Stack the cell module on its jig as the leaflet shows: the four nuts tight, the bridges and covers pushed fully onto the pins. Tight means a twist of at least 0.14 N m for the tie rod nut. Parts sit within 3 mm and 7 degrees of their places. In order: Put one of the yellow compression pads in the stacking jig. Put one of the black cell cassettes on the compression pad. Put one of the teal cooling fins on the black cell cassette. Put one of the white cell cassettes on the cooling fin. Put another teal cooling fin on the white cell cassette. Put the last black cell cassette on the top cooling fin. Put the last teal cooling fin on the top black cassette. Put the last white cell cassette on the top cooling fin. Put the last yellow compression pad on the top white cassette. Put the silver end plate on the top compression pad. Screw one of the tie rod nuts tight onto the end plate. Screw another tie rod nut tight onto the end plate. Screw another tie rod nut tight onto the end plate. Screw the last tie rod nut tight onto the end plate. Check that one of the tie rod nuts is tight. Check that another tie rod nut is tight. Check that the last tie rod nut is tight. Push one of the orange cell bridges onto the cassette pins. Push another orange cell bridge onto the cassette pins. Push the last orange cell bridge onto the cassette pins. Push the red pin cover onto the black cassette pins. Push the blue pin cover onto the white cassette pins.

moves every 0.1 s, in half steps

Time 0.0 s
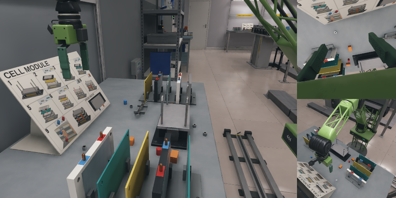C522 R442543406500600500519500598104e555455404

hold
R500496500
R500486500e500486500
R500472500e500472500
R500460500e500462500
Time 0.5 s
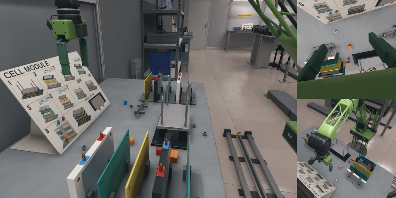C522 R442538406500600500519500598104e555452404

R500454500e500458500
R500450500e500456500
R500450500e500456500
R500456500e500458500
R500460500e500460500
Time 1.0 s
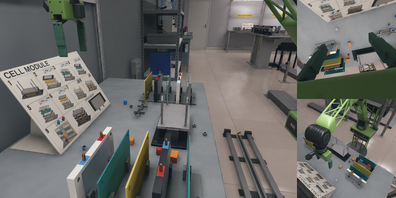C522 R442525406500600500519500598104e555441404

R500460500e500460500
R500460500e500458500
R500460500e500458500
R500460500e500458500
R500460500e500458500
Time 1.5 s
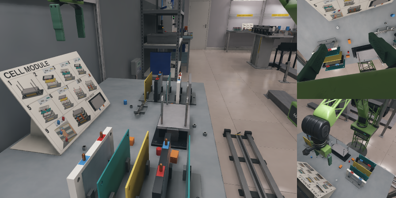C522 R442514406500600500519500598104e555429404

R500460500e500458500
R500460500e500458500
R500464500e500458500
R500474500e498464499
R500488500
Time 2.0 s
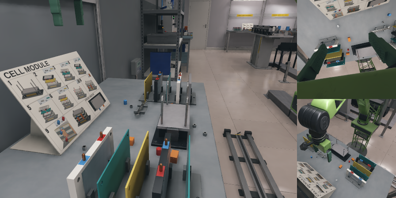C522 R442505406500600500519500598104e555418404

hold
hold
hold
hold
R491506505500492500496
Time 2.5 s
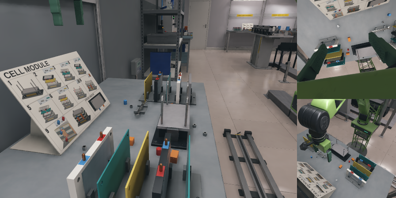C522 R442505406500600500519500598104e555418404

R479516512500480500468
R461532524500464500500
R449544534500450500460
R441550539500442500460
R438550540500438500465
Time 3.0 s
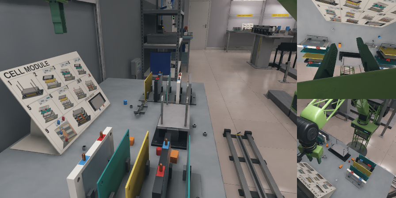C522 R430515414500600500476500597039e545429408

R439550538500440500500
R444546536499444502500
R459534527499458502500
R475522517502474501500
R488510508502488501500
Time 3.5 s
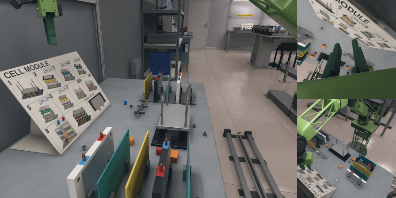C522 R418525421500600500441500581026e533445413

hold
hold
hold
hold
B500496504
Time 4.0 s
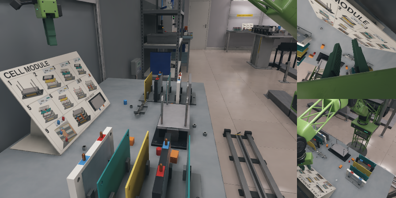C522 R418525422500600500441500580026e532445413

B500488512
B500479521
B499470528
B499462535
B498455543
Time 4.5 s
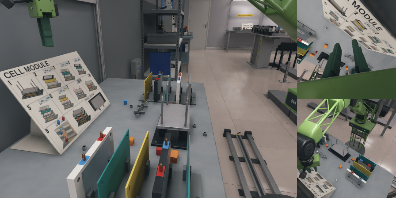C522 R420525409500600500433500574026e534445412

B495448549
R501498498 B493443554
B490438557
B487435560
B484434563
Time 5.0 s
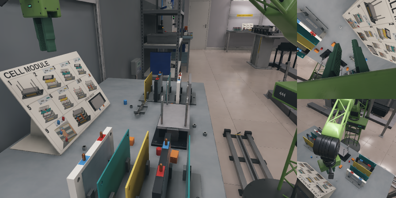C522 R434525384500600500419500558026e543445411

B480434564
B477435563
B474438561
B472443558
B473448555
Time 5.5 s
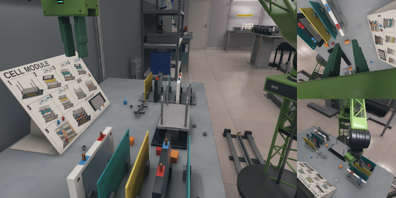C522 R463524360500600500407500538026e563445412

B474454550
B474461544
B477468538
B481474531
B486481522
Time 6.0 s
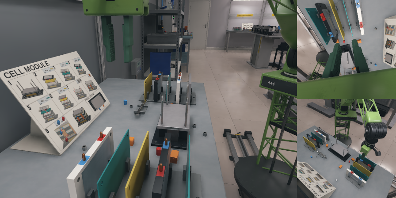C522 R488525348500600500403500524026e580445414

B491488514
hold
hold
hold
hold
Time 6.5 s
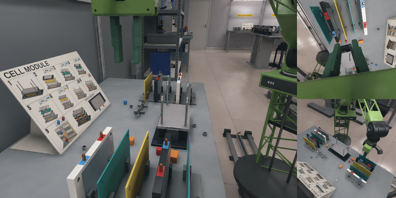C522 R491525347500600500403500522026e583445415

hold
hold
R504512495
R506528492
R510554487500498500500
R512572483
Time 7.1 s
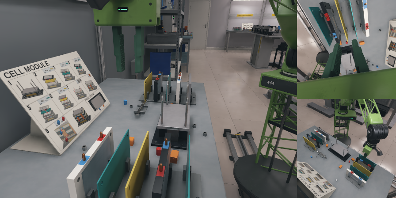C522 R492531345500600500402500522026e583446413

R512584483500498500500
R508590488
R505590494500498500500
R503582497
R501560498
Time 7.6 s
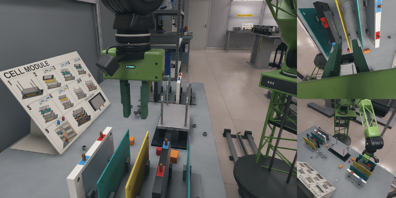C522 R494554342500600500402500520026e580453409

R500540500
R500518500
R500504500
hold
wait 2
R501508498
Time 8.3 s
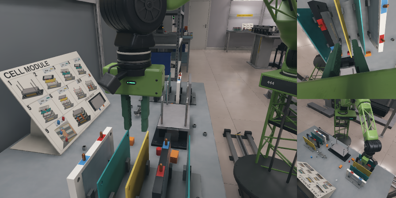C522 R494560342500600500402500520026e579455408

R503518499500500500496
R503534499
R503546499
R503556497
R503556497500500500497
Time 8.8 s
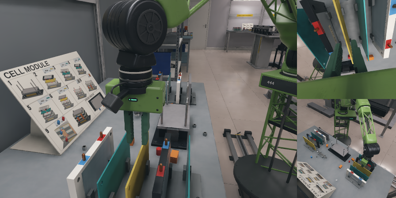C522 R495568342500600500402500520022e578459407

R503550499
R503542499
R503532499
R500520500
R500508500
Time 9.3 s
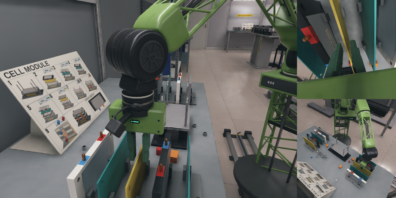C522 R495580341500600500402500520019e576464405

R500502500
R500500500500500500481
R500500500
hold
hold
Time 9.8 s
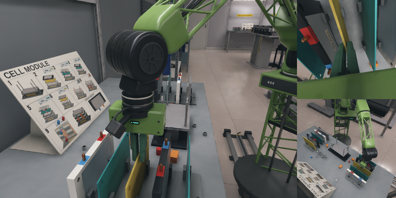C522 R495580341500600500402500520003e576464405

hold
hold
hold
hold
R500488500
R500474500
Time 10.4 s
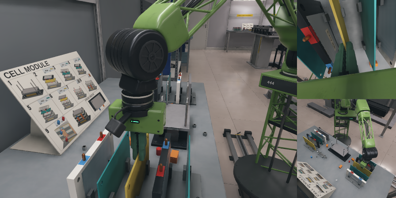C522 R495579341500600500402500520003e576464405

R500450500
R501434503501500503500
R501424507502500510500
R502420514502500519500
R507424527505498527500
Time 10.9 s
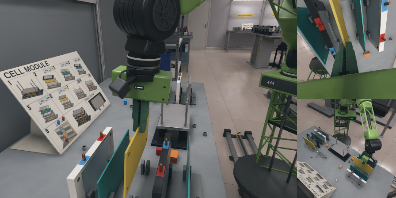C522 R496560344490600502402490520003e582452408

R514428542507500534500
R522436554508500536500
R526446564509500537500
R527458567508500536500
R529466566507500534500
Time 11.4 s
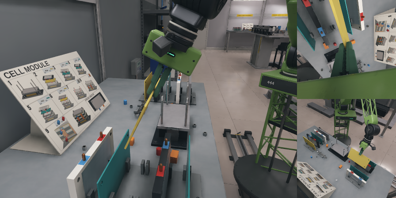C522 R502546359458590508411457518003e600427417

R530474564508500530500
R527480561508502530500
R526484558507502527500
R527488556505500527500
R527490556505500527500
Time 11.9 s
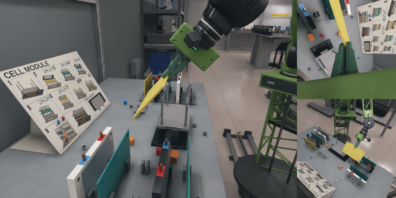C522 R509541376435575513426434515003e612414423

R527490556507500527500
R528492559507500527500
R530494560506502529500
R534496566507502532500
R538500572508500536500
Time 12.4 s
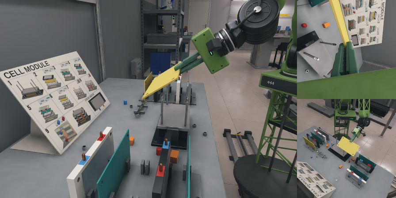C522 R518539393417554517447416510003e617409426

R538506576508500536500
R537512574508502536500
R537518569507502538500
R536526567509500539500
R530538560509502537500
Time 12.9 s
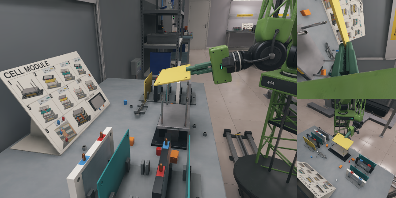C522 R528544411404521518479402504003e611416420

R526550549508502536500
R518552532506502531500
R512550523504502524500
R505538513504502515500
R500524504
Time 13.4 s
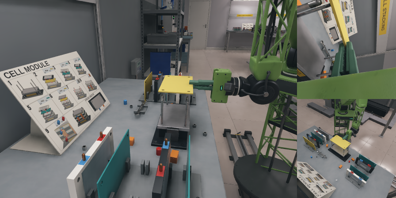C522 R532556418402500519500400500003e595439406

R501510503
hold
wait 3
R498500499
R498502499
R499506502
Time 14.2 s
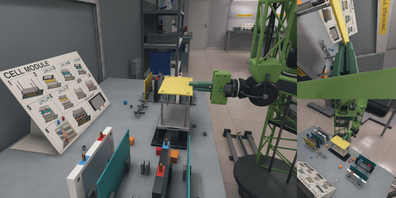C522 R532557418402500520500400500003e594441405

R499510502
R500514500
R498514499
R500512500
R500508500
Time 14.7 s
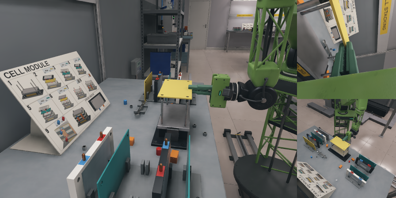C522 R532560418402499520500400500003e592445404

R500504500
hold
hold
hold
R500508500
R500520500
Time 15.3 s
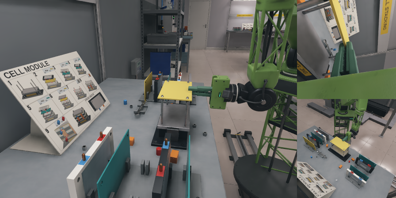C522 R532562418402500520500400500003e591446404

R500538500
R500550500
R500560500
R500560500
R500554500
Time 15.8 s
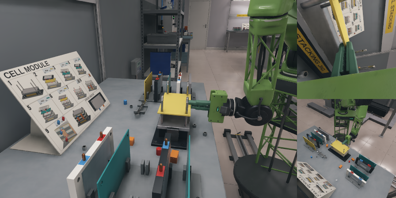C522 R532576418402499520501400500003e585460398

R500544500
R500528500
R500516500498500499510
R502506501498500499506
hold
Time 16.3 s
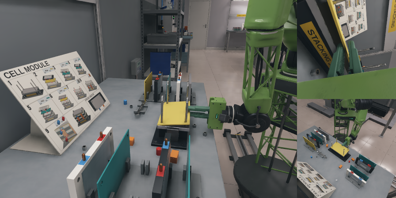C522 R532582418402500520500400500012e582467395

R500500500
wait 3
R507500499
R517500497
R532498493501500498500
R540496490
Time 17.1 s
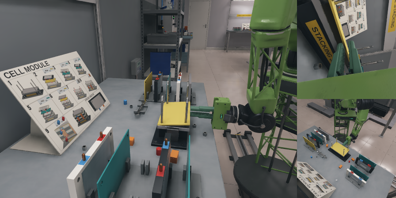C522 R537581417402501520499400500012e585467393

R540482485500500491500
R531468481497500483500
R516454474495500478500
R502454466495500472500
R492452459493500468505
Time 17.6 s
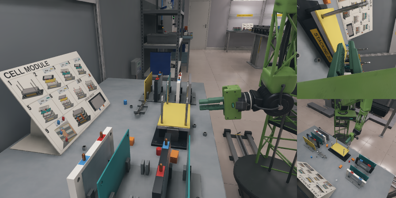C522 R542572410404520519480402503012e599447395

R486452450492500465500
R479456440493500462506
R473460433493500462500
R469464429493500462504
R466472425493500462500
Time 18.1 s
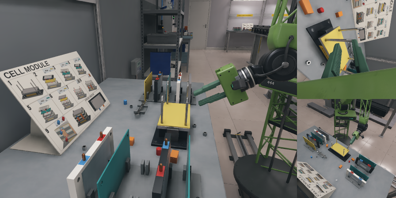C522 R535561393416552518449415510026e614421410

R467474428491498463505
R469480433492498465500
R469484438493500466504
R472490441494500471500
R473492448495498473500
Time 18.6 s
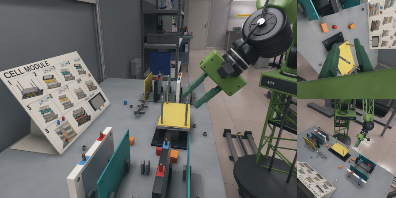C522 R527556375436576513426435515035e616416416

R476492452496498476500
R474494451496500476500
R475498449494500475500
R475498449494500475503
R475500449494500475500
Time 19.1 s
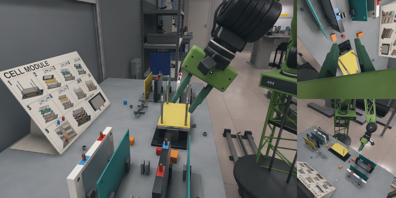C522 R520555362455589509413454518038e610420415

R473506444495498473500
R470510440494498471500
R470518436493500466500
R469528433492500464500
R473544439492500464500
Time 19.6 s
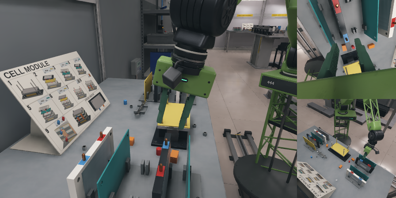C522 R511560344484599504403483519038e597435409

R479552453493500468500
R489544471494500475500
R495532487496500485500
R500514496
hold
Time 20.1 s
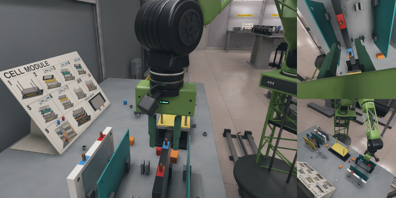C522 R509568339500600500402500519038e587450405

hold
hold
hold
R500508500501500498497
R498518499501500498494
R498532499
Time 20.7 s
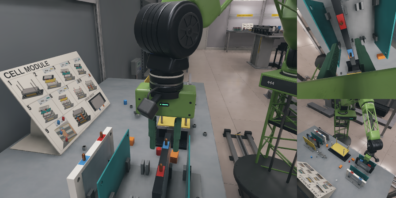C522 R509570339500600501402500519038e586451404

R498538499
R500540500
R500538500498500499500
R500526500
R498516499
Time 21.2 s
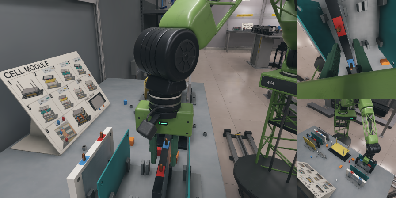C522 R509580339501600500402501519032e584456403

hold
R500502500
R500500500500500500468
R500500500
hold
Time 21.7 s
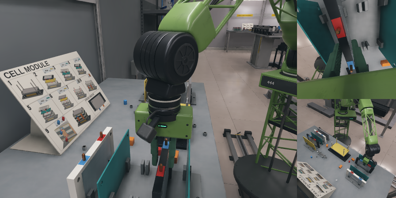C522 R509581339501600500402501519019e583457403

hold
hold
hold
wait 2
R500488500
R500472500
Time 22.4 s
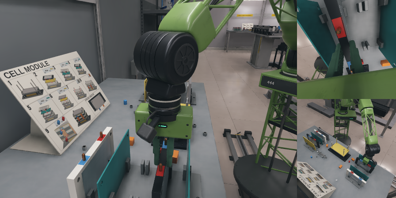C522 R509581339501600500402501519015e583456403

R500446500499500502500
R499424502500500504500
R500414509502500510500
R500414515504500520500
R505414528505500527500
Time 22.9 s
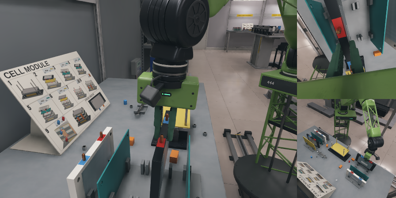C522 R509562340493600501402492520015e590444406

R507416543507500532500
R511422558508500536500
R515430564507500538500
R521438571506500536500
R522446573507500534500
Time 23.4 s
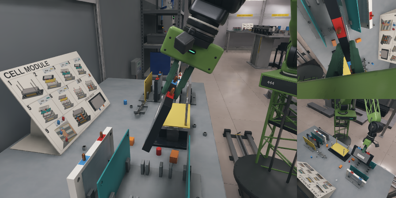C522 R512543356460592507410460518015e607421416

R522456573507500532500
R521464569508500530500
R520470568506500529500
R521474569506500529500
R521476569506500529500
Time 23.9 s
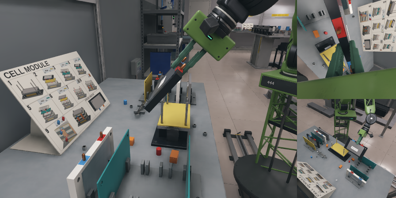C522 R517534375436576512426435515015e619408426

R523482570506502529500
R524484572507502532500
R527490576507500532500
R527496580508500535500
R527504585509500537500
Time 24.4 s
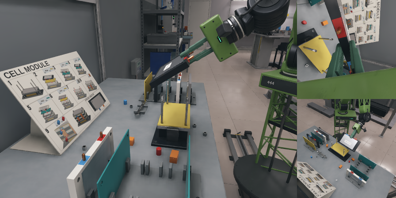C522 R523531395417553516448415510015e624403430

R528516583509500539500
R526528578507502538500
R524542568508502536500
R519552555508502536500
R513558539508500535500
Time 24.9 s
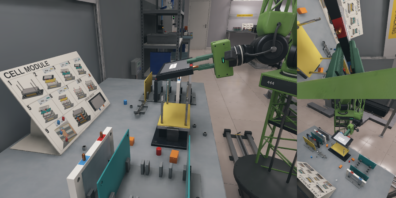C522 R530540414404520519480402504015e612415421

R509560528507500532500
R507560519506502525500
R504554511504502520500
R503534503
R501520503502500505500
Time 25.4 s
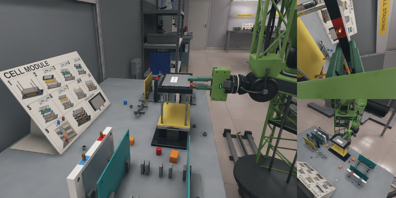C522 R531554418402501519499400500015e595438408

hold
hold
hold
R500496500
hold
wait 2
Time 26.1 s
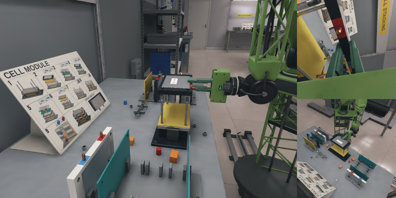C522 R531555418402500519500400500015e595439407

R500500500
R501502498
R499506497
R498508499
R500510500
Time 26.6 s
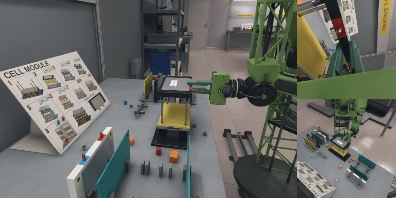C522 R531557418402500519500400500015e594441406

R500510500
R500508500501500503500
R500502500
hold
R500498500
hold
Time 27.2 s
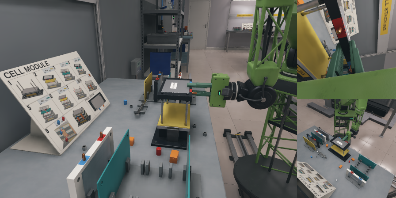C522 R531559418402500519500400500015e592444405

hold
R500506500
R500516500
R500534500
R502546501
R500554500
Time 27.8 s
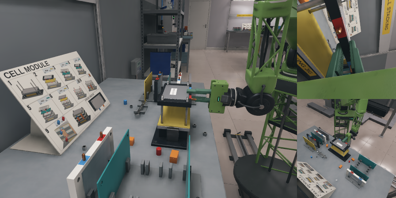C522 R531567418402500519500400500015e588451401

R500554500
R500548500
R500538500
R500524500
R500514500500500500510
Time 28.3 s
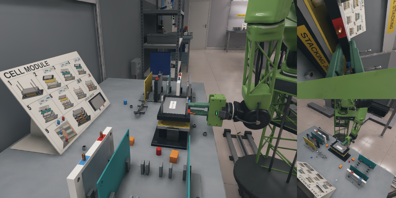C522 R531579418402500519500400500015e583464396

R502506501499500502507
hold
hold
R497498501
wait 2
R504498500
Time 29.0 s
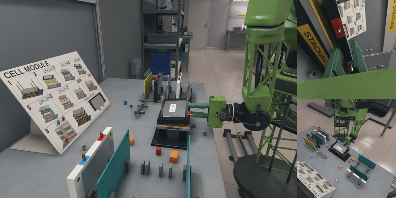C522 R532580418402500519500400500023e583465396

R516498499
R533498495
R552498491501500498500
R565486483500500491500
R547470478496500485500
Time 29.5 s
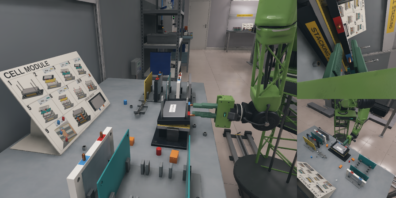C522 R540579416402502519498400500023e589463391

R523460478495500478500
R510454469495500472500
R501452459493500466500
R497454448493500466500
R490458440494500464500
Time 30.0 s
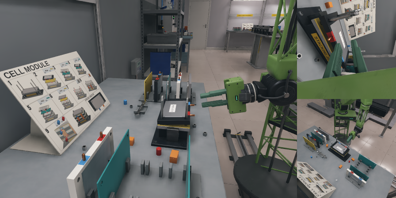C522 R542567406406528518473404505023e607434400

R484462433493500462500
R482466428491500461500
R480472423492500459500
R477476424491500461500
R478480427492500464500
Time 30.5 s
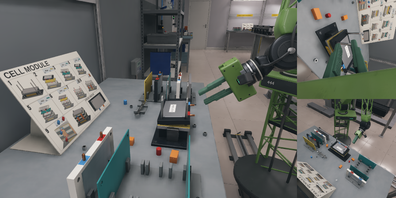C522 R537558386422560516441420512023e619415413

R480486432493500466500
R481490436494498469500
R482492443493498473500
R483494446494500475503
R485496447496500476500
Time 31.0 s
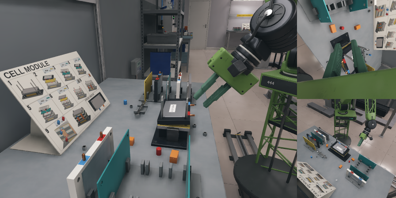C522 R532555370441580512422440516025e619414415

R485498447496498474500
R483500446495500473500
R483504446495500473500
R482508443495500473500
R483512440494500471500
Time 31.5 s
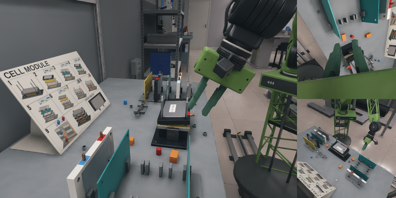C522 R528556354462592508409461518026e612421412

R481522434493500468500
R480532432492498465500
R483546440492498464500
R488552453493500466500
R494544471494500475500
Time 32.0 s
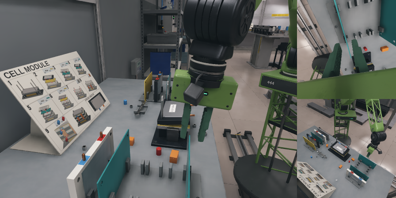C522 R523565338493600502402493519026e598439404

R500530485496500485500
R502514496499500493500
R500506500
hold
hold
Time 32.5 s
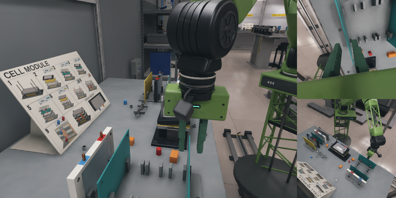C522 R523569336500600500402500519026e594444403

hold
R500506500500500500497
R500516500500500500493
R498528499
R498536499500502500500
R501538498
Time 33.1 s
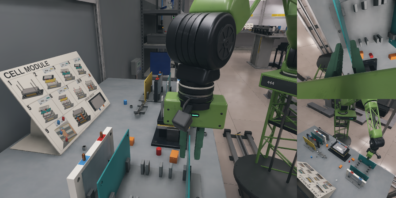C522 R523575336500600500402500519019e593447401

R501534498
R500524500
R499516502
hold
hold
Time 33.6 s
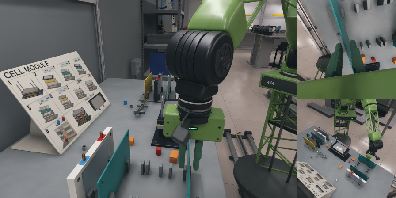C522 R523580336500600500402500520019e591450400

R500500500500500500481
hold
hold
hold
hold
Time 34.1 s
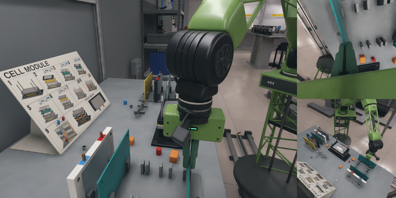C522 R523580336500600500402500520002e591450400

hold
hold
hold
R500488500
R500474500
R500452500
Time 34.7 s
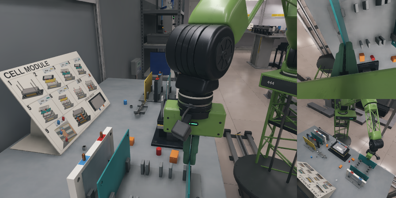C522 R523577336500600500402500520002e592448401

R499434502499500502500
R499422508502500510500
R498420514502500519500
R499424526505500527500
R498428543507500532500
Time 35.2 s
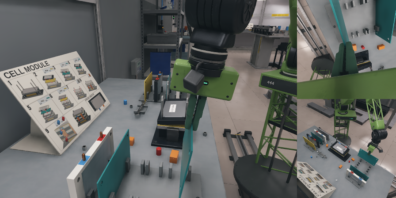C522 R522557341484599503403484520002e601434406

R500438557508500536500
R503446567509500539500
R505456571508500536500
R507464571508500535500
R505474571507500532500
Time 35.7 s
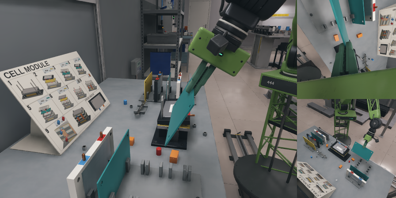C522 R523544359452587509414452517002e615416416

R507478567506500531500
R509482568506500529500
R510486566506500529500
R508488565506502529500
R507490567508502530500
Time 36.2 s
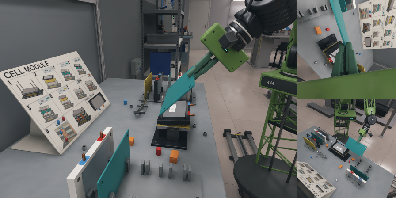C522 R525540377431571514431429514002e622408422

R509494572507500532500
R510496575507500534500
R512498580508502536500
R511504582509502537500
R511510582509500537500
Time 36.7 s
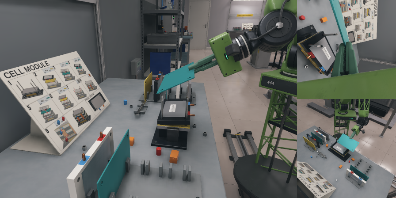C522 R528540398412544517457410508002e621408424

R511516577508500536500
R513524574507502538500
R511534567509502539500
R510546555509502537500
R507550543507502534500
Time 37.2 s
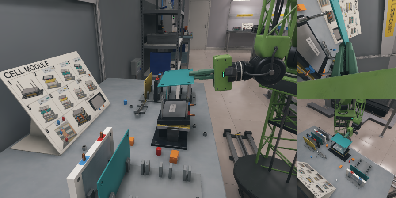C522 R531548416402511519490401502002e605424414

R505550527505500527500
R503544517505500518500
R501530507
R499514502501502503500
R500504500
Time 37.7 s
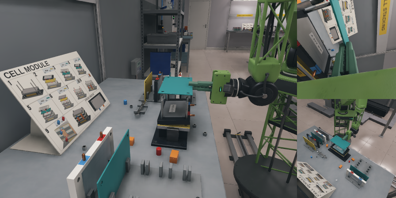C522 R532556418402500519500400500002e594441406

hold
hold
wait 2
R500502500
R500504500
R500508500
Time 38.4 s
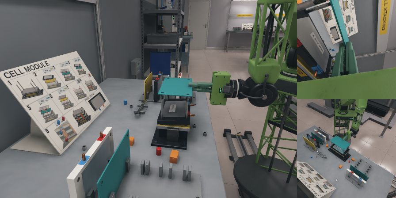C522 R532557418402500520500400500002e593442406

R500510500
R500512500
R500512500
R500510500
R500506500
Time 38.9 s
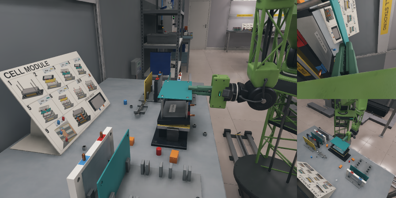C522 R532561418402500520500400500002e592445404

R500502500
hold
R500500500
hold
R500500500
R500506500
R500516500
R500528500
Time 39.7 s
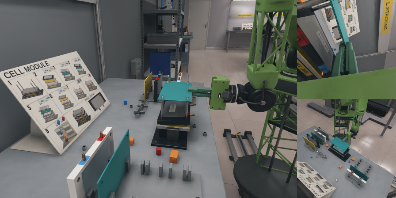C522 R532563418402500520500400500002e591447403

R500538500
R500544500
R500546500
R500540500
R500532500
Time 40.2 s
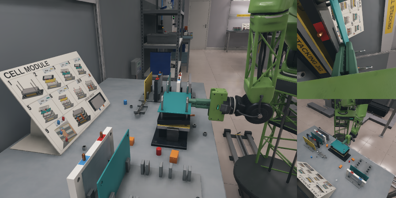C522 R532574418402500519500400500002e585459398

R500520500
R500510500500500500510
R500504500500500500506
hold
R500500500
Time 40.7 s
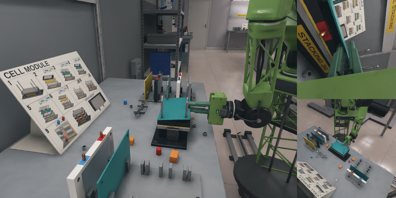C522 R532577418402500519500400500012e584462397

hold
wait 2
R507500499
R517500497
R529498494
R539496491
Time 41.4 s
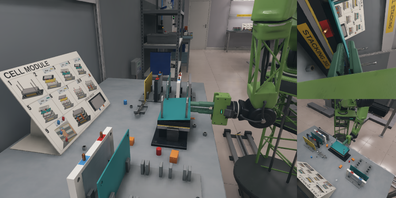C522 R536577417402500519500400500012e586462395

R544480489499500493500
R539464487498500486500
R525446487496500480500
R513442482496500476500
R505438478495502473504
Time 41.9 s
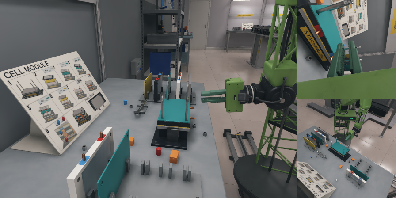C522 R544565413403516519484401503012e601442397

R494440471495500473500
R483442464494500471508
R468448455494500469500
R453454444493500466504
R439470437492500464500
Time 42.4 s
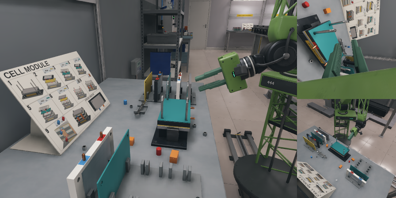C522 R535551401412544518457410508024e617416415

R432480436492500464504
R427492434492498464500
R424502435492498464504
R430508442493498468500
R438514448495500473500
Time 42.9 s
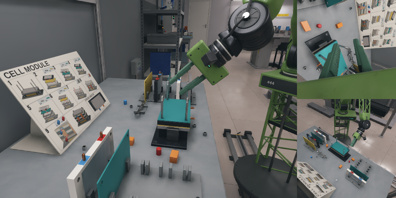C522 R516550384430570514431429513032e613413422

R444514455495500473504
R447514458494498475500
R448516461495498478500
R448518459495500478500
R450520460496500476500
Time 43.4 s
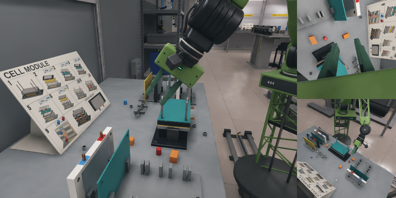C522 R502554372448585511417447517036e602422421

R449518462496500476500
R446522460496500476500
R440524453495498473500
R435526449492498470500
R435530451493500468500
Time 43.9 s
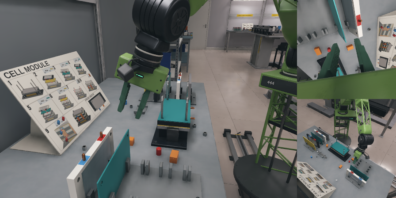C522 R485560360472596506406471519036e586440417

R435530451494500469500
R440528453495500473500
R446526460494500475500
R452524465495500478500
R462522472495500482500
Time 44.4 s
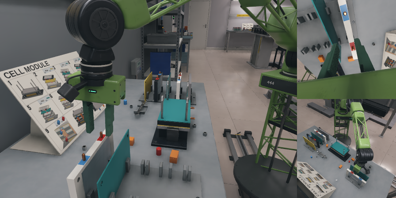C522 R471567349496600501402496519036e567471411

R473516481497500488500
R484506491
hold
R502500501500500500500
hold
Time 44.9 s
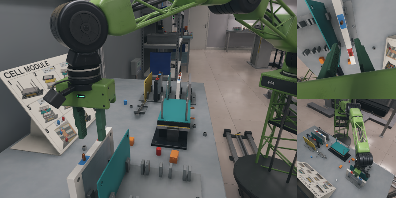C522 R468568347500600500402500519036e562483410

hold
hold
hold
R500508500
R500516500500502500495
R498528499
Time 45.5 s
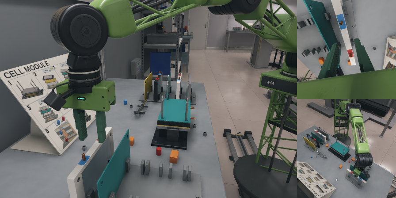C522 R468570347500600500402500520033e562483410

R498538499
R500540500
R500534500
R500524500
R500518500
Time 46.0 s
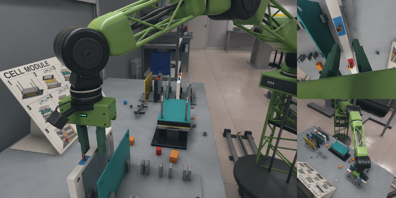C522 R468579347500600500402500520031e561487409

hold
R500502500
R500500500500500500468
hold
R500500500
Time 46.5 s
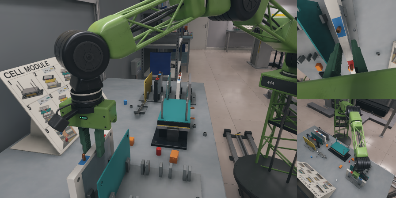C522 R468580347500600500402500520017e561487409

hold
hold
hold
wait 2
R500490500
R500474500
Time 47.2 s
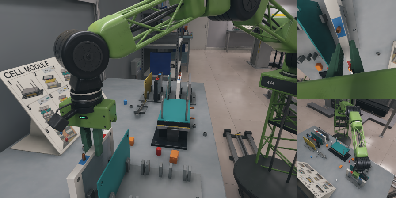C522 R468580347500600500402500520015e561487409

R500448500
R501426503499500502500
R503412508502500510500
R509410515503500517500
R518420523504500524500
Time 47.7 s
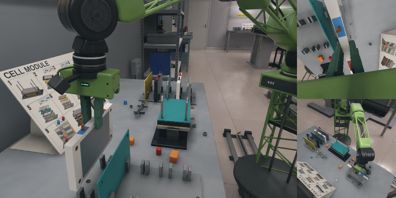C522 R469560349491600502402491520015e566473411

R525432533505500527500
R532440536505500528500
R539446544506500529500
R547452552507500532500
R550458558507500532500
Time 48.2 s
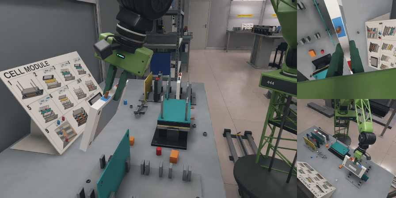C522 R478547361463592507409462518015e584441417

R553462562507500532500
R551470556506500529500
R548476548505500527500
R545482547506500525500
R544484548506500525500
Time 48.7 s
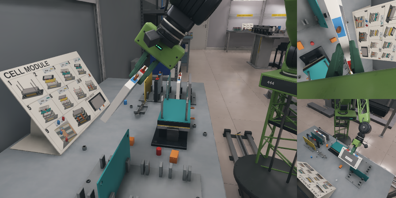C522 R491541376440579512422439515015e600422424

R544486548506500525500
R545488547505500527500
R545490547505500527500
R547490547505500527500
R549492553505502527500
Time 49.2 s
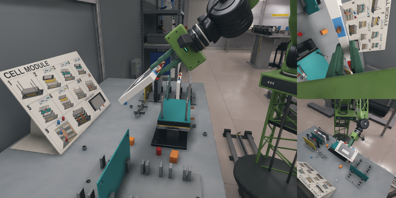C522 R503539389423562515440421512015e610413428

R556494561507502532500
R562498566508500536500
R564504567507500538500
R564510567509502539500
R563518564509502537500
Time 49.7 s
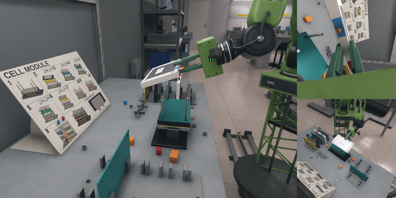C522 R520540406407531518469405506015e613412425

R559528560509500537500
R550540554507500538500
R542552543507502534500
R529554528507502527500
R517546516506502520500
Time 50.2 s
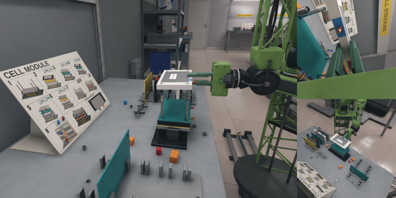C522 R531551418402503519497400501015e599432411

R507534508503500512500
R503518503
hold
hold
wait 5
R500498500500502504500
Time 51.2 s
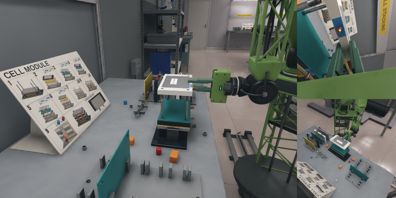C522 R532555418402500519500400500015e594440407

R500502500
R501506498
R502508501
R500510500
R500510500
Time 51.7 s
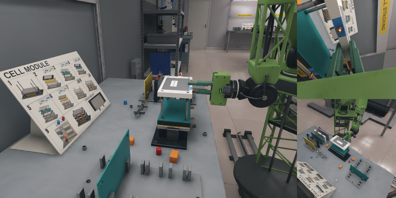C522 R532558418402499520501400500015e593443405

R500506500
R500504500
hold
hold
hold
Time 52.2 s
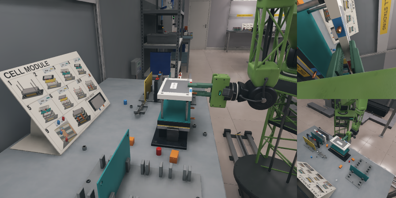C522 R532559418402499520501400500015e592444404

hold
R500506500
R502520501
R500538500
R500548500
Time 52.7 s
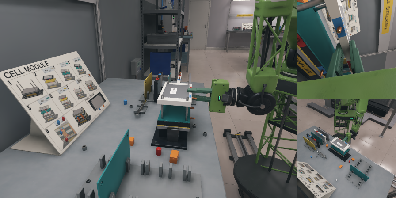C522 R532566418402499520501400500015e590449402

R500552500
R500544500
R500528500501500503500
R500516500502498501510
R500506500500500500507
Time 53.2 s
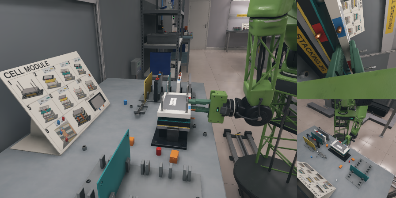C522 R532575418402500519500400500020e585460398

hold
hold
hold
hold
R505498498
R517498497
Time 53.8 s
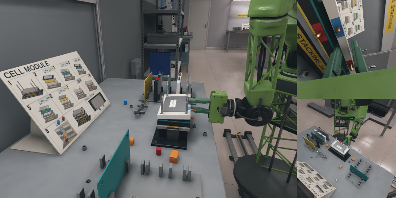C522 R532575418402499520501400500024e585460397

R534498493
R549496489
R549482483499500493500
R533466480497500483500
R512452475495500478500
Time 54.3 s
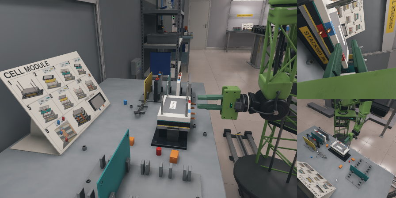C522 R542570414402507519493400501023e595453393

R493448468495500473500
R478448461494500471500
R464446453493500466500
R454448442494500464500
R446452436493500462500
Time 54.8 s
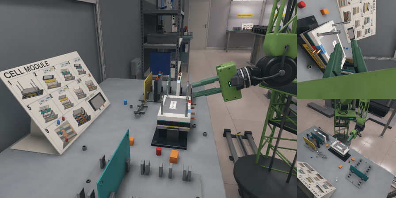C522 R533556401409536519465407507023e611424409

R441458431491498461500
R437464430491498461500
R437470430493498462500
R443480437493500466500
R450484446494500471500
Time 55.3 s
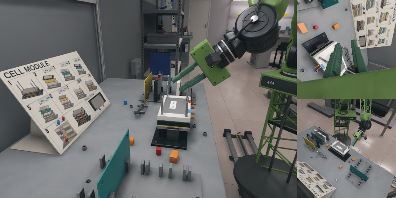C522 R517548383426565516436424513023e614414421

R455488449495498473500
R455492453494498475500
R456494456493500477500
R457496454495500478503
R456500452496498476500
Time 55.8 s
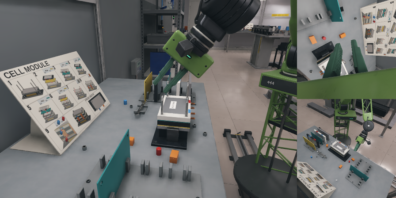C522 R505546370443581512420441516025e608418421

R455504453496498476500
R454506455496500476500
R450512446495500472500
R444520439493500468500
R444534439492500465500
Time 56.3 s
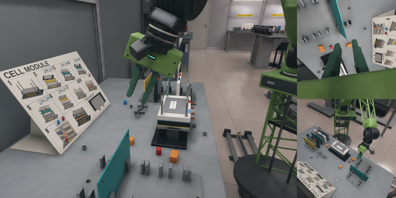C522 R491549356467594507408466518026e594433416

R450548445492500465500
R457562450492498465500
R468576459493498466500
R479576473494500471500
R490560484495500478500
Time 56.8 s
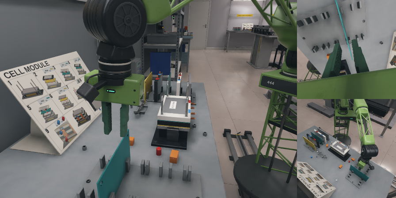C522 R482565345494600502402494519026e574463409

R498534495497500488500
R501514498
R500504500
hold
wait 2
R500506500500500500497
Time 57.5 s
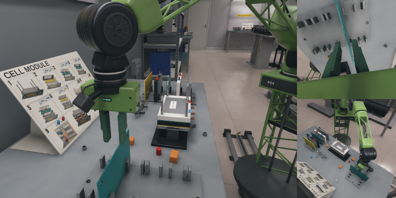C522 R482569344500600500402500519026e571469408

R500516500500500500493
R500528500
R500536500499502497500
R500538500
R498534499500500500500
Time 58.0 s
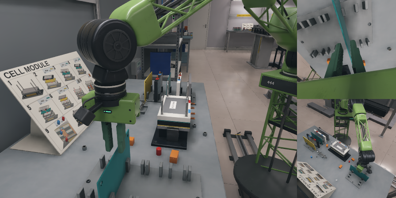C522 R482577344501600500402501520019e569473408

R500524500
R500516500
hold
hold
R500498500500500500481
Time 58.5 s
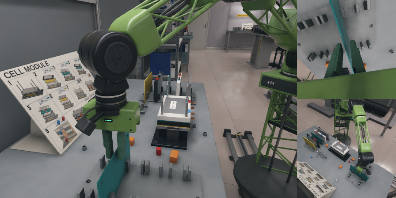C522 R482580344500600500402500520019e568474407

R500500500
hold
hold
hold
hold
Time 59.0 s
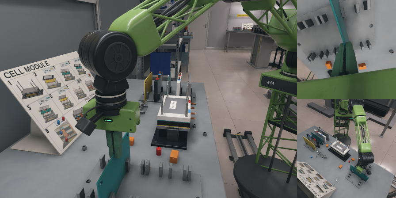C522 R482580344500600500402500520002e568474407

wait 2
R500488500
R500474500
R502450501
R501434503501500503500
R503422508502500510500
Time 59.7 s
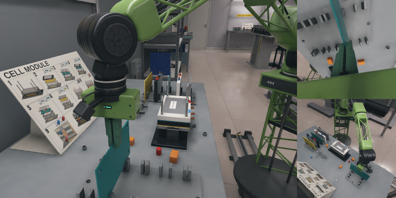C522 R482573344500600500402500520002e570469408

R506418516503500517500
R514420528505500527500
R521428540507500534500
R531436552508500536500
R536446560508500536500
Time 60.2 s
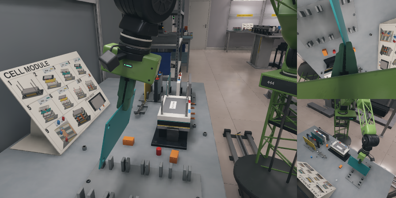C522 R486551353474596505405474519002e586442414

R541458565508500536500
R543466566508500535500
R541474560507500532500
R537482554507500527500
R536484551505500527500
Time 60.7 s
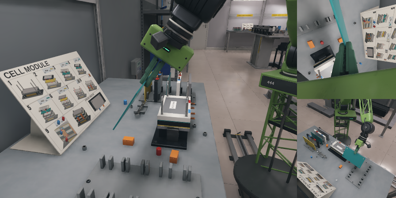C522 R496543370446583511418445516002e602421422

R534486551505502527500
R536488551506502525500
R534492551506500525500
R536494551505500527500
R538492552505500527500
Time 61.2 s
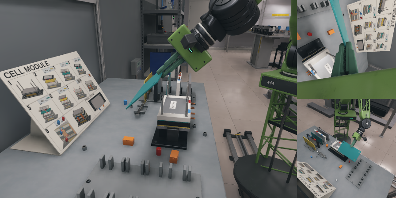C522 R506540384427567514434426513002e611412426

R542494558506500529500
R545498566507502534500
R549504571508502536500
R552508570509502537500
R550514569509500537500
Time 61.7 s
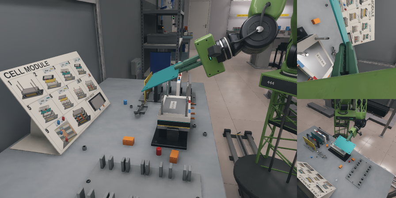C522 R519540402410540518460409508002e614411425

R547522565507500538500
R545534560507502538500
R539546550508502536500
R528552539508502535500
R518552528507502527500
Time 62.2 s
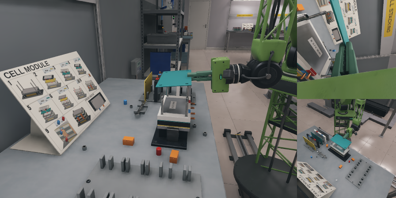C522 R530550416402508519492400502002e601430412

R511546514505502518500
R506530507
R501514503
R499504502
hold
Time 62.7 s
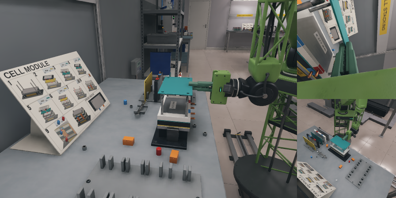C522 R532557418402500519500400500002e594441406

R500500500499500502500
hold
hold
hold
R500502500
R500504500
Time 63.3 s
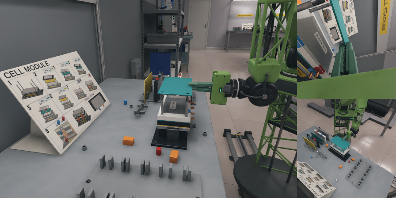C522 R532557418402500519500400500002e594442406

R500508500502500501500
R500510500
R500514500
R500514500
R500510500
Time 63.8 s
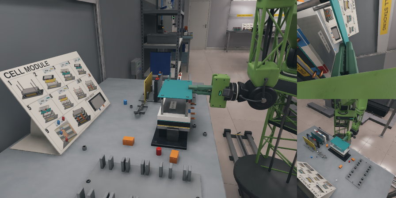C522 R532560418402499519500400500002e592445404

R500506500
hold
hold
hold
R500506500
R500516500
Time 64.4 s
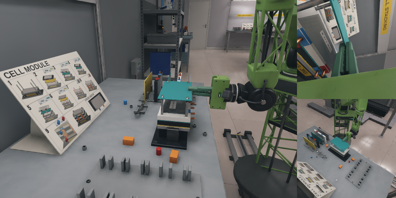C522 R532561418402500519500400500002e591446403

R500530500
R500538500
R500540500
R500532500
R500522500
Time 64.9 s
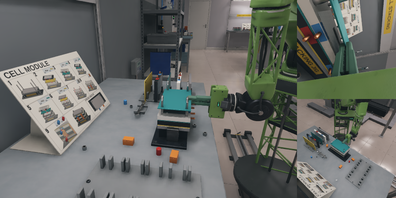C522 R532571418402499519500400499002e587456399

R500512500500500500510
R500504500500500500506
hold
hold
hold
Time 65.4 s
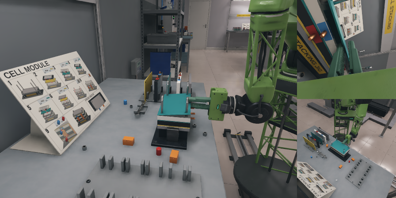C522 R532572418402500519500400499012e586458399

hold
R507500499
R517500497
R531498494
R540496494498502499500
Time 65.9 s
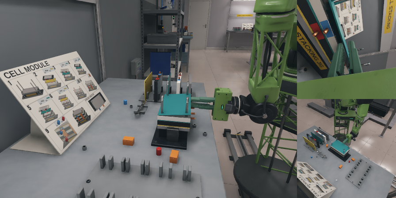C522 R536572417402500519500400500012e588458396

R537486495497504492500
R527472499495506487500
R509458509494508480500
R492452512493512473503
R474448519492514470500
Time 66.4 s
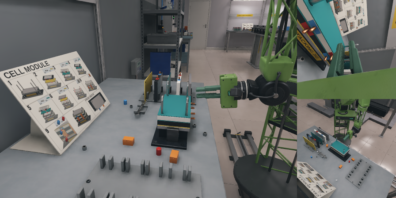C522 R539563419405518527483402506015e600439402

R461452524493514468507
R447460529492512465500
R444464532492512465504
R439470534492510465500
R435476532492508464505
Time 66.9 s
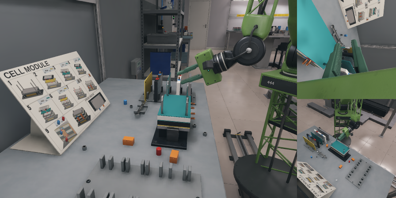C522 R524553427419548534455412516026e606415427

R432478533492508464500
R431482530490508465504
R434488529489506466500
R438490529490502469500
R442492526491502472504
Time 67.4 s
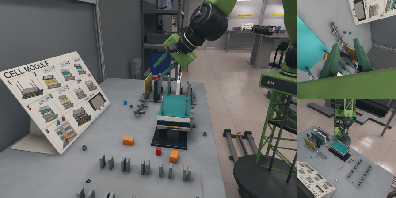C522 R507549435440573533431432526035e603408446

R445496524492502474500
R449498521491500476500
R449502521488500477500
R451504522488500477500
R451504522488500477500
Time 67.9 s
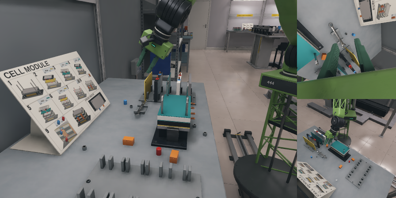C522 R493549441459587526418452532037e595411456

R449506521487500475500
R446512522486500474500
R444522521484500473500
R446528522482502472500
R450538519480502471500
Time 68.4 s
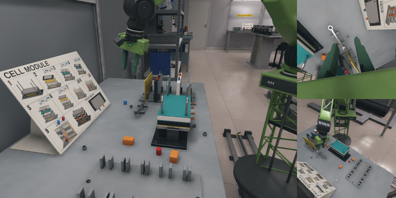C522 R478554447483598512410480539037e580421464

R458548514480502471500
R472546509482502477500
R485538504486502483500
R495522502492500490500
R498508499497500497500
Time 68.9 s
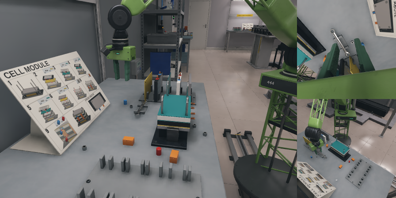C522 R472563449500600500409500541037e566435470

R500502500
hold
hold
B499499500
B495495502
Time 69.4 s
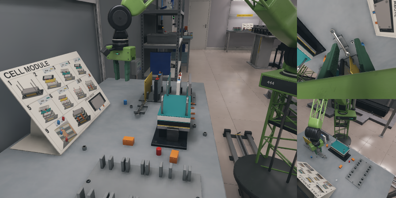C522 R473564449500600500409500541037e566435470

B489488505
B483481507
B478474509
B472468512
B467464514
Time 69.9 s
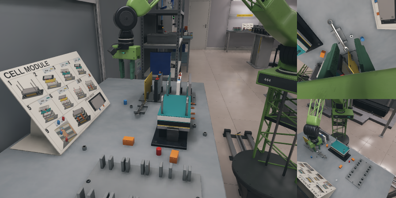C522 R478564458500600500407500538037e570435480

B463460516
B459456517
B455453518
B452452519
B451452520
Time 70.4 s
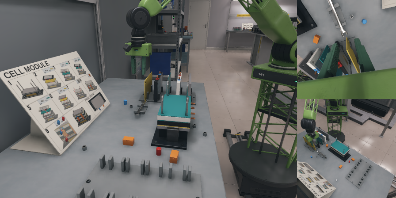C522 R490563476500600500405500532037e579435504

B450453520
B450454519
B451455519
B452459518
B455463517
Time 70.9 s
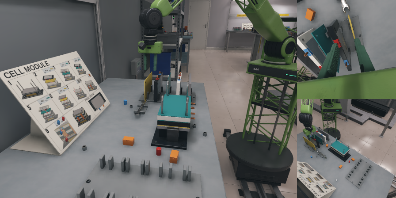C522 R504563495500600500403500525037e591435530

B460466515
B464471513
B469476511
B475481509
B482486506
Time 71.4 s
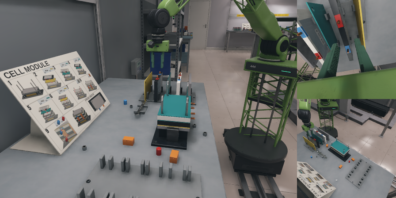C522 R512564507500600500402500520037e598435547

B489491504
hold
hold
hold
hold
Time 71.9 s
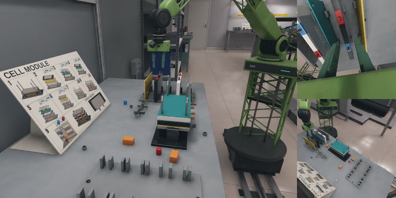C522 R513564508500600500402500520037e599435549

hold
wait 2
R501508498
R500516496500500500495
R501530492
R502540490500500500494
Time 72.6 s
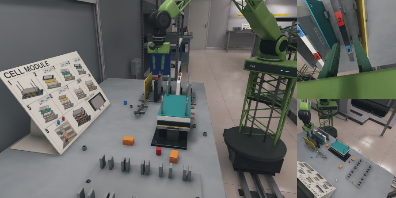C522 R513567507500600500402500520032e598437548

R501544492
R501542494
R501540498
R501536498
R500526500
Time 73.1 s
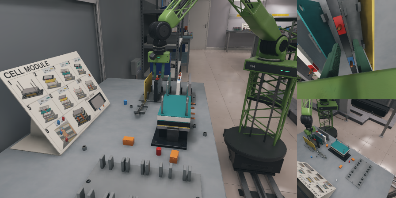C522 R514578506500600500402500520030e595443546

R500514500
R500508500
hold
R500500500500500500469
hold
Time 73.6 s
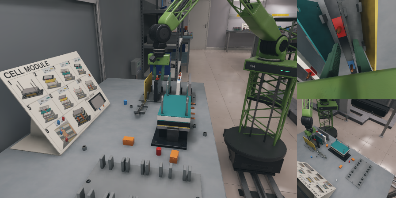C522 R514580506500600500402500520027e594444545

hold
hold
hold
hold
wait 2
R500488500
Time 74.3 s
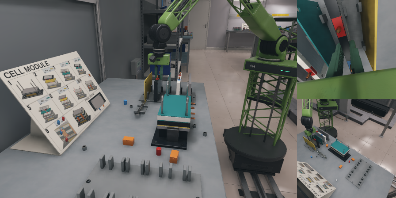C522 R514580506500600500402500520015e594444545

R500474500
R500448500
R499428497499500502500
R500414491502500510500
R501414483502500519500
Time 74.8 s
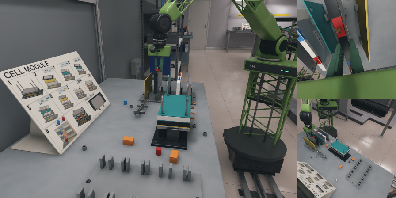C522 R513567505497600501402497520015e599436547

R503416469505500527500
R505424456507500534500
R508436438508498536500
R513442429508500536500
R516452422508500536500
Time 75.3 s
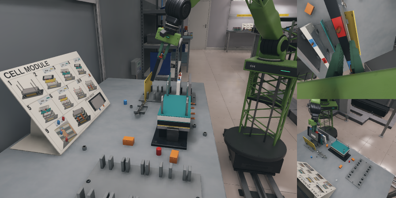C522 R515549492467594507408467519015e616424540

R518460418507500538500
R519468414507498538500
R520474412508498536500
R520476412507500538500
R518480412507500538500
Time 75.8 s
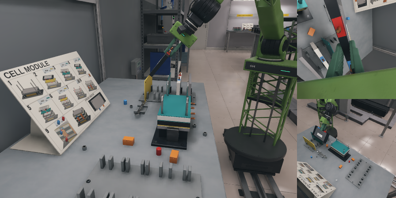C522 R519540470437577513425436515015e628424524

R521486411507500538500
R521490411507500538500
R523492410507498538500
R523496411507498538500
R523502411509500539500
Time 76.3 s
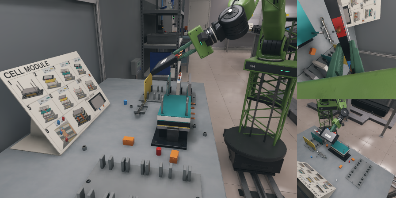C522 R524538446415550517451413510015e636434505

R523510411509500539500
R523518416509500539500
R522524422506498540500
R520538432507498538500
R517550444508500536500
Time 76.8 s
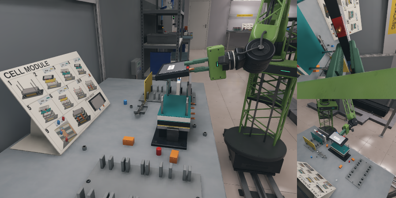C522 R530544424403516519484401503015e639456483

R513552462506500529500
R508546477503500521500
R503528493503500512500
R501518498502500505500
hold
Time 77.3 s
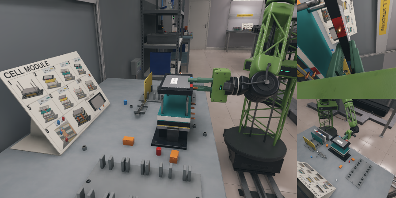C522 R532555418402500520500400500015e637472474

hold
R500498500
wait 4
R499500502
R499502502
R500506500
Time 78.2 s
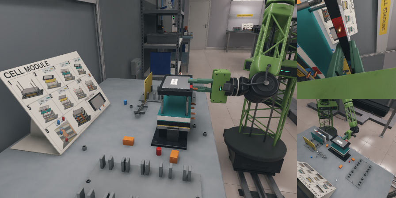C522 R532556418402500520500400500015e637473474

R500508500500498504500
R498510499
R499508502
R500504500
R500502500
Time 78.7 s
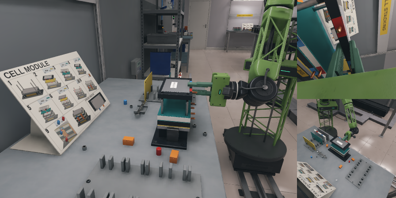C522 R532559418402500519500400500015e636475473

hold
hold
hold
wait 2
R500494500
hold
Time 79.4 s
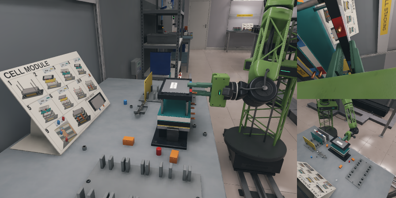C522 R531559418402500519500400500015e636475473

hold
hold
R500504500
R500512500
R500526500
R502534501
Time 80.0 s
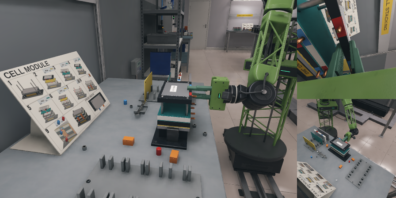C522 R531563418402500519500400500015e636477473

R500536500
R500530500
R500518500
R500510500500500500510
R500504500500500500507
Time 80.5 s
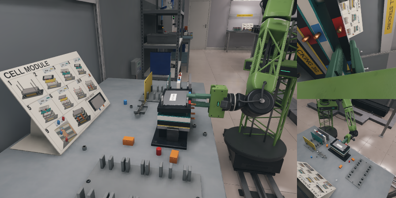C522 R532570418402500519500400500021e634483471

hold
R499500502
hold
hold
R507498499
R517498497
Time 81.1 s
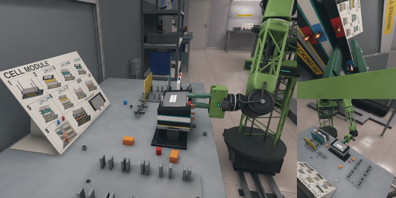C522 R532570418402500519500400500023e635483471

R533498495
R547494493500500500500
R550482496499500493500
R539468507496500485500
R521454527495502473500
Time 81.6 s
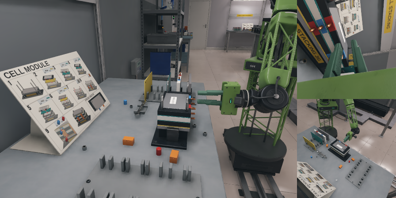C522 R542566418402505518495400501023e641475470

R510448542495502467500
R501448560493500462500
R492458571492500459500
R486466579491500461500
R484474583493500462500
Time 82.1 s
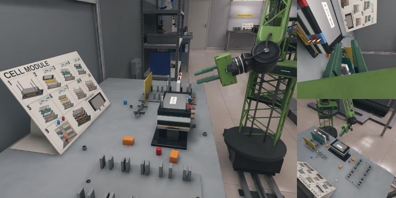C522 R542555434409538517462408507023e642445489

R481480586494500460500
R480484588492502459500
R480490588492502459500
R480494588491500461500
R480498588493500462500
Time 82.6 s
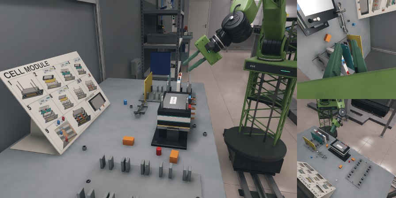C522 R537551458429569513432428513023e637427512

R480502588493500462503
R480506583493500462500
R481508579492500464500
R483512576494500464500
R482516578494500464500
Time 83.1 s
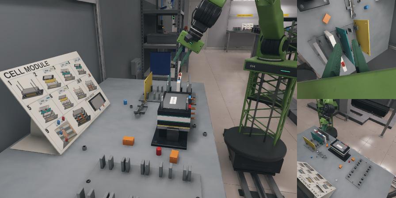C522 R532552480456590508412455517026e627420531

R482524578492500464500
R484534578493500462500
R486544570493500462500
R489556559493500462500
R494554541494500469500
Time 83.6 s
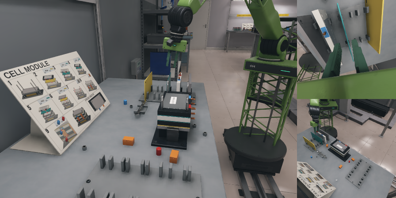C522 R528563500489599502402489519026e611426544

R498542523497500479500
R501524512499500488500
hold
hold
hold
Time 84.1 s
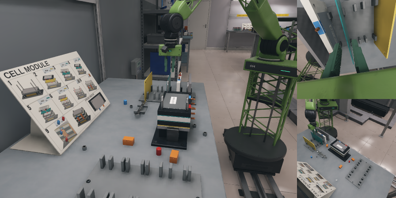C522 R528569503500600500402500519026e605431545

R500502500
hold
hold
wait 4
R500502500
hold
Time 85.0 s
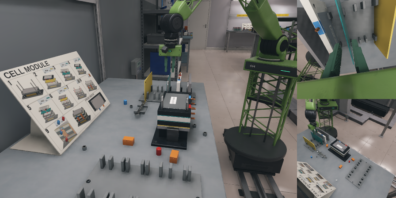C522 R528569503499600500402499519026e605431545

hold
hold
R500506500498500499497
R498514499498500499493
R498528499
R501536498
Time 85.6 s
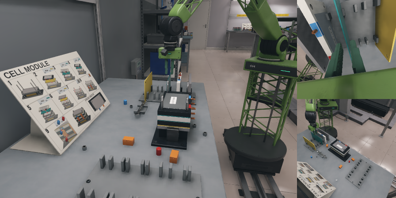C522 R527573503500600500402500519019e604433545

R500536500
R498532499
R498524499
R500516500
hold
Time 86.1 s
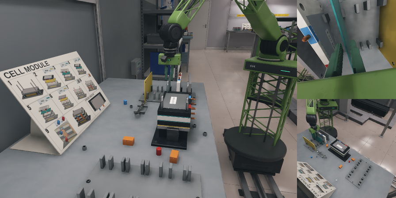C522 R527580503500600500402500519019e601437543

hold
R500500500500502500481
hold
hold
hold
hold
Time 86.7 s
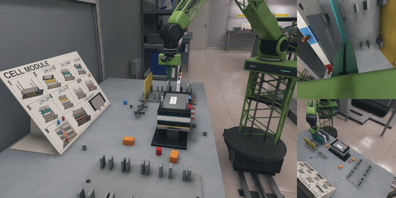C522 R527580503500600500402500520002e601437543

hold
hold
hold
R500488500
R500474500
R500452500
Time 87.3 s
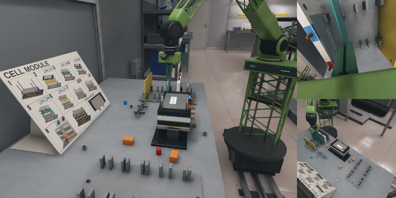C522 R527576503500600500402500520002e602435544

R499434497501500503500
R499422493502500510500
R498420486505500518500
R497424472505500527500
R496430456507500534500
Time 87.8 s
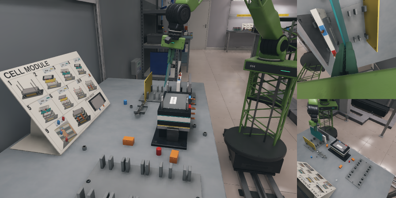C522 R526556499484599503403484520002e613424544

R498436442508500536500
R501448430508500536500
R502458424507500538500
R504466418509498539500
R503472416509498539500
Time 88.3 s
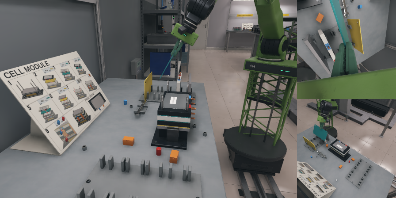C522 R527544479452587510415451517002e627418533

R504476414507500538500
R504480414507500538500
R507486413507500538500
R507490411507500538500
R507494413507500538500
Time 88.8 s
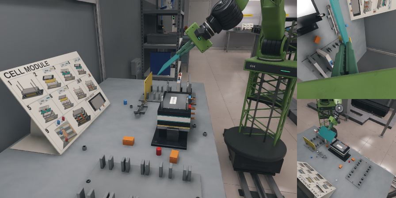C522 R528539456425565515437424513002e635425515

R507498413509500539500
R507502413509500539500
R508508414507500538500
R509514416507500538500
R510522419509498539500
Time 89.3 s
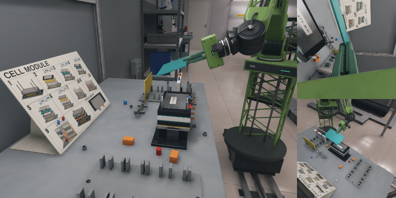C522 R530541433408534519467406507002e639441495

R511530424509498539500
R509542436507500538500
R508550449507500538500
R505554465506500531500
R503550479505500522500
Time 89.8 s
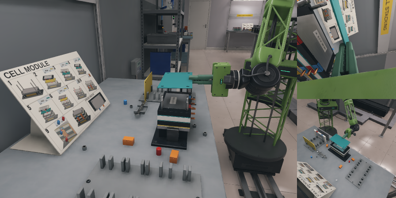C522 R532553419402503520497400501002e638467477

R501534492
R501520498
R501506503499500502500
R499504502
hold
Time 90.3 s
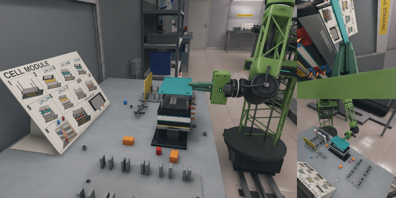C522 R532557418402500519500400500002e637473474

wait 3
R500502500
R500504500
R500508500
R501510498
R501512498502500501500
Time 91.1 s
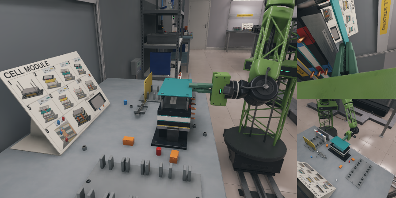C522 R532558418402500519500400500002e636475473

R500512500
R500508500
R500506500
hold
hold
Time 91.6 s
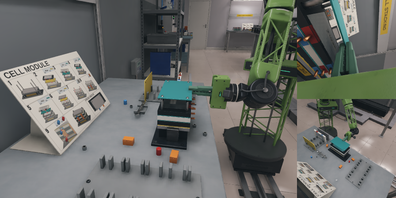C522 R532561418402499519500400499002e636476473

hold
R500508500
R500516500
R500524500
R500528500
R500522500
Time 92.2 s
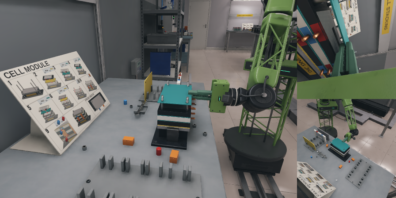C522 R532566418402499520500400499002e635480471

R500512500500500500510
R500504500500500500506
R500502500
hold
hold
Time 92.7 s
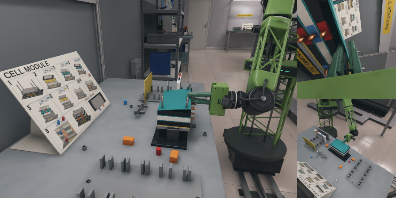C522 R532567418402499519500400499012e635481471

hold
R507500499
R517500497
R531498494
R543494493499500497500
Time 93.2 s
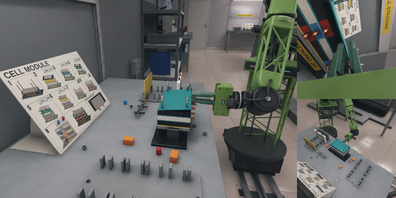C522 R537567417402500519500400499012e637480470

R545482498498500490500
R537468510497500483500
R525456527495500473500
R517448541493502466505
R508450559493502462500
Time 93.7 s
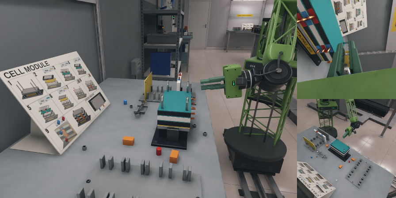C522 R545557424404522519479402504015e644460477

R502462569492500459509
R498470578491500461500
R497476580491500461505
R496484582494500460500
R494486585494500460505
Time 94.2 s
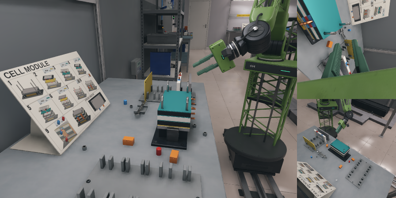C522 R544550445418556516445417510028e643434498

R494492585491502461500
R493496587491502461504
R493500587493500462500
R493504587493500462500
R492508584493500462500
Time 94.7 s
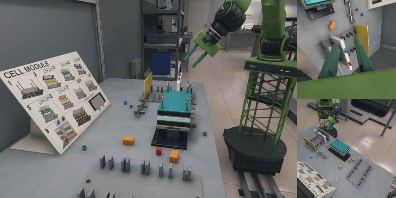C522 R543550469443581511420442516035e638419520

R493512583493500462500
R493518583493500462500
R492522580493500462503
R493532578493500462500
R497540575493500462500
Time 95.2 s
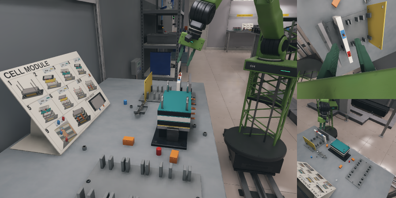C522 R541556491474596505405473518038e628416537

R500552564493500462500
R499558550494500464500
R500552533495500472500
R501536518496500480500
R503518508498500490500
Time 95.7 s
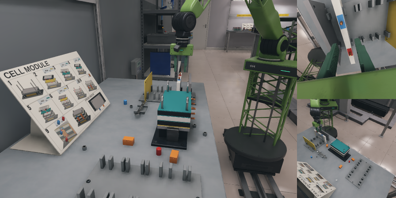C522 R541568501499600500402499519038e614424543

hold
hold
hold
hold
R500508500500500500497
R500516500500500500494
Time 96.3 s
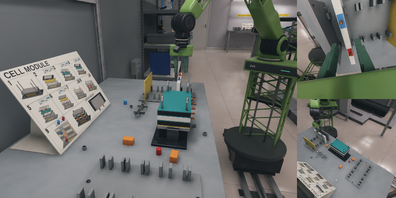C522 R541569501500600500402500519036e613425543

R498530499
R498538499501502498500
R500540500
R500536500
R500524500
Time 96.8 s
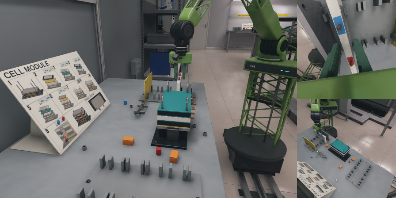C522 R541578501500600500402500520032e608430541

R500516500
R500508500
hold
R500502500500500500468
hold
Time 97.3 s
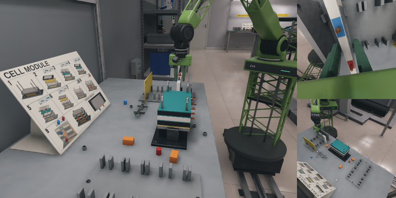C522 R541580501500600500402500520032e608431540

R500500500
hold
hold
hold
hold
hold
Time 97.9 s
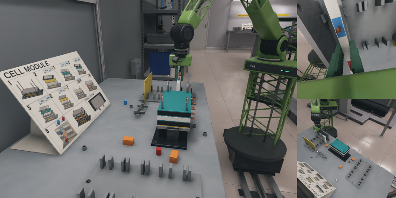C522 R541580501500600500402500520015e607432540

R500488500
R500472500
R500448500499500502500
R501426498498500504500
R497414492502500510500
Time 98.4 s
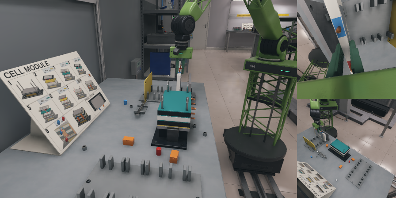C522 R541569500498600500402498520015e612426543

R493412486505500518500
R492414470505500527500
R490416458505500533500
R491424443507498538500
R491432432507498538500
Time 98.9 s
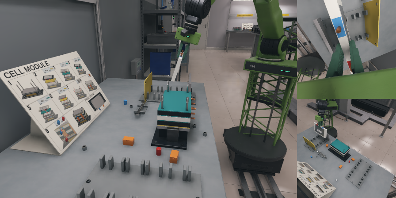C522 R538548490470595506407470519015e627415540

R494440422507500538500
R491446419507500538500
R491452414507500538500
R490458410507498538500
R493464409507498538500
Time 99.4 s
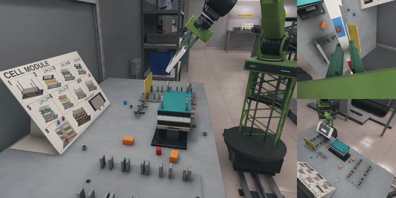C522 R535535468440579512423438515015e638415527

R494470407507500538500
R495478405507500538500
R493484404507498538500
R495492405507498538500
R495498405507500538500
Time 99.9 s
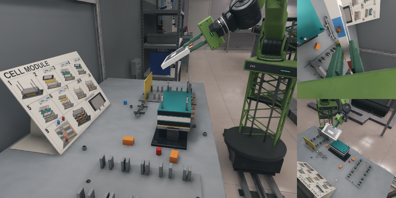C522 R533531443417553517448415511015e642426508

R496510408509500539500
R497522415508498541500
R498536422508498541500
R500548432509500539500
R500560447507500538500
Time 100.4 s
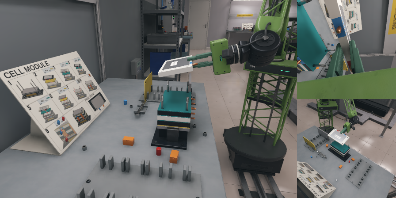C522 R532540423404520520481402504015e641450486

R499566462508498536500
R499564478506498529500
R500556489503500521500
R502534496502500514500
R501516498
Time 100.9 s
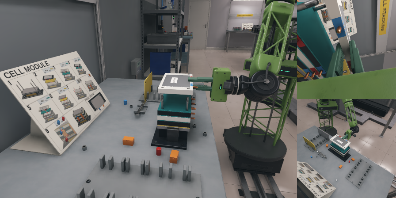C522 R532555418402500519500400500015e637471475

R500504500
hold
hold
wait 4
R499498502
R499502502
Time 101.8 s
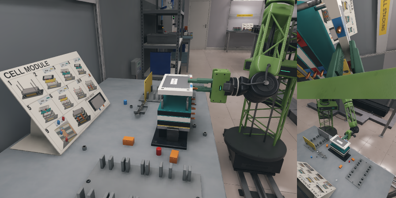C522 R531555418402500519500400500015e637472474

R500506500501502503500
R500508500
R500510500
R502508501
R502506501500500504500
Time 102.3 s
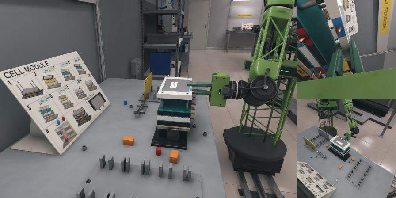C522 R531559418402500520500400500015e636475473

R500502500
hold
R500496500
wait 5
R502494501
hold
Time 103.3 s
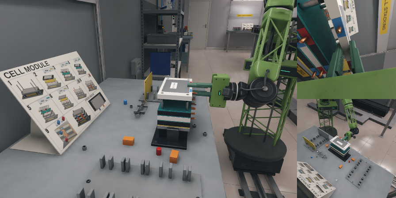C522 R532559418402499520501400500015e636476473

hold
hold
R500504500
R500512500
R500522500
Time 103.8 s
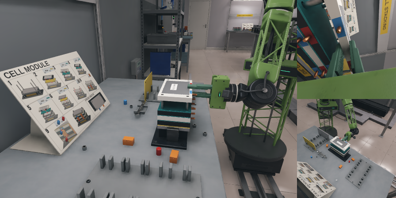C522 R532561418402499520501400500015e636477473

R500524500
R500518500
R500510500500500500510
R500502500500500500507
hold
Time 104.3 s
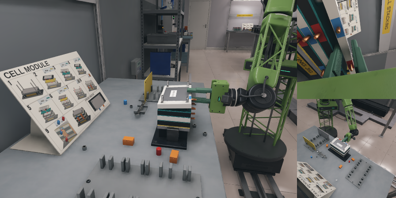C522 R532565418402500520500400500023e635480472

hold
hold
hold
R507498499
R517498497
R533498495
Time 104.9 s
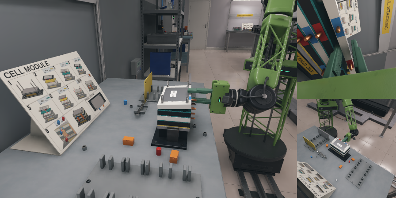C522 R533565418402499520501400500024e636480471

R545494494498500499500
R547480499499500493500
R537466510499500484500
R512454532495500473500
R491446553493502466500
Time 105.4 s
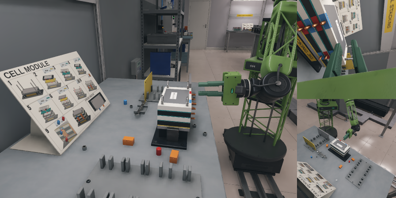C522 R542559420402511519489401502023e643466474

R477450571493502462500
R466462579491500461500
R458474587491500461500
R457480590491500461500
R455488589492500459500
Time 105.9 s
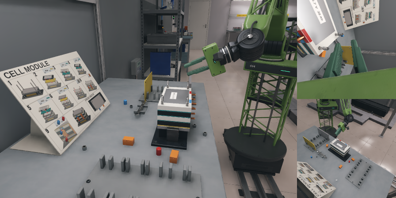C522 R533549442412545518456411509023e638440497

R455492589494500460503
R452496590493500462500
R455500589491500461500
R456502588491500461500
R457504584492500464500
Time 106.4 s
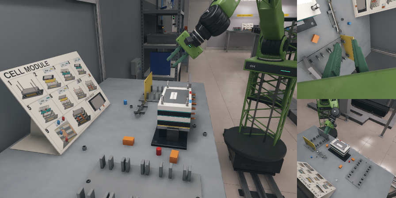C522 R521549467434574513427433515026e627428519

R459510580493500466500
R460514578493500466500
R461516577494500464500
R462520579494500464500
R460526578492498464500
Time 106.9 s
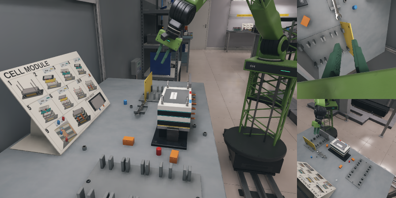C522 R510552488461592508410460518026e613428536

R459534580492498464500
R463544576492500464500
R471558564492500464500
R478558549493500466500
R488548532496500476500
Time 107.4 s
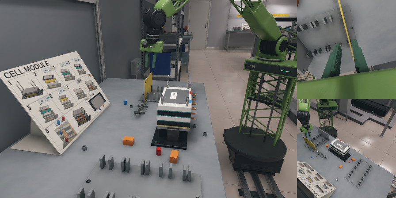C522 R501565507494600501402493519026e594442548

R495530515498500486500
R499512506
hold
hold
hold
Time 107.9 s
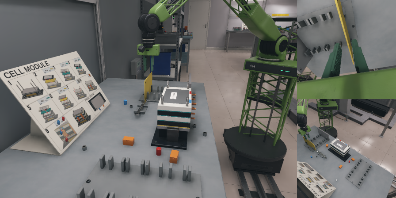C522 R500569509500600500402500519026e591446549

hold
hold
hold
R500502500
hold
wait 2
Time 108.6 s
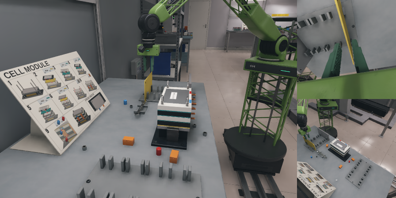C522 R500569509500600500402500519026e590446549

R500506500
R500516500498500499494
R498528499
R498536499
R500538500
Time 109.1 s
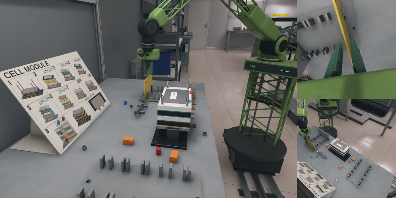C522 R500575509500600500402500519020e589449549

R500534500
R500524500
R500516500
hold
hold
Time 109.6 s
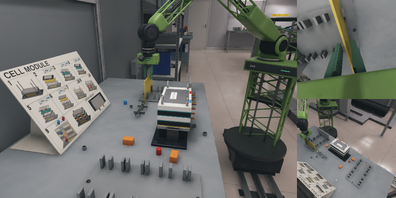C522 R500580509500600500402500519020e587452548

R502500501501500498480
hold
hold
hold
hold
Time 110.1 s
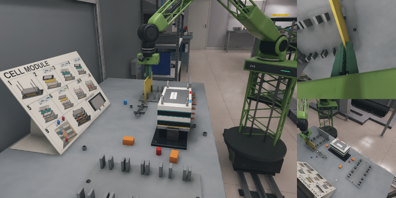C522 R500580509501600500402501519003e587452548

hold
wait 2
R500488500
R500472500
R501450498499500502500
R499434497500500504500
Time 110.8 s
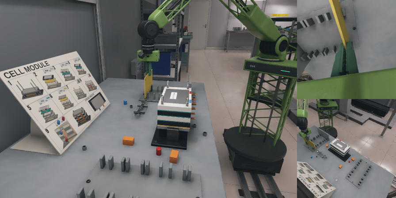C522 R500575509500600500402501519003e589449549

R501422492502500510500
R502418481503502517500
R508422464505500527500
R513428451507500534500
R518438436508500536500
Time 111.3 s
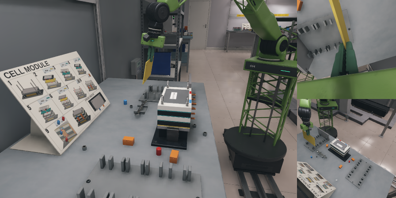C522 R501554501481598503404481519003e602434546

R522448427509500537500
R526460419509500539500
R529466417507500538500
R529472417508500536500
R527480416508500536500
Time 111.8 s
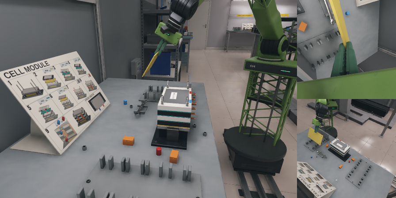C522 R508543483452587510415451517003e619426532

R528484414508500536500
R531484413507500538500
R532490411507500538500
R534494410507500538500
R533496412507500538500
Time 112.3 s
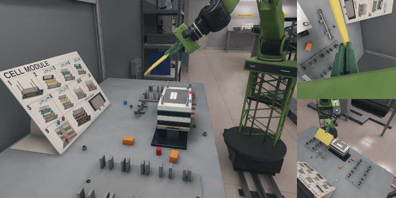C522 R517539456423562515439422512003e630431513

R533498412507500538500
R533504414509500537500
R534510415509500537500
R534518416507500538500
R534526421507500538500
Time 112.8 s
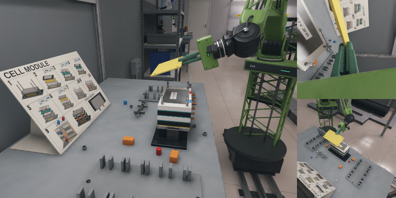C522 R525540435408535518466406507003e637446492

R530540430509500539500
R524550443508500536500
R516556461506500531500
R511552476505500522500
R505538489503500512500
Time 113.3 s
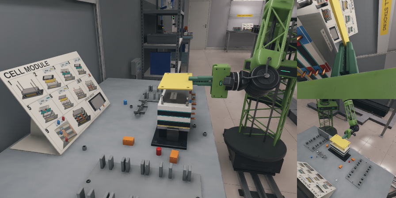C522 R532553418402502519498400500003e637470475

R501522498
R501508503
R499504502
hold
hold
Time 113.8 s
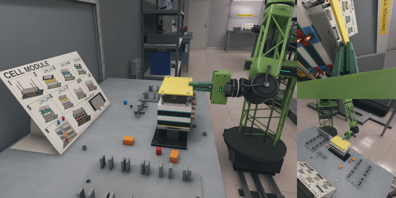C522 R532557418402500519500400500003e637473474

hold
R500502500
R500504500
R500508500500502500500
R500512500
R500514500
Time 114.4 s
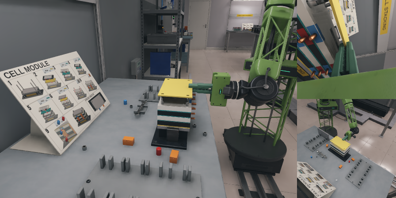C522 R532559418402500520500400500003e636475473

R499512502
R500510500
R500508500
hold
hold
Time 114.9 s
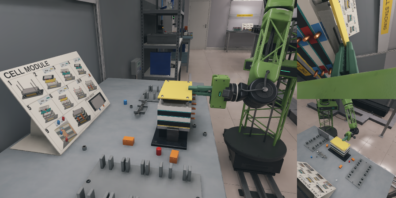C522 R532561418402500520500400500003e636476473

R500504500
R500508500
R500510500
R500508500500500500510
R500506500500500500506
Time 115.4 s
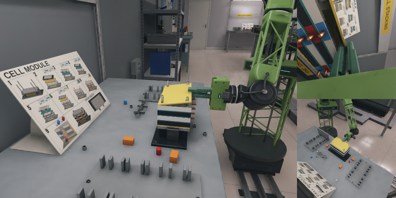C522 R532563418402500520500400500013e636478472

hold
hold
hold
hold
R507500499
R517500497
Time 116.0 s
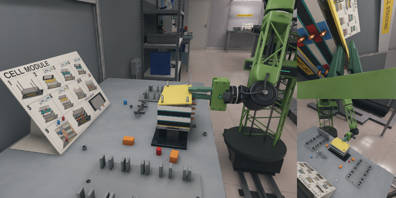C522 R533563418402500520500400500012e636478472

R532498493
R543496493499500497500
R545484498498500490500
R538468508497500483500
R530456525495500473500
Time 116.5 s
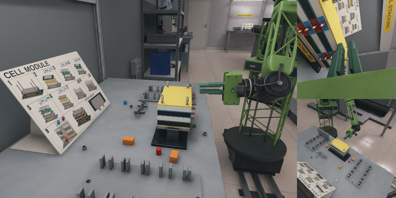C522 R543558419402509519491400502012e643469472

R525452538494500464504
R519454555493500462500
R513462568493502462508
R510474575493502462500
R510480579491500461504
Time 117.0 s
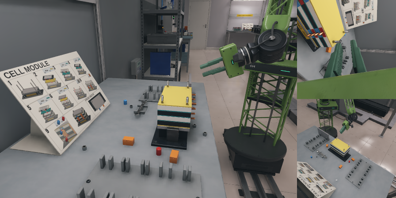C522 R548548435411543518458410508023e647441490

R509486581491500461500
R508492585492500459504
R508498585494500460500
R507500587493502462503
R506506584493502462500
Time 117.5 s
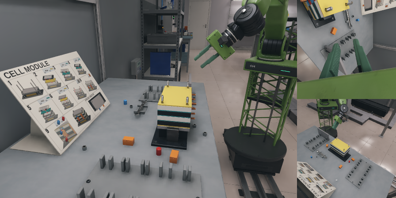C522 R550547458432572514429431514031e645421511

R505510586492500459500
R505514586492500459500
R508518585493500462500
R507526580493500462500
R506528578493500462503
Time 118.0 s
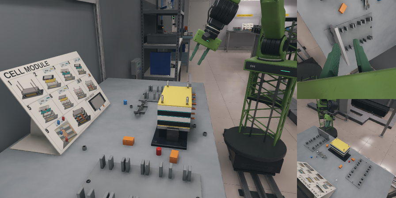C522 R552552481462592507410461518032e639413530

R505538577493500462500
R507548571493500462500
R507556558493500462500
R509560544492500464500
R507552527495500472500
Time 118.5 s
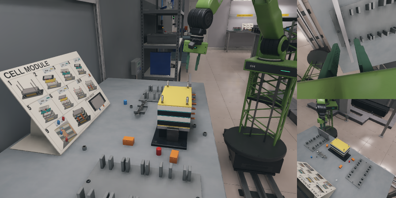C522 R555565497494600501402494519034e625416540

R503536517498500481500
R504516506498500490500
R503506503
hold
hold
hold
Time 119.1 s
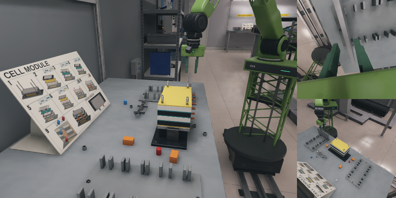C522 R555569498500600500402500519034e620420541

hold
R498508499500500500497
R498518499500500500493
R498530499
R500538500
R500540500
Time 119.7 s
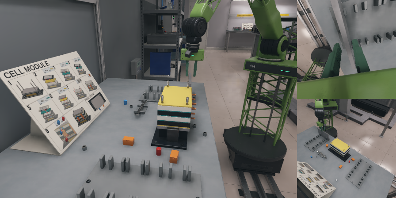C522 R555574498500600500402500519027e617423539

R500536500
R500526500
R498516499
hold
hold
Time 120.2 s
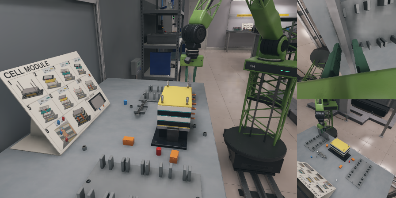C522 R555581498500600500402500519027e614427537

R500500500500500500472
hold
hold
hold
hold
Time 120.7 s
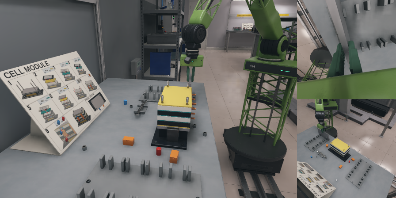C522 R555581498500600500402500519012e614427537

hold
hold
hold
R500488500
R500472500
R500448500
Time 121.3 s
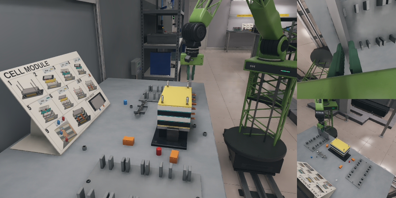C522 R555577498500600500402500519011e615425538

R498426499501500503500
R496416494502500510500
R493416486502500519500
R489422475505500527500
R484426462507500534500
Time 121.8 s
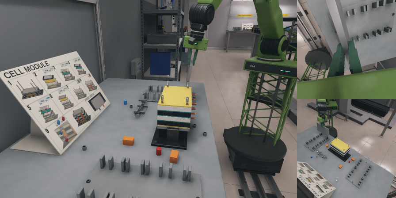C522 R552557494484599504403484519011e627414541

R480436447508500536500
R480444438507500538500
R478454428507500538500
R478458422507500538500
R477466419507500538500
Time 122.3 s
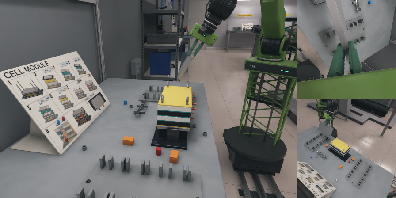C522 R546544476451587510415450517011e639412531

R477472419507498538500
R478476418507498538500
R479480416507500538500
R480484414507500538500
R480488414507498538500
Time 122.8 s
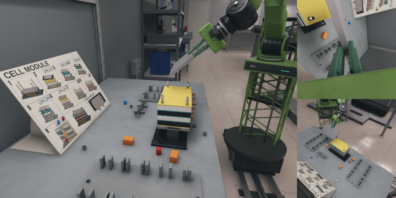C522 R540539454425564516437423513011e642421514

R481492417507498538500
R481498417507500538500
R482504419509500539500
R484510420509498539500
R485518423506498540500
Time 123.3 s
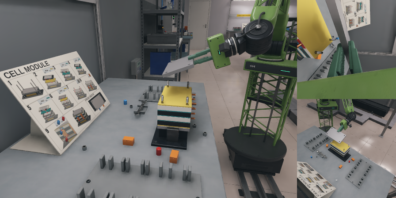C522 R534540432408534518467406506011e642440494

R485528427506500540500
R488540440509500539500
R491548452509500537500
R495548467506500531500
R498546481503498521500
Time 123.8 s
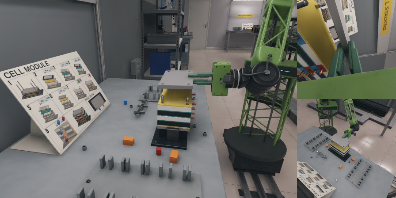C522 R531552419402503520497400501011e638467477

R499532493503498512500
R501516498
R500504500
hold
hold
hold
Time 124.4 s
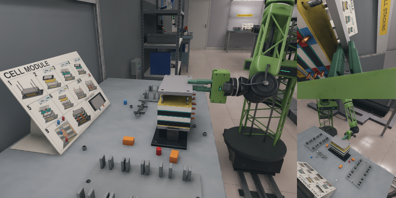C522 R531556418402500519500400500011e637473474

hold
R500496500500500504500
hold
hold
R502498501
R502502501
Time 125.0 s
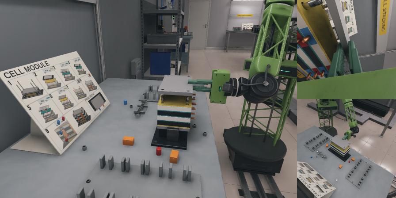C522 R531556418402500519500400500011e637473474

R500506500
R499508502
R499508502
R500508500
R500504500
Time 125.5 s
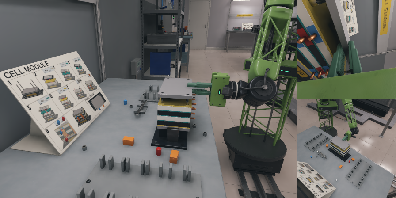C522 R531559418402500519500400500011e636475473

R500502500
hold
hold
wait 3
R500498500
R500502500
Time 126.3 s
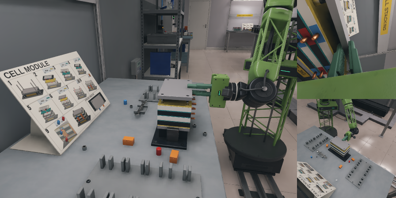C522 R531560418402500519500400500011e636476473

R500504500
R502504501499500502510
R502502501500500500507
hold
hold
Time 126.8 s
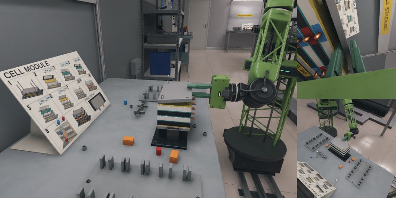C522 R531561418402500519500400500019e636476473

hold
hold
R507500499
R514500498
R527500495
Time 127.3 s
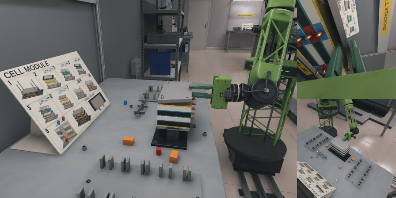C522 R534561418402500519500400500019e637476472

R534502493
R529500494
R520500496
R509500500
hold
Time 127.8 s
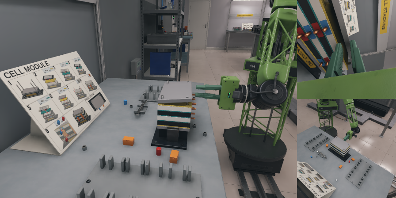C522 R539561417402500519500400500019e640475471

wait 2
R500492500500500500494
R497484501500500500487
R493478501
R486476502500502500495
R476484504
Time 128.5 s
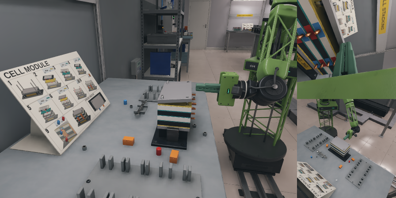C522 R538557417402500520500400500000e640472472

R471494506
R473504505
R483510503
R493514501
R497518501
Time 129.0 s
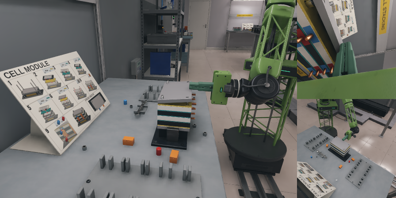C522 R532557418402499520501400500000e637474473

R498522499
R500512500
R500506500
R498506499
R500498500
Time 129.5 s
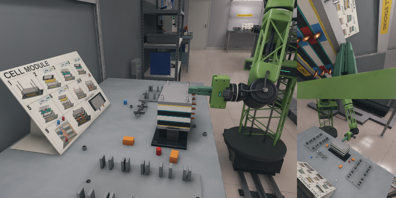C522 R532560418402499520500400500000e636476473

R500490500
R500480500
R500474500
R500478500
R500484500
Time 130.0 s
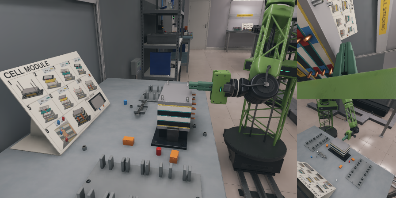C522 R532556418402500520500400500000e637473474

hold
hold
hold
hold
R503494499500498496500
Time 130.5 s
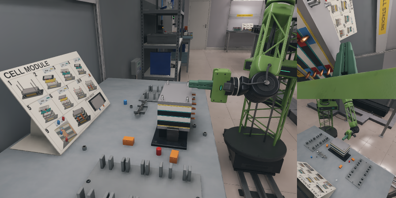C522 R532555418402500520500400500000e637472474

R504488500498498490500
R506476501496500480500
R504468500494502471510
R504462502492502465507
R499462502492500464509
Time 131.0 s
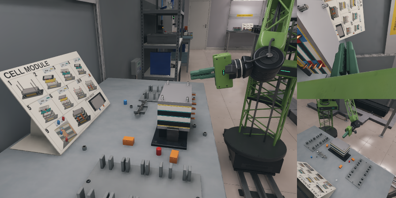C522 R533547418405524519477403505004e640460480

R492464503492500464500
R487466505492500464508
R480470506492500464500
R474474508492500464505
R467480509492500464500
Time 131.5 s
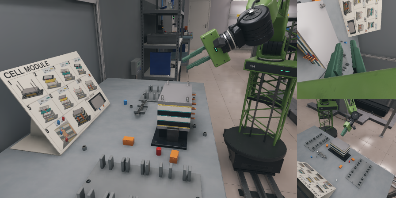C522 R528539420418555517446416512019e639447490

R463486509492500464506
R462492511492500465500
R462498511492500465505
R460508510492500464500
R460516510492500464500
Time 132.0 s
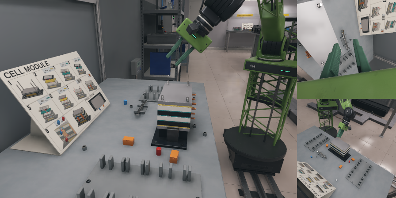C522 R518539423441580512422440517030e628448497

R462522511492500464500
R467528509492500464500
R473536507492500465500
R477542507492502465500
R484544506492502464500
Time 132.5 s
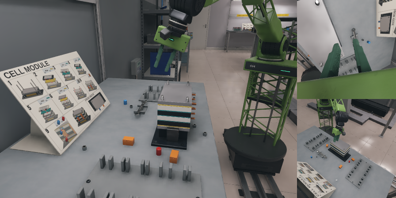C522 R510547425471595506407470522030e612463500

R488548503492500464500
R496550500493500466500
R500546500493500468500
R503536499494500475500
R503524503497500483500
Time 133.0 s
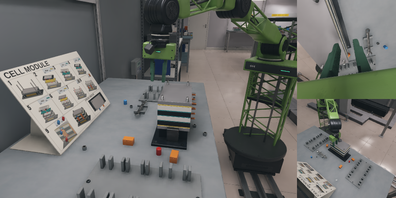C522 R509559425498600500403498522030e598485501

R504510502
hold
hold
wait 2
R500502500
hold
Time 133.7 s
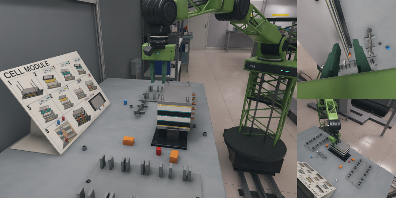C522 R509559425500600500402500522030e597488501

hold
hold
B501501500
B504503498
B510508495
R498502499 B518514492
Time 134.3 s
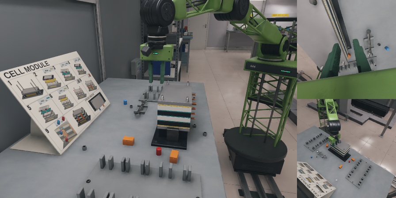C522 R507559424500600500403500523030e596488499

B526519489
B533524486
B538529484
B542534482
B546538479
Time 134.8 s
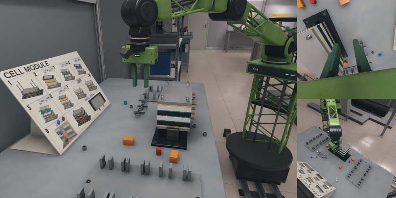C522 R491560413500600500404500529030e585488484

B550541477
B551543477
B551546477
B550547476
B549547476
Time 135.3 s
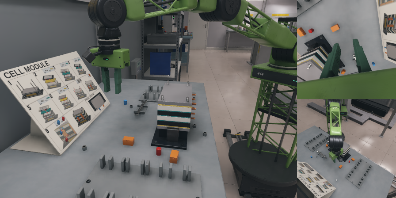C522 R469560398500600500407500537030e569488461

B546546477
B543544479
B539541481
B533537483
B528532485
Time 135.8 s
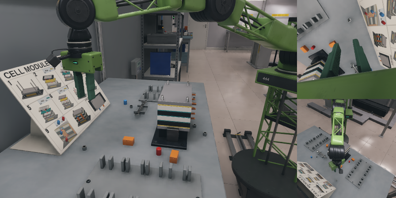C522 R452560387500600500410500544030e556488442

B523526488
B517520491
B511513494
B505506497
hold
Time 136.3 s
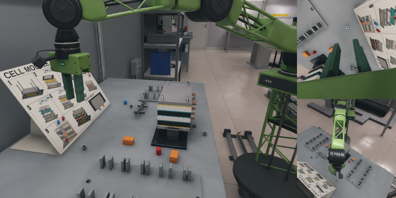C522 R447560384500600500411500546030e551488434

hold
hold
hold
hold
R500514500
R502530501
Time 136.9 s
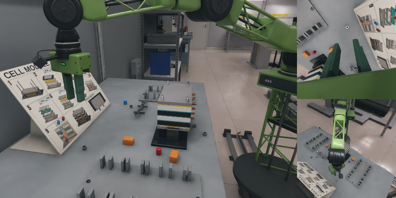C522 R447561384500600500411500546030e551488434

R504554502
R504572502
R502586501
R500590500
R502584501
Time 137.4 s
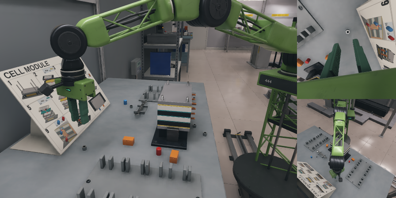C522 R447580384500600500411500546030e549493433

R501580503
R499560502
R500538500
R501518498
hold
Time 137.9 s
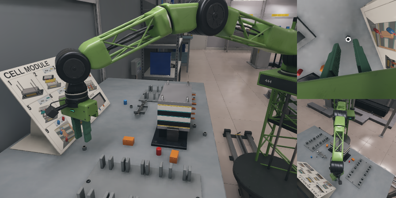C522 R448595384500600500411500546030e548499433

hold
hold
hold
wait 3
R501498503
hold
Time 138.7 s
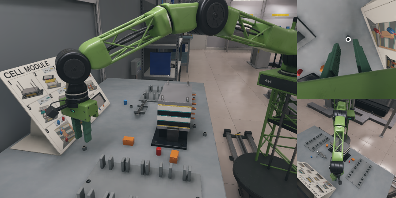C522 R448594384500600500411500546030e548499433

hold
hold
R500508500
R497516501500502500495
R496528500
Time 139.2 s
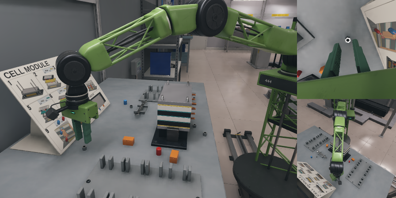C522 R447597385500600500412500547025e547500433

R495536502500502500496
R497536501
R499532502
R500524500
R500514500
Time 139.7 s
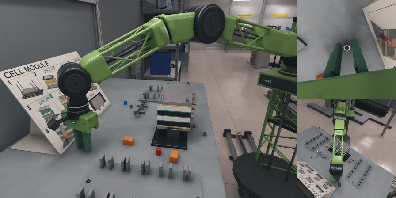C522 R447605385500600500412500548024e546506433

hold
R500500500
R500500500500500500476
hold
hold
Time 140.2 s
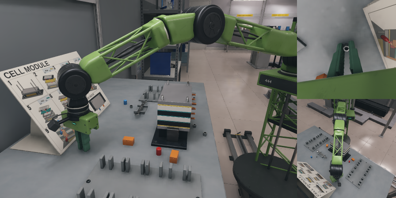C522 R447605385500600500412500548012e546506433

hold
hold
hold
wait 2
R500490500500498500500
R500478500500494500500
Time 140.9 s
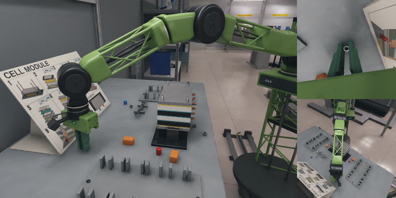C522 R447604385500600500411500547012e546506433

R505456502500480500500
R514436504500464500500
R526418505500446500500
R538414508500434500500
R551416512501428498500
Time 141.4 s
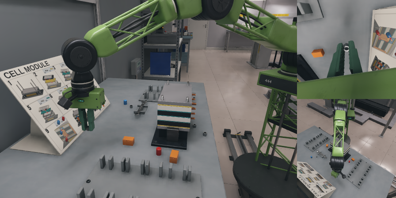C522 R454585386499600500400499503012e551487434

R561420515501426498500
R570428516500424500500
R573432518500426500500
R579436520503426499500
R580442521503426499500
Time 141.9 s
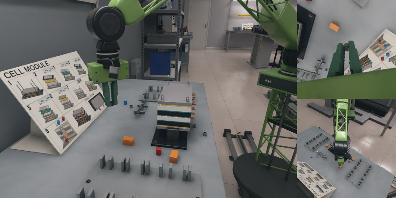C522 R473566391499600500423500437012e565456438

R585448521501426498500
R587452522501424498500
R589456521501424498500
R589462521501426498500
R589474521501426498500
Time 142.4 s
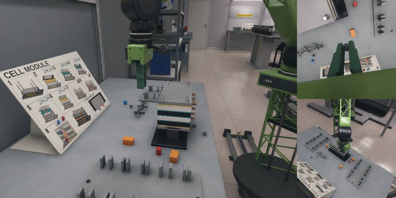C522 R497554397499600500483500401012e582431443

R587488522500428500500
R571504517500440500500
R551516512501456498500
R526522505501474498500
R510514502
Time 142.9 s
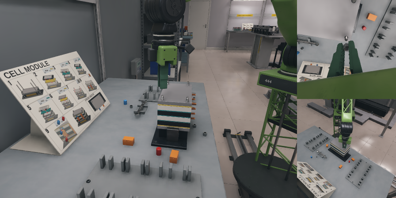C522 R512557400500600500525500403012e591422445

R502506501500498500500
hold
hold
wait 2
R500504500
R500508500
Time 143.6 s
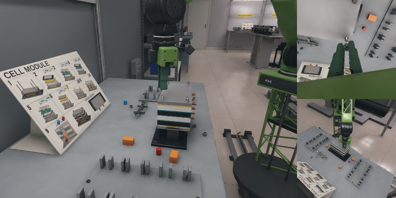C522 R512558400500600500525500403012e591422445

R500516500
R500520500
R500520500
R500518500
R500514500
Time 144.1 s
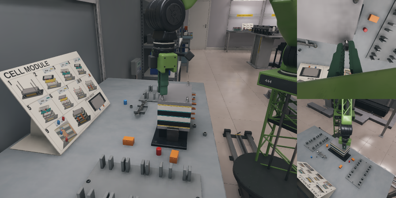C522 R512562400500600500525500403012e589424444

R500514500
R500512500
R500512500
R500508500
hold
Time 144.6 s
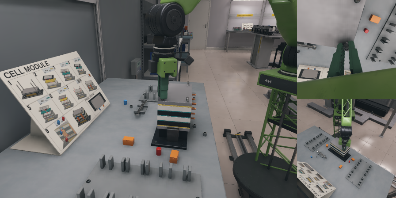C522 R512565401500600500525500403012e588426443

hold
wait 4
R500504500500534500500
R500504500500568500500
R500504500500580500500
R500504500500582500500
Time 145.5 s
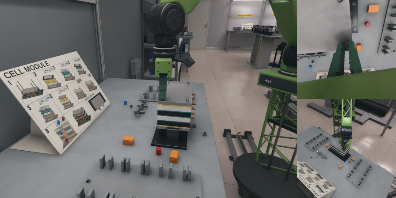C522 R512565400500600500493500400012e588426443

R500504500500582500500
R500504500500582500500
R500504500500582500500
R500504500500582500500
R500504500500582500500
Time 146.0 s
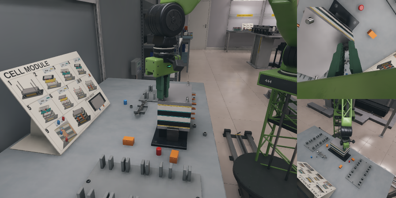C522 R512565400500600500421500439012e588426443

R500504500500582500500
R499504502500582500500
R499504502500582500500
R502504501500582500500
R502504501500582500500
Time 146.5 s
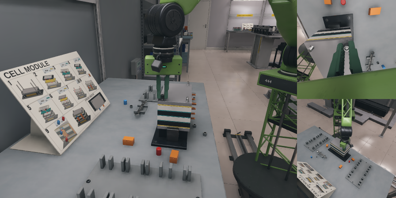C522 R512565400500600500401500511012e587426443

R502504501500582500500
R502504501500582500500
R502504501500582500500
R502504501500582500500
R502504501500582500500
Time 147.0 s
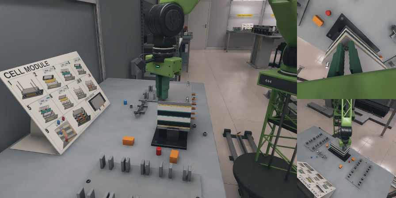C522 R512566400500600500436500577012e587426443

R502504501500582500500
R502504501500582500500
R502504501500582500500
R502504501500582500500
R503504499500582500500
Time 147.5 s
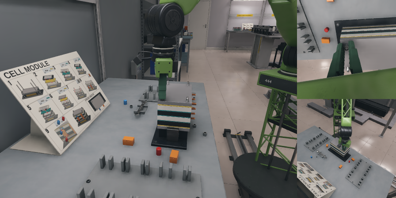C522 R512566400500600500507500600012e587426443

R503504499500582500500
R503504499500582500500
R503504499500582500500
R503504499500582500500
R503504499500582500500
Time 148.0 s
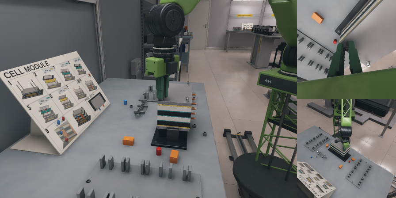C522 R512566401500600500574500567012e587426443

R503504499500582500500
R503504499500582500500
R503504499500582500500
R501504498500580500500
R501504498498580499500
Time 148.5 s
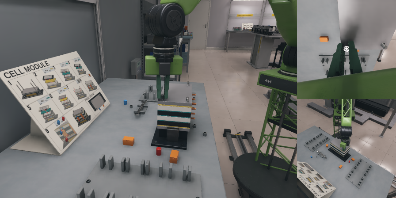C522 R512566401500600500600500497012e588426443

R501504498498582499500
R501504498500582500500
R501504498500582500500
R501504498498572499510
R501504498500542500508
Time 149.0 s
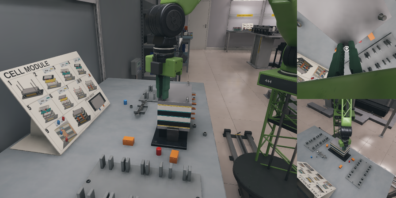C522 R512566401500600500572500431015e587426443

hold
hold
hold
hold
R500500500500466500500
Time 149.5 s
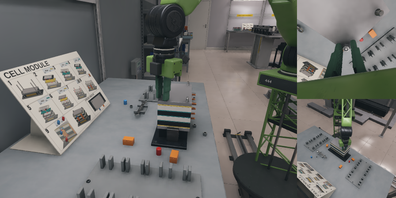C522 R512566400500600500570500429020e587426443

R500500500500432500500
R500500500500418500500
R500500500500418500500
R500500500500418500500
R500498500501418498500
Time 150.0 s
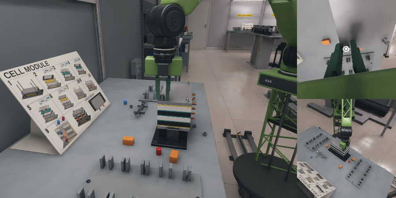C522 R512566400500600500600500498020e587426443

R500498500501418498500
R500500500500418500500
R500500500500418500500
R500500500500418500500
R498500499500418500500
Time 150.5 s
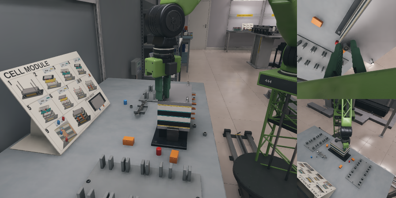C522 R512566400500600500573500569020e587426443

R500500500500418500500
R500500500500418500500
R500500500500418500500
R500500500500418500500
R500500500500418500500
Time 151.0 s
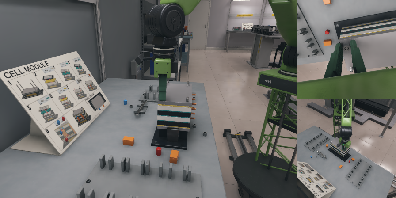C522 R512566400500600500504500600020e587426443

R500500500500418500500
R500500500500418500500
R500500500500418500500
R499500502500418500500
R499500502500418500500
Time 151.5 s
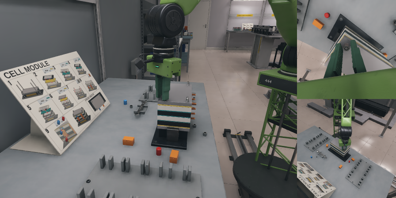C522 R512566401500600500432500574020e587426443

R500498500500418500500
R501498498500418500500
R500500500502418501500
R500500500502418501500
R500500500500418500500
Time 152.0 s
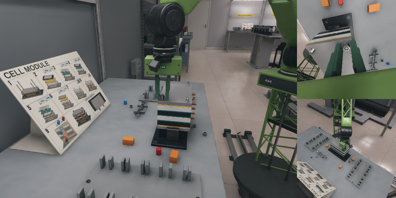C522 R512566400500600500401500512020e587426443

R500500500500418500500
R500500500500420500500
R500500500500420500500
R500500500500418500500
R500500500500418500500
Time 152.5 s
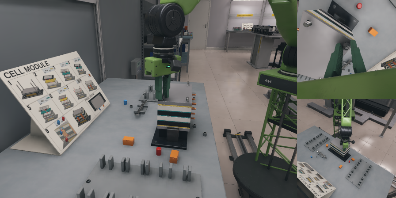C522 R512566400500600500425500433020e587426443

R500500500500418500500
R500500500500418500500
R500500500500434500480
R500500500500466500500
hold
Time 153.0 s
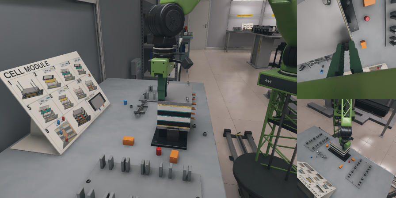C522 R512566400500600500470500404012e587426443

hold
hold
hold
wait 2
R500498500500534500500
R500498500500568500500
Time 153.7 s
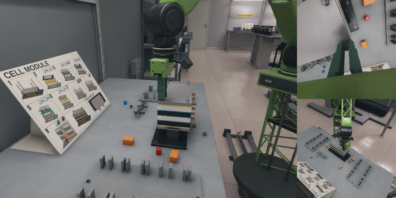C522 R512566400500600500461500408012e587426443

R500498500500580500500
R500498500500582500500
R500498500500582500500
R500498500500582500500
R500498500500582500500
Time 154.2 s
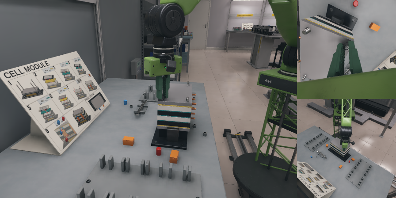C522 R512566401500600500408500462012e587426443

R500498500500582500500
R498498499500580500500
R498498499500580500500
R498498499500582500500
R498498499500582500500
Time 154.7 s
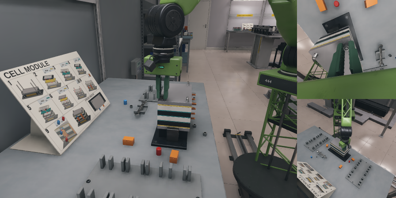C522 R512566401500600500407500537012e587426443

R498498499500582500500
R498498499500582500500
R498498499500582500500
R498498499500582500500
R498500499500582500500
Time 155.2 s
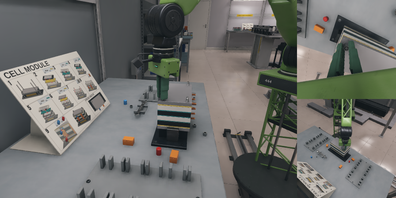C522 R512566400500600500460500592012e587426443

R498500499499580502500
R498500499499580502500
R498500499500582500500
R498500499500582500500
R498500499500582500500
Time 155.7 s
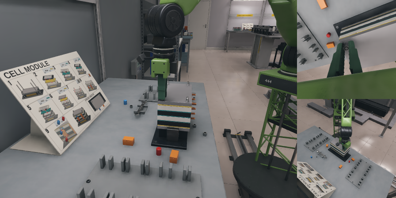C522 R512566400500600500535500594012e587426443

R498500499500582500500
R497500501500582500500
R497500501500582500500
R498500499500580500500
R498500499500580500500
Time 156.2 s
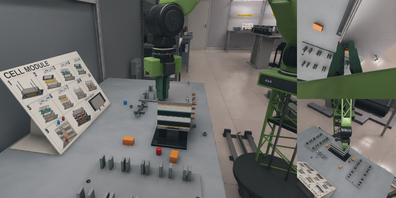C522 R512566400501600500591500542012e587426443

R498500499500582500500
R497500501500582500500
R499500502502582501500
R500500500502582501500
R500500500500582500500
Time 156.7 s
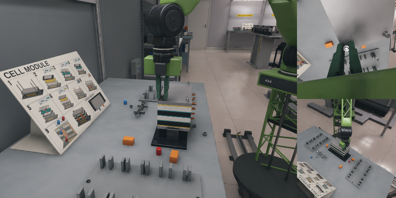C522 R512566400500600500594500467012e587426443

R500500500500582500500
R499500502500570500510
R500500500500540500508
R500500500
hold
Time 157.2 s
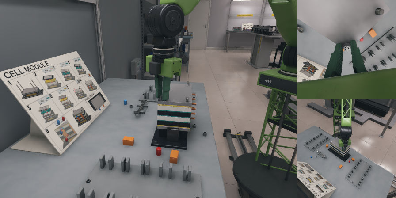C522 R512566400500600500567500426020e587426443

hold
hold
R500500500500466500500
R500500500500430500500
R500500500500418500500
R500500500500418500500
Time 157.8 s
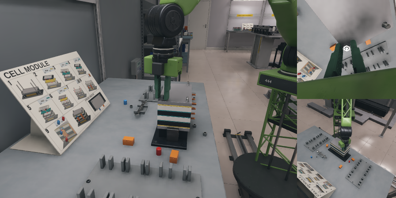C522 R512566401500600500591500460020e587426443

R500500500500418500500
R500500500500418500500
R500500500500418500500
R500500500500418500500
R500500500500418500500
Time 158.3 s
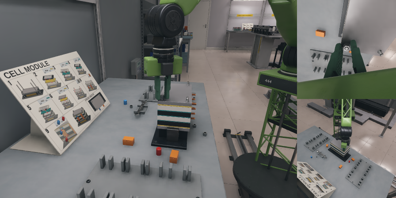C522 R512566401500600500593500536020e587426443

R500500500500418500500
R500500500500418500500
R500500500500418500500
R500500500500418500500
R500500500500418500500
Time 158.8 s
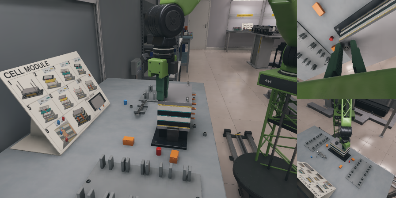C522 R512566401500600500541500591020e587426443

R500500500500418500500
R500500500500418500500
R500500500500418500500
R500500500500418500500
R500500500500418500500
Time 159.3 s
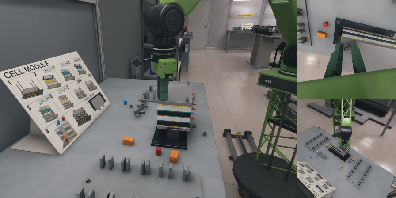C522 R512566401500600500465500594020e587426443

R500500500500418500500
R500500500500420500500
R500500500500420500500
R500500500500418500500
R500500500502418501500
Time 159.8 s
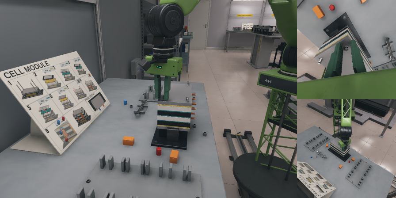C522 R512566401500600500410500543020e587426443

R500500500502418501500
R500500500500418500500
R500500500500418500500
R500500500500418500500
R501498498500418500500
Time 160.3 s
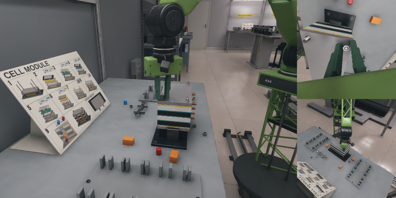C522 R512566400500600500406500467020e587426443

R500500500500418500500
R500500500500418500500
R500500500500418500500
R500500500500418500500
R500500500500434500480
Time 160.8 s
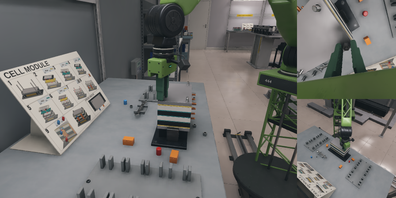C522 R512566400500600500456500410020e587426443

R500500500500466500500
hold
hold
hold
hold
hold
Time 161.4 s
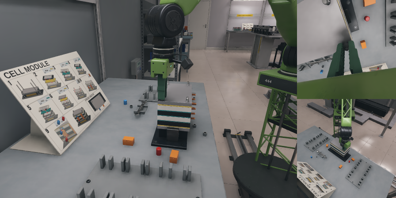C522 R512566400500600500470500405012e587426443

hold
R500500500500534500500
R500500500500570500500
R500500500500582500500
R500500500500582500500
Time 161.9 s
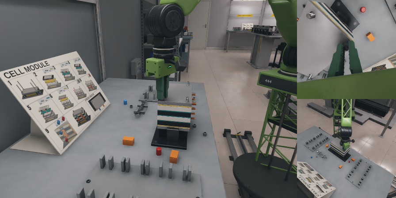C522 R512566401500600500429500430012e587426443

R500500500500582500500
R500500500500582500500
R500500500500582500500
R498500499500582500500
R498500499500582500500
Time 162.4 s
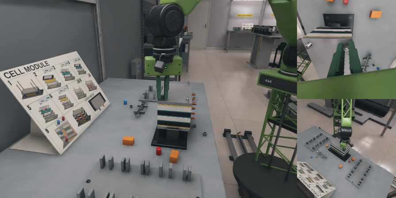C522 R512566401500600500400500500012e587426443

R498500499500582500500
R498500499500582500500
R498500499500582500500
R498500499500582500500
R498500499500582500500
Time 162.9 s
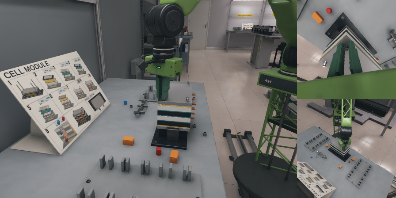C522 R512566401500600500429500571012e587426443

R498500499500582500500
R498500499500582500500
R498500499500582500500
R498500499500582500500
R498500499500582500500
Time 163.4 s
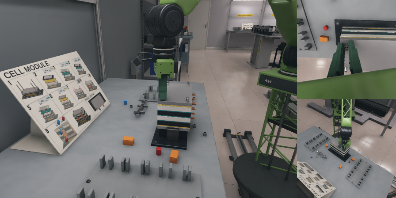C522 R512566400501600500499500600012e587426443

R498500499499582502500
R497500501499582502500
R497500501500582500500
R498500499500582500500
R498500499500582500500
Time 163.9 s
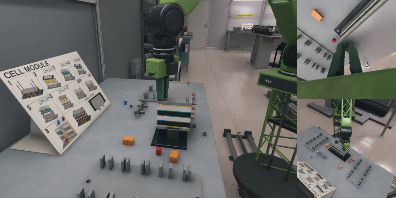C522 R512566400500600500570500572012e587426443

R497500501500582500500
R497500501500580500500
R497500501500580500500
R500500500500582500500
R499500502500582500500
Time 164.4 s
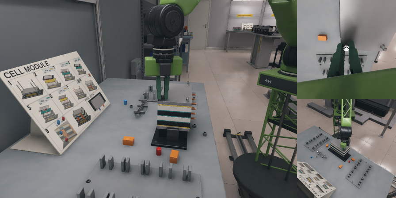C522 R512566400500600500600500502012e587426443

R499500502500582500500
R499500502500582500500
R499500502500582500500
R499500502502582501500
R500500500500566500510
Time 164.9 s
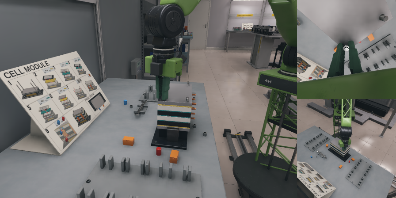C522 R512566400500600500574500433012e587426443

R500500500500534500508
hold
R500500500
hold
hold
R500500500500466500500
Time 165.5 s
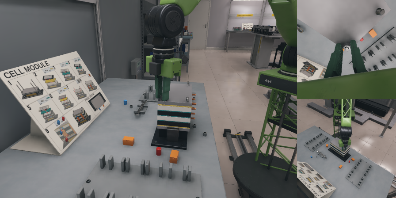C522 R512566401500600500568500426020e587426443

R500500500500432500500
R500500500500418500500
R500500500500418500500
R500500500500418500500
R500500500500418500500
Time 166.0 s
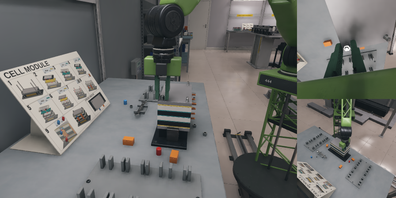C522 R512566401500600500599500489020e587426443

R500500500500418500500
R500500500500418500500
R500500500500418500500
R500500500500418500500
R500500500500418500500
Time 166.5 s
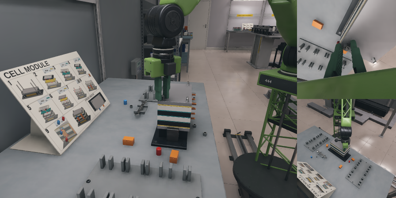C522 R512566401500600500578500562020e587426443

R500500500500418500500
R500500500500418500500
R500500500500418500500
R500500500500418500500
R500500500500418500500
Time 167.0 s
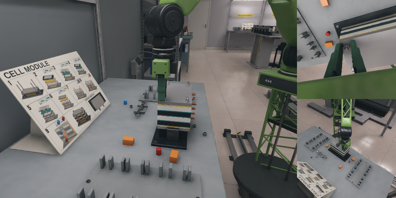C522 R512566401500600500512500599020e587426443

R500500500500418500500
R500500500500418500500
R500500500500418500500
R500500500500418500500
R500500500500418500500
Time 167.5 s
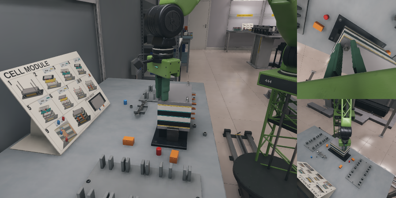C522 R512566401500600500438500579020e587426443

R500500500500418500500
R500500500500418500500
R500500500500418500500
R500500500499418502500
R500500500499418502500
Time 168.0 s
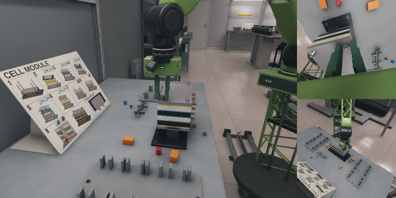C522 R512566401500600500401500513020e587426443

R500500500500418500500
R500500500500418500500
R500500500500420500500
R500498500502420501500
R500500500502418501500
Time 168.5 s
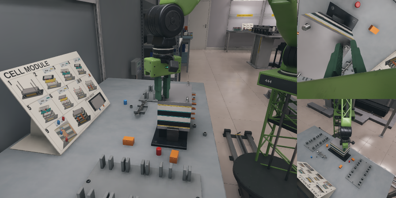C522 R512566401500600500420500440020e587426443

R500500500500418500500
R500500500500418500500
R500500500500434500480
R501500498500466500500
R500500500
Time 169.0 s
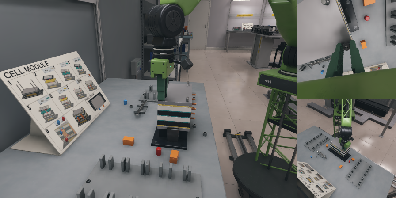C522 R512566400500600500470500405013e587426443

hold
hold
hold
hold
hold
R500500500500534500500
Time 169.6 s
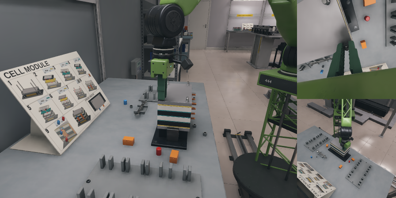C522 R512566401500600500467500406012e587426443

R500500500500568500500
R500500500500582500500
R500500500500582500500
R500500500500582500500
R500500500500582500500
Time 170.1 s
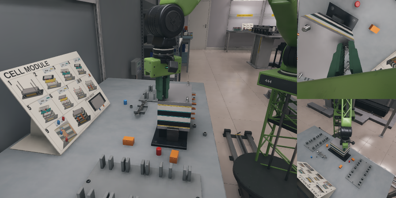C522 R512566401500600500411500455012e587426443

R500500500500582500500
R498500499500582500500
R498500499500582500500
R498500499500582500500
R498500499500582500500
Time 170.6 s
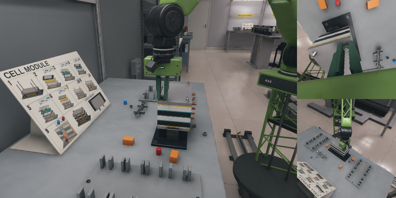C522 R512566401500600500405500531012e587426443

R498500499500582500500
R498500499500582500500
R498500499499582502500
R498500499500582500500
R498500499500582500500
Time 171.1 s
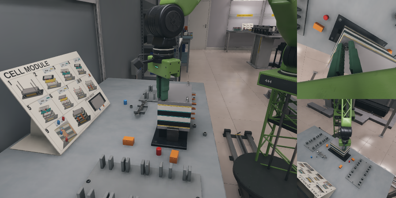C522 R512566401500600500454500589012e587426443

R498500499500580500500
R498500499500580500500
R498500499500582500500
R498500499500582500500
R497500501500582500500
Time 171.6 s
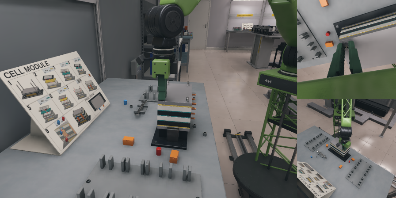C522 R512566400501600500529500596012e587426443

R497500501500582500500
R497500501500582500500
R497500501502582501500
R497500501502582501500
R497500501499582502500
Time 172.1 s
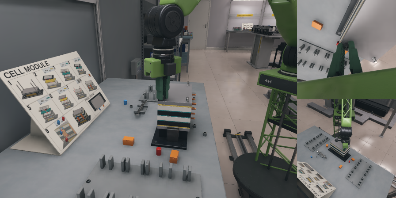C522 R512566400501600500588500548012e587426443

R497500501499582502500
R497500501500582500500
R499500502500582500500
R499500502500582500500
R499500502500582500500
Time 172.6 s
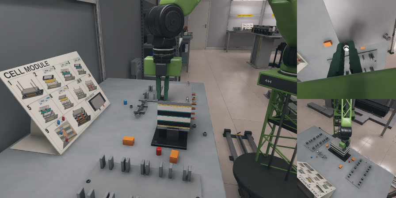C522 R512566400500600500596500472012e587426443

R499500502500582500500
R499500502500582500500
R499500502500566500510
R499500502500534500508
hold
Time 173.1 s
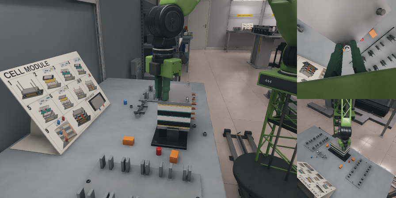C522 R512566401500600499568500426020e587426443

hold
hold
hold
R500500500502464501500
R500500500502430501500
R501500498500418500500
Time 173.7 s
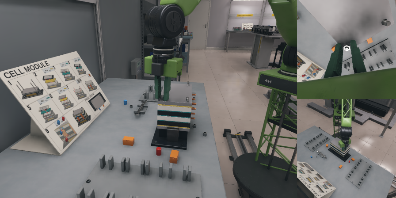C522 R512566400500600500588500453020e587426443

R500500500500418500500
R500500500500418500500
R500500500500418500500
R500500500500418500500
R500500500500418500500
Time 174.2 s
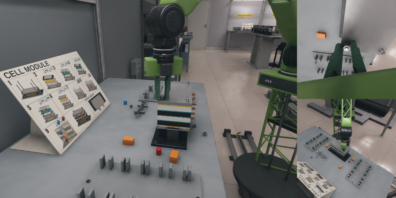C522 R512566400500600500596500529020e587426443

R500500500500418500500
R500500500500418500500
R500500500500418500500
R500500500500420500500
R500500500500420500500
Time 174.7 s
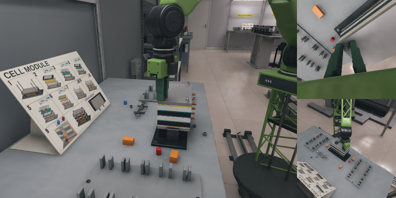C522 R512566400500600500548500588020e587426443

R500500500500418500500
R500500500500418500500
R500500500502418501500
R500500500502418501500
R500500500500418500500
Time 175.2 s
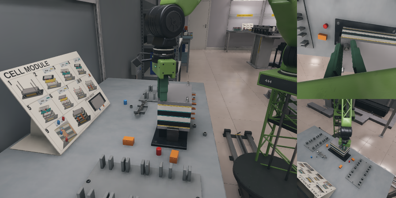C522 R512566400500600500480500598020e587426443

R500500500501418498500
R500500500500418500500
R500502500500418500500
R500500500500418500500
R500500500500418500500
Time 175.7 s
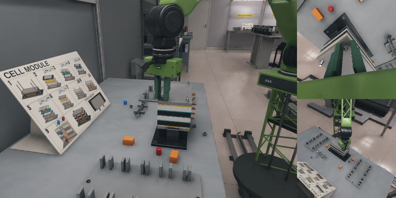C522 R512567400500600500413500549020e587426443

R500500500500418500500
R500500500500418500500
R500500500500418500500
R500500500500418500500
R500500500500418500500
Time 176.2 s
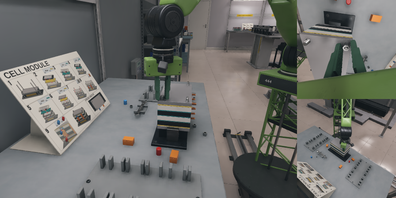C522 R512566401500600500404500474020e587426443

R500500500500418500500
R500500500500418500500
R500500500500418500500
R500500500500418500500
R500500500500418500500
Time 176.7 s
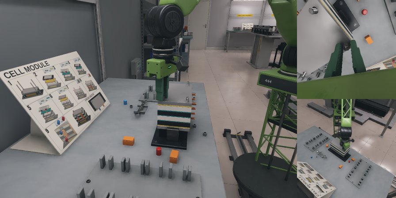C522 R512566401500600500450500413020e587426443

R500500500500434500480
R500500500500466500500
hold
hold
hold
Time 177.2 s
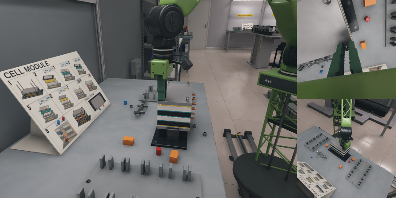C522 R512567401500600500471500404012e587427443

hold
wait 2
R500500500500534500500
R500500500500568500500
R500500500500580500500
R500500500500580500500
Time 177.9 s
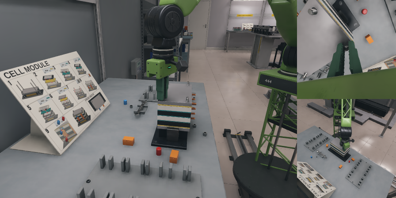C522 R512567401500600500435500424012e587427443

R500500500500580500500
R500500500500580500500
R500500500500580500500
R498500499500580500500
R498500499500580500500
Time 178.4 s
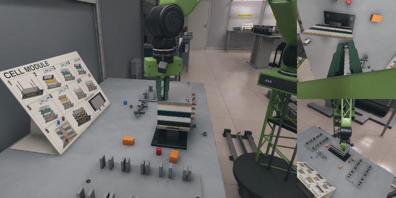C522 R512567401500600500401500489012e587426443

R498500499500580500500
R498500499500580500500
R498500499500580500500
R498500499500580500500
R498500499500580500500
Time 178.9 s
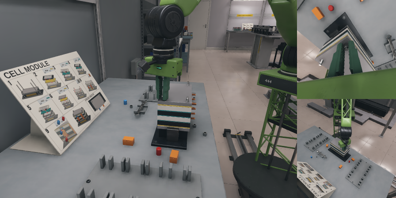C522 R512567401500600500421500561012e587426443

R498500499500580500500
R498500499500580500500
R498500499500580500500
R498500499500580500500
R498500499500580500500
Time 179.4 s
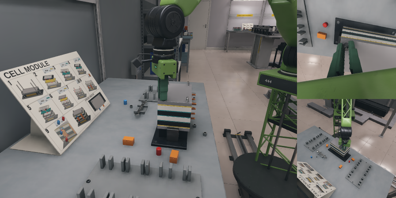C522 R512567400500600500484500599012e587426443

R497500501500580500500
R497500501500580500500
R497500501500580500500
R497500501500580500500
R497500501500580500500
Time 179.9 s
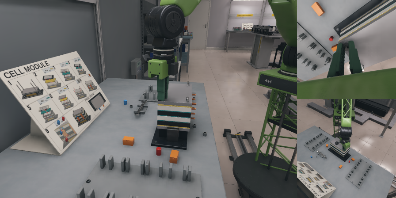C522 R512567400500600500549500587012e587426443

R497500501500582500500
R497500501500582500500
R497500501500582500500
R497500501500582500500
R500500500500582500500
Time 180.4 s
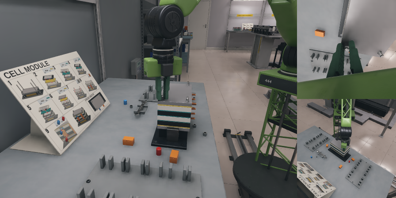C522 R512567401500600500598500522013e587427443

R498500499500582500500
R498500499500572500500
R498500499502540501500
R498500499502512501500
hold
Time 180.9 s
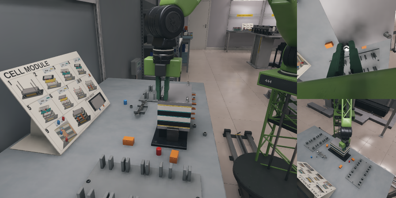C522 R512567401500600501596500473013e587427443

hold
R500500500500500500500
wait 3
R500500500500498500510
R500500500500498500507
R500500500500500500500
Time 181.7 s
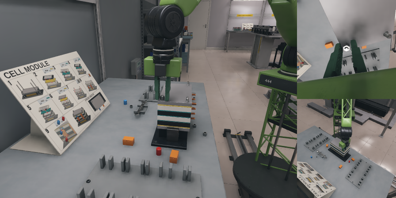C522 R512567400500600501596500473023e587427443

hold
hold
hold
R500492500500498500500
R500482500499494502500
R502466501501480503500
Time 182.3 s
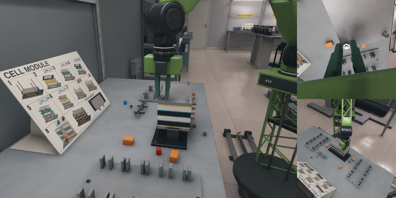C522 R512565400500600500597500475020e588426443

R505454502505464504500
R513450501506446505500
R521454503508430506500
R529462504512424508500
R539470502513424506503
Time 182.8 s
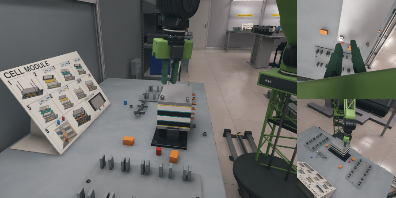C522 R517552401492599506593506535020e597417445

R546480501515422505500
R548490504516422503504
R551496503516424503500
R550504505519424502500
R550510505522424501500
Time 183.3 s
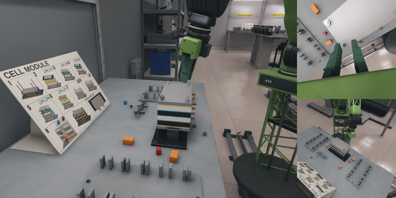C522 R531551402482598512545497589024e609409443

R550516505522426499503
R547520508523426497500
R545524507525426498500
R544528509526426496500
R544530509528428495503
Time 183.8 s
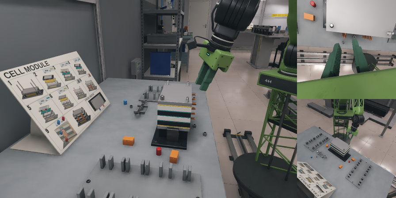C522 R544557404473594519476475594029e616407439

R539534511528428495500
R536538512531428494500
R531540514532430493500
R526542514532430493500
R524544515535430492500
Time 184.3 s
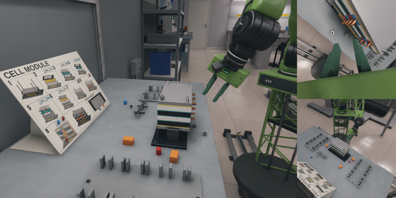C522 R552568408464590525423456547030e617410432

R521546516537432491500
R513548519538434489500
R507550519538434489500
R500550520539434487500
R495550520541434488500
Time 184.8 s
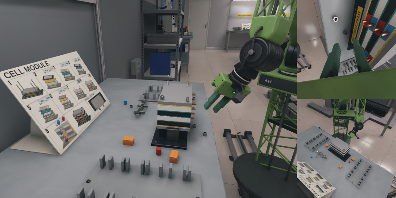C522 R554581413456584531411462475030e612418422

R487548523543436487500
R484548521544438485500
R479544521542440484500
R478540519539446487500
R484528515531460490500
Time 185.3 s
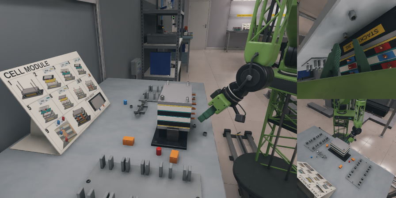C522 R550593419448578536437494423030e603431415

R489518510520474494500
R495508506510488498500
R497502501503496499500
hold
hold
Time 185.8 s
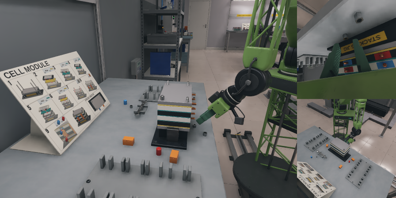C522 R548595420447577536444500417030e601433414

hold
R499502502500492500500
R498504504500482500497
R498506505500470500500
R496508505500460500500
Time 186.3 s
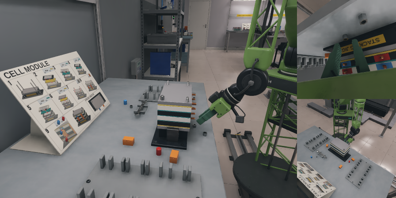C522 R548596420442577527459501409027e600433416

R495510506500454500500
R496510505500454500500
R494512504498460499497
R490516502498470499500
R488520503499484502500
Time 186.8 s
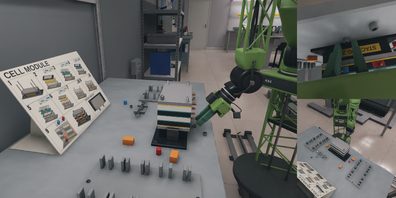C522 R546599422436577505493500400024e592435422

R484520501499494502500
R487518501
R488512501
R494506499500500500476
hold
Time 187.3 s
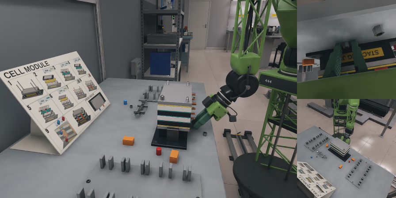C522 R543603422436576504494500400021e588439422

hold
hold
hold
hold
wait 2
R506494501
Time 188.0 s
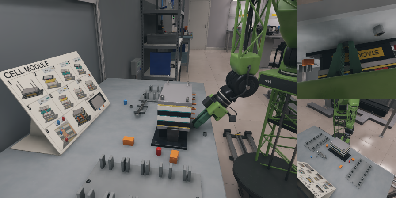C522 R543603422436576504494500400012e588439422

R513484499
R524464500
R534446502
R538428508
R532416512
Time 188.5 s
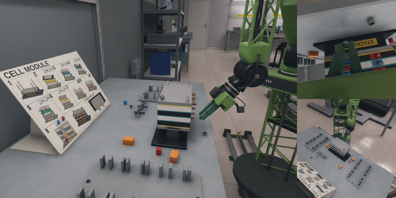C522 R550591422436576504494500400012e598428425

R517408521
R503408528
R489410534
R476414538
R466418542
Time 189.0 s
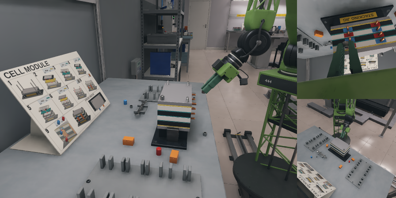C522 R550567430436576504494500400012e613406444

R459428541
R462446535
R470468528
R483488514
R493500506
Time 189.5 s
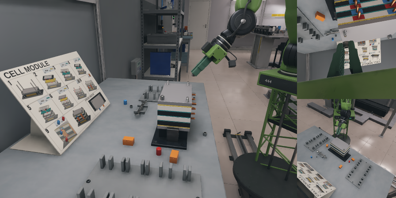C522 R542554439436577504494500400012e618398457

R498504499
hold
hold
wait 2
R497502501
R493506501
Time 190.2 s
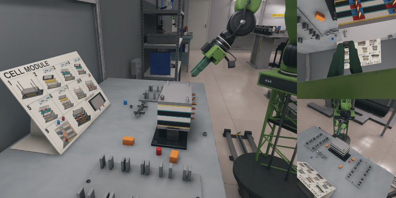C522 R541555439436576504494500400012e617398457

R487512501
R484516501
R484516501
R488514501
R494512499
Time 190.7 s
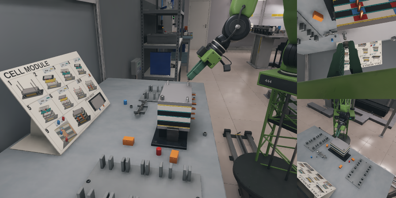C522 R538559439436577504494500400012e612402456

R497514501
R500514500
R500512500
R500512500
R500512500
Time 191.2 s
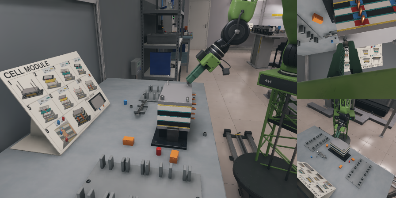C522 R537562439436577504494500400012e609404454

R500508500
R500506500
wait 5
R500500500500500500500
hold
hold
hold
R500500500500500500510
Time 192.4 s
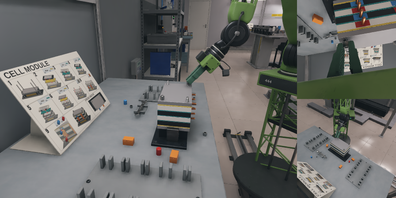C522 R537563439435576504494500400012e609405454

R500500500500500500509
hold
hold
R500502500501500498500
R500504500499500493500
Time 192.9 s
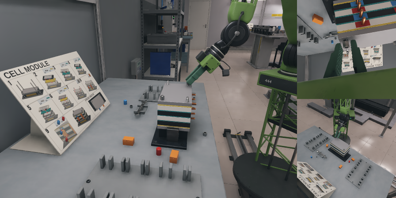C522 R537563439436577504494500400021e609405454

R502506501499500487500
R504506502499500478500
R503506499499500473500
R502502501499500478500
R503502499499500484500
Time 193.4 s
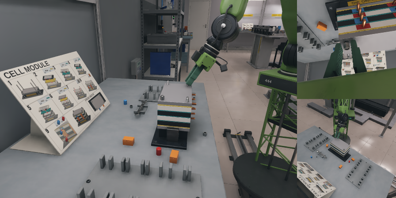C522 R538565439451587504494501400021e609403458

R504502502499500484500
R502502501499500484500
R503502499499500487500
R503502499500500489500
R502502501499500488500
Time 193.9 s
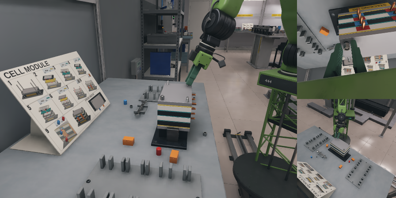C522 R539565439462592503494501400021e608403460

R500500500498500490500
R500500500500500491500
R502502501500500489500
R502502501499500488500
R502500501499500488500
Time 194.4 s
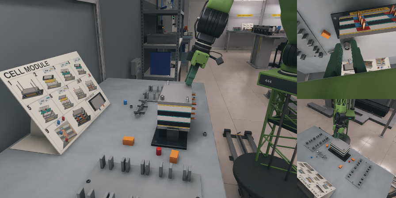C522 R539565439471596502494500400021e607403462

R503500499499500487500
R503502499500500485500
R503502499498500486500
R504500500499500482500
R506500501498500475500
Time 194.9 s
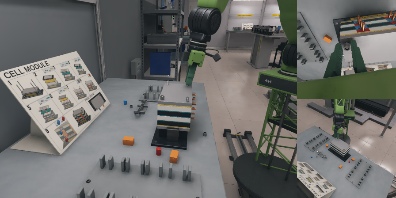C522 R540565439485599502494501400021e604404463

R503500497498500475500
R503500499498500481500
R504500500499500488500
hold
hold
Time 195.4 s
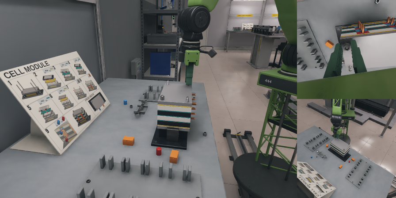C522 R540565439500600500494500400021e601406464

hold
R500500500500500500479
hold
hold
hold
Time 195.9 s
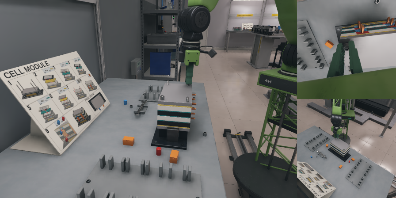C522 R540565439500600500494500400012e601406464

hold
hold
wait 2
R499500502501534498500
R499500502500568500500
R499500502500580500500
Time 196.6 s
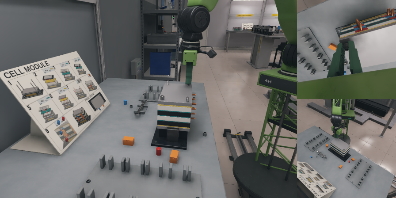C522 R540565439500600500469500405012e601406464

R500500500500580500500
R499500502500582500500
R499500502500582500500
R499500502500582500500
R499500502500582500500
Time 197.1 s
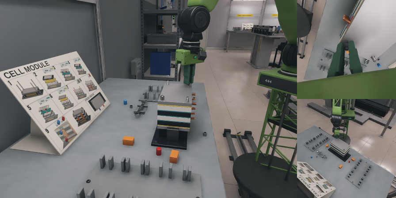C522 R540565439500600500412500452012e601406464

R501500503500582500500
R501500503500582500500
R501500503500582500500
R501500503500582500500
R501500503500580500500
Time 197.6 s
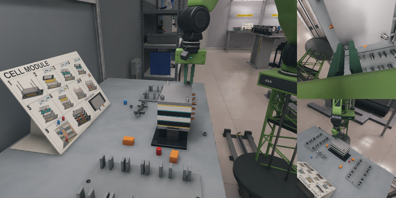C522 R540565439500600500404500527012e601407464

R501500503500580500500
R501500503500582500500
R501500503500582500500
R501500503500582500500
R502500501500582500500
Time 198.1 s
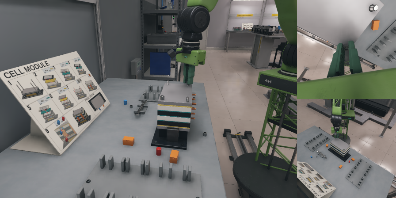C522 R540565439500600500443500582012e600407464

R502500501500582500500
R502500501500582500500
R502500501500582500500
R502500501500580500500
R502500501500580500500
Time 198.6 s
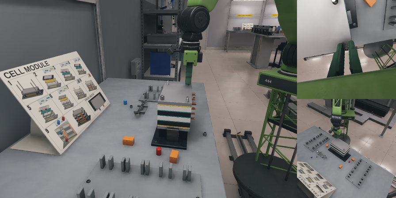C522 R540565439500600500523500597012e600407464

R502500501498582499500
R502500501498582499500
R502500501500582500500
R502500501500582500500
R503500499500582500500
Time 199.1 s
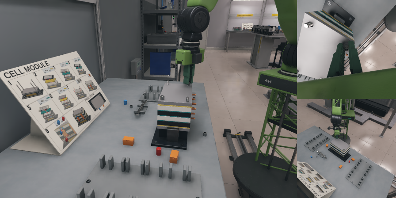C522 R540565439500600500584500554012e600407464

R502500501500580500500
R502500501500580500500
R502500501500582500500
R501500498500582500500
R500500500500582500500
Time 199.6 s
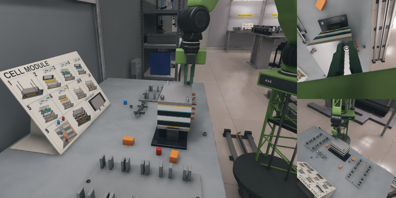C522 R540565439500600500598500480012e600407464

R500500500500580500500
R500500500500580500500
R500500500500580500510
R500500500500560500508
R500500500500528500500
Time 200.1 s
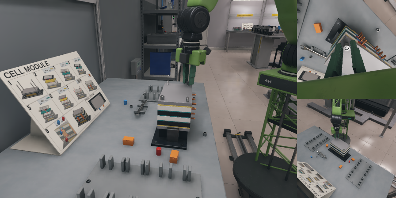C522 R540565439500600500562500421020e600407464

hold
hold
hold
R500500500500464500500
R500500500500430500500
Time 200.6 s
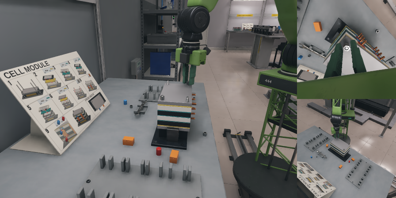C522 R540565439500600500573500431020e600407464

R500500500500418500500
R500500500500418500500
R500500500500418500500
R500500500500418500500
R500500500500418500500
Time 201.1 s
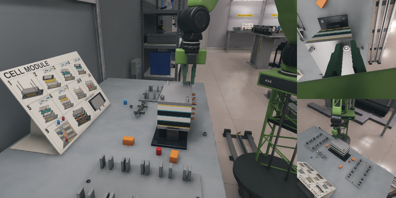C522 R540565439500600500600500502020e600407464

R500500500500418500500
R500500500500418500500
R500500500500418500500
R500500500500418500500
R500500500500418500500
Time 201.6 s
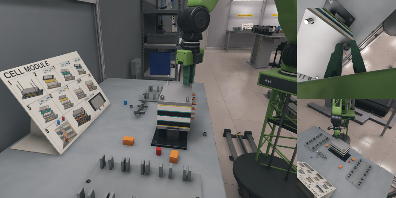C522 R540565439500600500569500572020e600407464

R500500500500418500500
R500500500500418500500
R500500500500418500500
R500500500500418500500
R500500500500418500500
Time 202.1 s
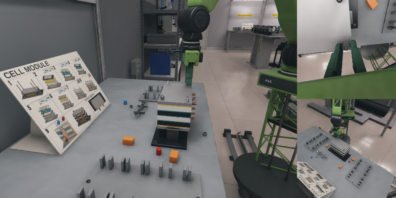C522 R540565439500600500506500600020e600407464

R500500500500418500500
R500500500500418500500
R500500500500418500500
R500500500500418500500
R500500500502418501500
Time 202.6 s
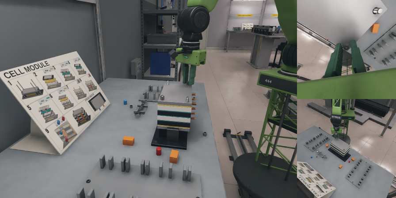C522 R540565439500600500429500570020e600407464

R500500500502418501500
R500500500500420500500
R500500500500420500500
R500500500500418500500
R500500500500418500500
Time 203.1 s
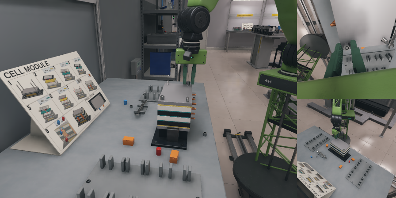C522 R540565439500600500400500500020e600407464

R500500500500418500500
R500500500500418500500
R500500500500418500500
R500500500500418500500
R500500500500418500500
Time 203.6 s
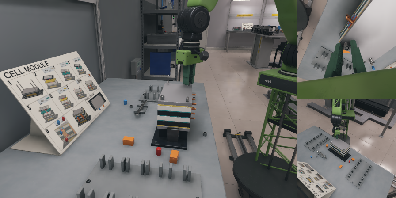C522 R540565439500600500429500430020e600407464

R500500500500418500500
R500500500500434500480
R500500500500466500500
hold
hold
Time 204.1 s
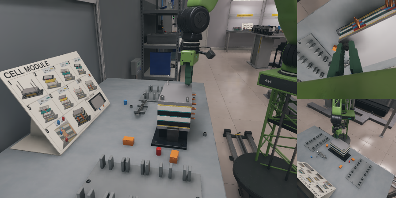C522 R540565439500600500460500408012e600407464

hold
hold
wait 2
R502500501500534500500
R502500501500568500500
R502500501500582500500
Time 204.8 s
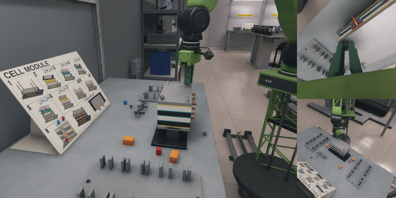C522 R540566439500600500439500421012e600407464

R502500501500582500500
R502500501500582500500
R502500501500584500500
R502500501500584500500
R502500501500582500500
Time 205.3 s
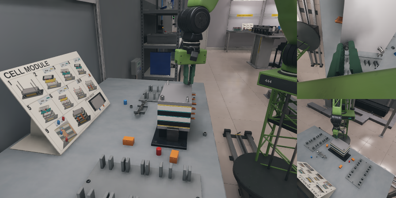C522 R540566439500600500401500487012e600407464

R502500501500582500500
R502500501500582500500
R502500501500582500500
R502500501498584499500
R502500501498584499500
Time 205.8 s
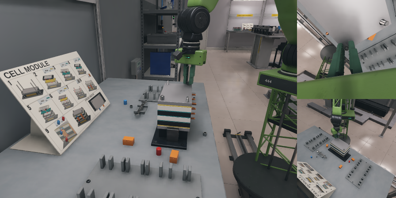C522 R540566439500600500420500560012e600407464

R502500501500582500500
R502500501500582500500
R502500501500584500500
R502500501501584498500
R502500501500582500500
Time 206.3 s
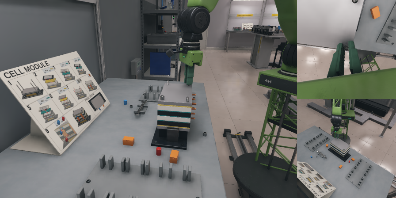C522 R540566439500600500485500599012e600407464

R502500501500582500500
R502500501500582500500
R502500501500582500500
R502500501498582499500
R502500501498582499500
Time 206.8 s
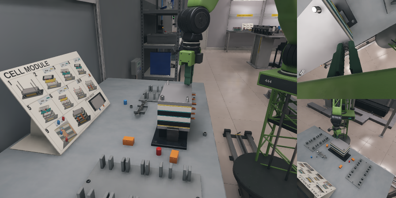C522 R540566439500600500558500581012e600407464

R502500501500582500500
R502500501500582500500
R502500501500584500500
R502500501500584500500
R502500501500582500500
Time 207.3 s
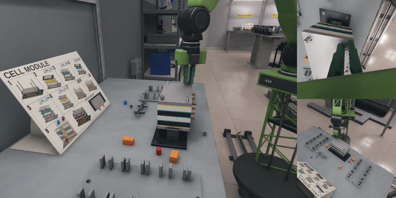C522 R540566439500600500599500516012e600407464

R502500501500582500500
R502500501500582500500
R502500501500582500500
R502500501500582500500
R502500501498582499500
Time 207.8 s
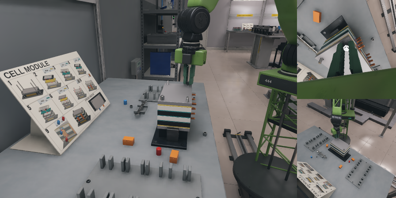C522 R540566439500600500582500443012e600407464

R502500501498572499510
R502500501500542500508
hold
hold
hold
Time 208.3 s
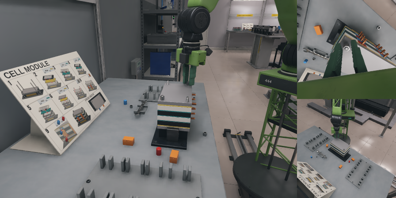C522 R541566439500600500558500419022e600407464

hold
hold
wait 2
R500500500500466500500
R500500500500432500500
R500500500500418500500
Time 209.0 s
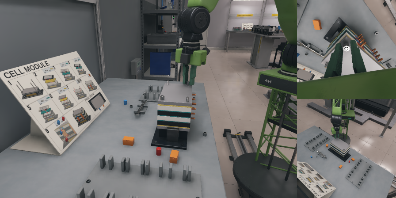C522 R541566439500600500577500436020e600407464

R500500500500418500500
R500500500500418500500
R500500500500418500500
R500500500500418500500
R500500500500418500500
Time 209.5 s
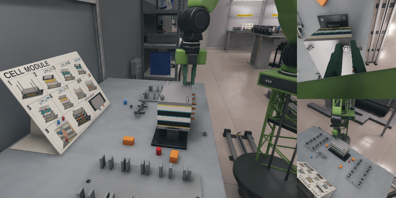C522 R541566439500600500600500509020e600407464

R500500500500418500500
R500500500500418500500
R500500500500418500500
R499500502500418500500
R499500502500418500500
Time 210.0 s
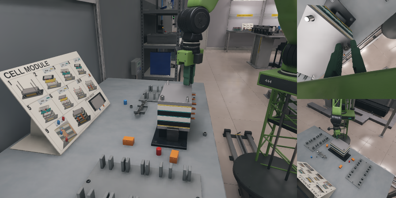C522 R540566439500600500565500576020e600407464

R500500500500418500500
R501500498500418500500
R500500500500418500500
R500500500500418500500
R500500500500418500500
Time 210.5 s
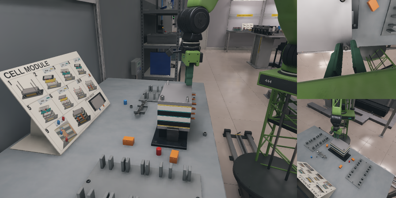C522 R540566439500600500492500600020e600407464

R500500500500418500500
R500500500500418500500
R500500500500418500500
R500500500502418501500
R500500500500418500500
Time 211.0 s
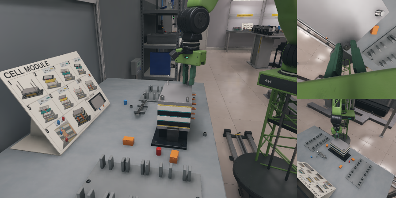C522 R540566439500600500424500565020e600407464

R500500500500418500500
R499500502500418500500
R500500500500418500500
R500500500500420500500
R500500500500418500500
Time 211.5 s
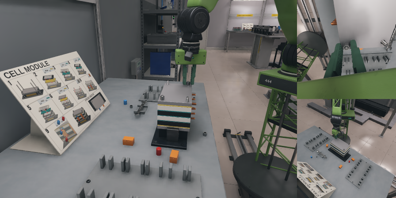C522 R540566439500600500400500494020e600407464

R500500500500418500500
R500500500500418500500
R500500500500418500500
R500500500500418500500
R500500500500418500500
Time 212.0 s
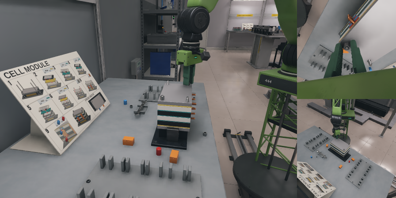C522 R540566439500600500434500425020e600407464

R500500500500434500480
R500500500500466500500
hold
hold
hold
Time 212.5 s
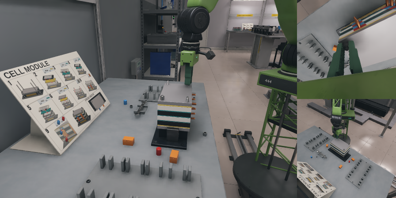C522 R540566439500600500460500409012e600407464

hold
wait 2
R502500501500536500500
R502500501500570500500
R502500501500582500500
R502500501500584500500
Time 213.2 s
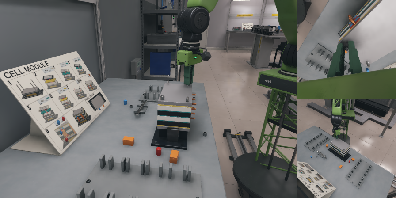C522 R540566439500600500427500432012e600407464

R502500501500584500500
R502500501500584500500
R502500501500584500500
R502500501500584500500
R502500501500584500500
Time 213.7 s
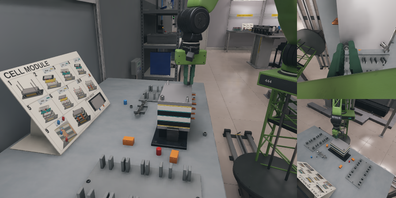C522 R540566439500600500400500503012e600407464

R500500500500584500500
R500500500500584500500
R500500500500584500500
R500500500500584500500
R500500500500582500500
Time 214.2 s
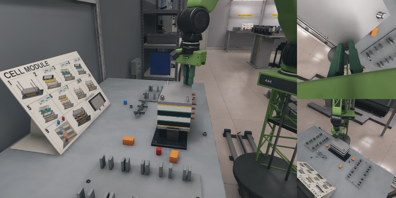C522 R540566439500600500426500567012e600407464

R500500500500582500500
R500500500500582500500
R500500500500582500500
R500500500500582500500
R500500500500582500500
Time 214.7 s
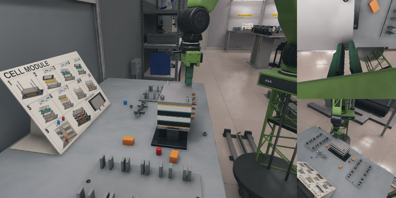C522 R540566439500600500503500600012e600407464

R500500500500582500500
R500500500500582500500
R500500500500582500500
R500500500500582500500
R501500503500582500500
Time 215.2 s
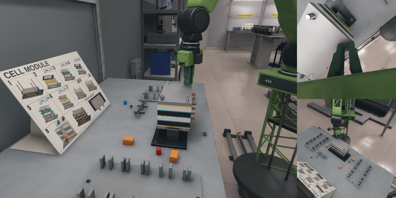C522 R540566439500600500572500569012e600407464

R501500503500582500500
R502500501500582500500
R502500501500582500500
R502500501500582500500
R501500503500582500500
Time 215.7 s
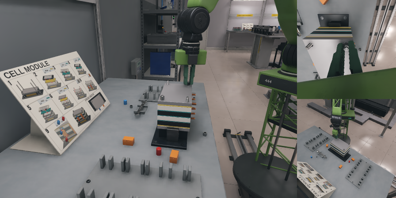C522 R540566439500600500600500498012e600407464

R501500503500582500500
R502500501500582500500
R502500501500582500500
R502500501500582500500
R501500503500566500510
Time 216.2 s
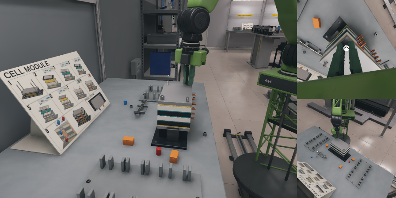C522 R540566439500600500570500429012e600407464

R502500501500532500508
R502500501500508500500
hold
hold
hold
R500500500500466500500
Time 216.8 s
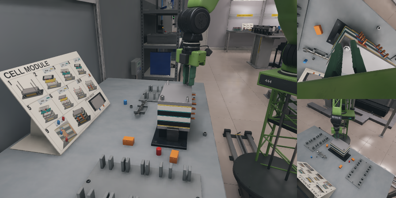C522 R541566439500600500559500419020e600407464

R500500500500430500500
R500500500500418500500
R500500500500418500500
R500500500500418500500
R500500500500418500500
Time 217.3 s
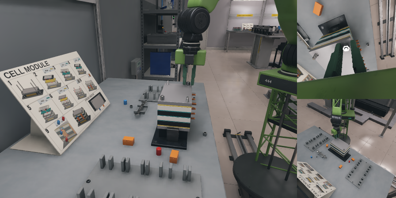C522 R541566439500600500598500478020e600407464

R500500500500418500500
R500500500500418500500
R500500500500418500500
R500500500500418500500
R500500500500418500500
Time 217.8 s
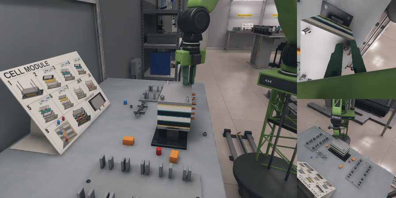C522 R541566439500600500585500553020e600407464

R500500500500418500500
R500500500500418500500
R500500500500418500500
R500500500500418500500
R499500502502418501500
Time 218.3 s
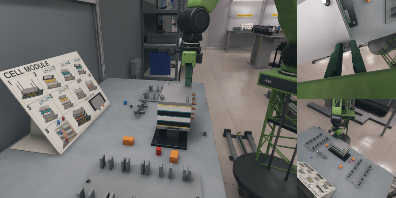C522 R541566439500600500523500597020e600407464

R499500502502418501500
R500500500500418500500
R500500500500418500500
R500500500500420500500
R501500498500420500500
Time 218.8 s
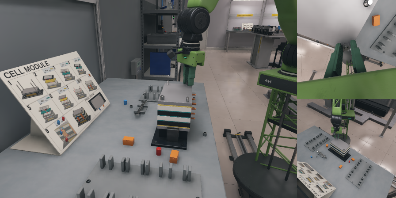C522 R540566439500600500448500585020e600407464

R500500500500418500500
R500500500500418500500
R500500500500418500500
R500500500500418500500
R500500500500418500500
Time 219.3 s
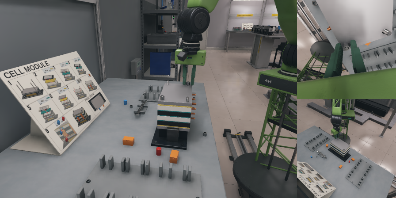C522 R540566439500600500403500524020e600407464

R500500500500418500500
R500500500500418500500
R500500500500418500500
R500500500500418500500
R500500500502418501500
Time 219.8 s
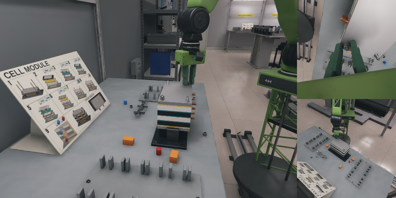C522 R540566439500600500414500449020e600407464

R500500500502418501500
R500500500500418500500
R500500500500434500480
R500500500500466500500
hold
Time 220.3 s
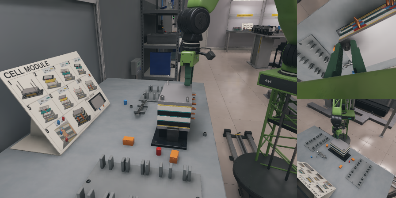C522 R540566439500600500459500409020e600407464

hold
hold
hold
hold
hold
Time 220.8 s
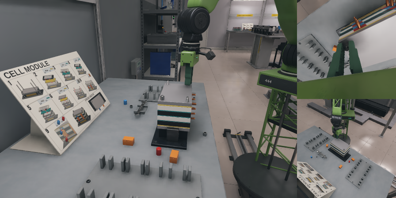C522 R540566439500600500459500409012e600407464

hold
hold
R500500500500534500500
R500500500500570500500
R500500500500582500500
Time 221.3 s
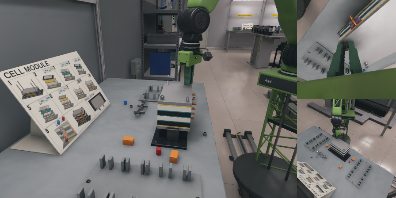C522 R540566439500600500432500427012e600407464

R502500501500582500500
R501500503500582500500
R501500503500582500500
R502500501500582500500
R502500501500582500500
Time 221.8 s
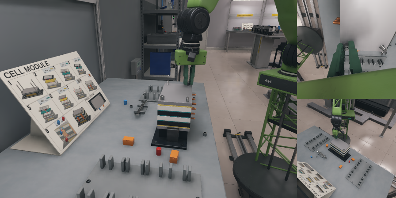C522 R540566439500600500400500496012e600407464

R502500501500582500500
R501500503500582500500
R501500503500582500500
R502500501500582500500
R502500501500580500500
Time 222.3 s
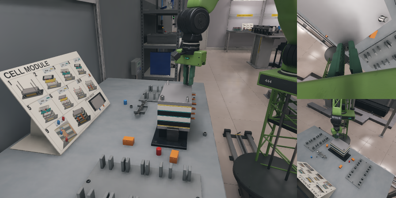C522 R540566439500600500426500567012e600407464

R502500501500580500500
R502500501500582500500
R502500501500582500500
R502500501500582500500
R502500501500582500500
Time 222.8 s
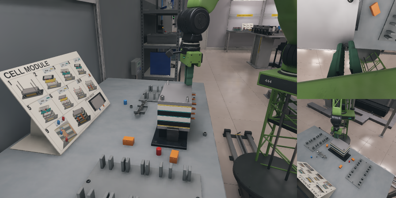C522 R540566439500600500494500600012e600407464

R502500501500582500500
R502500501500582500500
R502500501500582500500
R502500501500582500500
R502500501500582500500
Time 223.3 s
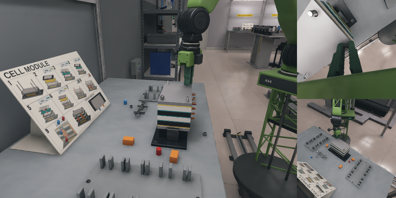C522 R540566439500600500566500575012e600407464

R502500501500582500500
R502500501500582500500
R502500501500582500500
R502500501500582500500
R502500501500582500500
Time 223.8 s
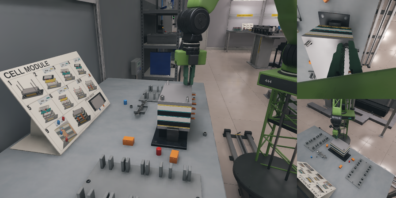C522 R540566439500600500600500507012e600407464

R502500501500582500500
R500500500500582500500
R500500500500582500500
R500500500500582500500
R500500500500582500500
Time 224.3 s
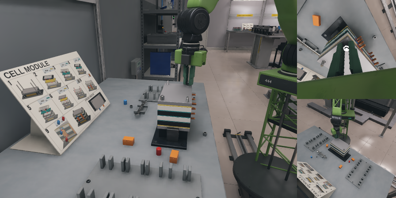C522 R540566439500600500576500435012e600407464

R500500500500566500510
R500500500500534500508
hold
hold
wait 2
R500500500500466500500
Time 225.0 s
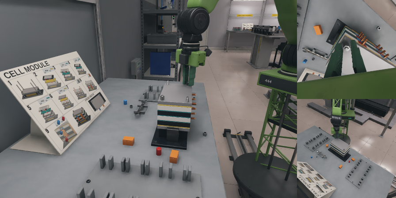C522 R540566439500600500559500419020e600407464

R500500500500430500500
R500500500500418500500
R500500500500418500500
R500500500500418500500
R500500500500418500500
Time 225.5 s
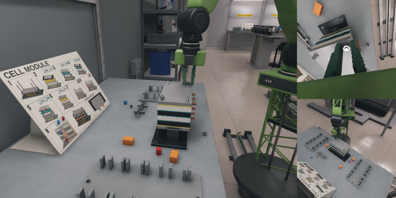C522 R540566439500600500598500479020e600407464

R500500500500418500500
R500500500500418500500
R500500500500418500500
R500500500500418500500
R500500500500418500500
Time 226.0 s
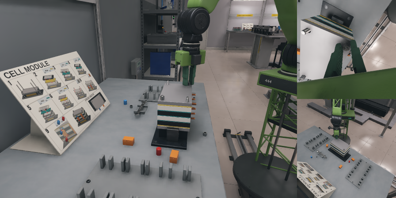C522 R540566439500600500584500554020e600407464

R500500500500418500500
R500500500500418500500
R500500500500418500500
R500500500500418500500
R500500500500418500500
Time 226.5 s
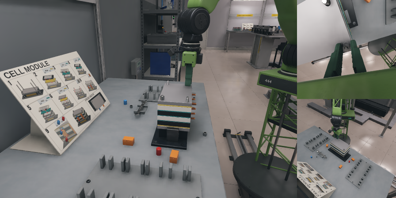C522 R540566439500600500522500598020e600407464

R500500500500418500500
R500500500500418500500
R500500500500418500500
R500500500500418500500
R500500500500418500500
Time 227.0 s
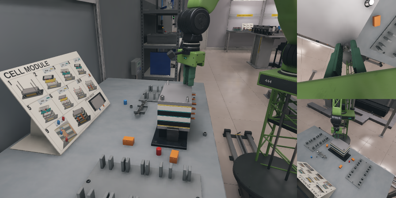C522 R540566439500600500447500585020e600407464

R500500500500418500500
R500500500500418500500
R500500500502418501500
R500500500502418501500
R500500500500420500500
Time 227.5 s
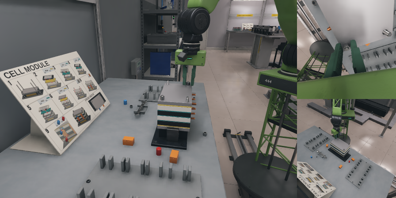C522 R540566439500600500403500523020e600407464

R499500502500420500500
R500500500500418500500
R500500500500418500500
R500500500500418500500
R500500500500418500500
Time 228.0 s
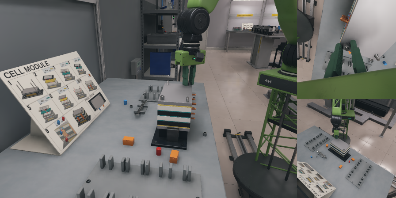C522 R540566439500600500414500449020e600407464

R500500500500418500500
R500500500500418500500
R500500500500434500480
R500500500500466500500
hold
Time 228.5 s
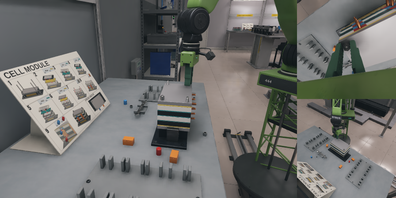C522 R540566439500600500460500408014e600407464

hold
hold
hold
hold
hold
R502498501500534500500
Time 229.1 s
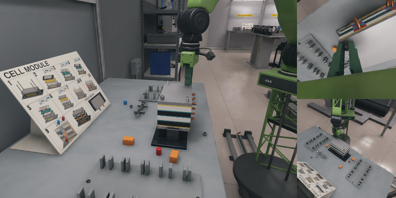C522 R540567439500600500457500410012e600407464

R502498501500570500500
R502498501500582500500
R502498501500584500500
R502498501500584500500
R502498501500584500500
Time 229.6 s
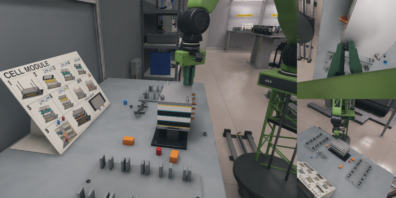C522 R540567439500600500406500465012e600407464

R502498501500584500500
R502498501500584500500
R502498501500584500500
R502498501500584500500
R502498501500584500500
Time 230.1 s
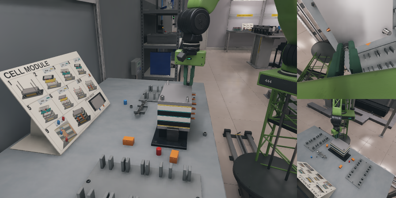C522 R540567439500600500409500541012e600407464

R502498501500582500500
R502498501500582500500
R502498501500584500500
R502498501500584500500
R502498501500584500500
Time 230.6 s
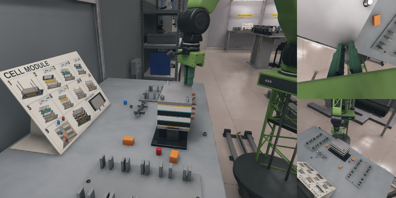C522 R540567439500600500464500593012e600407464

R502498501500584500500
R502498501498584499500
R502498501498584499500
R502498501500584500500
R502498501500586500500
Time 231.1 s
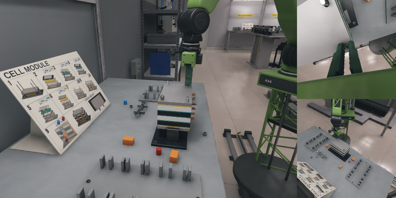C522 R540567439500600500540500592012e600407464

R502498501500586500500
R502498501500584500500
R502500501500584500500
R502500501500586500500
R502500501500586500500
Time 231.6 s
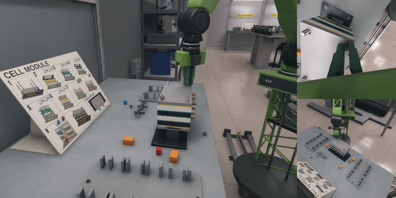C522 R540567439500600500593500537012e600407464

R502500501500586500500
R501500503500586500500
R501500503498586499500
R502500501498584499500
R500500500500580500500
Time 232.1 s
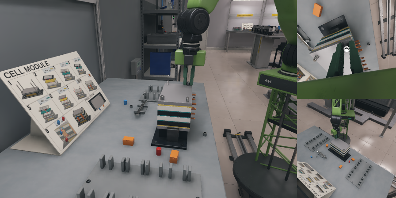C522 R540567439500600500592500461014e600407464

R501500498500556500500
R500500500500524500500
R500500500
hold
hold
R500500500500500500510
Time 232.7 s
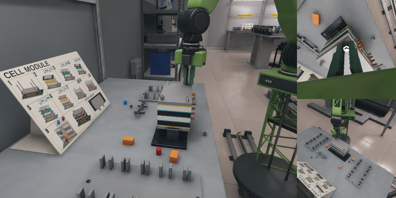C522 R540567439500600500583500445012e600407464

R500500500500500500508
hold
hold
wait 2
R500490500500498500500
R497480501500496500500
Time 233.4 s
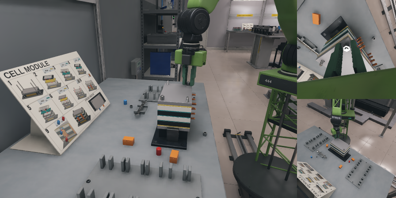C522 R540566439500600500584500445020e600407464

R494460504500484500500
R485446509501468503500
R468442518500448504500
R448448527500434504503
R431472537500430504500
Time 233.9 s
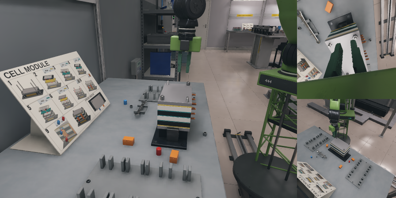C522 R533553443497600499598502479022e605402470

R425492540502430505504
R422514541502430505500
R422526541502430505503
R422534541503430508500
R425542539503430508500
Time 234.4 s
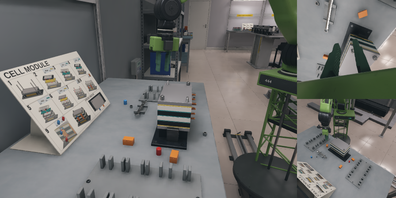C522 R512556454493600498589507544029e593409477

R429548536506430507500
R430552534506430507503
R433558531505430509500
R436562530505430509500
R439566527507430508500
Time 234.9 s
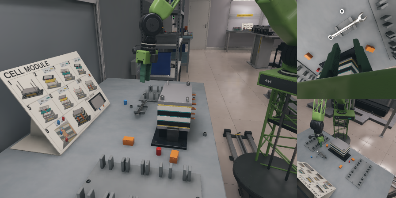C522 R494571463489599496542508590032e577423481

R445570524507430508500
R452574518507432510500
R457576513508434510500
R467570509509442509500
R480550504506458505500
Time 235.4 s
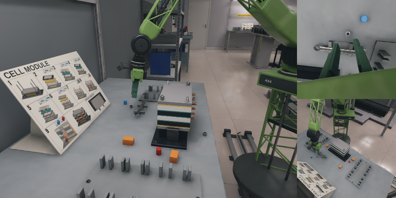C522 R481591468485599495482502598032e562438483

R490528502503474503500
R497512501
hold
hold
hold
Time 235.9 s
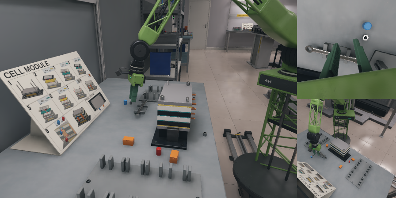C522 R480595468484599495470500595032e560441483

hold
hold
R494490499502492496500
R489480500506480492500
R487484501508468486500
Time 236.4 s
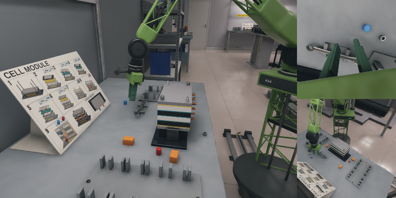C522 R479593468487599496464499593032e560441483

R484496501511460481500
R487512501508466482500
R494518499505476489500
R497514501502488495500
hold
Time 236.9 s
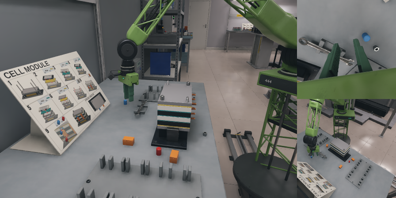C522 R476594468500600500441500581032e556448482

hold
hold
B499499499
B494494493
B488485484
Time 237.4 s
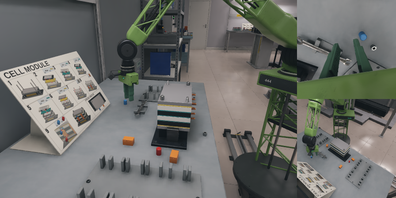C522 R476595473500600500442500581032e556448484

B485480480
B487484484
hold
hold
hold
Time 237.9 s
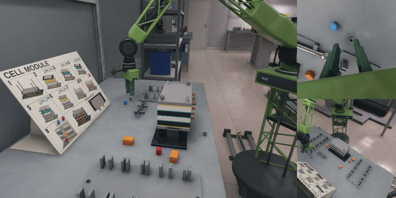C522 R476595489500600500445500584032e556448499

hold
hold
hold
hold
R499506506500500500497
R498514510500500500492
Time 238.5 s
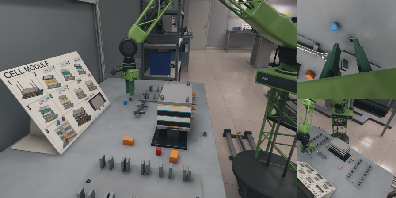C522 R476595489500600500445500584029e556449498

R498524514
R498532514
R499534513
R499532506
R499522502
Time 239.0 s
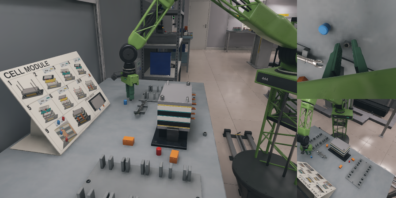C522 R475603492500600500445500584024e552454500

R500516500
hold
hold
R500500500500500500476
R500500500
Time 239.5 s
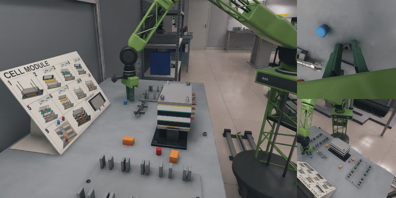C522 R475605492500600500445500584021e552455500

hold
hold
hold
hold
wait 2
R500490500500498500500
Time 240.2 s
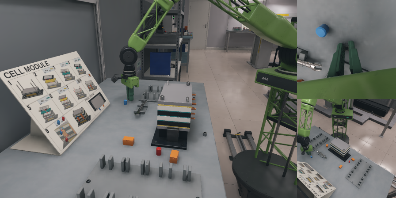C522 R475605492500600500445500584012e552455500

R501478498500494500500
R504456495500480500500
R509438491500462500500
R516420483500444500500
R522414475500430500500
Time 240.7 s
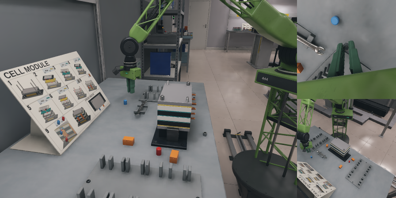C522 R477592490500600500424500565012e558445499

R528414467500424500500
R535418461501424498500
R540424455501424498500
R544428452500424500500
R547432449500424500500
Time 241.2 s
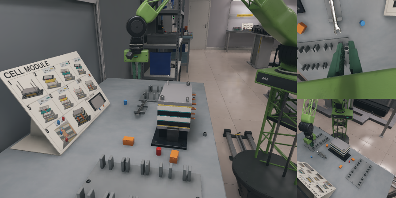C522 R487570479499600500400499499012e572429493

R548434447501424498500
R551440442501424498500
R553442441500424500500
R556446440500422500500
R557452438501422498500
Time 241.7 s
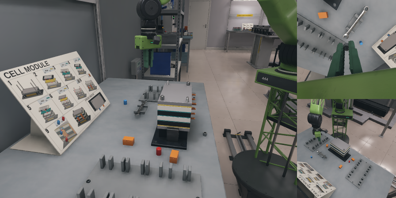C522 R501553464499600500426499432012e587415486

R560464435499424497500
R561474433498424499500
R558496436500424500500
R551518442500428500500
R537538457501438498500
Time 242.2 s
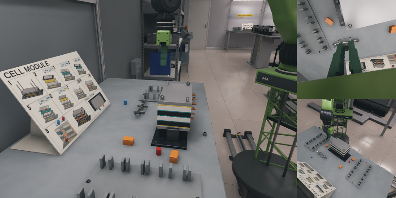C522 R516549448499600500483500402012e598409477

R522544475500454500500
R512536488498474499500
R503518497498490499500
R500508500
hold
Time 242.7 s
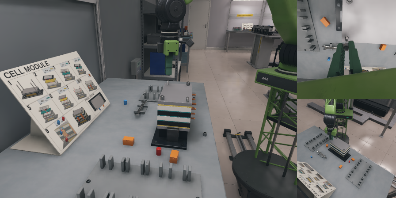C522 R520557443500600500512500401012e596412473

hold
hold
hold
R500504500
R500510500
R500516500
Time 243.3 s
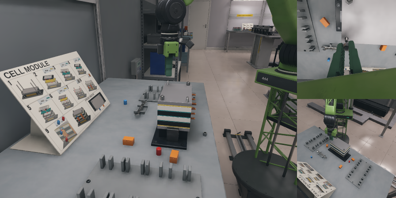C522 R520559443500600500512500401012e595412473

R500520500
R500520500
R500518500
R500514500
R500512500
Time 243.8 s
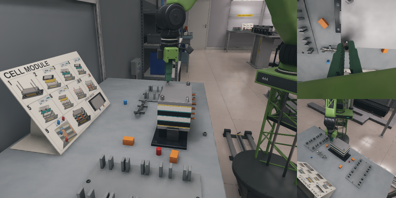C522 R520563443500600500512500401012e592414472

R500512500
R500512500
R500510500
hold
R500504500
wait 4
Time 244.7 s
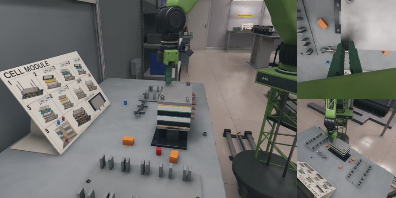C522 R520565443500600500512500401012e591416472

R500504500500532500500
R500504500500566500500
R500504500500580500500
R500504500500582500500
R500504500500582500500
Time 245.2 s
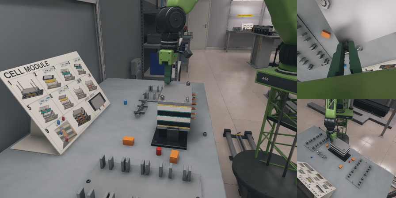C522 R520565443500600500459500409012e591416472

R500504500500582500500
R500504500500582500500
R500504500500582500500
R500504500500582500500
R500504500500582500500
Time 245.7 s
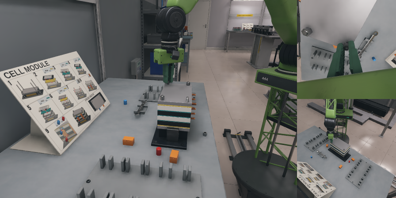C522 R520565443500600500407500463012e591416471

R500504500500584500500
R500504500500584500500
R500504500500582500500
R500504500500582500500
R500504500500582500500
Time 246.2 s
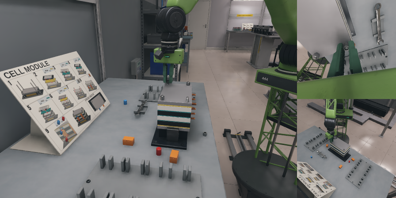C522 R520565443500600500408500538012e591416471

R500504500500582500500
R500504500500582500500
R500504500500582500500
R500504500500582500500
R500504500500582500500
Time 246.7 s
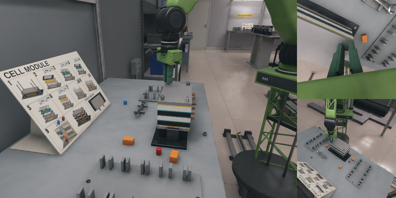C522 R520565443500600500460500592012e591416471

R500504500500582500500
R500504500500582500500
R500504500500582500500
R500504500500582500500
R500504500500582500500
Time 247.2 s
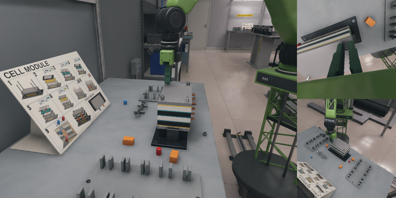C522 R520565443500600500535500594012e591416471

R500504500500582500500
R500504500500582500500
R500504500500582500500
R500504500500582500500
R500504500500582500500
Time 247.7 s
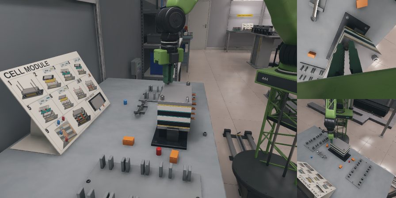C522 R520566443500600500590500544012e591416471

R500504500500582500500
R500504500500582500500
R500504500500582500500
R500504500500582500500
R500504500500582500500
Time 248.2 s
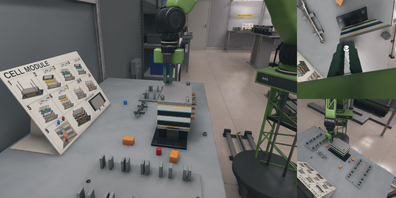C522 R520566443500600500595500469012e591416471

R500504500500582500500
R500504500500582500500
R500504500500572500510
R500504500500542500508
hold
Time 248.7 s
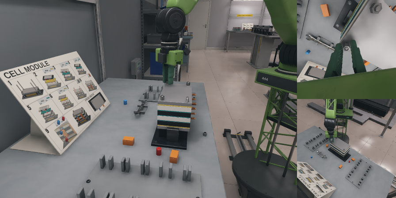C522 R520566443500600500558500419020e591416471

hold
hold
hold
hold
R500500500500466500500
R500500500500432500500
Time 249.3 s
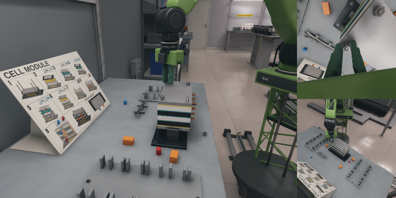C522 R520566443500600500571500430020e591416471

R500500500500420500500
R500500500500418500500
R500500500500418500500
R500500500500418500500
R500500500500418500500
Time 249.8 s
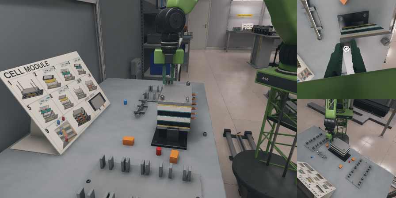C522 R520566443500600500600500500020e591416471

R500500500500418500500
R500500500500418500500
R500500500500418500500
R500498500500418500500
R500498500500418500500
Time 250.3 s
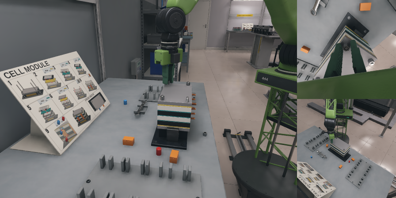C522 R520566443500600500571500570020e591416471

R500500500500418500500
R500502500500418500500
R500500500500418500500
R500498500500418500500
R500500500500418500500
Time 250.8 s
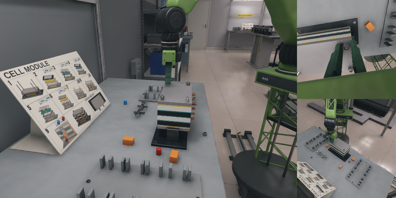C522 R520566443500600500501500600020e591416471

R500500500500418500500
R500500500500418500500
R500500500500418500500
R500500500500418500500
R500500500500418500500
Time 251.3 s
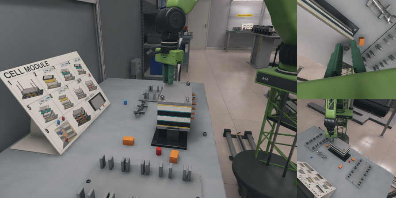C522 R520566443500600500431500572020e591416471

R500500500500418500500
R500500500500418500500
R500500500500418500500
R500498500500418500500
R500500500502418501500
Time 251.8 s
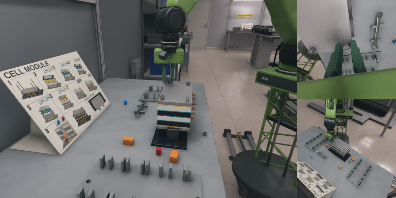C522 R520566443500600500400500502020e591416471

R500500500500418500500
R500500500500418500500
R499500502500418500500
R500500500500418500500
R500500500500420500500
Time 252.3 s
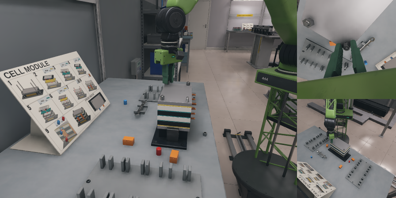C522 R520566443500600500427500431020e591416471

R500500500500420500500
R500498500500434500480
R500500500500466500500
R500500500
hold
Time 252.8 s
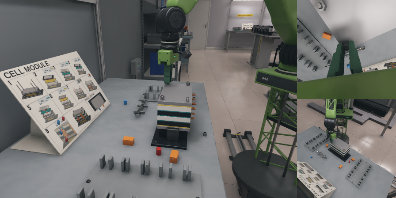C522 R520566443500600500458500409012e591416471

R500500500500500500500
hold
hold
hold
R500500500500534500500
R500500500500570500500
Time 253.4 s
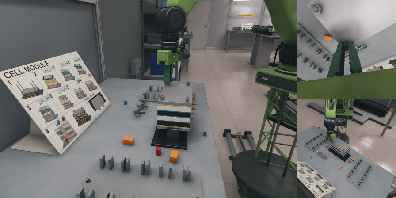C522 R520566443500600500443500418012e591416471

R500500500500582500500
R500500500500582500500
R500500500500582500500
R500500500500582500500
R500500500500582500500
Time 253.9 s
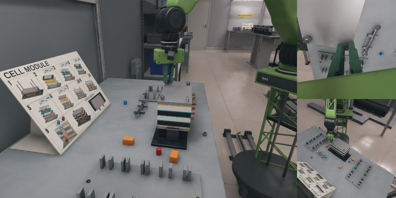C522 R520566443500600500402500482012e591416471

R500500500500582500500
R500500500500582500500
R500500500500582500500
R500500500500582500500
R500500500500582500500
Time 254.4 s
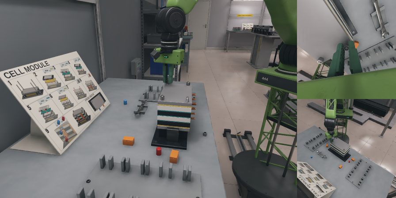C522 R520566443500600500418500557012e591416471

R500500500500582500500
R500500500500582500500
R500500500500582500500
R500500500500582500500
R500500500500582500500
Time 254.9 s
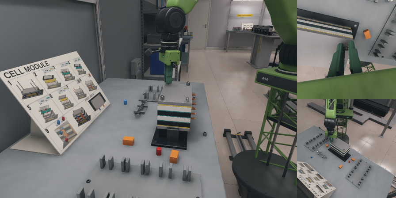C522 R520566443500600500474500596012e591416471

R500500500500582500500
R500500500500582500500
R500500500500582500500
R500500500500582500500
R500500500500582500500
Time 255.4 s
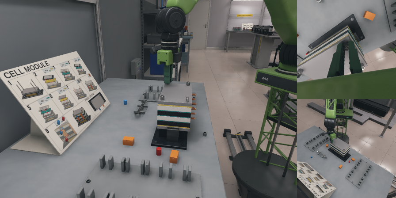C522 R520566443500600500556500583012e591416471

R500500500500582500500
R500500500500582500500
R500500500500582500500
R500500500500582500500
R500500500500582500500
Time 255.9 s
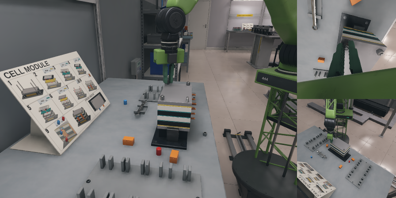C522 R520566443500600500598500520012e591416471

R500500500500582500500
R500500500500582500500
R500500500500582500500
R500500500500582500500
R500500500500582500500
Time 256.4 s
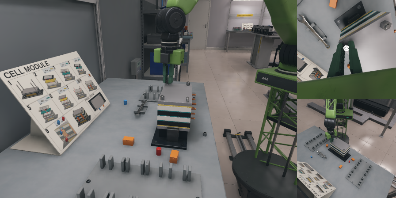C522 R520566443500600500584500445012e591416471

R500500500500582500500
R500500500500566500510
R500500500500534500508
hold
hold
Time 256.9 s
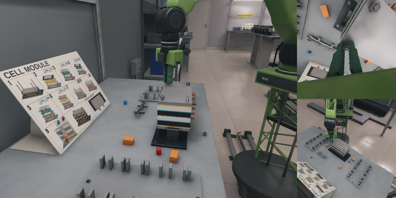C522 R520566443500600500557500418012e591416471

hold
hold
hold
hold
R500500500500464500500
R500500500500430500500
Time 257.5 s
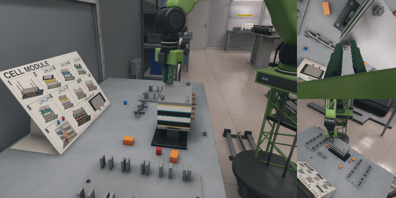C522 R520566443500600500571500430020e591416471

R500500500500418500500
R500500500500418500500
R500500500500418500500
R500500500500418500500
R500500500500418500500
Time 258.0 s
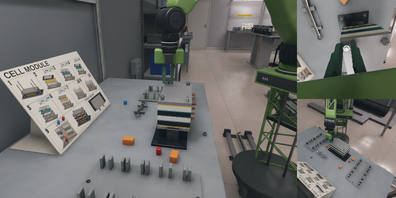C522 R520566443500600500600500500020e591416471

R500500500500418500500
R500500500500418500500
R500500500500418500500
R500500500500418500500
R500500500500418500500
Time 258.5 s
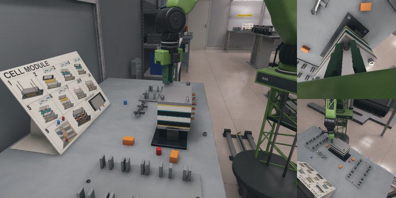C522 R520566443500600500571500570020e591416471

R500500500500420500500
R500500500500420500500
R500500500500418500500
R500500500500418500500
R500500500500418500500
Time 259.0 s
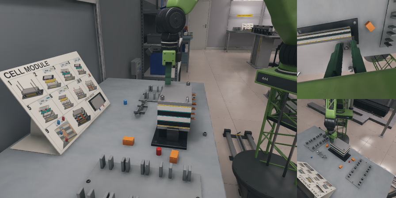C522 R520566443500600500502500600020e591416471

R500500500500418500500
R500500500500418500500
R500500500500418500500
R500500500502418501500
R499500502502418501500
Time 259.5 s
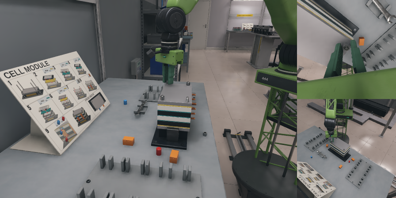C522 R520566443500600500431500572020e591416471

R500500500500418500500
R500500500500418500500
R500500500500418500500
R500500500500418500500
R500500500500418500500
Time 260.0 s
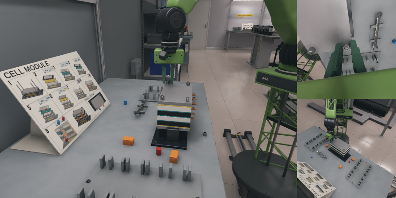C522 R520566443500600500400500503020e591416471

R500500500500418500500
R500500500500418500500
R500500500500418500500
R500500500500418500500
R500500500500418500500
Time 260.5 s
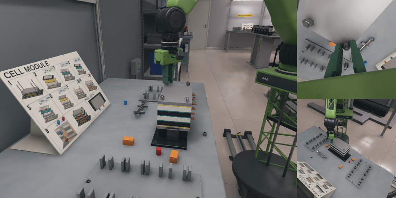C522 R520566443500600500427500432020e591416472

R500500500500418500500
R500500500500434500480
R500500500500466500500
hold
hold
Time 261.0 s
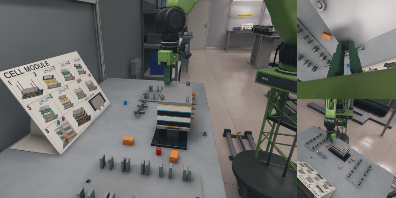C522 R520566443500600500458500409012e591416471

hold
hold
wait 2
R500500500500534500500
R500500500500570500500
R500500500500582500500
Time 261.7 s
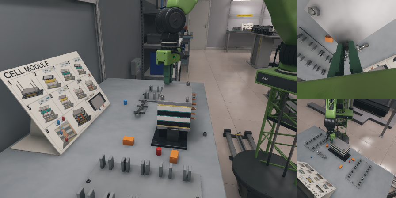C522 R520566443500600500436500423012e591416471

R500500500500582500500
R500500500500582500500
R500500500500582500500
R500500500500580500500
R500500500500580500500
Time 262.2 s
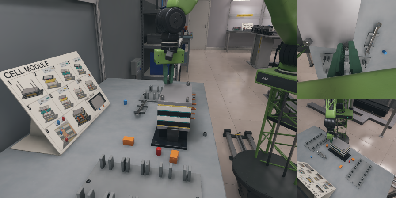C522 R520566443500600500401500489012e591416471

R500500500500582500500
R500500500500582500500
R500500500500582500500
R500500500500582500500
R500500500500582500500
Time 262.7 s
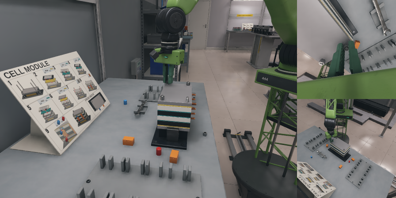C522 R520566443500600500422500562012e591416471

R500500500500582500500
R500500500500582500500
R500500500500582500500
R500500500500580500500
R500500500500580500500
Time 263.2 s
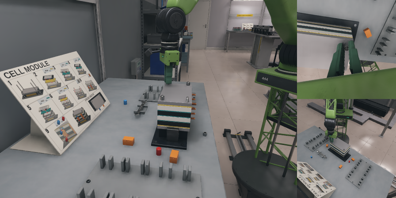C522 R520566443500600500488500599012e591416471

R500500500500582500500
R500500500500582500500
R500500500500582500500
R500500500500582500500
R500500500500582500500
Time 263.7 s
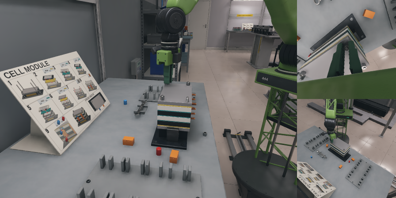C522 R520566443500600500561500579012e591416471

R500500500500582500500
R500500500500582500500
R500500500500582500500
R500500500500580500500
R500500500500580500500
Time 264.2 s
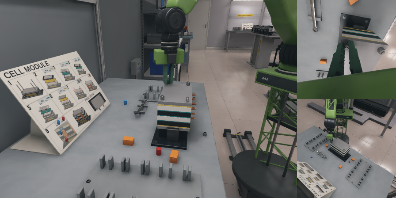C522 R520566443500600500599500514012e591416471

R500500500500582500500
R500500500500582500500
R500500500500582500500
R500500500500582500500
R500500500500582500500
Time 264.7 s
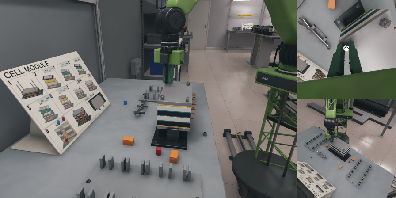C522 R520566443500600500581500441012e591416471

R500500500500572500510
R500500500500540500508
hold
hold
R500500500500500500500
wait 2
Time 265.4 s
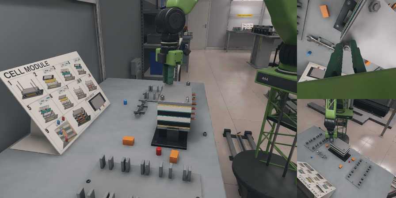C522 R520566443500600500556500417020e591416471

R500500500500466500500
R500500500500430500500
R500500500500418500500
R500500500500418500500
R500500500500418500500
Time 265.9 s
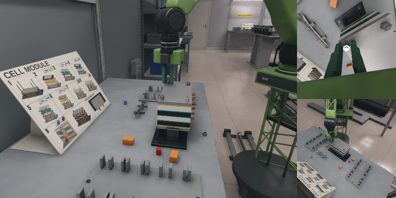C522 R520566443500600500592500461020e591416471

R500500500500418500500
R500500500500418500500
R500500500500418500500
R500500500500418500500
R500500500500418500500
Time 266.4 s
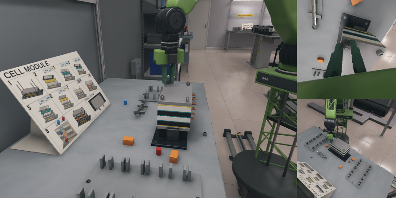C522 R520566443500600500593500537020e591416471

R500500500500418500500
R500500500500418500500
R500500500500418500500
R500500500500418500500
R500500500500418500500
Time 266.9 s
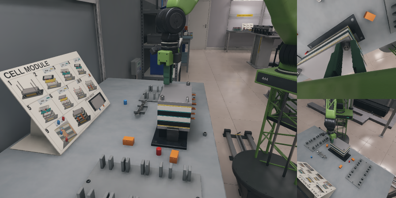C522 R520566443500600500540500592020e591416471

R500500500500418500500
R500500500500418500500
R500500500500418500500
R500500500500418500500
R500500500500418500500
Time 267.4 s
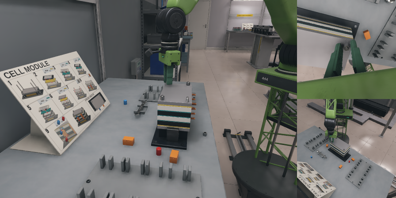C522 R520566443500600500464500593020e591416471

R500500500500418500500
R499500502500418500500
R499500502500420500500
R500500500500420500500
R501500498502418501500
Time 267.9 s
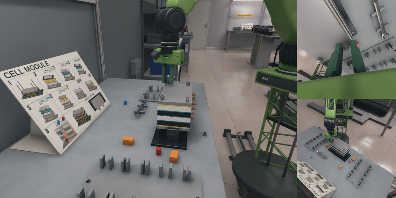C522 R520566443500600500409500542020e591416472

R500500500502418501500
R500500500500418500500
R500500500500418500500
R500500500500418500500
R500500500500418500500
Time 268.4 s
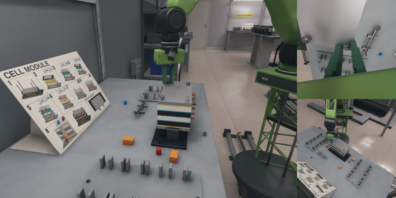C522 R520566443500600500406500466020e591416471

R500500500500418500500
R500500500500418500500
R500500500500418500500
R500500500500434500480
R500500500500466500500
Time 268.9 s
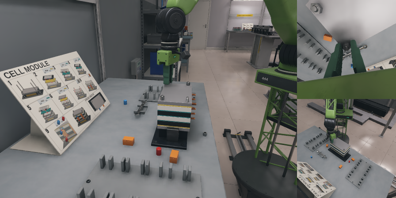C522 R520566443500600500453500412019e591416471

hold
hold
hold
hold
hold
hold
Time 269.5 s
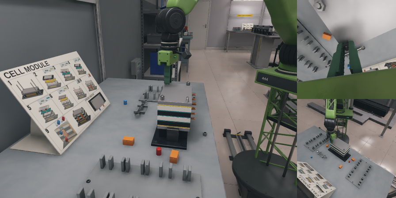C522 R520566443500600500457500410012e591416471

R500500500500534500500
R500500500500570500500
R500500500500582500500
R500500500500582500500
R500500500500582500500
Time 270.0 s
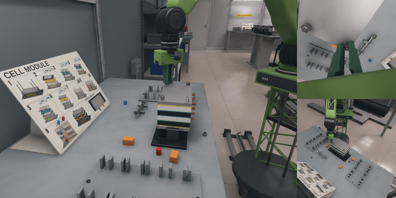C522 R520566443500600500411500454012e591416471

R500500500500582500500
R500500500500580500500
R500500500500580500500
R500500500500582500500
R500500500500582500500
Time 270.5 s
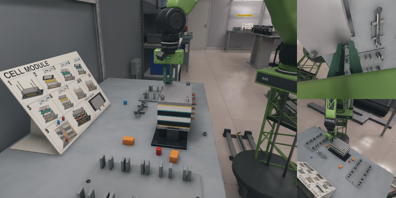C522 R520566443500600500404500529012e591416471

R500500500500582500500
R500500500500582500500
R500500500500582500500
R500500500500582500500
R500500500500582500500
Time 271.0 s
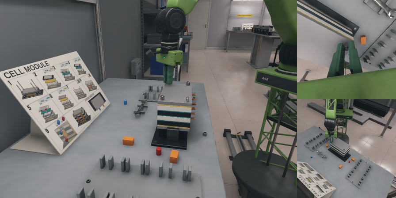C522 R520566443500600500446500584012e591416471

R500500500500582500500
R500500500500582500500
R500500500500582500500
R500500500500582500500
R500500500500582500500
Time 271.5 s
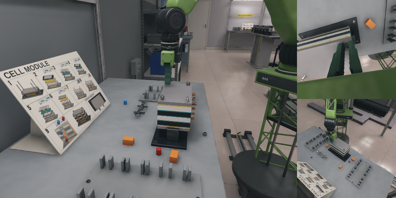C522 R520566443500600500528500596012e591416471

R500500500500582500500
R500500500500582500500
R500500500500582500500
R500500500500582500500
R500500500500582500500
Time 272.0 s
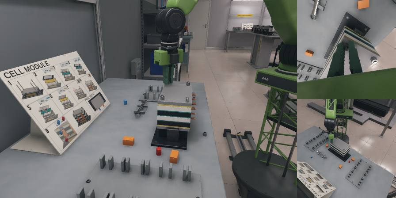C522 R520566443500600500587500549012e591416471

R500500500500582500500
R500500500500582500500
R500500500500582500500
R500500500500582500500
R500500500500582500500
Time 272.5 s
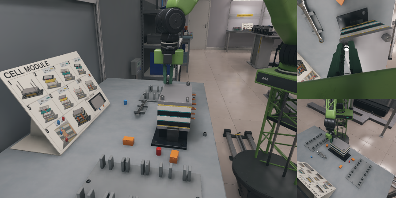C522 R520566443500600500596500473012e591416471

R500500500500582500500
R500500500500582500500
R500500500500582500500
R500500500500566500510
R500500500500532500508
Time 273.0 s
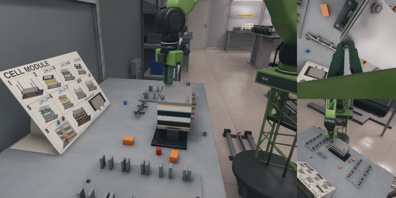C522 R520566443500600500558500418016e591416471

R500500500500508500500
hold
hold
hold
R500500500500466500500
R500500500500430500500
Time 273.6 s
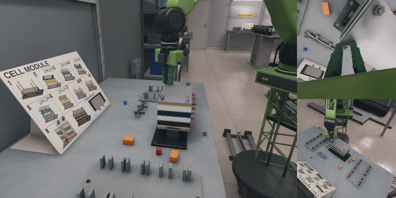C522 R520566443500600500571500429020e591416471

R500500500500418500500
R500500500500418500500
R500500500500418500500
R500500500500418500500
R500500500500418500500
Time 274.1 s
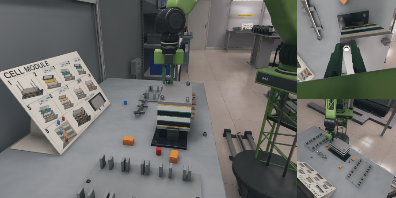C522 R520566443500600500600500492020e591416471

R500500500500418500500
R500500500500418500500
R500500500500418500500
R500500500500418500500
R500500500500418500500
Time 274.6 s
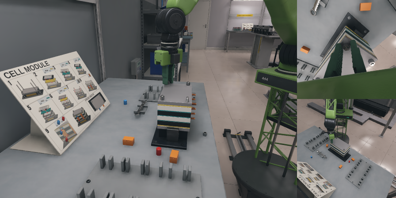C522 R520566443500600500571500570020e591416471

R500500500500418500500
R500500500500418500500
R500500500500418500500
R500500500500418500500
R500500500500418500500
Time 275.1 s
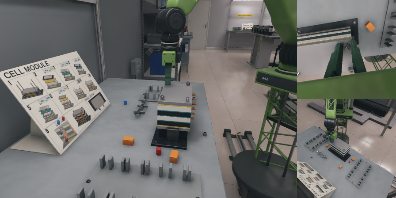C522 R520566443500600500509500600020e591416471

R500500500500418500500
R500500500500420500500
R500500500500420500500
R500500500500418500500
R499500502500418500500
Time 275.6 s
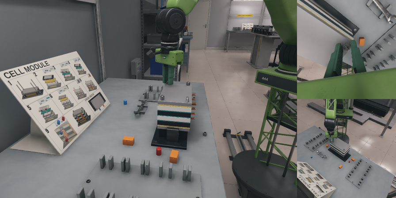C522 R520566443500600500431500572020e591416471

R499500502500418500500
R500500500500418500500
R501500498500418500500
R500500500500418500500
R500500500500418500500
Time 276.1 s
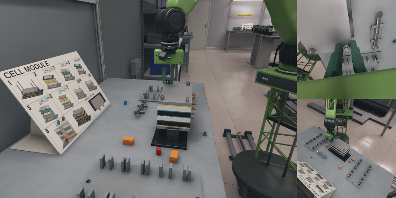C522 R520566443500600500400500503020e591416471

R500500500500418500500
R500500500500418500500
R500502500500418500500
R500500500500418500500
R500500500500418500500
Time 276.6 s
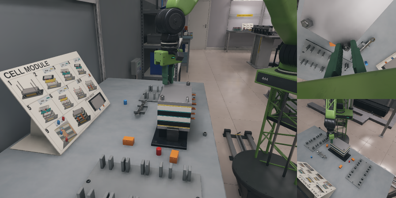C522 R520566443500600500427500432020e591416471

R500500500499418502500
R500500500499434502480
R500500500500466500500
R500500500
hold
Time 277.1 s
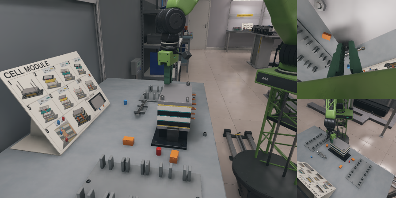C522 R520566443500600500458500409012e591416471

hold
hold
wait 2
R500500500500534500500
R500500500500568500500
R500500500500580500500
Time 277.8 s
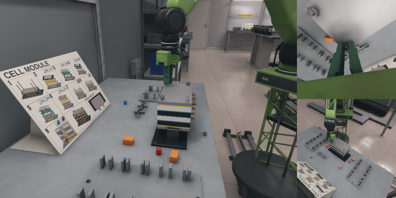C522 R520566443500600500436500423012e591416471

R500500500500580500500
R500500500500578500500
R500500500500578500500
R500500500500580500500
R500500500500580500500
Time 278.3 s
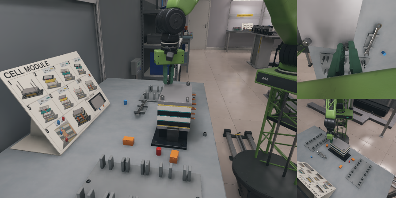C522 R520566443500600500401500487012e591416471

R500500500500580500500
R500500500500580500500
R500500500500580500500
R500500500500580500500
R500500500500580500500
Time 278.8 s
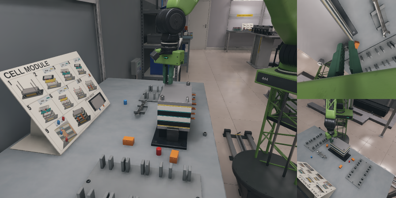C522 R520566443500600500419500559012e591416471

R500500500500580500500
R500500500500580500500
R500500500500580500500
R500500500500580500500
R500500500500580500500
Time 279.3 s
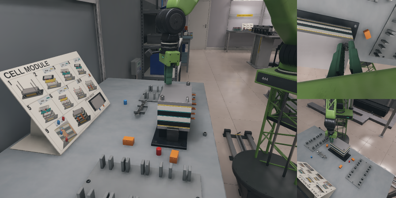C522 R520566443500600500483500598012e591416471

R500500500500580500500
R500500500500580500500
R500500500500580500500
R500500500500580500500
R500500500500580500500
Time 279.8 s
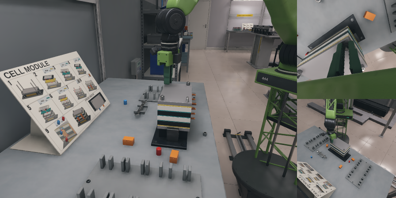C522 R520567443500600500555500583012e591416471

R500500500500580500500
R500500500500580500500
R500500500500580500500
R500500500500580500500
R500500500500580500500
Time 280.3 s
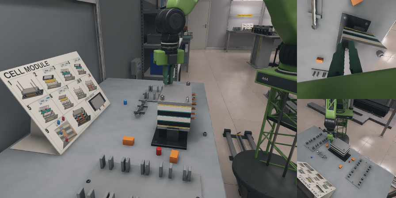C522 R520567443500600500597500523012e591416471

R500500500500580500500
R500500500500582500500
R500502500500572500500
R500502500500542500500
hold
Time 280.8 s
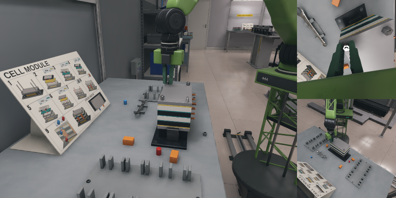C522 R520567443500600500592500462014e591416471

hold
R500502500500500500510
R500502500500500500507
hold
hold
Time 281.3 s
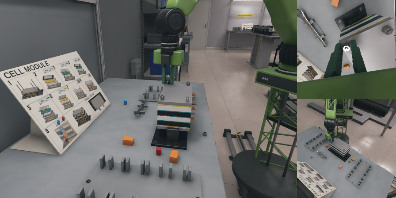C522 R520567443500600500592500461021e591416471

hold
hold
R500490500
R500480500500496500500
R503466499502480501500
R504456495504464502500
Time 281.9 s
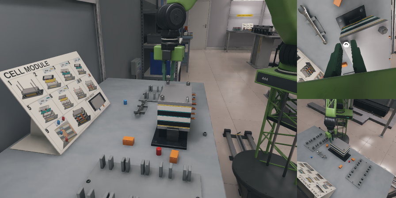C522 R520561442500600501596500471021e593414472

R509452489504444502500
R516454483506430501500
R522464475508424501500
R528474467508422501503
R532486464507422499500
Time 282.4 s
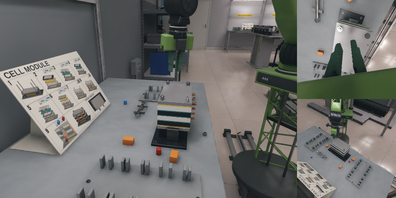C522 R526552436496600506593501537023e602408469

R533498460508422497504
R533504460510422498500
R534510458510422498500
R535516461511422496500
R534520463511422494503
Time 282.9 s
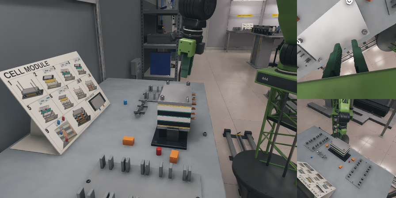C522 R536554425493599511543493590027e608407461

R533524462511422494500
R530528463511422494500
R531530466512424492500
R531532466512424492503
R528534467513424491500
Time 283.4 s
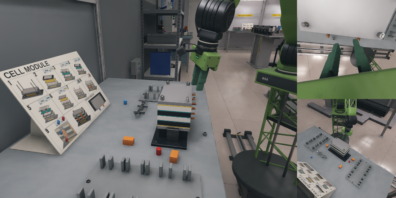C522 R544562415489598516471482594031e610410450

R527536469515424491500
R526540472516424490500
R525542474514424489500
R522544475515424487500
R522546477517424488500
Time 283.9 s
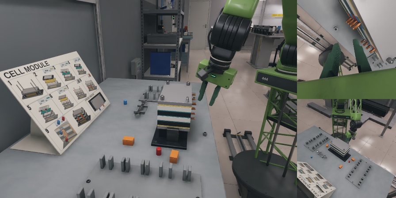C522 R551573408486597521414478547031e610417439

R518548480517424488500
R516550485517424486500
R511552490518426484500
R508554493518426484500
R505552498518428484500
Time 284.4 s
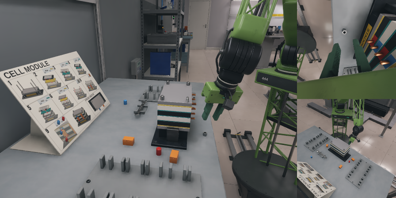C522 R554587405483595526404489475031e607426428

R501548503516434485500
R498538505512450488500
R498522505508468493500
R499510502503486497500
hold
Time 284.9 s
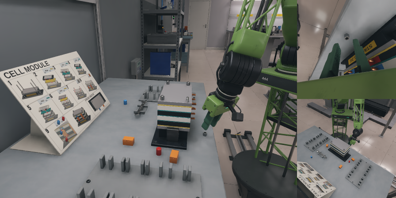C522 R554595406481594528417500445031e604432424

R498500499500500500500
hold
R500500500
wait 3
R500502500500508500500
R499506502500520500495
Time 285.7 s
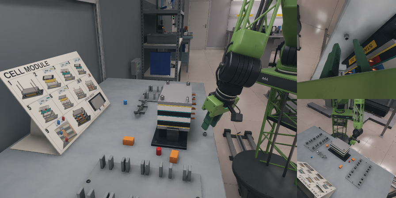C522 R554595406482594529414500448031e603432424

R497514503500534500500
R496518505500544500493
R496522505500540500500
R499524508500530500500
R499526508
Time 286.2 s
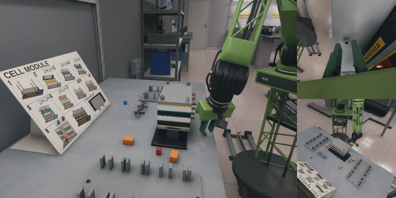C522 R553600407492594533402500478023e598438423

R499524508500504500500
R499520506
R498512504500500500476
R499506502
hold
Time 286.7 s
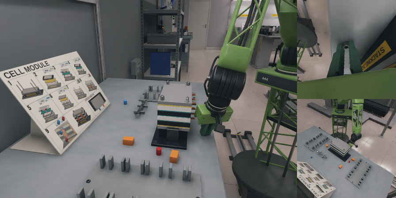C522 R552604408493594533402500479012e596441422

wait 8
R498502499
hold
hold
hold
R501492498
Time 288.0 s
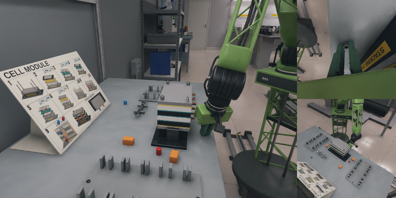C522 R552604408493594533402500478012e596441422

R501480494
R502458486
R501436478
R496416476
R489406475
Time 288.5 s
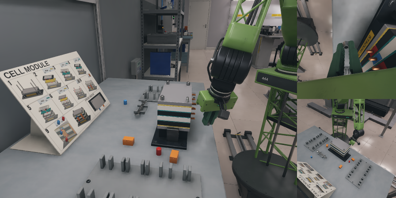C522 R552588404492594533402500478012e602433425

R480404476
R473404477
R465404480
R459408484
R451418487
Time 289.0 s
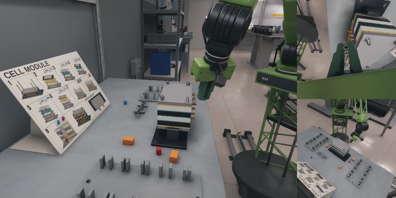C522 R543562398493594533402500478012e608422432

R444432488
R447462491
R458488496
R475506497
R489512500
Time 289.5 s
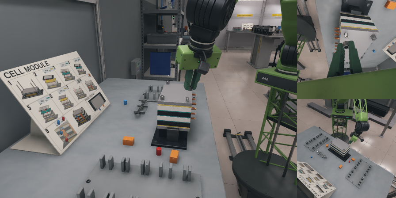C522 R532555396493594533402500479012e605423434

hold
hold
hold
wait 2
R499504502
R498508504
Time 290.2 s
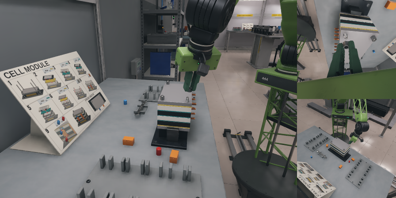C522 R532556397493594533402500478012e605424434

R499516508
R498520510
R497518507
R498516504
R501514503
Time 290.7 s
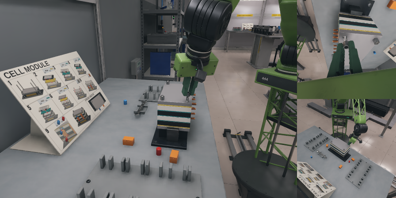C522 R531561398493594533402500478012e603426433

R500514500
R500514500
R500514500
R500510500
R500506500
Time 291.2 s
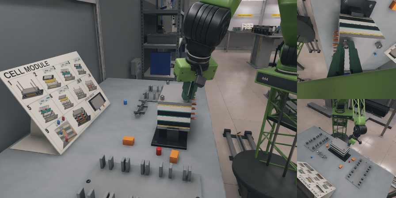C522 R532564399493594533402500478012e602427433

R500506500
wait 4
R500500500
hold
hold
hold
R500500500500500500510
R500500500500500500509
hold
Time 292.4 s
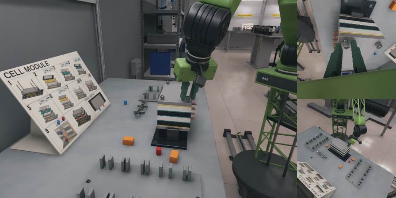C522 R532564399493594533402500478021e602427433

hold
R501502498498500499500
R499504497494500499500
R500506496486500496500
R502504495476500494500
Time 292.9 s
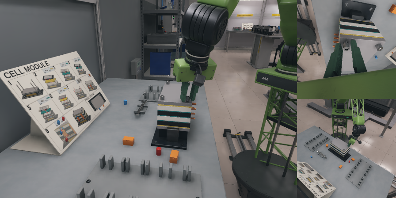C522 R532565398495596526402500478021e601426434

R502502495470500493500
R501498492468500494500
R501500494469500495500
R500500496476500496500
R500498496486488496500
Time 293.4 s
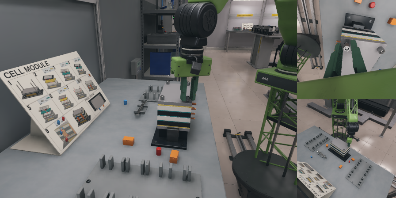C522 R532565396499600502403500477021e600422443

R499498497495458498500
R501500498498434499500
R500500500498424499500
R500500500500420500500
R500500500500420500500
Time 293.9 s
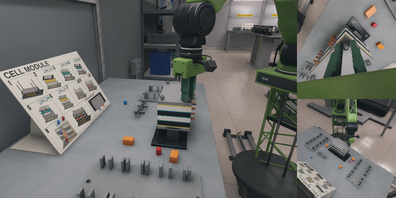C522 R532565396500600500436500423021e600421444

R501500498500420500500
R500500500500432500479
R500500500500464500500
hold
hold
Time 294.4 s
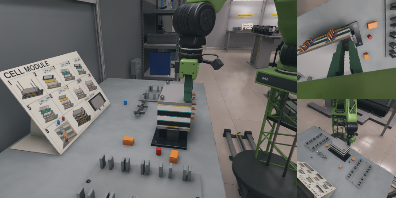C522 R532565396500600500470500405012e599421444

hold
hold
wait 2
R499498497500534500500
R499498497500568500500
R499498497500582500500
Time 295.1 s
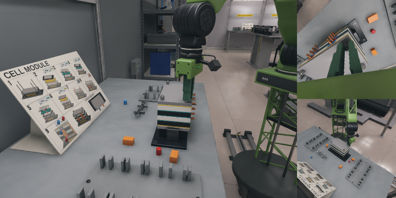C522 R532566396500600500442500419012e599421444

R499498497500582500500
R499498497500582500500
R499498497500584500500
R499498497500584500500
R499498497500582500500
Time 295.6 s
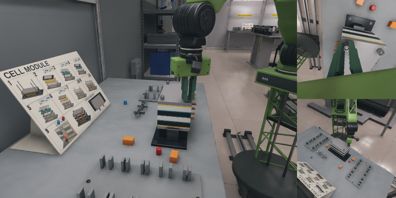C522 R532566396500600500402500482012e599421444

R501498498500582500500
R501498498500584500500
R501498498500584500500
R501498498500582500500
R501498498500582500500
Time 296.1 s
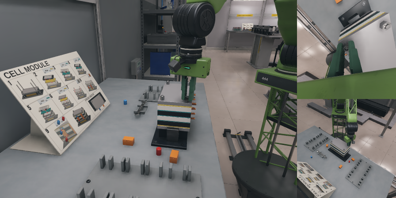C522 R532566396500600500416500555012e599422444

R501498498500584500500
R501498498500584500500
R501498498500582500500
R501498498500582500500
R501498498500582500500
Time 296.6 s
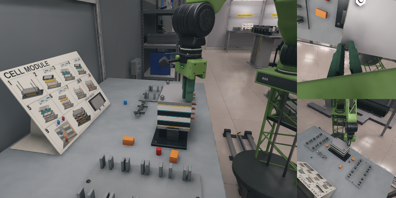C522 R532566396500600500477500597012e599422444

R502498496500584500500
R502498496500584500500
R502498496500582500500
R502498496500582500500
R502498496500584500500
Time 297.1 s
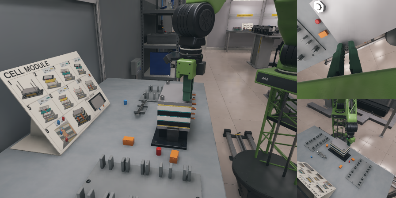C522 R532566397500600500551500586012e599422444

R502498496500584500500
R502498496500582500500
R502498496500582500500
R502498496500584500500
R500498496500584500500
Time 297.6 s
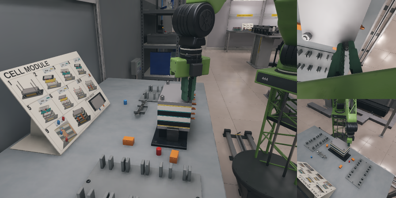C522 R532566397500600500596500526012e599422444

R500498496500582500500
R500498496499582502500
R500498496499582502500
R500498496500584500500
R500498496500584500500
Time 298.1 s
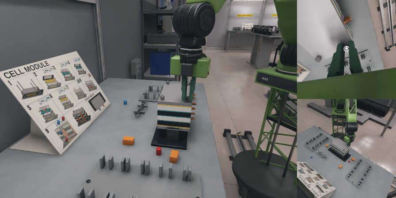C522 R532566397500600500588500452012e599422444

R500498496500568500510
R500498496500536500508
hold
hold
hold
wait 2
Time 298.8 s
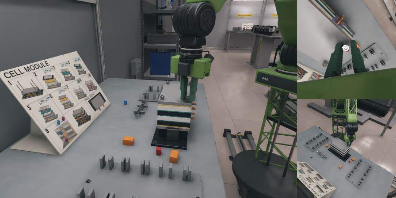C522 R532566396500600500574500433020e599422444

hold
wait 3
R499500502500466500500
R499500502500430500500
R500500500500418500500
R501500498500418500500
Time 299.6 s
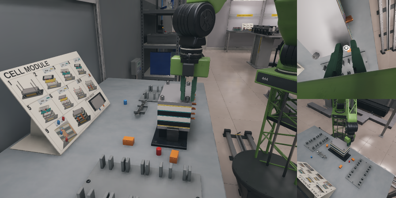C522 R532566396500600500597500476020e599422444

R500500500500418500500
R500500500500418500500
R500500500498418499500
R500500500500418500500
R499500502500418500500
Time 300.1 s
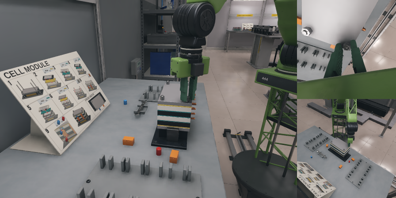C522 R532566396500600500586500551020e599421444

R500500500500418500500
R500500500500418500500
R501500498500418500500
R500498500500418500500
R500500500500418500500
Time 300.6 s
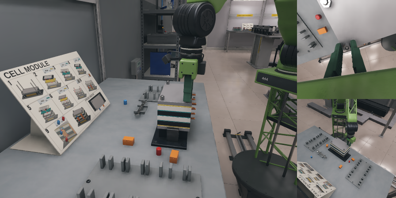C522 R532565396500600500525500597020e599421444

R502500501500418500500
R500500500500418500500
R500500500500418500500
R500500500500418500500
R500500500500418500500
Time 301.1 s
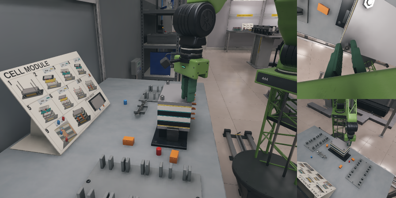C522 R532565396500600500449500586020e600421444

R500500500500418500500
R500500500500418500500
R500500500500418500500
R500500500502420501500
R500500500502420501500
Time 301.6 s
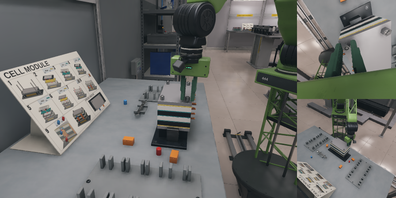C522 R532565396500600500404500527020e600421444

R500500500500418500500
R500500500500418500500
R500500500500418500500
R500500500500418500500
R500500500500418500500
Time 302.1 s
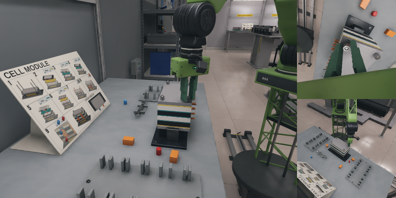C522 R532565396500600500413500451020e600421444

R500500500500418500500
R500500500500418500500
R500500500500418500500
R500500500500418500500
R500500500500434500480
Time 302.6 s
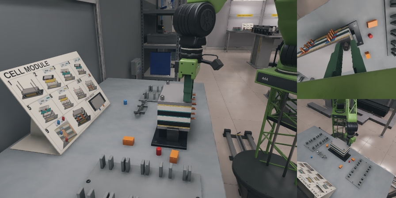C522 R532565396500600500471500404020e599421444

R500500500500466500500
hold
hold
hold
hold
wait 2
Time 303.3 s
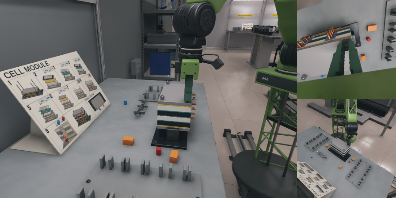C522 R532566396500600500480500402012e599421444

R501498498500536500500
R501498498500570500500
R501498498500582500500
R500498500500584500500
R500498500500584500500
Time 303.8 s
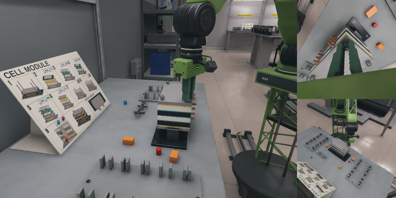C522 R532566396500600500425500434012e599421444

R501498498500584500500
R501498498500582500500
R501498498500582500500
R500498500500582500500
R500498500500582500500
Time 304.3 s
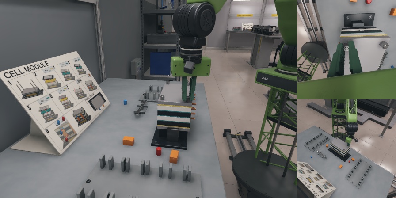C522 R532566396500600500400500506012e599421444

R501498498500582500500
R501498498500582500500
R501498498500582500500
R500498500500582500500
R501498498500582500500
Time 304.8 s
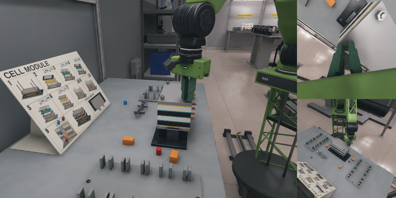C522 R532566396500600500433500574012e599422444

R501498498499582502500
R501498498499582502500
R501498498500582500500
R501500498498582499500
R501500498498582499500
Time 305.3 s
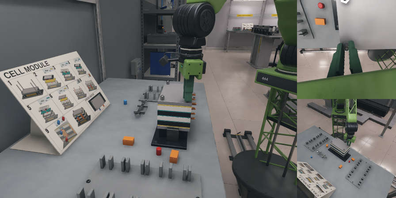C522 R532566397500600500505500600012e599422444

R501500498500582500500
R501500498500582500500
R501500498500582500500
R501500498500582500500
R501500498500582500500
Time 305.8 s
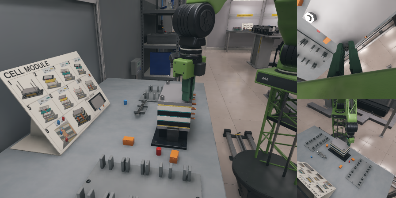C522 R532566397500600500573500568012e599422444

R501500498500582500500
R501500498500582500500
R502500496500582500500
R502500496500582500500
R501500498500582500500
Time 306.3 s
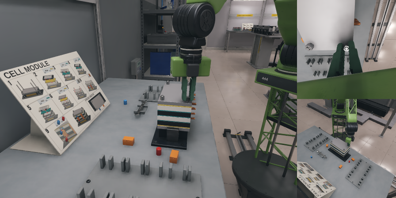C522 R532566397500600501600500496012e599422444

R501500498499582502500
R501500498499582502500
R501500498498582499500
R501500498498566499510
R499500497500534500508
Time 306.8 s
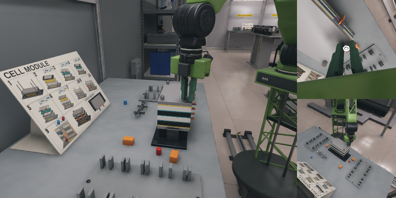C522 R532566396500600500575500434020e599421444

R501500498
R500500500
hold
hold
hold
R500500500500466500500
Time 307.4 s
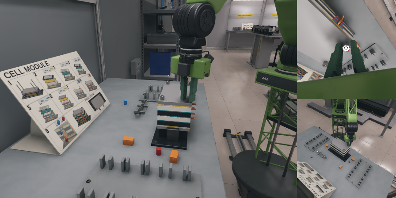C522 R532566396500600500575500433020e599422444

R500500500500430500500
R500500500500418500500
R500500500500418500500
R500500500500418500500
R500500500500418500500
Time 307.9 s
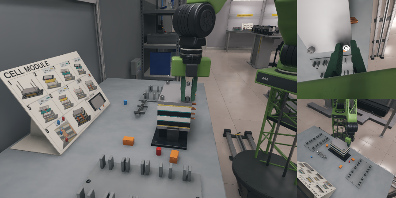C522 R532566396500600500600500499020e599422444

R500500500500418500500
R500500500500418500500
R500500500500418500500
R500500500500418500500
R500500500500418500500
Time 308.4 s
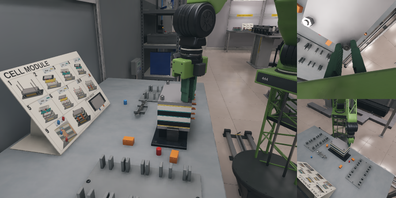C522 R532566396500600500572500570020e599422444

R500500500500418500500
R500500500500418500500
R500500500500418500500
R500500500500418500500
R500500500500418500500
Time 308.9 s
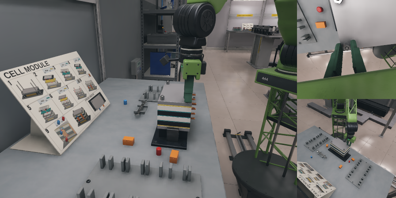C522 R532566396500600500502500600020e599421444

R500500500500418500500
R500500500500418500500
R500500500500418500500
R500500500500418500500
R500500500502418501500
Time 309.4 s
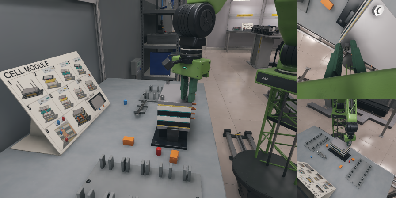C522 R532566396500600500431500572020e599421444

R500500500502418501500
R500500500500418500500
R500500500500420500500
R500500500500420500500
R500500500500418500500
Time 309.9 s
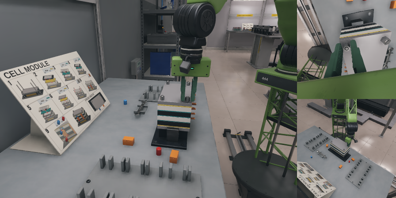C522 R532566396500600500400500503020e599421444

R500500500500418500500
R500500500500418500500
R500500500500418500500
R500500500500418500500
R500500500500418500500
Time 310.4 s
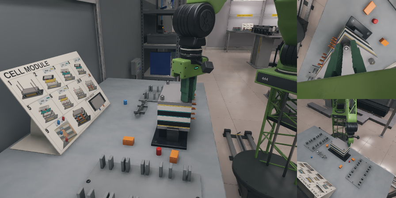C522 R532566396500600500427500432020e599422444

R500500500500418500500
R500500500500418500500
R500498500500434500480
R500500500500466500500
R500500500
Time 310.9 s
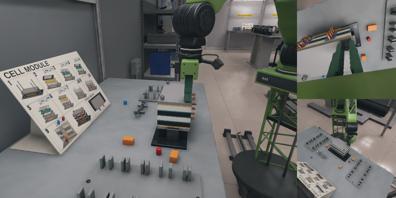C522 R532566396500600500479500402013e599422444

hold
hold
hold
hold
hold
R501500498500534500500
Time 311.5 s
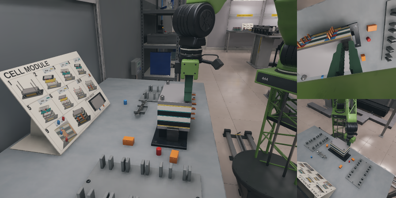C522 R532566396500600500477500403012e599422444

R501500498500568500500
R501500498500582500500
R500500500500584500500
R500500500500584500500
R501500498500582500500
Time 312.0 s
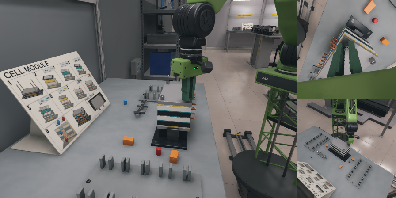C522 R532566396500600500416500446012e599421444

R501500498500582500500
R501500498500582500500
R500500500500582500500
R500500500500582500500
R501500498500582500500
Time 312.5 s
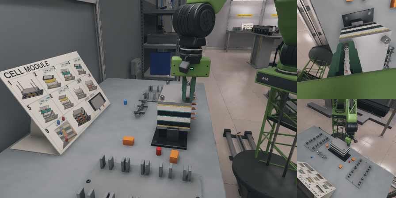C522 R532566396500600500402500521012e599421444

R501500498500582500500
R501500498500582500500
R501500498500582500500
R501500498500580500500
R501500498500580500500
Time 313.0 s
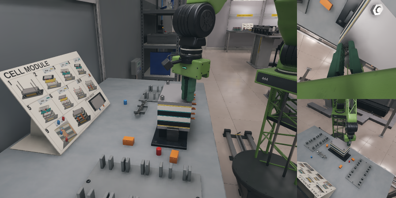C522 R532566396500600500444500583012e599422444

R501500498500582500500
R501500498500582500500
R501500498500582500500
R501500498500582500500
R501500498500582500500
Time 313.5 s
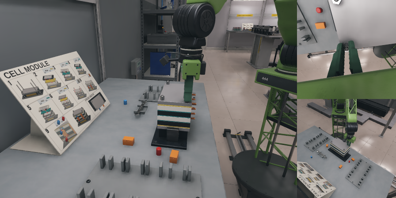C522 R532566397500600500519500598012e599422444

R501500498500580500500
R501500498500580500500
R501500498500582500500
R501500498500582500500
R501500498500582500500
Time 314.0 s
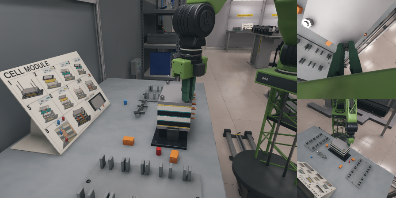C522 R532566397500600500582500557012e599422444

R501500498500582500500
R501500498500582500500
R501500498500582500500
R501500498500580500500
R501500498500580500500
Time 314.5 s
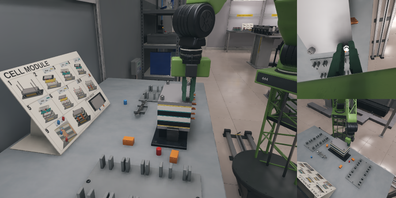C522 R532566397500600500599500484012e599422444

R501500498500582500500
R501500498499582502500
R501500498499572502510
R501500498500540500508
R501500498500512500500
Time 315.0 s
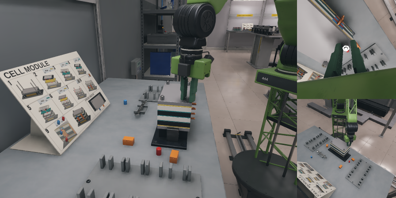C522 R532566396500600500574500433020e599422444

hold
hold
hold
R500500500500466500500
R500500500500430500500
R500500500500418500500
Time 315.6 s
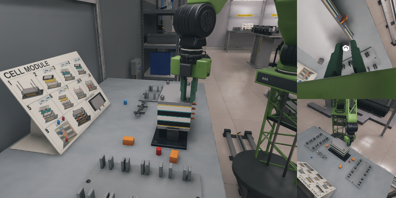C522 R532566396500600500585500447020e599422444

R500500500500418500500
R500500500500418500500
R500500500500418500500
R500500500501418498500
R500500500501418498500
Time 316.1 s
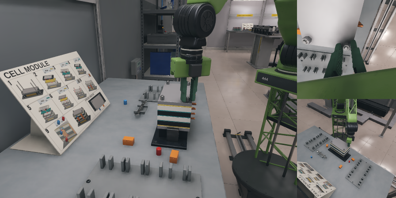C522 R532566396500600500595500530020e599422444

R500500500500418500500
R500500500499418502500
R500500500500418500500
R500500500500418500500
R500500500500418500500
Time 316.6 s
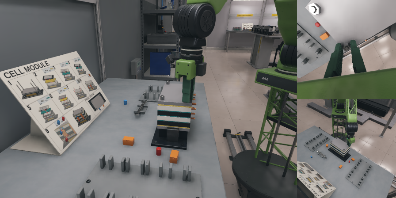C522 R532566396500600500547500588020e599422444

R500500500500418500500
R500500500500418500500
R500500500500418500500
R500500500500418500500
R500500500500418500500
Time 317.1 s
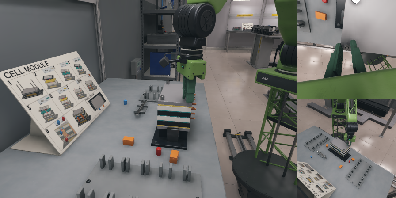C522 R532566396500600500471500596020e599422444

R500500500500418500500
R500500500500418500500
R500500500502418501500
R500500500502420501500
R500500500500420500500
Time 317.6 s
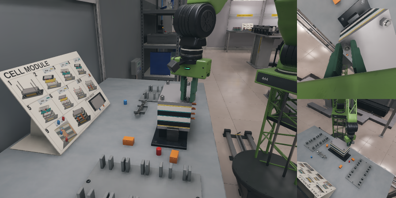C522 R532566396500600500412500548020e599422444

R498500499500418500500
R500500500500418500500
R500500500500418500500
R500500500500418500500
R500500500500418500500
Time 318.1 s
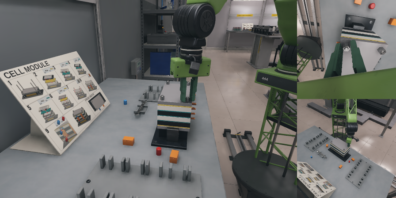C522 R532566396500600500404500473020e599422444

R500500500500418500500
R500500500500418500500
R500500500500418500500
R500500500500418500500
R500500500500418500500
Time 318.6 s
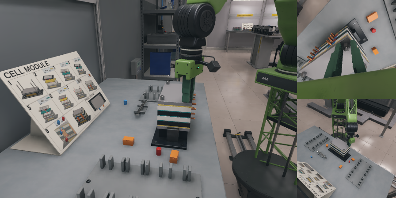C522 R532566396500600500451500413020e599422444

R500500500500434500480
R500500500500466500500
R500500500
hold
hold
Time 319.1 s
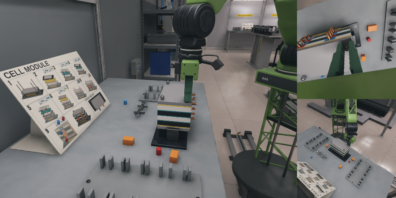C522 R532566396500600500480500402012e599422444

hold
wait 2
R501500498500534500500
R501500498500570500500
R501500498500582500500
R501500498500584500500
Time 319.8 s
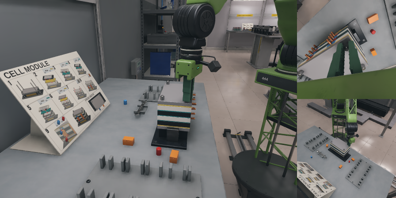C522 R532566396500600500443500418012e599422444

R500500500500584500500
R500500500500584500500
R501500498500584500500
R501500498500582500500
R501500498500582500500
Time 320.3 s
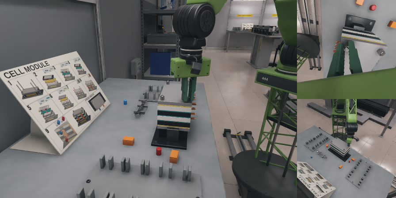C522 R532566396500600500402500482012e599422444

R500500500500582500500
R500500500500582500500
R501500498500582500500
R501500498500582500500
R501500498500582500500
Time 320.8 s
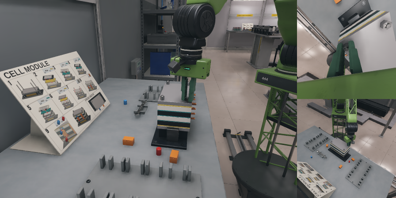C522 R532566396500600500418500557012e599422444

R501500498500582500500
R501500498500582500500
R501500498500582500500
R501500498500582500500
R501500498500582500500
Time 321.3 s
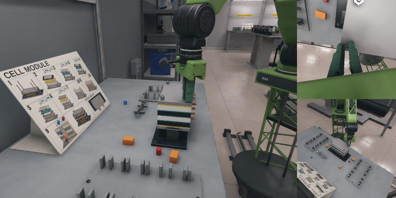C522 R532566396500600500481500598012e599422444

R501500498500582500500
R501500498500582500500
R501500498500582500500
R501500498500582500500
R501500498500582500500
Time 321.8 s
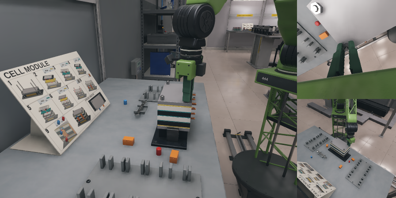C522 R532566397500600500556500583012e599422444

R501500498500582500500
R501500498500582500500
R501500498500582500500
R501500498500582500500
R501500498500582500500
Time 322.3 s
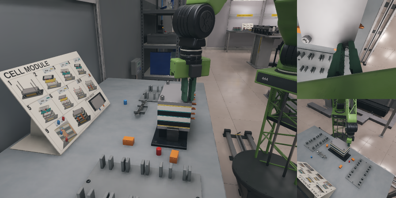C522 R532566397500600500598500520012e599422444

R501500498500582500500
R501500498500582500500
R501500498499582502500
R501500498499582502500
R501500498500566500510
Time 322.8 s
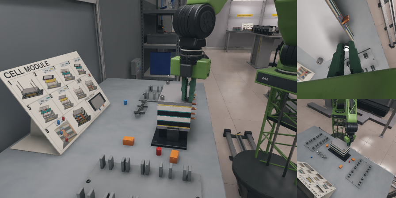C522 R532566397500600500588500452012e599422444

R501500498500534500508
hold
hold
hold
hold
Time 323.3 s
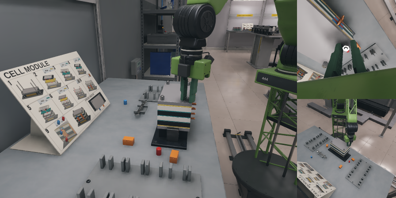C522 R532566396500600500574500433020e599422444

R500500500500464500500
R500500500500430500500
R500500500500420500500
R500500500500418500500
R500500500500418500500
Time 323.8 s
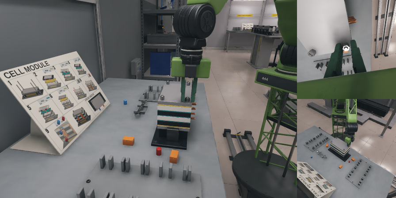C522 R532566396500600500600500492020e599422444

R500500500500418500500
R500500500500418500500
R500500500500418500500
R500500500500418500500
R500500500500418500500
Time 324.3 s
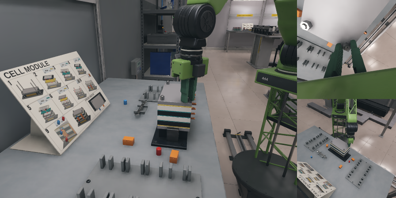C522 R532566396500600500577500564020e599422444

R500500500501418498500
R500500500501418498500
R500500500500418500500
R500498500499418502500
R500500500500418500500
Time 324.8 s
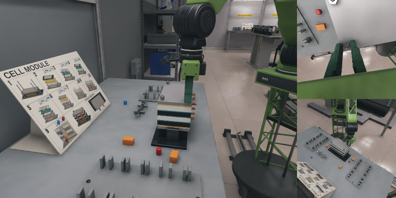C522 R532566396500600500510500600020e599422444

R500500500500418500500
R500500500500418500500
R500498500500418500500
R500500500500418500500
R500502500500418500500
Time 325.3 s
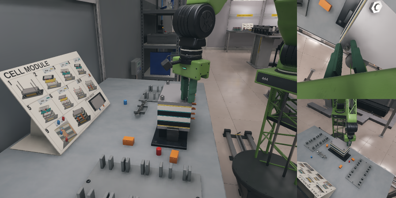C522 R532566396500600500437500577020e599422444

R500500500500418500500
R500500500500418500500
R500500500500418500500
R500500500500418500500
R500500500500418500500
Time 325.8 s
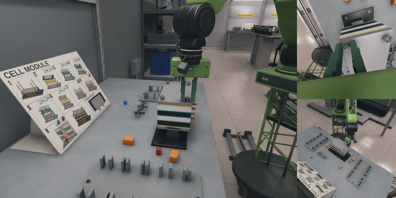C522 R532566396500600500402500518020e599422444

R500500500500420500500
R500500500500420500500
R500500500500418500500
R500500500499418502500
R500500500499418502500
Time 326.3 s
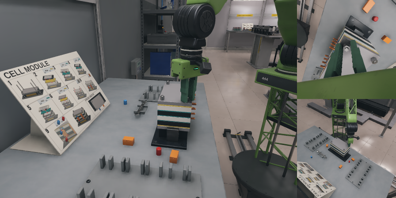C522 R532566396500600500421500438020e599422444

R500500500500418500500
R500500500502418501500
R500500500500418500500
R501500498500434500480
R500500500500466500500
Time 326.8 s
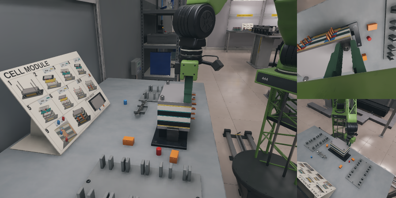C522 R532566396500600500478500402017e599422444

R500500500
hold
hold
hold
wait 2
R498498499500536500500
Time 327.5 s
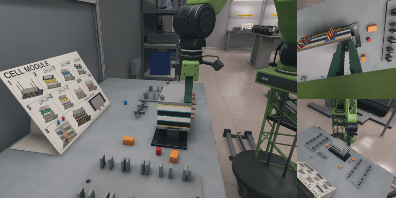C522 R532567396500600500480500402012e599422444

R498498499500570500500
R498498499500582500500
R498498499500584500500
R498498499500584500500
R498498499500584500500
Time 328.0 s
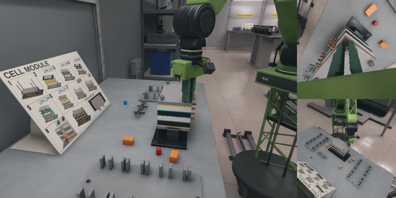C522 R532567396500600500420500440012e599422444

R500498500500584500500
R500498500500584500500
R500498500500582500500
R500498500500582500500
R500498500500582500500
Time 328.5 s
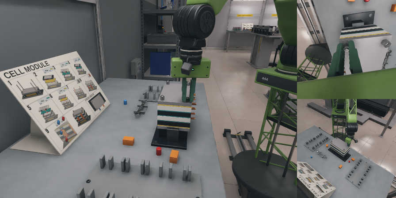C522 R532567396500600500401500514012e599422444

R502498501500582500500
R502498501500582500500
R502498501500582500500
R502498501500582500500
R502498501500582500500
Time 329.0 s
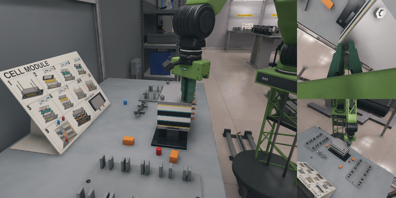C522 R532567396500600500433500574012e599422444

R503498499500582500500
R503498499500582500500
R503498499500582500500
R503498499500582500500
R503498499500582500500
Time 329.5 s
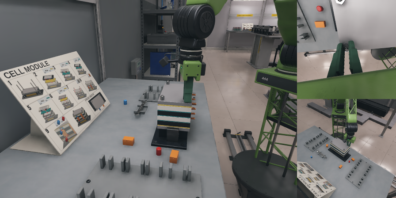C522 R532567397500600500513500599012e599422444

R503498499500582500500
R503498497498582499500
R503498497498582499500
R503498497500582500500
R502498496500582500500
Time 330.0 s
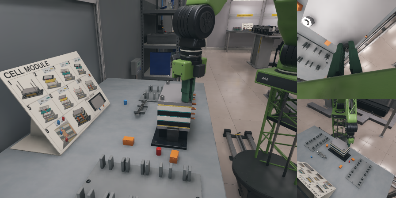C522 R532567397500600500579500562012e599422444

R502498496498582499500
R502498496498582499500
R502498496500582500500
R502498496500582500500
R502498496499584502500
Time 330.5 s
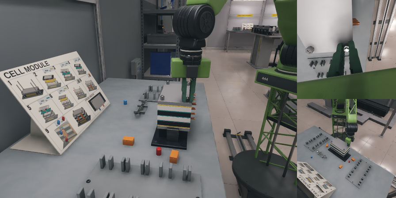C522 R532567397500600501599500490012e599422444

R502498496497584501500
R501500498498584499500
R502500501501568498510
R503500499500534500506
R501500498500510500500
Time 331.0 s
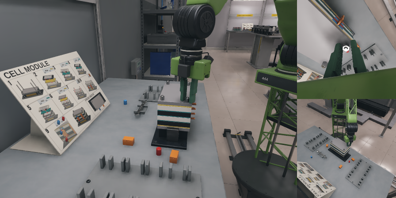C522 R532567396500600500575500434024e599422444

hold
hold
hold
R500500500500466500500
R500500500500432500500
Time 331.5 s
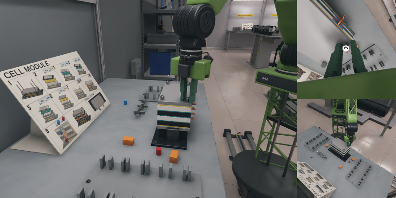C522 R532567396500600500581500441020e599422444

R500500500500420500500
R500498500500420500500
R500500500500420500500
R500500500500420500500
R500500500500428500480
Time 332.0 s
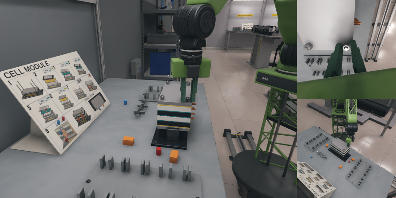C522 R532567396500600500599500513020e599422444

R500500500500458500500
R500500500500486500500
hold
hold
hold
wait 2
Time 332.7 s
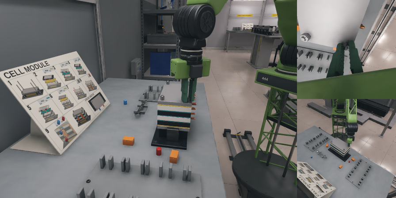C522 R532567396500600500595500531013e599422444

R500500500500512500500
R500500500500520500500
R500500500500516500500
hold
hold
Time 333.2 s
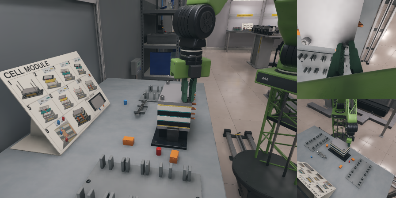C522 R532567396500600500598500521013e599422444

R500500500500500500510
R500500500500500500507
hold
hold
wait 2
R500492500500498500500
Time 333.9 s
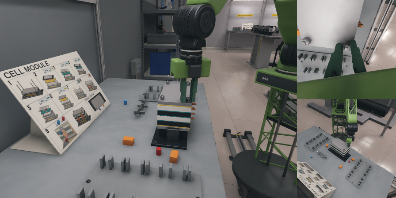C522 R532567396500600500598500521020e599422444

R497480501
R485466504500492500500
R466460507500482500500
R442468511500472500500
R425482516500464500500
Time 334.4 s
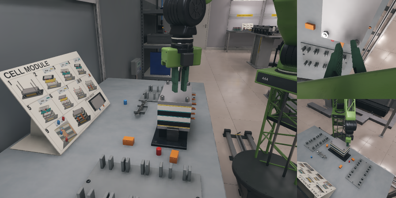C522 R523558398500600500593500537020e598421447

R427506515500466500500
R442524511500472500500
R464536506500482500500
R485536504500492500500
R497526501
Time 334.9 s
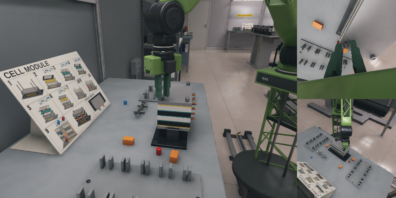C522 R512565400501600500584499554020e589429447

R500516500499500502480
hold
hold
R500500500
hold
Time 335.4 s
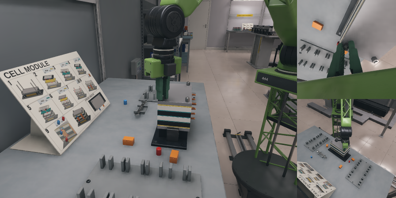C522 R512567400500600500584500554012e588430447

hold
R500500500500502500500
R500500500500516500500
R500500500500532500500
R500500500500540500500
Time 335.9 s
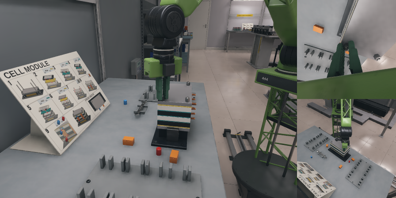C522 R512567400500600500592500540012e588430447

R500500500500542500500
R500500500500542500500
R500500500500542500500
R500500500500542500500
R500500500500540500500
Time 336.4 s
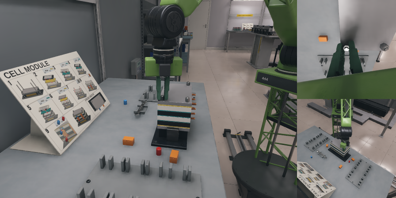C522 R512567400500600500600500503013e588430447

R500500500500524500500
hold
hold
R500500500500502500510
R500500500500502500507
hold
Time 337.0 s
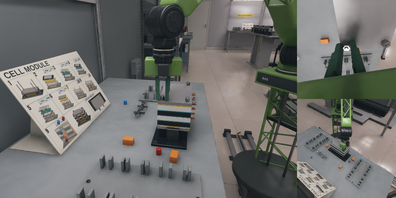C522 R512567400500600500600500496020e588430447

hold
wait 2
R500492500
R502480501500496500500
R507462510500484500500
R515448520500470500500
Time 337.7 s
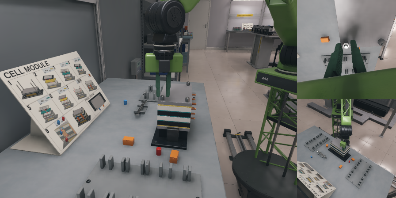C522 R512562401500600500600500501020e590427448

R528444539500452500500
R541450556500436500500
R550462569500430500500
R556476576500428500500
R559490577501428498500
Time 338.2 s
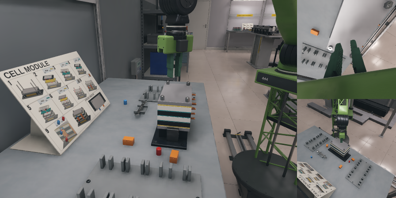C522 R524551417499600500583501556020e601412460

R558502579501428498500
R557518577501426498500
R554530570501428498500
R541544556502438501500
R528552539502450501500
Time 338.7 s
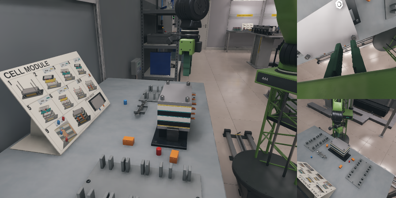C522 R538557436500600500532500595020e606405469

R515550520501468498500
R505540509501486498500
R501528503500496500500
R500516500500500500480
R500506500500500500500
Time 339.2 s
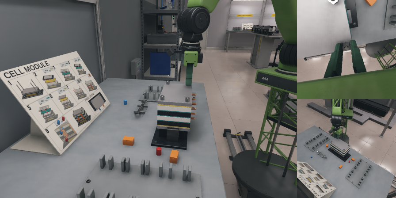C522 R541566439500600500517500599020e601409468

R500502500
hold
hold
hold
R500500500500504500500
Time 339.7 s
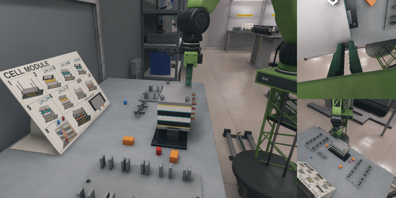C522 R540566439500600500516500599012e601409468

R500500500500518500500
R500500500500532500500
R500500500500538500500
R500500500500542500500
R500500500500542500500
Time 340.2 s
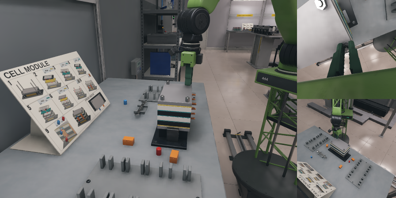C522 R540566439500600500542500591012e601409468

R500500500500542500500
R500500500500542500500
R500500500500540500500
R500500500500526500500
hold
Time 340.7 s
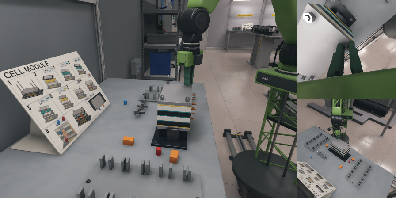C522 R540566439500600500569500572013e601409468

hold
R500500500500500500510
R500500500500500500507
hold
hold
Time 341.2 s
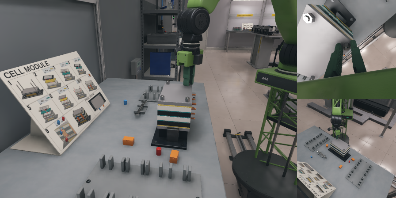C522 R540566439500600500570500572020e601409468

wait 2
R500492500
R497482501500498500500
R485468504500492500500
R466460507500484500500
R442466511500472500500
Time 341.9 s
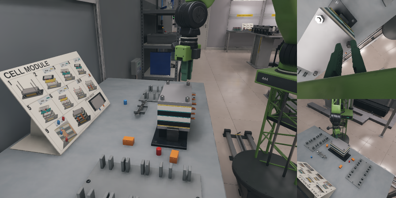C522 R538561439500600500567500574020e603407470

R425480514500464500500
R426508513500466500500
R442526511500472500500
R464536506500482500500
R486536502
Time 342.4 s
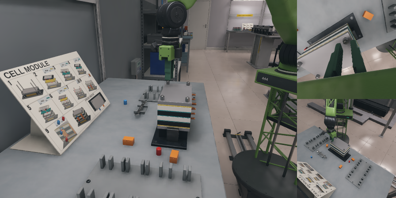C522 R521563442501600500543500591020e593414472

R496526500499498502500
R500516500499500502480
hold
R500502500
hold
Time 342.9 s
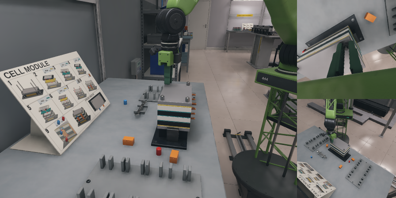C522 R520566443500600500542500591012e591416471

R500500500500502500500
R500500500500516500500
R500500500500532500500
R500500500500540500500
R500500500500542500500
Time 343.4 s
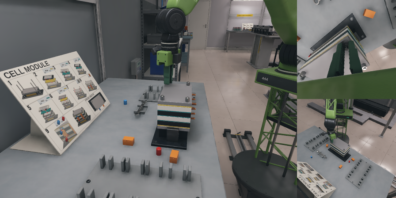C522 R520566443500600500558500581012e591416471

R500500500500542500500
R500500500500542500500
R500500500500542500500
R500500500500540500500
R500500500500526500500
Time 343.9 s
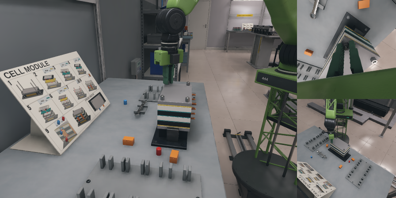C522 R520566442500600500584500554014e591416471

hold
hold
R500500500500500500510
R500500500500500500507
hold
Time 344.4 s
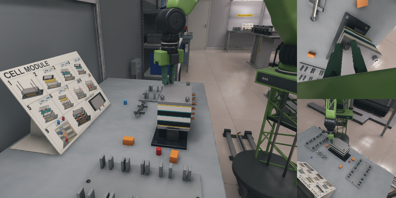C522 R520566442500600500586500550023e591416471

hold
hold
hold
R500492500
R502482496500498500500
R505470478500492500500
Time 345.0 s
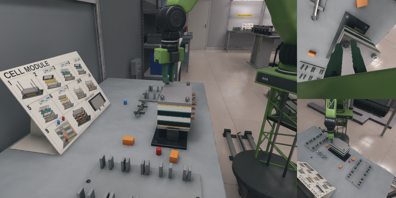C522 R521564442500600500586500552021e592415471

R510464458500486500500
R517466433500478500500
R524474414500470500500
R525486402500468500500
R526494400500468500500
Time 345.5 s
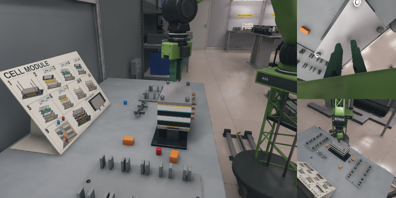C522 R526557421500600500571500571021e599413462

R526500400500468500500
R525506402500470500500
R524518414500472500500
R519530429498476499500
R511536457498486499500
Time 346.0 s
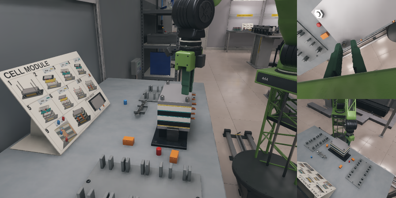C522 R532562398500600500550500586021e601418447

R505534480500494500500
R501526494
R501516498500498500479
R500506500
R500502500
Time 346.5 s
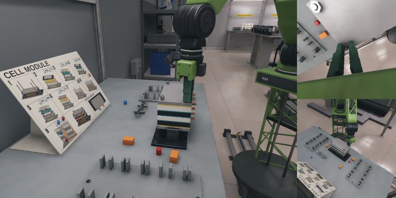C522 R532567396500600501548499588013e599422444

hold
hold
hold
R498500499498504499500
R498500499498518499500
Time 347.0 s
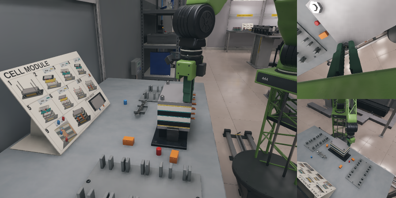C522 R532567396501600500551500586012e599422444

R498500499499532502500
R498500499501540503500
R500500500500542500500
R501500498500542500500
R500500500500544500500
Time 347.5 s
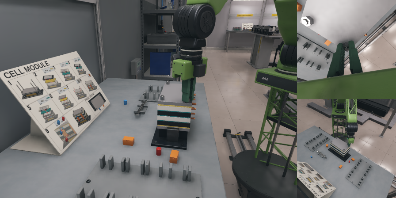C522 R532567396500600500578500563012e599422444

R500500500500544500500
R500500500500540500500
R500500500500524500500
R500500500500510500500
hold
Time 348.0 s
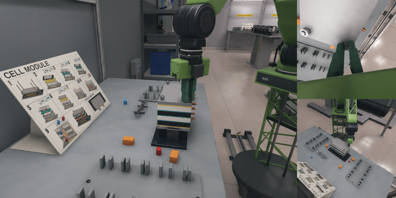C522 R532567396500600500590500544013e599422444

hold
R500500500500500500510
R500500500500500500507
hold
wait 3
R500492500
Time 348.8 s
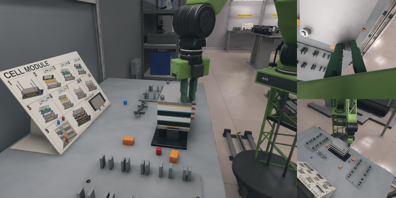C522 R532567396500600500590500544020e599422444

R499482497500504500500
R493466486500510500500
R486460472500518500507
R477480454500530500500
R469510438500538500514
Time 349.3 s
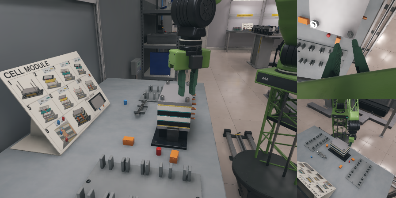C522 R529559391500600500595500531027e600422443

R466546434500542500500
R470570440500542500506
R475584449499542502500
R480592458499542502500
R486592472499540502500
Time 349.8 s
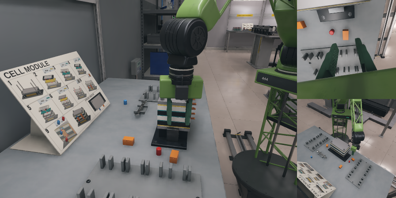C522 R522578375500600501600500491040e591440430

R490590482498536499500
R496570489498528499500
R498544495499518502500
R499518497499508502500
R500506500
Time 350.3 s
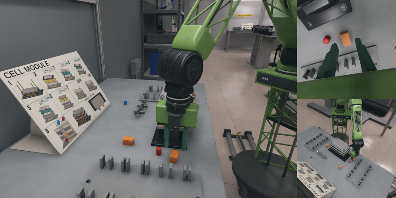C522 R520594372500600500595500469040e586450424

hold
hold
hold
hold
R500508500500500500497
R498516499500500500493
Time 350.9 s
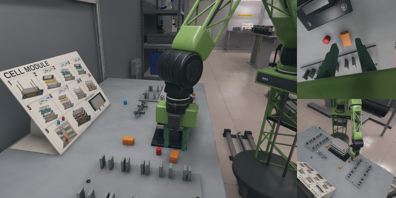C522 R520594373500600500595500469039e585450424

R498526499
R499532502
R499534502
R500532500
R501522498
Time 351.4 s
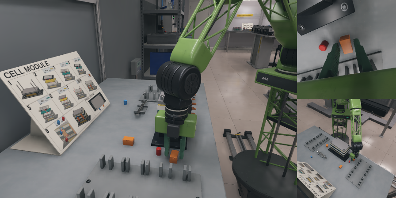C522 R520602373500600500595500469033e583456423

R500512500
R500506500
hold
R500500500500500500466
hold
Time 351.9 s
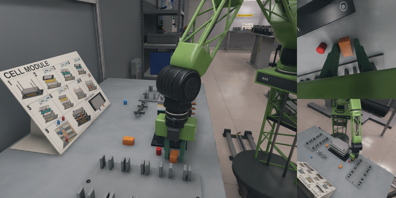C522 R520604372500600500595500470031e582457422

hold
hold
hold
hold
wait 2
R500492500500498500500
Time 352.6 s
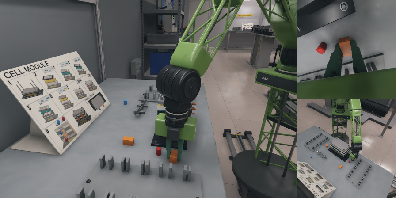C522 R520604373500600500595500469021e582457422

R500480500502496501500
R498462504505484504500
R497448507507468510500
R496436514511450514500
R494432519519434517500
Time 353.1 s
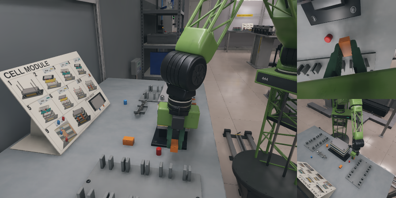C522 R519593374493600504600507493021e587449424

R492432523523428517500
R490432526526426516500
R490434533529428513500
R491432533532428512500
R491436535535430509500
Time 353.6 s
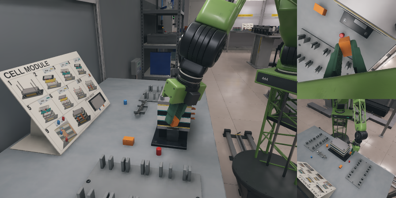C522 R517575382472595516579513561021e598435427

R492434538538430508500
R491436540541432507500
R492436542543434506500
R489438543547436504500
R490440546551438503500
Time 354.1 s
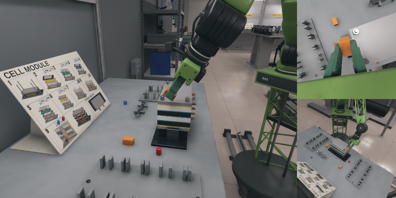C522 R515557393453584527525484595021e606424432

R490438546552442502500
R492440547555444501500
R491442549557444500500
R492444551559446496500
R493444554562452495500
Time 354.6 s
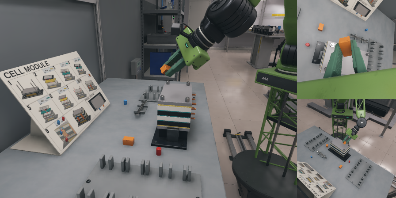C522 R512541406436568536475437574021e613415437

R492446556563454496500
R492450556566456495500
R492456560567460493500
R492464562570464492500
R491472564572466491500
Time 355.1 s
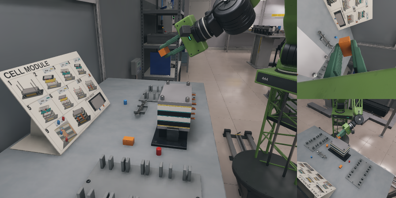C522 R510528422424548544451413509021e615410443

R493486565573468489500
R494504561573472489500
R494524552573476489500
R496538542576480488500
R496548533578484487500
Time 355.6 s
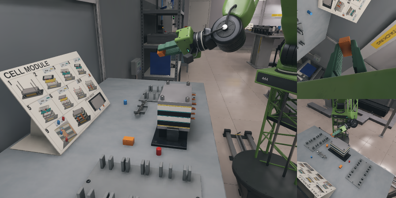C522 R508531437416524548448438441021e608416443

R496554523576488486500
R498558514574490487500
R499554508569492489500
R499540506552496493500
R501526503533498495500
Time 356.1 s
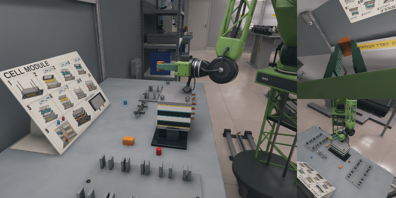C522 R508545441413503549451493413021e593434434

R502512501516500499500
hold
R498500499500500500500
hold
R500500500 B500499501
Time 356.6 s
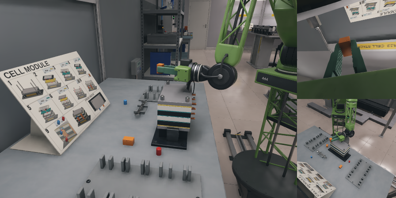C522 R508546441413500549451500413021e592436432

B496493508
B487483521
B478472535
B471462547
B466457555
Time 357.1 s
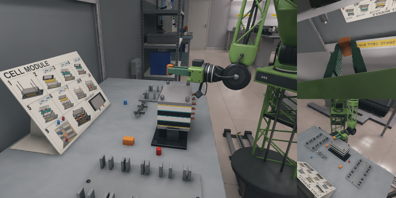C522 R519546435408500540460500408021e604436435

B462457558
B461460556
B463465550
B469474540
B479483528
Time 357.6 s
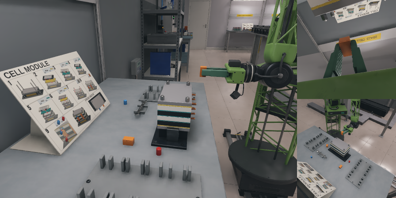C522 R548546427402500522478500402021e631436443

B491493513
hold
hold
hold
hold
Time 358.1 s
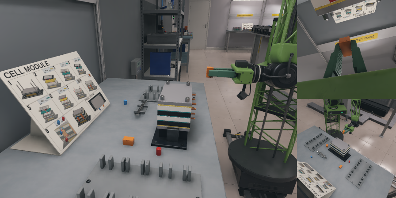C522 R552546426402500519481500402021e634436443

hold
hold
R500504500
R500512500
R500536500
R500562500
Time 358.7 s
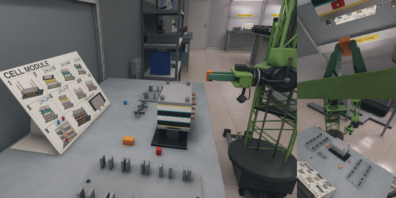C522 R552551426402500519481500402021e633439442

R498586499
R497596501
R497596501
R497590501
R492572503
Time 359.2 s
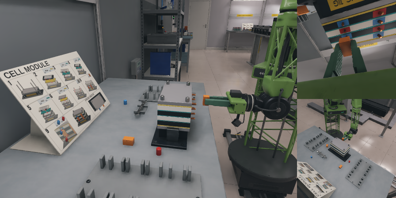C522 R551576426402500519481500402021e625460431

R485550504
R485524504
R488508501
hold
R497500501
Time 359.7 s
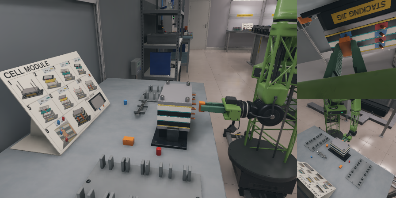C522 R548581427402500519481500402021e621467429

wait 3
R497500501
R493500501
R487502501498500499500
R484502501
R483500503
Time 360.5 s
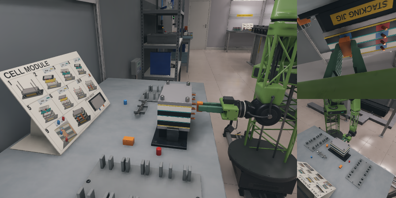C522 R545581427402501519481499402021e619467431

R485500504
R485500504
R483500503
R483500503
R483500503
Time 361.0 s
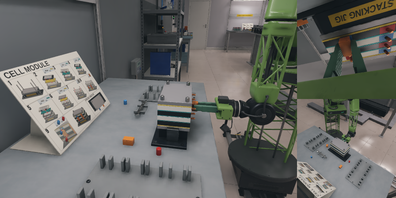C522 R541581428402500519481499402021e616467433

R486500502497498501500
R491500500
R493500501500500500500
hold
hold
R496500500
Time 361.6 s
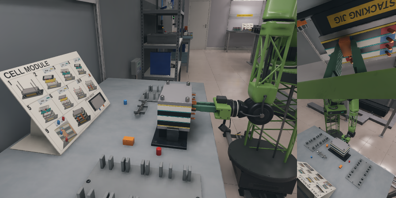C522 R540581428402500519481498402021e615467433

R498500499500500500510
R498500499500500500508
hold
hold
hold
hold
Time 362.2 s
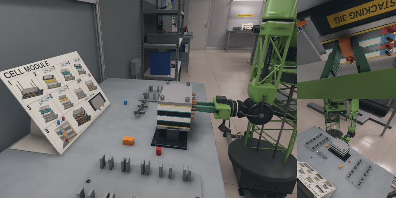C522 R539581428402500519481498402029e615467433

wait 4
R501500498
hold
hold
hold
R507500499
R517500497
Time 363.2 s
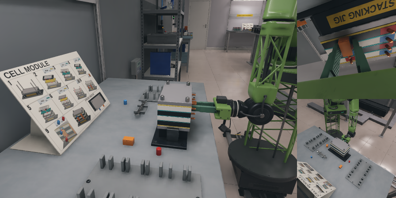C522 R540581428402500519481498402029e616467433

R529496494499500497500
R539492491500500496500
R548474487499500488500
R548456480497500479500
R533436475494500471500
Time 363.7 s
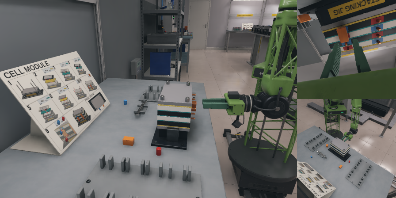C522 R551576425402509519481499402029e626457432

R510430467493502466503
R482428463492502464500
R456432460493500462504
R434444461493498462500
R422456460493498462500
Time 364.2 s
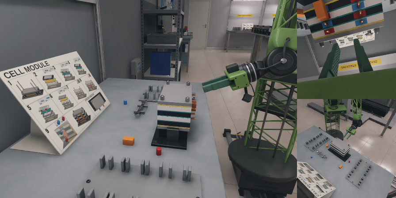C522 R544558415411542518480499402033e634431449

R411468464493500462500
R408478465491500463505
R412488467492498465500
R417496471493498468500
R421504475494500471500
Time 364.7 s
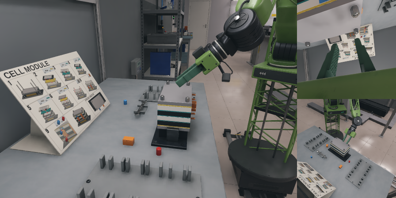C522 R521552406430570514480499402038e623430459

R425512477494500471500
R425518477494498471503
R423526476494498471500
R425536477494500469500
R426550479494500469500
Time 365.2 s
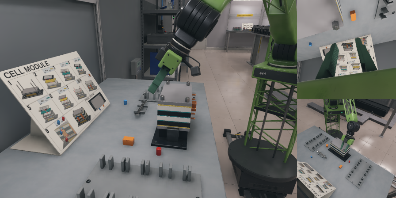C522 R500557399452587510479499402041e605445460

R430564479493498466500
R438574481492498465500
R450584484493500468500
R464586488493500468500
R478592490493500468500
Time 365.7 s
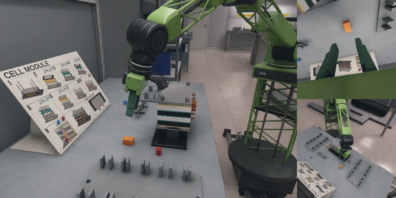C522 R485577394481598504479500402041e584478458

R487592494494500469500
R495572496496500476500
R498548499496500485500
R502520501
R501508498499500497500
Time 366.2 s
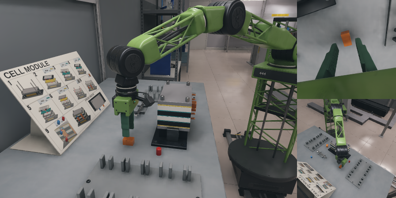C522 R483594393500600500479500402041e574501458

hold
hold
hold
hold
hold
R500506500500500500497
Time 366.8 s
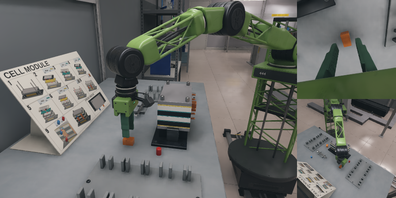C522 R483594393500600500479500402041e574501458

R499516502500500500492
R499528502
R500534500
R500534500
R500532500
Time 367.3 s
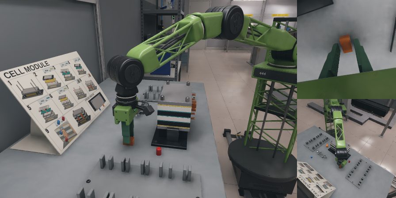C522 R483601393500600500479500402033e573505458

R500522500
R500512500
R500504500
hold
R498500499500500500467
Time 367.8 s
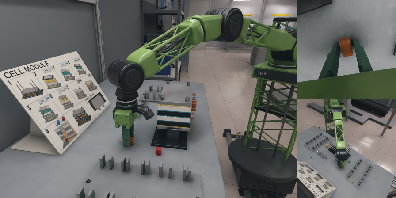C522 R483604393500600500479500402033e573507458

R500500500
hold
hold
hold
hold
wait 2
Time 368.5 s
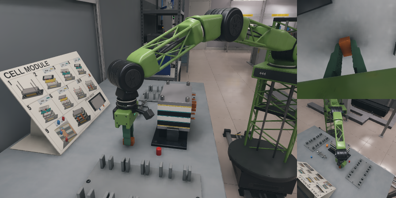C522 R483604393500600500479500402021e573507458

R500492500
R500478500501500503500
R500452500501500507500
R500428500502500514500
R504408502505500522500
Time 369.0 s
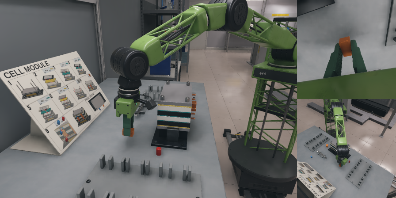C522 R483592393493600501479499402021e576497458

R511396500506500529500
R522394501507500534500
R532400501507500534500
R548408502507500532500
R561416501509500533500
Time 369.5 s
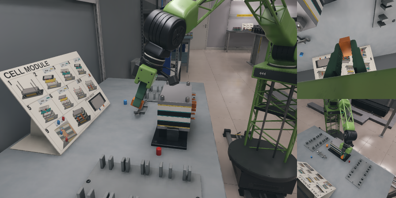C522 R492565394463593507480499402021e593463458

R575430499508500535500
R586444499508500535500
R591462502507500532500
R596474502507500532500
R596488502507500532500
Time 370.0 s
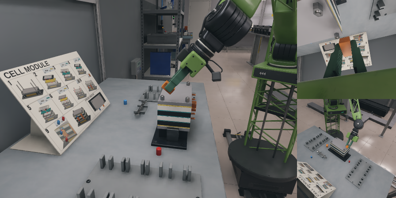C522 R516554394436576512481499402021e617438456

R598496501507500532500
R598508503507500532500
R598516503509502533500
R597524504508502535500
R597530504507502534500
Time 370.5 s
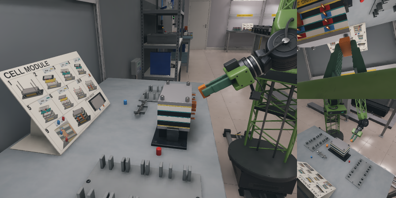C522 R543557395416552516481500402021e635433446

R593538507507502534500
R587548511508502535500
R563560516508500535500
R537564521508502536500
R495558526508502536500
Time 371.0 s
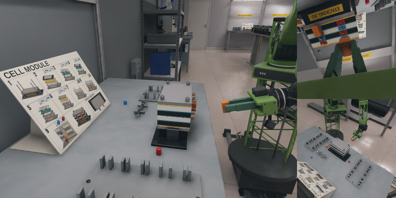C522 R560571399404522518481500402021e642448428

R456548528508502536500
R432530528506502529500
R430514523505500522500
R447502515504500515500
R468502507
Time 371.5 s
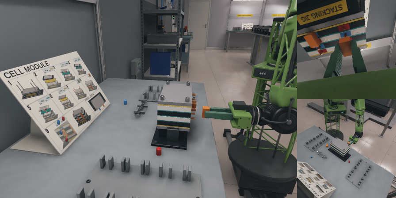C522 R545577404402500519481501402021e628467424

R488500503
hold
hold
hold
hold
R496500500
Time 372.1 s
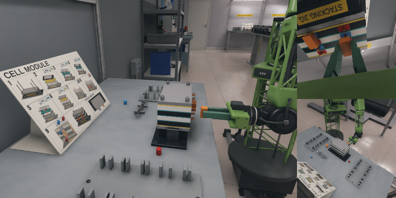C522 R544576405402500519481501402021e627468425

R493500501
R488502503498500499500
R484500501
R481500502
R483500503
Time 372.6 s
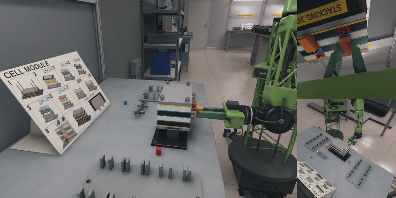C522 R540577405402501519481500402021e625468426

R485500504
R485500504
R483500503
R483500503
R488500503
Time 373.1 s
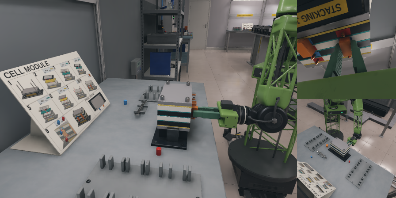C522 R536577406402501519481500402021e622468428

R491500500
hold
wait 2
R497500501
R498500499500500500510
R500500500500500500508
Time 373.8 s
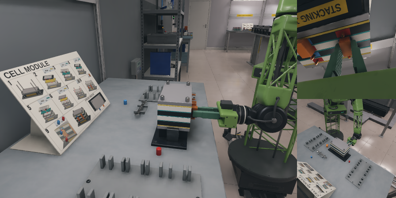C522 R535577406402501519481500402024e622468428

R499500502
hold
R500500500
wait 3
R507500499
R515500496
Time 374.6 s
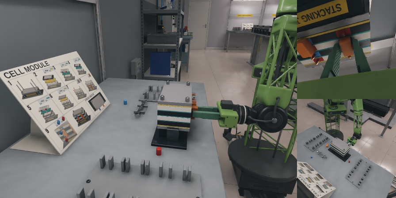C522 R536577406402501519481500402029e622468428

R528498495498500499500
R539494496495500498500
R545482498484502493500
R541470506469504486500
R536454518455506482500
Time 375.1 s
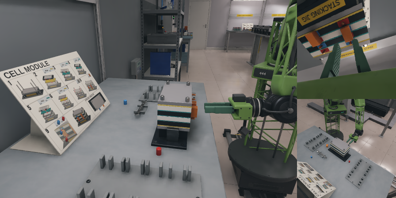C522 R547572406403511520479485403029e630459428

R525448531448508479500
R510448546445510475500
R497450556444514474504
R485456561446518473500
R480464563448522474503
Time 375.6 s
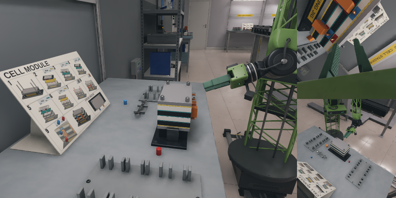C522 R547559420411542518460446426034e634431448

R474470567448524474500
R471476568451526473500
R468482571452530474500
R466490570455532473504
R466498570455534473500
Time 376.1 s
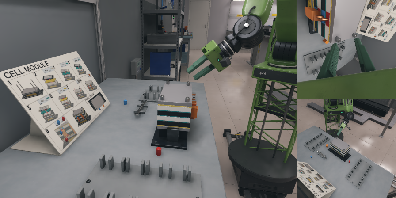C522 R539554439429569515431435470038e630415472

R466506570458536472500
R465518568462538472500
R467530564464540473503
R471538555468538474500
R477540547474536475500
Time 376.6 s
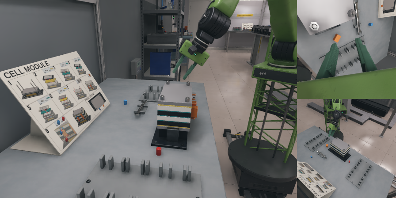C522 R530561456453588510415452519041e619413489

R483546538478536477500
R486552531479536477500
R488554527482534477500
R491560524483538475500
R495568520483542475500
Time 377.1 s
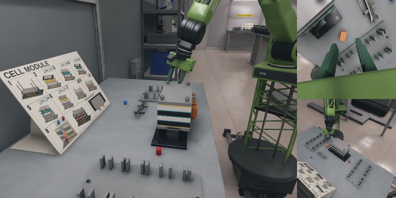C522 R527576464476597505420477555041e605421495

R499574513486544474500
R502576510487544470500
R504568506490540474500
R503550503493530481500
R504528500496518489500
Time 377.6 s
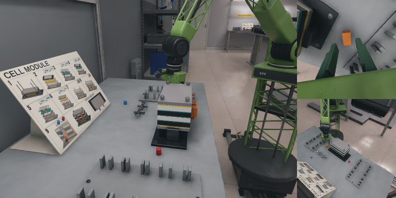C522 R528593466498600501441498581041e590435495

R503510499
hold
hold
hold
hold
R499508502498506499496
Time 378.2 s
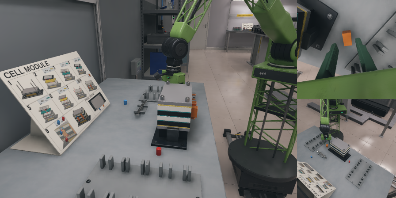C522 R528593466499600500443499582041e589436495

R497516501498512499492
R497526501500516500500
R498532499500516500500
R497534501500512500500
R497532501
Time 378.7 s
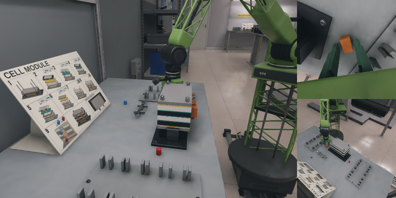C522 R527601466500600500454500589033e585441494

R500522500
R500512500
R500506500
hold
R500500500500500500467
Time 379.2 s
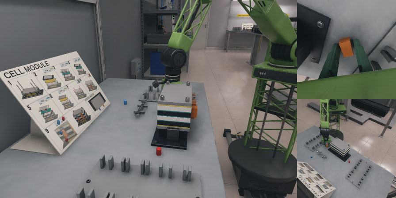C522 R527604466500600500454500589033e584444494

hold
hold
hold
hold
hold
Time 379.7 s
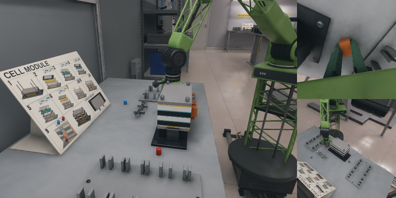C522 R527604466500600500454500589021e584444494

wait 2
R500492500
R500482500502498501500
R501464498503488508500
R502452495505478513500
R508446493507466519500
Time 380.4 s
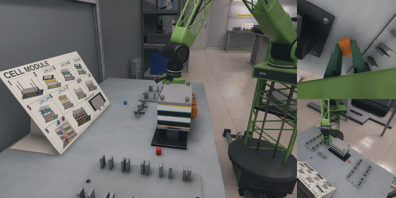C522 R527597465494600502446496584021e589438494

R511450490511458525500
R515458487511462525500
R517470486511468520500
R515480487512472517500
R517478486510474516500
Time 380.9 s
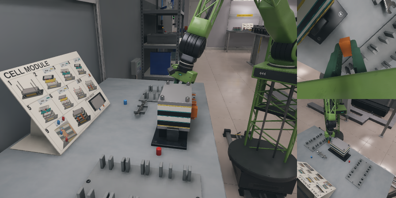C522 R531587462474596506424476561021e600428490

R518480484510474516500
R520484485513474515500
R519486482515474516500
R521484483515474516500
R522484481517472516500
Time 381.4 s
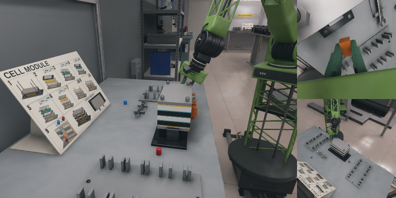C522 R536582458458591509417458537021e609424484

R525484478520470518500
R529486474524468520500
R536484470529464524500
R540484465536460527500
R544482461540458527500
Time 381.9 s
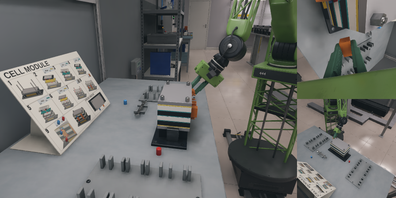C522 R544578451440579512420440502021e619423473

R544486461545460527500
R544488461547464528500
R543490458549468527500
R543490458552470526500
R541492457552472526500
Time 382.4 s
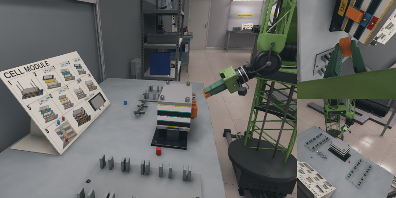C522 R557574439417553517448436444021e630430453

R537494453555476525500
R530496452556480526500
R511498457556482526500
R488500464559486525500
R464498477559490525500
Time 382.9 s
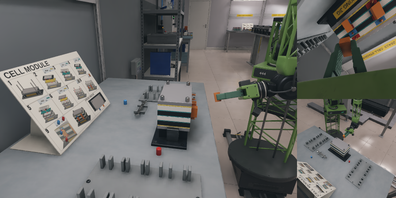C522 R562573427404523519474467409021e635445435

R448496489557492524500
R442496502546496519500
R448496507535498514500
R463498509520498509500
R477498507
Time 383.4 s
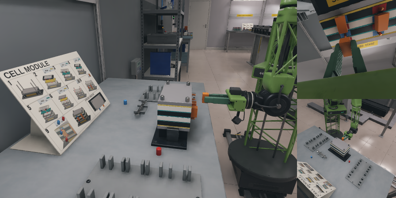C522 R549572426402501519481500402021e625458432

R490500502
hold
hold
hold
hold
R497500501
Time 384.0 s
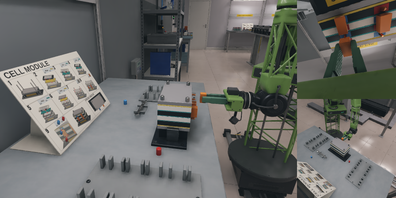C522 R548572426402500519481500402021e624458433

R492500503
R488500503501500498500
R483502503
R483500503
R483502503
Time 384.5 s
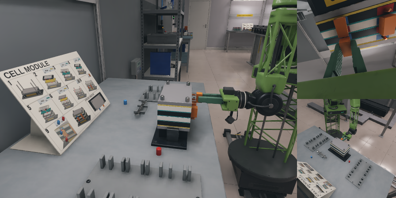C522 R544572427402501519481500402021e621458435

R485500504
R483500503
R483500503
R483500503
R488500503
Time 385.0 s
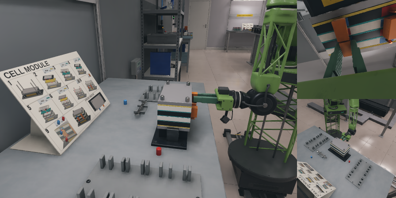C522 R540572428402501519481500402021e618459436

R493500501
R493500501
hold
hold
R496500500
R498500499501500498510
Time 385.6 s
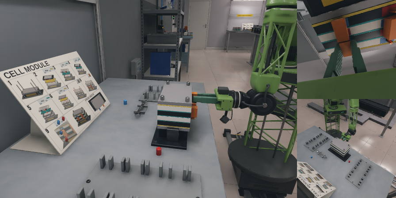C522 R540572428402501519481500402021e618459437

R498500499501500498508
hold
hold
hold
hold
hold
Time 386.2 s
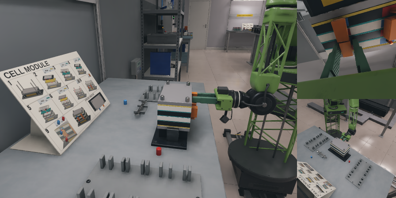C522 R540572428402502519481501402029e618459437

R507500499
R516498499
R527498495498500499500
R535494490
R540484485495500491500
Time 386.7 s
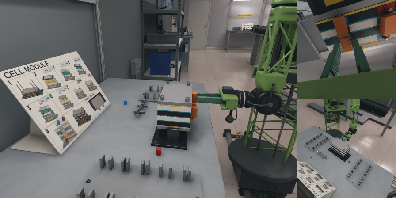C522 R545571427402502519481500402029e622457435

R540472481490502482500
R528456473487502476500
R511450461485502471500
R491450456482502468500
R476454452482504468503
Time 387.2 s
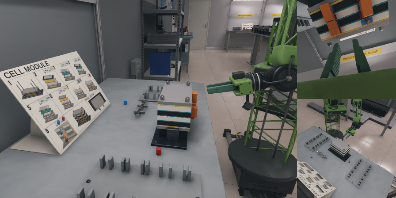C522 R550560418405526519479492403029e634437443

R461462450482504468500
R455468449483504466500
R449474448483504466500
R445482447482504468500
R443490448484506468500
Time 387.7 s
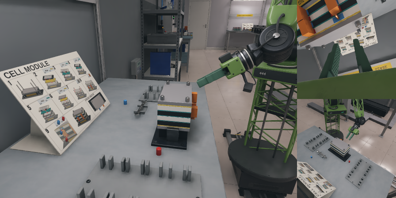C522 R538552404419556516470484406032e633428453

R442496449484506467503
R439508450484506467500
R440514453485508469500
R442526454485508469500
R446536455486508467500
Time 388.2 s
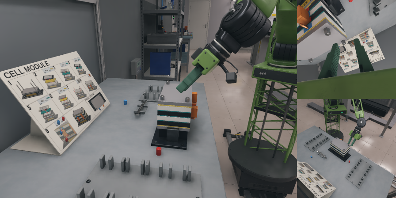C522 R522555391441580512458482411035e621437453

R449548462486508467500
R455560464486510467500
R463570470488510468500
R472576474489510466500
R480582480489510466500
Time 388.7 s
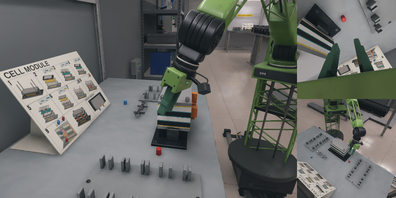C522 R511569382465594507446486417035e604458450

R489584486491510467500
R495584491491512467500
R501580494493512468500
R502562496494508475500
R503540497496504485500
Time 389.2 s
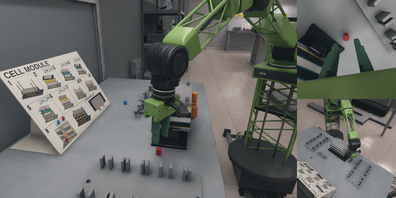C522 R509591378497600501435498424035e590481448

R502518501499502493500
hold
hold
hold
hold
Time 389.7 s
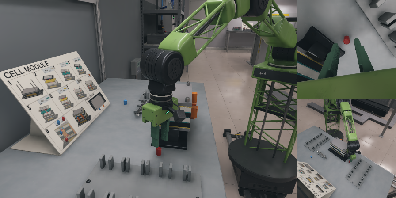C522 R509594378500600500434500424035e589484448

hold
hold
R500506500500500500497
R500516500500500500493
R500528500
R500534500
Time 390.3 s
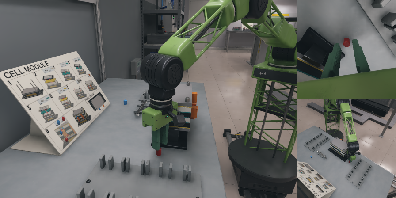C522 R509598378500600500434500424028e588486448

R500534500
R500530500
R500522500
R500514500
hold
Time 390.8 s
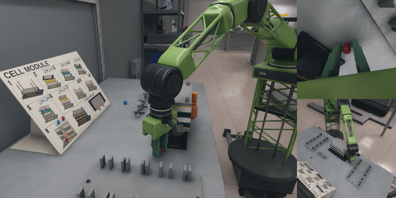C522 R509604378500600500434500424028e587490447

hold
R500500500498500499472
R500500500
hold
hold
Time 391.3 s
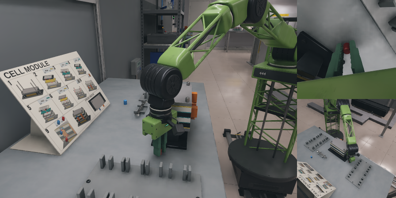C522 R509604378500600499434500424016e587490447

hold
hold
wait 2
R500492500
R500480500501500503500
R502460501503498508500
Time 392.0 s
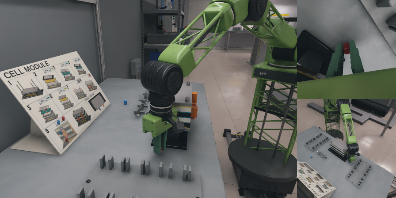C522 R509601378499600500435499424015e588488447

R504446502503496512500
R509434504505492522500
R517428506508490530500
R534430507509490533500
R545440507511488534500
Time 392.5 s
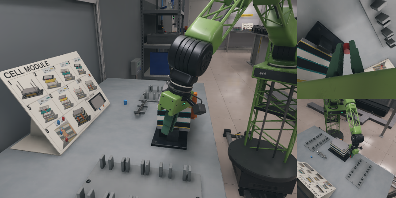C522 R515584380475597505442489419015e600467447

R555452510510488535500
R563462511511490534500
R569472514514490533500
R569482514514492533500
R569490514514492533500
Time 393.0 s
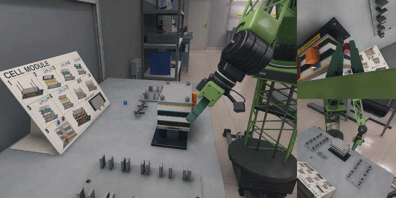C522 R532575383446583511455482412015e619447445

R570494514515492531500
R572498515515492531500
R573504518516492533500
R571510519516492533500
R571512519516494533500
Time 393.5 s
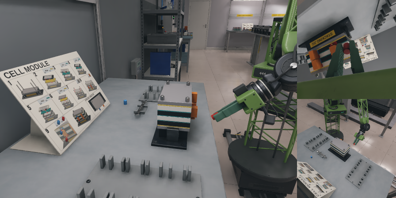C522 R550576387425564514467482407015e635443437

R569516522516494533500
R563522526518496532500
R547526532518496532500
R527530537517496534500
R497530540517498534500
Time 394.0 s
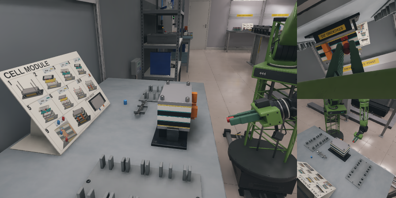C522 R564582396407532517478489403015e643453425

R467526538518498532500
R442516535518498532500
R429504529518500532500
R428500522516500527500
R438498516511500520500
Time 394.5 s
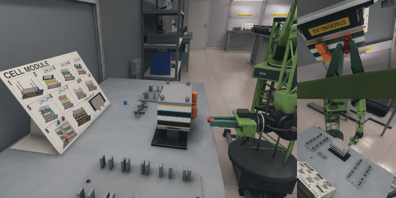C522 R548585403402504519481499402015e630471421

R456498511506500511500
R475498506
R490498502
R497500501
hold
hold
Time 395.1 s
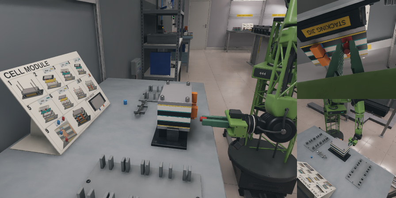C522 R544584405402500519481500402015e625474422

hold
R496500500
R493500501
R488500503
R483500503
R483500503
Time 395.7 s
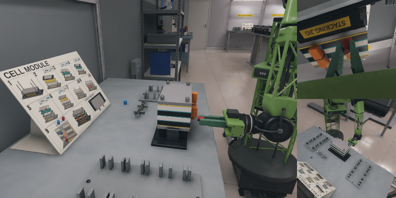C522 R541584405402500519481500402015e623474423

R485500504
R485500504
R483500503
R481500502
R483500503
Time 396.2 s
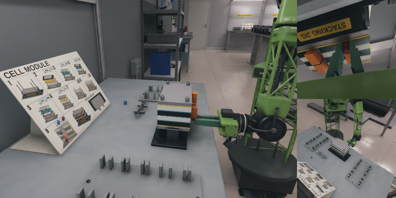C522 R537584406402500519481500402015e620475425

R488500501501498498500
R493500501
hold
hold
R496500500
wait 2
R497500501
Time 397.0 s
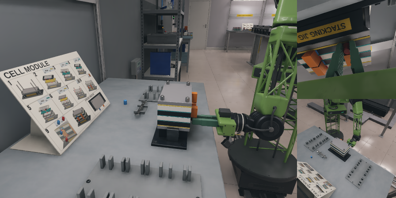C522 R535584406402501518482500402015e620475426

R497500501498500499510
hold
R499500502500502500500
hold
hold
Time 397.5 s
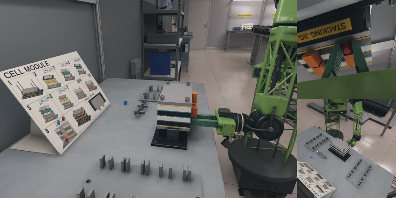C522 R535584406402501519481500402025e620475426

hold
hold
hold
hold
R505500498
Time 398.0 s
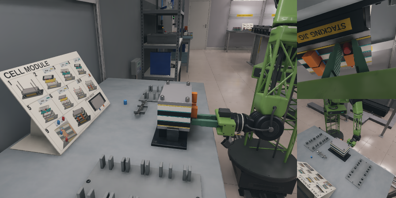C522 R535584406402501519481500402025e620475426

R515500496
R529498494
R541492492496500498500
R550478492493500492500
R555462494487500485500
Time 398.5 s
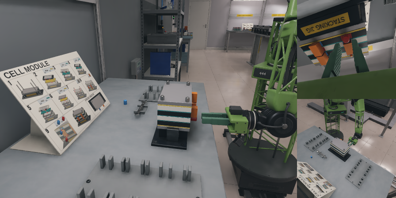C522 R545581404402506519481497402025e626470424

R553440495480502480500
R541426501478504477500
R515418511477504474500
R489420519475506473503
R461430528475506473500
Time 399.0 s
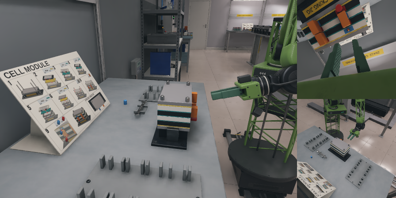C522 R550561407407531518475480405028e637441437

R441440533475506473500
R426452537477508472500
R419462538477510472500
R413474537477510474500
R410482538478510475504
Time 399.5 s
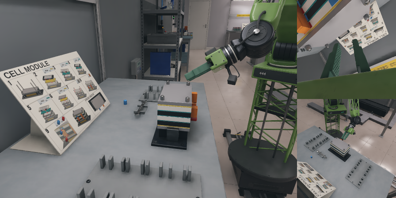C522 R529551417419556516460468414029e629425459

R408488537479510473500
R409494536479512473500
R411500536480512476500
R412508535482512477503
R414512534483514475500
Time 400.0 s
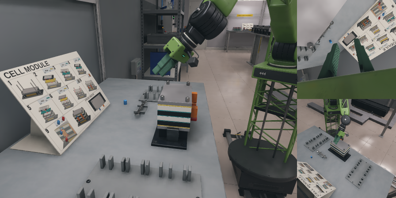C522 R504550427437576513443465426035e614426474

R417516533483514475500
R418522531483514475500
R417528533485514476500
R418540531486516474500
R421546530486516474500
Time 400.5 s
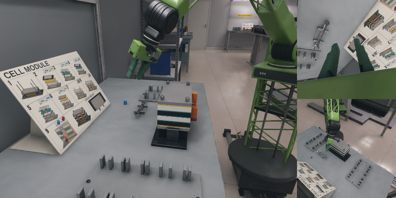C522 R482558436459591508425472440035e594439482

R425556530486518474500
R430566528488518473500
R439578523488518473500
R452586520490518474500
R465588515490518474500
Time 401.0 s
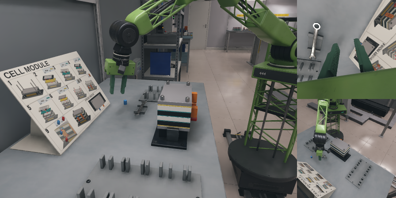C522 R466578442485599503411488457035e572466487

R476592509492518474500
R486580507494516480500
R494556504496510485500
R500528500497506492500
hold
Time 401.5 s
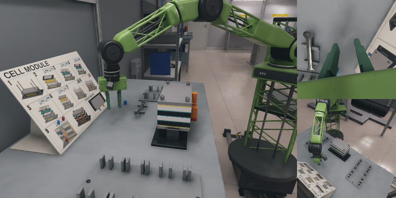C522 R463594443500600500406500467035e561489488

R500500500
hold
hold
hold
hold
B493494500
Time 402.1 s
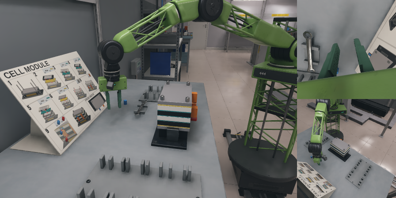C522 R463593443500600500406499467035e561489488

B481486500
B467477500
B459470499
B456468499
B457469500
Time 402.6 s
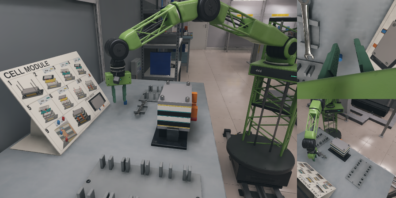C522 R466594465500600500405500467035e565489509

B462472500
B471479500
B484489500
hold
hold
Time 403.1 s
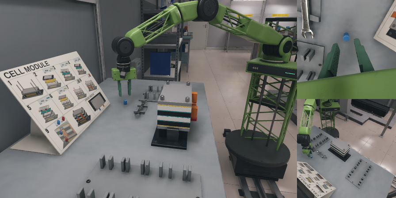C522 R470593480499600499406499467035e569489525

R500502500
hold
hold
hold
R500508500500500500497
R499516502500500500493
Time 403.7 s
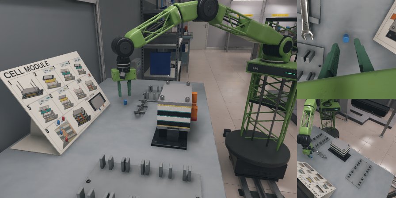C522 R470594480499600500405499467035e568489524

R501526503
R501532503
R500534500
R500530500
R500522500
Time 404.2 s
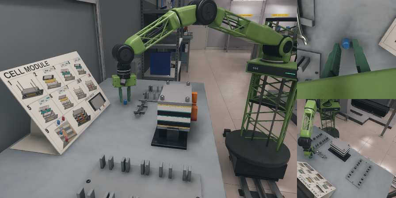C522 R470602480500600500406500467028e567493524

R500514500
R500508500
hold
R500500500501500498471
hold
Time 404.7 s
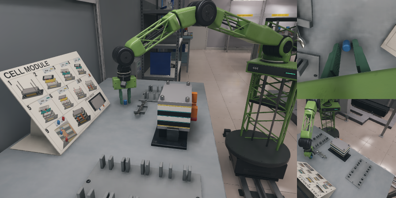C522 R470604480500600500406500467028e567495524

R500500500500500500500
hold
hold
hold
hold
hold
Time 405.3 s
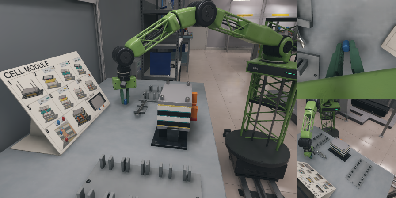C522 R470604480500600500406500467015e567495524

R500490500
R500478500501498503500
R500454500501494507500
R499432497503492512500
R502408495506486520500
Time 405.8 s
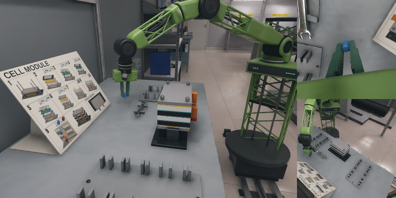C522 R470592480493600501407494463015e570486524

R507396490508482526500
R516392483510480531500
R524398476512480532500
R537406466513480530500
R547416460514480528500
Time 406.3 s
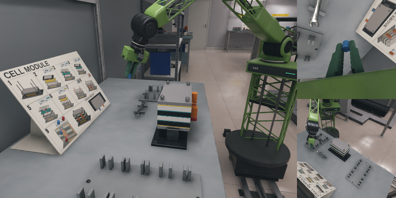C522 R476565474465593507421475444015e587456520

R557430451515480529500
R565440444515482529500
R571454440517482530500
R576466440517484530500
R576478438518484528500
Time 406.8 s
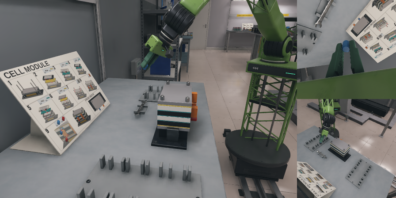C522 R495552458439579512441465428015e608438510

R575486437521484527500
R575492435521486527500
R578500434521488527500
R578506434523488528500
R576510434524488530500
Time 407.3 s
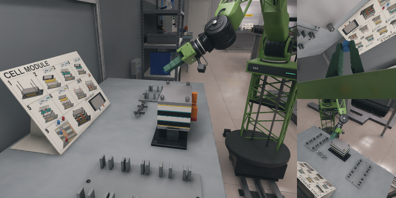C522 R516551440420558516460468414015e624436494

R577516432524488529500
R577520432524490529500
R574522433524492529500
R574528433525492527500
R572532434527494528500
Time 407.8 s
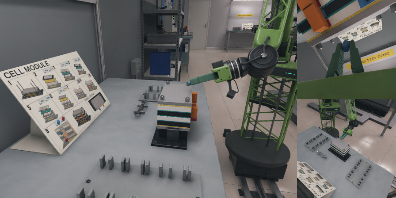C522 R537557422407531518475481405015e636447474

R568534432526496529500
R550540433526496529500
R532542440527498528500
R508540453522500523500
R490530469518500519500
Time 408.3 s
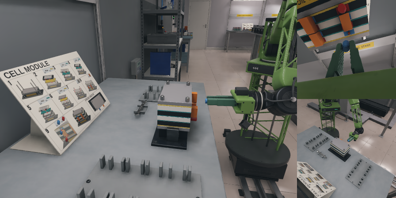C522 R547567406402504520480498402015e642470455

R482516487
R483508499503498503500
R491498500
R496500500
hold
hold
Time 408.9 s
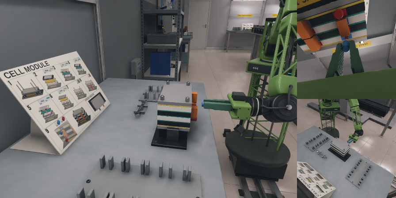C522 R544568405402500519481500402015e640476453

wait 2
R497500501
R493500501
R486502502501502498500
R483502503
R483502503
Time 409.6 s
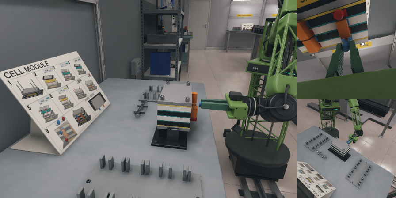C522 R542569405402501520480500402015e638477454

R483500503
R483500503
R483500503
R481500502
R483500503
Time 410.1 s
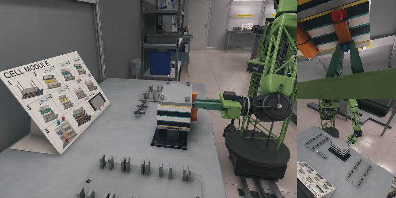C522 R536569406402501520480500402015e635478455

R488500503
R493500501
hold
R496500500
hold
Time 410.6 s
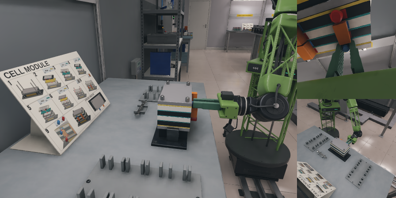C522 R535569406402501520480500402015e635478455

hold
hold
R497500501
R499500502500500500510
hold
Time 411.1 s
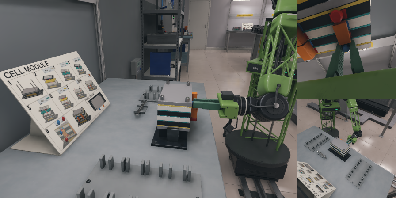C522 R535569406402501520480500402016e635478455

hold
hold
R501500498
hold
hold
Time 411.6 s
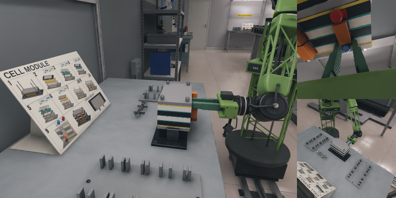C522 R535569406402501520480500402025e635478455

hold
hold
R507500499
R514500498
R528500495
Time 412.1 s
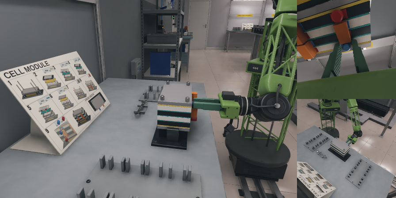C522 R536569406402501520480500402025e635477455

R538498493500500500511
R549488494
R555476499500500500540
R557460506500500500540
R551446512500500500540
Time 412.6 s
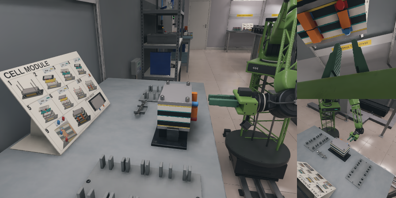C522 R550564405402501519481500402025e644470454

R542436519500502500540
R536430523500502500540
R527428523500500500540
R520432524500500500540
R513450519500502500530
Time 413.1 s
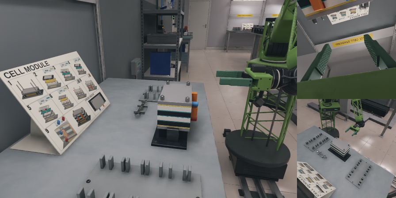C522 R559545411402501519481500402088e652452461

R508470510
R502486505500500500500
R501494503
hold
hold
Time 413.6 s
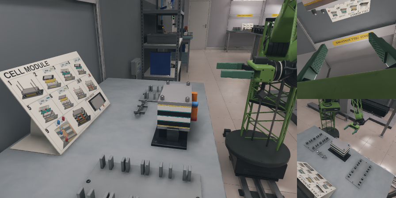C522 R560541413402501520480500402104e653448463

hold
hold
hold
hold
hold
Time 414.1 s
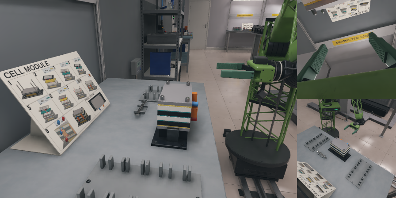C522 R560541413402501520480500402104e653448463

hold
hold
hold
hold
hold
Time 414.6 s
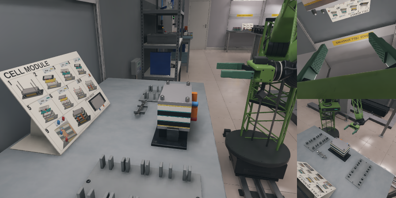C522 R560541413402501520480500402104e653448463

done
